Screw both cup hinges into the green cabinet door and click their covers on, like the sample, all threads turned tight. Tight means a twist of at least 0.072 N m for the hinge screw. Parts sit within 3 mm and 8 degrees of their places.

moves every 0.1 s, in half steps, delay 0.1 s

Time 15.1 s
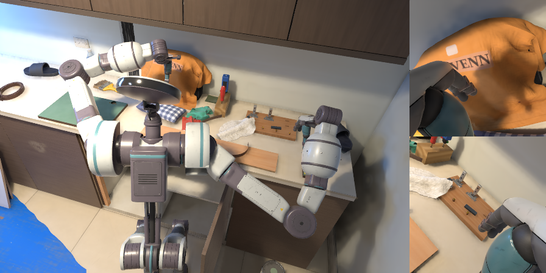C541 R627724514500600500498500600119t521486652i530630654m506630655e601740406 L451708621500600501503501400119t522514652i530370654m506370654e342680570

hold
L498500500
L496500501 B500500499
L492500501500498500500 B500500497
L490500500 B499501495
L486500500500498500500 B499501494
L482498501500496500500 B499501493
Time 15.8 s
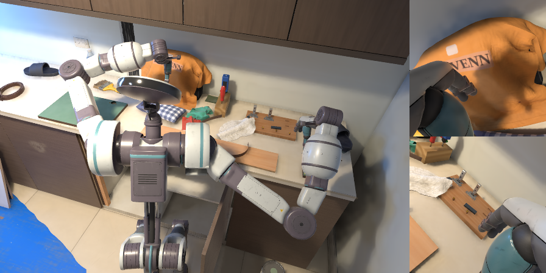C541 R627725513500600500499500600119t521486652i530630654m506630655e600740405 L451708621500600501503501400119t522514652i530370654m506370654e342680570

L480498502 B499500491
L478500502500496500500 B499501489
L476502501500496500500 B499501488
L470500502500494500500 B499501487
L466500503500494500500 B499501486
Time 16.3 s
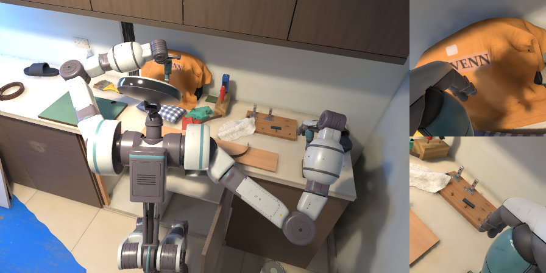C541 R629724505500600500502500600119t521486652i530630654m506630655e598740399 L451708621501600501503501400119t522514652i530370654m506370654e342681571

L464500504500494500500e476498485 B499502485
L462502503500494500500 B498502484
L459500502500492500500 B498502482
L457498501500492500500 B498501481
L455498502501492502500 B498502480
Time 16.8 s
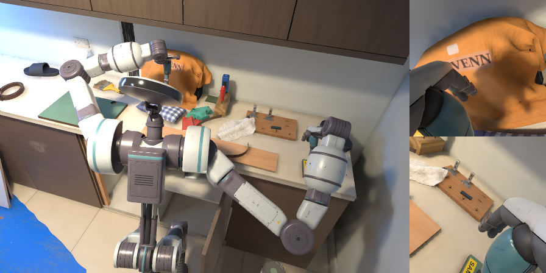C541 R631724494500600500508500600119t521486652i530630654m506630655e594740390 L451708621501600501503501400119t522514652i530370654m506370654e341682573

L454500505501492502500 B498502480
L451500505500492500500e466500479 B498502479
L449500504498490501500e463498478 B498502478
L448500503500490500500 B498502477
L448500502500490500500 B497502476
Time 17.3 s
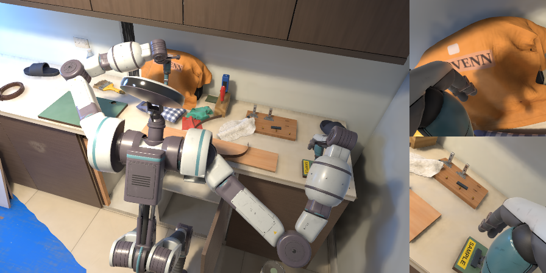C541 R633724479500600500516500599119t521486652i530630654m506630655e589740378 L451707622500600501503501400119t522514652i530370654m506370654e341683575

L446502504500490500500 B497502476
L443500503500490500500 B497502475
L442500503501490502500 B498503475
L443500504499490503500e458500475 B498503475
L443500505498490501500e460502475 B498502475
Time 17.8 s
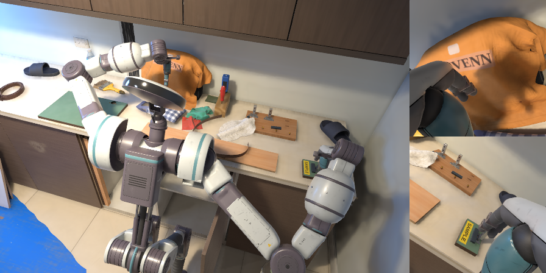C541 R634724461499600500525500597119t521486652i530630654m506630655e581740365 L451708621500600501503501400119t522514652i530370654m506370654e341685578

L442500504500490500500e458504474 B497502474
L443500502500490500500e460508475 B497502474
L443498503500490500500e462504475 B497503474
L443500505500490500500 B498503475
L443500506500490500500 B498502475
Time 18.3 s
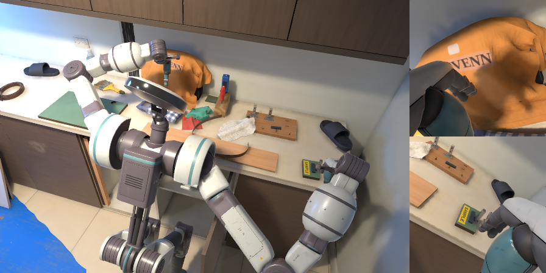C541 R634724442499600500534500594119t521486652i530630654m506630655e571740352 L451707621501600501503501400119t522514652i530370654m506370654e341686581

L444500504498490501500 B498502475
L447500503499490503500 B497502476
L448500501501490502500 B497502476
L446500503500490500500 B498502477
L448500503500490500500e463502475 B498502477
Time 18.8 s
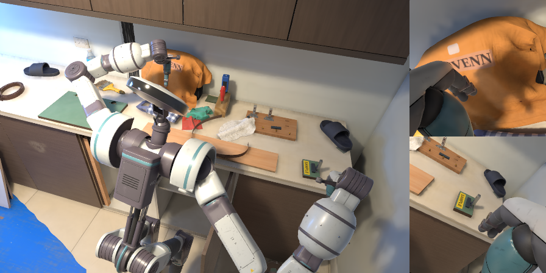C541 R631724424500600500542500591119t521486652i530630654m506630655e561740340 L451708621500600501503501400119t522514652i530370654m506370654e342689583

L452500506500492500500 B498502478
L452500504500492500500 B498502479
L456500502498492501500 B498502480
L456500503498492501500 B498502481
L459500504500492500500 B498502482
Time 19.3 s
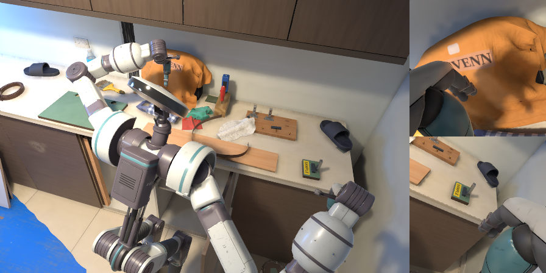C541 R628724410500600500549500587119t521486652i530630654m506630655e551740331 L450707621500600500503500400119t522514652i530370654m506370654e342691585

L461500504500494500500 B498502483
L466500504500494500500 B498502484
L469500501501494501500 B498501485
L470500500501494501500 B499501487
L473500501500496500500 B499501488
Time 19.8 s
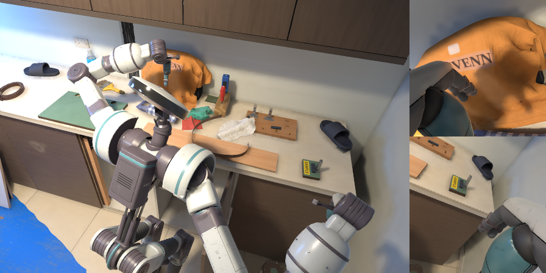C541 R624724398500600500554500584119t521486652i530630654m506630655e542740324 L450708621500600501503501400119t522514652i530370654m506370654e343693587

L477500503500496500500 B499501489
L479500504500496500500 B499501491
L482500501500496500500 B499501492
L486500500 B499501494
L490500502 B500500495
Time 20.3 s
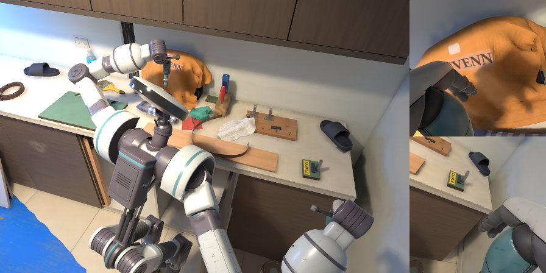C541 R622724392500600500557500582119t521486652i530630654m506630655e537740320 L450708621501600501503501400119t522514652i530370654m506370654e343694587

L493500502500498500500 B500500497
B500500498
hold
hold
hold
E513494
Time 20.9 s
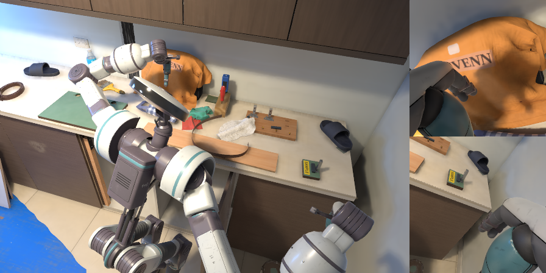C541 R621724390500600500558500582119t521486652i530630654m506630655e535739319 L450708621501600501504501400119t522514652i530370654m506370654e343694588

E540483
E575468
E606454
E627445
E633442
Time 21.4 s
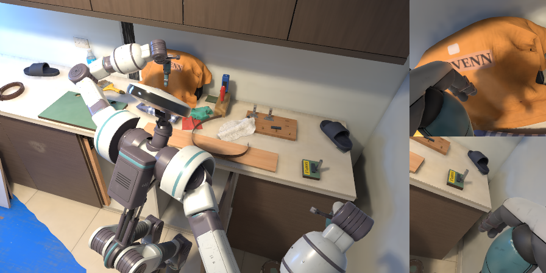C541 R621724390500600500558500582119t521486652i530630654m506630655e536739319 L450708621501600501504501400119t522514652i530370654m506370654e343694588

E622447
E596458
E559474
hold
hold
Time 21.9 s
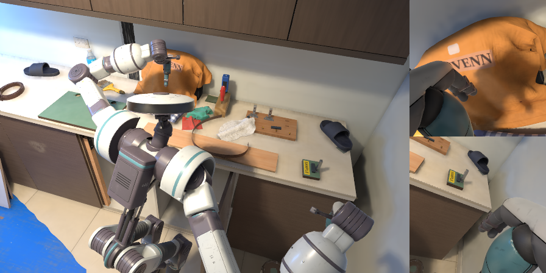C541 R622724390500600500558500582119t521486652i530630654m506630655e536739319 L450708621501600501504501400119t522514652i530370654m506370654e343694588

hold
hold
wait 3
Li499500500m500508500
Li496500500m500539493
Li493500499m501567467
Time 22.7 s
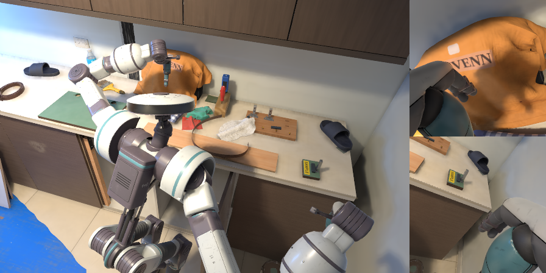C541 R621724390500600500558500582119t521486652i530630654m506630655e536739319 L450708621501600501504501400119t522514652i529370654m506375654e343694588

Li493500499m502562446
Lm501535452
Lm501510475
Lm501503491
Lm501501493
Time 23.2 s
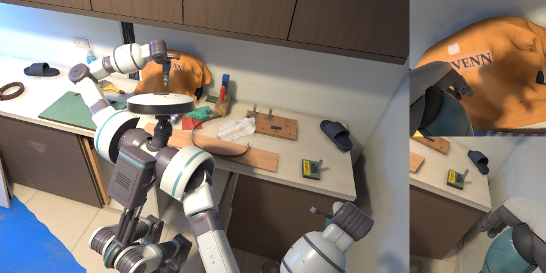C541 R621724390500600500558500582119t521486652i530630654m506630655e535739319 L450708621501600501504501400086t522514652i522371653m508445599e343694588

hold
Lm500500497
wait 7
R510496509500502500500 L512500499t500498501i500509502
R521492521500506500500 L528498496500502500500t500495501i500512502
R542488542500514500500 L549492479500504500500t500492501i500514501
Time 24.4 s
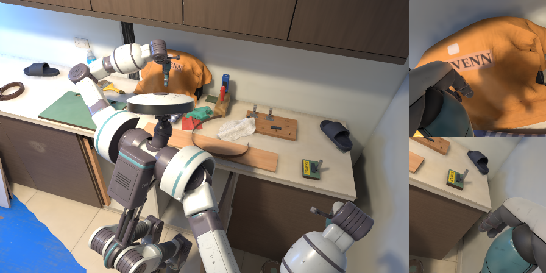C541 R622724391500600500558500581119t521486652i530630654m506630655e536739319 L451708621501600501504501400084t522514652i522372653m508446593e344694588

R561482562500520500500 L563484458500504500500t500489501i500512500
R574476574500522500500 L564474434500504500500t500488501i500511500e559456525
R580474579500524498500 L559468417500504502500i500510500e553430515
R580472579500526498500 L555462409500504502500t500495498i500511500e555422511
R578472579500526498500 L559466411498506500500t500494499i500511500e567436514
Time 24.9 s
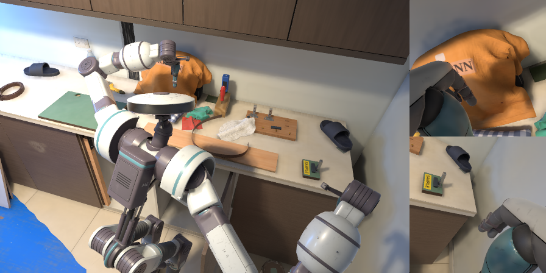C541 R638719407499600500571501570119t521486652i530630654m506630655e553729324 L466703609501600501500501400059t522499654i522393654m508446593e357685594

R574474576500524498500 L574474426498506500500t500492499i500511500e579434515
R568478570500522498500 L589488443498506500500t499490500i500511500e587434513
R551484553500516498500 L602502468498506500500t500489500i501511500e595450516
R532490532500510496500 L607516490498506500500t500489500i500504500e597476520
R515494513500506496500 L605526514498506500500t500488500i500504500e593492519
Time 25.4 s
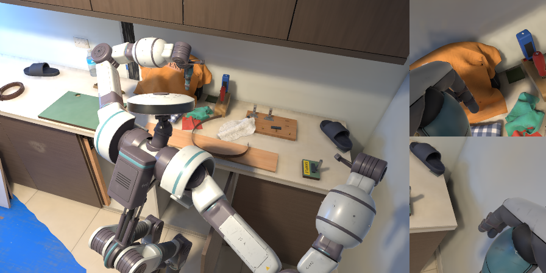C541 R655713425498600500584501555119t521486652i530630654m506630655e572718335 L487697591500600501495501400039t521487653i522410654m508446593e378668598

R504498504 L601532528500506498500t500489500i500503500
L598536536500506498500t500490500i500503500
L600538538500506498500t501497499i501506499m500500499
L602536538500506498500t502481496i504522494m500500497e578514511
L602536538t500500501i500499500m500499500e578512507
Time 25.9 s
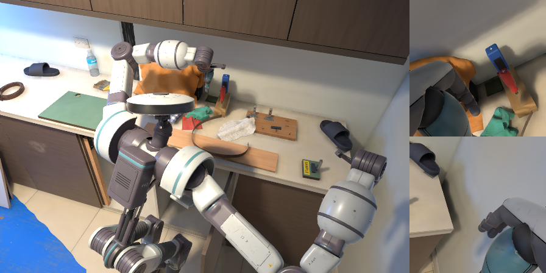C541 R657712427500600500585500553119t521486652i530630654m506630655e574717336 L514705597499600500490500400021t522472653i523415654m508446593e402669602

L600536538502504498500t499501501i499497501m500500501e576514504
L600538536502506498500t499506502i498487503e576518502
L600538538502506498500i499495501e580518499
L600538538500506498500e578520497
L600536538500506496500e578524495
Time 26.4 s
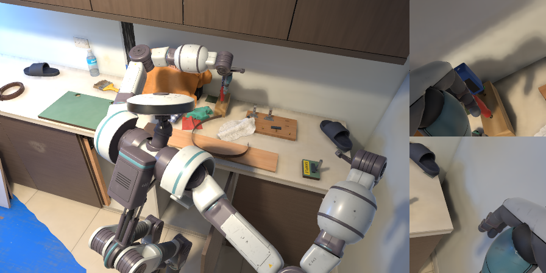C541 R657712427500600500585500553119t521486652i530630654m506630655e574717336 L540715607499600500486500401018t522469653i523416654m508446593e424672603

L600538538502506496500e581524491
L600538538e581524487
L600536538502504498500
L602536538502506498500
L600536536502506498500
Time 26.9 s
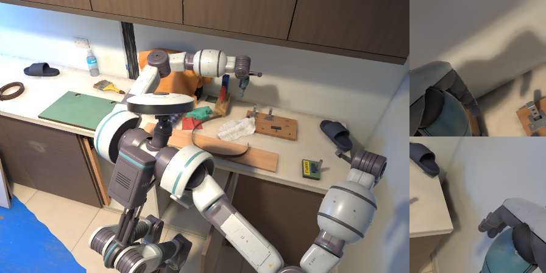C541 R657712427500600500585500553119t521486652i530630654m506630655e574717336 L567724616499600499481499402018t522469653i523415655m508446593e447678599

L593532525500506496500
L581526515
L550526509502502498500
L518528503
L498520504
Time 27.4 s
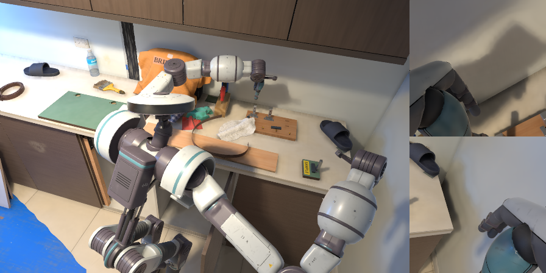C541 R657712427500600500585500553119t521486652i530630654m506630655e574717336 L589732621499600499477499403018t522469653i523415655m508446593e467685592

hold
hold
hold
hold
hold
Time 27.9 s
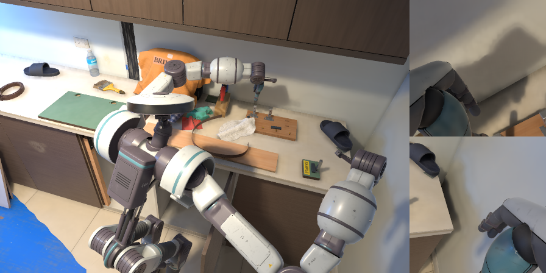C541 R657712427500600500585500553119t521486652i530630654m506630655e574717336 L588735622500600500477500403018t522469653i523415655m508446593e466686593

L500512498t500497500i500503500
L500526494t501490498i501508498m500500499
L503548490500500498500t500498500i500501500m500500501
L503562488t500496499i500503499m500499500
L501566490t501487497i502513497m500500497e502526504
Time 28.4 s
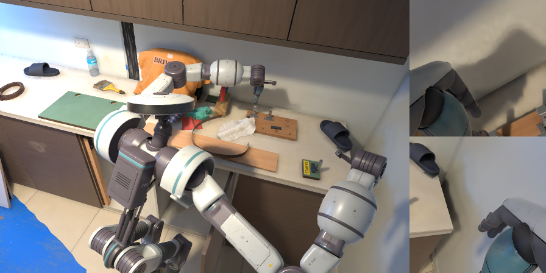C541 R657712427500600500585500553119t521486652i530630654m506630655e574717336 L589742620501600500477500403011t522464653i523419654m508446593e466691594

L500558496t500501500i500499500m500500499
L500544498t500492498i501507498m500500498
L498538498t499510502i499491502m500500502
L500518500i499494502
hold
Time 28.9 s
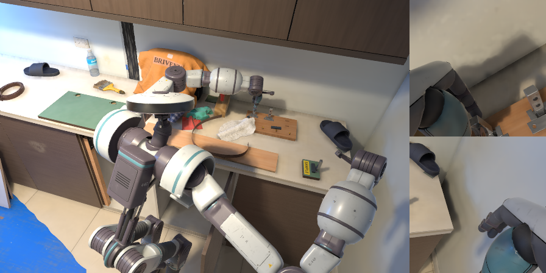C541 R657712427500600500585500553119t521486652i530630654m506630655e573716336 L589754619501600500477500403003t522458651i524424653m509445591e466696594

Lt499503501
hold
Lt500497500i500502500
Lt500493500i500505500
Li500506500
Lt500495500i500506500
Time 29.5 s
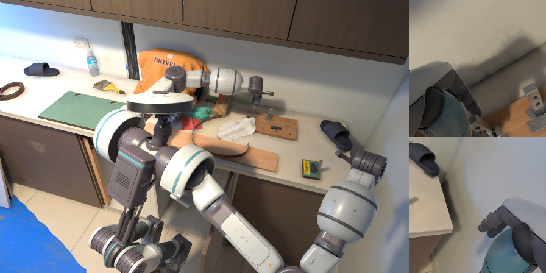C541 R657712427500600500585500553119t521486652i530630654m506630655e573716336 L589754619501600500477500403011t521464653i523419655m509446593e466696595

Lt500495500i501506500
Lt500495500i501506500
Lt500495500i501506500
Lt500498499i500503499
Lt501495498i501506498m500500498
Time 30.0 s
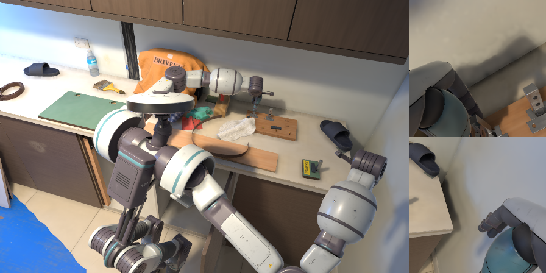C541 R657712427500600500585500553119t521486652i530630654m506630655e573716336 L589754619501600500477500403001t521458654i524426656m509446593e466696595

Lt501491497i501509497m500501496
Lt501490497i502510497
Lt501490497m500500496
Lm500500496
Li501510497m500500496
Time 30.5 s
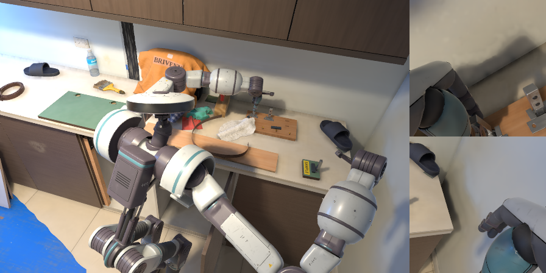C541 R657712427500600500585500553119t521486652i530630654m506630655e573716336 L589754619501600500477500403000t521457653i524428655m509446588e466696595

Lm500500496
Re506510504 L500498500
L500488500m500500496
L498476500
L496452502m500500497
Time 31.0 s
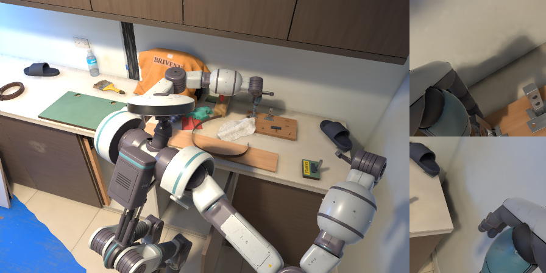C541 R657713426500600500585500553119t521486652i530630654m506630655e574718336 L589754619500600500477500403000t521457653i524427655m509446583e466698595

L486444501m500499498e490468501
L468426502e471456508
Re502502502 L448416503500504500500e445456519
L422434495500514500500e416466531
L407454487500524502500e392480538
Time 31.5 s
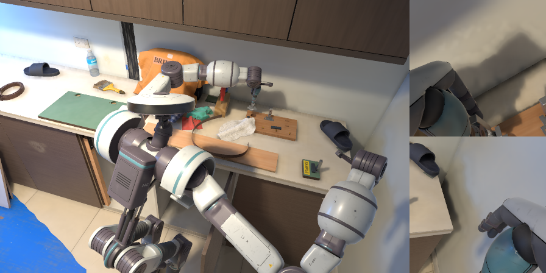C541 R657712427500600500585500553119t521486652i530630654m506630655e574717336 L583737619501600500476501403000t521457653i524427655m509445580e460689597

L401474476498532502500e382492537
L404490470498536500500e380504533
L404502468498538500500e380510527
L406500466498540502500e379512521
L406500466498540502500e385512513
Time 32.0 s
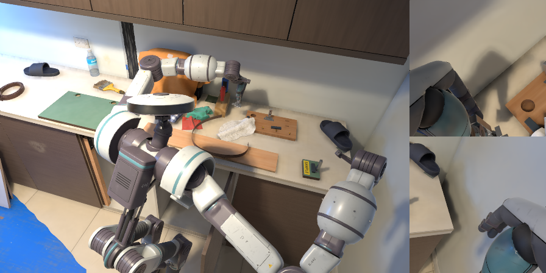C541 R657712427500600500585500553119t521486652i530630654m506630655e574718336 L558731613501600501451502413000t521457653i524427655m509445580e430687606

L404502468496540502500e385514507
L402502470496538500500
L400498470498538500500
L393502472498536502500
L389500476498534502500e377514481
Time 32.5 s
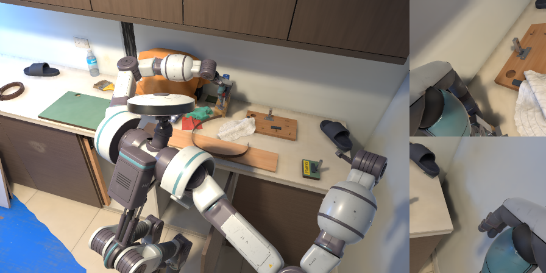C541 R657712427500600500585500553119t521486652i530630654m506630655e574718336 L533731605501600501424501435000t521457653i524427655m509445580e399691607

L389500482496530500500
L387500485496526500500
L386502493498520502500
L386502499498516502500e381516453
L387500505498510500500e387516447
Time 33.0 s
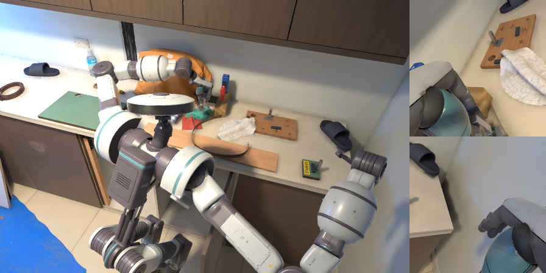C541 R657712427500600500585500553119t521486652i530630654m506630655e574718336 L504731601501600501410501456000t521457653i524427655m509445580e366696600

L387500509498506500500e391518442
L387500515498500502500e397518438
L387500521498496502500e402514432
L390500528498492502500
L392500532498488502500
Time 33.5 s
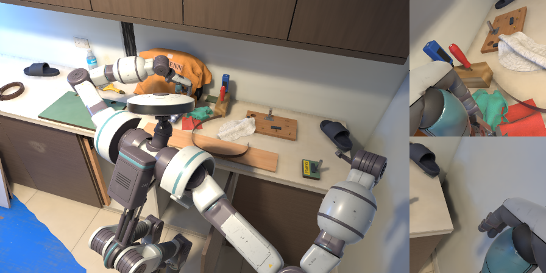C541 R657712427500600500585500553119t521486652i530630654m506630655e574718336 L474731604501600500409501460000t521457653i524427655m509445580e338701584

L392500536500484502500
L392500536500482500500
L394500536500482500500
L394500536500484502500
L394500538500484502500e450514433
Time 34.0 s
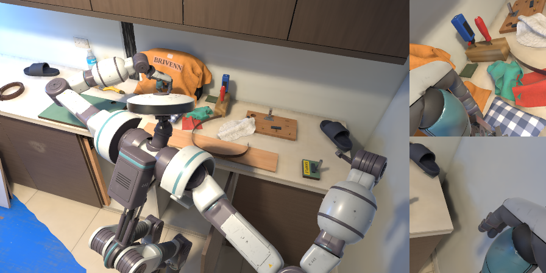C541 R657712427500600500585500553119t521486652i530630654m506630655e574717336 L442731613501600500416501446000t521457653i524427655m509445580e314705560

L394500538500482502500e454518435
L394498538500482500500e460516434
L394498536500482500500e464512436
L394502536500482502500e467512440
L396500536500482502500e471514444
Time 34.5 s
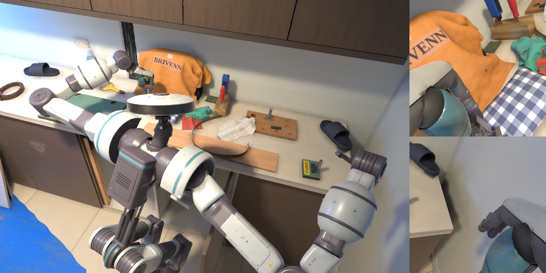C541 R657712427500600500585500553119t521486652i530630654m506630655e574718336 L417731622501600500424501435000t521457653i524427655m509445580e305709546

L394500536500484502500e477510449
L394500536500484502500e479512453
L394498536500482500500e482510457
L394498536500482500500e486510461
L394500538502482502500e488506465
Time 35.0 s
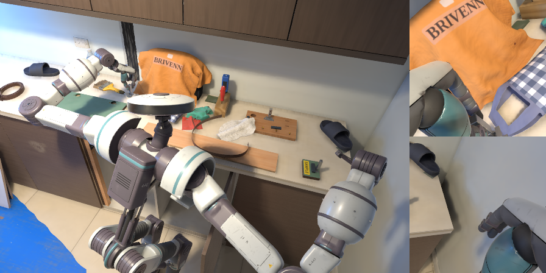C541 R657712427500600500585500553119t521486652i530630654m506630655e574718336 L388731632501600499436500424000t521457653i524427655m509445580e299712532

L394500538502482502500t503491498m500499499e490504469
L394498536500482502500e493502476
L394498536500484502500e493502478
L396500536502484502500e495502484
L394500538502482502500e497502488
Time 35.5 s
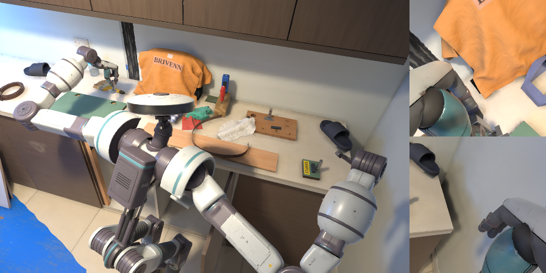C541 R657712427500600500585500553119t521486652i530630654m506630655e574718336 L360731641501600499448500414001t522457653i524428655m509444579e296713525

L394498538500482500500e498500494
L394498536500482500500e500498500
L394498536502482502500e500498500
L394500538502482502500e502498506
L394498538502482502500e503498510
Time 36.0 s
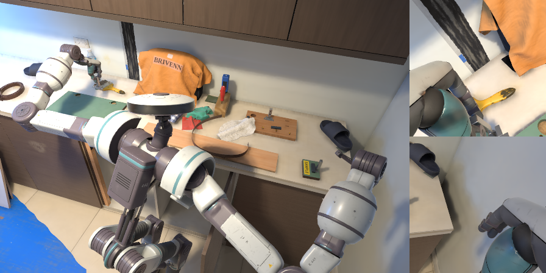C541 R657712427500600500585500553119t521486652i530630654m506630655e574718336 L332731650502600500463500407001t522457653i524428655m509444579e296713523

L396500536500484502500e505496514
L394506532500486502500t501491497e507494520
L396514528502490502500e505496518
L411532521e501504510
L433544514
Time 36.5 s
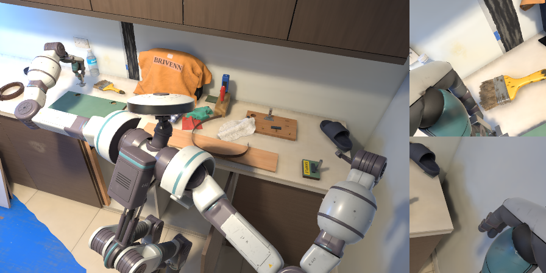C541 R657712427500600500585500553119t521486652i530630654m506630655e574718336 L303733659502600500475500403001t522457653i524428655m509444579e297712528

L463544508
L490534501
L502518500
hold
hold
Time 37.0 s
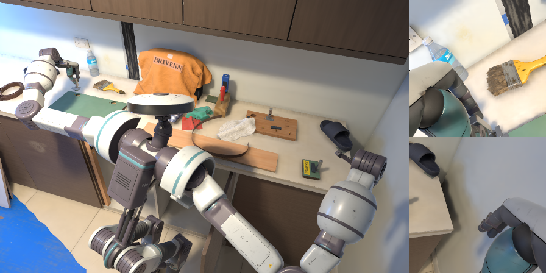C541 R657712427500600500585500553119t521486652i530630654m506630655e574718336 L294742661501600500475501403001t522457653i524428655m509444579e297713527

L500500500
hold
L498506496504500498500
L496514492510498497500
L493526486520498495500
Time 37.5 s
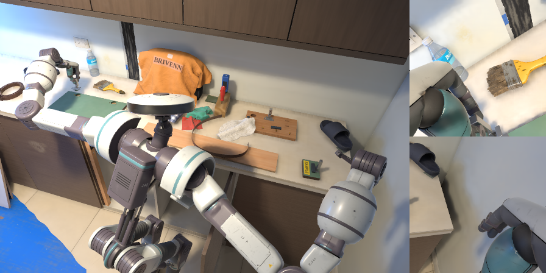C541 R657712427500600500585500553119t521486652i530630654m506630655e574718336 L294743661501600501475502403001t522457653i524428655m509444579e297714527

L489534481526500494500
L491534483520500493500
L497528490512500495500
L500518498
L500512500
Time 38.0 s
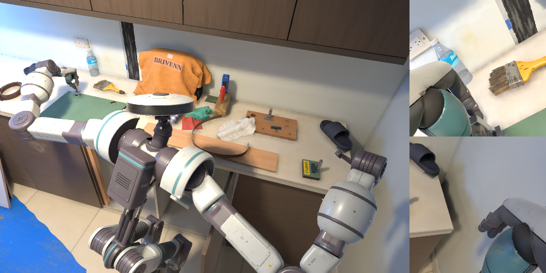C541 R657712426500600500585500553119t521486652i530630654m506630655e574718336 L293750658506598518477519405001t522457653i524428655m509444579e294721514

L500506498
L498502494
L496500492
L498500494498500500500
L502502502492500502500
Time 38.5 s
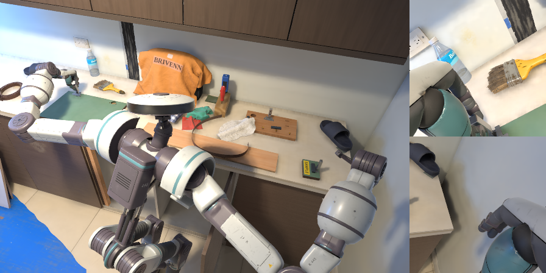C541 R657712427500600500585500553119t521486652i530630654m506630655e574718336 L292752657506598518477519405001t522457653i524428655m509444579e294721513

L503504512484500505500e506480534
L505506518480500507500e509476551
L505506518478500507500e511474549
L503508514482500507500e512482543
L503508510488500505500e508486535
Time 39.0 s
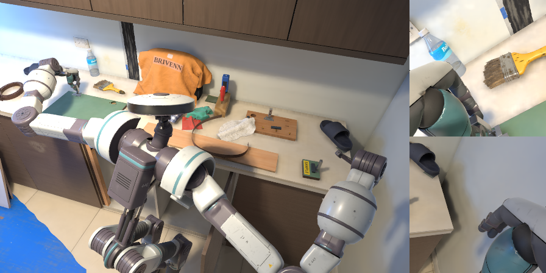C541 R657712427500600500585500553119t521486652i530630654m506630655e574718336 L293753659502600505476505403001t522457653i524428655m509444579e295717521

L502510506
L500512502
L500506500
Lt500491498i502510497
hold
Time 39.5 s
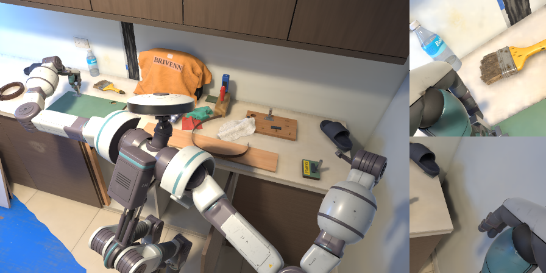C541 R657712427500600500585500553119t521486652i530630654m506630655e574717336 L293755660500600500476500403001t522457653i524428655m509444579e296715525

hold
Lt500495499i500505499
Lt500500499i499500500
Li500499500
Lt500501500
Li500499500
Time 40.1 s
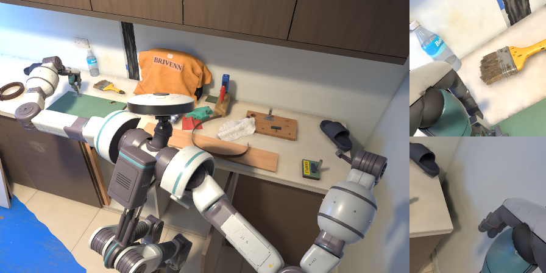C541 R657712427500600500585500553119t521486652i530630654m506630655e574717336 L293756660500600500476500403003t522459653i524427655m509444579e296715525

Lt500501500
Lt501505500i499495500m500500501
Lt500509500i498491499m500499504
Lt500507500i499492499m500502508
Lt500503500m500502510
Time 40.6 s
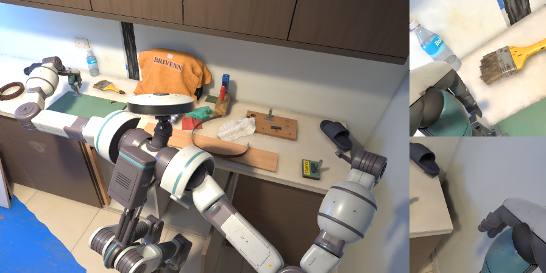C541 R657712427500600500585500553119t521486652i530630654m506630655e574717336 L293756660500600500476500403013t522465653i523420655m509444581e296715525

Lm500501506
Lm500499504
Lm500500503
Lm500500503
hold
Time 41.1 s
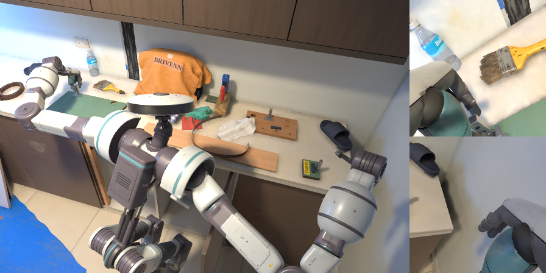C541 R657712427500600500585500553119t521486652i530630654m506630655e574717336 L293756660500600500476500403015t522467653i523417655m509446591e296715525

Lm500500502
hold
L500492500t500503500i500498500
L500480500
L506460498
L514438497
L541434492
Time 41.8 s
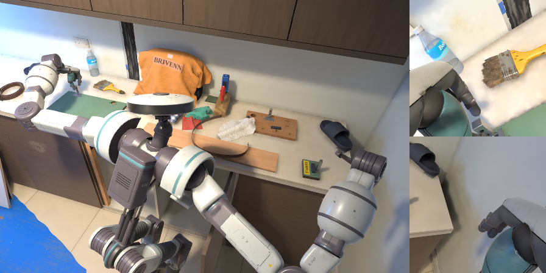C541 R657712427500600500585500553119t521486652i530630654m506630655e574717336 L294750660500600500476500403019t521469653i523415655m509446593e296714525

L577452484498500500500e496498492
L602470476e495502482
L608476468e493502478
L608476464e493496476
L608476462e495498482
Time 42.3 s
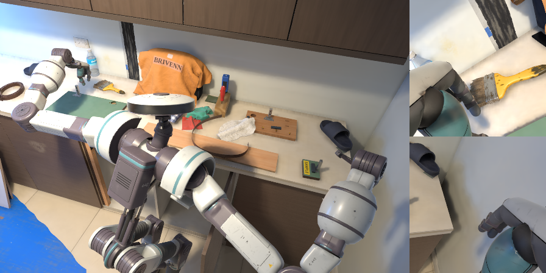C541 R657712427500600500585500553119t521486652i530630654m506630655e574718336 L316739655500600500477500403019t521469653i523415655m509446593e295713522

L606478462e497498488
L606476464e500498500
L606476464e502494506
L606476464e502498508
R500500500 L606478464e503498514
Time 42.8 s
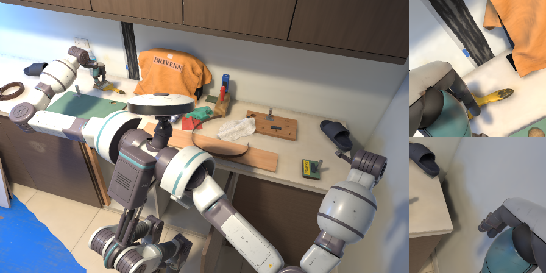C541 R657712427500600500585500553119t521486652i530630654m506630655e574718336 L344732645500600500477500403019t521469653i523415655m509446593e295712520

L606476464e507492522
L606476464e508490529
L606476464e510494535
L606474464e514490541
L606478464e519490551
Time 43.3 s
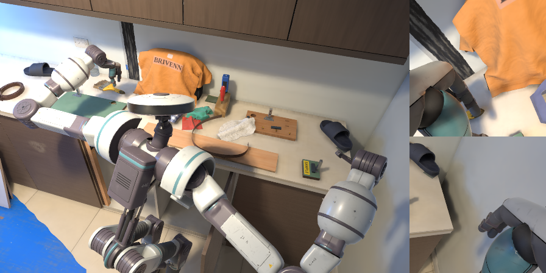C541 R657712427500600500585500553119t521486652i530630654m506630655e574718336 L372726635500600500477500403019t521469653i523415655m509446593e296711526

L606478464e523490557
L606474464e526492564
L606476464
L606476464
L606478464
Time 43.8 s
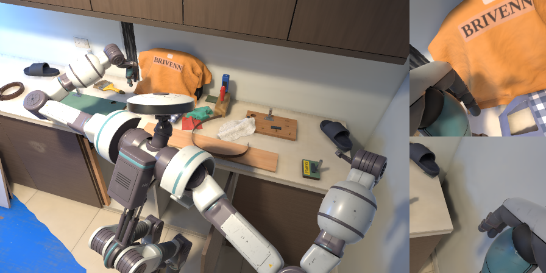C541 R657712427500600500585500553119t521486652i530630654m506630655e574717336 L401720626500600500477500403019t521469653i523415655m509446593e302708541

L606476464
L604476464
L604476464
L606476464500500502500
L606476464
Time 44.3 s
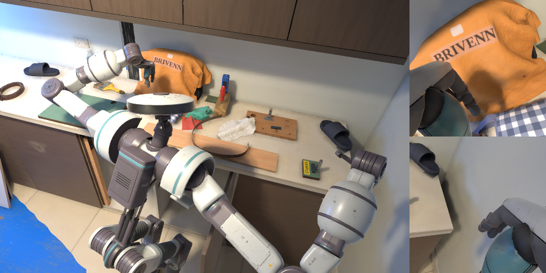C541 R657712427500600500585500553119t521486652i530630654m506630655e574717336 L428713616501600500477500403019t521469653i523415655m509446593e316703563

L606476464e591474587
L606476464
L606476464
L606476464
L606476466e614464565
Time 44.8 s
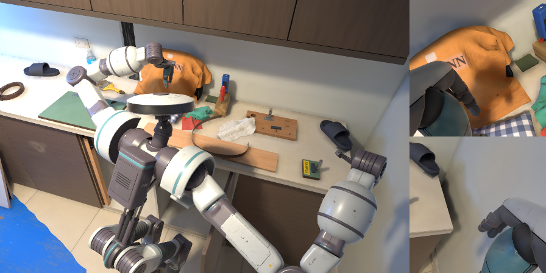C541 R657712427500600500585500553119t521486652i530630654m506630655e574717336 L457707607500600500477500403019t521469653i523415655m509446593e341697586

L608478466e613456555
L610484468e608440540
L610486472e603430528
L611490478e605436522
L611496482e601440516
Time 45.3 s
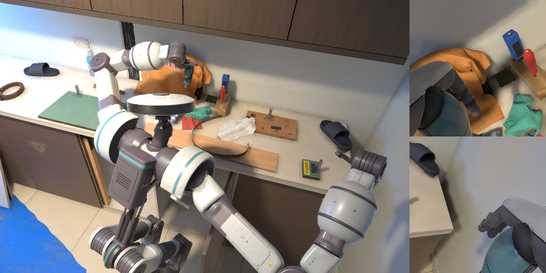C541 R657712427500600500585500553119t521486652i530630654m506630655e574718336 L486702599500600500477500403019t521469653i523415655m509446593e370683599

L613502487500498498500e600442510
L613506491e606462510
L614512497e610482510
L614516503e606492508
L612522507e604498504
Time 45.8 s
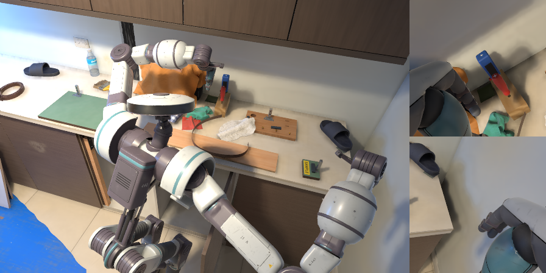C541 R657712427500600500585500553119t521486652i530630654m506630655e574718336 L519704596500600499478499403019t521469653i523415655m509446593e404671603

L612526511e600500500
L609530514
L607534518
L607538522
L607540524e589518489
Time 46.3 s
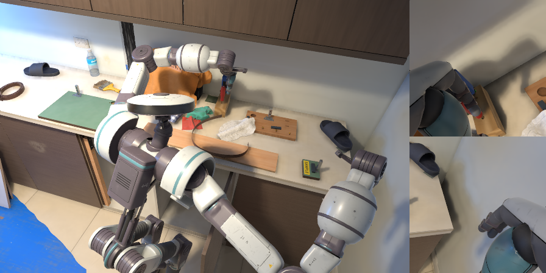C541 R657712427500600500585500553119t521486652i530630654m506630655e574718336 L545711600499600499478499403019t521469653i523415655m509446593e426672603

L605542524e589518485
L605540524e587518481
L605540524e589522477
L605542526e592526473
L607540526e594534469
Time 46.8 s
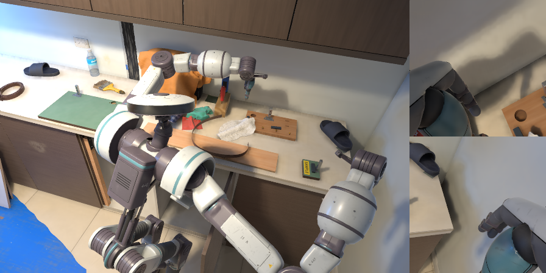C541 R657712427500600500585500553119t521486652i530630654m506630655e574718336 L573721605499600499478499403019t521469653i523415655m509446593e451676598

L605540526e594540465
L605540526
L605540526
L601536518
L596530508
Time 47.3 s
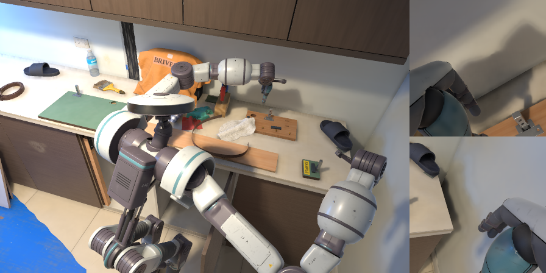C541 R657712427500600500585500553119t521486652i530630654m506630655e574718336 L601731612499600499478498403019t521469653i523415655m509446593e477685587

L570526500
L534530500
L506526504
hold
L498504504502500498500
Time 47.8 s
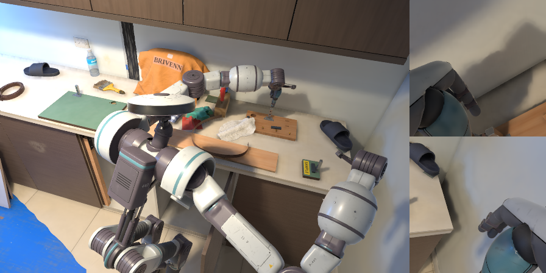C541 R657712427500600500585500553119t521486652i530630654m506630655e574718336 L613738612500600500478500403019t521469653i523415655m509446593e491691576

Le496494502
L500502498
hold
hold
hold
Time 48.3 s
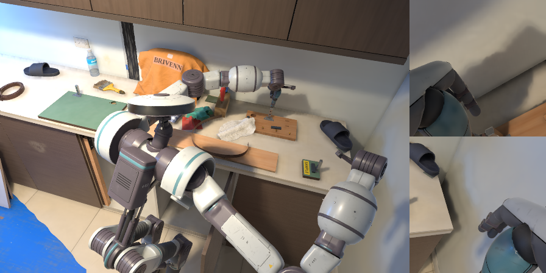C541 R657712427500600500585500553119t521486652i530630654m506630655e574718336 L613738612500600501478501403019t521469653i523415655m509446593e491691577

L500508502t500498500i500501500
L502522500
L500540500t500494499i500504499m500500498
L500550500498498500500t500498500i500502500m499500500
L500554502t500498500
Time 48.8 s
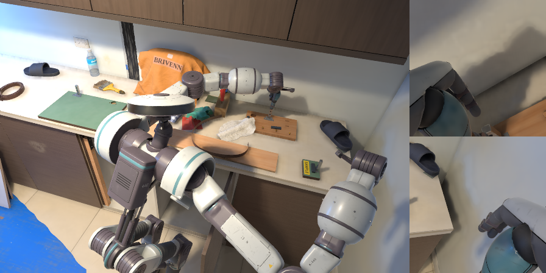C541 R657712427500600500585500553119t521486652i530630654m506630655e574718337 L613744612500600500478501403014t522466653i523417654m509446592e490693577

L500548500t500496499i500503499m500500498e502520502
L500538500t500501500i500499500m500500501
L500526500t500498500i500502500m501500500
L500516500t500503501i500497501m500500502
Lt500499500i500499500
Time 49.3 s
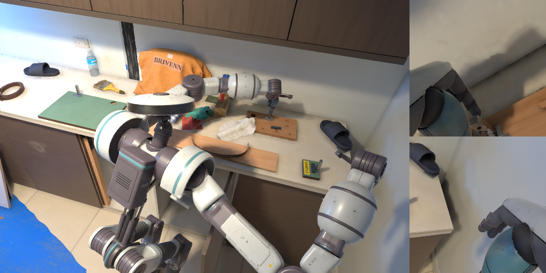C541 R657712427500600500585500553119t521486652i530630654m506630655e574717336 L613754612500600500478500402012t522464653i523418654m509446592e491699578

Lt500502500i500499500
hold
Lt500499500
Lt500496500i500503500
hold
Lt500496500i500503500
Lt500497500i500503500
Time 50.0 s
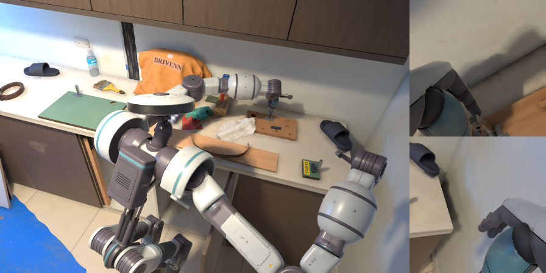C541 R657712427500600500585500553119t521486652i530630654m506630655e574717336 L613754612500600500478500402010t522463653i523419654m508446593e491699578

Lt500497500i500503500
Lt499497500i500503500
Lt499497500i500503500
Lt500497500i501503500
Lt500496500i500503500
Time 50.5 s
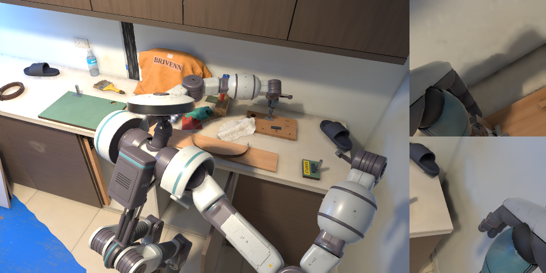C541 R657712427500600500585500553119t521486652i530630654m506630655e574717336 L613754612500600500478500402003t521458653i524424655m508446593e491699578

Lt500499500i500504500
Li500501500
Lt501496499i501504499m500500498
Lt501491497i501506497m500501496
Li501507497
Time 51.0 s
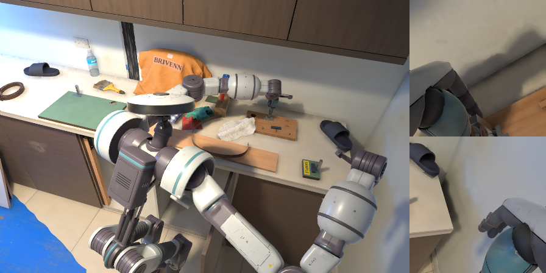C541 R657712427500600500585500553119t521486652i530630654m506630655e574717336 L613754612500600500478500402001t521457653i524426655m508446593e491699578

Lt501491498i501508498m500500496
Lt501492498m500500496
Lm500500496
Lm500500496
L500498500
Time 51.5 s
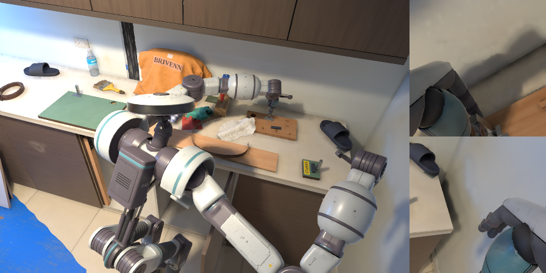C541 R657712427500600500585500553119t521486652i530630654m506630655e574717336 L613754612500600500478500402000t521456653i524426655m509446586e491699578

L500488500m500500496
L498474500
L488460501m500500496
L474450502
L444446507e446466541
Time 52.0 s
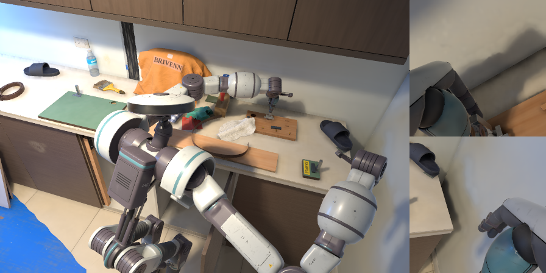C541 R657712427500600500585500553119t521486652i530630654m506630655e574717336 L612750612500600500478500402000t521456653i524426655m509446581e490697579

L415446511m500498499e419460557
L399448514500502502500e402464562
L395450512498504502500e396472558
L391460506498510502500e391474556
L390468500498516502500
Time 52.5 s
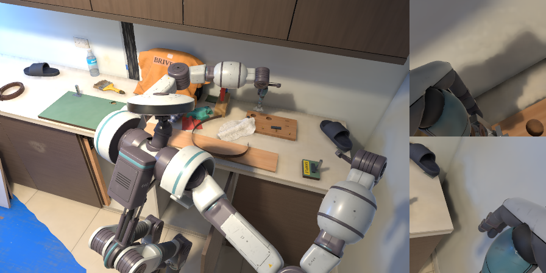C541 R657712427500600500585500553119t521486652i530630654m506630655e574717336 L588735615501600500476501403000t521456653i524426655m509444579e462687595

L386482491498526502500
L385492487498534502500
L385498485498538502500e360508538
L387500483498538502500e364508528
L387500481498538502500e363510520
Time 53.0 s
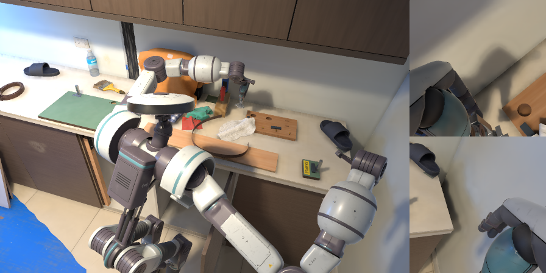C541 R657712427500600500585500553119t521486652i530630654m506630655e574718336 L562731613501600501454501411000t521456653i524426655m509444579e435687605

L387496481496540500500e359514512
L387500483496540500500e362518504
L385502485498538502500
L387500487498536502500
L384500489496532502500
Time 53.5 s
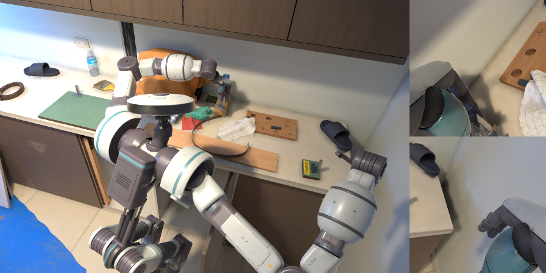C541 R657712427500600500585500553119t521486652i530630654m506630655e574718336 L532731608501600501427501432000t521456653i524426655m509444579e399691607

L384500491496528500500e369522472
L384500495498524500500e374518465
L384500501498518500500e378512457
L384500503498514502500
L385500507498510502500
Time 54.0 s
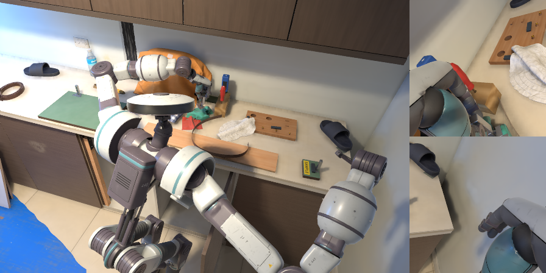C541 R657712427500600500585500553119t521486652i530630654m506630655e574718336 L502731606501600501413501451000t521456653i524426655m509444579e365696599

L385502511
L385500517498498500500
L387500519498494500500
L386500523498488502500
L388500526500484502500
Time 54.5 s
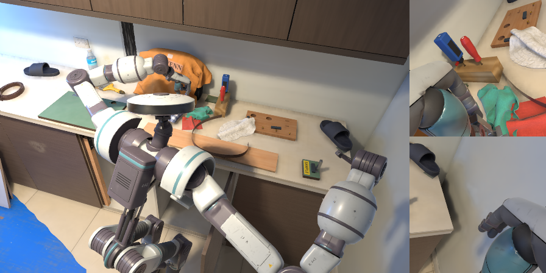C541 R657712427500600500585500553119t521486652i530630654m506630655e574718336 L472731609501600500412501452000t521456653i524426655m509444579e337702583

L390498530500480502500
L392498534500476502500
L392500536500474502500
L392500536500472500500
L392500536500470500500e448516431
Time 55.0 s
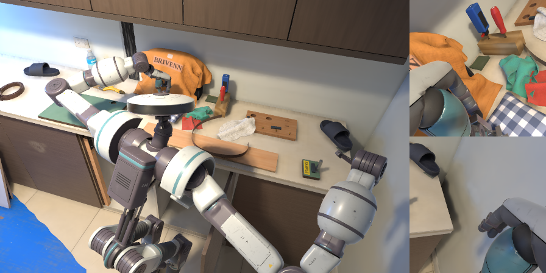C541 R657712427500600500585500553119t521486652i530630654m506630655e574718336 L442731617501600500423500437000t521456653i524426655m509444579e317705564

Re504506504 L392500536500470502500e456520435
Re500498500 L392500536500472502500e459518440
L392498536500472502500e465512440
L392500536500472500500e469510442
L392500536500472500500e473510444
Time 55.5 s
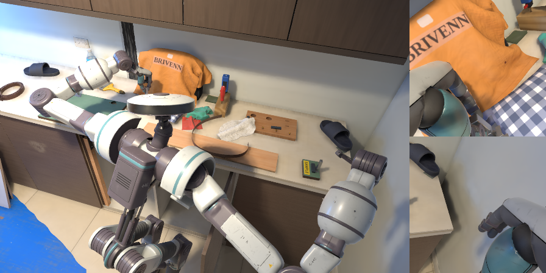C541 R657712427500600500585500553119t521486652i530630654m506630655e574718336 L413731627501600500442500419000t521456653i524426655m509444579e305709546

L392498536502472502500e479506451
L392500536500472502500e481506455
L392500536500470502500e482508459
L392500536502472502500e486508463
L392506532502478502500e486506461
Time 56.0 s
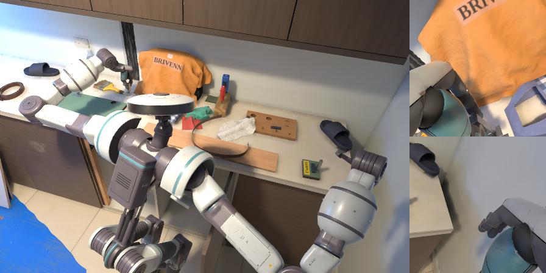C541 R657712427500600500585500553119t521486652i530630654m506630655e574718336 L384731636501600499465500406000t521456653i524426655m509444579e299711533

L394516526500484502500e484508457
L411532517e486508459
L431546510e488510463
L462546504
L488536501502498500500
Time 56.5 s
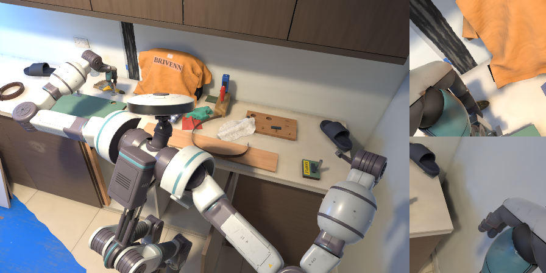C541 R657712427500600500585500553119t521486652i530630654m506630655e574718336 L360738642501600499476500403000t521456653i524426655m509444579e295713522

L502518500
L502506500500500500500
hold
hold
L498506496506500498500
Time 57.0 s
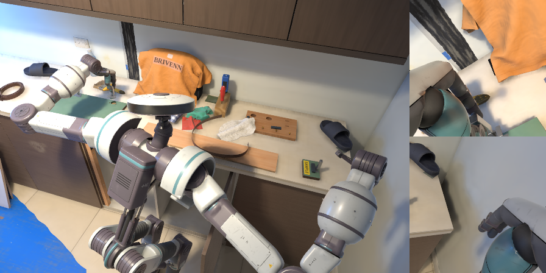C541 R657712427500600500585500553119t521486652i530630654m506630655e574718336 L358743642501600500477500403000t521456653i524426655m509444579e295714520

L499512490512498497500
L497520484522496493500
L495528480527496492500
L495530484523498491500e492528437
L499526490514500495500e496526460
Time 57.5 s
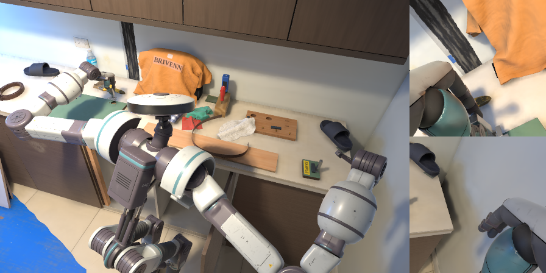C541 R657712427500600500585500553119t521486652i530630654m506630655e574718336 L357747640504599514479514403000t521456653i524426655m509444579e293717510

L500520496
L502512498502500498500
L498508496
L498502494
L496500494
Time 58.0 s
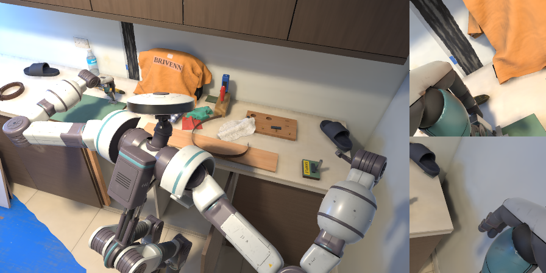C541 R657712427500600500585500553119t521486652i530630654m506630655e574717336 L357751639507598520480521404000t521456653i524426655m509444579e292720504

L498500496498500500500
L502500504492500504500
L503502512484500505500
L505504516478500507500
L505506518478500507500
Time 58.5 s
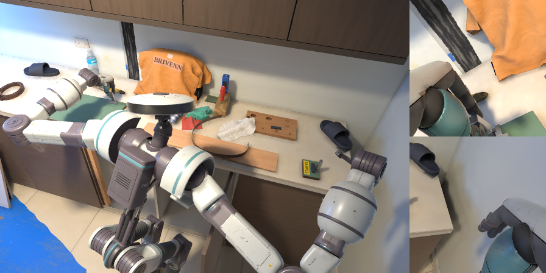C541 R657712427500600500585500553119t521486652i530630654m506630655e574717336 L357752639505599515480516403000t521456653i524426655m509444579e292718507

L505508516484500507500
L503510512488500505500
L502510504e503502518
L500510500
hold
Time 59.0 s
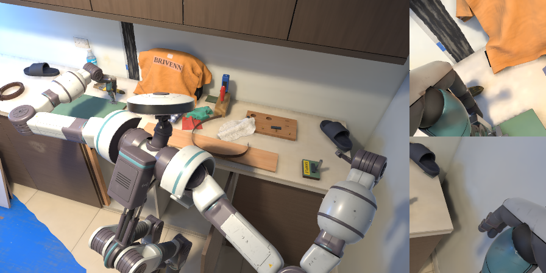C541 R657712427500600500585500553119t521486652i530630654m506630655e574717336 L358754642501600501479501402000t521456653i524426655m509444579e294714517

L500502500
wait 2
Lt501494498i501506498
Lt500498499i500502499
Lt500501500i500499500
hold
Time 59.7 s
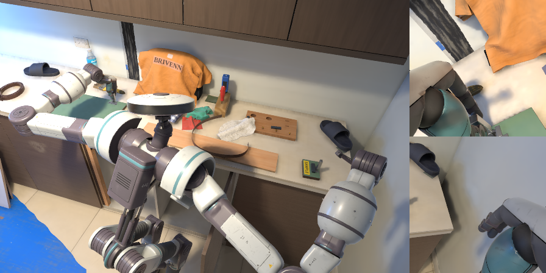C541 R657712427500600500585500553119t521486652i530630654m506630655e574718336 L358755641501600501479501402001t521457653i524426654m509444579e294714517

Lt500501500i500499500
Lt500501500i500499500
Lt500503500i499497500
Lt500508500i499493500m500501503
Lm500501504
Lm500501509
Lm500500505
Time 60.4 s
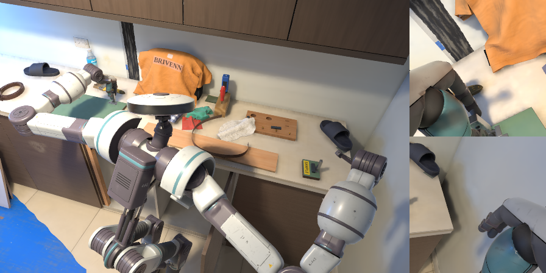C541 R657712427500600500585500553119t521486652i530630654m506630655e574718336 L358755641501600501479501402013t521465653i523418655m509445582e294714517

Lm500500503
Lm500500503
hold
hold
L500490500m500500503
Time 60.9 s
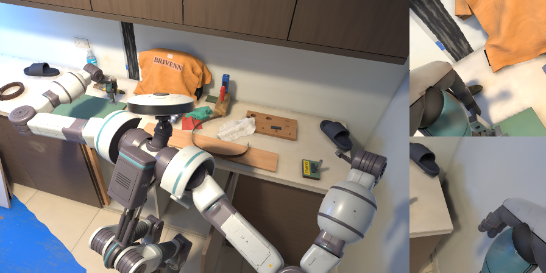C541 R657712427500600500585500553119t521486652i530630654m506630655e574718336 L358755641501600501479501402014t521466653i523417655m509445589e294714517

L500478500
L500462500m500500503
L500452500
L500456500e501502510
L500470500
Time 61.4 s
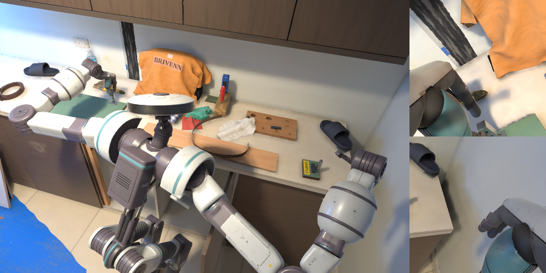C541 R657712427500600500585500553119t521486652i530630654m506630655e574718336 L358747641501600501479502402014t521466653i523417655m509446592e294713518

L500486500
L500496500
hold
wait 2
Lt500506501i499493501
Lt500520503i498478503
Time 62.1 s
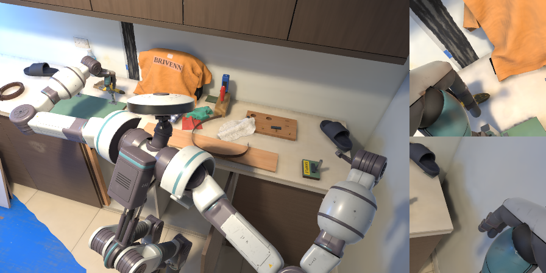C541 R657712427500600500585500553119t521486652i530630654m506630655e574717336 L358744641501600501479501402014t521466653i523417655m509446593e295714519

Lt500536502i498466501
Lt501540498i500462497
Lt501529496i501474495
hold
Li500496499
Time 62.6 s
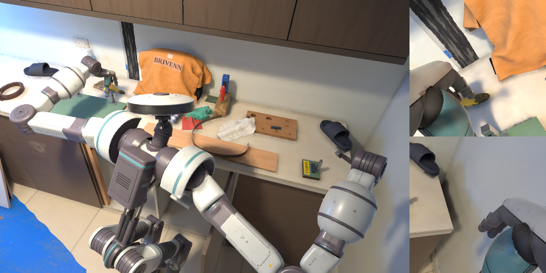C541 R657712427500600500585500553119t521486652i530630654m506630655e574717336 L358744641501600501479501402081t521511653i522372653m509446593e295714519

hold
hold
L500486500t500494501i500502500
L502470500t500491501i500504501
L508446498t500488501i500507501
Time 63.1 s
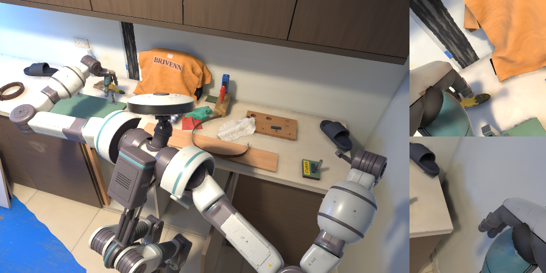C541 R657712427500600500585500553119t521486652i530630654m506630655e574717336 L358742641501600501479501402080t522510653i522374654m509446593e295714519

L520434495500504500500t500489500i500506500e507498524
L555452487502514502500t500489500i500506499e508500529
L587482479502526502500t500489500i500506499e510498531
L606500474502534502500t500490499i500507499e510496533
L606504474504536502500t500490494i499509499e510498533
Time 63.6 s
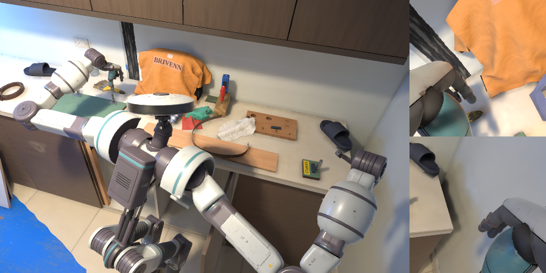C541 R657712427500600500585500553119t521486652i530630654m506630655e574717336 L371732638500600502467502406056t522493653i522387655m509446593e296713525

L604504474504538500500t501489486i499510496e512496535
L602506472504538500500t502489483i500511491e514496539
L604504474504540500500t502494487i502510486e518494543
L604504474502540500500t501494492i503509484e519492547
L604504474502538500500t501493497i503509490e523490551
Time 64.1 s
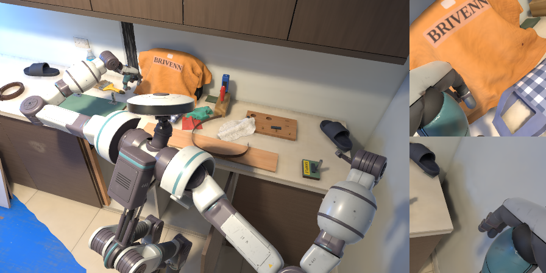C541 R657712427500600500585500553119t521486652i530630654m506630655e574718336 L402733631500600507434505425030t524476635i524406640m509446593e301711538

L602506474502538500500t500490498i502509495e525490554
L602506474502538500500t500492500i501510499e529490558
L604504474504538500500i501510500
L606504474504538500500t500497500i500505500
L608504472504538500500t500495500i500504500
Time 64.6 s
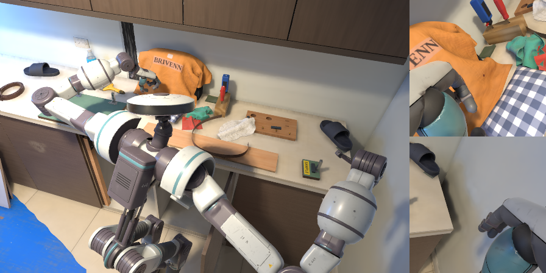C541 R657712427500600500585500553119t521486652i530630654m506630655e574718336 L426734625500600510414505449014t524466634i526419635m509446593e307709550

L608506472504536500500t500503499i500502499
L610506472502534500500t500503500i500501500
L610506472502532498500t500501500i500501500
L610506472504530498500t500497500e566486572
Re500496498 L610504472504526498500t500495500e570482570
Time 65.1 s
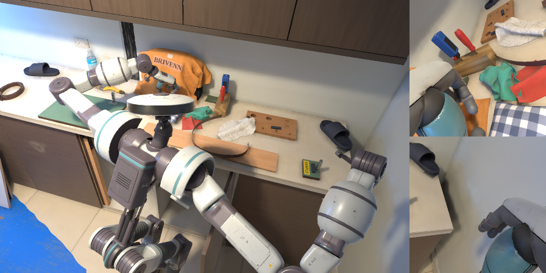C541 R657712427500600500585500553119t521486652i530630654m506630655e574718336 L455735618503599512402505479012t524466633i526421635m509446593e322705570

L610504472504524500500t500499499i500502499e574480568
L610504472504522500500t500498499i500504499m500500498
L610504472504520498500t500499500i500499500m499500500
L610506472504516498500i500501500
L610506472504514498500i500498501m500500501e591488557
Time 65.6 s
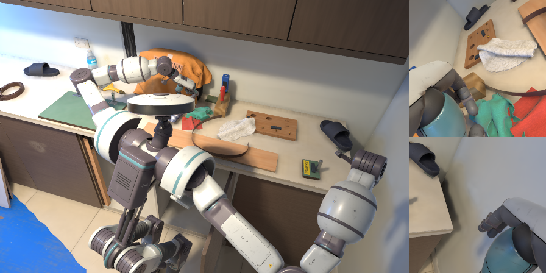C541 R657712427500600500585500553119t521486652i530630654m506630655e574717336 L485736610505599515400505500008t524463633i526423635m508446592e343701588

L610504470504512498500e595484550
L610504472504510498500e598486546
L610504472504508496500e600488542
L610506472506506496500
L610504472506506496500
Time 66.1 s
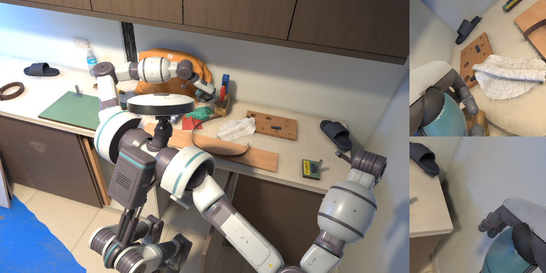C541 R657712427500600500585500553119t521486652i530630654m506630655e574717336 L514738603508598517401506509008t524462633i527422635m509446592e369697601

L610504472504506496500e605494526
L610504472504504496500e607490520
L610506472504504498500e607492516
L610506472504506498500e608494510
L610504472504506496500e610496504
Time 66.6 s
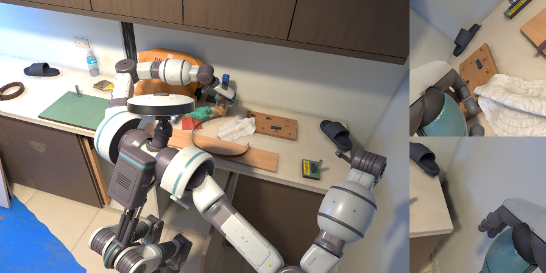C541 R657712427500600500585500553119t521486652i530630654m506630655e574718336 L543739596510597520401507514008t524462633i527422635m509446592e398695608

L610502472506506496500e606498500
L610508472506504496500e609500494
L610506472504504496500e609496488
Re500500500 L612502474504504496500
L610508474504506496500
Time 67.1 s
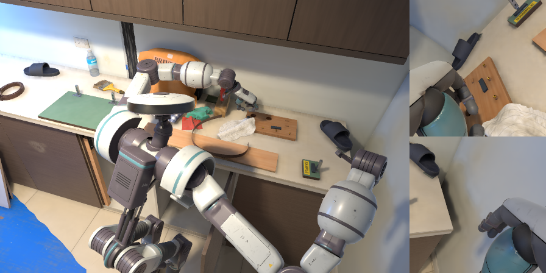C541 R657712427500600500585500553119t521486652i530630654m506630655e574717336 L573740589512596523402508519008t524462633i527422635m509446592e427693607

L610506474506506496500e606504474
L612500474506506496500e602494468
L610504472506504496500e600502464
L610506472504504496500e603506458
L610506474504506496500e599510454
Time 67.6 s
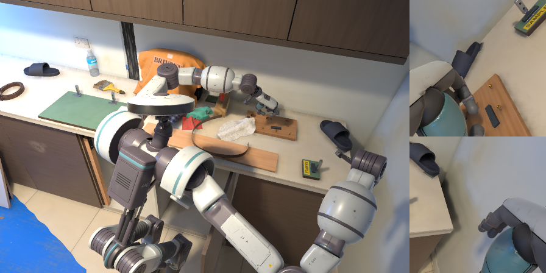C541 R657712427500600500585500553119t521486652i530630654m506630655e574717336 L602742581515595526403508525008t524462633i527422635m509446592e456694599

L610510476506508496500e599514448
L608520476506510496500e595520443
L604528476504514494500e594528441
L593542479504514494500
L563560488504510496500
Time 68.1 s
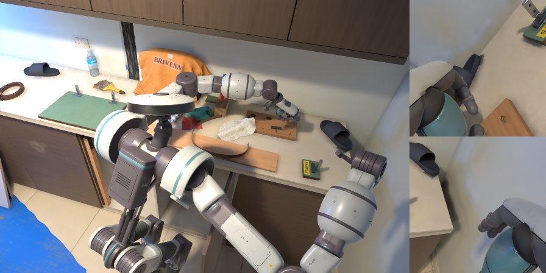C541 R657712427500600500585500553119t521486652i530630654m506630655e574717336 L633748574520594528407509535008t524462633i527422635m509446592e486701582

L532570496502506498500
L510562503
L502542502
L500518502
hold
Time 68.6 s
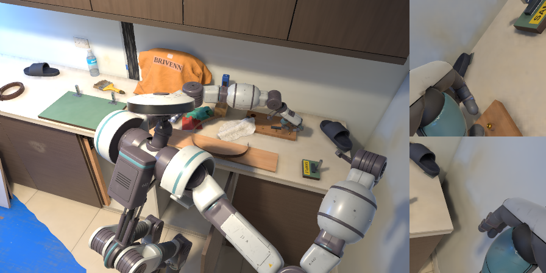C541 R657712427500600500585500553119t521486652i530630654m506630655e574717336 L637760573521594528408509538008t524462633i527422635m509446592e490709578

hold
hold
L498506502
L498514502e498500502
L498520502
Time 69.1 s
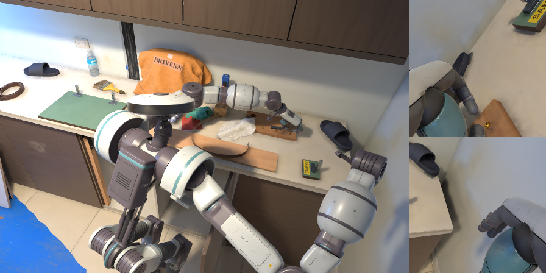C541 R657712427500600500585500553119t521486652i530630654m506630655e574717336 L637761573521594528408509538008t524462633i527422635m509446592e490710579

L500518502
L500518500
L500514500
hold
hold
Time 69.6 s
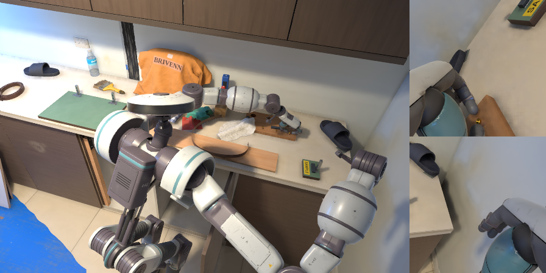C541 R657712427500600500585500553119t521486652i530630654m506630655e574717336 L637766573521594528408509538008t524462633i527422635m509446592e490712579

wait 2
Lt500498500i500502500
Lt500495500i500505500
hold
Lt500496500i501505500
Lt500497500i501505500
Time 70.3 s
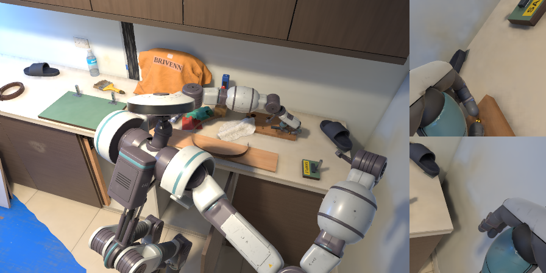C541 R657712427500600500585500553119t521486652i530630654m506630655e574717336 L637766573521594528408509538001t524458633i527426636m509446592e490712579

Li501505500
Lt500497500i500505500
Lt500496500i500505500
Lt500496500i500500499
Lt500500499i500502499
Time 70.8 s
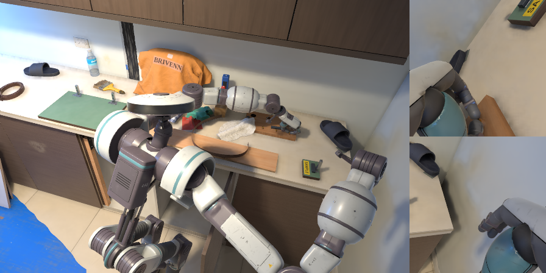C541 R657712427500600500585500553119t521486652i530630654m506630655e574717336 L637766573521594528408509538000t524455634i527432636m509446592e490712579

Lt501498498i501504498m500500498
Li501505498m500501496
hold
Lm500500496
Lm500500496
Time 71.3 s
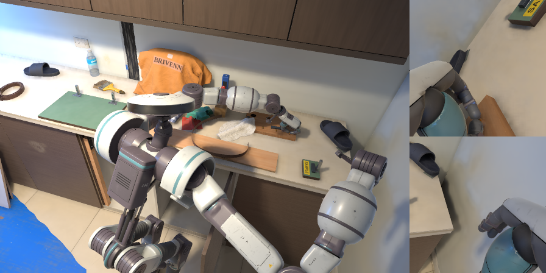C541 R657712427500600500585500553119t521486652i530630654m506630655e574717336 L637766573521594528408509538000t524455633i528432636m509446589e490712579

Lm500500496
Lm500500496
hold
L500496500m500499497
L500492500
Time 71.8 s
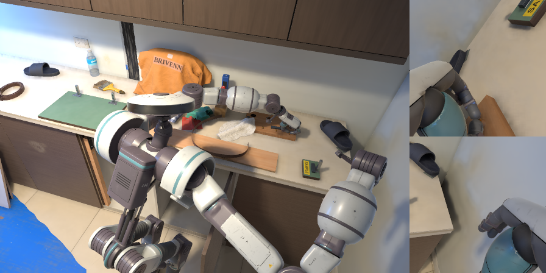C541 R657712427500600500585500553119t521486652i530630654m506630655e574717336 L637766573521594528408509538000t524455633i528432636m509446583e490712579

L500486500
L500480500i500502499
L500470500t500498499m500500501
L494462502m500500502
L468454506m500500503e468466526
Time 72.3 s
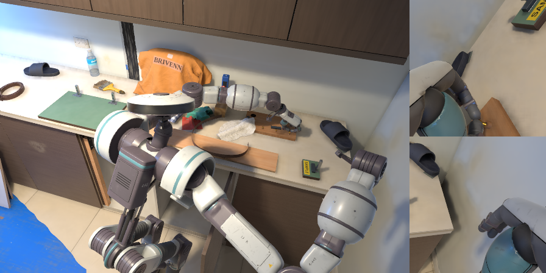C541 R657712427500600500585500553119t521486652i530630654m506630655e574717336 L637760573521594528408509538000t524455633i527433636m509445582e490709579

L437450514500496500500
L413446523500494500500
L400452524500494500500
L396458524498494500500e407464557
L394468524498494502500t500497499
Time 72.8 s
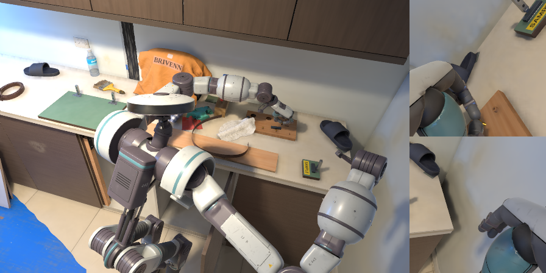C541 R657712427500600500585500553119t521486652i530630654m506630655e574717336 L621748577521593530407510535000t524455633i527433636m509445584e474701591

L392478526498494502500t500496498i501503498m500500499
L390488526498494502500i501504498m500500498e399490542
L388496528498494502500m500500497e394490538
L388498526498494502500e396492532
L388502526498494502500e392498528
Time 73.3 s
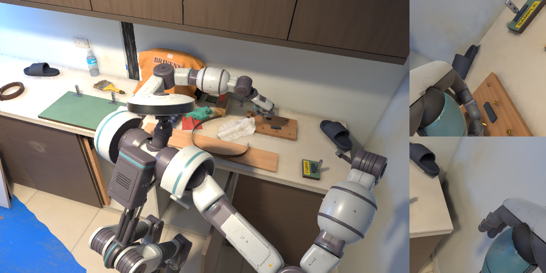C541 R657712427500600500585500553119t521486652i530630654m506630655e574717336 L593743583520593530405511530000t524455633i528433636m509445583e447696603

L388502526498494504500e395498522
L388500526498494502500e395498516
L388500526498494502500e391500512
L388502526498492502500e387504507
L388502526498492502500e388504501
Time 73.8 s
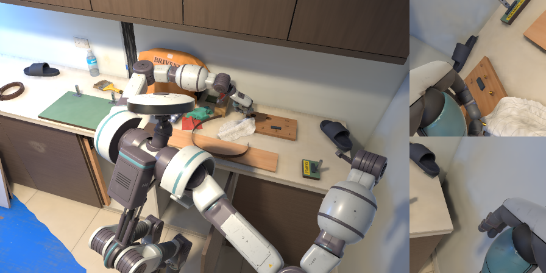C541 R657712427500600500585500553119t521486652i530630654m506630655e574717336 L563743590518594531404511524000t524455633i528433636m509445582e418696608

L390500526500494502500e390502496
L390498528500494502500e390502490
L388500526498494502500e389504483
Re502504502 L388500526498494502500
L388502526498494502500
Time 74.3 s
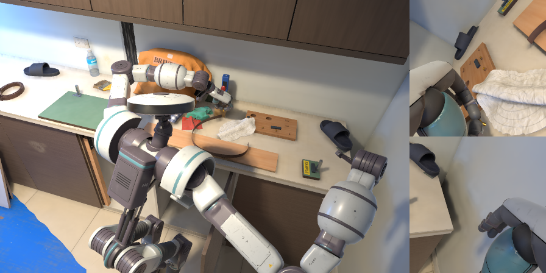C541 R657712427500600500585500553119t521486652i530630654m506630655e573717336 L534743597516594531402511518000t524455633i528433636m509445582e389697607

L390504526498494502500e388512467
L390498526498494502500e390500460
L388500526498494502500
L390498526500494502500
L390502526500492502500
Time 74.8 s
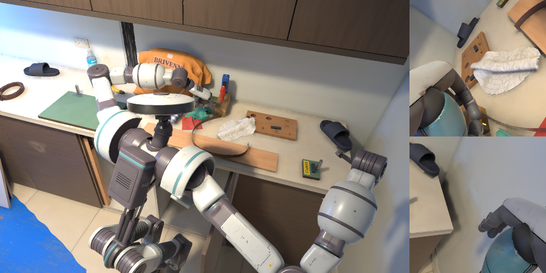C541 R657712427500600500585500553119t521486652i530630654m506630655e574718336 L502743604514594531401511513000t524455633i528433636m509445582e353701594

L390500526498492502500
L390500528498494502500
L390500526498494500500
L390500526500494500500
L390500526500494502500i500503499
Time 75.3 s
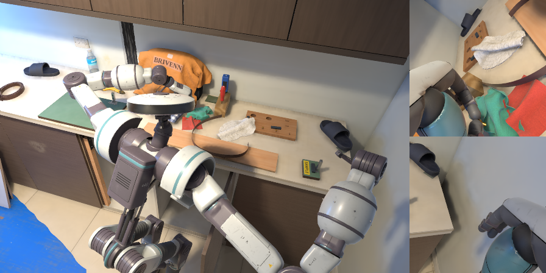C541 R657712427500600500585500553119t521486652i530630654m506630655e574718336 L476743610512594531401510507000t524455633i528433636m509445582e332704580

L392500526498494502500
L392500526498494502500m500500501
L392500526500492500500i501504498e439516420
Re500498502 L390500526500492500500e443520421
L390500526498494502500t501497499i501503498e452522423
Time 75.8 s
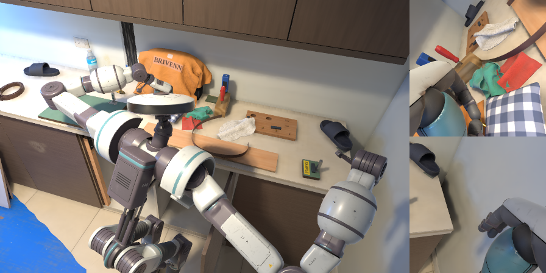C541 R657713427500600500585500553119t521486652i530630654m506630655e574718337 L444744617510594532401511501000t524454633i527433636m509445582e309708554

L392496528498494502500m500500501
L392504526498494502500
L392500526500494500500
L390500526500494500500e474514434
L390498526500492502500e477516443
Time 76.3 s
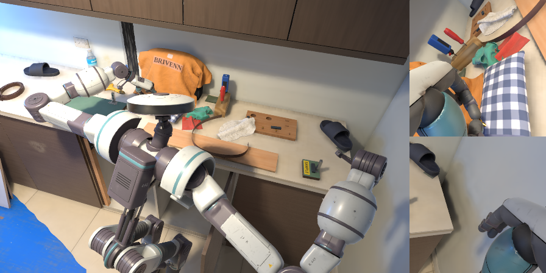C541 R657712427500600500585500553119t521486652i530630654m506630655e574718336 L418743623509595531401511496000t525455633i528433636m509445583e301711538

L390500526500492502500m500500501e483516449
L390500528498494502500e485512455
L390500528498494500500e486510457
L392500526500494502500e488510461
L392500526500492502500e492512467
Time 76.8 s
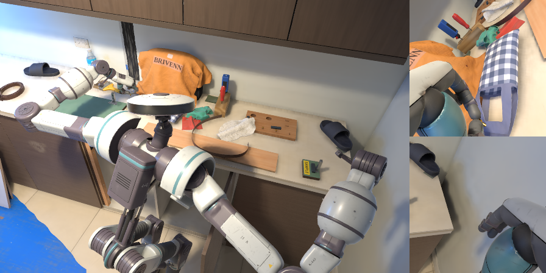C541 R657712427500600500585500553119t521486652i530630654m506630655e574718336 L388743630507595531401511490000t525455633i528433636m509445584e296715524

L394504526
L400510524500494502500i500504498m500500499
L435536516t500496499m500500498
L470556506e497510484
L494568502500498500500m500500498e499510490
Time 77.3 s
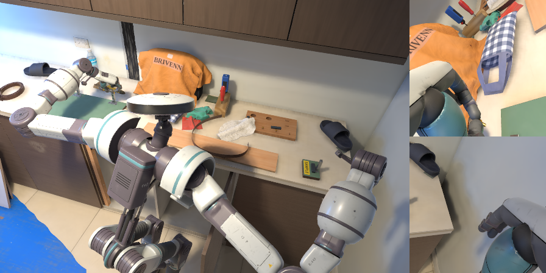C541 R657712427500600500585500553119t521486652i530630654m506630655e574717336 L363746636505595531402510485000t525455633i527433636m509445583e294717517

L500566502500498500500t501497498i501503498m500500499e499510490
L502554500m500500501
L500536500m500500502
L500520498m500500503
L500506498
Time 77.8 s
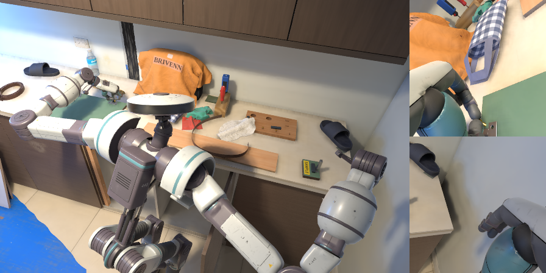C541 R657712427500600500585500553119t521486652i530630654m506630655e574717336 L362762636505595531402510485000t525455633i528433636m509445583e294719515

hold
hold
L500502502498500498500
L500504502498502496500
L500504502498502494500
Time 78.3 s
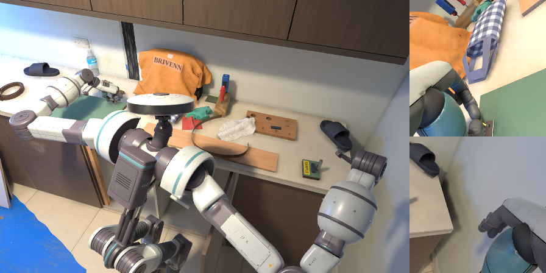C541 R657712427500600500585500553119t521486652i530630654m506630655e574717336 L362762636506595530402511485000t525455633i528433636m509445585e294719515

L500504502498502496500
hold
hold
hold
L502504498500500498500
L502506498
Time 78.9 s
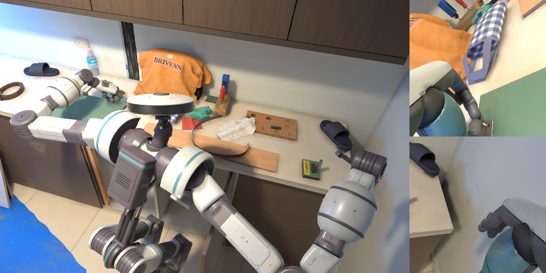C541 R657712427500600500585500553119t521486652i530630654m506630655e574717336 L362763636508595530402513486000t525455633i528433636m509445585e294720516

L502506500
L500506500
L500506500
L500506500
L500506500
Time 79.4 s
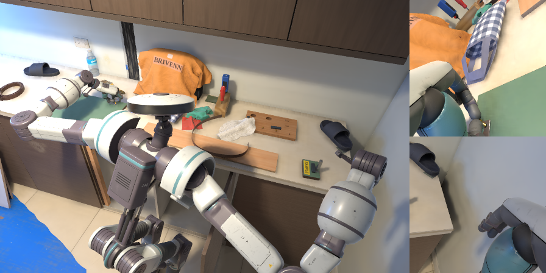C541 R657712427500600500585500553119t521486652i530630654m506630655e574717336 L362765636509595530402514486000t525455633i528433636m509445585e294720515

L500506500
hold
hold
hold
L500504500t500498499
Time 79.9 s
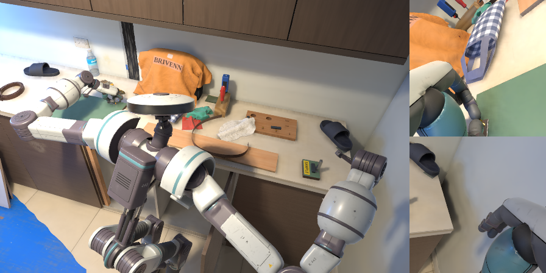C541 R657712427500600500585500553119t521486652i530630654m506630655e574717336 L362766636509595530402514486000t525455633i528433636m509445585e294720515

L500506500
L500508500
L500506500
L500504500t500497499
hold
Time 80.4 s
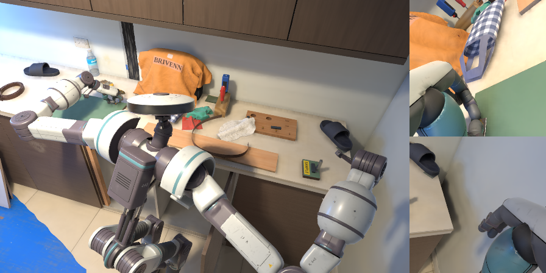C541 R657712427500600500585500553119t521486652i530630654m506630655e574717336 L362767636509595530402514486000t525455633i528433636m509445585e294720515

hold
Lt500499499i500501499
Lt501500500i500501500
Lt500501500i500499500
hold
Lt500502500i500498500
Lt500502500i500498500
Lt500505500i499495500
Lt500507500i499491500m500500504
Lt500505500m500501506
Lt500502500m500500506
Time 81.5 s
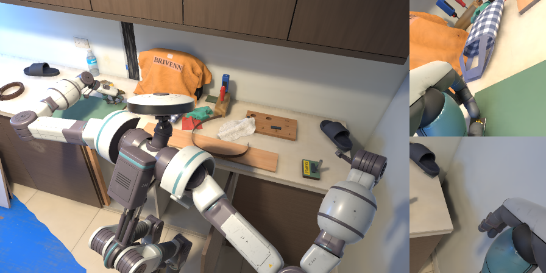C541 R657712427500600500585500553119t521486652i530630654m506630655e574717336 L362767636509595530402514486004t524460633i527427636m509445585e294720515

Lm500500504
hold
Lm500500502
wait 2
L500490500
L500480500
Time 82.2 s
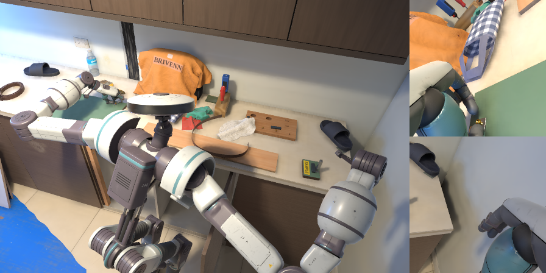C541 R657712427500600500585500553119t521486652i530630654m506630655e574717336 L362767636509595530402514486008t524462633i527422636m509446593e294720515

L500476500
L500478500
L500486500
hold
hold
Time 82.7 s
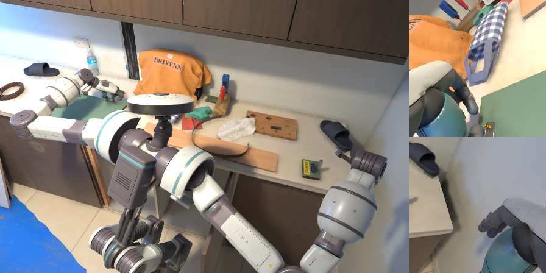C541 R657712427500600500585500553119t521486652i530630654m506630655e574717336 L362762636509595530402514486008t524462633i527422636m509446593e294719515

L500488500
L500470500e502500506
L500444500e502502506
L506426498e502498508
L528424494e503490516
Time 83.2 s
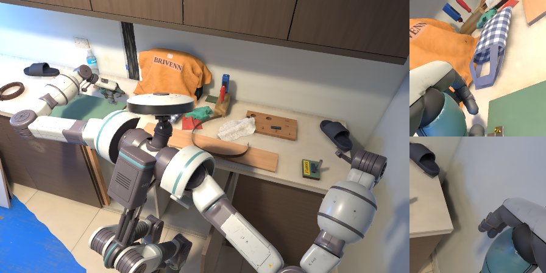C541 R657712427500600500585500553119t521486652i530630654m506630655e574717336 L363752636509595530402514486008t524462633i527422636m509446593e294719516

L557436487498502502500e505488524
L583458483500508502500
L601482478500516500500
L610496474500520500500
L610500474500522500500e515492549
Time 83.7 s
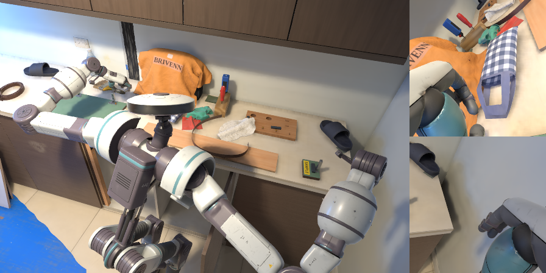C541 R657712427500600500585500553119t521486652i530630654m506630655e574717336 L382742632511595529401513493008t524462633i527422636m509446593e296716522

L610502476502524498500e517494551
L610500476502524498500e521492557
L610500474500522500500e524488562
L612502474500518500500
L612500476500516498500
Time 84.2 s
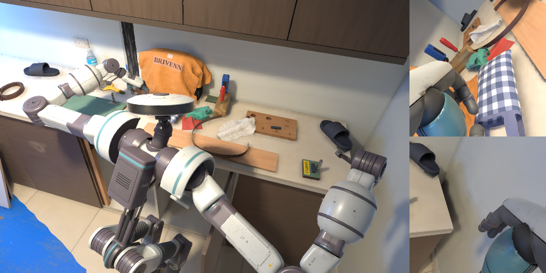C541 R657712427500600500585500553119t521486652i530630654m506630655e574717336 L414742624516595527402512515008t524462633i527422636m509446593e302713540

L610502474500514498500
L610500474500512500500
L610500474502510500500
L612500474
L612500474
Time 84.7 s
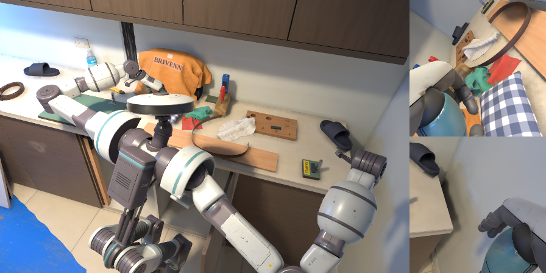C541 R657712427500600500585500553119t521486652i530630654m506630655e574717336 L441742619518595526404512524008t524462633i527422636m509446593e310708555

L610500474
L610498474
Re500500498 L612500474502498498500e568482572
L612500474e574480570
L612498474502496500500e580476569
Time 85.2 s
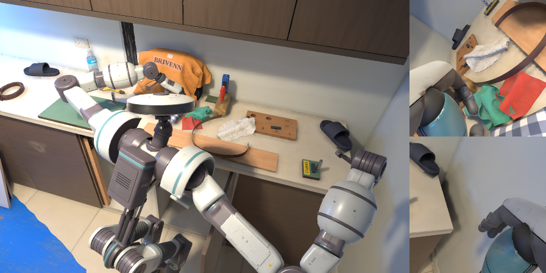C541 R657712427500600500585500553119t521486652i530630654m506630655e574717336 L473742611518595527403512523008t524462633i527422636m509446593e330703578

L610500474
L612500474502496498500
L612500474502496498500
L612500474e603476556
L612500476502498500500e607476552
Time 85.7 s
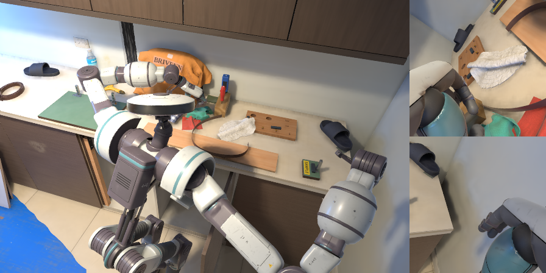C541 R657712427500600500585500553119t521486652i530630654m506630655e574718336 L500742605517595528403511521008t524462633i527422636m509446593e350699592

L612498476502496500500e609478546
L612500476502496498500e610484540
L612500476502496498500e616482533
L612500476e619482527
L610500476502496500500
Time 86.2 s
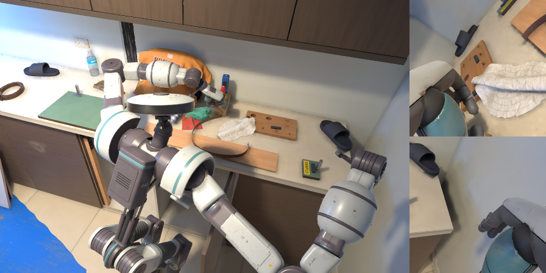C541 R657713427500600500585500553119t521486652i530630654m506630655e574718337 L532743598515595529402510518008t524462633i527422636m509446593e386692606

L611494478504496498500
L612502476
L612502476502496498500e618490503
L612500476502496500500e616488497
L611498478502496500500e617492491
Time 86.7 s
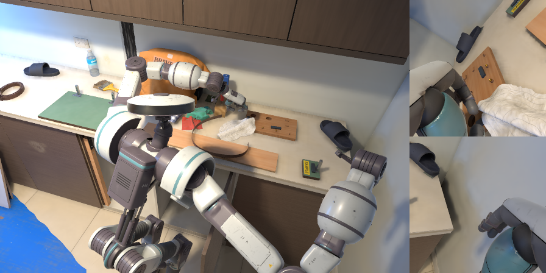C541 R657712427500600500585500553119t521486652i530630654m506630655e574718336 L559742592514594530402510515008t524462633i527422636m509446593e412691608

L611502478502496500500e617496485
L611500478502496498500e615496479
L612498476e610498474
L612502476502496498500e610500468
L611506478e608504464
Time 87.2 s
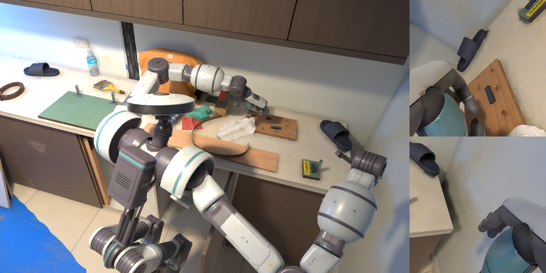C541 R657712427500600500585500553119t521486652i530630654m506630655e574717336 L591742584513594531401510512008t524462633i527422636m509446593e448689601

L609516478504498498500e605516460
L605530480504500498500e599522458
L595542484502502498500e587528459
L565560490502502498500e560536471
L532572498e529544488
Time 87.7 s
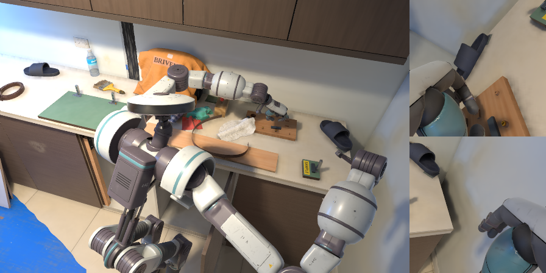C541 R657712427500600500585500553119t521486652i530630654m506630655e574717336 L615749579513594532401509512008t524462633i527422636m509446593e470692592

L510562503e508538498
L500542506e500522502
L498520502
hold
hold
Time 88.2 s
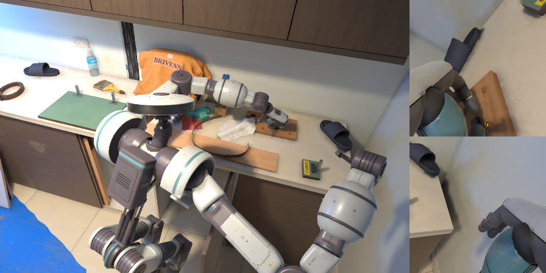C541 R657712427500600500585500553119t521486652i530630654m506630655e574718336 L618761579514593533401510513008t524462633i527422636m509446593e474700591

L500500502
hold
hold
L500510502
L500520502500500502500
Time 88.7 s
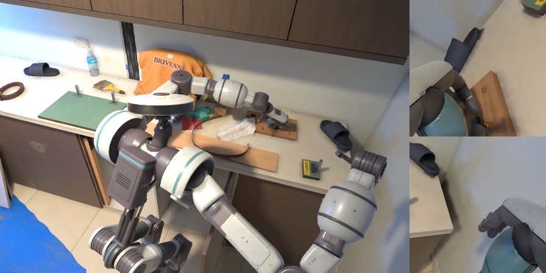C541 R657712427500600500585500553119t521486652i530630654m506630655e574717336 L618761579514593533401510513008t524462633i527422636m509446593e474700591

L500526502
L500520500
hold
L500502500
hold
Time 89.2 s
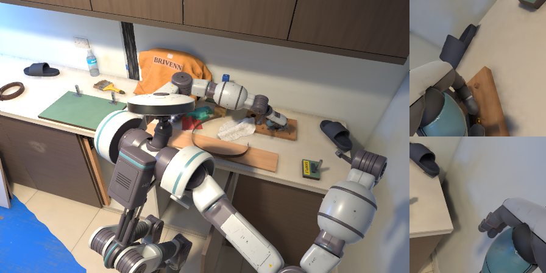C541 R657712427500600500585500553119t521486652i530630654m506630655e574718336 L617765579513594533401509513008t524462633i527422636m509446593e474703591

hold
Lt500498500i500502499
Lt500495500i500506500
hold
Lt500496500i500505500
Lt500497500i501506500
hold
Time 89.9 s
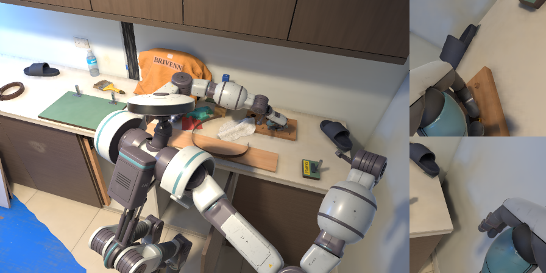C541 R657712427500600500585500553119t521486652i530630654m506630655e574717336 L618766579513594533401509513001t524458633i527428636m509446593e474703591

Lt500497500i501505500
Lt500496500i500500499
Lt500496500
Lt500500499i500501499
Lt500500499i500505499m500500498
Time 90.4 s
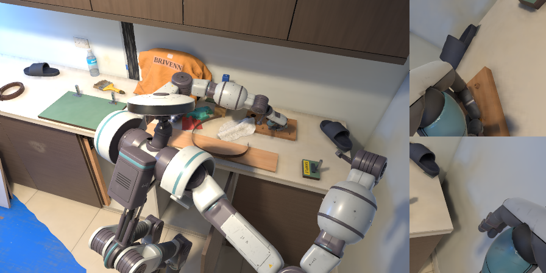C541 R657712427500600500585500553119t521486652i530630654m506630655e574717336 L618765579513594533401509513000t524453634i527431635m509446593e474703591

Lt500499499i501505499m500501496
hold
Lt501497498m500500496
L500496500m500500496
L500492500m500500496
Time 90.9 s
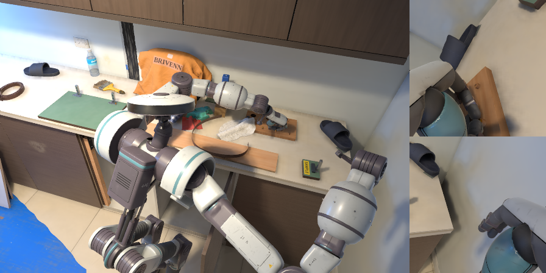C541 R657712427500600500585500553119t521486652i530630654m506630655e574717336 L618765579513594533401509513000t524455633i528432636m509446589e474703590

L500486500m500500496
L500480500
L500470500i500504498m500500497
L494460500e494472502
L466452506500494500500t500497499m500499498e471462514
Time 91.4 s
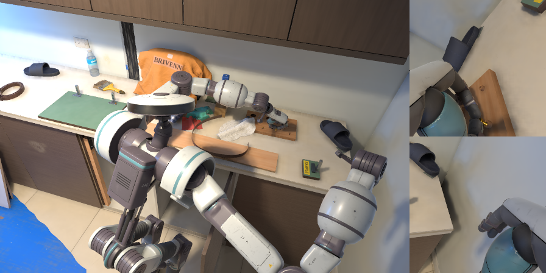C541 R657712427500600500585500553119t521486652i530630654m506630655e574717336 L618761579513594533401509513000t525454633i528433636m509446583e474701591

L435450514500486500500e446460527
L413450521500480500500e428460534
L403450522498478500500e422462534
L397458522496478502500e418466531
L395466522496478504500e414470529
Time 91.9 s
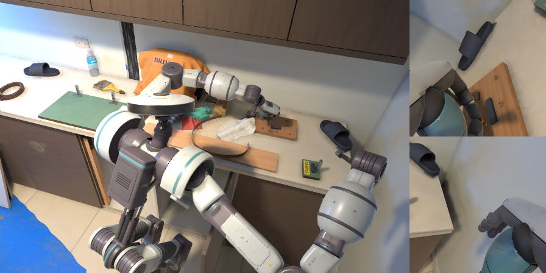C541 R657712427500600500585500553119t521486652i530630654m506630655e574718336 L601748583509594534401510500000t524454633i527433636m509445581e460691597

L391480520494480506500e412478527
L389490520492482508500e412488525
L389494520492484508500e413490521
L387500517490484507500e407492519
L387502517490484507500e407494515
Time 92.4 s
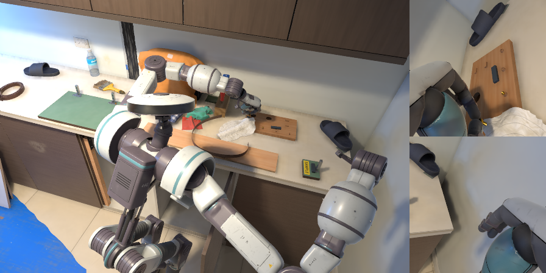C541 R657712427500600500585500553119t521486652i530630654m506630655e574717336 L572743588501595530402507483000t524454633i527433636m509445581e436686604

L389500518490484507500e403498512
L389500518490484507500e403500508
L389500520490486505500e398502504
L387500519490486507500e402500498
L387502519490484507500e402502494
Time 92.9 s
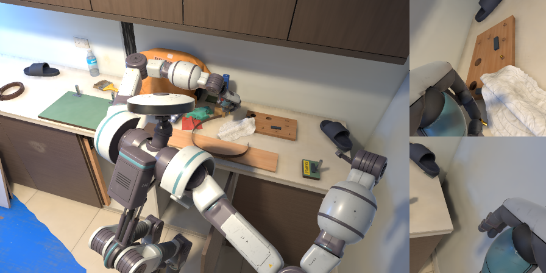C541 R657712427500600500585500553119t521486652i530630654m506630655e574718336 L539743593494598521405500468000t524454633i527433636m509445581e405686607

L389498518490484507500e400502490
L387500517490484505500e395510486
L387500519490484507500e395510482
L387500519490486507500e397510476
L389500518490486507500e397512472
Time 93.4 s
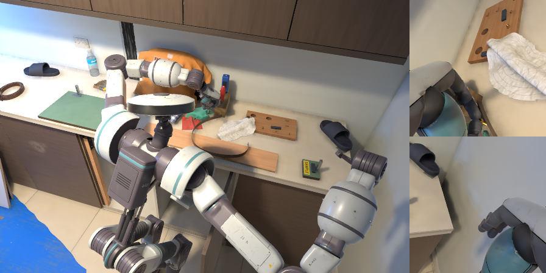C541 R657712427500600500585500553119t521486652i530630654m506630655e574718336 L512743596488599512410494457000t524454633i527433636m509445581e383687604

L389500518490484505500e398516466
L389498520490484505500e400514460
L387502519490486507500
L387500519492486508500
L387500519492484508500
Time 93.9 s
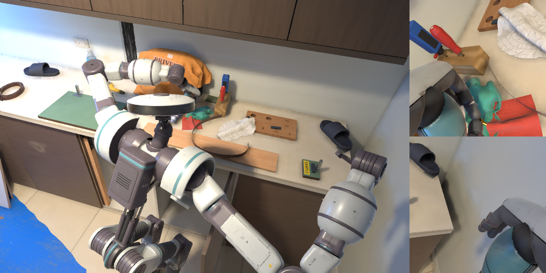C541 R657712427500600500585500553119t521486652i530630654m506630655e574718336 L483743601483598501417486446000t524454633i527433636m509445581e355692594

L387500519490484505500
L389500520490484505500e417524441
L389500522492484506500e422520437
L389500522494482508500
L388502524496480508500
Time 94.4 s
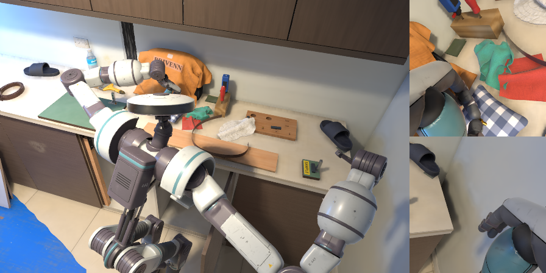C541 R657712427500600500585500553119t521486652i530630654m506630655e574717336 L453743605479597491426478436000t524454633i527433636m509445581e332699579

L390500526500478506500
L390500528504476506500
L390500530506474506500
L390500532508472506500
L392500534510470507500e458530435
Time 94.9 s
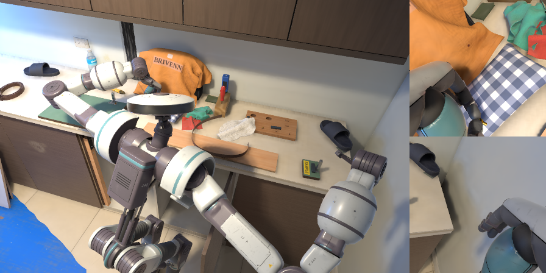C541 R657712427500600500585500553119t521486652i530630654m506630655e574717336 L423743612478596486442475422000t524454633i527433636m509445581e314707561

L396498534514468507500e463530440
L400498536516466507500e471528446
L404498536518466509500e473522450
L408502537518466509500e477518455
L412502537518466507500e478518457
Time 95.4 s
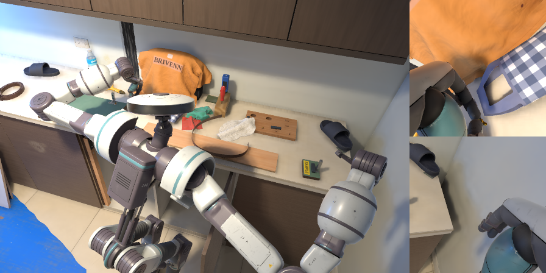C541 R657712427500600500585500553119t521486652i530630654m506630655e574717336 L396743621477597490469483407000t524454633i527433636m509445581e305714545

L414500537520466507500
L414500535520466507500
L414498535520466509500
L414500537520466509500e490510473
L414500537520468507500e492514473
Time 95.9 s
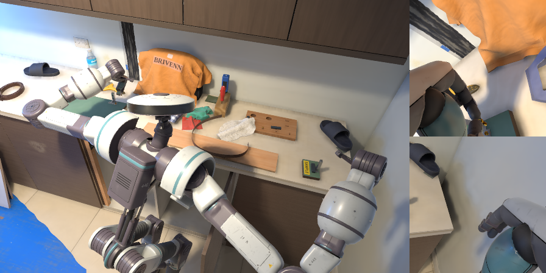C541 R657712427500600500585500553119t521486652i530630654m506630655e574718336 L372743630473596497500497400000t524454633i527433636m509445581e300717534

L410504535516470505500e493510476
L410512531512472505500e490504471
L437536520508482504500e491504475
L469554512504492502500e495502484
L492570504e497504488
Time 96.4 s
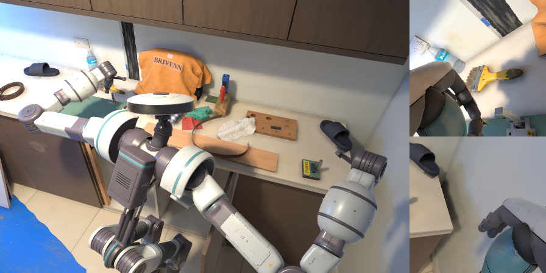C541 R657712427500600500585500553119t521486652i530630654m506630655e574717336 L350746638470595501525509404000t524454633i527433636m509445581e297720527

L500566502e495502486
L500556500e498500492
L500540500
L500520500
hold
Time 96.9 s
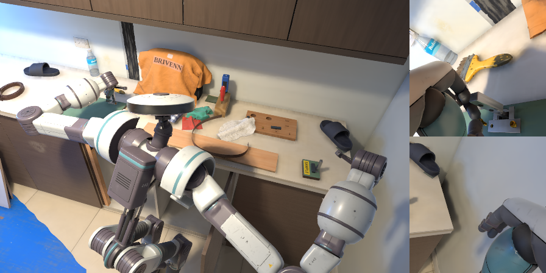C541 R657712427500600500585500553119t521486652i530630654m506630655e574717336 L349762638469595501525509404000t524454633i527433636m509445581e297720525

hold
hold
L500500500502500494500
L500502500503500490500
L498502498505500486500
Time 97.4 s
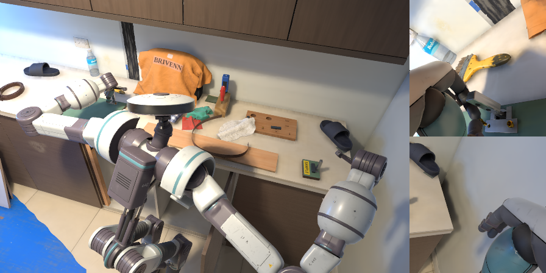C541 R657712427500600500585500553119t521486652i530630654m506630655e574717336 L349763638471596502525510404000t524454633i527433636m509445581e296720524

L498502498505500486500
L498504498i501505497m500500499
L500506500
L500508500
L500506500
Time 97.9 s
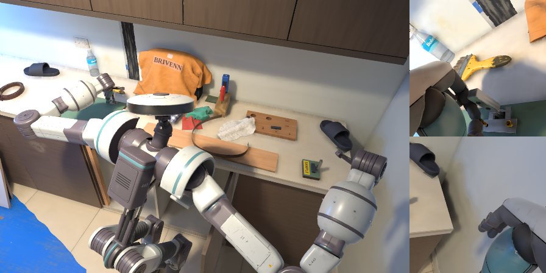C541 R657712427500600500585500553119t521486652i530630654m506630655e574717336 L349764638478597504526510404000t524455633i527433636m509445581e296722520

L500506500
L500506500
hold
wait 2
L500502500
L500506500
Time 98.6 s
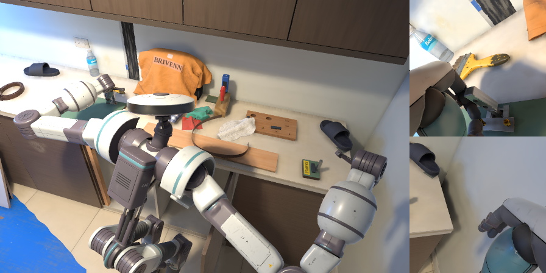C541 R657712427500600500585500553119t521486652i530630654m506630655e574717336 L349765638478597504526510404000t524455633i527433636m509445580e295722520

L500508500
L500506500
hold
hold
Lt500498499i500503498
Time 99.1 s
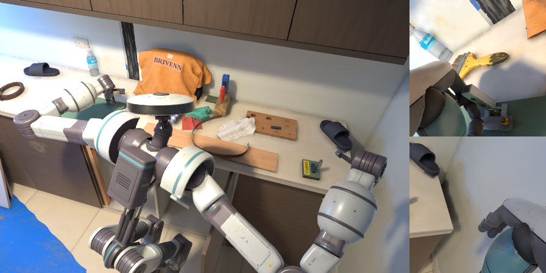C541 R657712427500600500585500553119t521486652i530630654m506630655e574717336 L349766638478597504526510404000t524455633i527433636m509445580e295722520

Lt500499500i500501500
Lt500501500i500499500
hold
Lt500502500i500498500
Lt500503500i499495500m500501504
Lt500506500i499492500m500500507
Lt500507500i499491500m500501509
Lt500505500m500500507
Lt500501500m500500505
hold
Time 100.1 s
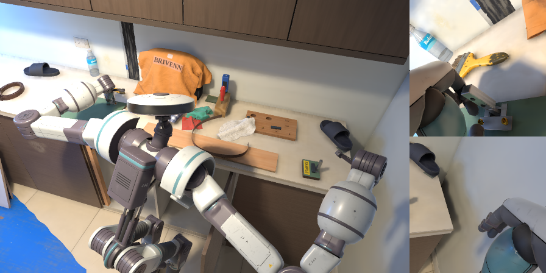C541 R657712427500600500585500553119t521486652i530630654m506630655e574717336 L349766638478597504526510404008t524462633i526423636m509446589e295722520

Lm500500502
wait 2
L500492500e502506502
L500482500e502508502
L500476500
L500478500
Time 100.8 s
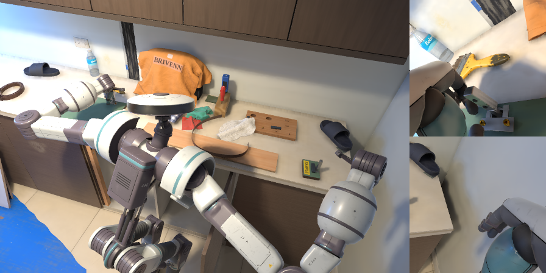C541 R657712427500600500585500553119t521486652i530630654m506630655e574717336 L349765638478597504526510404007t524462633i526422636m509446593e296723520

L500486500
hold
hold
hold
L500490500
L500478500
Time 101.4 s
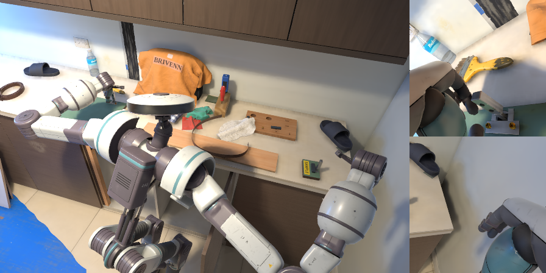C541 R657712427500600500585500553119t521486652i530630654m506630655e574717336 L349762638478597504526510404007t524462633i526422636m509446593e296722520

L500460500
L500452500e503500510
L500456500e503502510
L502470500e502504506
L500486500e500500502
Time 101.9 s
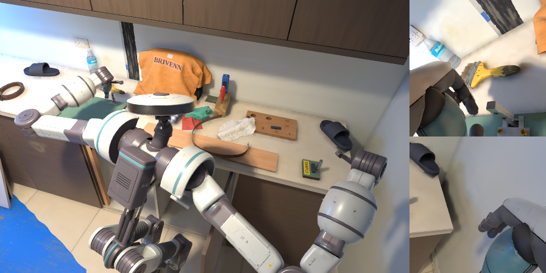C541 R657712427500600500585500553119t521486652i530630654m506630655e574718336 L349752638478598505526510404007t524462633i526422636m509446593e296722522

hold
L500500500
hold
hold
Lt501504505i499495506
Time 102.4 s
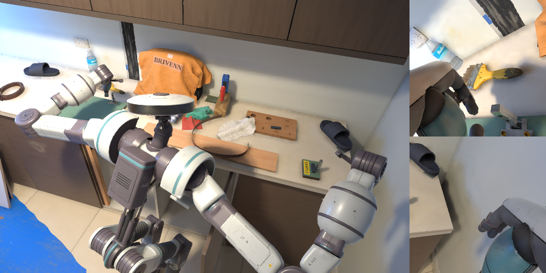C541 R657712427500600500585500553119t521486652i530630654m506630655e574718336 L349750638478598504526510404007t524462633i526422636m509446593e296722522

Lt500518516i496479517
Lt501532520i496461518
Lt499544513i497460510
Lt498533504i499471500
Lt497519499
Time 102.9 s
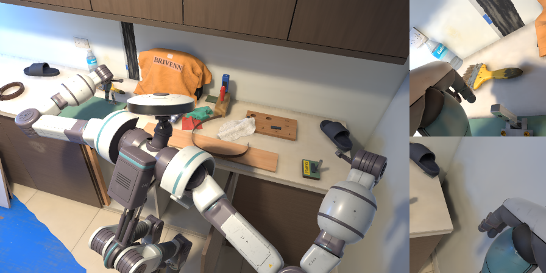C541 R657712427500600500585500553119t521486652i530630654m506630655e574718336 L349750638478598504526510404068t524500654i522378655m509446593e296722522

Lt498508498
Lt499504499
hold
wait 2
L500488500t500498501i500502501
L502472500t500495501i500505501
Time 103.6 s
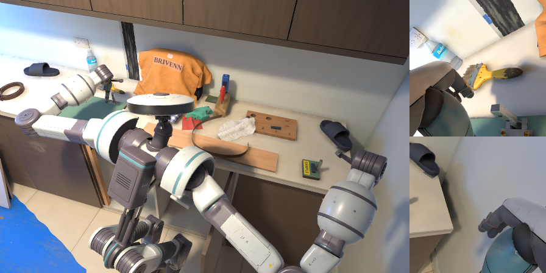C541 R657712427500600500585500553119t521486652i530630654m506630655e574718336 L349750638478598504526510404085t521514652i521372653m509446593e296722522

L516454497t500492501i500509501
L537448492498500498500t500490501i500510501
L569464482494502500500t500490500i500510500e515488549
L594486473492504502500t500489500i500510500e521488559
L606498466488504501500t500489500i500510500e524476568
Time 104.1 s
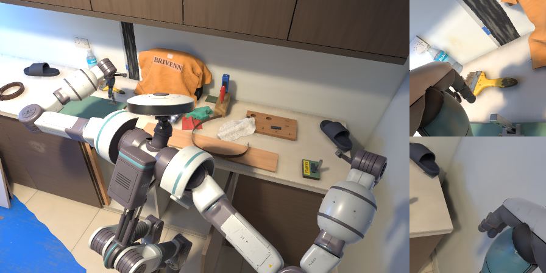C541 R657712427500600500585500553119t521486652i530630654m506630655e574717336 L362740634479598502525507403062t522499653i521388655m509446593e299719532

L606502462486506501500t500489500i500510500e530472572
L606502460484508501500t500489500i500511500e532474574
L606498460486508501500t500489500i500511500e540470578
L606502460486506501500t500490500i500511500
L607502460484506501500t500490500i501511500
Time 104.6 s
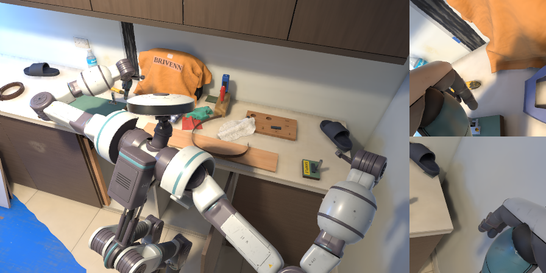C541 R657712427500600500585500553119t521486652i530630654m506630655e574718336 L388740625477597493520497402040t522484653i521403655m509446593e305714546

L605500460484506501500t500491500i501505500
L606500460484508501500t500491500i501505500
L606500460486508501500t500501500
L606502462486506501500t500498499i500507499m500500497
Re500500498 L604502462486506501500t500499500i500502500m499500500e580460579
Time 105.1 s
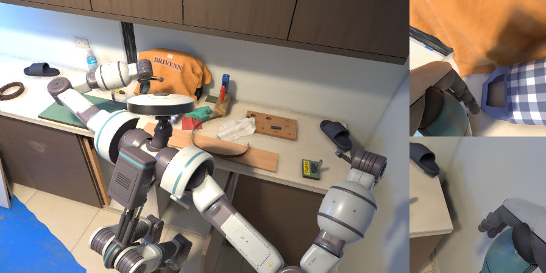C541 R657712427500600500585500553119t521486652i530630654m506630655e574718336 L415741614475595482513485402025t522475653i523412655m509446593e320704568

L604500462484506501500t500496500m500500501e586460575
L606498462486506501500t500501500e590460571
L606502464488506499500t500497499i500504499m500500499e594466566
L608500468490504499500t500499500i499500500m500499500e599468562
L608500470492502500500i500501500e601462556
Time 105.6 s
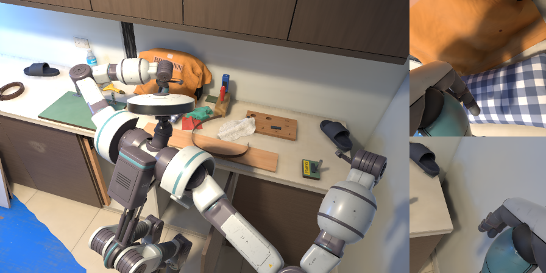C541 R657712427500600500585500553119t521486652i530630654m506630655e574718336 L446741603473592472508473404020t522471653i523416654m509446592e349693591

L608500474494500498500t500496500i500503500m500500498e603452546
L610500476t500495499i501505499m500501496e604444538
L609500480498496496500t499500500i500499500m500500501e606444530
L611498482500496496500i499496501e609454526
L609500486502494496500e607464522
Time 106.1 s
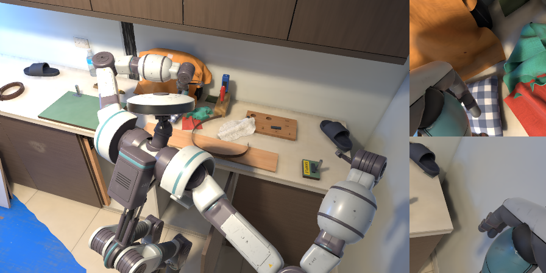C541 R657712427500600500585500553119t521486652i530630654m506630655e574717336 L473741597474592469509471405017t521469653i523417654m509446591e372682600

L611500488504492494500e609452512
L611500492506492494500e608452506
L611498494508490494500e608468504
L610500498510488493500e608484502
L610500502512488493500e606488498
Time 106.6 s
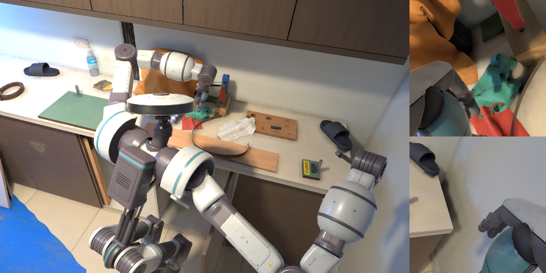C541 R657712427500600500585500553119t521486652i530630654m506630655e574717336 L502741595480594472515475404021t521470653i522413655m509446593e402671603

L610500504514486493500e605490494
L610500504516484493500e609492488
L610500504517484491500e607496484
L612500505517486491500e607496478
L610500504516486493500e608480466
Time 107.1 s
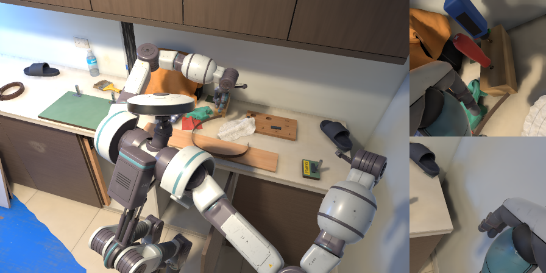C541 R657712427500600500585500553119t521486652i530630654m506630655e574718336 L532741596489598482527485405021t521470653i522413655m509446593e431669601

L610500506516486493500e611468454
L612498507517484491500e607478452
L612500505517484491500e605500454
L610500506517486491500e603512454
L608502506514486493500e601518450
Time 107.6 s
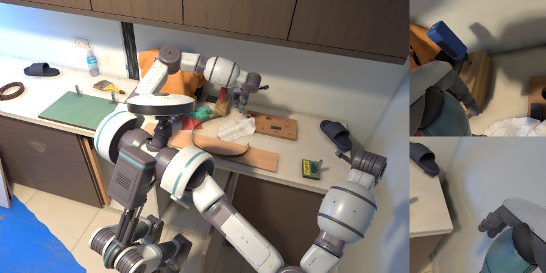C541 R657712427500600500585500553119t521486652i530630654m506630655e574718336 L562741598496600494539496408021t521470653i522413655m509446593e460665590

L600506500510490495500e591524451
L585514493506494494500e575526458
L548522495e543520476
L516526501
L498518504
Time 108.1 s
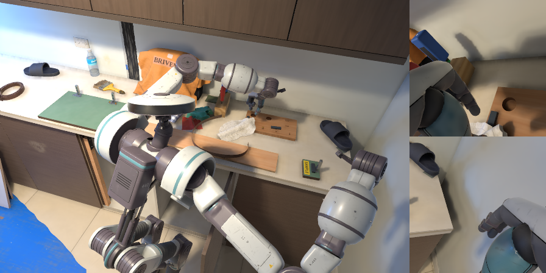C541 R657713426500600500585500553119t521486652i530630654m506630655e574718336 L583745598500600500545500411021t521470653i522413655m509446593e482672578

hold
hold
hold
hold
hold
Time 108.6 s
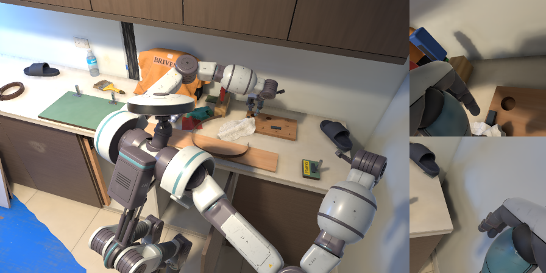C541 R657712427500600500585500553119t521486652i530630654m506630655e574718336 L582746598500600500545500411021t521470653i522413655m509446593e482672579

L500510500506500502500
L500522500510500505500
L502540496514500509500
L502550498518500509500
L502552498514500507500e522534493
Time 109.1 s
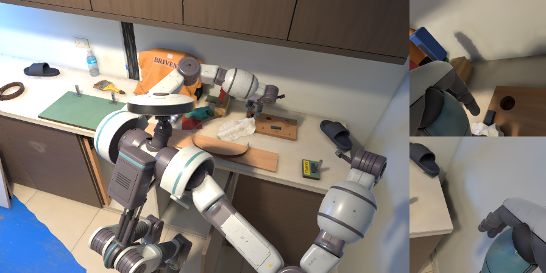C541 R657712427500600500585500553119t521486652i530630654m506630655e574718336 L582752598496600508545509411021t521470653i522413655m509446593e484674577

L500542500508500502500e514542505
L500536500e506540508
L500528500e504524504
L500514500
hold
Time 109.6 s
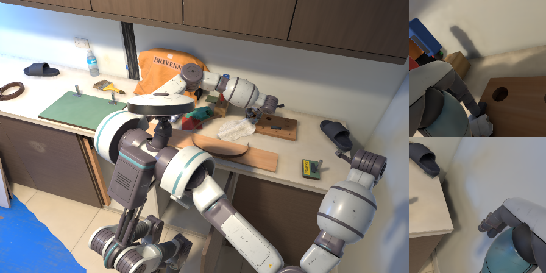C541 R657712427500600500585500553119t521486652i530630654m506630655e574718336 L582761598494599513545514412021t521470653i522413655m509446593e488683578

Lt501500500
hold
Lt501498501i501504500
Lt500496501i501507500
Lt500496500
Lt500494500i501507500
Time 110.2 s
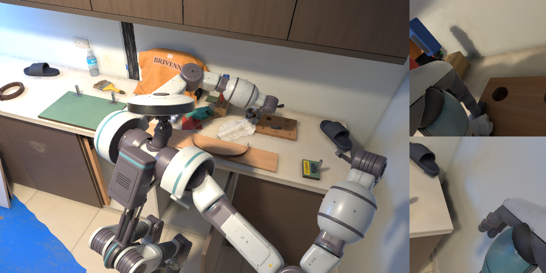C541 R657712427500600500585500553119t521486652i530630654m506630655e574718336 L582761598494599513545514412018t521469654i523417655m509446593e487683578

Lt500494500i501507500
Li501507500
Lt500495500i501507500
Lt500494500i501507500
Lt500494500i501507500
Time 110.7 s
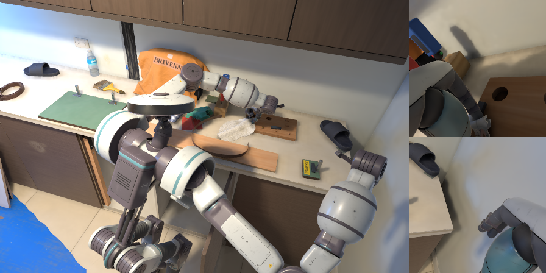C541 R657712427500600500585500553119t521486652i530630654m506630655e574718336 L582761598494599513545514412005t521462654i524427656m509445593e487683578

Lt500494499i501507499
Lt500493499i501508498
Lt500493499i501507498
Lt500495499i500505499
Lt501488496i502512496m500500497
Lt502482494i503520493m500501496
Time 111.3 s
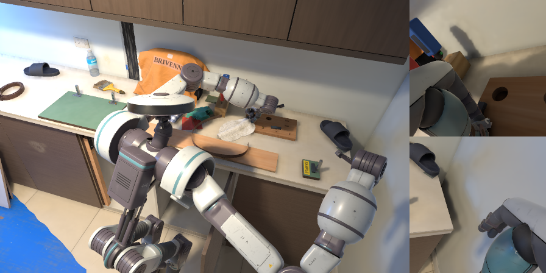C541 R657712427500600500585500553119t521486652i530630654m506630655e574718336 L582761598494599513545514412000t521457654i525433656m509445593e488683578

Lt502479493i504521492
Lm500500496
Lm500500496
Lm500500496
Lm500500496
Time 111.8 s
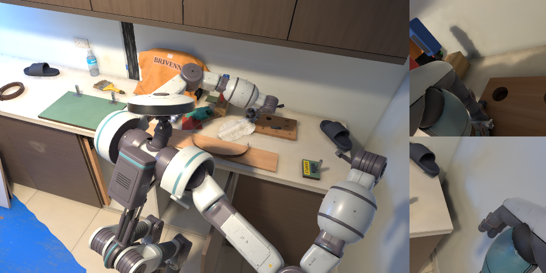C541 R657712427500600500585500553119t521486652i530630654m506630655e574718336 L582761598494599513545514412000t523455654i531435656m509446586e488683578

Lm500500496
L500498500m500500496
L498488498m500500496
L496476498m500499497
L490458493
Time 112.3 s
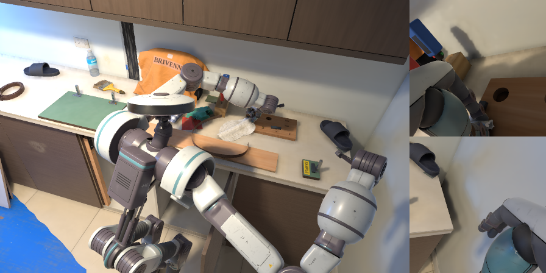C541 R657712427500600500585500553119t521486652i530630654m506630655e574718336 L582760598494599513545514412000t523455654i531435656m509446580e487682578

L483446489500500502500m500498499
L471442480e476460507
L462444472e467456510
L450456461e463450510
L442474457e464438502
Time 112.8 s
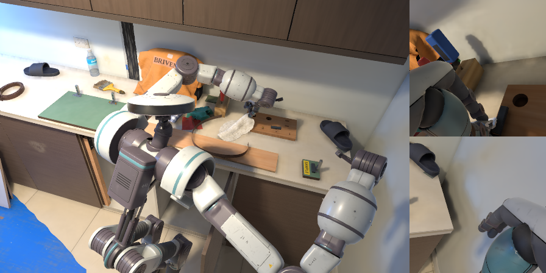C541 R657712427500600500585500553119t521486652i530630654m506630655e574718336 L575746593494599513545514412000t523455654i531435656m509444578e482673579

L439500454e466452504
L440518456e467480514
L446538459e477502517
L452548465
L462558472
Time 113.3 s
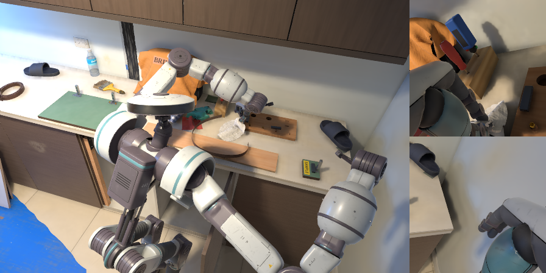C541 R657712427500600500585500553119t521486652i530630654m506630655e574718336 L560749581494599513545514412000t523455654i531435656m509444578e473664582

L469558478
L481548485
L488532491
L494518496
hold
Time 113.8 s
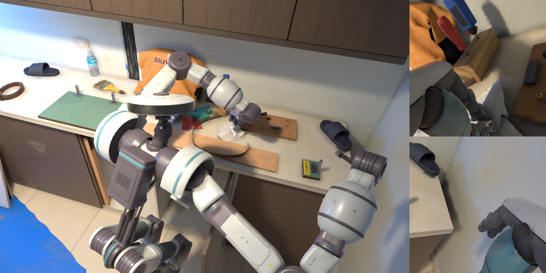C541 R657712427500600500585500553119t521486652i530630654m506630655e574718336 L554761577494599513545514412000t523455654i531435656m509444578e472670585

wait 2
Lt500484494i497516493m500501501
Lt500497498i496503498m500501506
Lt500512500i494484500m500503510
Lt501517500i495478499m500500509
Lt502518500i495476498m500499508
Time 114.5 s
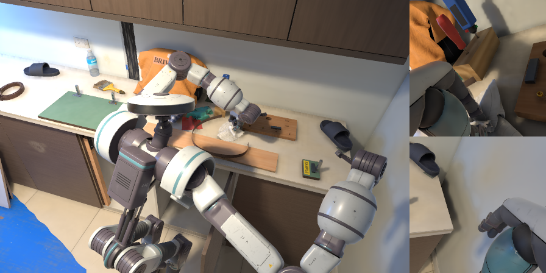C541 R657712427500600500585500553119t521486652i530630654m506630655e574718336 L554761577494599513545514412000t520457653i526432655m509446584e472671585

Lt500510500i496484499m500499505
Lt500503500i499495500
Lt500499500i500501501
hold
Lt500499500
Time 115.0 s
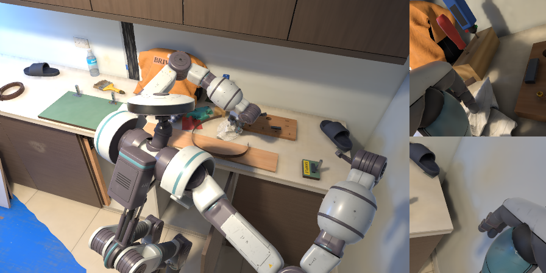C541 R657712427500600500585500553119t521486652i530630654m506630655e574718336 L554761577494599513545514412025t522473653i522410654m509445592e472671585

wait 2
L500492500e500490496
L500482500e498482494
L500464500
L500450498
L500442500
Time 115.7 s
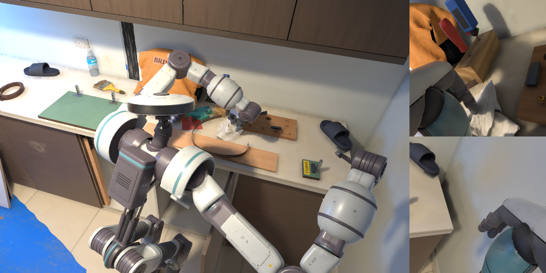C541 R657712427500600500585500553119t521486652i530630654m506630655e574718336 L554757577494599513545514412024t522472653i522411655m509445592e471668585

L500444500
L500458500
L502474500e496482494
L502488500
hold
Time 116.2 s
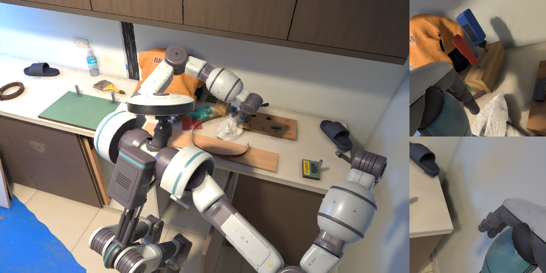C541 R657712427500600500585500553119t521486652i530630654m506630655e574718336 L554745577494599513545514412024t522472653i522411655m509445592e469662584

hold
hold
L500490500
L500478500
L500460500
L498452500
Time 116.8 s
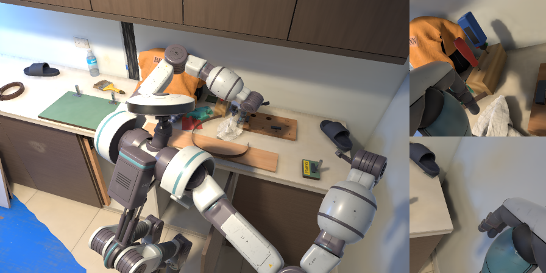C541 R657712427500600500585500553119t521486652i530630654m506630655e574718336 L554742577494599513545514412024t522472653i522411655m509445592e468660583

L498456500
L500470500e494482494
Le498486494
L502496500
hold
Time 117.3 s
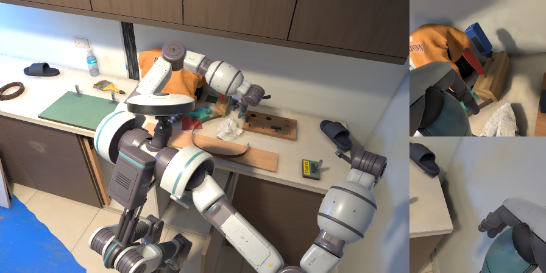C541 R657712427500600500585500553119t521486652i530630654m506630655e574717336 L554733577494599513545514412024t522472653i522411655m509445592e466655582

L500500500
hold
Lt500504501i500494501
Lt499517502i499481502
Lt500531501i499468500
Lt500535498i500467497
Lt501526497
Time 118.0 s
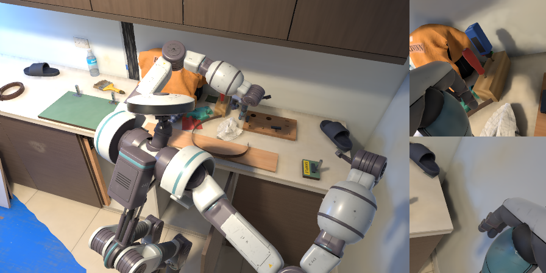C541 R657712427500600500585500553119t521486652i530630654m506630655e574717336 L554733577494599513545514412049t521488655i521392657m509445592e466655582

hold
Li500497499
hold
Lt500495501i500502500
L504500500500506500500t500491501i500505501
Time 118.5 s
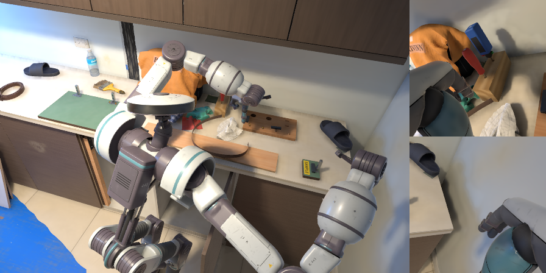C541 R657712427500600500585500553119t521486652i530630654m506630655e574717336 L554733577494599513545514412085t522513652i522371653m509445592e466655582

L510500503500514502500t500489501i500508501
L516500503498524504500t500489500i500509501
L522500503498532504500t500489500i500510501
L524502503498538504500t499489500i499510500
L524504505500538504500t499490499i499511500e488494503
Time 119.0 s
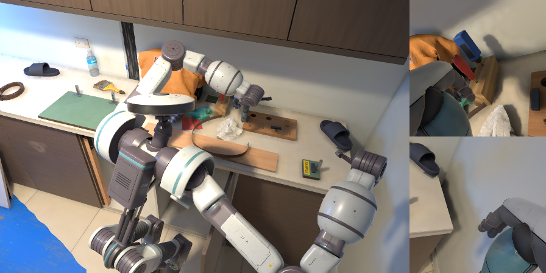C541 R657712427500600500585500553119t521486652i530630654m506630655e574717336 L558733577493599513530514406064t522498653i522383655m509445592e466655582

L526504506500538504500t500490495i500511498
L526504504500538504500t502489488i501511493
L526506504498540504500t503489482i502511487
L524508503500540504500t502493486i503510483e483500509
L524510505500538504500t501494492i503509488
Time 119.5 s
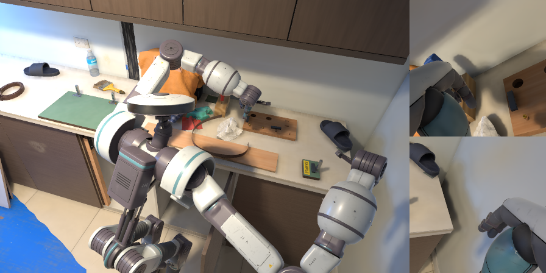C541 R657712427500600500585500553119t521486652i530630654m506630655e574718336 L564734578493599515494514401036t523480642i522402647m509445592e463655584

L524510503500538504500t500493497i502509494
L524510503500538504500t500490499i501509499
L524510503500540504500t500492499i501510500e485508511
L524510503502540504500i501505500e483506511
L524510503502538504500t500496500i501505500e483510513
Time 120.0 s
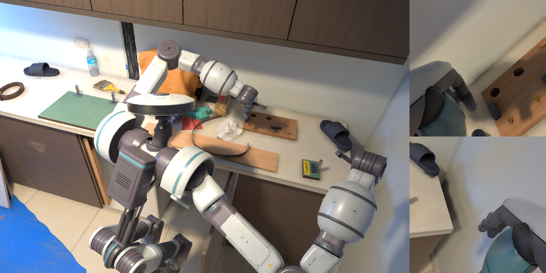C541 R657712427500600500585500553119t521486652i530630654m506630655e574718336 L571737580493598517460513409017t524468634i526417636m509445592e459657586

L524510503502538502500t500501500i500501499e485512513
L524510503502538502500t500502499i500505498m500500499e483514515
L524510503502538504500t500502500i500501500m500500501e483514515
L524512505502540504500t500497500e483516515
L524512503502540502500t500496500e483516515
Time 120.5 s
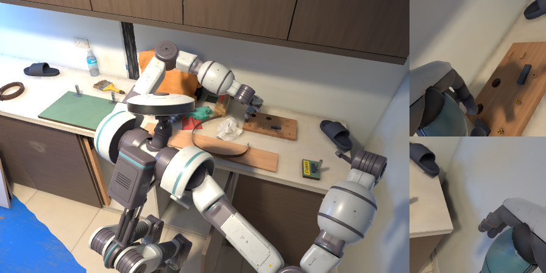C541 R657712427500600500585500553119t521486652i530630654m506630655e574718336 L578739581496597523428513432013t524467633i526422635m509445592e455660590

L522512503502538502500t500495500e485520515
L522510503502538502500t500498499i500503499m500500499e487518513
L524510505504538502500t501495498i501507497m500501496e487518513
L524510505504538500500t500499500i500499500m499500500e487518513
L524510503504538500500m500500501e489518511
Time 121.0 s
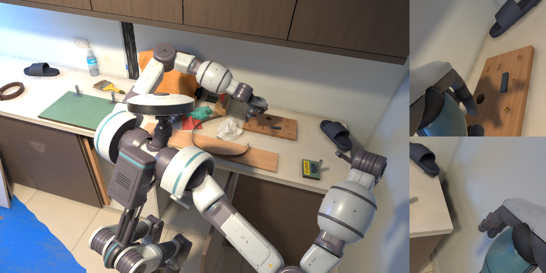C541 R657712427500600500585500553119t521486652i530630654m506630655e574718336 L584742582500597526410512458007t524462632i527425634m509445592e453664592

L522510503504540500500m500500502e489518511
L522510503504540500500e493518510
L522510505504538500500e493518510
L522512503504538500500e498520508
L524510505504538498500e498520508
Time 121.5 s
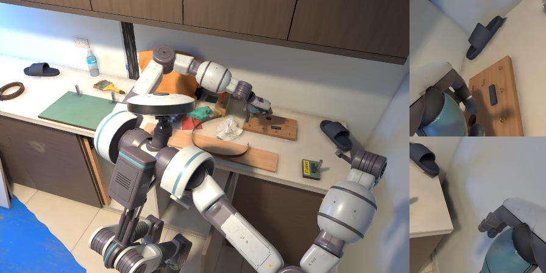C541 R657712427500600500585500553119t521486652i530630654m506630655e574718336 L590745583509595529401511493008t524462633i526421635m509446593e451668595

L524512503504538498500
L524516505504538500500
L522526505504538500500
L518546503504530500500e512546509
L512562503504522500500e510548509
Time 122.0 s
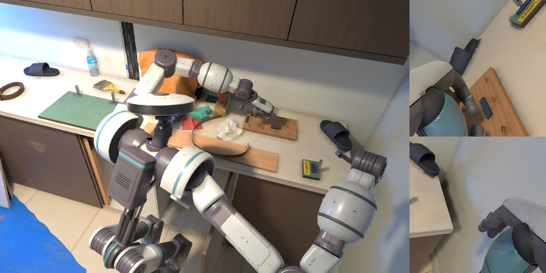C541 R657712427500600500585500553119t521486652i530630654m506630655e574718336 L597749584518594529405510528008t524462633i526421635m509446593e453676597

L506556500502512500500e508538506
L502538502e502522504
L500518500
hold
L500500500
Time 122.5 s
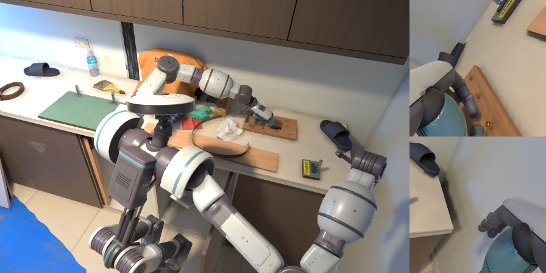C541 R657712427500600500585500553119t521486652i530630654m506630655e574717336 L598761584521594528408510538008t524462633i526421635m509446593e455684598

hold
hold
L500500500
L502504500
L502510500
L502516500
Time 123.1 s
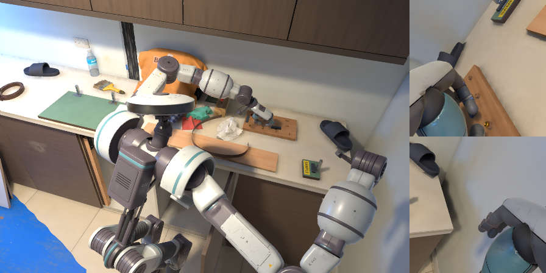C541 R657712427500600500585500553119t521486652i530630654m506630655e574717336 L599761584521594528408510538008t524462633i526421635m509446593e455684598

L502518502
L502518502
L502514500
L500510498
hold
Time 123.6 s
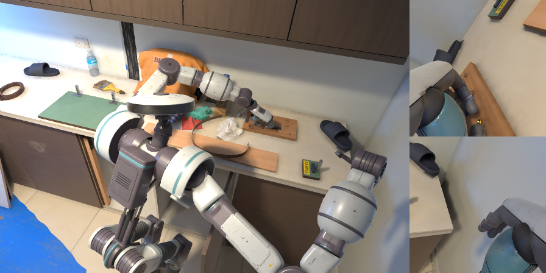C541 R657712427500600500585500553119t521486652i530630654m506630655e574717336 L599765584521594528408510538008t524462633i526421635m509446593e456686598

hold
hold
Lt500495500i500503500
Lt500494500i500505500
hold
Lt500497500i501505500
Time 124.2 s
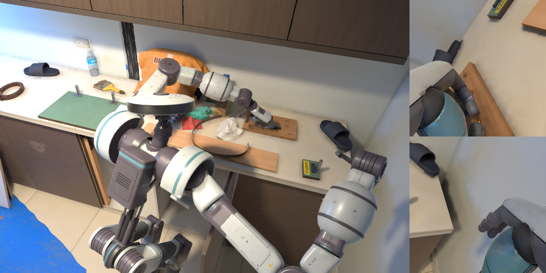C541 R657712427500600500585500553119t521486652i530630654m506630655e574717336 L599766584521594528408510538001t524457633i527425635m509446593e456687598

Lt500498500i501505500
Lt500498500i501505500
Lt500497500i501505500
Lt500496500i500505500
Lt500496500
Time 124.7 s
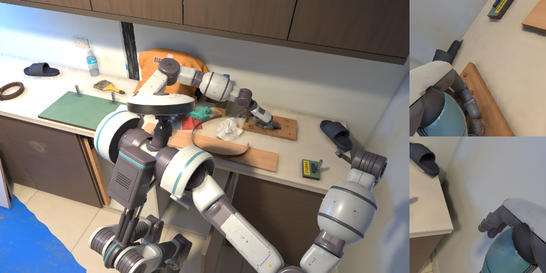C541 R657712427500600500585500553119t521486652i530630654m506630655e574717336 L599766584521594528408510538000t524454633i528431636m509446593e456687598

Lt500499499i500502499
Lt501497497i501503497m500500496
hold
Lt501495498i501505498m500500496
Lt500495498m500500496
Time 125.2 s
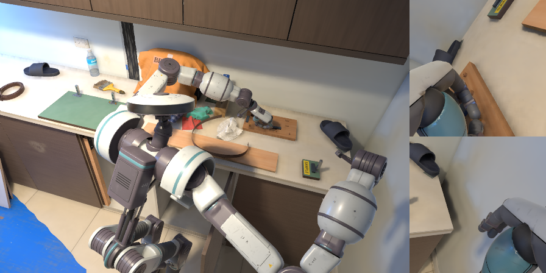C541 R657712427500600500585500553119t521486652i530630654m506630655e574717336 L599766584521594528408510538000t524454633i528432635m509446589e456687598

hold
Lm500500496
hold
L500498500m500500496
L500494500
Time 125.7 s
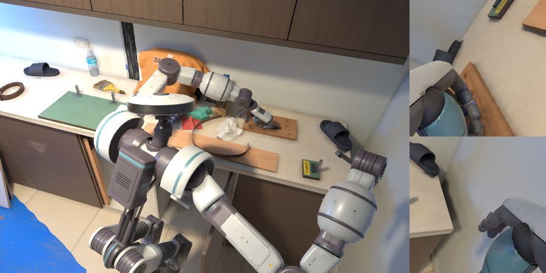C541 R657712427500600500585500553119t521486652i530630654m506630655e574717336 L599765584521594528408510538000t524454634i528432636m509446584e456687598

L500488502
L500484500
L500476500e498486498
L500466500e498476496
L482456505
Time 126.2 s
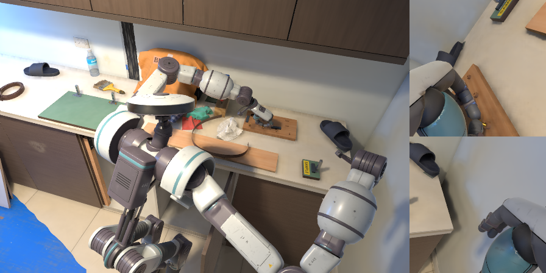C541 R657712427500600500585500553119t521486652i530630654m506630655e574718336 L599760584521594528408509538000t524454634i528432636m509446582e455684598

L451448511500498500500
L421450519500496500500m500499499e417464519
L405448522500494500500e405460518
L398454524498494502500e399464516
L396460524498494502500e393472514
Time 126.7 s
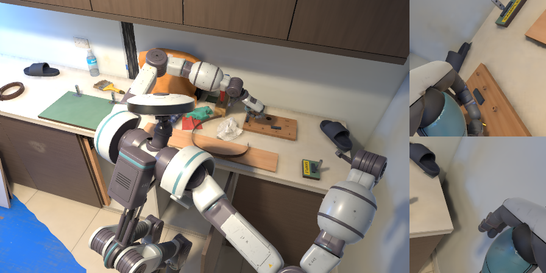C541 R657712427500600500585500553119t521486652i530630654m506630655e574717336 L579747589521593529407510534000t524454634i528432636m509445581e435674602

L392476526498494502500e391484512
L390486526498494502500e387492509
L388494528498494502500e387498505
L388498528498494502500e390506502
L388500526500494502500e386512497
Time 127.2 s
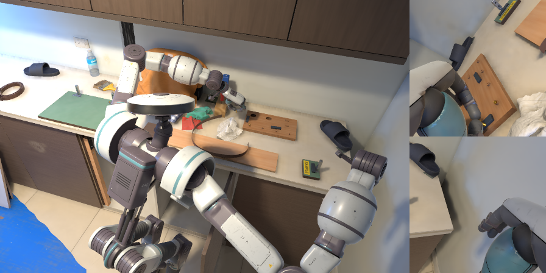C541 R657712427500600500585500553119t521486652i530630654m506630655e574718336 L550743596519594529405510529000t524454634i528432636m509445581e405673604

L388500526500494502500e386512491
L388500526498494502500e383518487
L388502528498494502500e385520481
L388502528498494502500e385522475
L388500526498494502500e388526469
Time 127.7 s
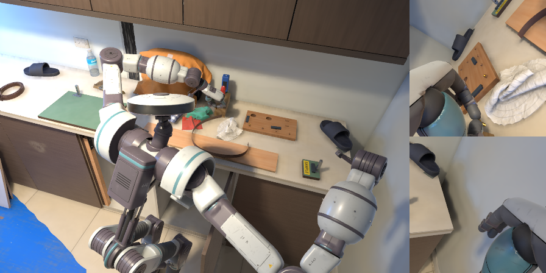C541 R657712427500600500585500553119t521486652i530630654m506630655e574718336 L524743602518594530404510525000t524454634i528432636m509445581e381676601

L388500526500494502500e390534466
L388500528500494502500e388540459
L388500528498494502500e390556456
L388502526498494502500
L388502528
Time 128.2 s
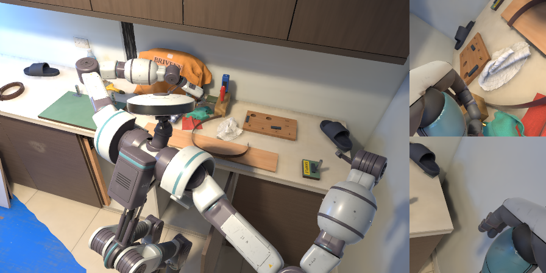C541 R657712427500600500585500553119t521486652i530630654m506630655e574718336 L495743608516594530402510519000t524454634i528432636m509445581e351687591

L388500528500494502500
L388500528498494502500
L388500528498494502500
L388500528498494502500
L390500528500494502500
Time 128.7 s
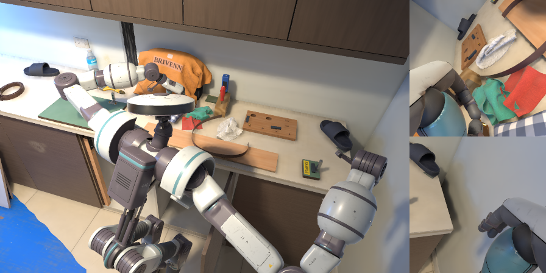C541 R657712427500600500585500553119t521486652i530630654m506630655e574718336 L465743615514594531402510514000t524454634i528432636m509445581e327701575

L390502528500494502500
L388500530500494502500
L386500529498494502500
L388500528498494502500
L388500528500494502500e462536434
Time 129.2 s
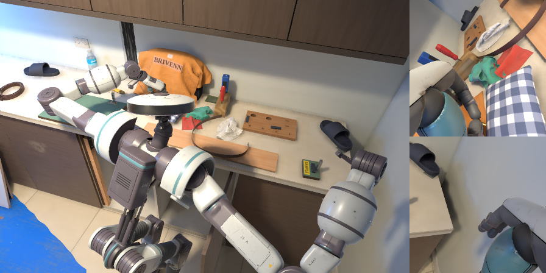C541 R657712427500600500585500553119t521486652i530630654m506630655e574718336 L436743622513594531401510509000t524454634i528432636m509445581e311712555

L388500528500494500500e470540438
L388500528498494500500
L388500530498494502500t501496499i501505497
L388500530500494502500
L390500528500492502500e486526459
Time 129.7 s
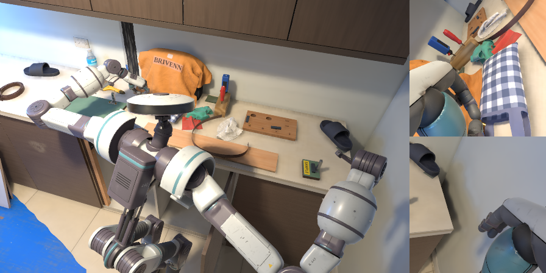C541 R657712427500600500585500553119t521486652i530630654m506630655e574717336 L406743629511594531401511504000t524454634i528432636m509445581e302721539

L388500528500492502500e488528461
L388500528500494502500e492520469
L388500528500494502500e492512471
L390500528498494502500e493510478
L390498528498494502500e495510482
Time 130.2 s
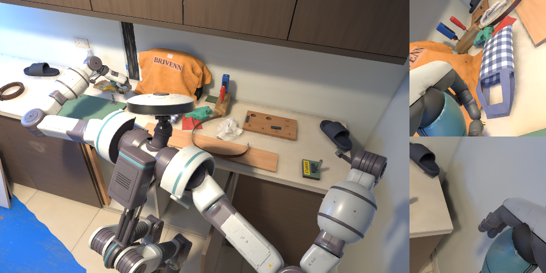C541 R657712427500600500585500553119t521486652i530630654m506630655e574718336 L377743636510595531401511499000t524455634i528433636m509445581e299727529

L390500528500494502500e493492484
L388500530500494502500e491476483
L388500530500494502500e494480492
L388498528500492502500e498492498
L390500528500492502500e502498508
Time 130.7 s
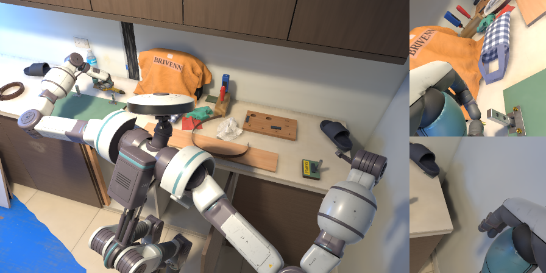C541 R657712427500600500585500553119t521486652i530630654m506630655e574717336 L348743643508595531401511494000t524455634i528433636m509445581e297725525

L390500530500494502500
L390498530500494502500
L388498528500494502500
L388498528500494502500e508484531
L390502528500492502500e510484537
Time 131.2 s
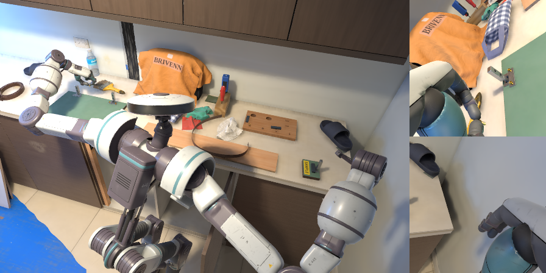C541 R657712427500600500585500553119t521486652i530630654m506630655e574718336 L315742650507595531401511488000t524455634i528433636m509445581e298722529

L394504530500492504500e514484541
L415520523500494504500
L453544515
L482564507
L496570504
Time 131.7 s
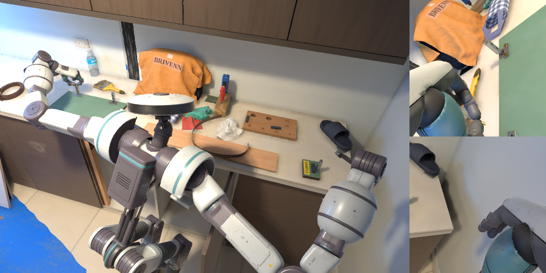C541 R657712427500600500585500553119t521486652i530630654m506630655e574718336 L297749654506595531402511485000t524455634i528433636m509445581e301720536

L500560500
L500546500
L500528500
L500512500
hold
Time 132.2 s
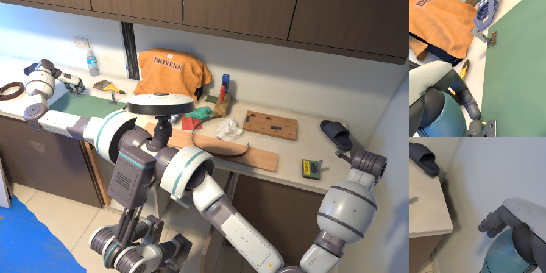C541 R657712427500600500585500553119t521486652i530630654m506630655e574718336 L297761655505595531402510485000t524455634i528433636m509445581e300722534

hold
L502504498500498504500
L504508498502496508500
L504510498501496510500t500495497i500504498
L502510498501498510500
L502508498502498506500
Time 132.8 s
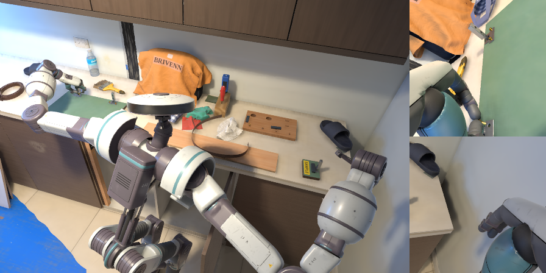C541 R657712427500600500585500553119t521486652i530630654m506630655e574718336 L298763654499595532402504482000t524455634i527433636m509445581e299722531

L500506498
L500506500500500500500
L500506500
L500506500
L500506500
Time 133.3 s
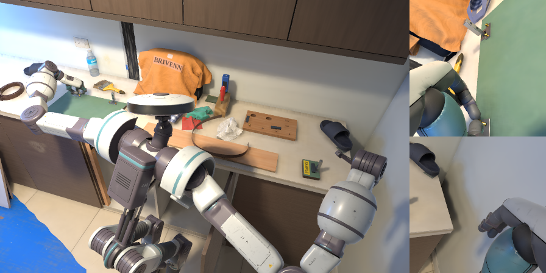C541 R657712427500600500585500553119t521486652i530630654m506630655e574718336 L297765654497595532402503482000t524455634i527433636m509445581e299723530

Le502510504
hold
hold
hold
L500502500
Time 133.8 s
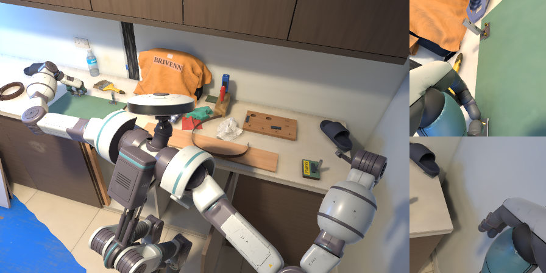C541 R657712427500600500585500553119t521486652i530630654m506630655e574718336 L297765654497595532402503482000t524455634i527433636m509445581e299724530

L500504500
hold
hold
hold
L500504500
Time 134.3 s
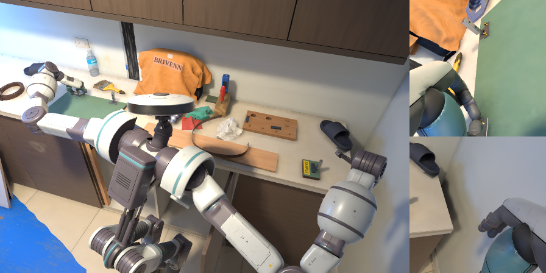C541 R657712427500600500585500553119t521486652i530630654m506630655e574718336 L297766654497595532402503482000t524455634i527433636m509445581e299724530

L500506500
L500506500
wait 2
Lt500498499i500502499
Lt501500500i500501500
Lt500501500i500499500
hold
Lt500502500i500498500
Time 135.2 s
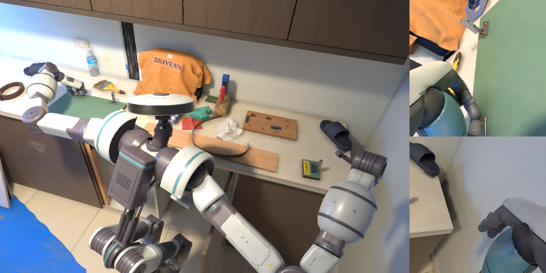C541 R657712427500600500585500553119t521486652i530630654m506630655e574718336 L297767654497595532402503482000t524455634i527432636m509445581e299724530

Lt500503500i499495500m500501504
Lt500506499i499492499m500501507
Lt500507499i499492499m500501509
Lt500504499m500500507
Lm500500505
hold
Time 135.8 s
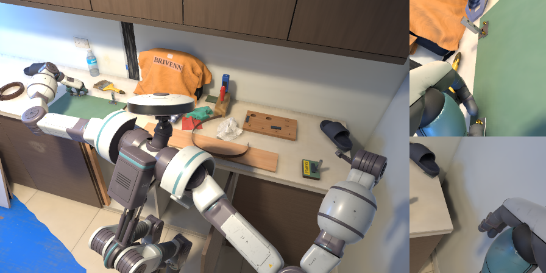C541 R657712427500600500585500553119t521486652i530630654m506630655e574718336 L297767654497595532402503482007t524462633i526423635m509446590e299724530

hold
hold
Lm500500501
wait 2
L500490500
L500480500
L500476500
L500478500
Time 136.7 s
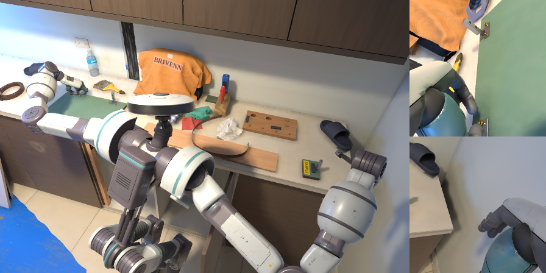C541 R657712427500600500585500553119t521486652i530630654m506630655e574718336 L297765654497595532402503482008t524462633i526422635m509446593e299724530

L500486500
hold
hold
L500488500
L500470500
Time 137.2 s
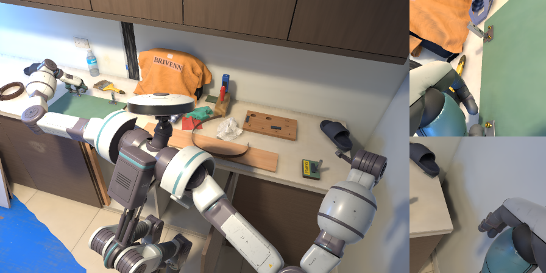C541 R657712427500600500585500553119t521486652i530630654m506630655e574718336 L298762654497595532402503482008t524462633i526422635m509446593e299723530

L500442500
L504424498
L526422494500498500500
L553436489e496500492
L581460481500502500500e493508480
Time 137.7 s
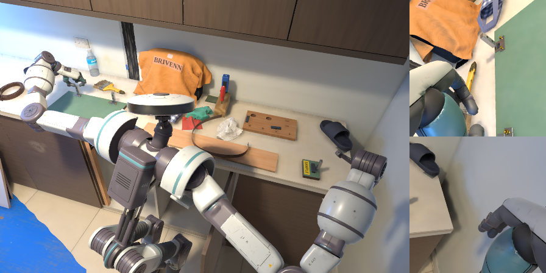C541 R657712427500600500585500553119t521486652i530630654m506630655e574718336 L299747654497595532402503481008t524462633i526422635m509446593e299720531

L602484476500508498500e493514478
L610500472500512498500e493512480
L614502475500516498500e497508488
L612502472498516498500e498506492
L614500475498516496500e500506496
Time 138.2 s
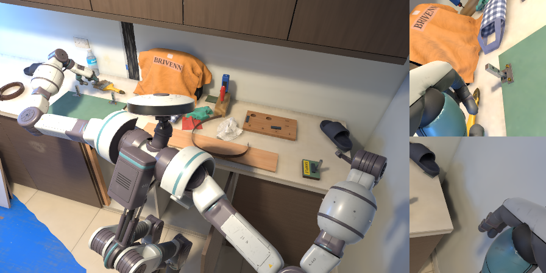C541 R657712427500600500585500553119t521486652i530630654m506630655e574717336 L328742647499594533401502490008t524462633i526422635m509446593e297723526

L612502474498518496500e502506502
L614502473500518496500e503502510
L614502475500518498500e503496512
L614502475500518498500e505496516
L612502474498518496500e507492522
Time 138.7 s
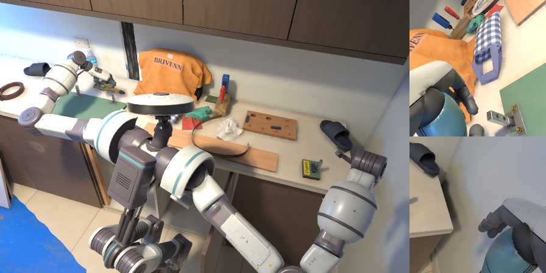C541 R657712427500600500585500553119t521486652i530630654m506630655e574718336 L358742640504594532400503504008t524462633i526422635m509446593e298722528

L612500474498516496500e507492522
L612502474500516498500e510490531
L614500473500518498500e512488535
L614500473500518496500e516484541
L612500474498516496500e518484543
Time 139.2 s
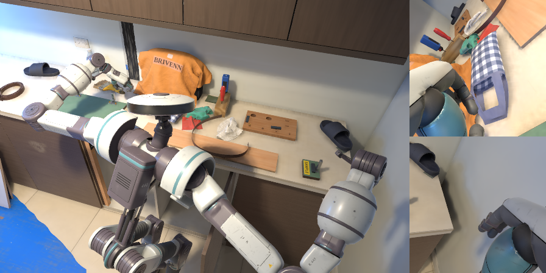C541 R657712427500600500585500553119t521486652i530630654m506630655e574718336 L385742634509594532402504518008t524462633i526422635m509446593e300720534

L612502474498516498500e521482549
L612502474500516498500e525476554
L612502474500514498500e527478554
L612500474500512498500
L612500474500508496500
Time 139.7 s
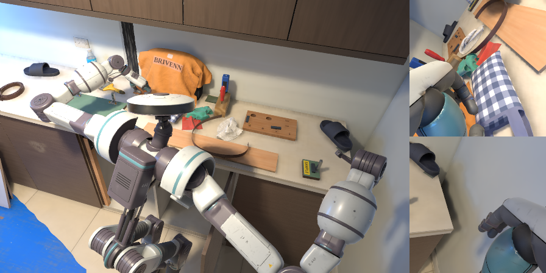C541 R657712427500600500585500553119t521486652i530630654m506630655e574718336 L415742627514595529405505531008t524462633i526422635m509446593e306715547

L612500474
L612500474
L614500475500498498500
L614500475500492498500
L614500473502488498500
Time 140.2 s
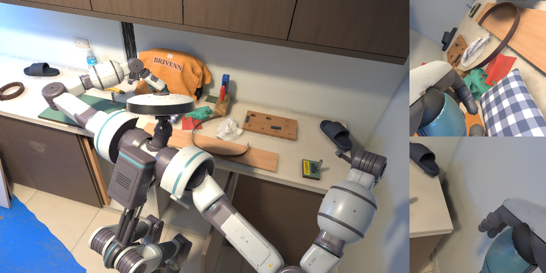C541 R657712427500600500585500553119t521486652i530630654m506630655e574717336 L444742621516594529406506534008t524462633i526422635m509446593e316707563

L614500473502484498500
L614500475502482498500e567468562
L614500475500478496500e572460562
L614498475502474496500
L614500473502470498500
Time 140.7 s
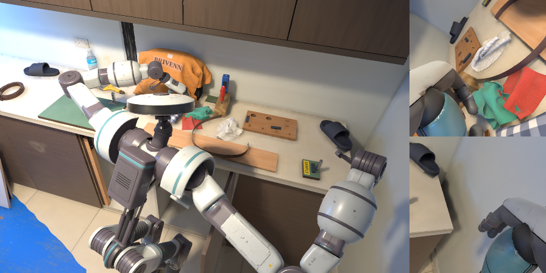C541 R657712427500600500585500553119t521486652i530630654m506630655e574717336 L474742614512594531402506519008t524462633i526422635m509446593e333699580

L616500475502466498500
L618500475502462498500e622456565
L618500475502460498500e635458562
L616498475502460498500e645462555
L616498475502462498500e656464545
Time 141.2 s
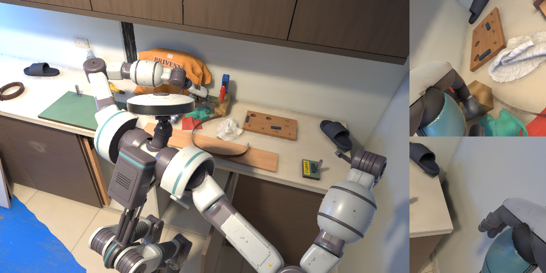C541 R657712427500600500585500553119t521486652i530630654m506630655e574717336 L507742606501594534401507485008t524462633i526422635m509446593e371686600

L616502475504462498500e664470536
L618498477504460498500e671470524
L618500477502460498500e672474512
L618498477502460498500e674476498
L618498477504460498500e675482486
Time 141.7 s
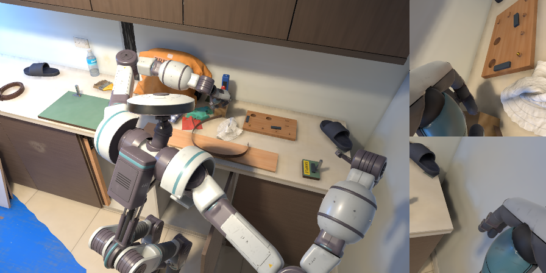C541 R657712427500600500585500553119t521486652i530630654m506630655e574718336 L534742600492594533411508455008t524462633i526422635m509446593e405680606

L618498475504460500500e674486474
L618498475502460498500e664488463
L616504477502462498500e657498455
L607524480504470498500e641516454
L593546481504480500500e617530459
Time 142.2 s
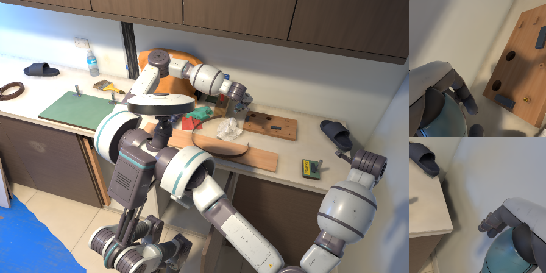C541 R657712427500600500585500553119t521486652i530630654m506630655e574718336 L564742593481594529432509427008t524462633i526422635m509446593e448677599

L559566489502488500500e576538474
L526574498e541544490
L506564502e514536501
L500544502e506526502
L500518500e500510502
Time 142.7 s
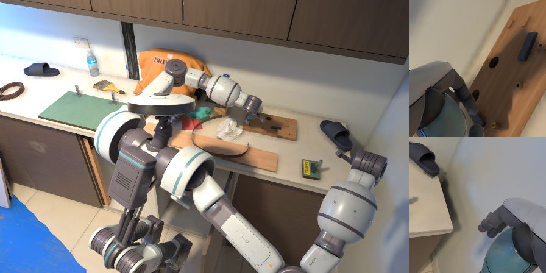C541 R657712427500600500585500553119t521486652i530630654m506630655e574718336 L577758590477593528440509421008t524462633i526422635m509446593e467686593

L500506500
hold
hold
L502508500
L504514500
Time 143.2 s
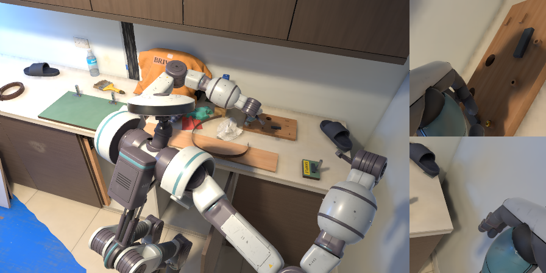C541 R657712427500600500585500553119t521486652i530630654m506630655e574718336 L577760590478594528440509421008t524462633i526422635m509446593e467687593

L504520500
L502518500
L500516500
L500512500
L500508500
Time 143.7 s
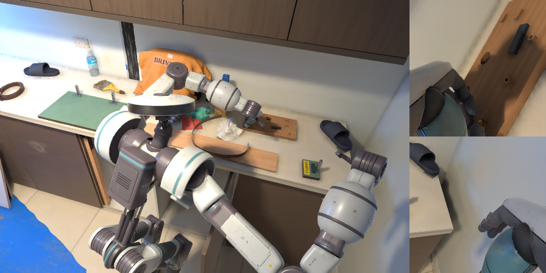C541 R657712427500600500585500553119t521486652i530630654m506630655e574718336 L578765590478593528440509421008t524462633i526422635m509446593e468690593

hold
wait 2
Lt500497500i500504500
Lt500495500i500505500
hold
Li500505500
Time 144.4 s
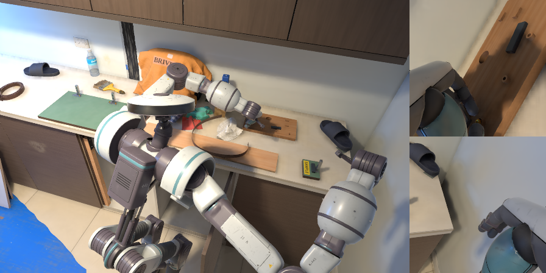C541 R657712427500600500585500553119t521486652i530630654m506630655e574718336 L578766590478594528440509421004t524460633i526425635m509446593e468691593

Lt500498501i500505500
Lt500498500i500505500
Lt500497500i500505500
Lt500496500i500505500
Lt500500499i500501499
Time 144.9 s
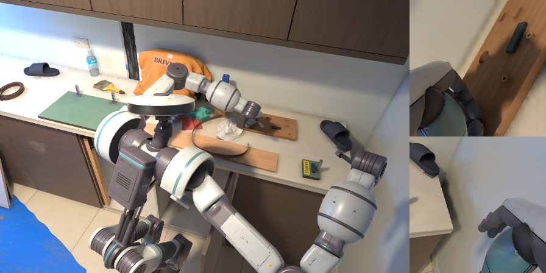C541 R657712427500600500585500553119t521486652i530630654m506630655e574718336 L578766590478594528440509421000t524456633i527432636m509446593e468691593

Lt501497498i501503497m500500497
Lm500501496
Lt501496498i501504498
Lm500500496
Lm500500496
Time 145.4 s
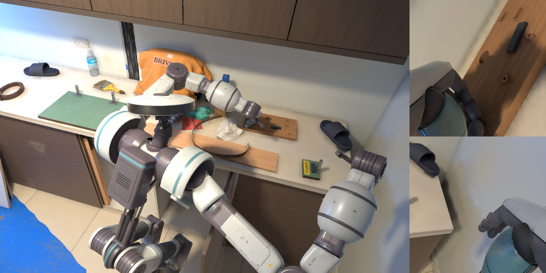C541 R657712427500600500585500553119t521486652i530630654m506630655e574718336 L578766590478594528440509421000t524456633i528432635m509447589e468691593

Lm500500496
L500498500m500500496
L500494500
L500488500m500499497
L500484500e498484498
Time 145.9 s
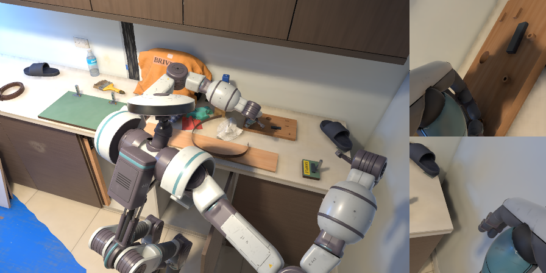C541 R657712427500600500585500553119t521486652i530630654m506630655e574718336 L578765590478594528440509421000t524455633i528433635m509446584e468690593

L500476500
L500466500m500499499
L492450502
L476428507500496500500e474458504
L451422511e451452513
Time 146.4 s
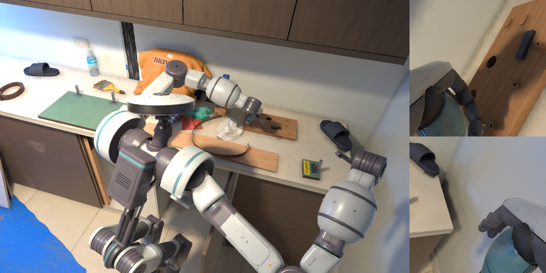C541 R657712427500600500585500553119t521486652i530630654m506630655e574717336 L578757590478594528440510421000t524455633i528433635m509445581e466686593

L427430516500502500500e422458526
L407456521500508500500e396472536
L394478526500514500500e380484539
L388496526498520500500e366496538
L386500523498522500500e360502532
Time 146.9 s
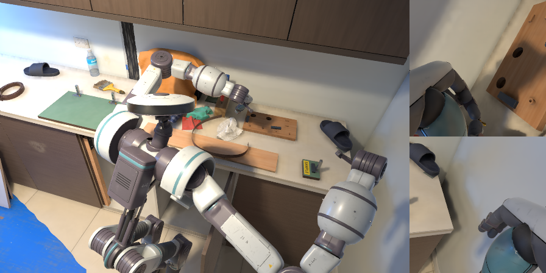C541 R657712427500600500585500553119t521486652i530630654m506630655e574718336 L558743595480594529436511423000t524455633i528433635m509445581e445677600

L386504523498522502500e358506524
L386502523498522502500e357514516
L388500526498520500500e353518507
L388500526498520500500e350516497
L388502526498522500500e346522487
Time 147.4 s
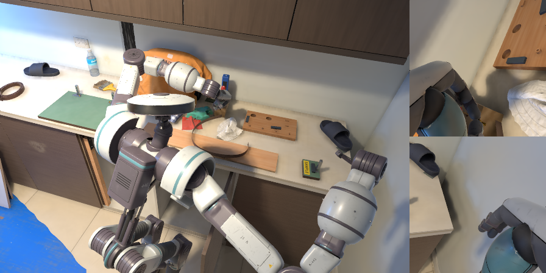C541 R657712427500600500585500553119t521486652i530630654m506630655e574718336 L529743601487594532423511438000t524455633i528433635m509445581e407679606

L388500524498522500500e345528477
L388500524498520500500e348532467
L388500524498520500500e350532455
L388500526498518500500
L388500526498514500500
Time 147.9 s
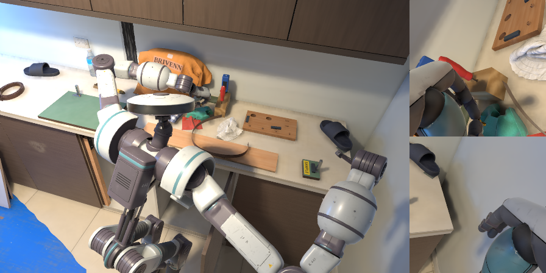C541 R657712427500600500585500553119t521486652i530630654m506630655e574718336 L499743607493594534412511454000t524455633i528433635m509445581e366686598

L390500526498512500500
L390500526498508502500
L390500526498504502500
L392500526
L390500526500498500500
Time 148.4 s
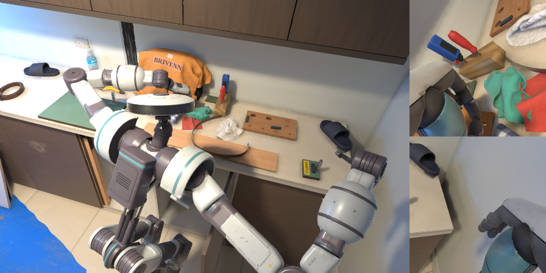C541 R657712427500600500585500553119t521486652i530630654m506630655e574718336 L470743614497594534408510463000t524455633i528433635m509445581e333699580

L390500524500494500500
L390500524498492500500
Re500500502 L392500526498488500500e439544418
L392500528500484500500e447544421
L394500526500480500500e452542423
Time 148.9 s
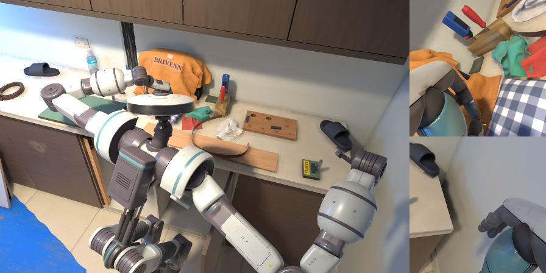C541 R657712427500600500585500553119t521486652i530630654m506630655e574718336 L438743621495594533411511457000t524455633i528433635m509445581e309713553

L392500524500476502500e460538428
L392500524500474502500e470536434
L392500526500472500500e472532434
L392500528500470500500e476528438
L392500528500470502500e481526445
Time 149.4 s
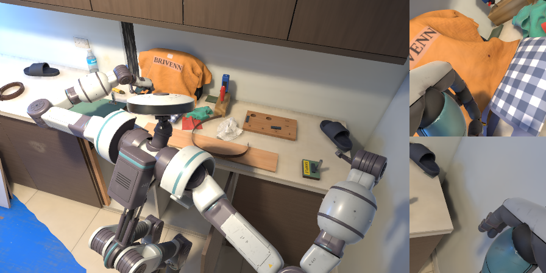C541 R657712427500600500585500553119t521486652i530630654m506630655e574718336 L412743627489594531421511440000t524455633i528433635m509445581e302721538

L394498526500470502500e485524451
L392500526500468502500e487520453
L392500526500468500500e490516459
L392498528500470500500e490512461
L392500526500470502500e492512465
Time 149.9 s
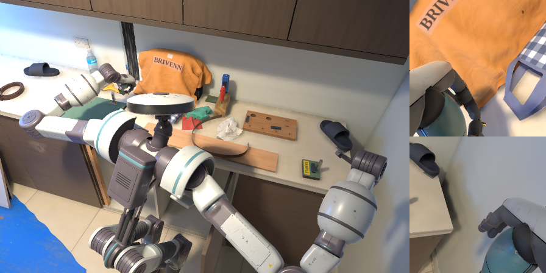C541 R657712427500600500585500553119t521486652i530630654m506630655e574717336 L383743634482595527441511420000t524455633i528433635m509445581e298727524

L392498528500468502500e494510472
L392500528500468502500e494510474
L392500528500470502500e493506476
L392498528502470500500e497504482
L392500528502470500500e499504488
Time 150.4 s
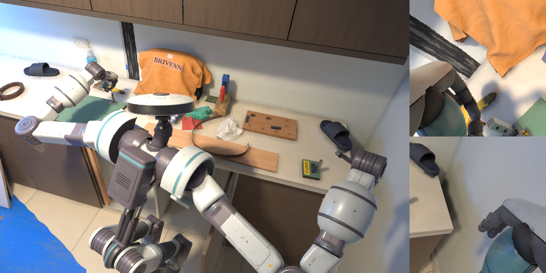C541 R657712427500600500585500553119t521486652i530630654m506630655e574718336 L354743640475595520465510407000t524455633i528433635m509445581e296730517

L392500528500470502500e498500494
L392500528500468502500e498494498
L392498528500468502500e500498502
L392498528500470502500e502498508
L392498528502470502500e501494510
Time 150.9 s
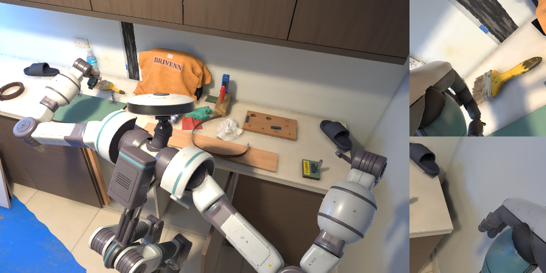C541 R657712427500600500585500553119t521486652i530630654m506630655e574718336 L324743647471595512492510401000t524455633i528433635m509445581e295730515

L392498530502470502500e501492512
L392498530502470502500e503488520
L394500530500472502500e503488520
L394504528500476502500e503490518
L417520521502484502500e503498514
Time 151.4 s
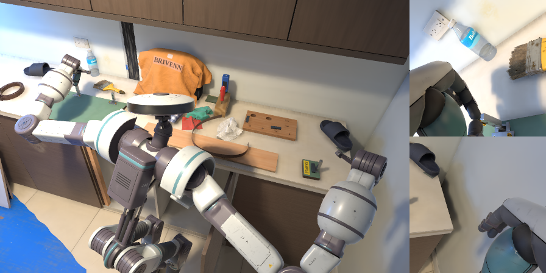C541 R657712427500600500585500553119t521486652i530630654m506630655e574717336 L295743653470595503519509402000t524455633i528433635m509445581e296728519

L455544513
L486562505502498502500
L498568502
L502560502e499512486
L502546500e500514492
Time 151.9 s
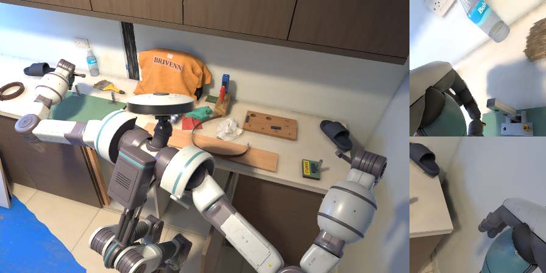C541 R657712427500600500585500553119t521486652i530630654m506630655e574717336 L284755656469595501526510404000t524455633i528433635m509445581e296728518

L502528500
L500512500
hold
hold
hold
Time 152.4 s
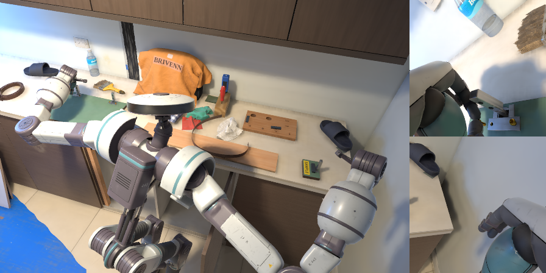C541 R657712427500600500585500553119t521486652i530630654m506630655e574717336 L284762656469595502526510404000t524455633i528433635m509445581e296730517

L504504502
L506508502502502502500
L506508502
L506508502502502502500
L504506502
L502506500
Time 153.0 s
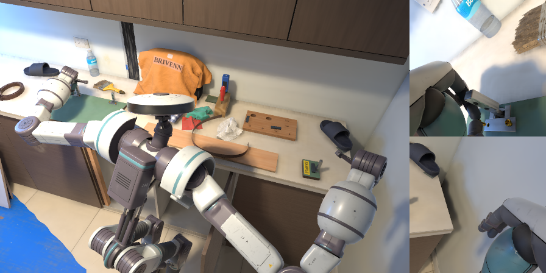C541 R657712427500600500585500553119t521486652i530630654m506630655e574717336 L285763656468595503525512404000t524455633i528433635m509445581e296730517

L500506500
L500506500
L500506500
L500506500
hold
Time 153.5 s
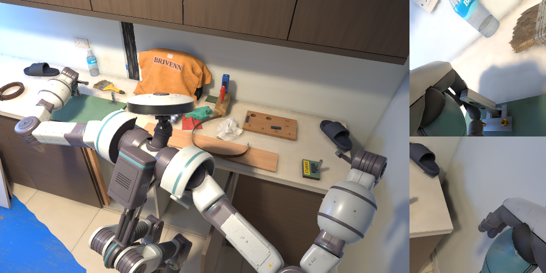C541 R657712427500600500585500553119t521486652i530630654m506630655e574717336 L285765657467594503525512404000t524455633i528433635m509445581e296730516

hold
hold
L500502500
L500506500
L500508500
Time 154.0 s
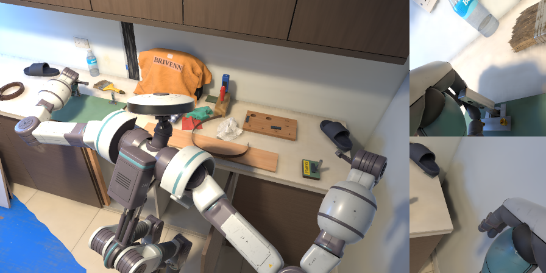C541 R657712427500600500585500553119t521486652i530630654m506630655e574717336 L285765657467594503525512404000t524455633i528433635m509445581e296730516

L500506500
L500504500
hold
Lt500497499
hold
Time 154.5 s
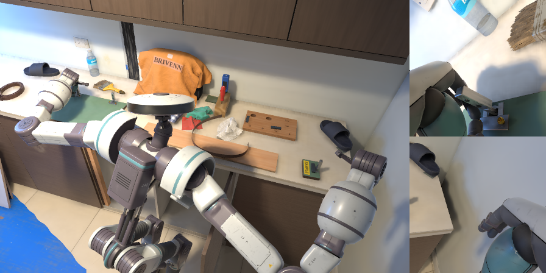C541 R657712427500600500585500553119t521486652i530630654m506630655e574717336 L285767657467594503525512404000t524455633i528432636m509445581e296730516

Lt500498499
Lt500499500i500501500
Lt500501500i500499500
hold
Lt500502500i500499500
Lt500503500i499495500m500501503
Lt500506500i499492500m500501507
Lt500507500i499491499m500500508
Lt500504501i499494500m500500507
Lm500500505
Lt500499500
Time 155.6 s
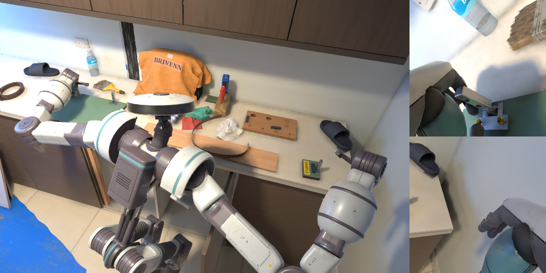C541 R657712427500600500585500553119t521486652i530630654m506630655e574717336 L285767657467594503525512404008t524462633i526422635m509446589e296730516

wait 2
Lm500500501
hold
L500498500
L500490500
L500482500e502506502
L502476500e502502506
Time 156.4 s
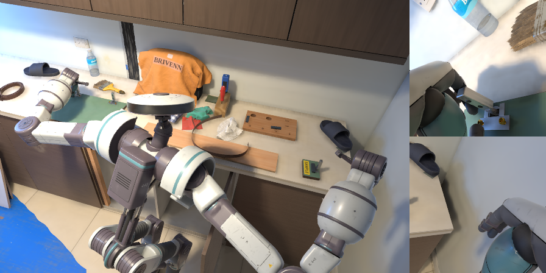C541 R657712427500600500585500553119t521486652i530630654m506630655e574717336 L285765657467594503525512404007t524462633i526422636m509446593e296730516

L500478500
L500486500
hold
hold
hold
L500492500
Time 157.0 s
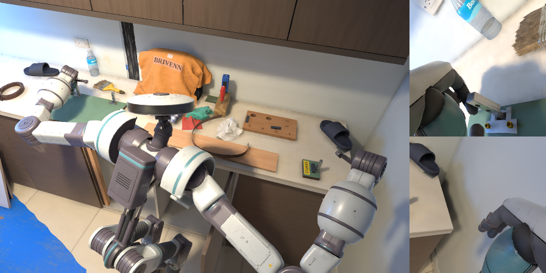C541 R657712427500600500585500553119t521486652i530630654m506630655e574717336 L285762657467594503525512404007t524461633i526422636m509446593e296730517

L500480500
L500460500
L500446500e501494510
L500440500e503496516
L500442500
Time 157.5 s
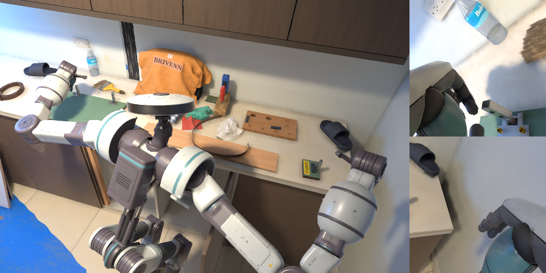C541 R657712427500600500585500553119t521486652i530630654m506630655e574717336 L285751656468595503525512404007t524461633i526422636m509446593e296728519

L500454500
L500470500
L500488500
hold
hold
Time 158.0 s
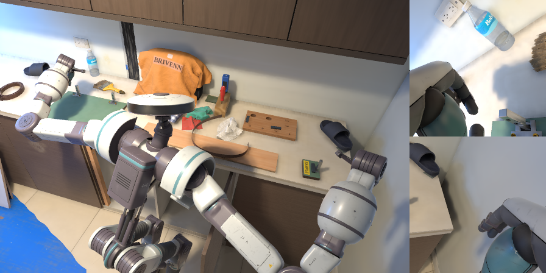C541 R657712427500600500585500553119t521486652i530630654m506630655e574718336 L285744656468595503525512404007t524461633i526422636m509446593e296727520

hold
L500500500
Lt500504505i499495507m499500505
Lt500518516i500479517m498493527
Lt499536520i502461518m498473550
Lt501544514i504458510m501434554
Lt499535504i505475502m502437534
Lt498519498i506487498m501452511
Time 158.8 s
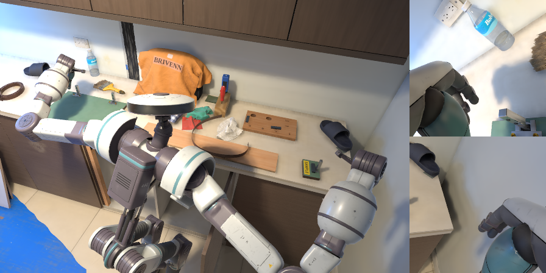C541 R657712427500600500585500553119t521486652i530630654m506630655e574718336 L285744657467595503525512404073t524495654i527383656m508420644e296726520

Li505496499m501479500
hold
L502500500t499498500i501502500m500502499
L512498497500504500500t499494502i500507501m500507500
L529496492500506500500t500491502i500509501m500511500
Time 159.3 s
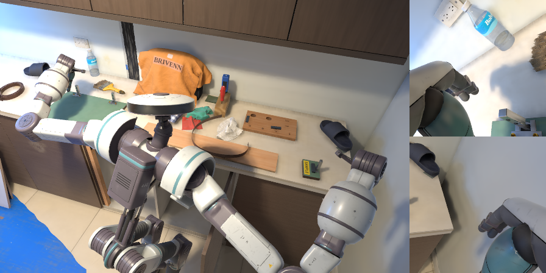C541 R657712427500600500585500553119t521486652i530630654m506630655e574718336 L285744657467595503525512404119t522513652i534371654m509372655e296726520

L555490481500512498500t500490501i500510500m500511500e499512488
L578486472500518498500t500489500i500510500m500511500e497514480
L596484468500522498500t500490500i500510500m500511500e497512480
L604484466498524496500t500491500i500510500m500511500e497508482
L608482466498524496500t500490500i500511500m500511500e499508488
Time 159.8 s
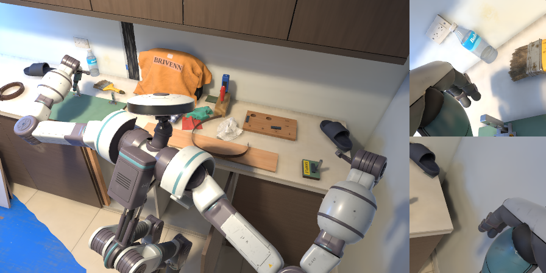C541 R657712427500600500585500553119t521486652i530630654m506630655e574718336 L301742651468595508512512402090t521498654i533387655m509389655e296729516

L608482466498524496500t500490500i500510500m500505500e500508494
L608482466498526496500t500491500i500504500m500505500e498506492
L608484464498526494500t500498500i500503500e500504498
L606484464498524494500t500498500e502504504
L606482464498524496500t500501500i500501500e502500508
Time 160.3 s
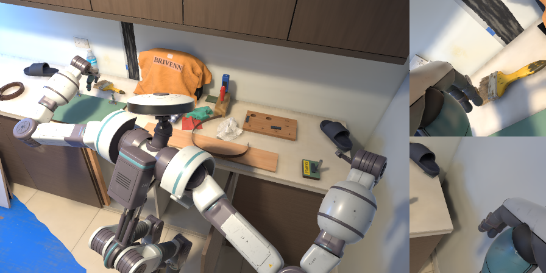C541 R657712427500600500585500553119t521486652i530630654m506630655e574718336 L332737642474595514488512401066t522486654i533399655m509400655e295731514

L608482466498526496500t500497499i500502499m500502499e501496512
L608484466498526496500t500500499i500501500m500501500e501496514
L608484464498524496500e503496520
L608482464498524496500t500499500m500499500e504496526
L608482466498526496500e508492535
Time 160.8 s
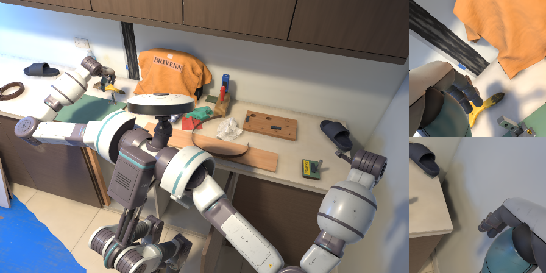C541 R657712427500600500585500553119t521486652i530630654m506630655e574717336 L358733634479596519469512406064t522485653i533401655m509401655e296730517

L608482466500526496500e508488535
L608484466500526496500
L608482466498524496500e504460536
L608482466498524496500e508458543
L608482466498526496500e511472549
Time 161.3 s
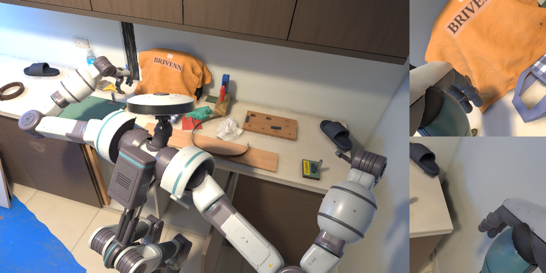C541 R657712427500600500585500553119t521486652i530630654m506630655e574717336 L386728625486596523449513415062t522483653i533401655m509401654e298724526

L608484466498526494500e517478553
L608484466498526496500e521474559
L608482466498524496500e526472566
L606484466498524496500
L606482468500524496500
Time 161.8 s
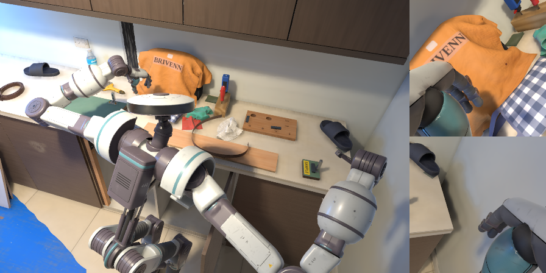C541 R657712427500600500585500553119t521486652i530630654m506630655e574718336 L415724616494597524431514429062t522483653i533401655m509401654e303717541

L606484468500526496500
L608482468500524496500
L608484470498522496500
L608484476498520496500
L609484482500516496500
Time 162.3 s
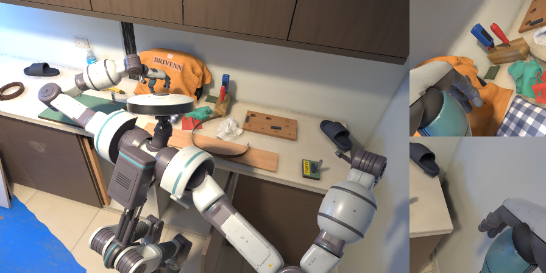C541 R657712427500600500585500553119t521486652i530630654m506630655e574717336 L447719607502597524417515446062t522483653i533401655m509401654e317704565

L611484492500510496500
L612484501e586448579
L612484511500500496500e594444574
L611484516500494496500
L609486526500488496500
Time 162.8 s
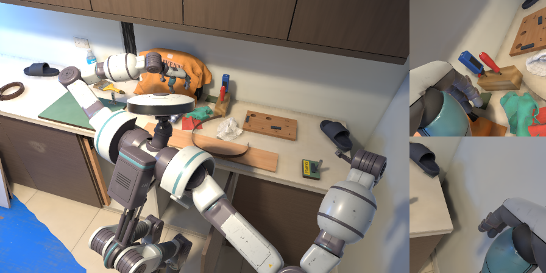C541 R657712427500600500585500553119t521486652i530630654m506630655e574718336 L473715606506597524414517451062t522483653i533401655m509401654e336693582

L606486536502482496500
L603486546502478496500e613460553
L601488554502472498500e617458547
L597488560502468498500e620460539
L592488565502464498500e620466533
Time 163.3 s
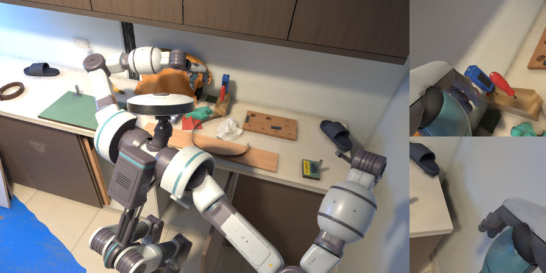C541 R657712427500600500585500553119t521486652i530630654m506630655e574718336 L501712616503597524424518438062t522483653i533401655m509401654e365682597

L588490569502462498500e619468525
L584490571502460498500e619472519
L582492573504460498500e619478513
L580492573504460498500e624482507
L576492569502462498500e618484501
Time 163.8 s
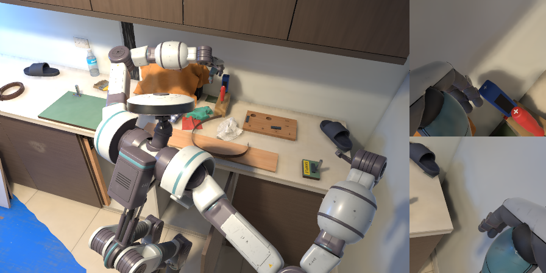C541 R657712427500600500585500553119t521486652i530630654m506630655e574717336 L524709634496597524449519416062t522483653i533401655m509401654e397674604

L569492562502466498500e609482494
L551492547504474500500e583488493
L530494532504484500500
L511496517502492498500
hold
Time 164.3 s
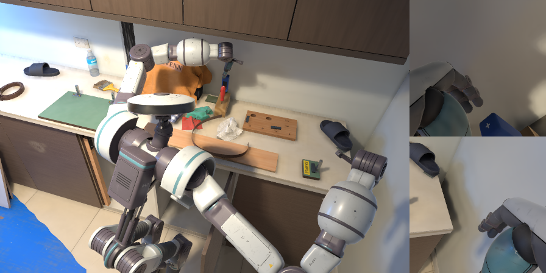C541 R657712427500600500585500553119t521486652i530630654m506630655e574717336 L540707647490597523473519406062t522483653i533401655m509401654e422671603

hold
hold
L502510506t500498500i500502500m500501500
L501522510500498502500i500501500
L501540510t500495500i500503500m500502500
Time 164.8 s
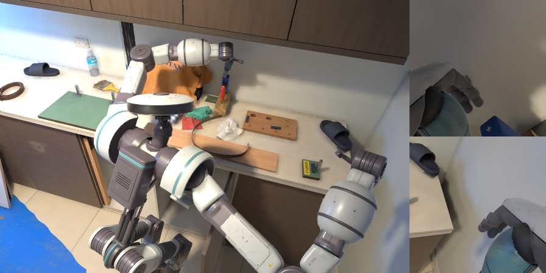C541 R657712427500600500585500553119t521486652i530630654m506630655e574717336 L540708648491597523474520406062t522483653i533401655m509401654e423671603

L500552506t500499500i500501500m500502500e502520506
L498560502t500497500i500502500e500520506
L498560500t499501500i501500500
L500548500
L500530500
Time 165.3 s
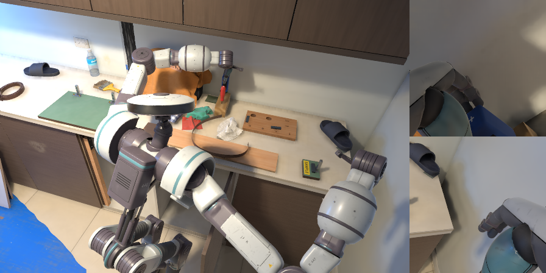C541 R657712427500600500585500553119t521486652i530630654m506630655e574718336 L540721649490597523475520405056t522480653i534404655m509403654e423677604

L500514500
Li499500500
hold
hold
Lt500497500i500504500m500503500
Lt500495500i500505500m500504500
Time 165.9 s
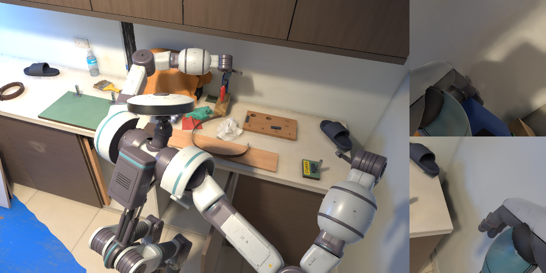C541 R657712427500600500585500553119t521486652i530630654m506630655e574718336 L540725649490597523475520405057t521481653i533403655m509403654e423679605

Li500506500m500504500
Lt500496500i500506499m500504500
Lt500496500i500506500m500504500
Li500505500m500504500
Lt500496500i500504500m500504500
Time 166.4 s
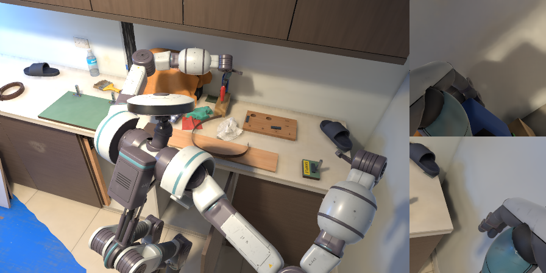C541 R657712427500600500585500553119t521486652i530630654m506630655e574718336 L540725649490597523475520405043t521475653i533412655m509410654e423679605

Lt500501500i501500500m500504500
Li500499500m500504500
Lm500504500
Lt501489498i499506499m500503499
Lt503468492i498516496m500512496
Lt505451481i497525492m499520491
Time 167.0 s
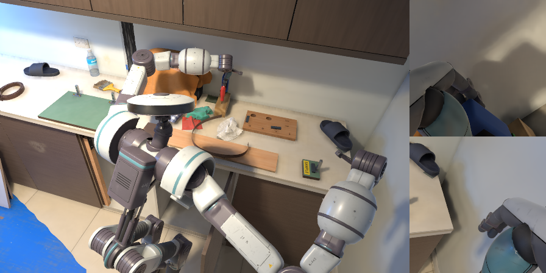C541 R657712427500600500585500553119t521486652i530630654m506630655e574718336 L540725649490597523475520405041t521475653i533414655m509414654e423679605

Lt506447478i497527491m499524490
L500500500i497528490m499525489
hold
hold
hold
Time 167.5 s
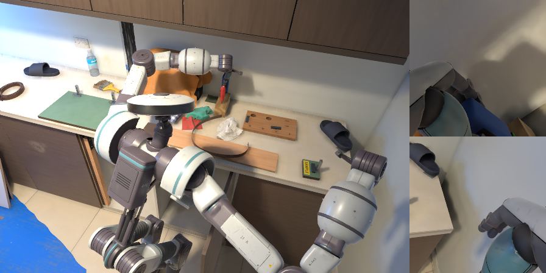C541 R657712427500600500585500553119t521486652i530630654m506630655e574718336 L540725649490597522475519405036t521471653i533415654m509414654e423679605

hold
hold
L502488500
L502472500
L500448500e504470492
L500428500
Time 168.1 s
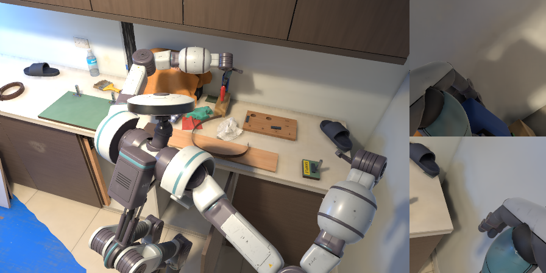C541 R657712427500600500585500553119t521486652i530630654m506630655e574718336 L541722649490597522475519405036t521471653i533415654m510415654e423678605

L498416498
L492424496
L465450484e466476496
L436476472e436484500
L418492461e420492501
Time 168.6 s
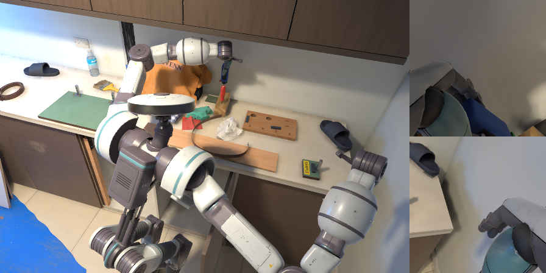C541 R657713427500600500585500553119t521486652i530630654m506630655e574717336 L536706647490597523475520405036t521471653i533415654m510415654e421671603

L415496453500502500500e418502501
L424500435500508500500e418506499
L433498418500512502500e422502495
L439498404498516502500e428498492
L442498400498518502500t507448477i497527491e430498490
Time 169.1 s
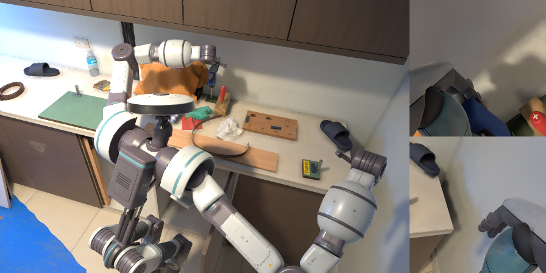C541 R657712427500600500585500553119t521486652i530630654m506630655e574718336 L515705629492597525467521408036t521471653i533415654m510415654e395670602

L437498404498518502500e426504490
L429498412498518502500e419508487
L414500431498518502500e403514480
L400500454496518502500e385526473
L391498484496516500500e374540465
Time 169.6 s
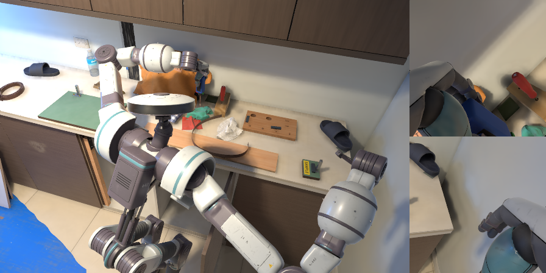C541 R657712427500600500585500553119t521486652i530630654m506630655e574717336 L498705610496596526454521414036t521471653i533415654m510415654e378672599

L387496505498512500500e370548458
L387498521498510502500e375552451
L390498530498510502500e381552443
L392498532498510502500e389558439
L392494532498508500500e397566438
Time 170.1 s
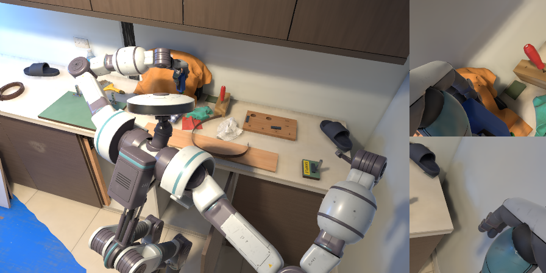C541 R657712427500600500585500553119t521486652i530630654m506630655e574718336 L468705613498597526444520419036t521471653i533415654m510415654e346685587

L392496532498508500500
L392498532500508500500
L392498532500508500500
L392496530500508502500
L392494530500508502500
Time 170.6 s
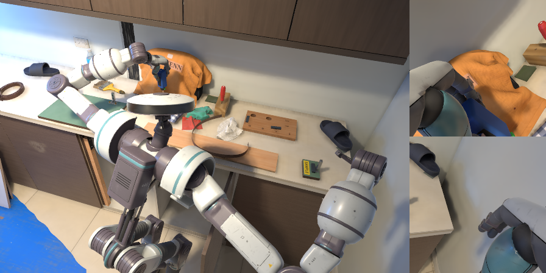C541 R657712427500600500585500553119t521486652i530630654m506630655e574717336 L437705622500597525437520425036t521471653i533415654m510415654e318703565

L392496530500506500500
L392496530500504500500e454542431
L392496530e462544438
L392496530500502500500e471540446
L392494528t508448477m498525489
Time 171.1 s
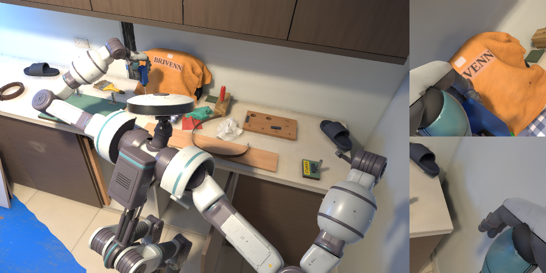C541 R657712427500600500585500553119t521486652i530630654m506630655e574718336 L411704629501597525435520427036t521471653i533415654m510415654e307712550

L392498526
L392498526500498502500e475514448
L390494526500496502500
L390494524500494502500
L390494524500494500500
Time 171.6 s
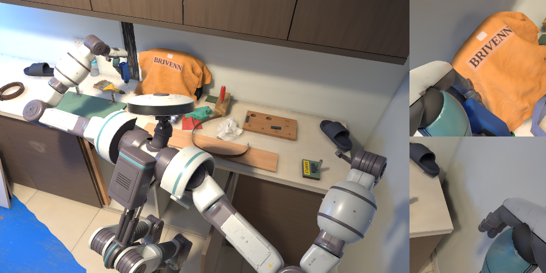C541 R657712427500600500585500553119t521486652i530630654m506630655e574718336 L382704636500597525435519426036t522471653i533415654m509415654e301718536

L391498522500492500500e490516469
L391498522500490502500e492516473
L393496522502490502500e493512478
L393494522502488502500e495510482
L391496520500488500500e497510486
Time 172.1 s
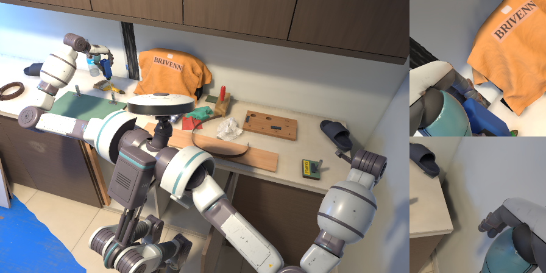C541 R657712427500600500585500553119t521486652i530630654m506630655e574718336 L353704642498597525441519422036t522471653i533415654m509415654e298721528

L391494520500488500500e497504488
L391496520500488502500e497500490
L391496520500488502500e498498496
L391494522500488502500e500498500
L391494522502488502500e502496506
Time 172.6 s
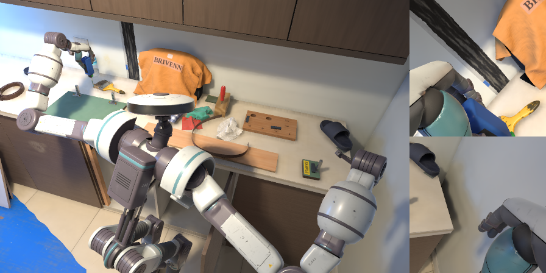C541 R657712427500600500585500553119t521486652i530630654m506630655e574718336 L323703647496597524449519416036t522471653i533415654m509415654e297722525

L393494522502488502500e502492506
L393494520500488502500e503488514
L393498520500488502500e505490518
L403506520502488502500
L419520519502490502500
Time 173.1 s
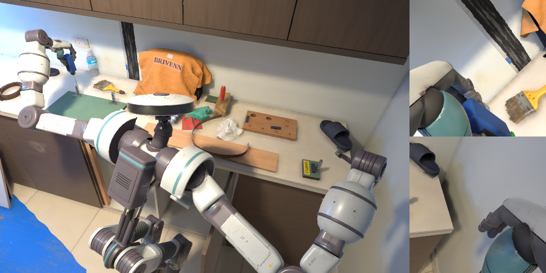C541 R657712427500600500585500553119t521486652i530630654m506630655e574718336 L294703653494597524458519411036t522471653i533415654m509415654e298720528

L453540515
L485556511
L504552506e497522482
L506536502e499520486
L504516502e498506492
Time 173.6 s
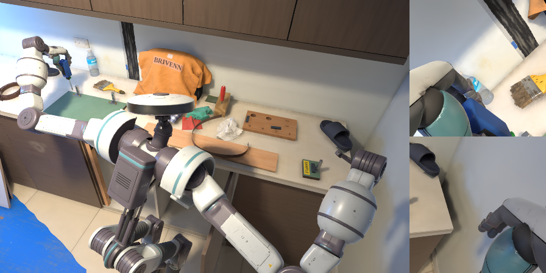C541 R657712427500600500585500553119t521486652i530630654m506630655e574718336 L286715656492597524461519410036t522471653i533415654m509415654e297722526

Le500502498
hold
hold
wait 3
L502496498
hold
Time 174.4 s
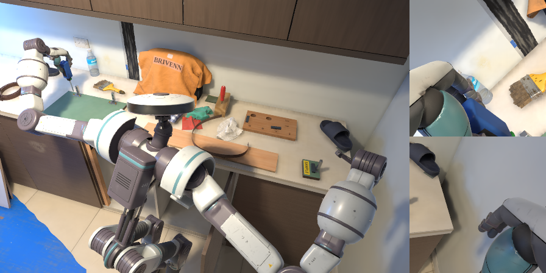C541 R657712427500600500585500553119t521486652i530630654m506630655e574718336 L286716656492597524461519410036t522471653i533415654m509415654e297723525

hold
hold
L500504502496500500500
L498510504494500500500
L500514504494500500500t506448477m498524490
L500516502494500500500
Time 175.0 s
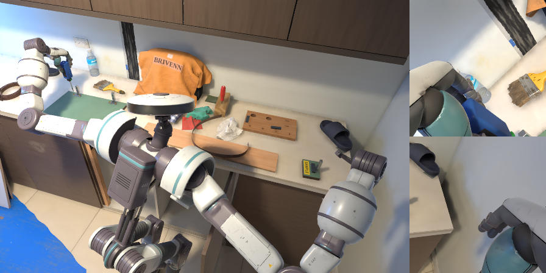C541 R657712427500600500585500553119t521486652i530630654m506630655e574718336 L286717656492597522461517410036t522471653i533415654m509415654e297722526

L500514500
L500510498
L500504498
hold
hold
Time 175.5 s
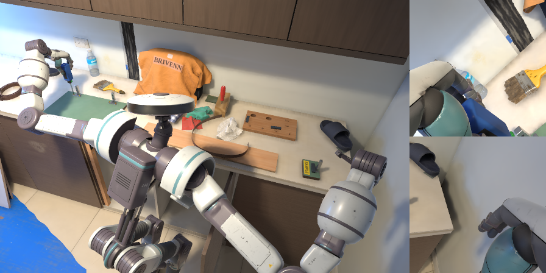C541 R657712427500600500585500553119t521486652i530630654m506630655e574718336 L286721656492598519461515409035t522471653i533415654m508416654e297722526

hold
L500504500
L500506500
L498510500
L498512500t505448477i498527491
L498512502
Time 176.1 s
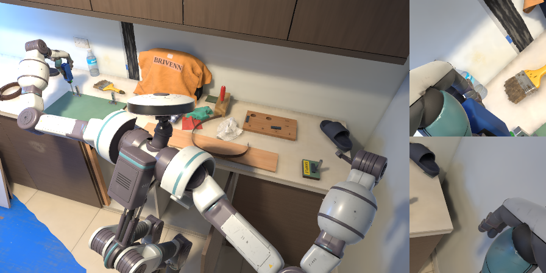C541 R657712426500600500585500553119t521486652i530630654m506630655e574718336 L286721656492598520461515409035t522471653i533415654m508416654e297722526

hold
hold
L498512502
hold
hold
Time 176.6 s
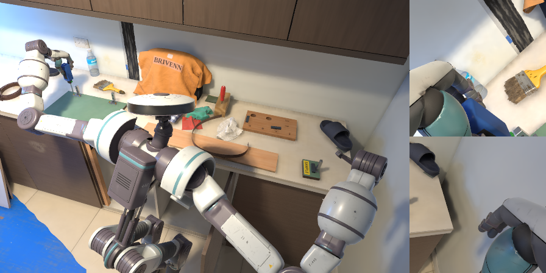C541 R657712426500600500585500553119t521486652i530630654m506630655e574718336 L286721656492598520461515409035t521471653i534416654m508415654e297722526

hold
L496512502
hold
hold
L498512502
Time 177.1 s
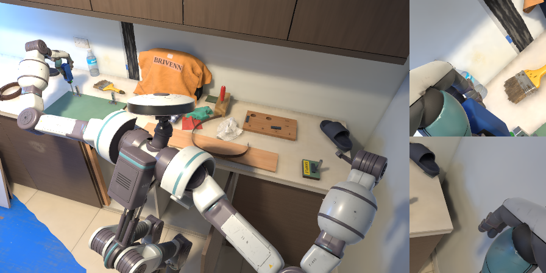C541 R657712426500600500585500553119t521486652i530630654m506630655e574718336 L286721656492598520461515409035t521471653i534416654m508415654e297722526

hold
hold
hold
L498512502
hold
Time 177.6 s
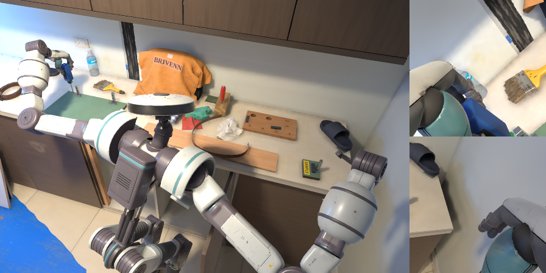C541 R657712426500600500585500553119t521486652i530630654m506630655e574718336 L286721656492598520461515409035t521471653i534416654m508415654e297722526

hold
hold
hold
hold
hold
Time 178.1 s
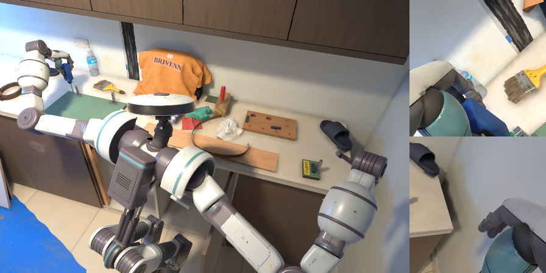C541 R657712426500600500585500553119t521486652i530630654m506630655e574718336 L286722656492598520461515409035t521471653i534416654m508415654e297722526

L498512500
hold
hold
hold
hold
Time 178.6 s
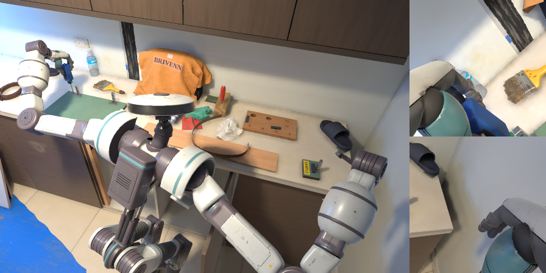C541 R657712426500600500585500553119t521486652i530630654m506630655e574718336 L286722656492598520461515409035t521471653i534416654m508415654e297722525

L498512502
hold
hold
hold
hold
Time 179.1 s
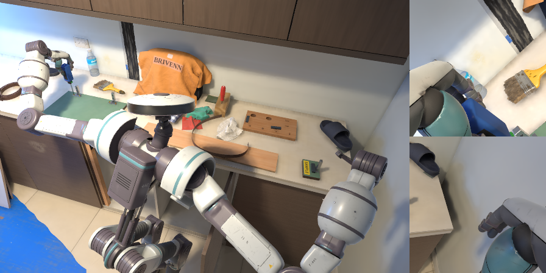C541 R657712426500600500585500553119t521486652i530630654m506630655e574718336 L286722656492598520461515409035t521471653i534416654m508415654e297722525

hold
L498512502
hold
hold
hold
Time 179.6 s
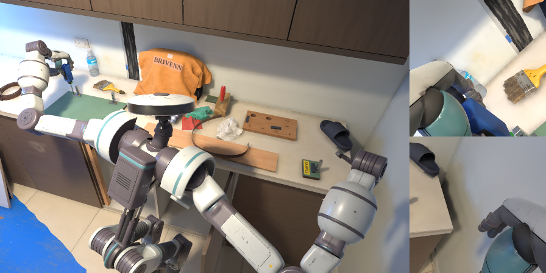C541 R657712426500600500585500553119t521486652i530630654m506630655e574718336 L286722656492598520461515409035t521471653i534416654m508415654e297722525

hold
hold
hold
hold
L498512502
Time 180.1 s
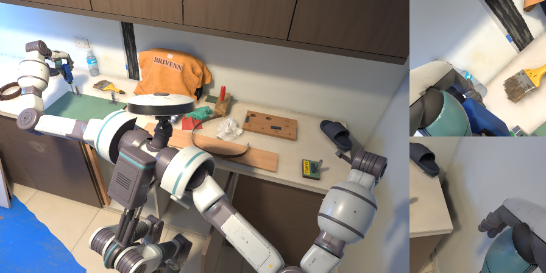C541 R657712426500600500585500553119t521486652i530630654m506630655e574718336 L286722656492598520462515409035t523471653i534415654m508416653e297722525

hold
Li497529490m500522491
hold
Lt498448477m500520491
L502510504
L502504504t497448477
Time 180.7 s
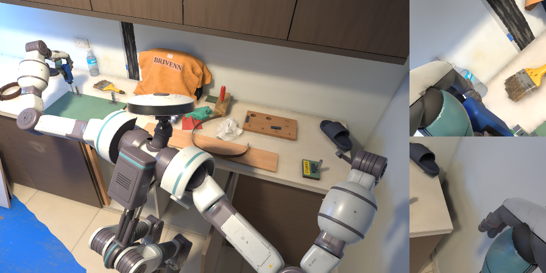C541 R657712426500600500585500553119t521486652i530630654m506630655e574718336 L286722656492598519463515408035t528471653i533414655m508418653e297722525

L500496504500502500500
L502494502502490500500
L502494502502474500500t495448477
L502492500502466500500e495502482
L502492500502464500500e497502488
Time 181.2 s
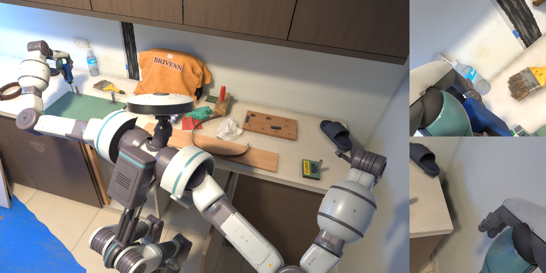C541 R657712427500600500585500553119t521486652i530630654m506630655e574718336 L285722657489598518475514404035t523471653i534415655m508416654e296722523

L502492498502464500500e497500488
L502492496500464500500t504449478i497526491m499525490e497492490
L500498498500468500500e498494498
L502498500500472500500
L502498500500484500500t510449478m498527489
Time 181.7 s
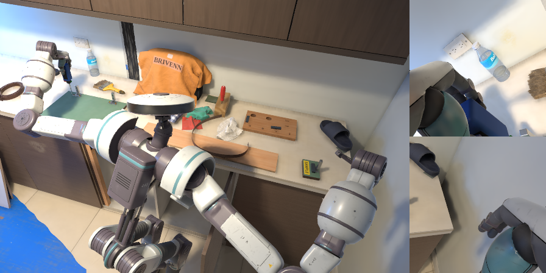C541 R657712427500600500585500553119t521486652i530630654m506630655e574718336 L285721656485598515504515401035t515470652i535417654m510413654e296721521

hold
L500498500500500502500
hold
Lt511449478
L502496498
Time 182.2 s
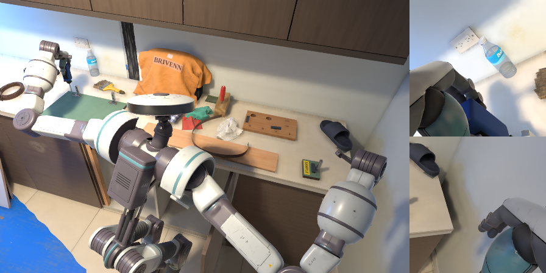C541 R657712427500600500585500553119t521486652i530630654m506630655e574718336 L285721656483598513511515402035t516470652i535417654m510413654e296721521

L502488498
L502480498
L510476493500506500500
L521478487500512500500t511449478i496526491
L535484484500518500500
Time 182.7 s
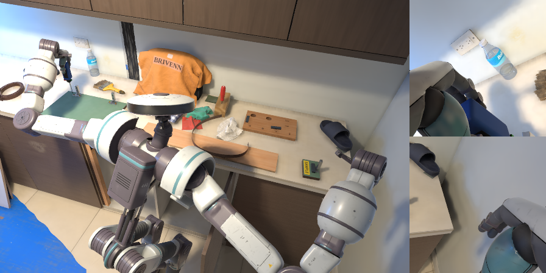C541 R657712427500600500585500553119t521486652i530630654m506630655e574718336 L286718656483598514510515402035t517470652i535416654m510413654e296720522

L543492484500520500500
L539498490500518500500t511448478
L530498496500514500500e502512500
L516498499e502506504
Le500500500
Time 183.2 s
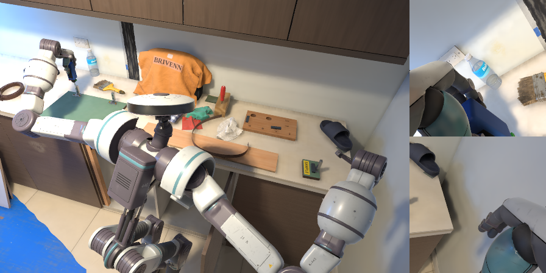C541 R657712427500600500585500553119t521486652i530630654m506630655e574718336 L295716653485597516495516401035t521471653i535416655m510415654e295721520

hold
hold
L502502500500502498500
L502512500
L500516500
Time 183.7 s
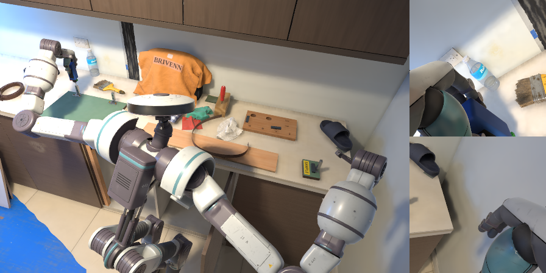C541 R657712427500600500585500553119t521486652i530630654m506630655e574718336 L296717653486598517493516401035t521471653i535416655m509415654e295721520

L500514500
L500512500
L502510498
hold
L500502500
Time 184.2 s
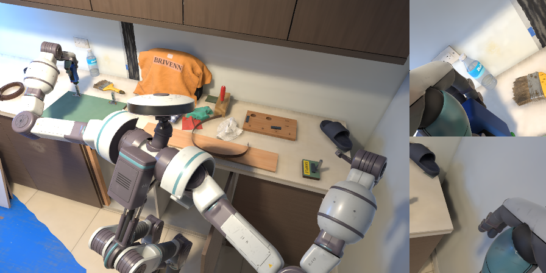C541 R657712427500600500585500553119t521486652i530630654m506630655e574718336 L296721653486598517493516401035t521471653i535416655m509415654e295722518

hold
hold
L500504500t509447477
L500506500
L500508500
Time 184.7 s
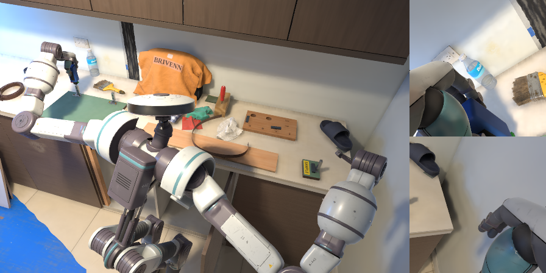C541 R657712427500600500585500553119t521486652i530630654m506630655e574718336 L296721653486598517493516401035t522471653i535416655m509415654e295722518

L500512502
L498512502
L498512502
hold
hold
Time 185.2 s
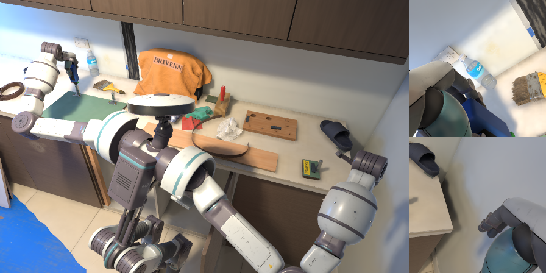C541 R657712426500600500585500553119t521486652i530630654m506630655e574718336 L297721653486598517493516402035t522471653i535416655m509415654e295722518

hold
hold
L498512502
hold
hold
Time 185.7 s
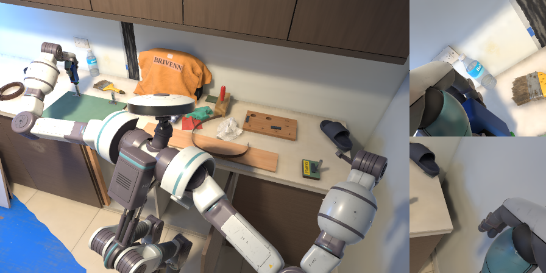C541 R657712426500600500585500553119t521486652i530630654m506630655e574718336 L297721653486598517493516402035t522471653i535416655m509415654e295722518

hold
hold
hold
hold
Li496527490m498524490
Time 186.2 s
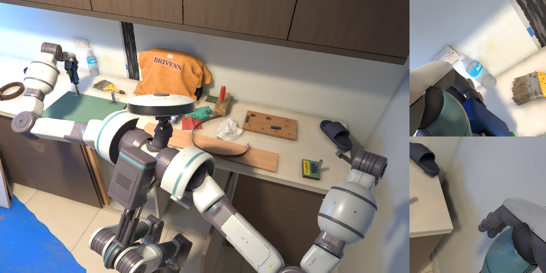C541 R657712426500600500585500553119t521486652i530630654m506630655e574718336 L297721653486598517493516402035t522471653i535416655m509415654e295722518

hold
hold
hold
hold
L498510502
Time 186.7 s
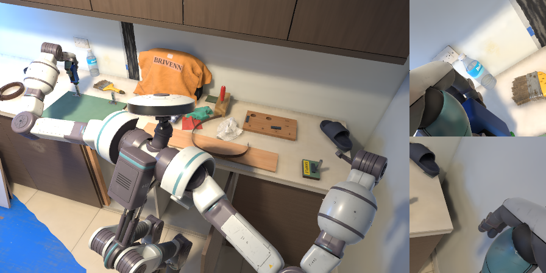C541 R657712426500600500585500553119t521486652i530630654m506630655e574718336 L297721653486598517493516401035t522471653i535416654m509415654e295722517

Le502510502
hold
hold
L498510502
hold
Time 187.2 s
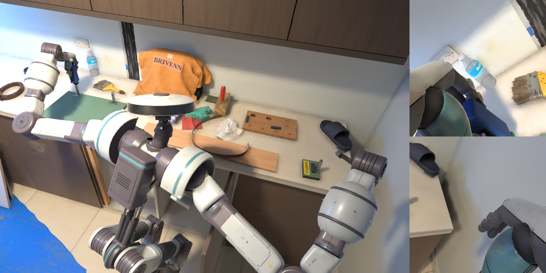C541 R657712426500600500585500553119t521486652i530630654m506630655e574718336 L297721653486598517493516401035t522471653i535416654m509415654e295723518

L498510502
hold
hold
L498510502
hold
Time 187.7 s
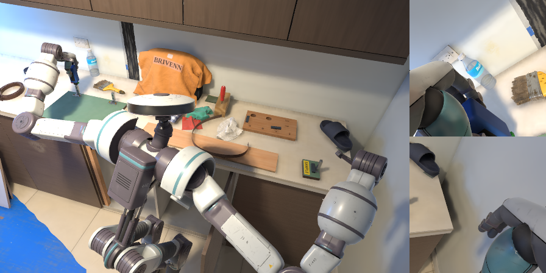C541 R657712426500600500585500553119t521486652i530630654m506630655e574718336 L297722653486598517493516401035t522471653i535416654m509415654e295723518

hold
L498510502
hold
hold
hold
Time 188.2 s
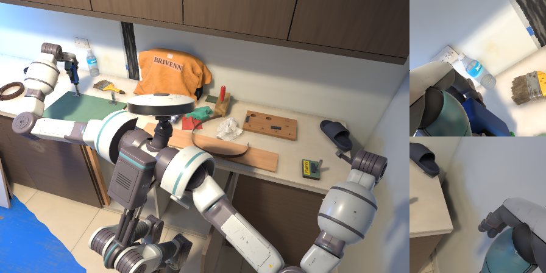C541 R657712426500600500585500553119t521486652i530630654m506630655e574718336 L297722653486598517493516402035t522471653i535416654m509415654e295723518

L498510502
hold
hold
L498510504
hold
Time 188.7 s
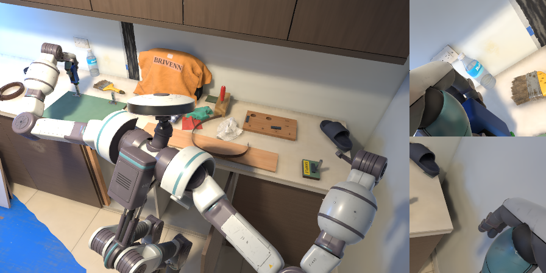C541 R657712426500600500585500553119t521486652i530630654m506630655e574718336 L297722653486598517493516402035t522471653i535416654m509415654e295723518

hold
hold
Li496529490m499522491
hold
hold
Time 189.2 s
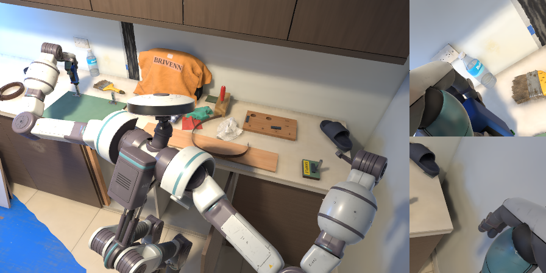C541 R657712426500600500585500553119t521486652i530630654m506630655e574718336 L296722653486598516494515401035t530471653i533414655m508419653e295723518

Lt499447477i497531489m500518492
L502512504t495448477
hold
L500510504t492448477m500516493
L500502504
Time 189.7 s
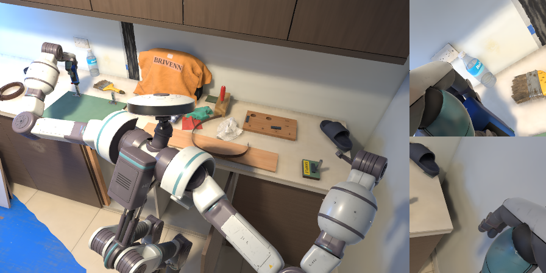C541 R657712426500600500585500553119t521486652i530630654m506630655e574718336 L296722653486598515495515401034t533471653i531413655m508420653e295723518

L500494504502502500500t491448477
L500492504502488500500
L500492502504474500500t490448477
L500492500504466500500
L502490500502464500500e502492508
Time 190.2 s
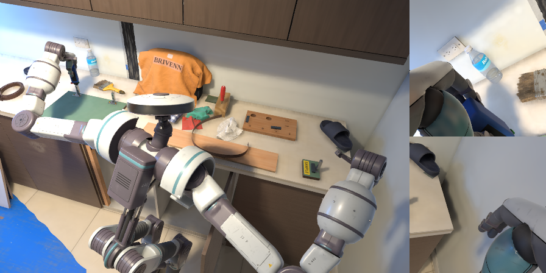C541 R657712427500600500585500553119t521486652i530630654m506630655e574718336 L296722653484598513508515401035t527471653i532414655m508418654e295721518

L502490500502464500500t495449478m500521491e503494514
L502490498502466500500
L502488496500468502500i498528490m499524490
L504488496498472502500
L502494498498484502500t508448478i498525491
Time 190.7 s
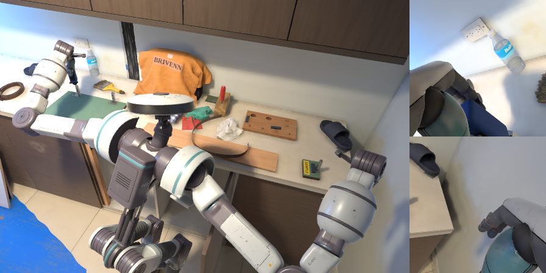C541 R657712427500600500585500553119t521486652i530630654m506630655e574717336 L296720653481598509539516409035t513471652i534418654m510414654e295719521

hold
Lt513449479i496523491m497527489
hold
hold
Lt513449478i497524491
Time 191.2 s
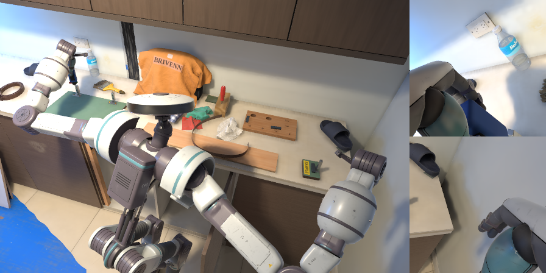C541 R657712427500600500585500553119t521486652i530630654m506630655e574717336 L296720653480598507543516411035t513471652i534418654m509413655e296717522

L502492500
L500484500t513448478i497525491
L510476495500502500500
L529472484500508500500e500508498
L556470473502516500500t513448477e498510492
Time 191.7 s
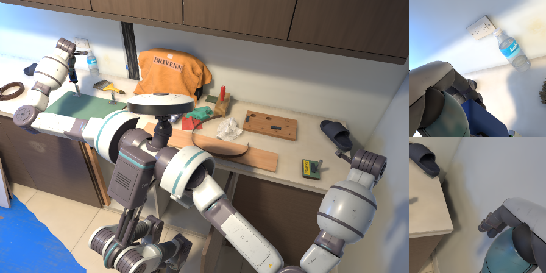C541 R657712427500600500585500553119t521486652i530630654m506630655e574717336 L297717652480598507542515411035t516471653i534417654m509414654e296717523

L576472460502522500500e495512480
L591478455502524500500e495514478
L595484457502526498500e495514478
L596490466502526498500e497510486
L594500471502526498500e499512490
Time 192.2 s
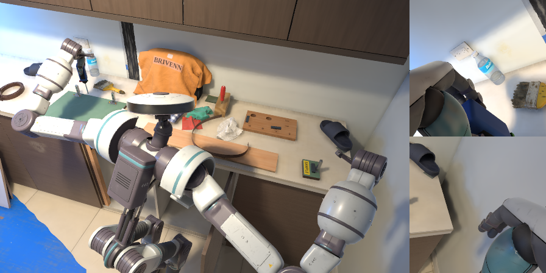C541 R657712427500600500585500553119t521486652i530630654m506630655e574717336 L319712643482597514523518404035t520472653i534417654m509415654e295720519

L591506477502526498500e500510496
L589508483502524498500e502506502
L587516485500522500500e502504506
L585514489502522498500e500502502
L569516490500518498500e500502502
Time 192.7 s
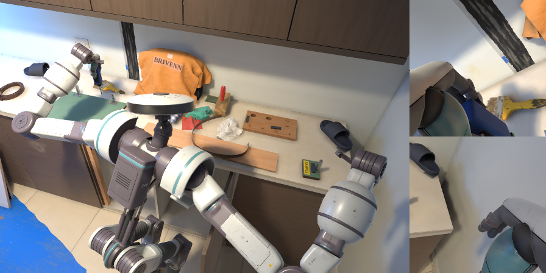C541 R657712427500600500585500553119t521486652i530630654m506630655e574717336 L342714638485597520502521402035t520472653i534417654m509416654e295722518

L546508495500514498500e500502502
L526504498t510447477i496527490m499524490e502500506
hold
hold
hold
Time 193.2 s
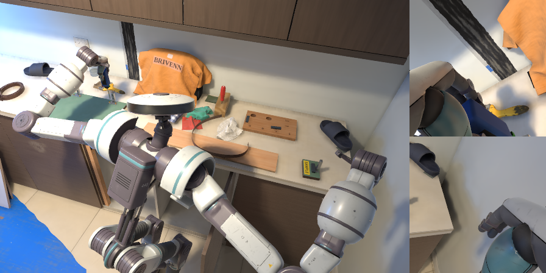C541 R657712427500600500585500553119t521486652i530630654m506630655e574717336 L351716637487597521494521402035t522472653i534416654m510416654e295722519

L500502502496502500500
L498508504492502502500
L498514504492502504500
L498516504494500502500
L498514502496500502500
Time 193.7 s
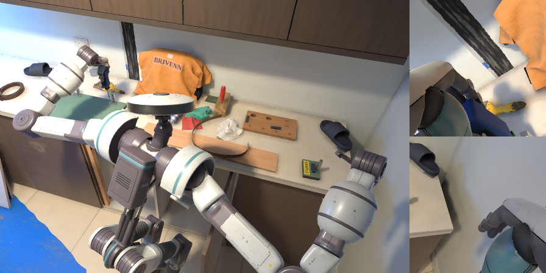C541 R657712427500600500585500553119t521486652i530630654m506630655e574717336 L351719638486598517492516402035t523472653i534416654m510417654e295721520

L500510500
hold
hold
hold
hold
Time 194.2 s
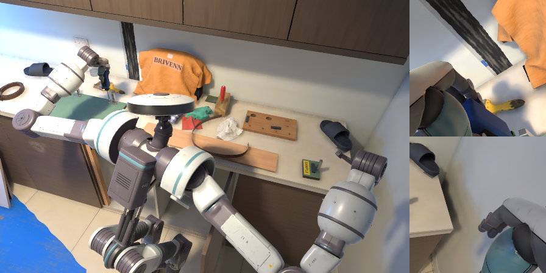C541 R657712427500600500585500553119t521486652i530630654m506630655e574717336 L351720638486598516492515401035t523472653i533416654m510416654e295721520

hold
L500500502
L500492502
L500484502
L500480498
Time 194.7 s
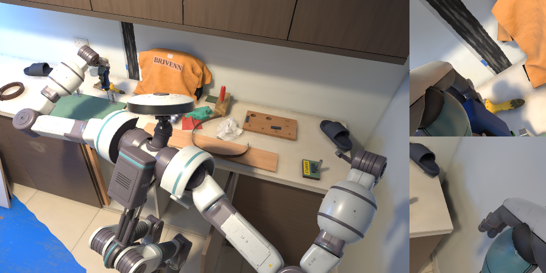C541 R657712427500600500585500553119t521486652i530630654m506630655e574717336 L351719638486598515492514401035t523472653i533416654m510417654e296720521

L500484498
hold
L500498500
hold
Lt506446476i497527490m498522490
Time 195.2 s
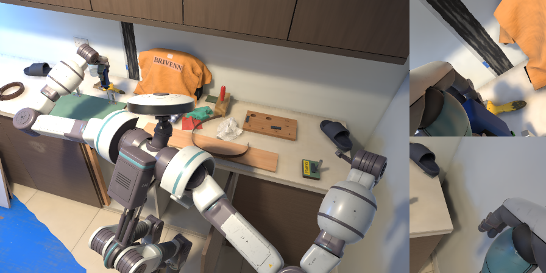C541 R657712427500600500585500553119t521486652i530630654m506630655e574717336 L351717638486598516492515401035t523472653i533416654m510417654e296720521

hold
L500500500e502506504
L500506502498500500500
L500510502
L500510500
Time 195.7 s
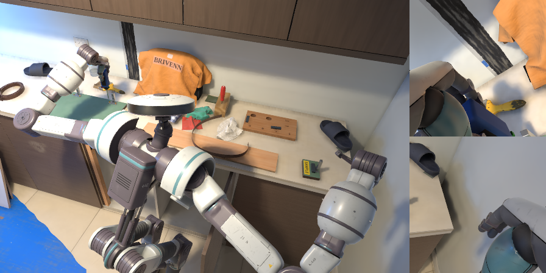C541 R657712427500600500585500553119t521486652i530630654m506630655e574718336 L350718638486598515492514401035t522472653i534416654m509416654e296720522

L500512500
L500510500
hold
L500504500
L500504500
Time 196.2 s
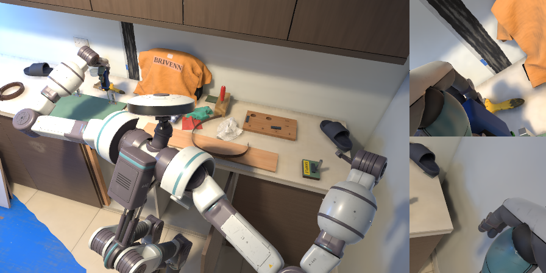C541 R657712427500600500585500553119t521486652i530630654m506630655e574718337 L350720638486598515492514401035t522472653i534416654m509416654e295720521

hold
hold
hold
L500506500
L500510500
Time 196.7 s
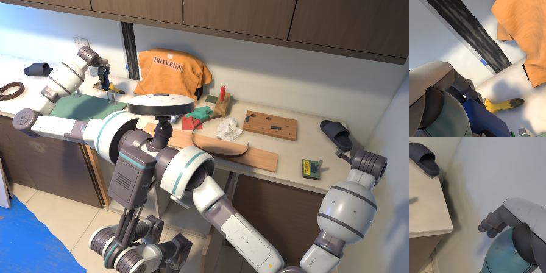C541 R657712427500600500585500553119t521486652i530630654m506630655e574718337 L350720638486598515492514401035t522472653i534416654m509416654e295720520

L500512500498500500500
hold
hold
L498512502
L498512502
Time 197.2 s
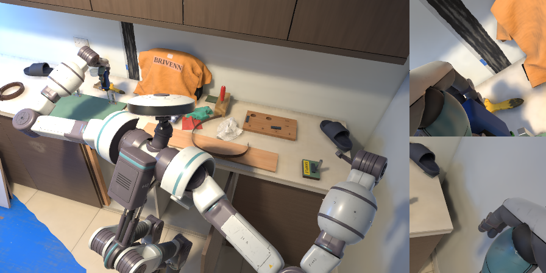C541 R657712426500600500585500553119t521486652i530630654m506630655e574718336 L351721638486598515492514401035t522472653i534416654m509416654e295720520

hold
hold
L500512502
hold
hold
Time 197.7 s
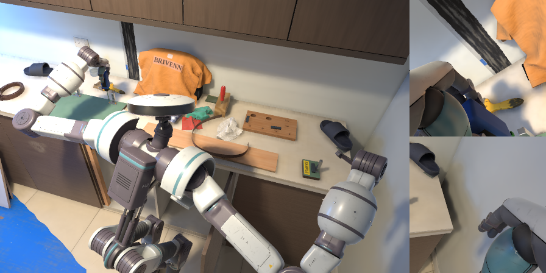C541 R657712426500600500585500553119t521486652i530630654m506630655e574718337 L351721638486598515492514401035t522472653i534416654m509416654e295720520

L498512502
hold
hold
hold
hold
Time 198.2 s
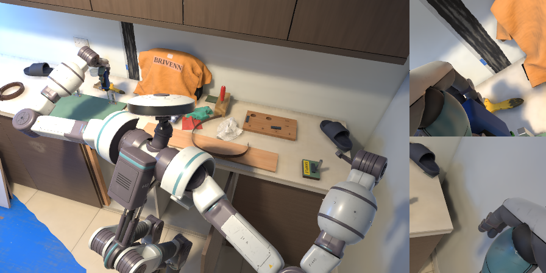C541 R657712426500600500585500553119t521486652i530630654m506630655e574718337 L351721638486598515492514401035t522472653i534416654m509416654e295720520

hold
hold
L500512502
hold
hold
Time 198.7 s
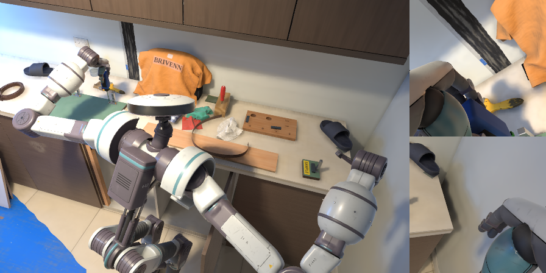C541 R657712426500600500585500553119t521486652i530630654m506630655e574718337 L351721638486598515493514401035t522472653i534416654m509416654e295720520

hold
L498512500
hold
hold
hold
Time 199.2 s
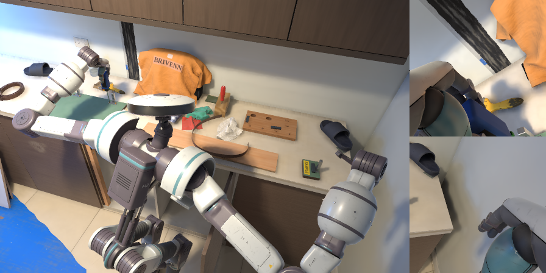C541 R657712426500600500585500553119t521486652i530630654m506630655e574718337 L351721638486598515492514401035t522472653i534416654m509416654e295720520

hold
hold
hold
hold
hold
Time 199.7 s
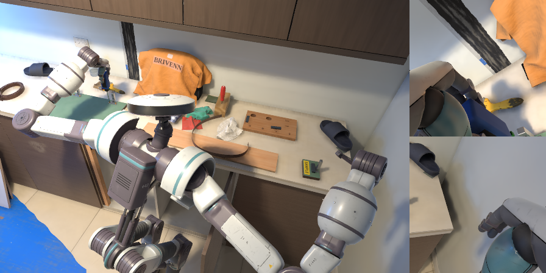C541 R657712426500600500585500553119t521486652i530630654m506630655e574718337 L351721638486598515492514401035t522472653i534416654m509416654e295720520

L500512502
hold
hold
hold
hold
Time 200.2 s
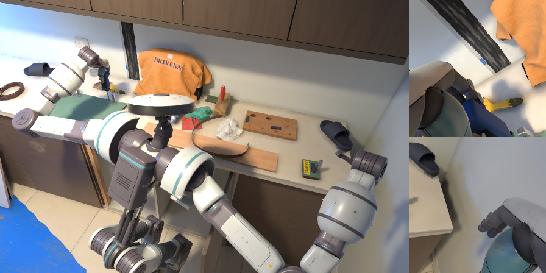C541 R657712426500600500585500553119t521486652i530630654m506630655e574718337 L351722638486598515493514401035t522472653i534416654m509416654e295720520

hold
hold
Lt503447477m499521492
hold
L502512504t497448477i497530489m500519492
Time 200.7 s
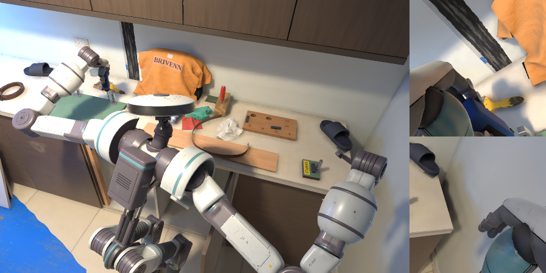C541 R657712426500600500585500553119t521486652i530630654m506630655e574718337 L350722638486598514494513401035t530471653i533414655m508419653e295720520

hold
hold
L500502504t495448477
L500496502502502500500
L500494502502488500500e503502510
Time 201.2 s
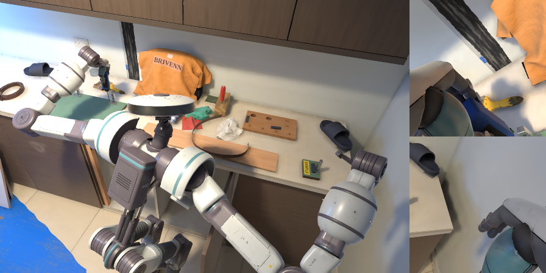C541 R657712426500600500585500553119t521486652i530630654m506630655e574718336 L350722638486598513494512401035t529471653i532414655m509419653e295720521

L500492502502474500500t493448477
L502492502502466500500
L502492500502464500500
L502490498502464502500
L502490498502464502500i498528491m498523491e512486537
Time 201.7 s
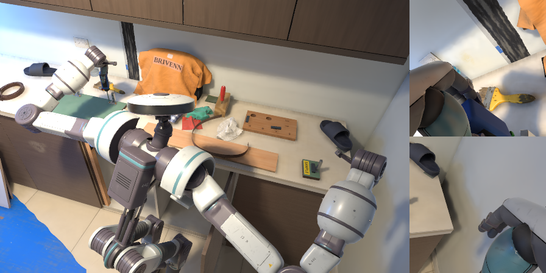C541 R657712427500600500585500553119t521486652i530630654m506630655e574718336 L350721638483598510521513403035t519471653i533415654m510414654e297717525

L502494498500466502500i498527491m498525490e512490537
L502498500498472502500t509450479m498527489
L500500500498484502500
Lt511450479i496525491
L500496498
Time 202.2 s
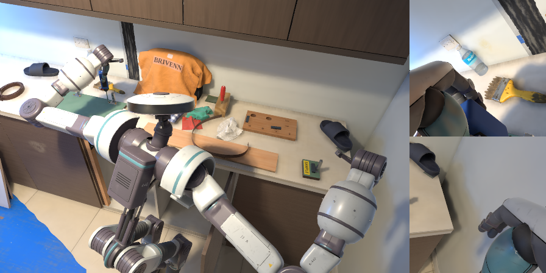C541 R657712427500600500585500553119t521486652i530630654m506630655e574717336 L350721638480598506543514411035t514470652i535417654m510413654e299714533

L500496498500500500500t512449478
L500496500
L500488500
L502480500500502500500t512449478
L508478496500508500500
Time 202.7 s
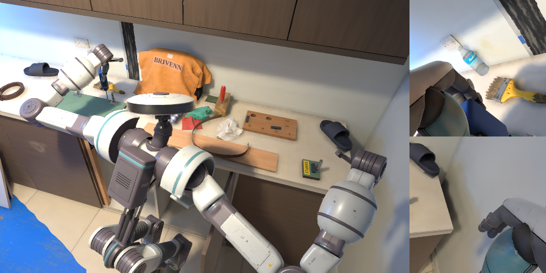C541 R657712427500600500585500553119t521486652i530630654m506630655e574717336 L350719638480598506543514411035t515471652i534417654m510414654e299714533

L512480493500518500500
L519486489500528500500t512448478
L521494487500534500500
L523498487500536500500e493516478
L525498489500536498500e493518478
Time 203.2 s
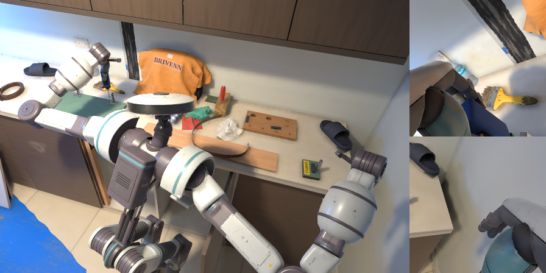C541 R657712427500600500585500553119t521486652i530630654m506630655e574717336 L354716636481598509522514403035t519471653i534416654m509415654e298715531

L526498494500534498500e495518484
L524498497500532498500
L518500499500526500500
L512496499502518500500t510447477i497527490
hold
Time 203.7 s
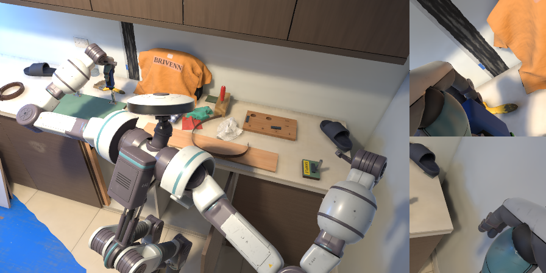C541 R657712427500600500585500553119t521486652i530630654m506630655e574718336 L360716635484598514495514401035t520471653i534416654m509415654e297718527

L502498498500502498500
hold
L500498500
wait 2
L504504498
L506512498502500502500
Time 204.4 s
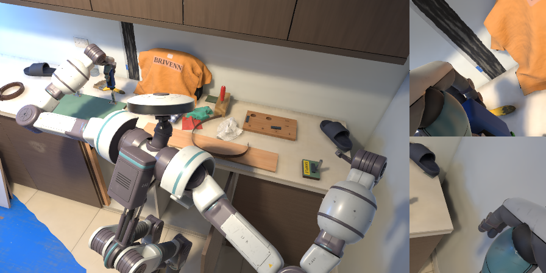C541 R657712427500600500585500553119t521486652i530630654m506630655e574718336 L361716635486598515493514401035t521471653i534416654m510415654e297719526

L506516496
L504516496502502502500
L502514498
L502512500
L502506500
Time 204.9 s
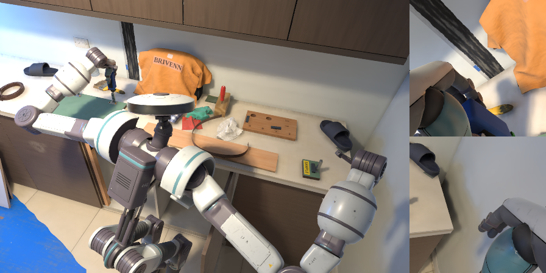C541 R657712427500600500585500553119t521486652i530630654m506630655e574718336 L362720635484597516492515401035t521471653i534416654m510415654e296719524

Lt510447477
hold
hold
hold
L500508502
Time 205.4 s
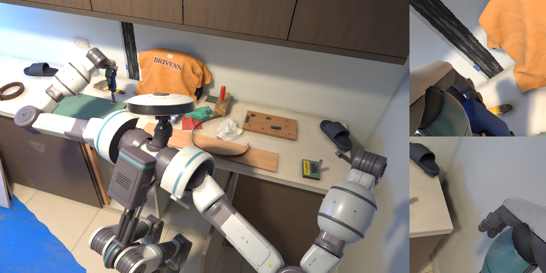C541 R657712427500600500585500553119t521486652i530630654m506630655e574718336 L362720634484597516492515401035t522472653i534416654m510416654e296719524

L500510502
L500514502
hold
hold
hold
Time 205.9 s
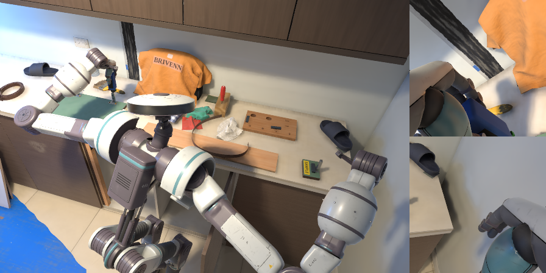C541 R657712426500600500585500553119t521486652i530630654m506630655e574718336 L362721634484597516492515401035t522472653i534416654m510416654e296719524

L498514502
hold
hold
hold
hold
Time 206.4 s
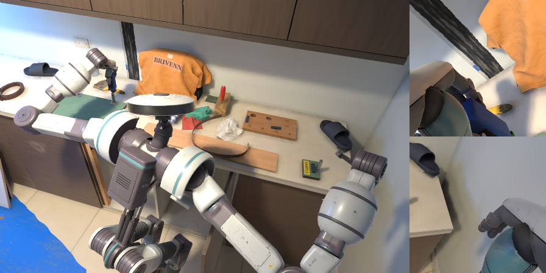C541 R657712426500600500585500553119t521486652i530630654m506630655e574718336 L362721634484597516492515401035t522472653i534416654m510416654e296719524

hold
hold
L500514502
hold
hold
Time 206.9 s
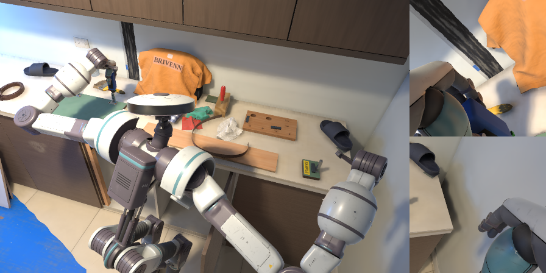C541 R657712426500600500585500553119t521486652i530630654m506630655e574718336 L362721634484597516492515401035t522471653i534416654m510416654e296719523

hold
hold
hold
hold
hold
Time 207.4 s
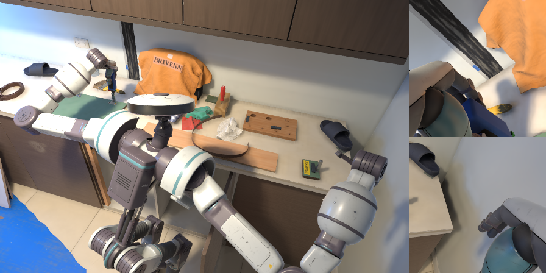C541 R657712426500600500585500553119t521486652i530630654m506630655e574718336 L362721634484597516492515401035t522472653i534416654m510416654e296719523

hold
Le500508498
hold
hold
L500512502
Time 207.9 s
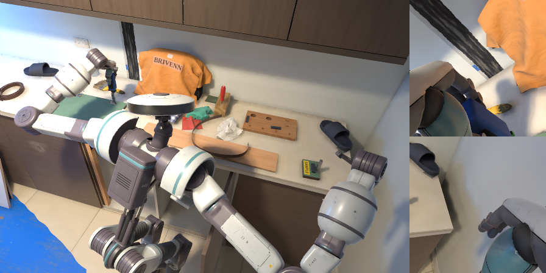C541 R657712426500600500585500553119t521486652i530630654m506630655e574717336 L362721634484597516492515401035t522472653i534416654m510416654e296719524

hold
hold
hold
hold
L498512502
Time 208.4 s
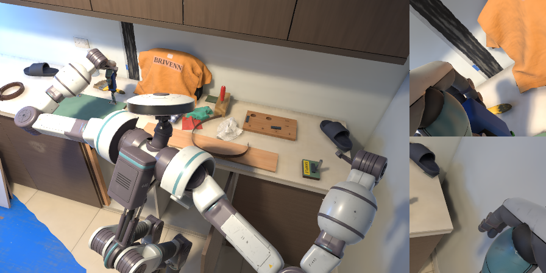C541 R657712426500600500585500553119t521486652i530630654m506630655e574717336 L362721634484597516492515401035t523472653i534416654m510416654e296719524

hold
hold
Lt506447476m498522490
hold
hold
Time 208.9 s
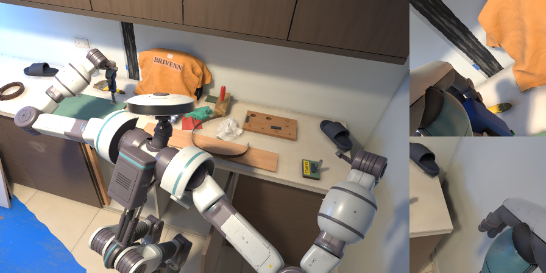C541 R657712426500600500585500553119t521486652i530630654m506630655e574717336 L362722634484597516493515401035t526472653i534415654m509417653e296719524

L502512504t502447477m499520492
hold
hold
Lt496448477i498531489m500518492
hold
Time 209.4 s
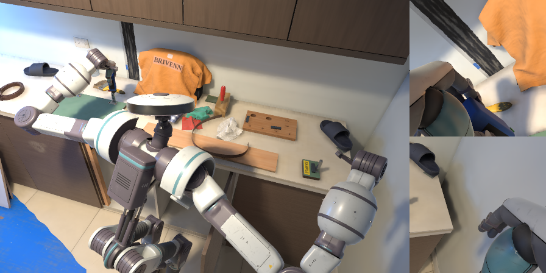C541 R657712426500600500585500553119t521486652i530630654m506630655e574717336 L362722634484598515494514401035t531471653i533413655m508419653e296719524

hold
L502504504t494448477
L502496504502502500500
L502494506502488500500
L502494504504476500500t493448477i497530490
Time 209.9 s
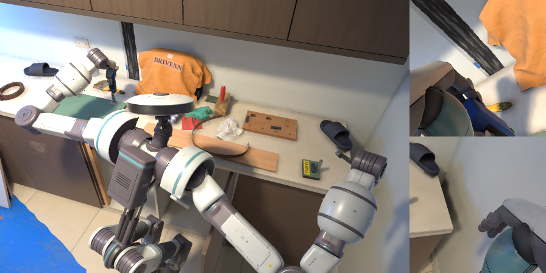C541 R657712427500600500585500553119t521486652i530630654m506630655e574717336 L362721634484598514496514401035t530471653i534414655m509419653e297719525

L502494502504468500500e510490531
L502492502502466502500
L502492502500464502500
L502490502500464500500i496527491m498523491
L500492498500466500500t504449478m498525490
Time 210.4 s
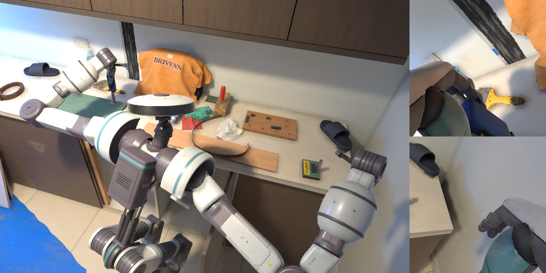C541 R657712427500600500585500553119t521486652i530630654m506630655e574718337 L362721635480598509530515406035t517470652i535416654m509414654e300714535

L502496498500472502500
L502498500500484502500
Lt509449479m499526489
hold
hold
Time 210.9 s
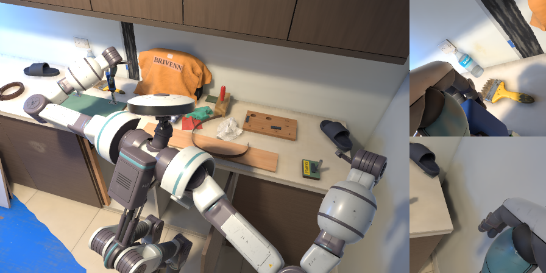C541 R657712427500600500585500553119t521486652i530630654m506630655e574718337 L362720635479597507543515411035t516471652i535417654m510414654e302712539

Lt511449478
L500498500
hold
L498500500
Lt511448478m497526489
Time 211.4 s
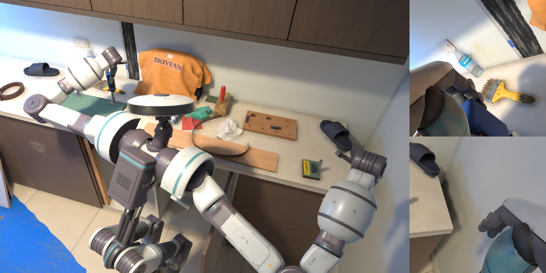C541 R657712427500600500585500553119t521486652i530630654m506630655e574718337 L362721635478597507542515411035t517471653i535417654m511414654e302712539

hold
hold
L502490500t512448477
L500484500
L500480498
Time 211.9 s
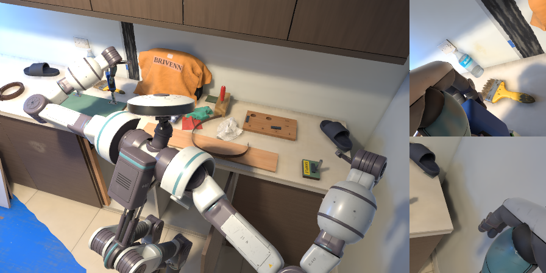C541 R657712427500600500585500553119t521486652i530630654m506630655e574718337 L362720635479597507542515411035t519471653i535417654m509415654e302712539

L500480498
hold
hold
hold
hold
Le505512510
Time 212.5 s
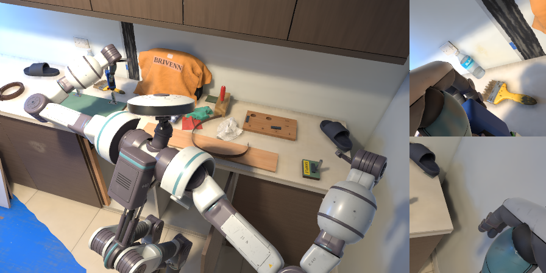C541 R657712427500600500585500553119t521486652i530630654m506630655e574718337 L362717635479597507542515411035t521472653i535417654m509416654e302712540

Re500498500 L500496500e507520512
Re498498500 Le509524515
Lt509447477i495526490m498524490e507524512
hold
Le507520510
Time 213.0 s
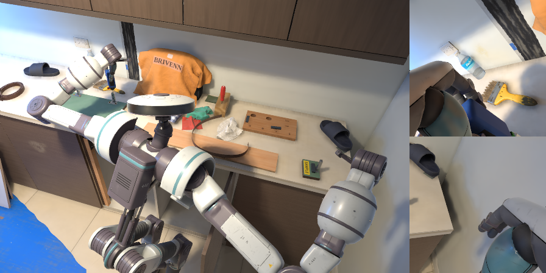C541 R657712427500600500585500553119t521486652i530630654m506630655e574718337 L362717635479597506542515411035t522472653i534416654m509416654e303716542

hold
Le507520510
Li498528490m500522491e509522513
Re498496498
Le509516511
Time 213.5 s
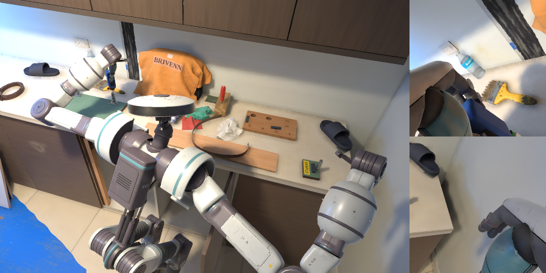C541 R657712427500600500585500553119t521486652i530630654m506630655e575719337 L362717635479597506542515411035t523472653i534416654m509417654e305721544

Le511520513
Le511520513
hold
hold
Le504502504
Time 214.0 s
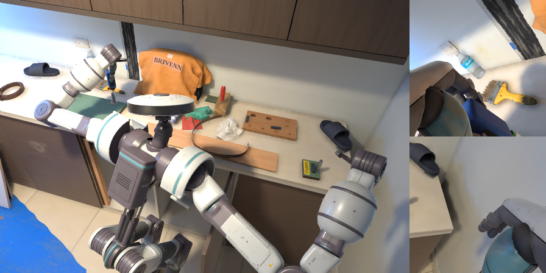C541 R657712427500600500585500553119t521486652i530630654m506630655e574718337 L362717635479597506542515411035t523472653i535416654m510417654e307725546

hold
hold
hold
L500484498
L500470496e500478506
L500458494e496466504
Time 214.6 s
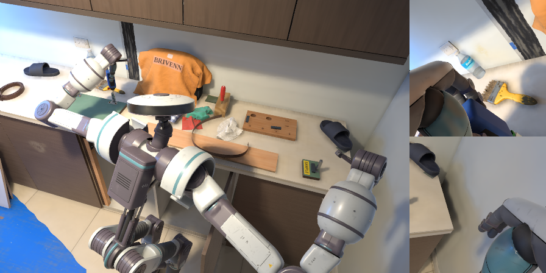C541 R657712427500600500585500553119t521486652i530630654m506630655e574718337 L362716635479597506542515411035t523472653i535416654m510417654e307726547

L498454492e496456502
Re502500500 L500452492e496452500
L523456489500508502500e502454508
L553462485500518500500e505460516
L583474483500528500500e509470521
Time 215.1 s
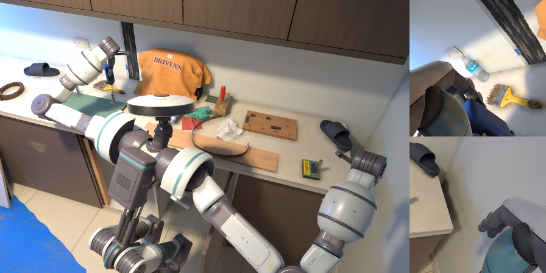C541 R657712427500600500585500553119t521486652i530630654m506630655e574718337 L363705633478597507541515410035t523472653i535416654m510417654e306715548

L601490480500536500500t505447476i496527490m498522490e513478525
L609496480500538500500
L609500478500538500500
L609500478500540498500
L611498480500540498500
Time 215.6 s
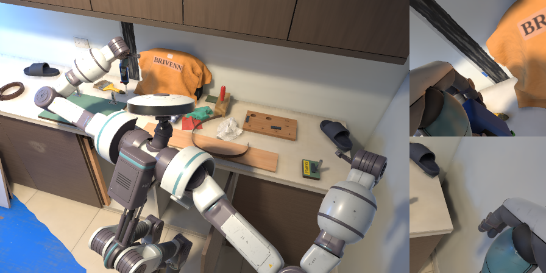C541 R657712427500600500585500553119t521486652i530630654m506630655e574718337 L389702628480597513511516402035t523472653i535416654m510417654e310708555

L611498480498540498500
L609498480498538498500
L609498480500538498500
L609498478500540498500
L609498480500540498500
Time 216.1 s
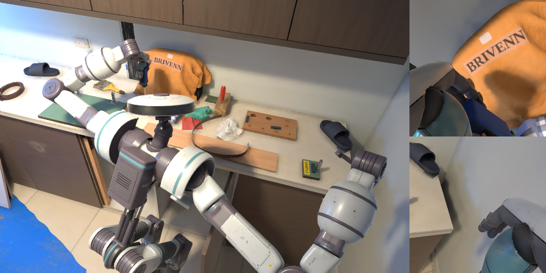C541 R657712427500600500585500553119t521486652i530630654m506630655e574718337 L418702624486597519477515404035t523472653i535416654m510417654e318703565

L609498480500540498500
L609498480500540496500e544476539
L609498482500540498500e546474541
L609496482500538498500e548476543
L609498482498538498500e554476543
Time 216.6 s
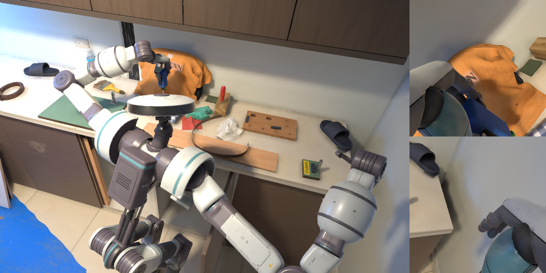C541 R657712427500600500585500553119t521486652i530630654m506630655e574718337 L447702619494597523444515419035t523472653i535416654m510417654e329697577

L609498482498540498500e556476541
L609496484500538498500
L609496488500534496500
L609498494500526496500
L608498506500516498500
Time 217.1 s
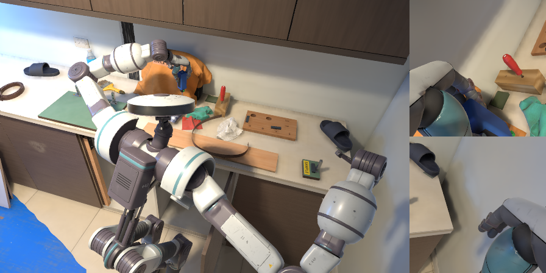C541 R657712427500600500585500553119t521486652i530630654m506630655e574718337 L476702614502597523420515441035t523472653i535416654m510417654e346691589

L607498516500508498500e590478543
L603498526500498498500e592472537
L596496534502488498500e596472534
L590496541502478500500e598478532
L583498549502470500500e599476526
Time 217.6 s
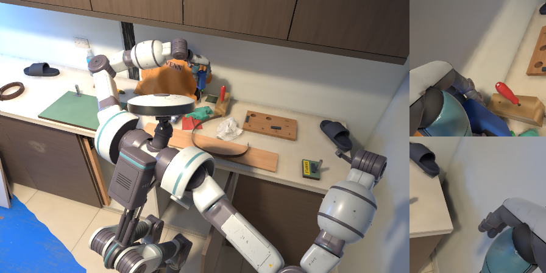C541 R657712427500600500585500553119t521486652i530630654m506630655e574718337 L503702619503598522418515445035t523472653i535416654m510417654e370685600

L577498555502464498500e597476520
L569496556504462498500e595472514
L563496556504462500500e594474509
L559496556504460500500e596476506
L559498556502460500500e598480502
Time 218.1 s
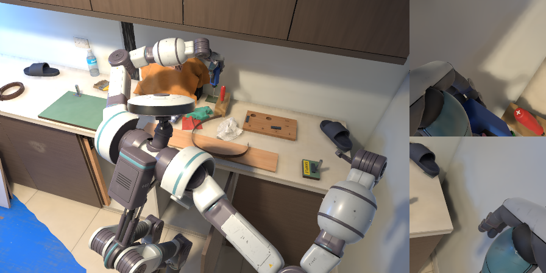C541 R657712427500600500585500553119t521486652i530630654m506630655e574718337 L523702633496598522438515423035t523472653i535416654m510416654e396679605

L559496558502460500500e600482498
L559496558504460500500e601478492
L555498553504462500500e597470486
L540506538504472500500e571482488
L519512521504484500500e534496494
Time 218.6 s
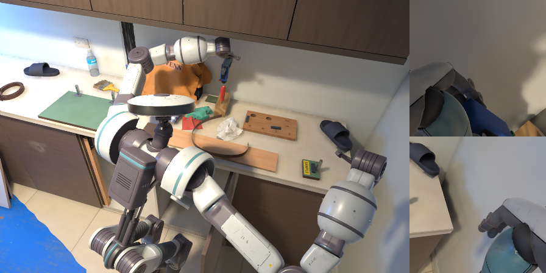C541 R657712427500600500585500553119t521486652i530630654m506630655e574718337 L538703647489598519469514406035t523472653i535416654m510416654e422674604

L501512510e510500499
hold
hold
hold
hold
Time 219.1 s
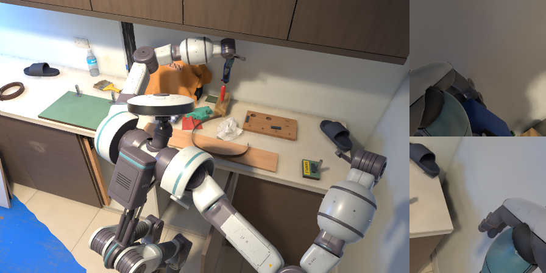C541 R657712427500600500585500553119t521486652i530630654m506630655e574718337 L541705650487597519475516404035t523472653i535416654m510416654e427674603

hold
L500506502498500500500
L500512502496500500500
L500518502496500500500
L502520500
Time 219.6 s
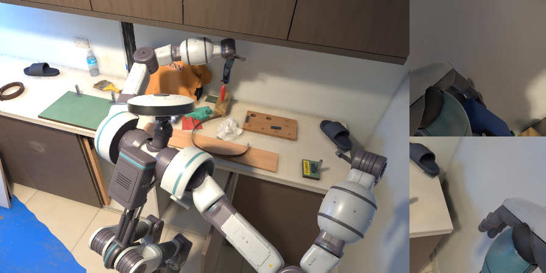C541 R657712427500600500585500553119t521486652i530630654m506630655e574718337 L541707650487597518475515404035t523472653i535416654m510416654e427675603

L502520500
L500514500
L498506500
hold
L500498498
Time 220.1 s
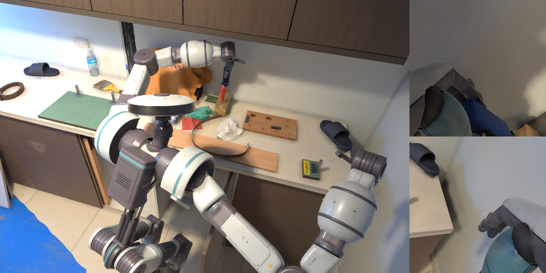C541 R657712427500600500585500553119t521486652i530630654m506630655e574718337 L541711650487598517475514404035t523472653i535416654m510416654e427677604

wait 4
L500496498
hold
hold
hold
L500512500
L500526500
L500546500e496520506
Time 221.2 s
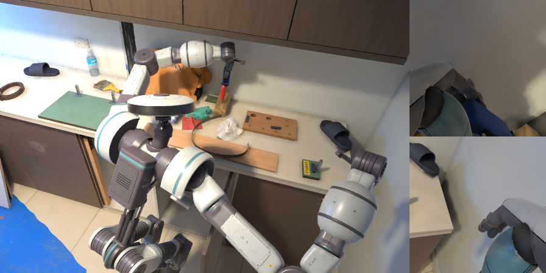C541 R657712427500600500585500553119t521486652i530630654m506630655e574718337 L541712650487598518475514404035t523472653i535416654m510416654e427677604

L500554500e496522506
L500548500e494522506
L498534500e496514504
L500512498
hold
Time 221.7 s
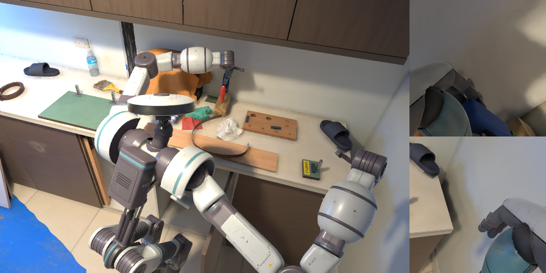C541 R657712427500600500585500553119t521486652i530630654m506630655e574718337 L541725650487598517475514404035t522472653i535416654m510416654e426683605

hold
hold
L500500500t504459486i496521494m498517493
Lt501485497i499507498m499506498
Lt500501500i501500500m501500500
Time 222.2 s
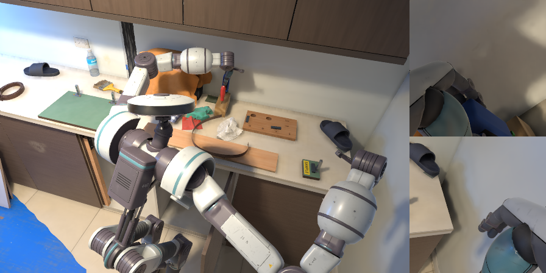C541 R657712427500600500585500553119t521486652i530630654m506630655e574718337 L541725650487598518475514404036t522472653i534416655m509416654e426683605

Li501500500m501499500
Li500499500
Lt500499500i500499500m500499500
Lt500501500i500497500m500497500
Lt500505500i500493500m499493500
Lt499507499i499490500m499490500
Li499490500m499490500
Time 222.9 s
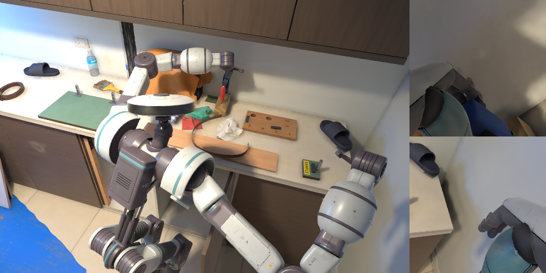C541 R657712427500600500585500553119t521486652i530630654m506630655e574718337 L541725650487598518475514404045t522476653i535411655m510412654e426683605

Lt499503500i499495500m500495500
Lt499500500i499499500
hold
Lt500499500
hold
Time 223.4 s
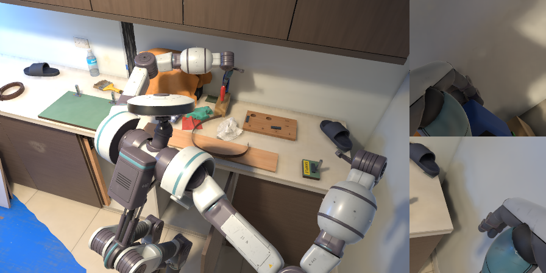C541 R657712427500600500585500553119t521486652i530630654m506630655e574718337 L541725650487598518475514404058t521482653i534403655m509403654e426683605

hold
L500490500
L500478500
L500458500
L500442500
L500434500e505466490
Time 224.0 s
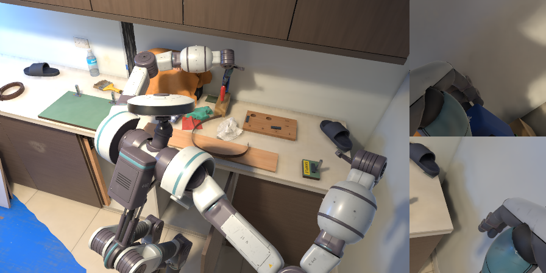C541 R657712427500600500585500553119t521486652i530630654m506630655e574718337 L541720650487598517475514404058t521481653i534403655m509403654e426681605

L500436500e505468490
L500450498e504476492
L500468500e502482494
L500486500e502494498
Le500500500
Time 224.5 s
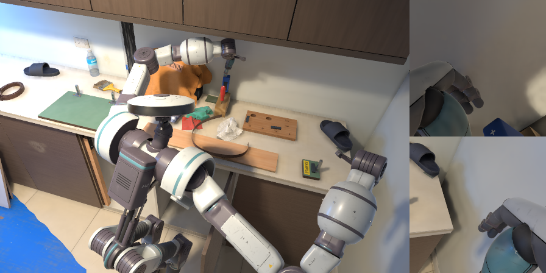C541 R657712427500600500585500553119t521486652i530630654m506630655e574718337 L541706650487598517475514404058t521481653i534403655m509403654e427674603

hold
hold
hold
hold
L506502492498500498500
L513502483
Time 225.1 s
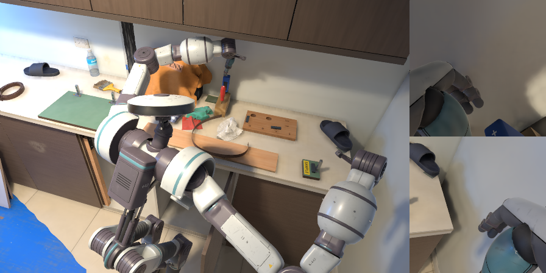C541 R657712427500600500585500553119t521486652i530630654m506630655e574718337 L541706649487598517475514404058t521481653i534403655m509403654e427674603

L526504467496500498500
L539506452494500498500e528496494
L548508441494502496500e537494492
L550506437494502496500
L548506441492502496500
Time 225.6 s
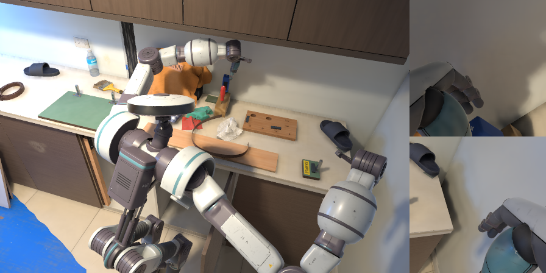C541 R657712427500600500585500553119t521486652i530630654m506630655e574718337 L551707636491599513475510404058t521481653i534403655m509403654e435674602

L543504448492502496500
L530504462
L519504475496500498500
L509500488498500498500
L502500496
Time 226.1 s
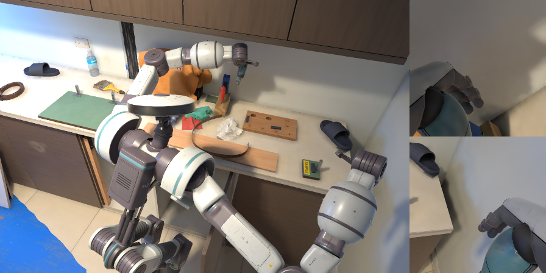C541 R657712427500600500585500553119t521486652i530630654m506630655e574718337 L559708627494599509474507404058t521481653i534403655m509403654e441675600

hold
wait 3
Li500498500m500501500
Lt500507502i498490502m499512496
Lt500519501i494478501m498531476
Lt500527500i493473499m499539453
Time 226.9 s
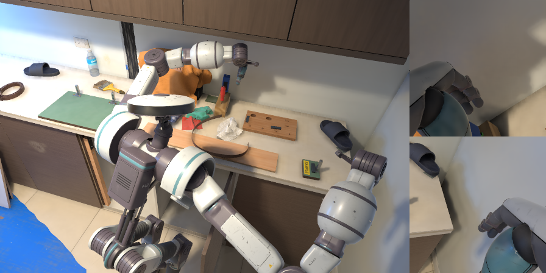C541 R657712427500600500585500553119t521486652i530630654m506630655e574718337 L559708627494599509474507404059t521483653i533400655m509406654e441675600

Lt500525497i492478496m500528447
Li493489496
hold
Lm500501495
hold
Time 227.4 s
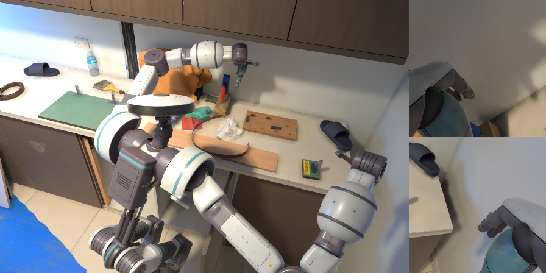C541 R657712427500600500585500553119t521486652i530630654m506630655e574718337 L559708627494599509474507404082t521513652i522375654m508445595e441675600

hold
L504510494t500493501i499502500e502496498
L511522487498500498500t500489502i499505500
L524540471496500498500t500487502i500507500
L532558460496500498500t500488501i500506499
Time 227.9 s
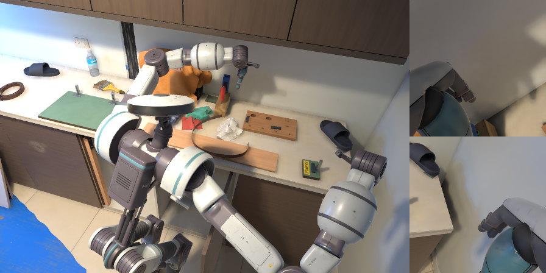C541 R657712427500600500585500553119t521486652i530630654m506630655e574718337 L561712624495600508474506404069t521504653i521384656m508446593e443677600

L541574450494502496500t500489500
L543580446494502496500t500491500i500505499e528538500
L543584444494502496500t500491499i500507499e536536496
L541582444494502496500t500490500i500509500e534538496
L537578452494500496500t500490500i500510500e534542496
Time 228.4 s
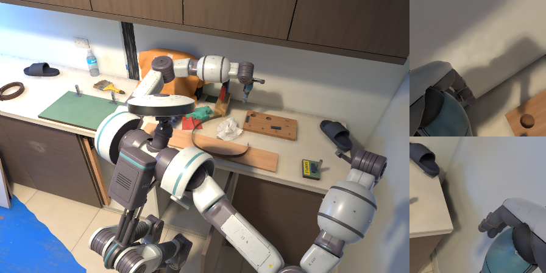C541 R657712427500600500585500553119t521486652i530630654m506630655e574718337 L571731611498600503473503404050t521490653i521393655m508446593e450685600

L530570462494500496500t500490500i500511500e528536496
L517558479t500498500i500504500
L506536492t501480497i502520497m501500497
L500518500t500501500i500502500m500499500
Lt500499500i500501500
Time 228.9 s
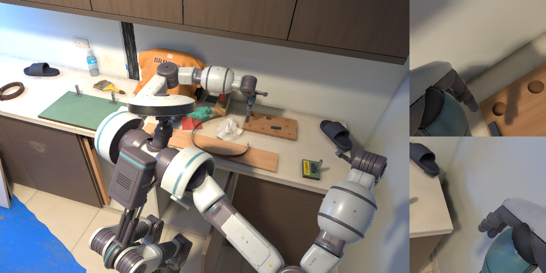C541 R657712427500600500585500553119t521486652i530630654m506630655e574718337 L577746605500600500473500404024t522473653i522411654m509446592e455693599

Lm500500502
hold
L500502500
L500510502
L500524504
L500540506500498500500
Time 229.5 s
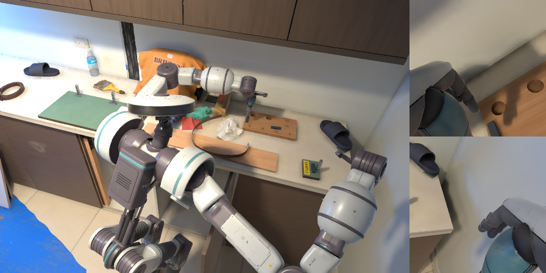C541 R657712427500600500585500553119t521486652i530630654m506630655e574718337 L577747605500600500473500404030t521477653i522407654m509446593e455694600

L500550506
L502550504500498500500e504518500
L500544502e504516500
L500532500
L498526500
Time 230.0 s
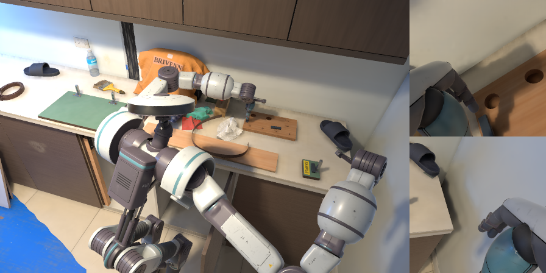C541 R657712427500600500585500553119t521486652i530630654m506630655e574718337 L577758606500600500474500403030t521477653i522407654m509446593e456700600

L500514500
hold
hold
Lt500498500i500501500
Lt500495500i500504500
hold
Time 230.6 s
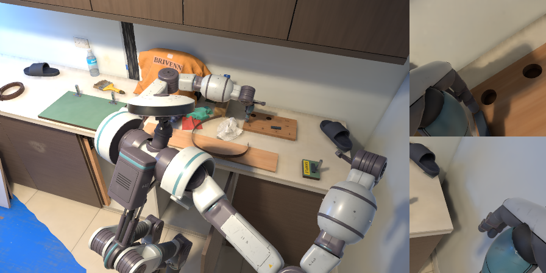C541 R657712427500600500585500553119t521486652i530630654m506630655e574718337 L577762606500600500474500403030t521477653i522407654m509446593e456702600

Li500504500
Lt500496500i500499500
Lt500496500
Lt500496500
Lt500496500
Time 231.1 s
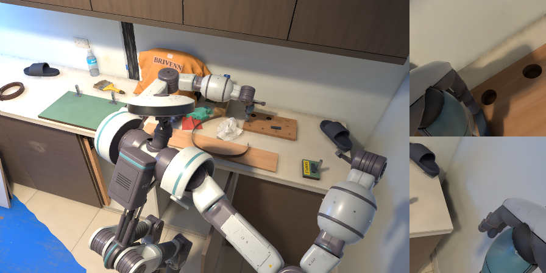C541 R657712427500600500585500553119t521486652i530630654m506630655e574718337 L577761606500600500474500403024t521472653i522409654m509446593e456702600

Lt500496500
Lt500495500
hold
Lt500495500
Lt500495500
hold
Lt501495498i501506499m500500499
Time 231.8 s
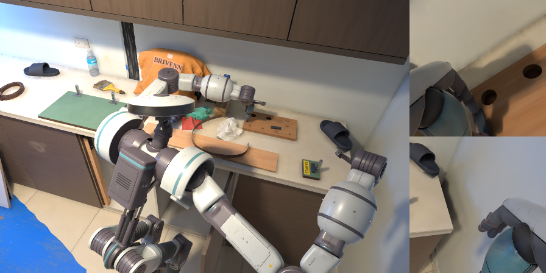C541 R657712427500600500585500553119t521486652i530630654m506630655e574718337 L577761606500600500474500403019t521466654i522408655m509446593e456702600

Lt501489497i501512498m500501496
Lt502483495i502518497
Lm500500496
Lm500500496
Lm500500496
Lm500500496
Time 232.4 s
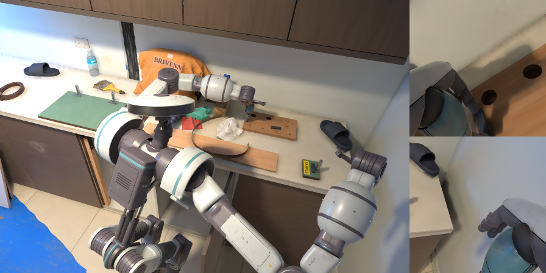C541 R657712427500600500585500553119t521486652i530630654m506630655e574718337 L577761606501600501474501403019t521467653i522409655m509446587e456702600

L500504500
L500498500m500500496
L500490500
L500474500m500500496
L500464500
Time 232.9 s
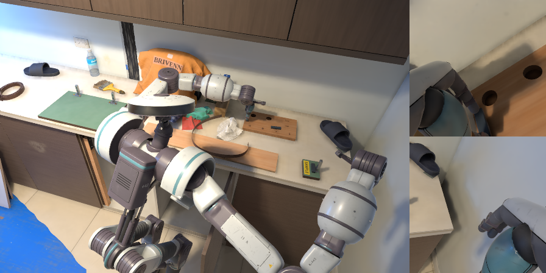C541 R657712427500600500585500553119t521486652i530630654m506630655e574718337 L577760606500600500474500403019t521467653i522408655m509446582e456701600

L500464500m500499498
L500472500e500478498
L500484500m500498499e502486498
Le500494500
hold
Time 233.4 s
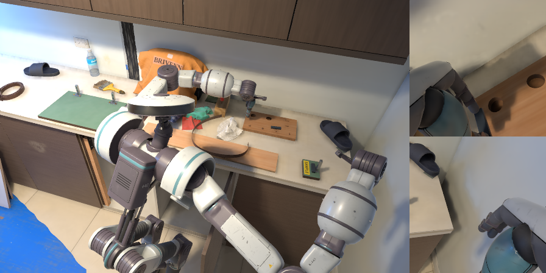C541 R657712427500600500585500553119t521486652i530630654m506630655e574718337 L577753606500600500474500403020t521467653i522408655m509445579e456697600

hold
hold
hold
Re494488496 L500486500e500484498
L498470500
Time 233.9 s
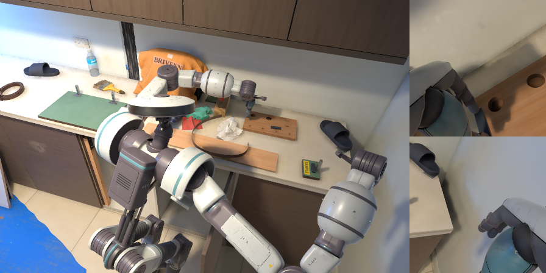C541 R657712427500600500585500553119t521486652i530630654m506630655e574719337 L577753606500600500474500403020t521467653i522408655m509444579e456697600

L488442495500494500500
L473436484500486502500
L461444454500482500500e490466499
L447476421500482502500e490476499
Re500502500 L437494406500482502500e488480501
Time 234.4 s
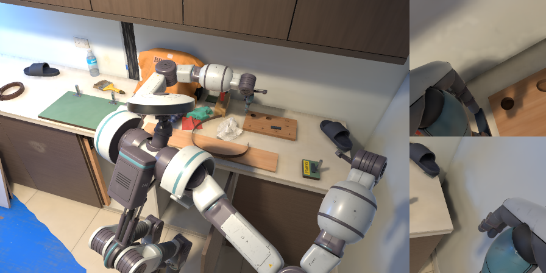C541 R657712427500600500585500553119t521486652i530630654m506630655e574717336 L571740599501600500484500401020t521467653i522408655m509444579e454690600

L429498410500480502500e484454497
L414500431500480502500e466420494
L398498456498480502500e446404493
L387500487498480502500e426428502
L383496513498482502500e412438503
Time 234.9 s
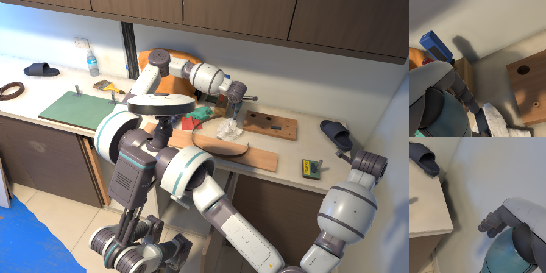C541 R657712426500600500585500553119t521486652i530630654m506630655e574718336 L549740582501600501501501400020t521467653i522408655m509444579e446675599

L384500527498484504500e403460508
L386500529498486504500e401480510
L388502530498486502500e397498512
L388500530498486502500e395506510
L386500531500484502500e393508506
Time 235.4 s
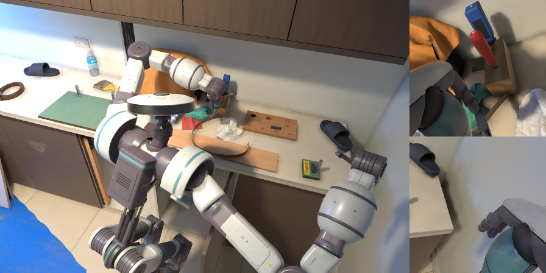C541 R657712427500600500585500553119t521486652i530630654m506630655e574718336 L520740588501600500514500401020t521467653i522408655m509444579e420667601

L386498531500484502500e392506500
L386498529500486502500
L388500530500486502500
L388502530500486502500e391520486
L388500532500486502500e385520479
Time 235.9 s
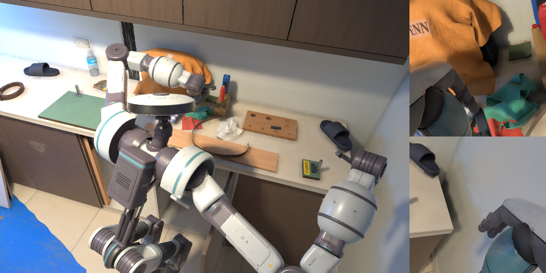C541 R657712427500600500585500553119t521486652i530630654m506630655e574718336 L490739596501600501527500404020t521467653i522408655m509444579e391671601

L388498530500486502500e387524473
L388500530500486502500
L390500530500486502500
L390500530500486502500
L390498530500484502500
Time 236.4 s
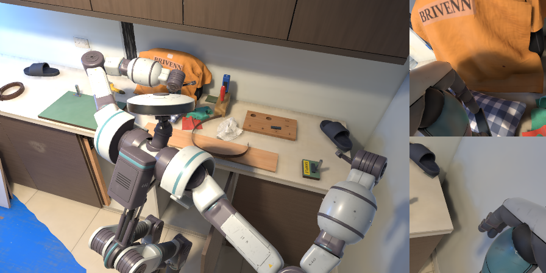C541 R657712427500600500585500553119t521486652i530630654m506630655e574718336 L457739605501600500540500408020t521467653i522408655m509444579e354682592

L390498530500484502500
L390500530500486502500
L390500530500486502500
L390500532500486500500
L390500532502486500500
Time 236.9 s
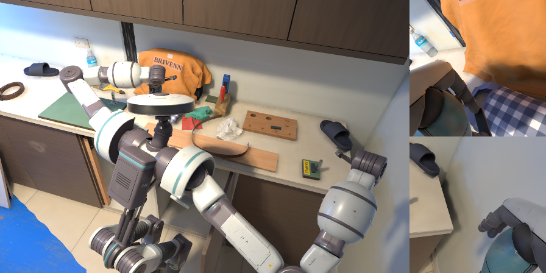C541 R657712427500600500585500553119t521486652i530630654m506630655e574718336 L431739612500600500551500414020t521467653i522408655m509444579e333694580

L390500530502486502500
L390500530500486502500
L390498530500486500500
L390500530502486500500e446538429
L390500530502486502500e452524431
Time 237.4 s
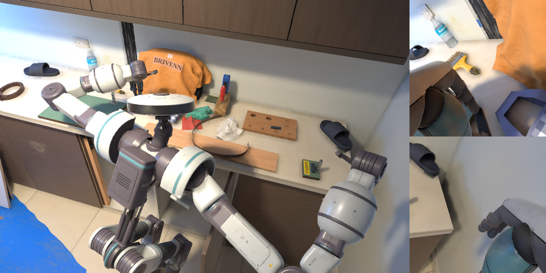C541 R657712427500600500585500553119t521486652i530630654m506630655e574717336 L399739621501600500563499422020t521467653i522408655m509444579e312710557

L390500530502486502500e458522431
L392498532502486502500e467526440
L392498532502486500500e471520442
L390500530500486500500
L388500530500486502500
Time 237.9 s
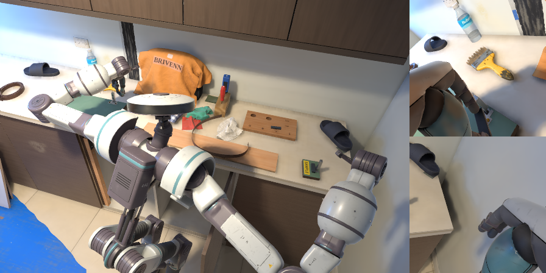C541 R657712427500600500585500553119t521486652i530630654m506630655e574717336 L372739628500600500571500430020t521467653i522408655m509444579e304715543

L390498530502486502500
L392500532502486500500e479496453
L392500532502486500500e484494461
L390500532502486502500e490500471
L390498532502486502500e491504475
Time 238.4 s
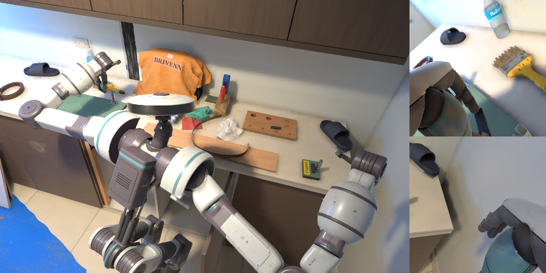C541 R657712427500600500585500553119t521486652i530630654m506630655e574718336 L343738636500600500580499440020t521467653i522408655m509444579e298716531

L392500532502486502500e495502484
L392500530502486500500e495498486
L392500532502484500500e497502490
L396498532502480502500e502498506
L404498534502476502500e505492516
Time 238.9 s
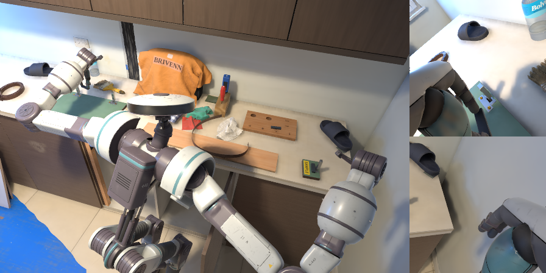C541 R657712427500600500585500553119t521486652i530630654m506630655e574718336 L310738644501600500588499453020t521467653i522408655m509444579e297716527

L416502535502470502500e510492531
L428502532502468502500
L440520525502476502500
L453540515502486502500
L474558506
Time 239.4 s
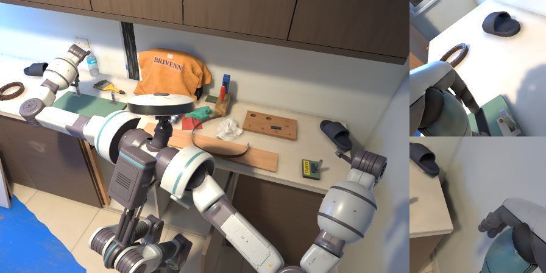C541 R657712427500600500585500553119t521486652i530630654m506630655e574718336 L293741651501600500596499473020t521467653i522408655m509444579e299714532

L492566502
L502556500e498508494
L504538500e498510494
L504518502
L500506500
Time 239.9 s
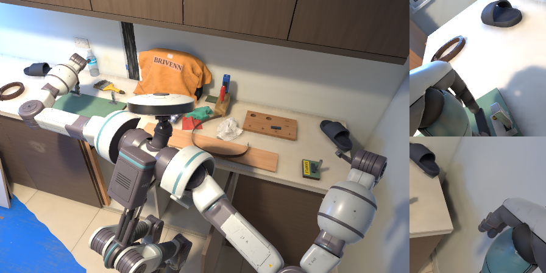C541 R657712427500600500585500553119t521486652i530630654m506630655e574718336 L291754651500600500597500474020t521467653i522408655m509444579e298715530

L500500500
hold
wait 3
L500500502
hold
hold
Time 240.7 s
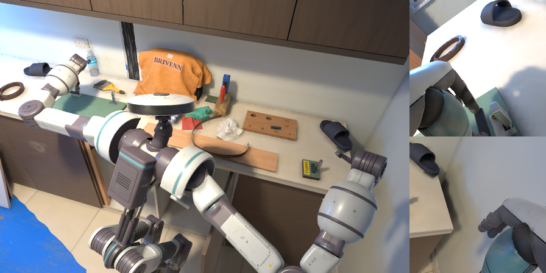C541 R657712427500600500585500553119t521486652i530630654m506630655e574718336 L291754651500600501597500474020t521467653i522408655m509444579e298715530

hold
L504506506
L507512512498500500500
L507520516
L507524516
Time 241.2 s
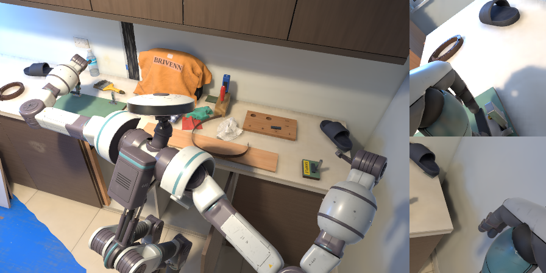C541 R657712427500600500585500553119t521486652i530630654m506630655e574718336 L292756653500600500597500474020t521467653i522408655m509444579e299715532

L503522510
L502518504
L502512498
L506508498
hold
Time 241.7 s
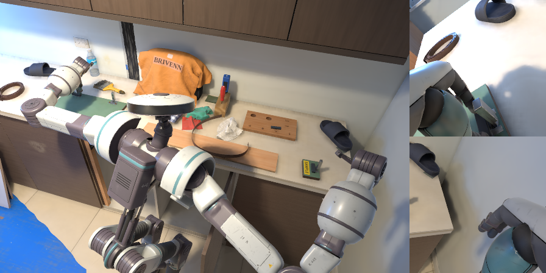C541 R657712427500600500585500553119t521486652i530630654m506630655e574718336 L292761655500600500597500474020t522466653i522408655m509444579e299714534

L504502498
L500502500
L496502502
L492502502
L490502503
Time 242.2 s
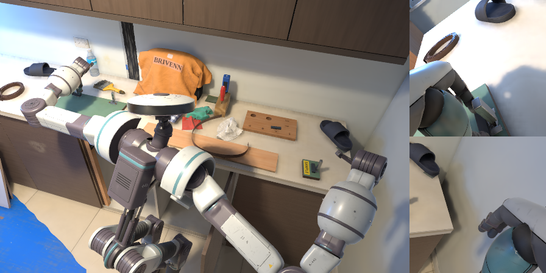C541 R657712427500600500585500553119t521486652i530630654m506630655e574718336 L292761655500600500597500474020t522466653i522408655m509444579e299714534

L494502502
hold
L502504500
L504506500
L502508500
L502512500
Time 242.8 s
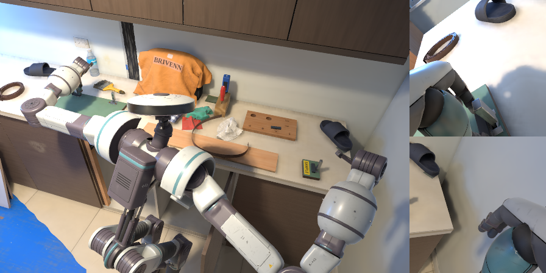C541 R657712427500600500585500553119t521486652i530630654m506630655e574718336 L292761655500600500597500474020t522467653i522409655m509444579e299714534

L500516500
L500522500
L498528500
L498530500
L498534500e500508498
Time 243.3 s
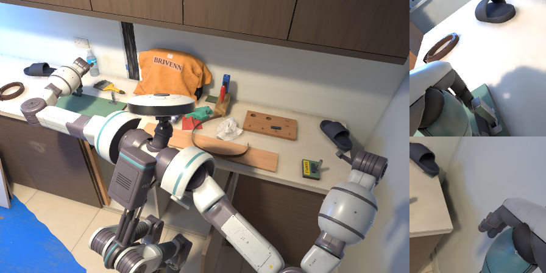C541 R657713426500600500585500553119t521486652i530630654m506630655e574718336 L292762655499600501597501474020t522467653i522408655m509444579e299714534

L498536502
L496536502
hold
hold
L496526502
L496516502
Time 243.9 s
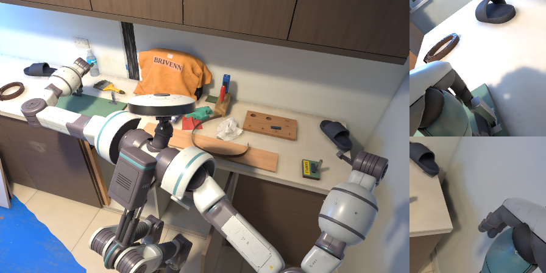C541 R658713426500600500585500553119t521486652i530630654m506630655e574717336 L293762655499600501597501474020t522466653i522407655m509444579e299715534

L496506502
L498498500
L498496500
hold
L500496500
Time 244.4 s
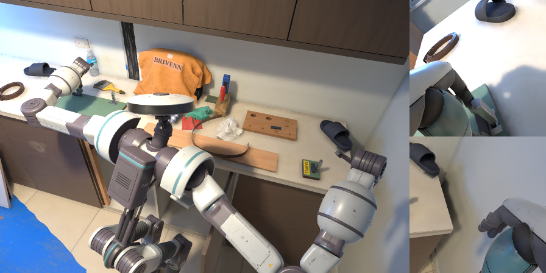C541 R657712427500600500585500553119t521486652i530630654m506630655e574718336 L292761655499600500597500474020t522467653i522409655m509444579e299714534

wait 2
Lt501489497i502512498m500501503
Lt500501499i500504499m500500507
Lt500510500i500498500m500503510
Lt499511500i499496500m500501511
Lt499510500m500500507
Lt500504500i500498500m500499504
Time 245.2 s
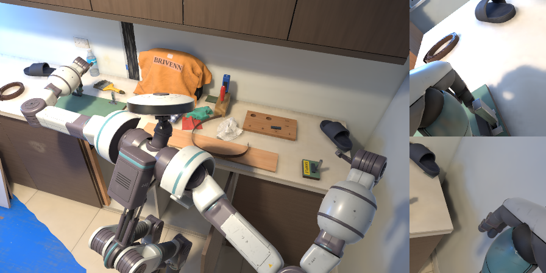C541 R657712427500600500585500553119t521486652i530630654m506630655e574717336 L292761655500600500597500474027t522474653i522408655m509447589e299714534

hold
hold
hold
L500486500t500497500i500502500
L500470500t500498500i500501500
L500444500t500494499i500506499m500500499e504504508
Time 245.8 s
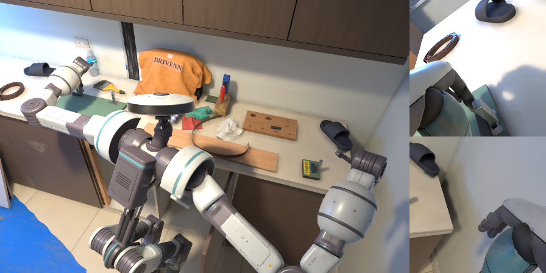C541 R657712427500600500585500553119t521486652i530630654m506630655e574717336 L292760655500600500597500474032t521478653i522406655m509446593e299714534

L502426498t500499500i500502500m499500500
L518422495500506500500t500498500i500503500m499500500
L539432488498514500500t500492499i501508499m500500498
L569458478496524498500t500500501i500501500m500500501
L594484469492532496500e495506486
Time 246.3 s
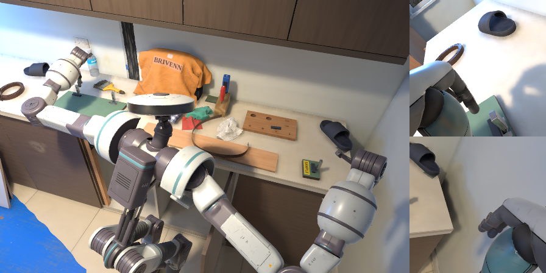C541 R657712427500600500585500553119t521486652i530630654m506630655e574718336 L296743654500600500595500470024t522473653i522411654m508446592e300714535

L606500466490536493500t500504501e495510486
L608502466488536491500e497508490
L608502466488536491500e498502496
L610502466488536491500e500504500
L610502466487536489500e504506508
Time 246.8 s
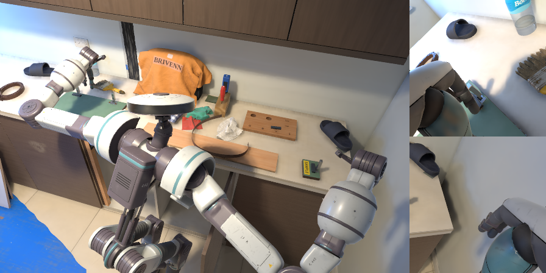C541 R657712427500600500585500553119t521486652i530630654m506630655e574718336 L323741645503600492581493442026t521474654i522410655m508446593e299715531

L610500466487538489500
L610502466489538489500
L610504466488536491500e507496518
L612502466486536491500e509498525
L612500466487538489500e516496535
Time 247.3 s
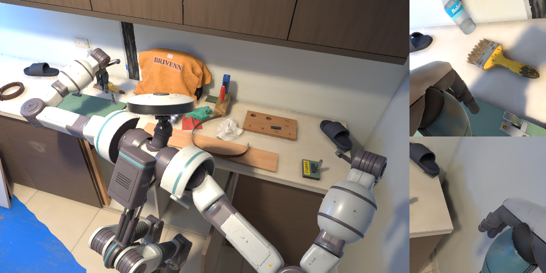C541 R657712427500600500585500553119t521486652i530630654m506630655e574717336 L351741636505598481557481420026t521474653i522410655m508446593e300715534

L612500466487538489500e512494531
L610502466489536489500e518494537
L610502466488536491500
L612502466488536491500
L612502466487536489500
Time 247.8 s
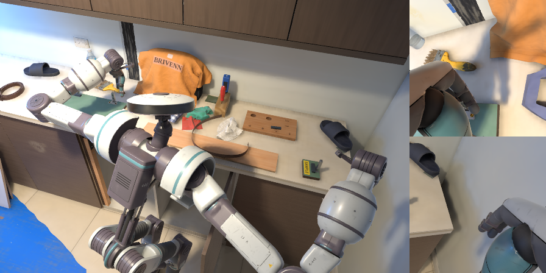C541 R657712427500600500585500553119t521486652i530630654m506630655e574717336 L380741626503595469526469409026t521474653i522410655m508446593e304713544

L614502467489536489500
L612502466490538491500
L612502464492538492500
L612502464493536490500
L614502465495536490500
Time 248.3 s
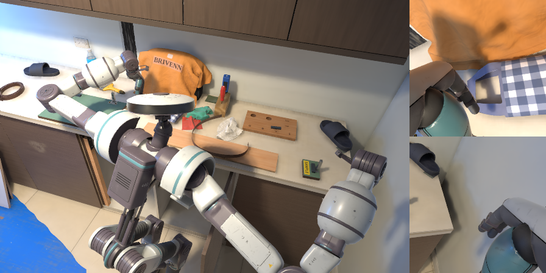C541 R657712427500600500585500553119t521486652i530630654m506630655e574717336 L409741617497592461493461408026t521474653i522410655m508446593e312707558

L612500464497536490500
L612500464497536490500
L612500464499536490500
Re502500500 L612502462501538490500e557478555
L612502462503538488500e559476554
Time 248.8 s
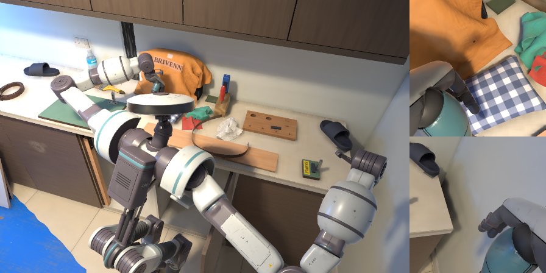C541 R657712427500600500585500553119t521486652i530630654m506630655e574717336 L438741608490591461461460417026t521474653i522410655m508446593e325703573

L612498462503536488500e563478554
L612500462505536488500e565478552
L612502462507536486500
L610502462507536486500
L608500462509534486500
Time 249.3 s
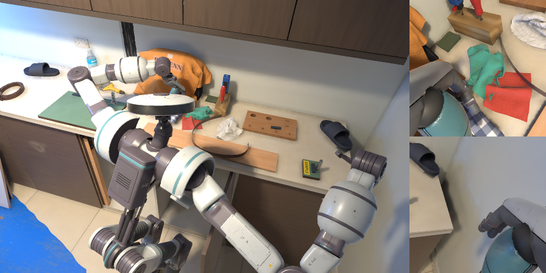C541 R657712427500600500585500553119t521486652i530630654m506630655e574718336 L467741598486594469432468434026t521474653i522410655m508446593e343697587

L608500462509534486500
L608500462509536486500e584486541
L608502462509536486500e586484537
L608500462511536487500
L606502462509536486500
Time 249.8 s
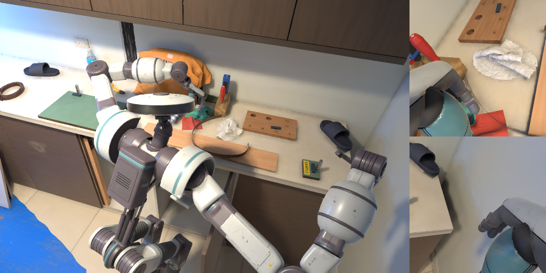C541 R657712427500600500585500553119t521486652i530630654m506630655e574718336 L498741588488598483410482461026t521474653i522410655m508446593e369693601

L608500464509534486500
L606502464509534486500e593502525
L606502462509536484500e593498519
L606500462511536485500e595498516
L604506464509534486500e593512513
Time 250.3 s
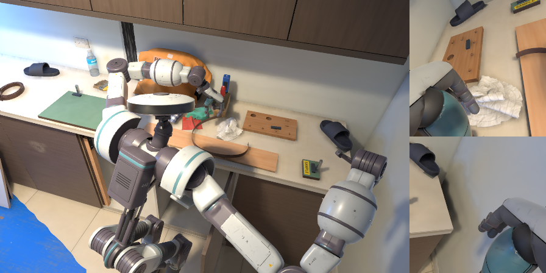C541 R657712427500600500585500553119t521486652i530630654m506630655e574717336 L523741580494600493401493488026t521474653i522410655m508446593e389693606

L586522473507532488500e580522509
Re502502502 L561540482504528492500e554530507
L531546490502516496500e530524504
L510540497
L502514500
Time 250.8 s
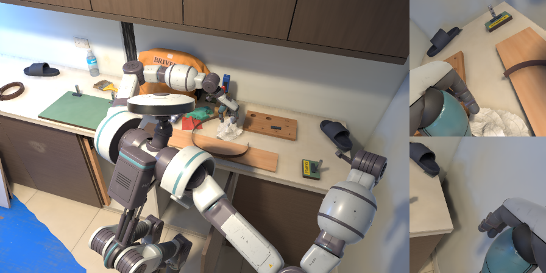C541 R657713427500600500585500553119t521486652i530630654m506630655e574718336 L543748573499600500401499514026t521474653i522410655m508446593e408698609

L498508500
L500500500500500498500
hold
L500502500
L498510502
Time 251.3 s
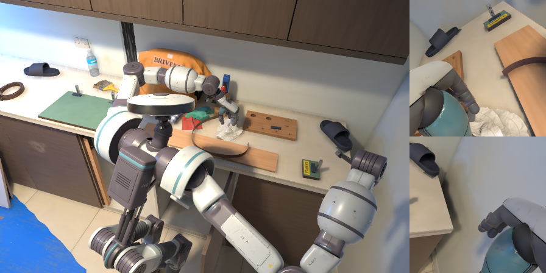C541 R657712427500600500585500553119t521486652i530630654m506630655e574718336 L543750573501600500401501514026t521474653i522410655m508446593e407699609

L498522502
L500536502
L500546502
L500548502
L500542502e500516500
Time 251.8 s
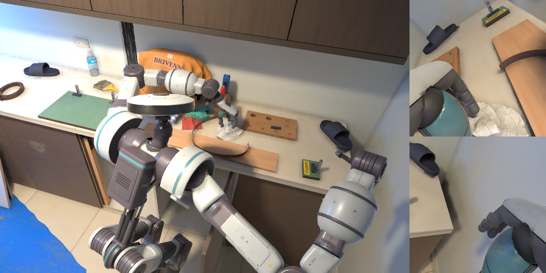C541 R657712427500600500585500553119t521486652i530630654m506630655e574718336 L543757574500600500401500514026t521474653i522410655m508446593e407703609

L500532500
L500522500
L500514500
L500506500
hold
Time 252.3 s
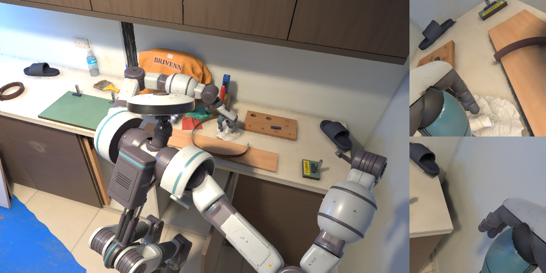C541 R657712427500600500585500553119t521486652i530630654m506630655e574717336 L543765574501600500401501514026t521474653i522410655m508446593e407706609

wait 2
Lt500495500i500503500
Lt500493500i500504500
hold
Lt500494500i501505500
Lt500495500
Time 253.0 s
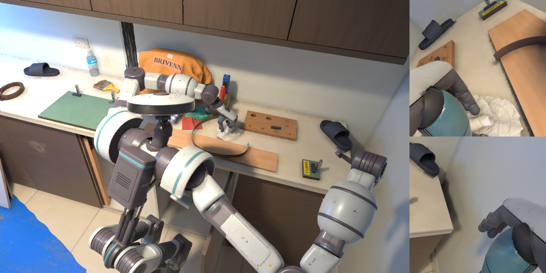C541 R657712427500600500585500553119t521486652i530630654m506630655e574717336 L543765574501600500401501514019t522469654i522413655m508446593e407706609

Li501505500
Lt500495500i500505500
Lt500495500
Lt500495500i500505500
Lt500495500i501505500
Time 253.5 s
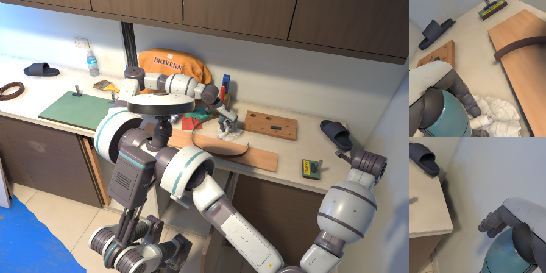C541 R657712427500600500585500553119t521486652i530630654m506630655e574717336 L543765574501600500401501514009t522462654i523419655m508446593e407706609

Lt500494500i501505500
Lt499494500i500505500
Lt499494499i500506500
Lt499493499i500506500
Lt500493499i501507499
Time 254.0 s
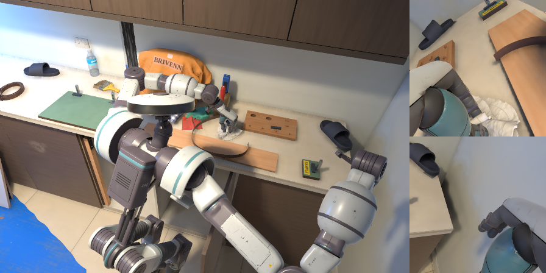C541 R657712427500600500585500553119t521486652i530630654m506630655e574717336 L543765574501600500401501514000t521455654i524425656m508446593e407706609

Li501509499
Lt500496498i501507498
Lt501488496i502514496m500500497
Lt502481494i504521493m501501496
Lt502478493i504522492
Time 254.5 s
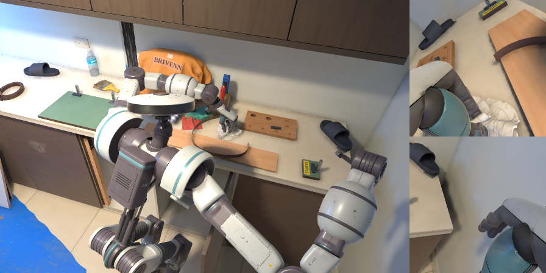C541 R657712427500600500585500553119t521486652i530630654m506630655e574717336 L543765574501600500401501514000t522454654i524428656m508446592e407706609

Lm500500496
Lm500500496
Lm500500496
Lm500500496
Lm500500496
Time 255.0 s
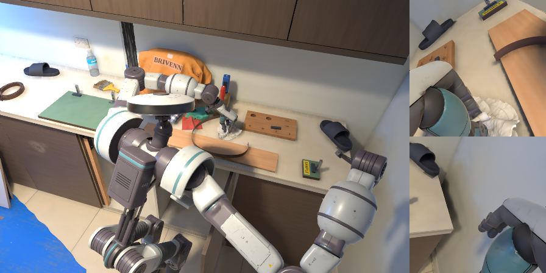C541 R657712427500600500585500553119t521486652i530630654m506630655e574717336 L543765574501600500401501514000t522452654i525428656m509447586e407706609

L502496500m500500496
L502486502m500500496
L504474504m500499497
L508462504
L518454509m500498499e518474499
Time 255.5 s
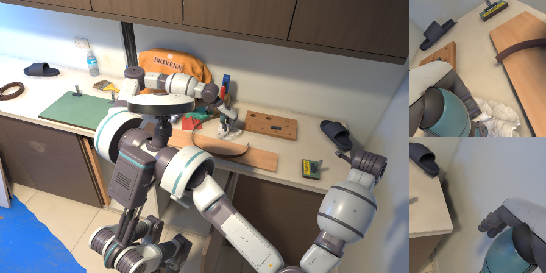C541 R657712427500600500585500553119t521486652i530630654m506630655e574717336 L543761575501600500401501514000t522452654i525428656m509446580e408705609

L529450518e524472499
L537452522m500499499e534476498
L539454522e536482498
L533462520e532484498
L521476515e518492499
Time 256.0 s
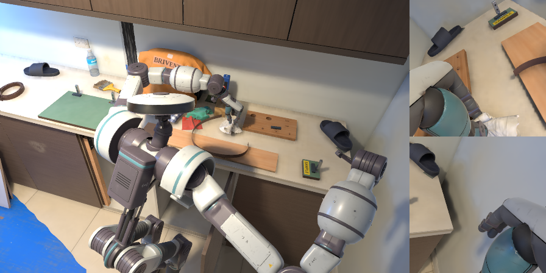C541 R657712427500600500585500553119t521486652i530630654m506630655e574717336 L551750579500600500401501514000t522452654i525428656m509444579e414699609

L514482509e512492499
hold
hold
hold
hold
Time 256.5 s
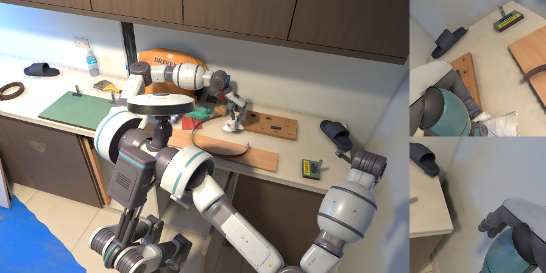C541 R657712427500600500585500553119t521486652i530630654m506630655e574717336 L554746581500600500401500514000t522452654i525428656m509444578e417698608

L510504493
L523512485
L535524478
L539536476
L529550482e530516498
L512558493
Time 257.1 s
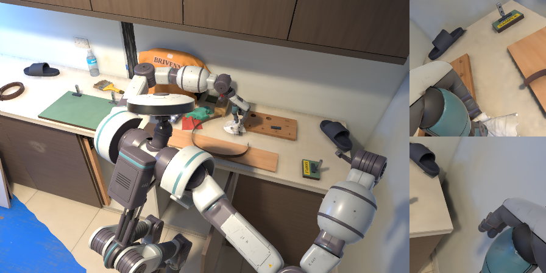C541 R657712427500600500585500553119t521486652i530630654m506630655e574717336 L561752576500600500401500514000t522452654i525428656m509444578e425701608

L502550498
L500536500
L500520500
hold
hold
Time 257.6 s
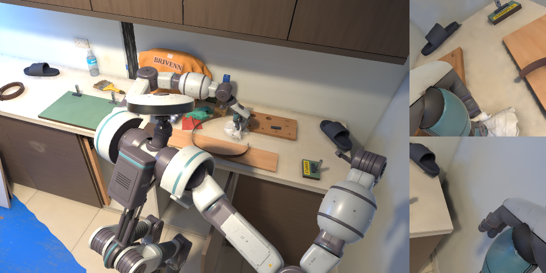C541 R657712427500600500585500553119t521486652i530630654m506630655e574717336 L562762576500600500401500514000t522452654i525428656m509444578e426705608

hold
hold
Lt501484494i503518493m500500501
Lt500499497i500504497m500501506
Lt499516499i498487499m500499509
Lt499521500i497482499m500501512
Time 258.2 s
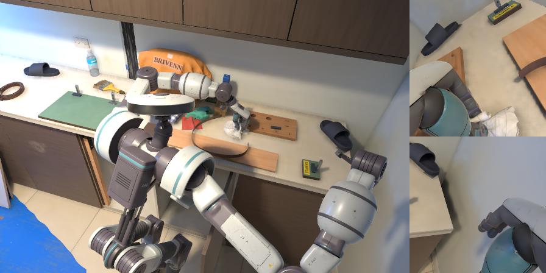C541 R657712427500600500585500553119t521486652i530630654m506630655e574717336 L562762576501600500401501514000t522454653i525428655m509445582e426705608

Lt499522500i497480499
Lt500511500i499490500
Lt500503500m500500502
Li500501500
hold
Li500501500
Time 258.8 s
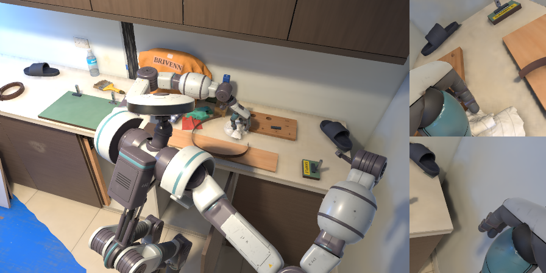C541 R657712427500600500585500553119t521486652i530630654m506630655e574717336 L562762576501600500401501514027t521474653i522409654m509445593e425705608

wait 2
L500492500
L500482500
L500464500
L500450500e502468498
L500440500
L500444498
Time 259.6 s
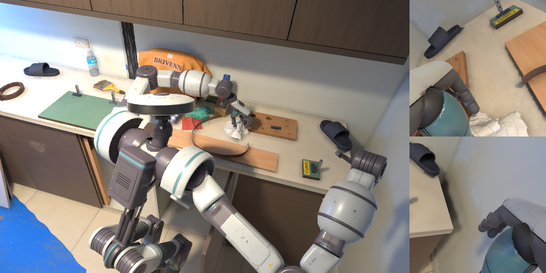C541 R657712427500600500585500553119t521486652i530630654m506630655e574717336 L562755576501600500401501514027t521474653i522409655m509445593e425701608

L500458500
L500474500
hold
L500496500
hold
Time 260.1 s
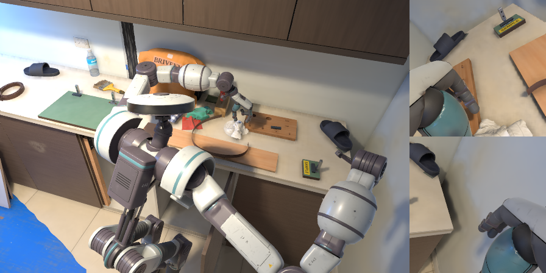C541 R657712427500600500585500553119t521486652i530630654m506630655e574717336 L562745576501600500401501514027t521474653i522409655m509445593e426697608

hold
L506492500t500503500i499498500
L514482503
L536478506
L560484509i500499500e557488489
L583492513e575492484
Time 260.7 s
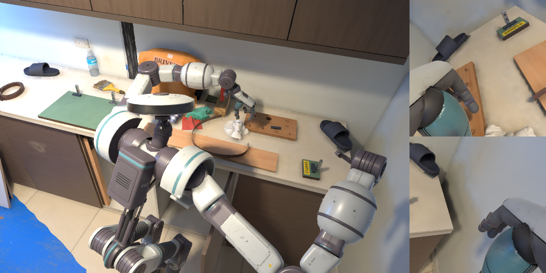C541 R657712427500600500585500553119t521486652i530630654m506630655e574717336 L569742577501600500401501514030t521477653i522408655m509445593e432695606

L597498516e587498479
L601500516e596500474
L601500516
L601500516502498498500
L601500516
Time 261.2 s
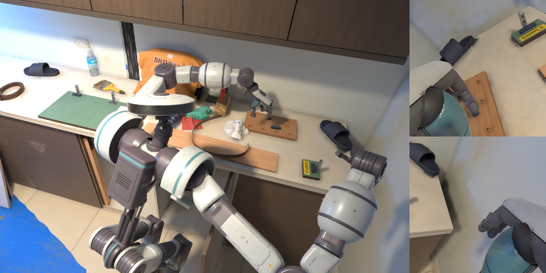C541 R657712427500600500585500553119t521486652i530630654m506630655e574717336 L592741581500600499401500514031t521477653i522407655m509445593e452695601

L601500518
L599502518e597502448
L587510515
L568516510
L538526506
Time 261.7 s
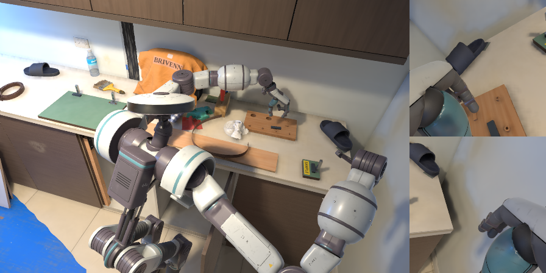C541 R657712427500600500585500553119t521486652i530630654m506630655e574717336 L617742585500600499401500513031t521477653i522407655m509445593e477697588

L514522505
L500514504
hold
hold
hold
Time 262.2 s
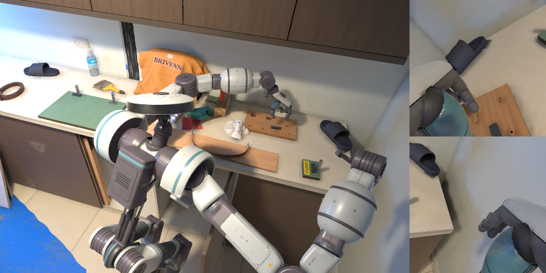C541 R657712427500600500585500553119t521486652i530630654m506630655e574717336 L620746586500600500401500513031t521477653i522407655m509445593e482700585

hold
hold
L498512500
L498524500
L498542500
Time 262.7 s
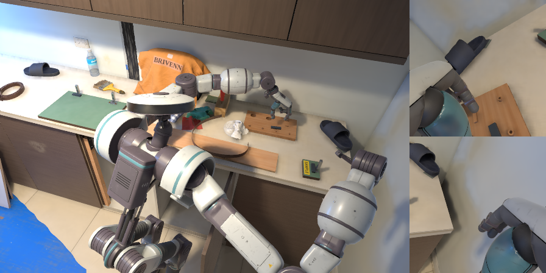C541 R657712427500600500585500553119t521486652i530630654m506630655e574717336 L620748585500600500401500513031t521477653i522407655m509445593e482701585

L500550498e498520504
L498550500
L500542500
L500532500
L498528500
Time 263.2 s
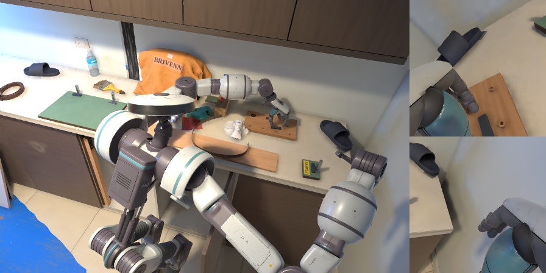C541 R657712427500600500585500553119t521486652i530630654m506630655e574718336 L619759585500600500401500513031t521477653i522407655m509445593e481706586

L500516500
hold
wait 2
Lt500496500i500503500
Lt500495500i500505500
hold
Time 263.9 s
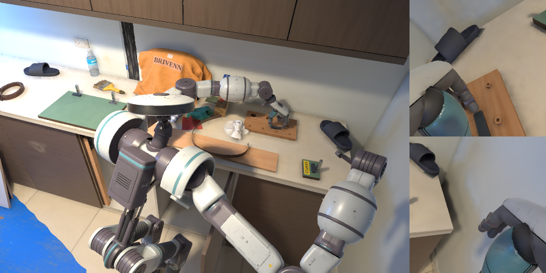C541 R657712427500600500585500553119t521486652i530630654m506630655e574718336 L619762585500600500401500513030t521477653i522408655m509445593e481709586

Lt500495500i500505500
Lt500496500i500505500
Lt500496500i500505500
Lt501496500i501506500
Lt501500500i500501500
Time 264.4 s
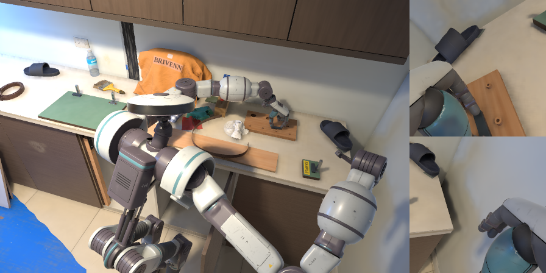C541 R657712427500600500585500553119t521486652i530630654m506630655e574718336 L619762585501600500401501513022t521472653i522413655m509445593e481708586

Lt501493499i501507499m500500499
Lt501486497i502514497m500501496
Lt502481496i503519495
Lm500500496
Lm500500496
Lm500500496
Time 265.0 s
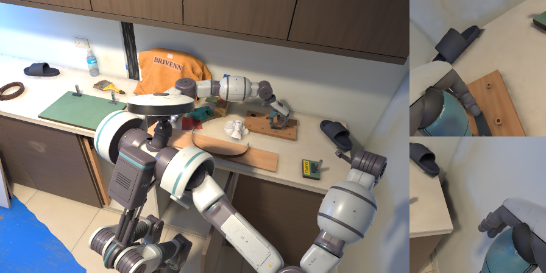C541 R657712427500600500585500553119t521486652i530630654m506630655e574718336 L619761585501600500401501513022t521472654i523414655m509446589e481708586

Lm500500496
hold
Lm500500496
L500500500
L500494500m500500496
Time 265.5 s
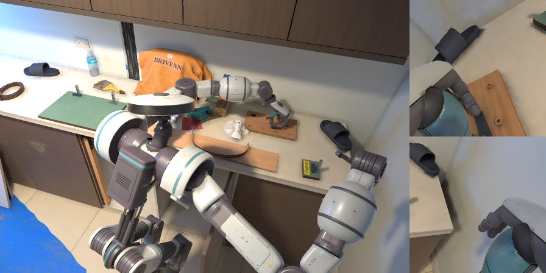C541 R657712427500600500585500553119t521486652i530630654m506630655e574718336 L619761585501600500401500513022t521472654i523414655m509446583e481708586

L500482502
L500468502m500499498
L500462500
L500468498e502476498
L500480500
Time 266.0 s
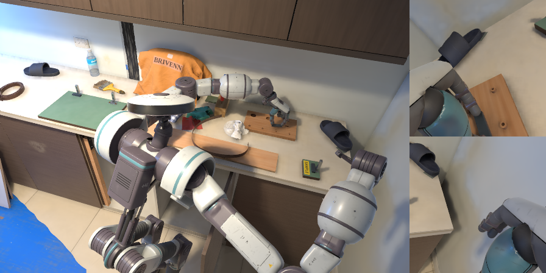C541 R657712427500600500585500553119t521486652i530630654m506630655e574718336 L619756585501600500401500513022t521472654i523414655m509445579e481706586

L500490500
hold
hold
hold
L500486500
L494474502500498502500
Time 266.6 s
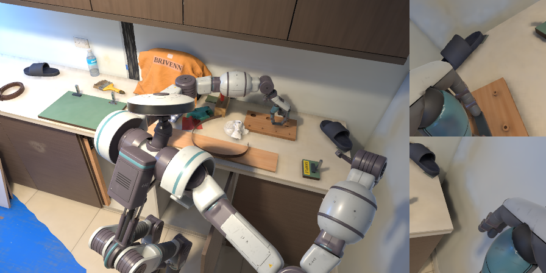C541 R657712427500600500585500553119t521486652i530630654m506630655e574717336 L619753585500600500401500513022t521472654i523414655m509445579e481704586

L466464506500488502500
L431462512500476500500
L407458517500468500500e401448554
Re500496500 L397460512498464500500e395442550
L398470500498462500500
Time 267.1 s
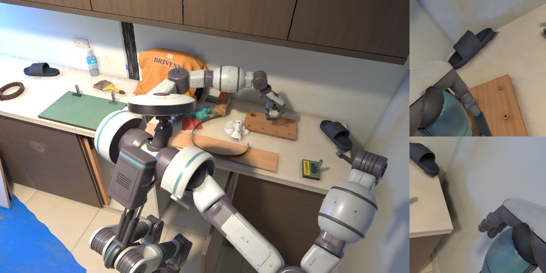C541 R657712427500600500585500553119t521486652i530630654m506630655e574717336 L607745587500600500400500498022t521472654i523414655m509445579e468695594

L400484490500462502500
L405490482500462502500
L405498478500462502500
L405500476498462502500e435468512
L403498478498462502500e437466508
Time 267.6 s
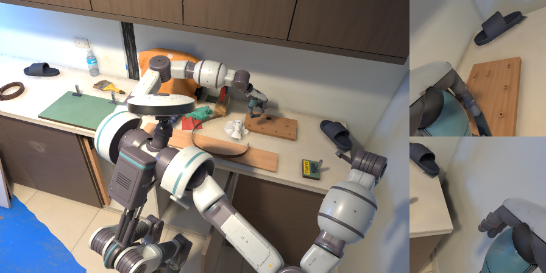C541 R657712427500600500585500553119t521486652i530630654m506630655e574717336 L581740585501600500407501464022t521472654i523414655m509445579e443684602

L399500482500462504500e433470508
L394502490500462504500e436478506
L392500498500464504500e430480506
L389498508500464504500e424484506
L387498515500466504500e422490503
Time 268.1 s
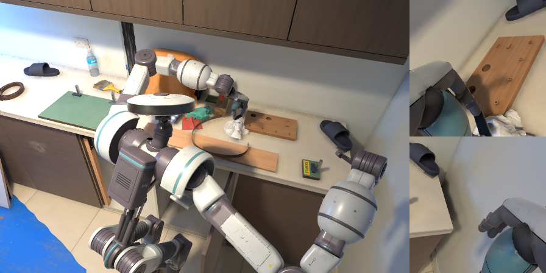C541 R657712427500600500585500553119t521486652i530630654m506630655e573717336 L555740581502600500424501435022t521472654i523414655m509445579e425678604

L388500524500468504500e414494503
Re504506504 L390500528500470504500e412500501
L390500530500472504500e410502497
L390500530500472504500e410502493
L390498532500472502500e407504489
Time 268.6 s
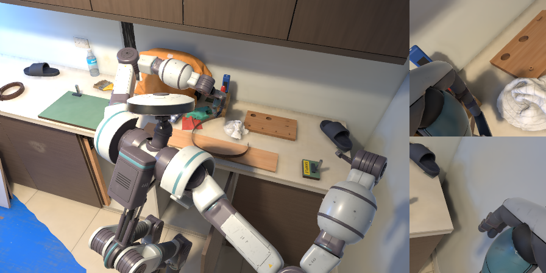C541 R657712427500600500585500553119t521486652i530630654m506630655e574718336 L525739587501600500446501416022t521472654i523414655m509445579e401677605

L390500532500472502500e409508485
L390500532500470504500e411510483
L390500530500470504500e411512479
L390498532500472504500e409518475
L390498532500472504500e410520471
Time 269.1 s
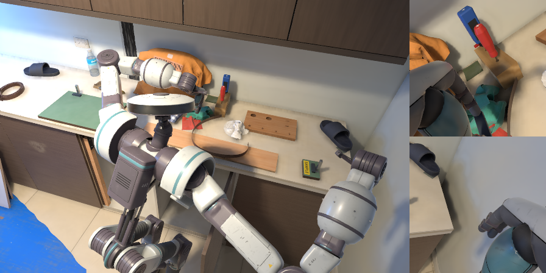C541 R657712427500600500585500553119t521486652i530630654m506630655e574718336 L496739594502600500470501405022t521472654i523414655m509445579e376680600

L390498532500472504500e412522467
L390500532500470502500e410526463
L390500532500470502500e412530459
L390500532500472504500e414536457
L390500532500472504500e419538453
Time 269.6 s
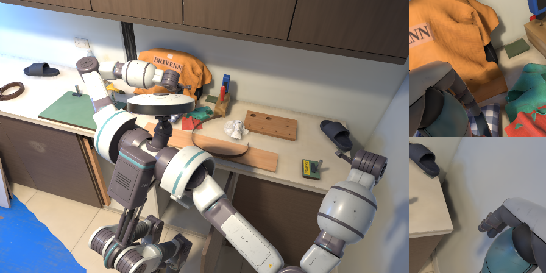C541 R657712427500600500585500553119t521486652i530630654m506630655e574717336 L464739603502600501498501400022t521472654i523414655m509445579e346689588

L390498532500472502500e423538447
L390500532500470502500e425540446
L390500532500470502500e429542444
L390498532500472504500e433540442
L390498532500472504500
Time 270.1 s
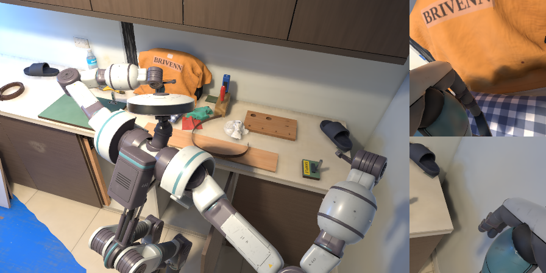C541 R657712427500600500585500553119t521486652i530630654m506630655e574718336 L438739610502600501522500402022t521472654i523414655m509445579e329698576

L390500532500472502500
L390500532500470502500
L390498532500470502500
L390498532500468502500
L392500532500464502500
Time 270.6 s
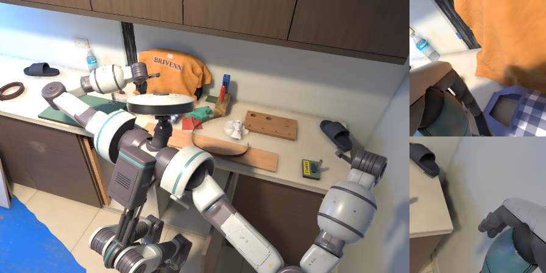C541 R657712427500600500585500553119t521486652i530630654m506630655e574717336 L409738618501600501546500411022t521472654i523414655m509445579e314708560

L398500530500462502500
L408498529500462502500
L424500524500468504500e485496479
Re500498498 L443500519500474504500e491482483
Re502498500 L451500517500476502500e491474485
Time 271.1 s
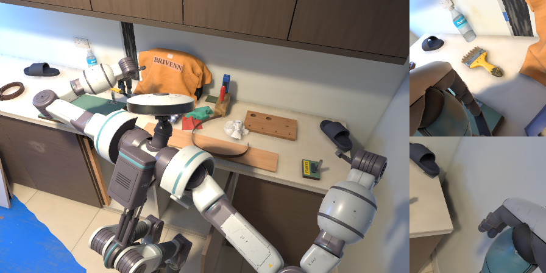C541 R657712427500600500585500553119t521486652i530630654m506630655e574717336 L384738625501600500572500430022t521472654i523414655m509445579e307712550

L449498517500476502500e493472484
L445498517500474502500e493470484
L443498517502472500500e495470486
L433502520500468500500e491468481
L423502522500466502500e491466481
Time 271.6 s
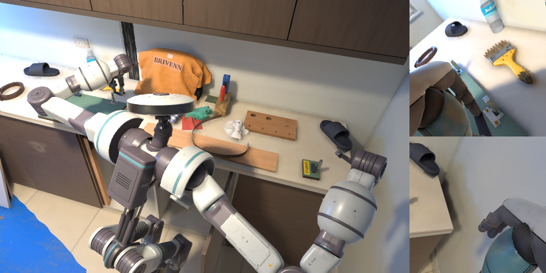C541 R657712427500600500585500553119t521486652i530630654m506630655e574717336 L368738630500600500587500452022t521472654i523414655m509445579e304703544

L429520518500472502500e491460477
L447542511500480500500e491464477
L470558504e495466482
L490560501502496502500
L500556500
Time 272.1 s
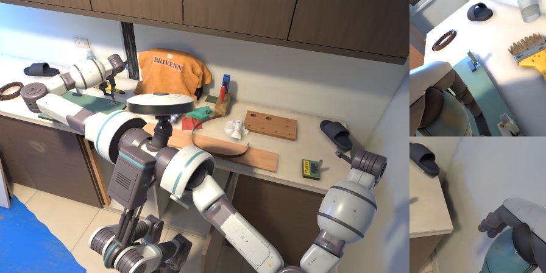C541 R657712427500600500585500553119t521486652i530630654m506630655e574717336 L354747633500600500595500469022t521472654i523414655m509445579e303695540

L502540500
L500522500
hold
hold
hold
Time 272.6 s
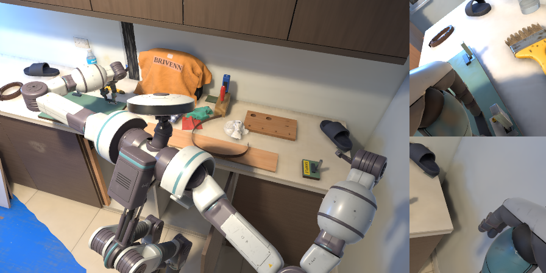C541 R657712427500600500585500553119t521486652i530630654m506630655e574717336 L354754633499600500595501469022t521472654i523414655m509445579e303695540

L504506506500502498500
L505512512
L507520516
L507524518500502500500
L505524512
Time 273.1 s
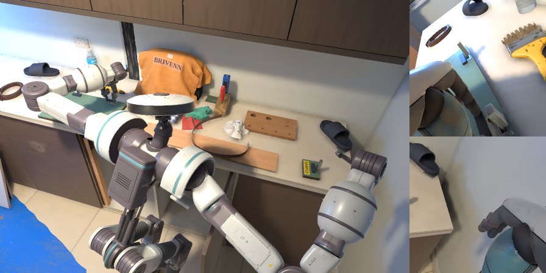C541 R657712427500600500585500553119t521486652i530630654m506630655e574717336 L355757635500600500595500468022t521472654i523414655m509445579e304695542

L504520504
L502512498
L504506498
L504502498
L504502498
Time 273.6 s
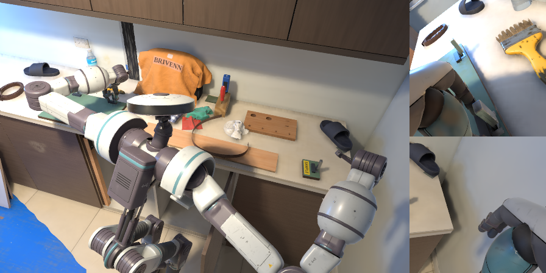C541 R657712427500600500585500553119t521486652i530630654m506630655e574717336 L356761637500600500595500467022t522472654i523414655m509445579e304696544

L500502500
L496502502
L492502502
L492502502
L494502502
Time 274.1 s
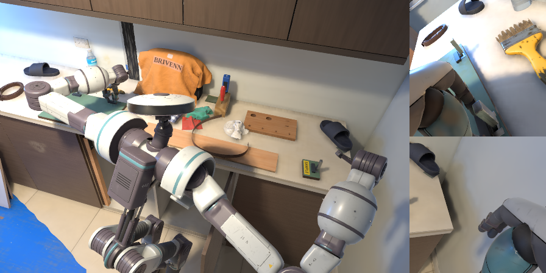C541 R657712426500600500585500553119t521486652i530630654m506630655e574717336 L356761637500600500594500467022t522473654i523415655m509445579e304696543

L498504502
L500504500
L502506500
L502508500
L502512500
L502518500
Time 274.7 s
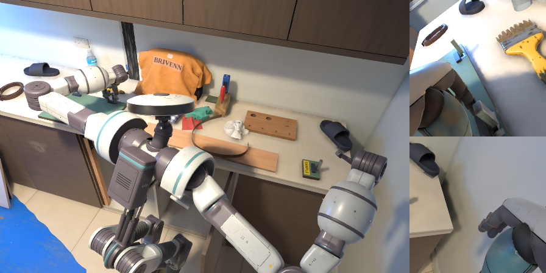C541 R657712427500600500585500553119t521486652i530630654m506630655e574717336 L356761637500600501595500467023t522473654i523415655m509445579e304696543

L502522500
L500528500
L500532500
L500534500
L500536500
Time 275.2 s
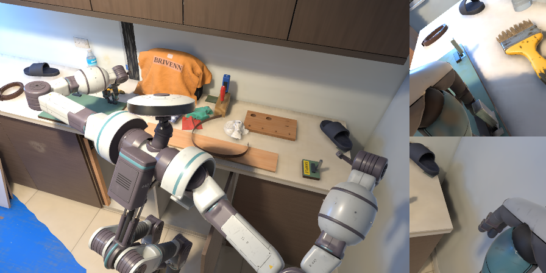C541 R657713426500600500585500553119t521486652i530630654m506630655e574717336 L356761637500600502595501467023t521473654i523415655m509445579e304696543

L500538500496500498500
hold
hold
L500526500
L500516500
L500506500
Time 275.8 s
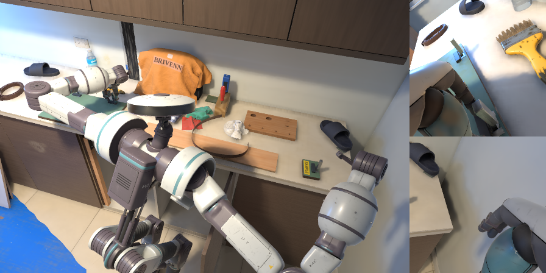C541 R657713426500600500585500553119t521486652i530630654m506630655e574717336 L356761637500600501595501467023t522473654i523415655m509445579e304695543

L500496500
L500494500
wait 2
Lt501483496i502515496m500500501
Lt500492498i500506498m500501506
Lt500502499i499495499m500500507
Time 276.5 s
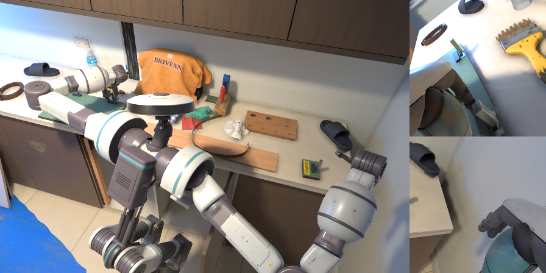C541 R657712427500600500585500553119t521486652i530630654m506630655e574717336 L356761637500600500595500467023t522473654i523415655m509445579e304695543

Lt500506500i498491500m500502510
Lt500507500i498490501m500500509
Lt500505500i499494500
Li500499500
hold
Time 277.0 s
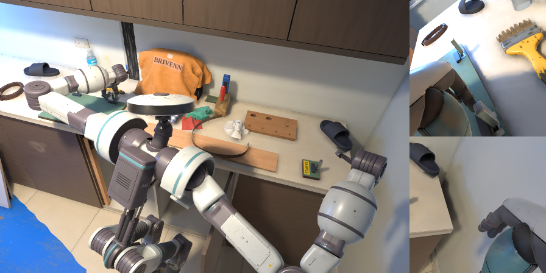C541 R657712427500600500585500553119t521486652i530630654m506630655e574717336 L356760637501600500595500467033t521479653i521405655m509446592e304695543

hold
hold
L500488500e498510500
L500472500e498506498
L500450500e500504500
L500434498
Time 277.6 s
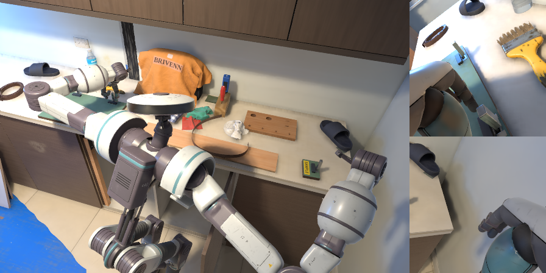C541 R657712427500600500585500553119t521486652i530630654m506630655e574717336 L356757637501600500595499467032t521478653i521406655m509446593e304696543

L498418494
L495420484e497482488
L490426465e492462471
L487434449e489438453
L483438441e488420437
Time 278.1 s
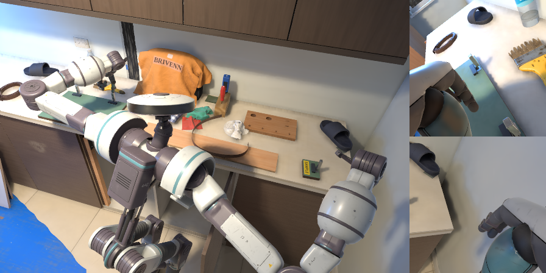C541 R657712427500600500585500553119t521486652i530630654m506630655e574717336 L354737632501600500595500468032t521478653i521406655m509446593e303693540

L483446441e490422433
L489458453e497430444
L492474471e502444460
L497490488e503468480
L498498498e500488492
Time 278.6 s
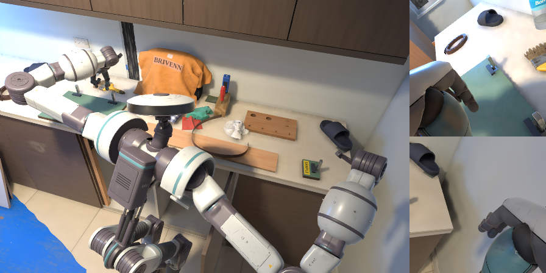C541 R657712426500600500585500553119t521486652i530630654m506630655e574717336 L351726620500600500595500467032t521478653i521406655m509446593e301674525

hold
hold
hold
hold
hold
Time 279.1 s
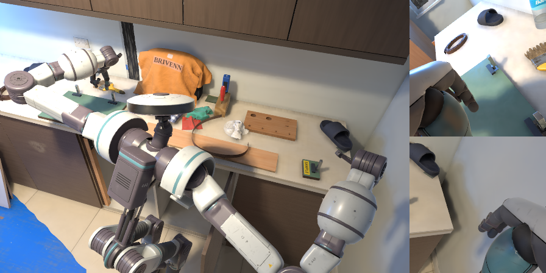C541 R657712427500600500585500553119t521486652i530630654m506630655e574717336 L351726620501600500595499467032t521478653i521406655m509446593e301672524

hold
hold
hold
hold
hold
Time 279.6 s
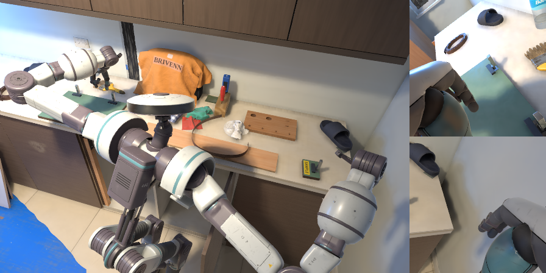C541 R657712427500600500585500553119t521486652i530630654m506630655e574717336 L351726620501600500595499467032t521478653i521406655m509446593e301672524

done
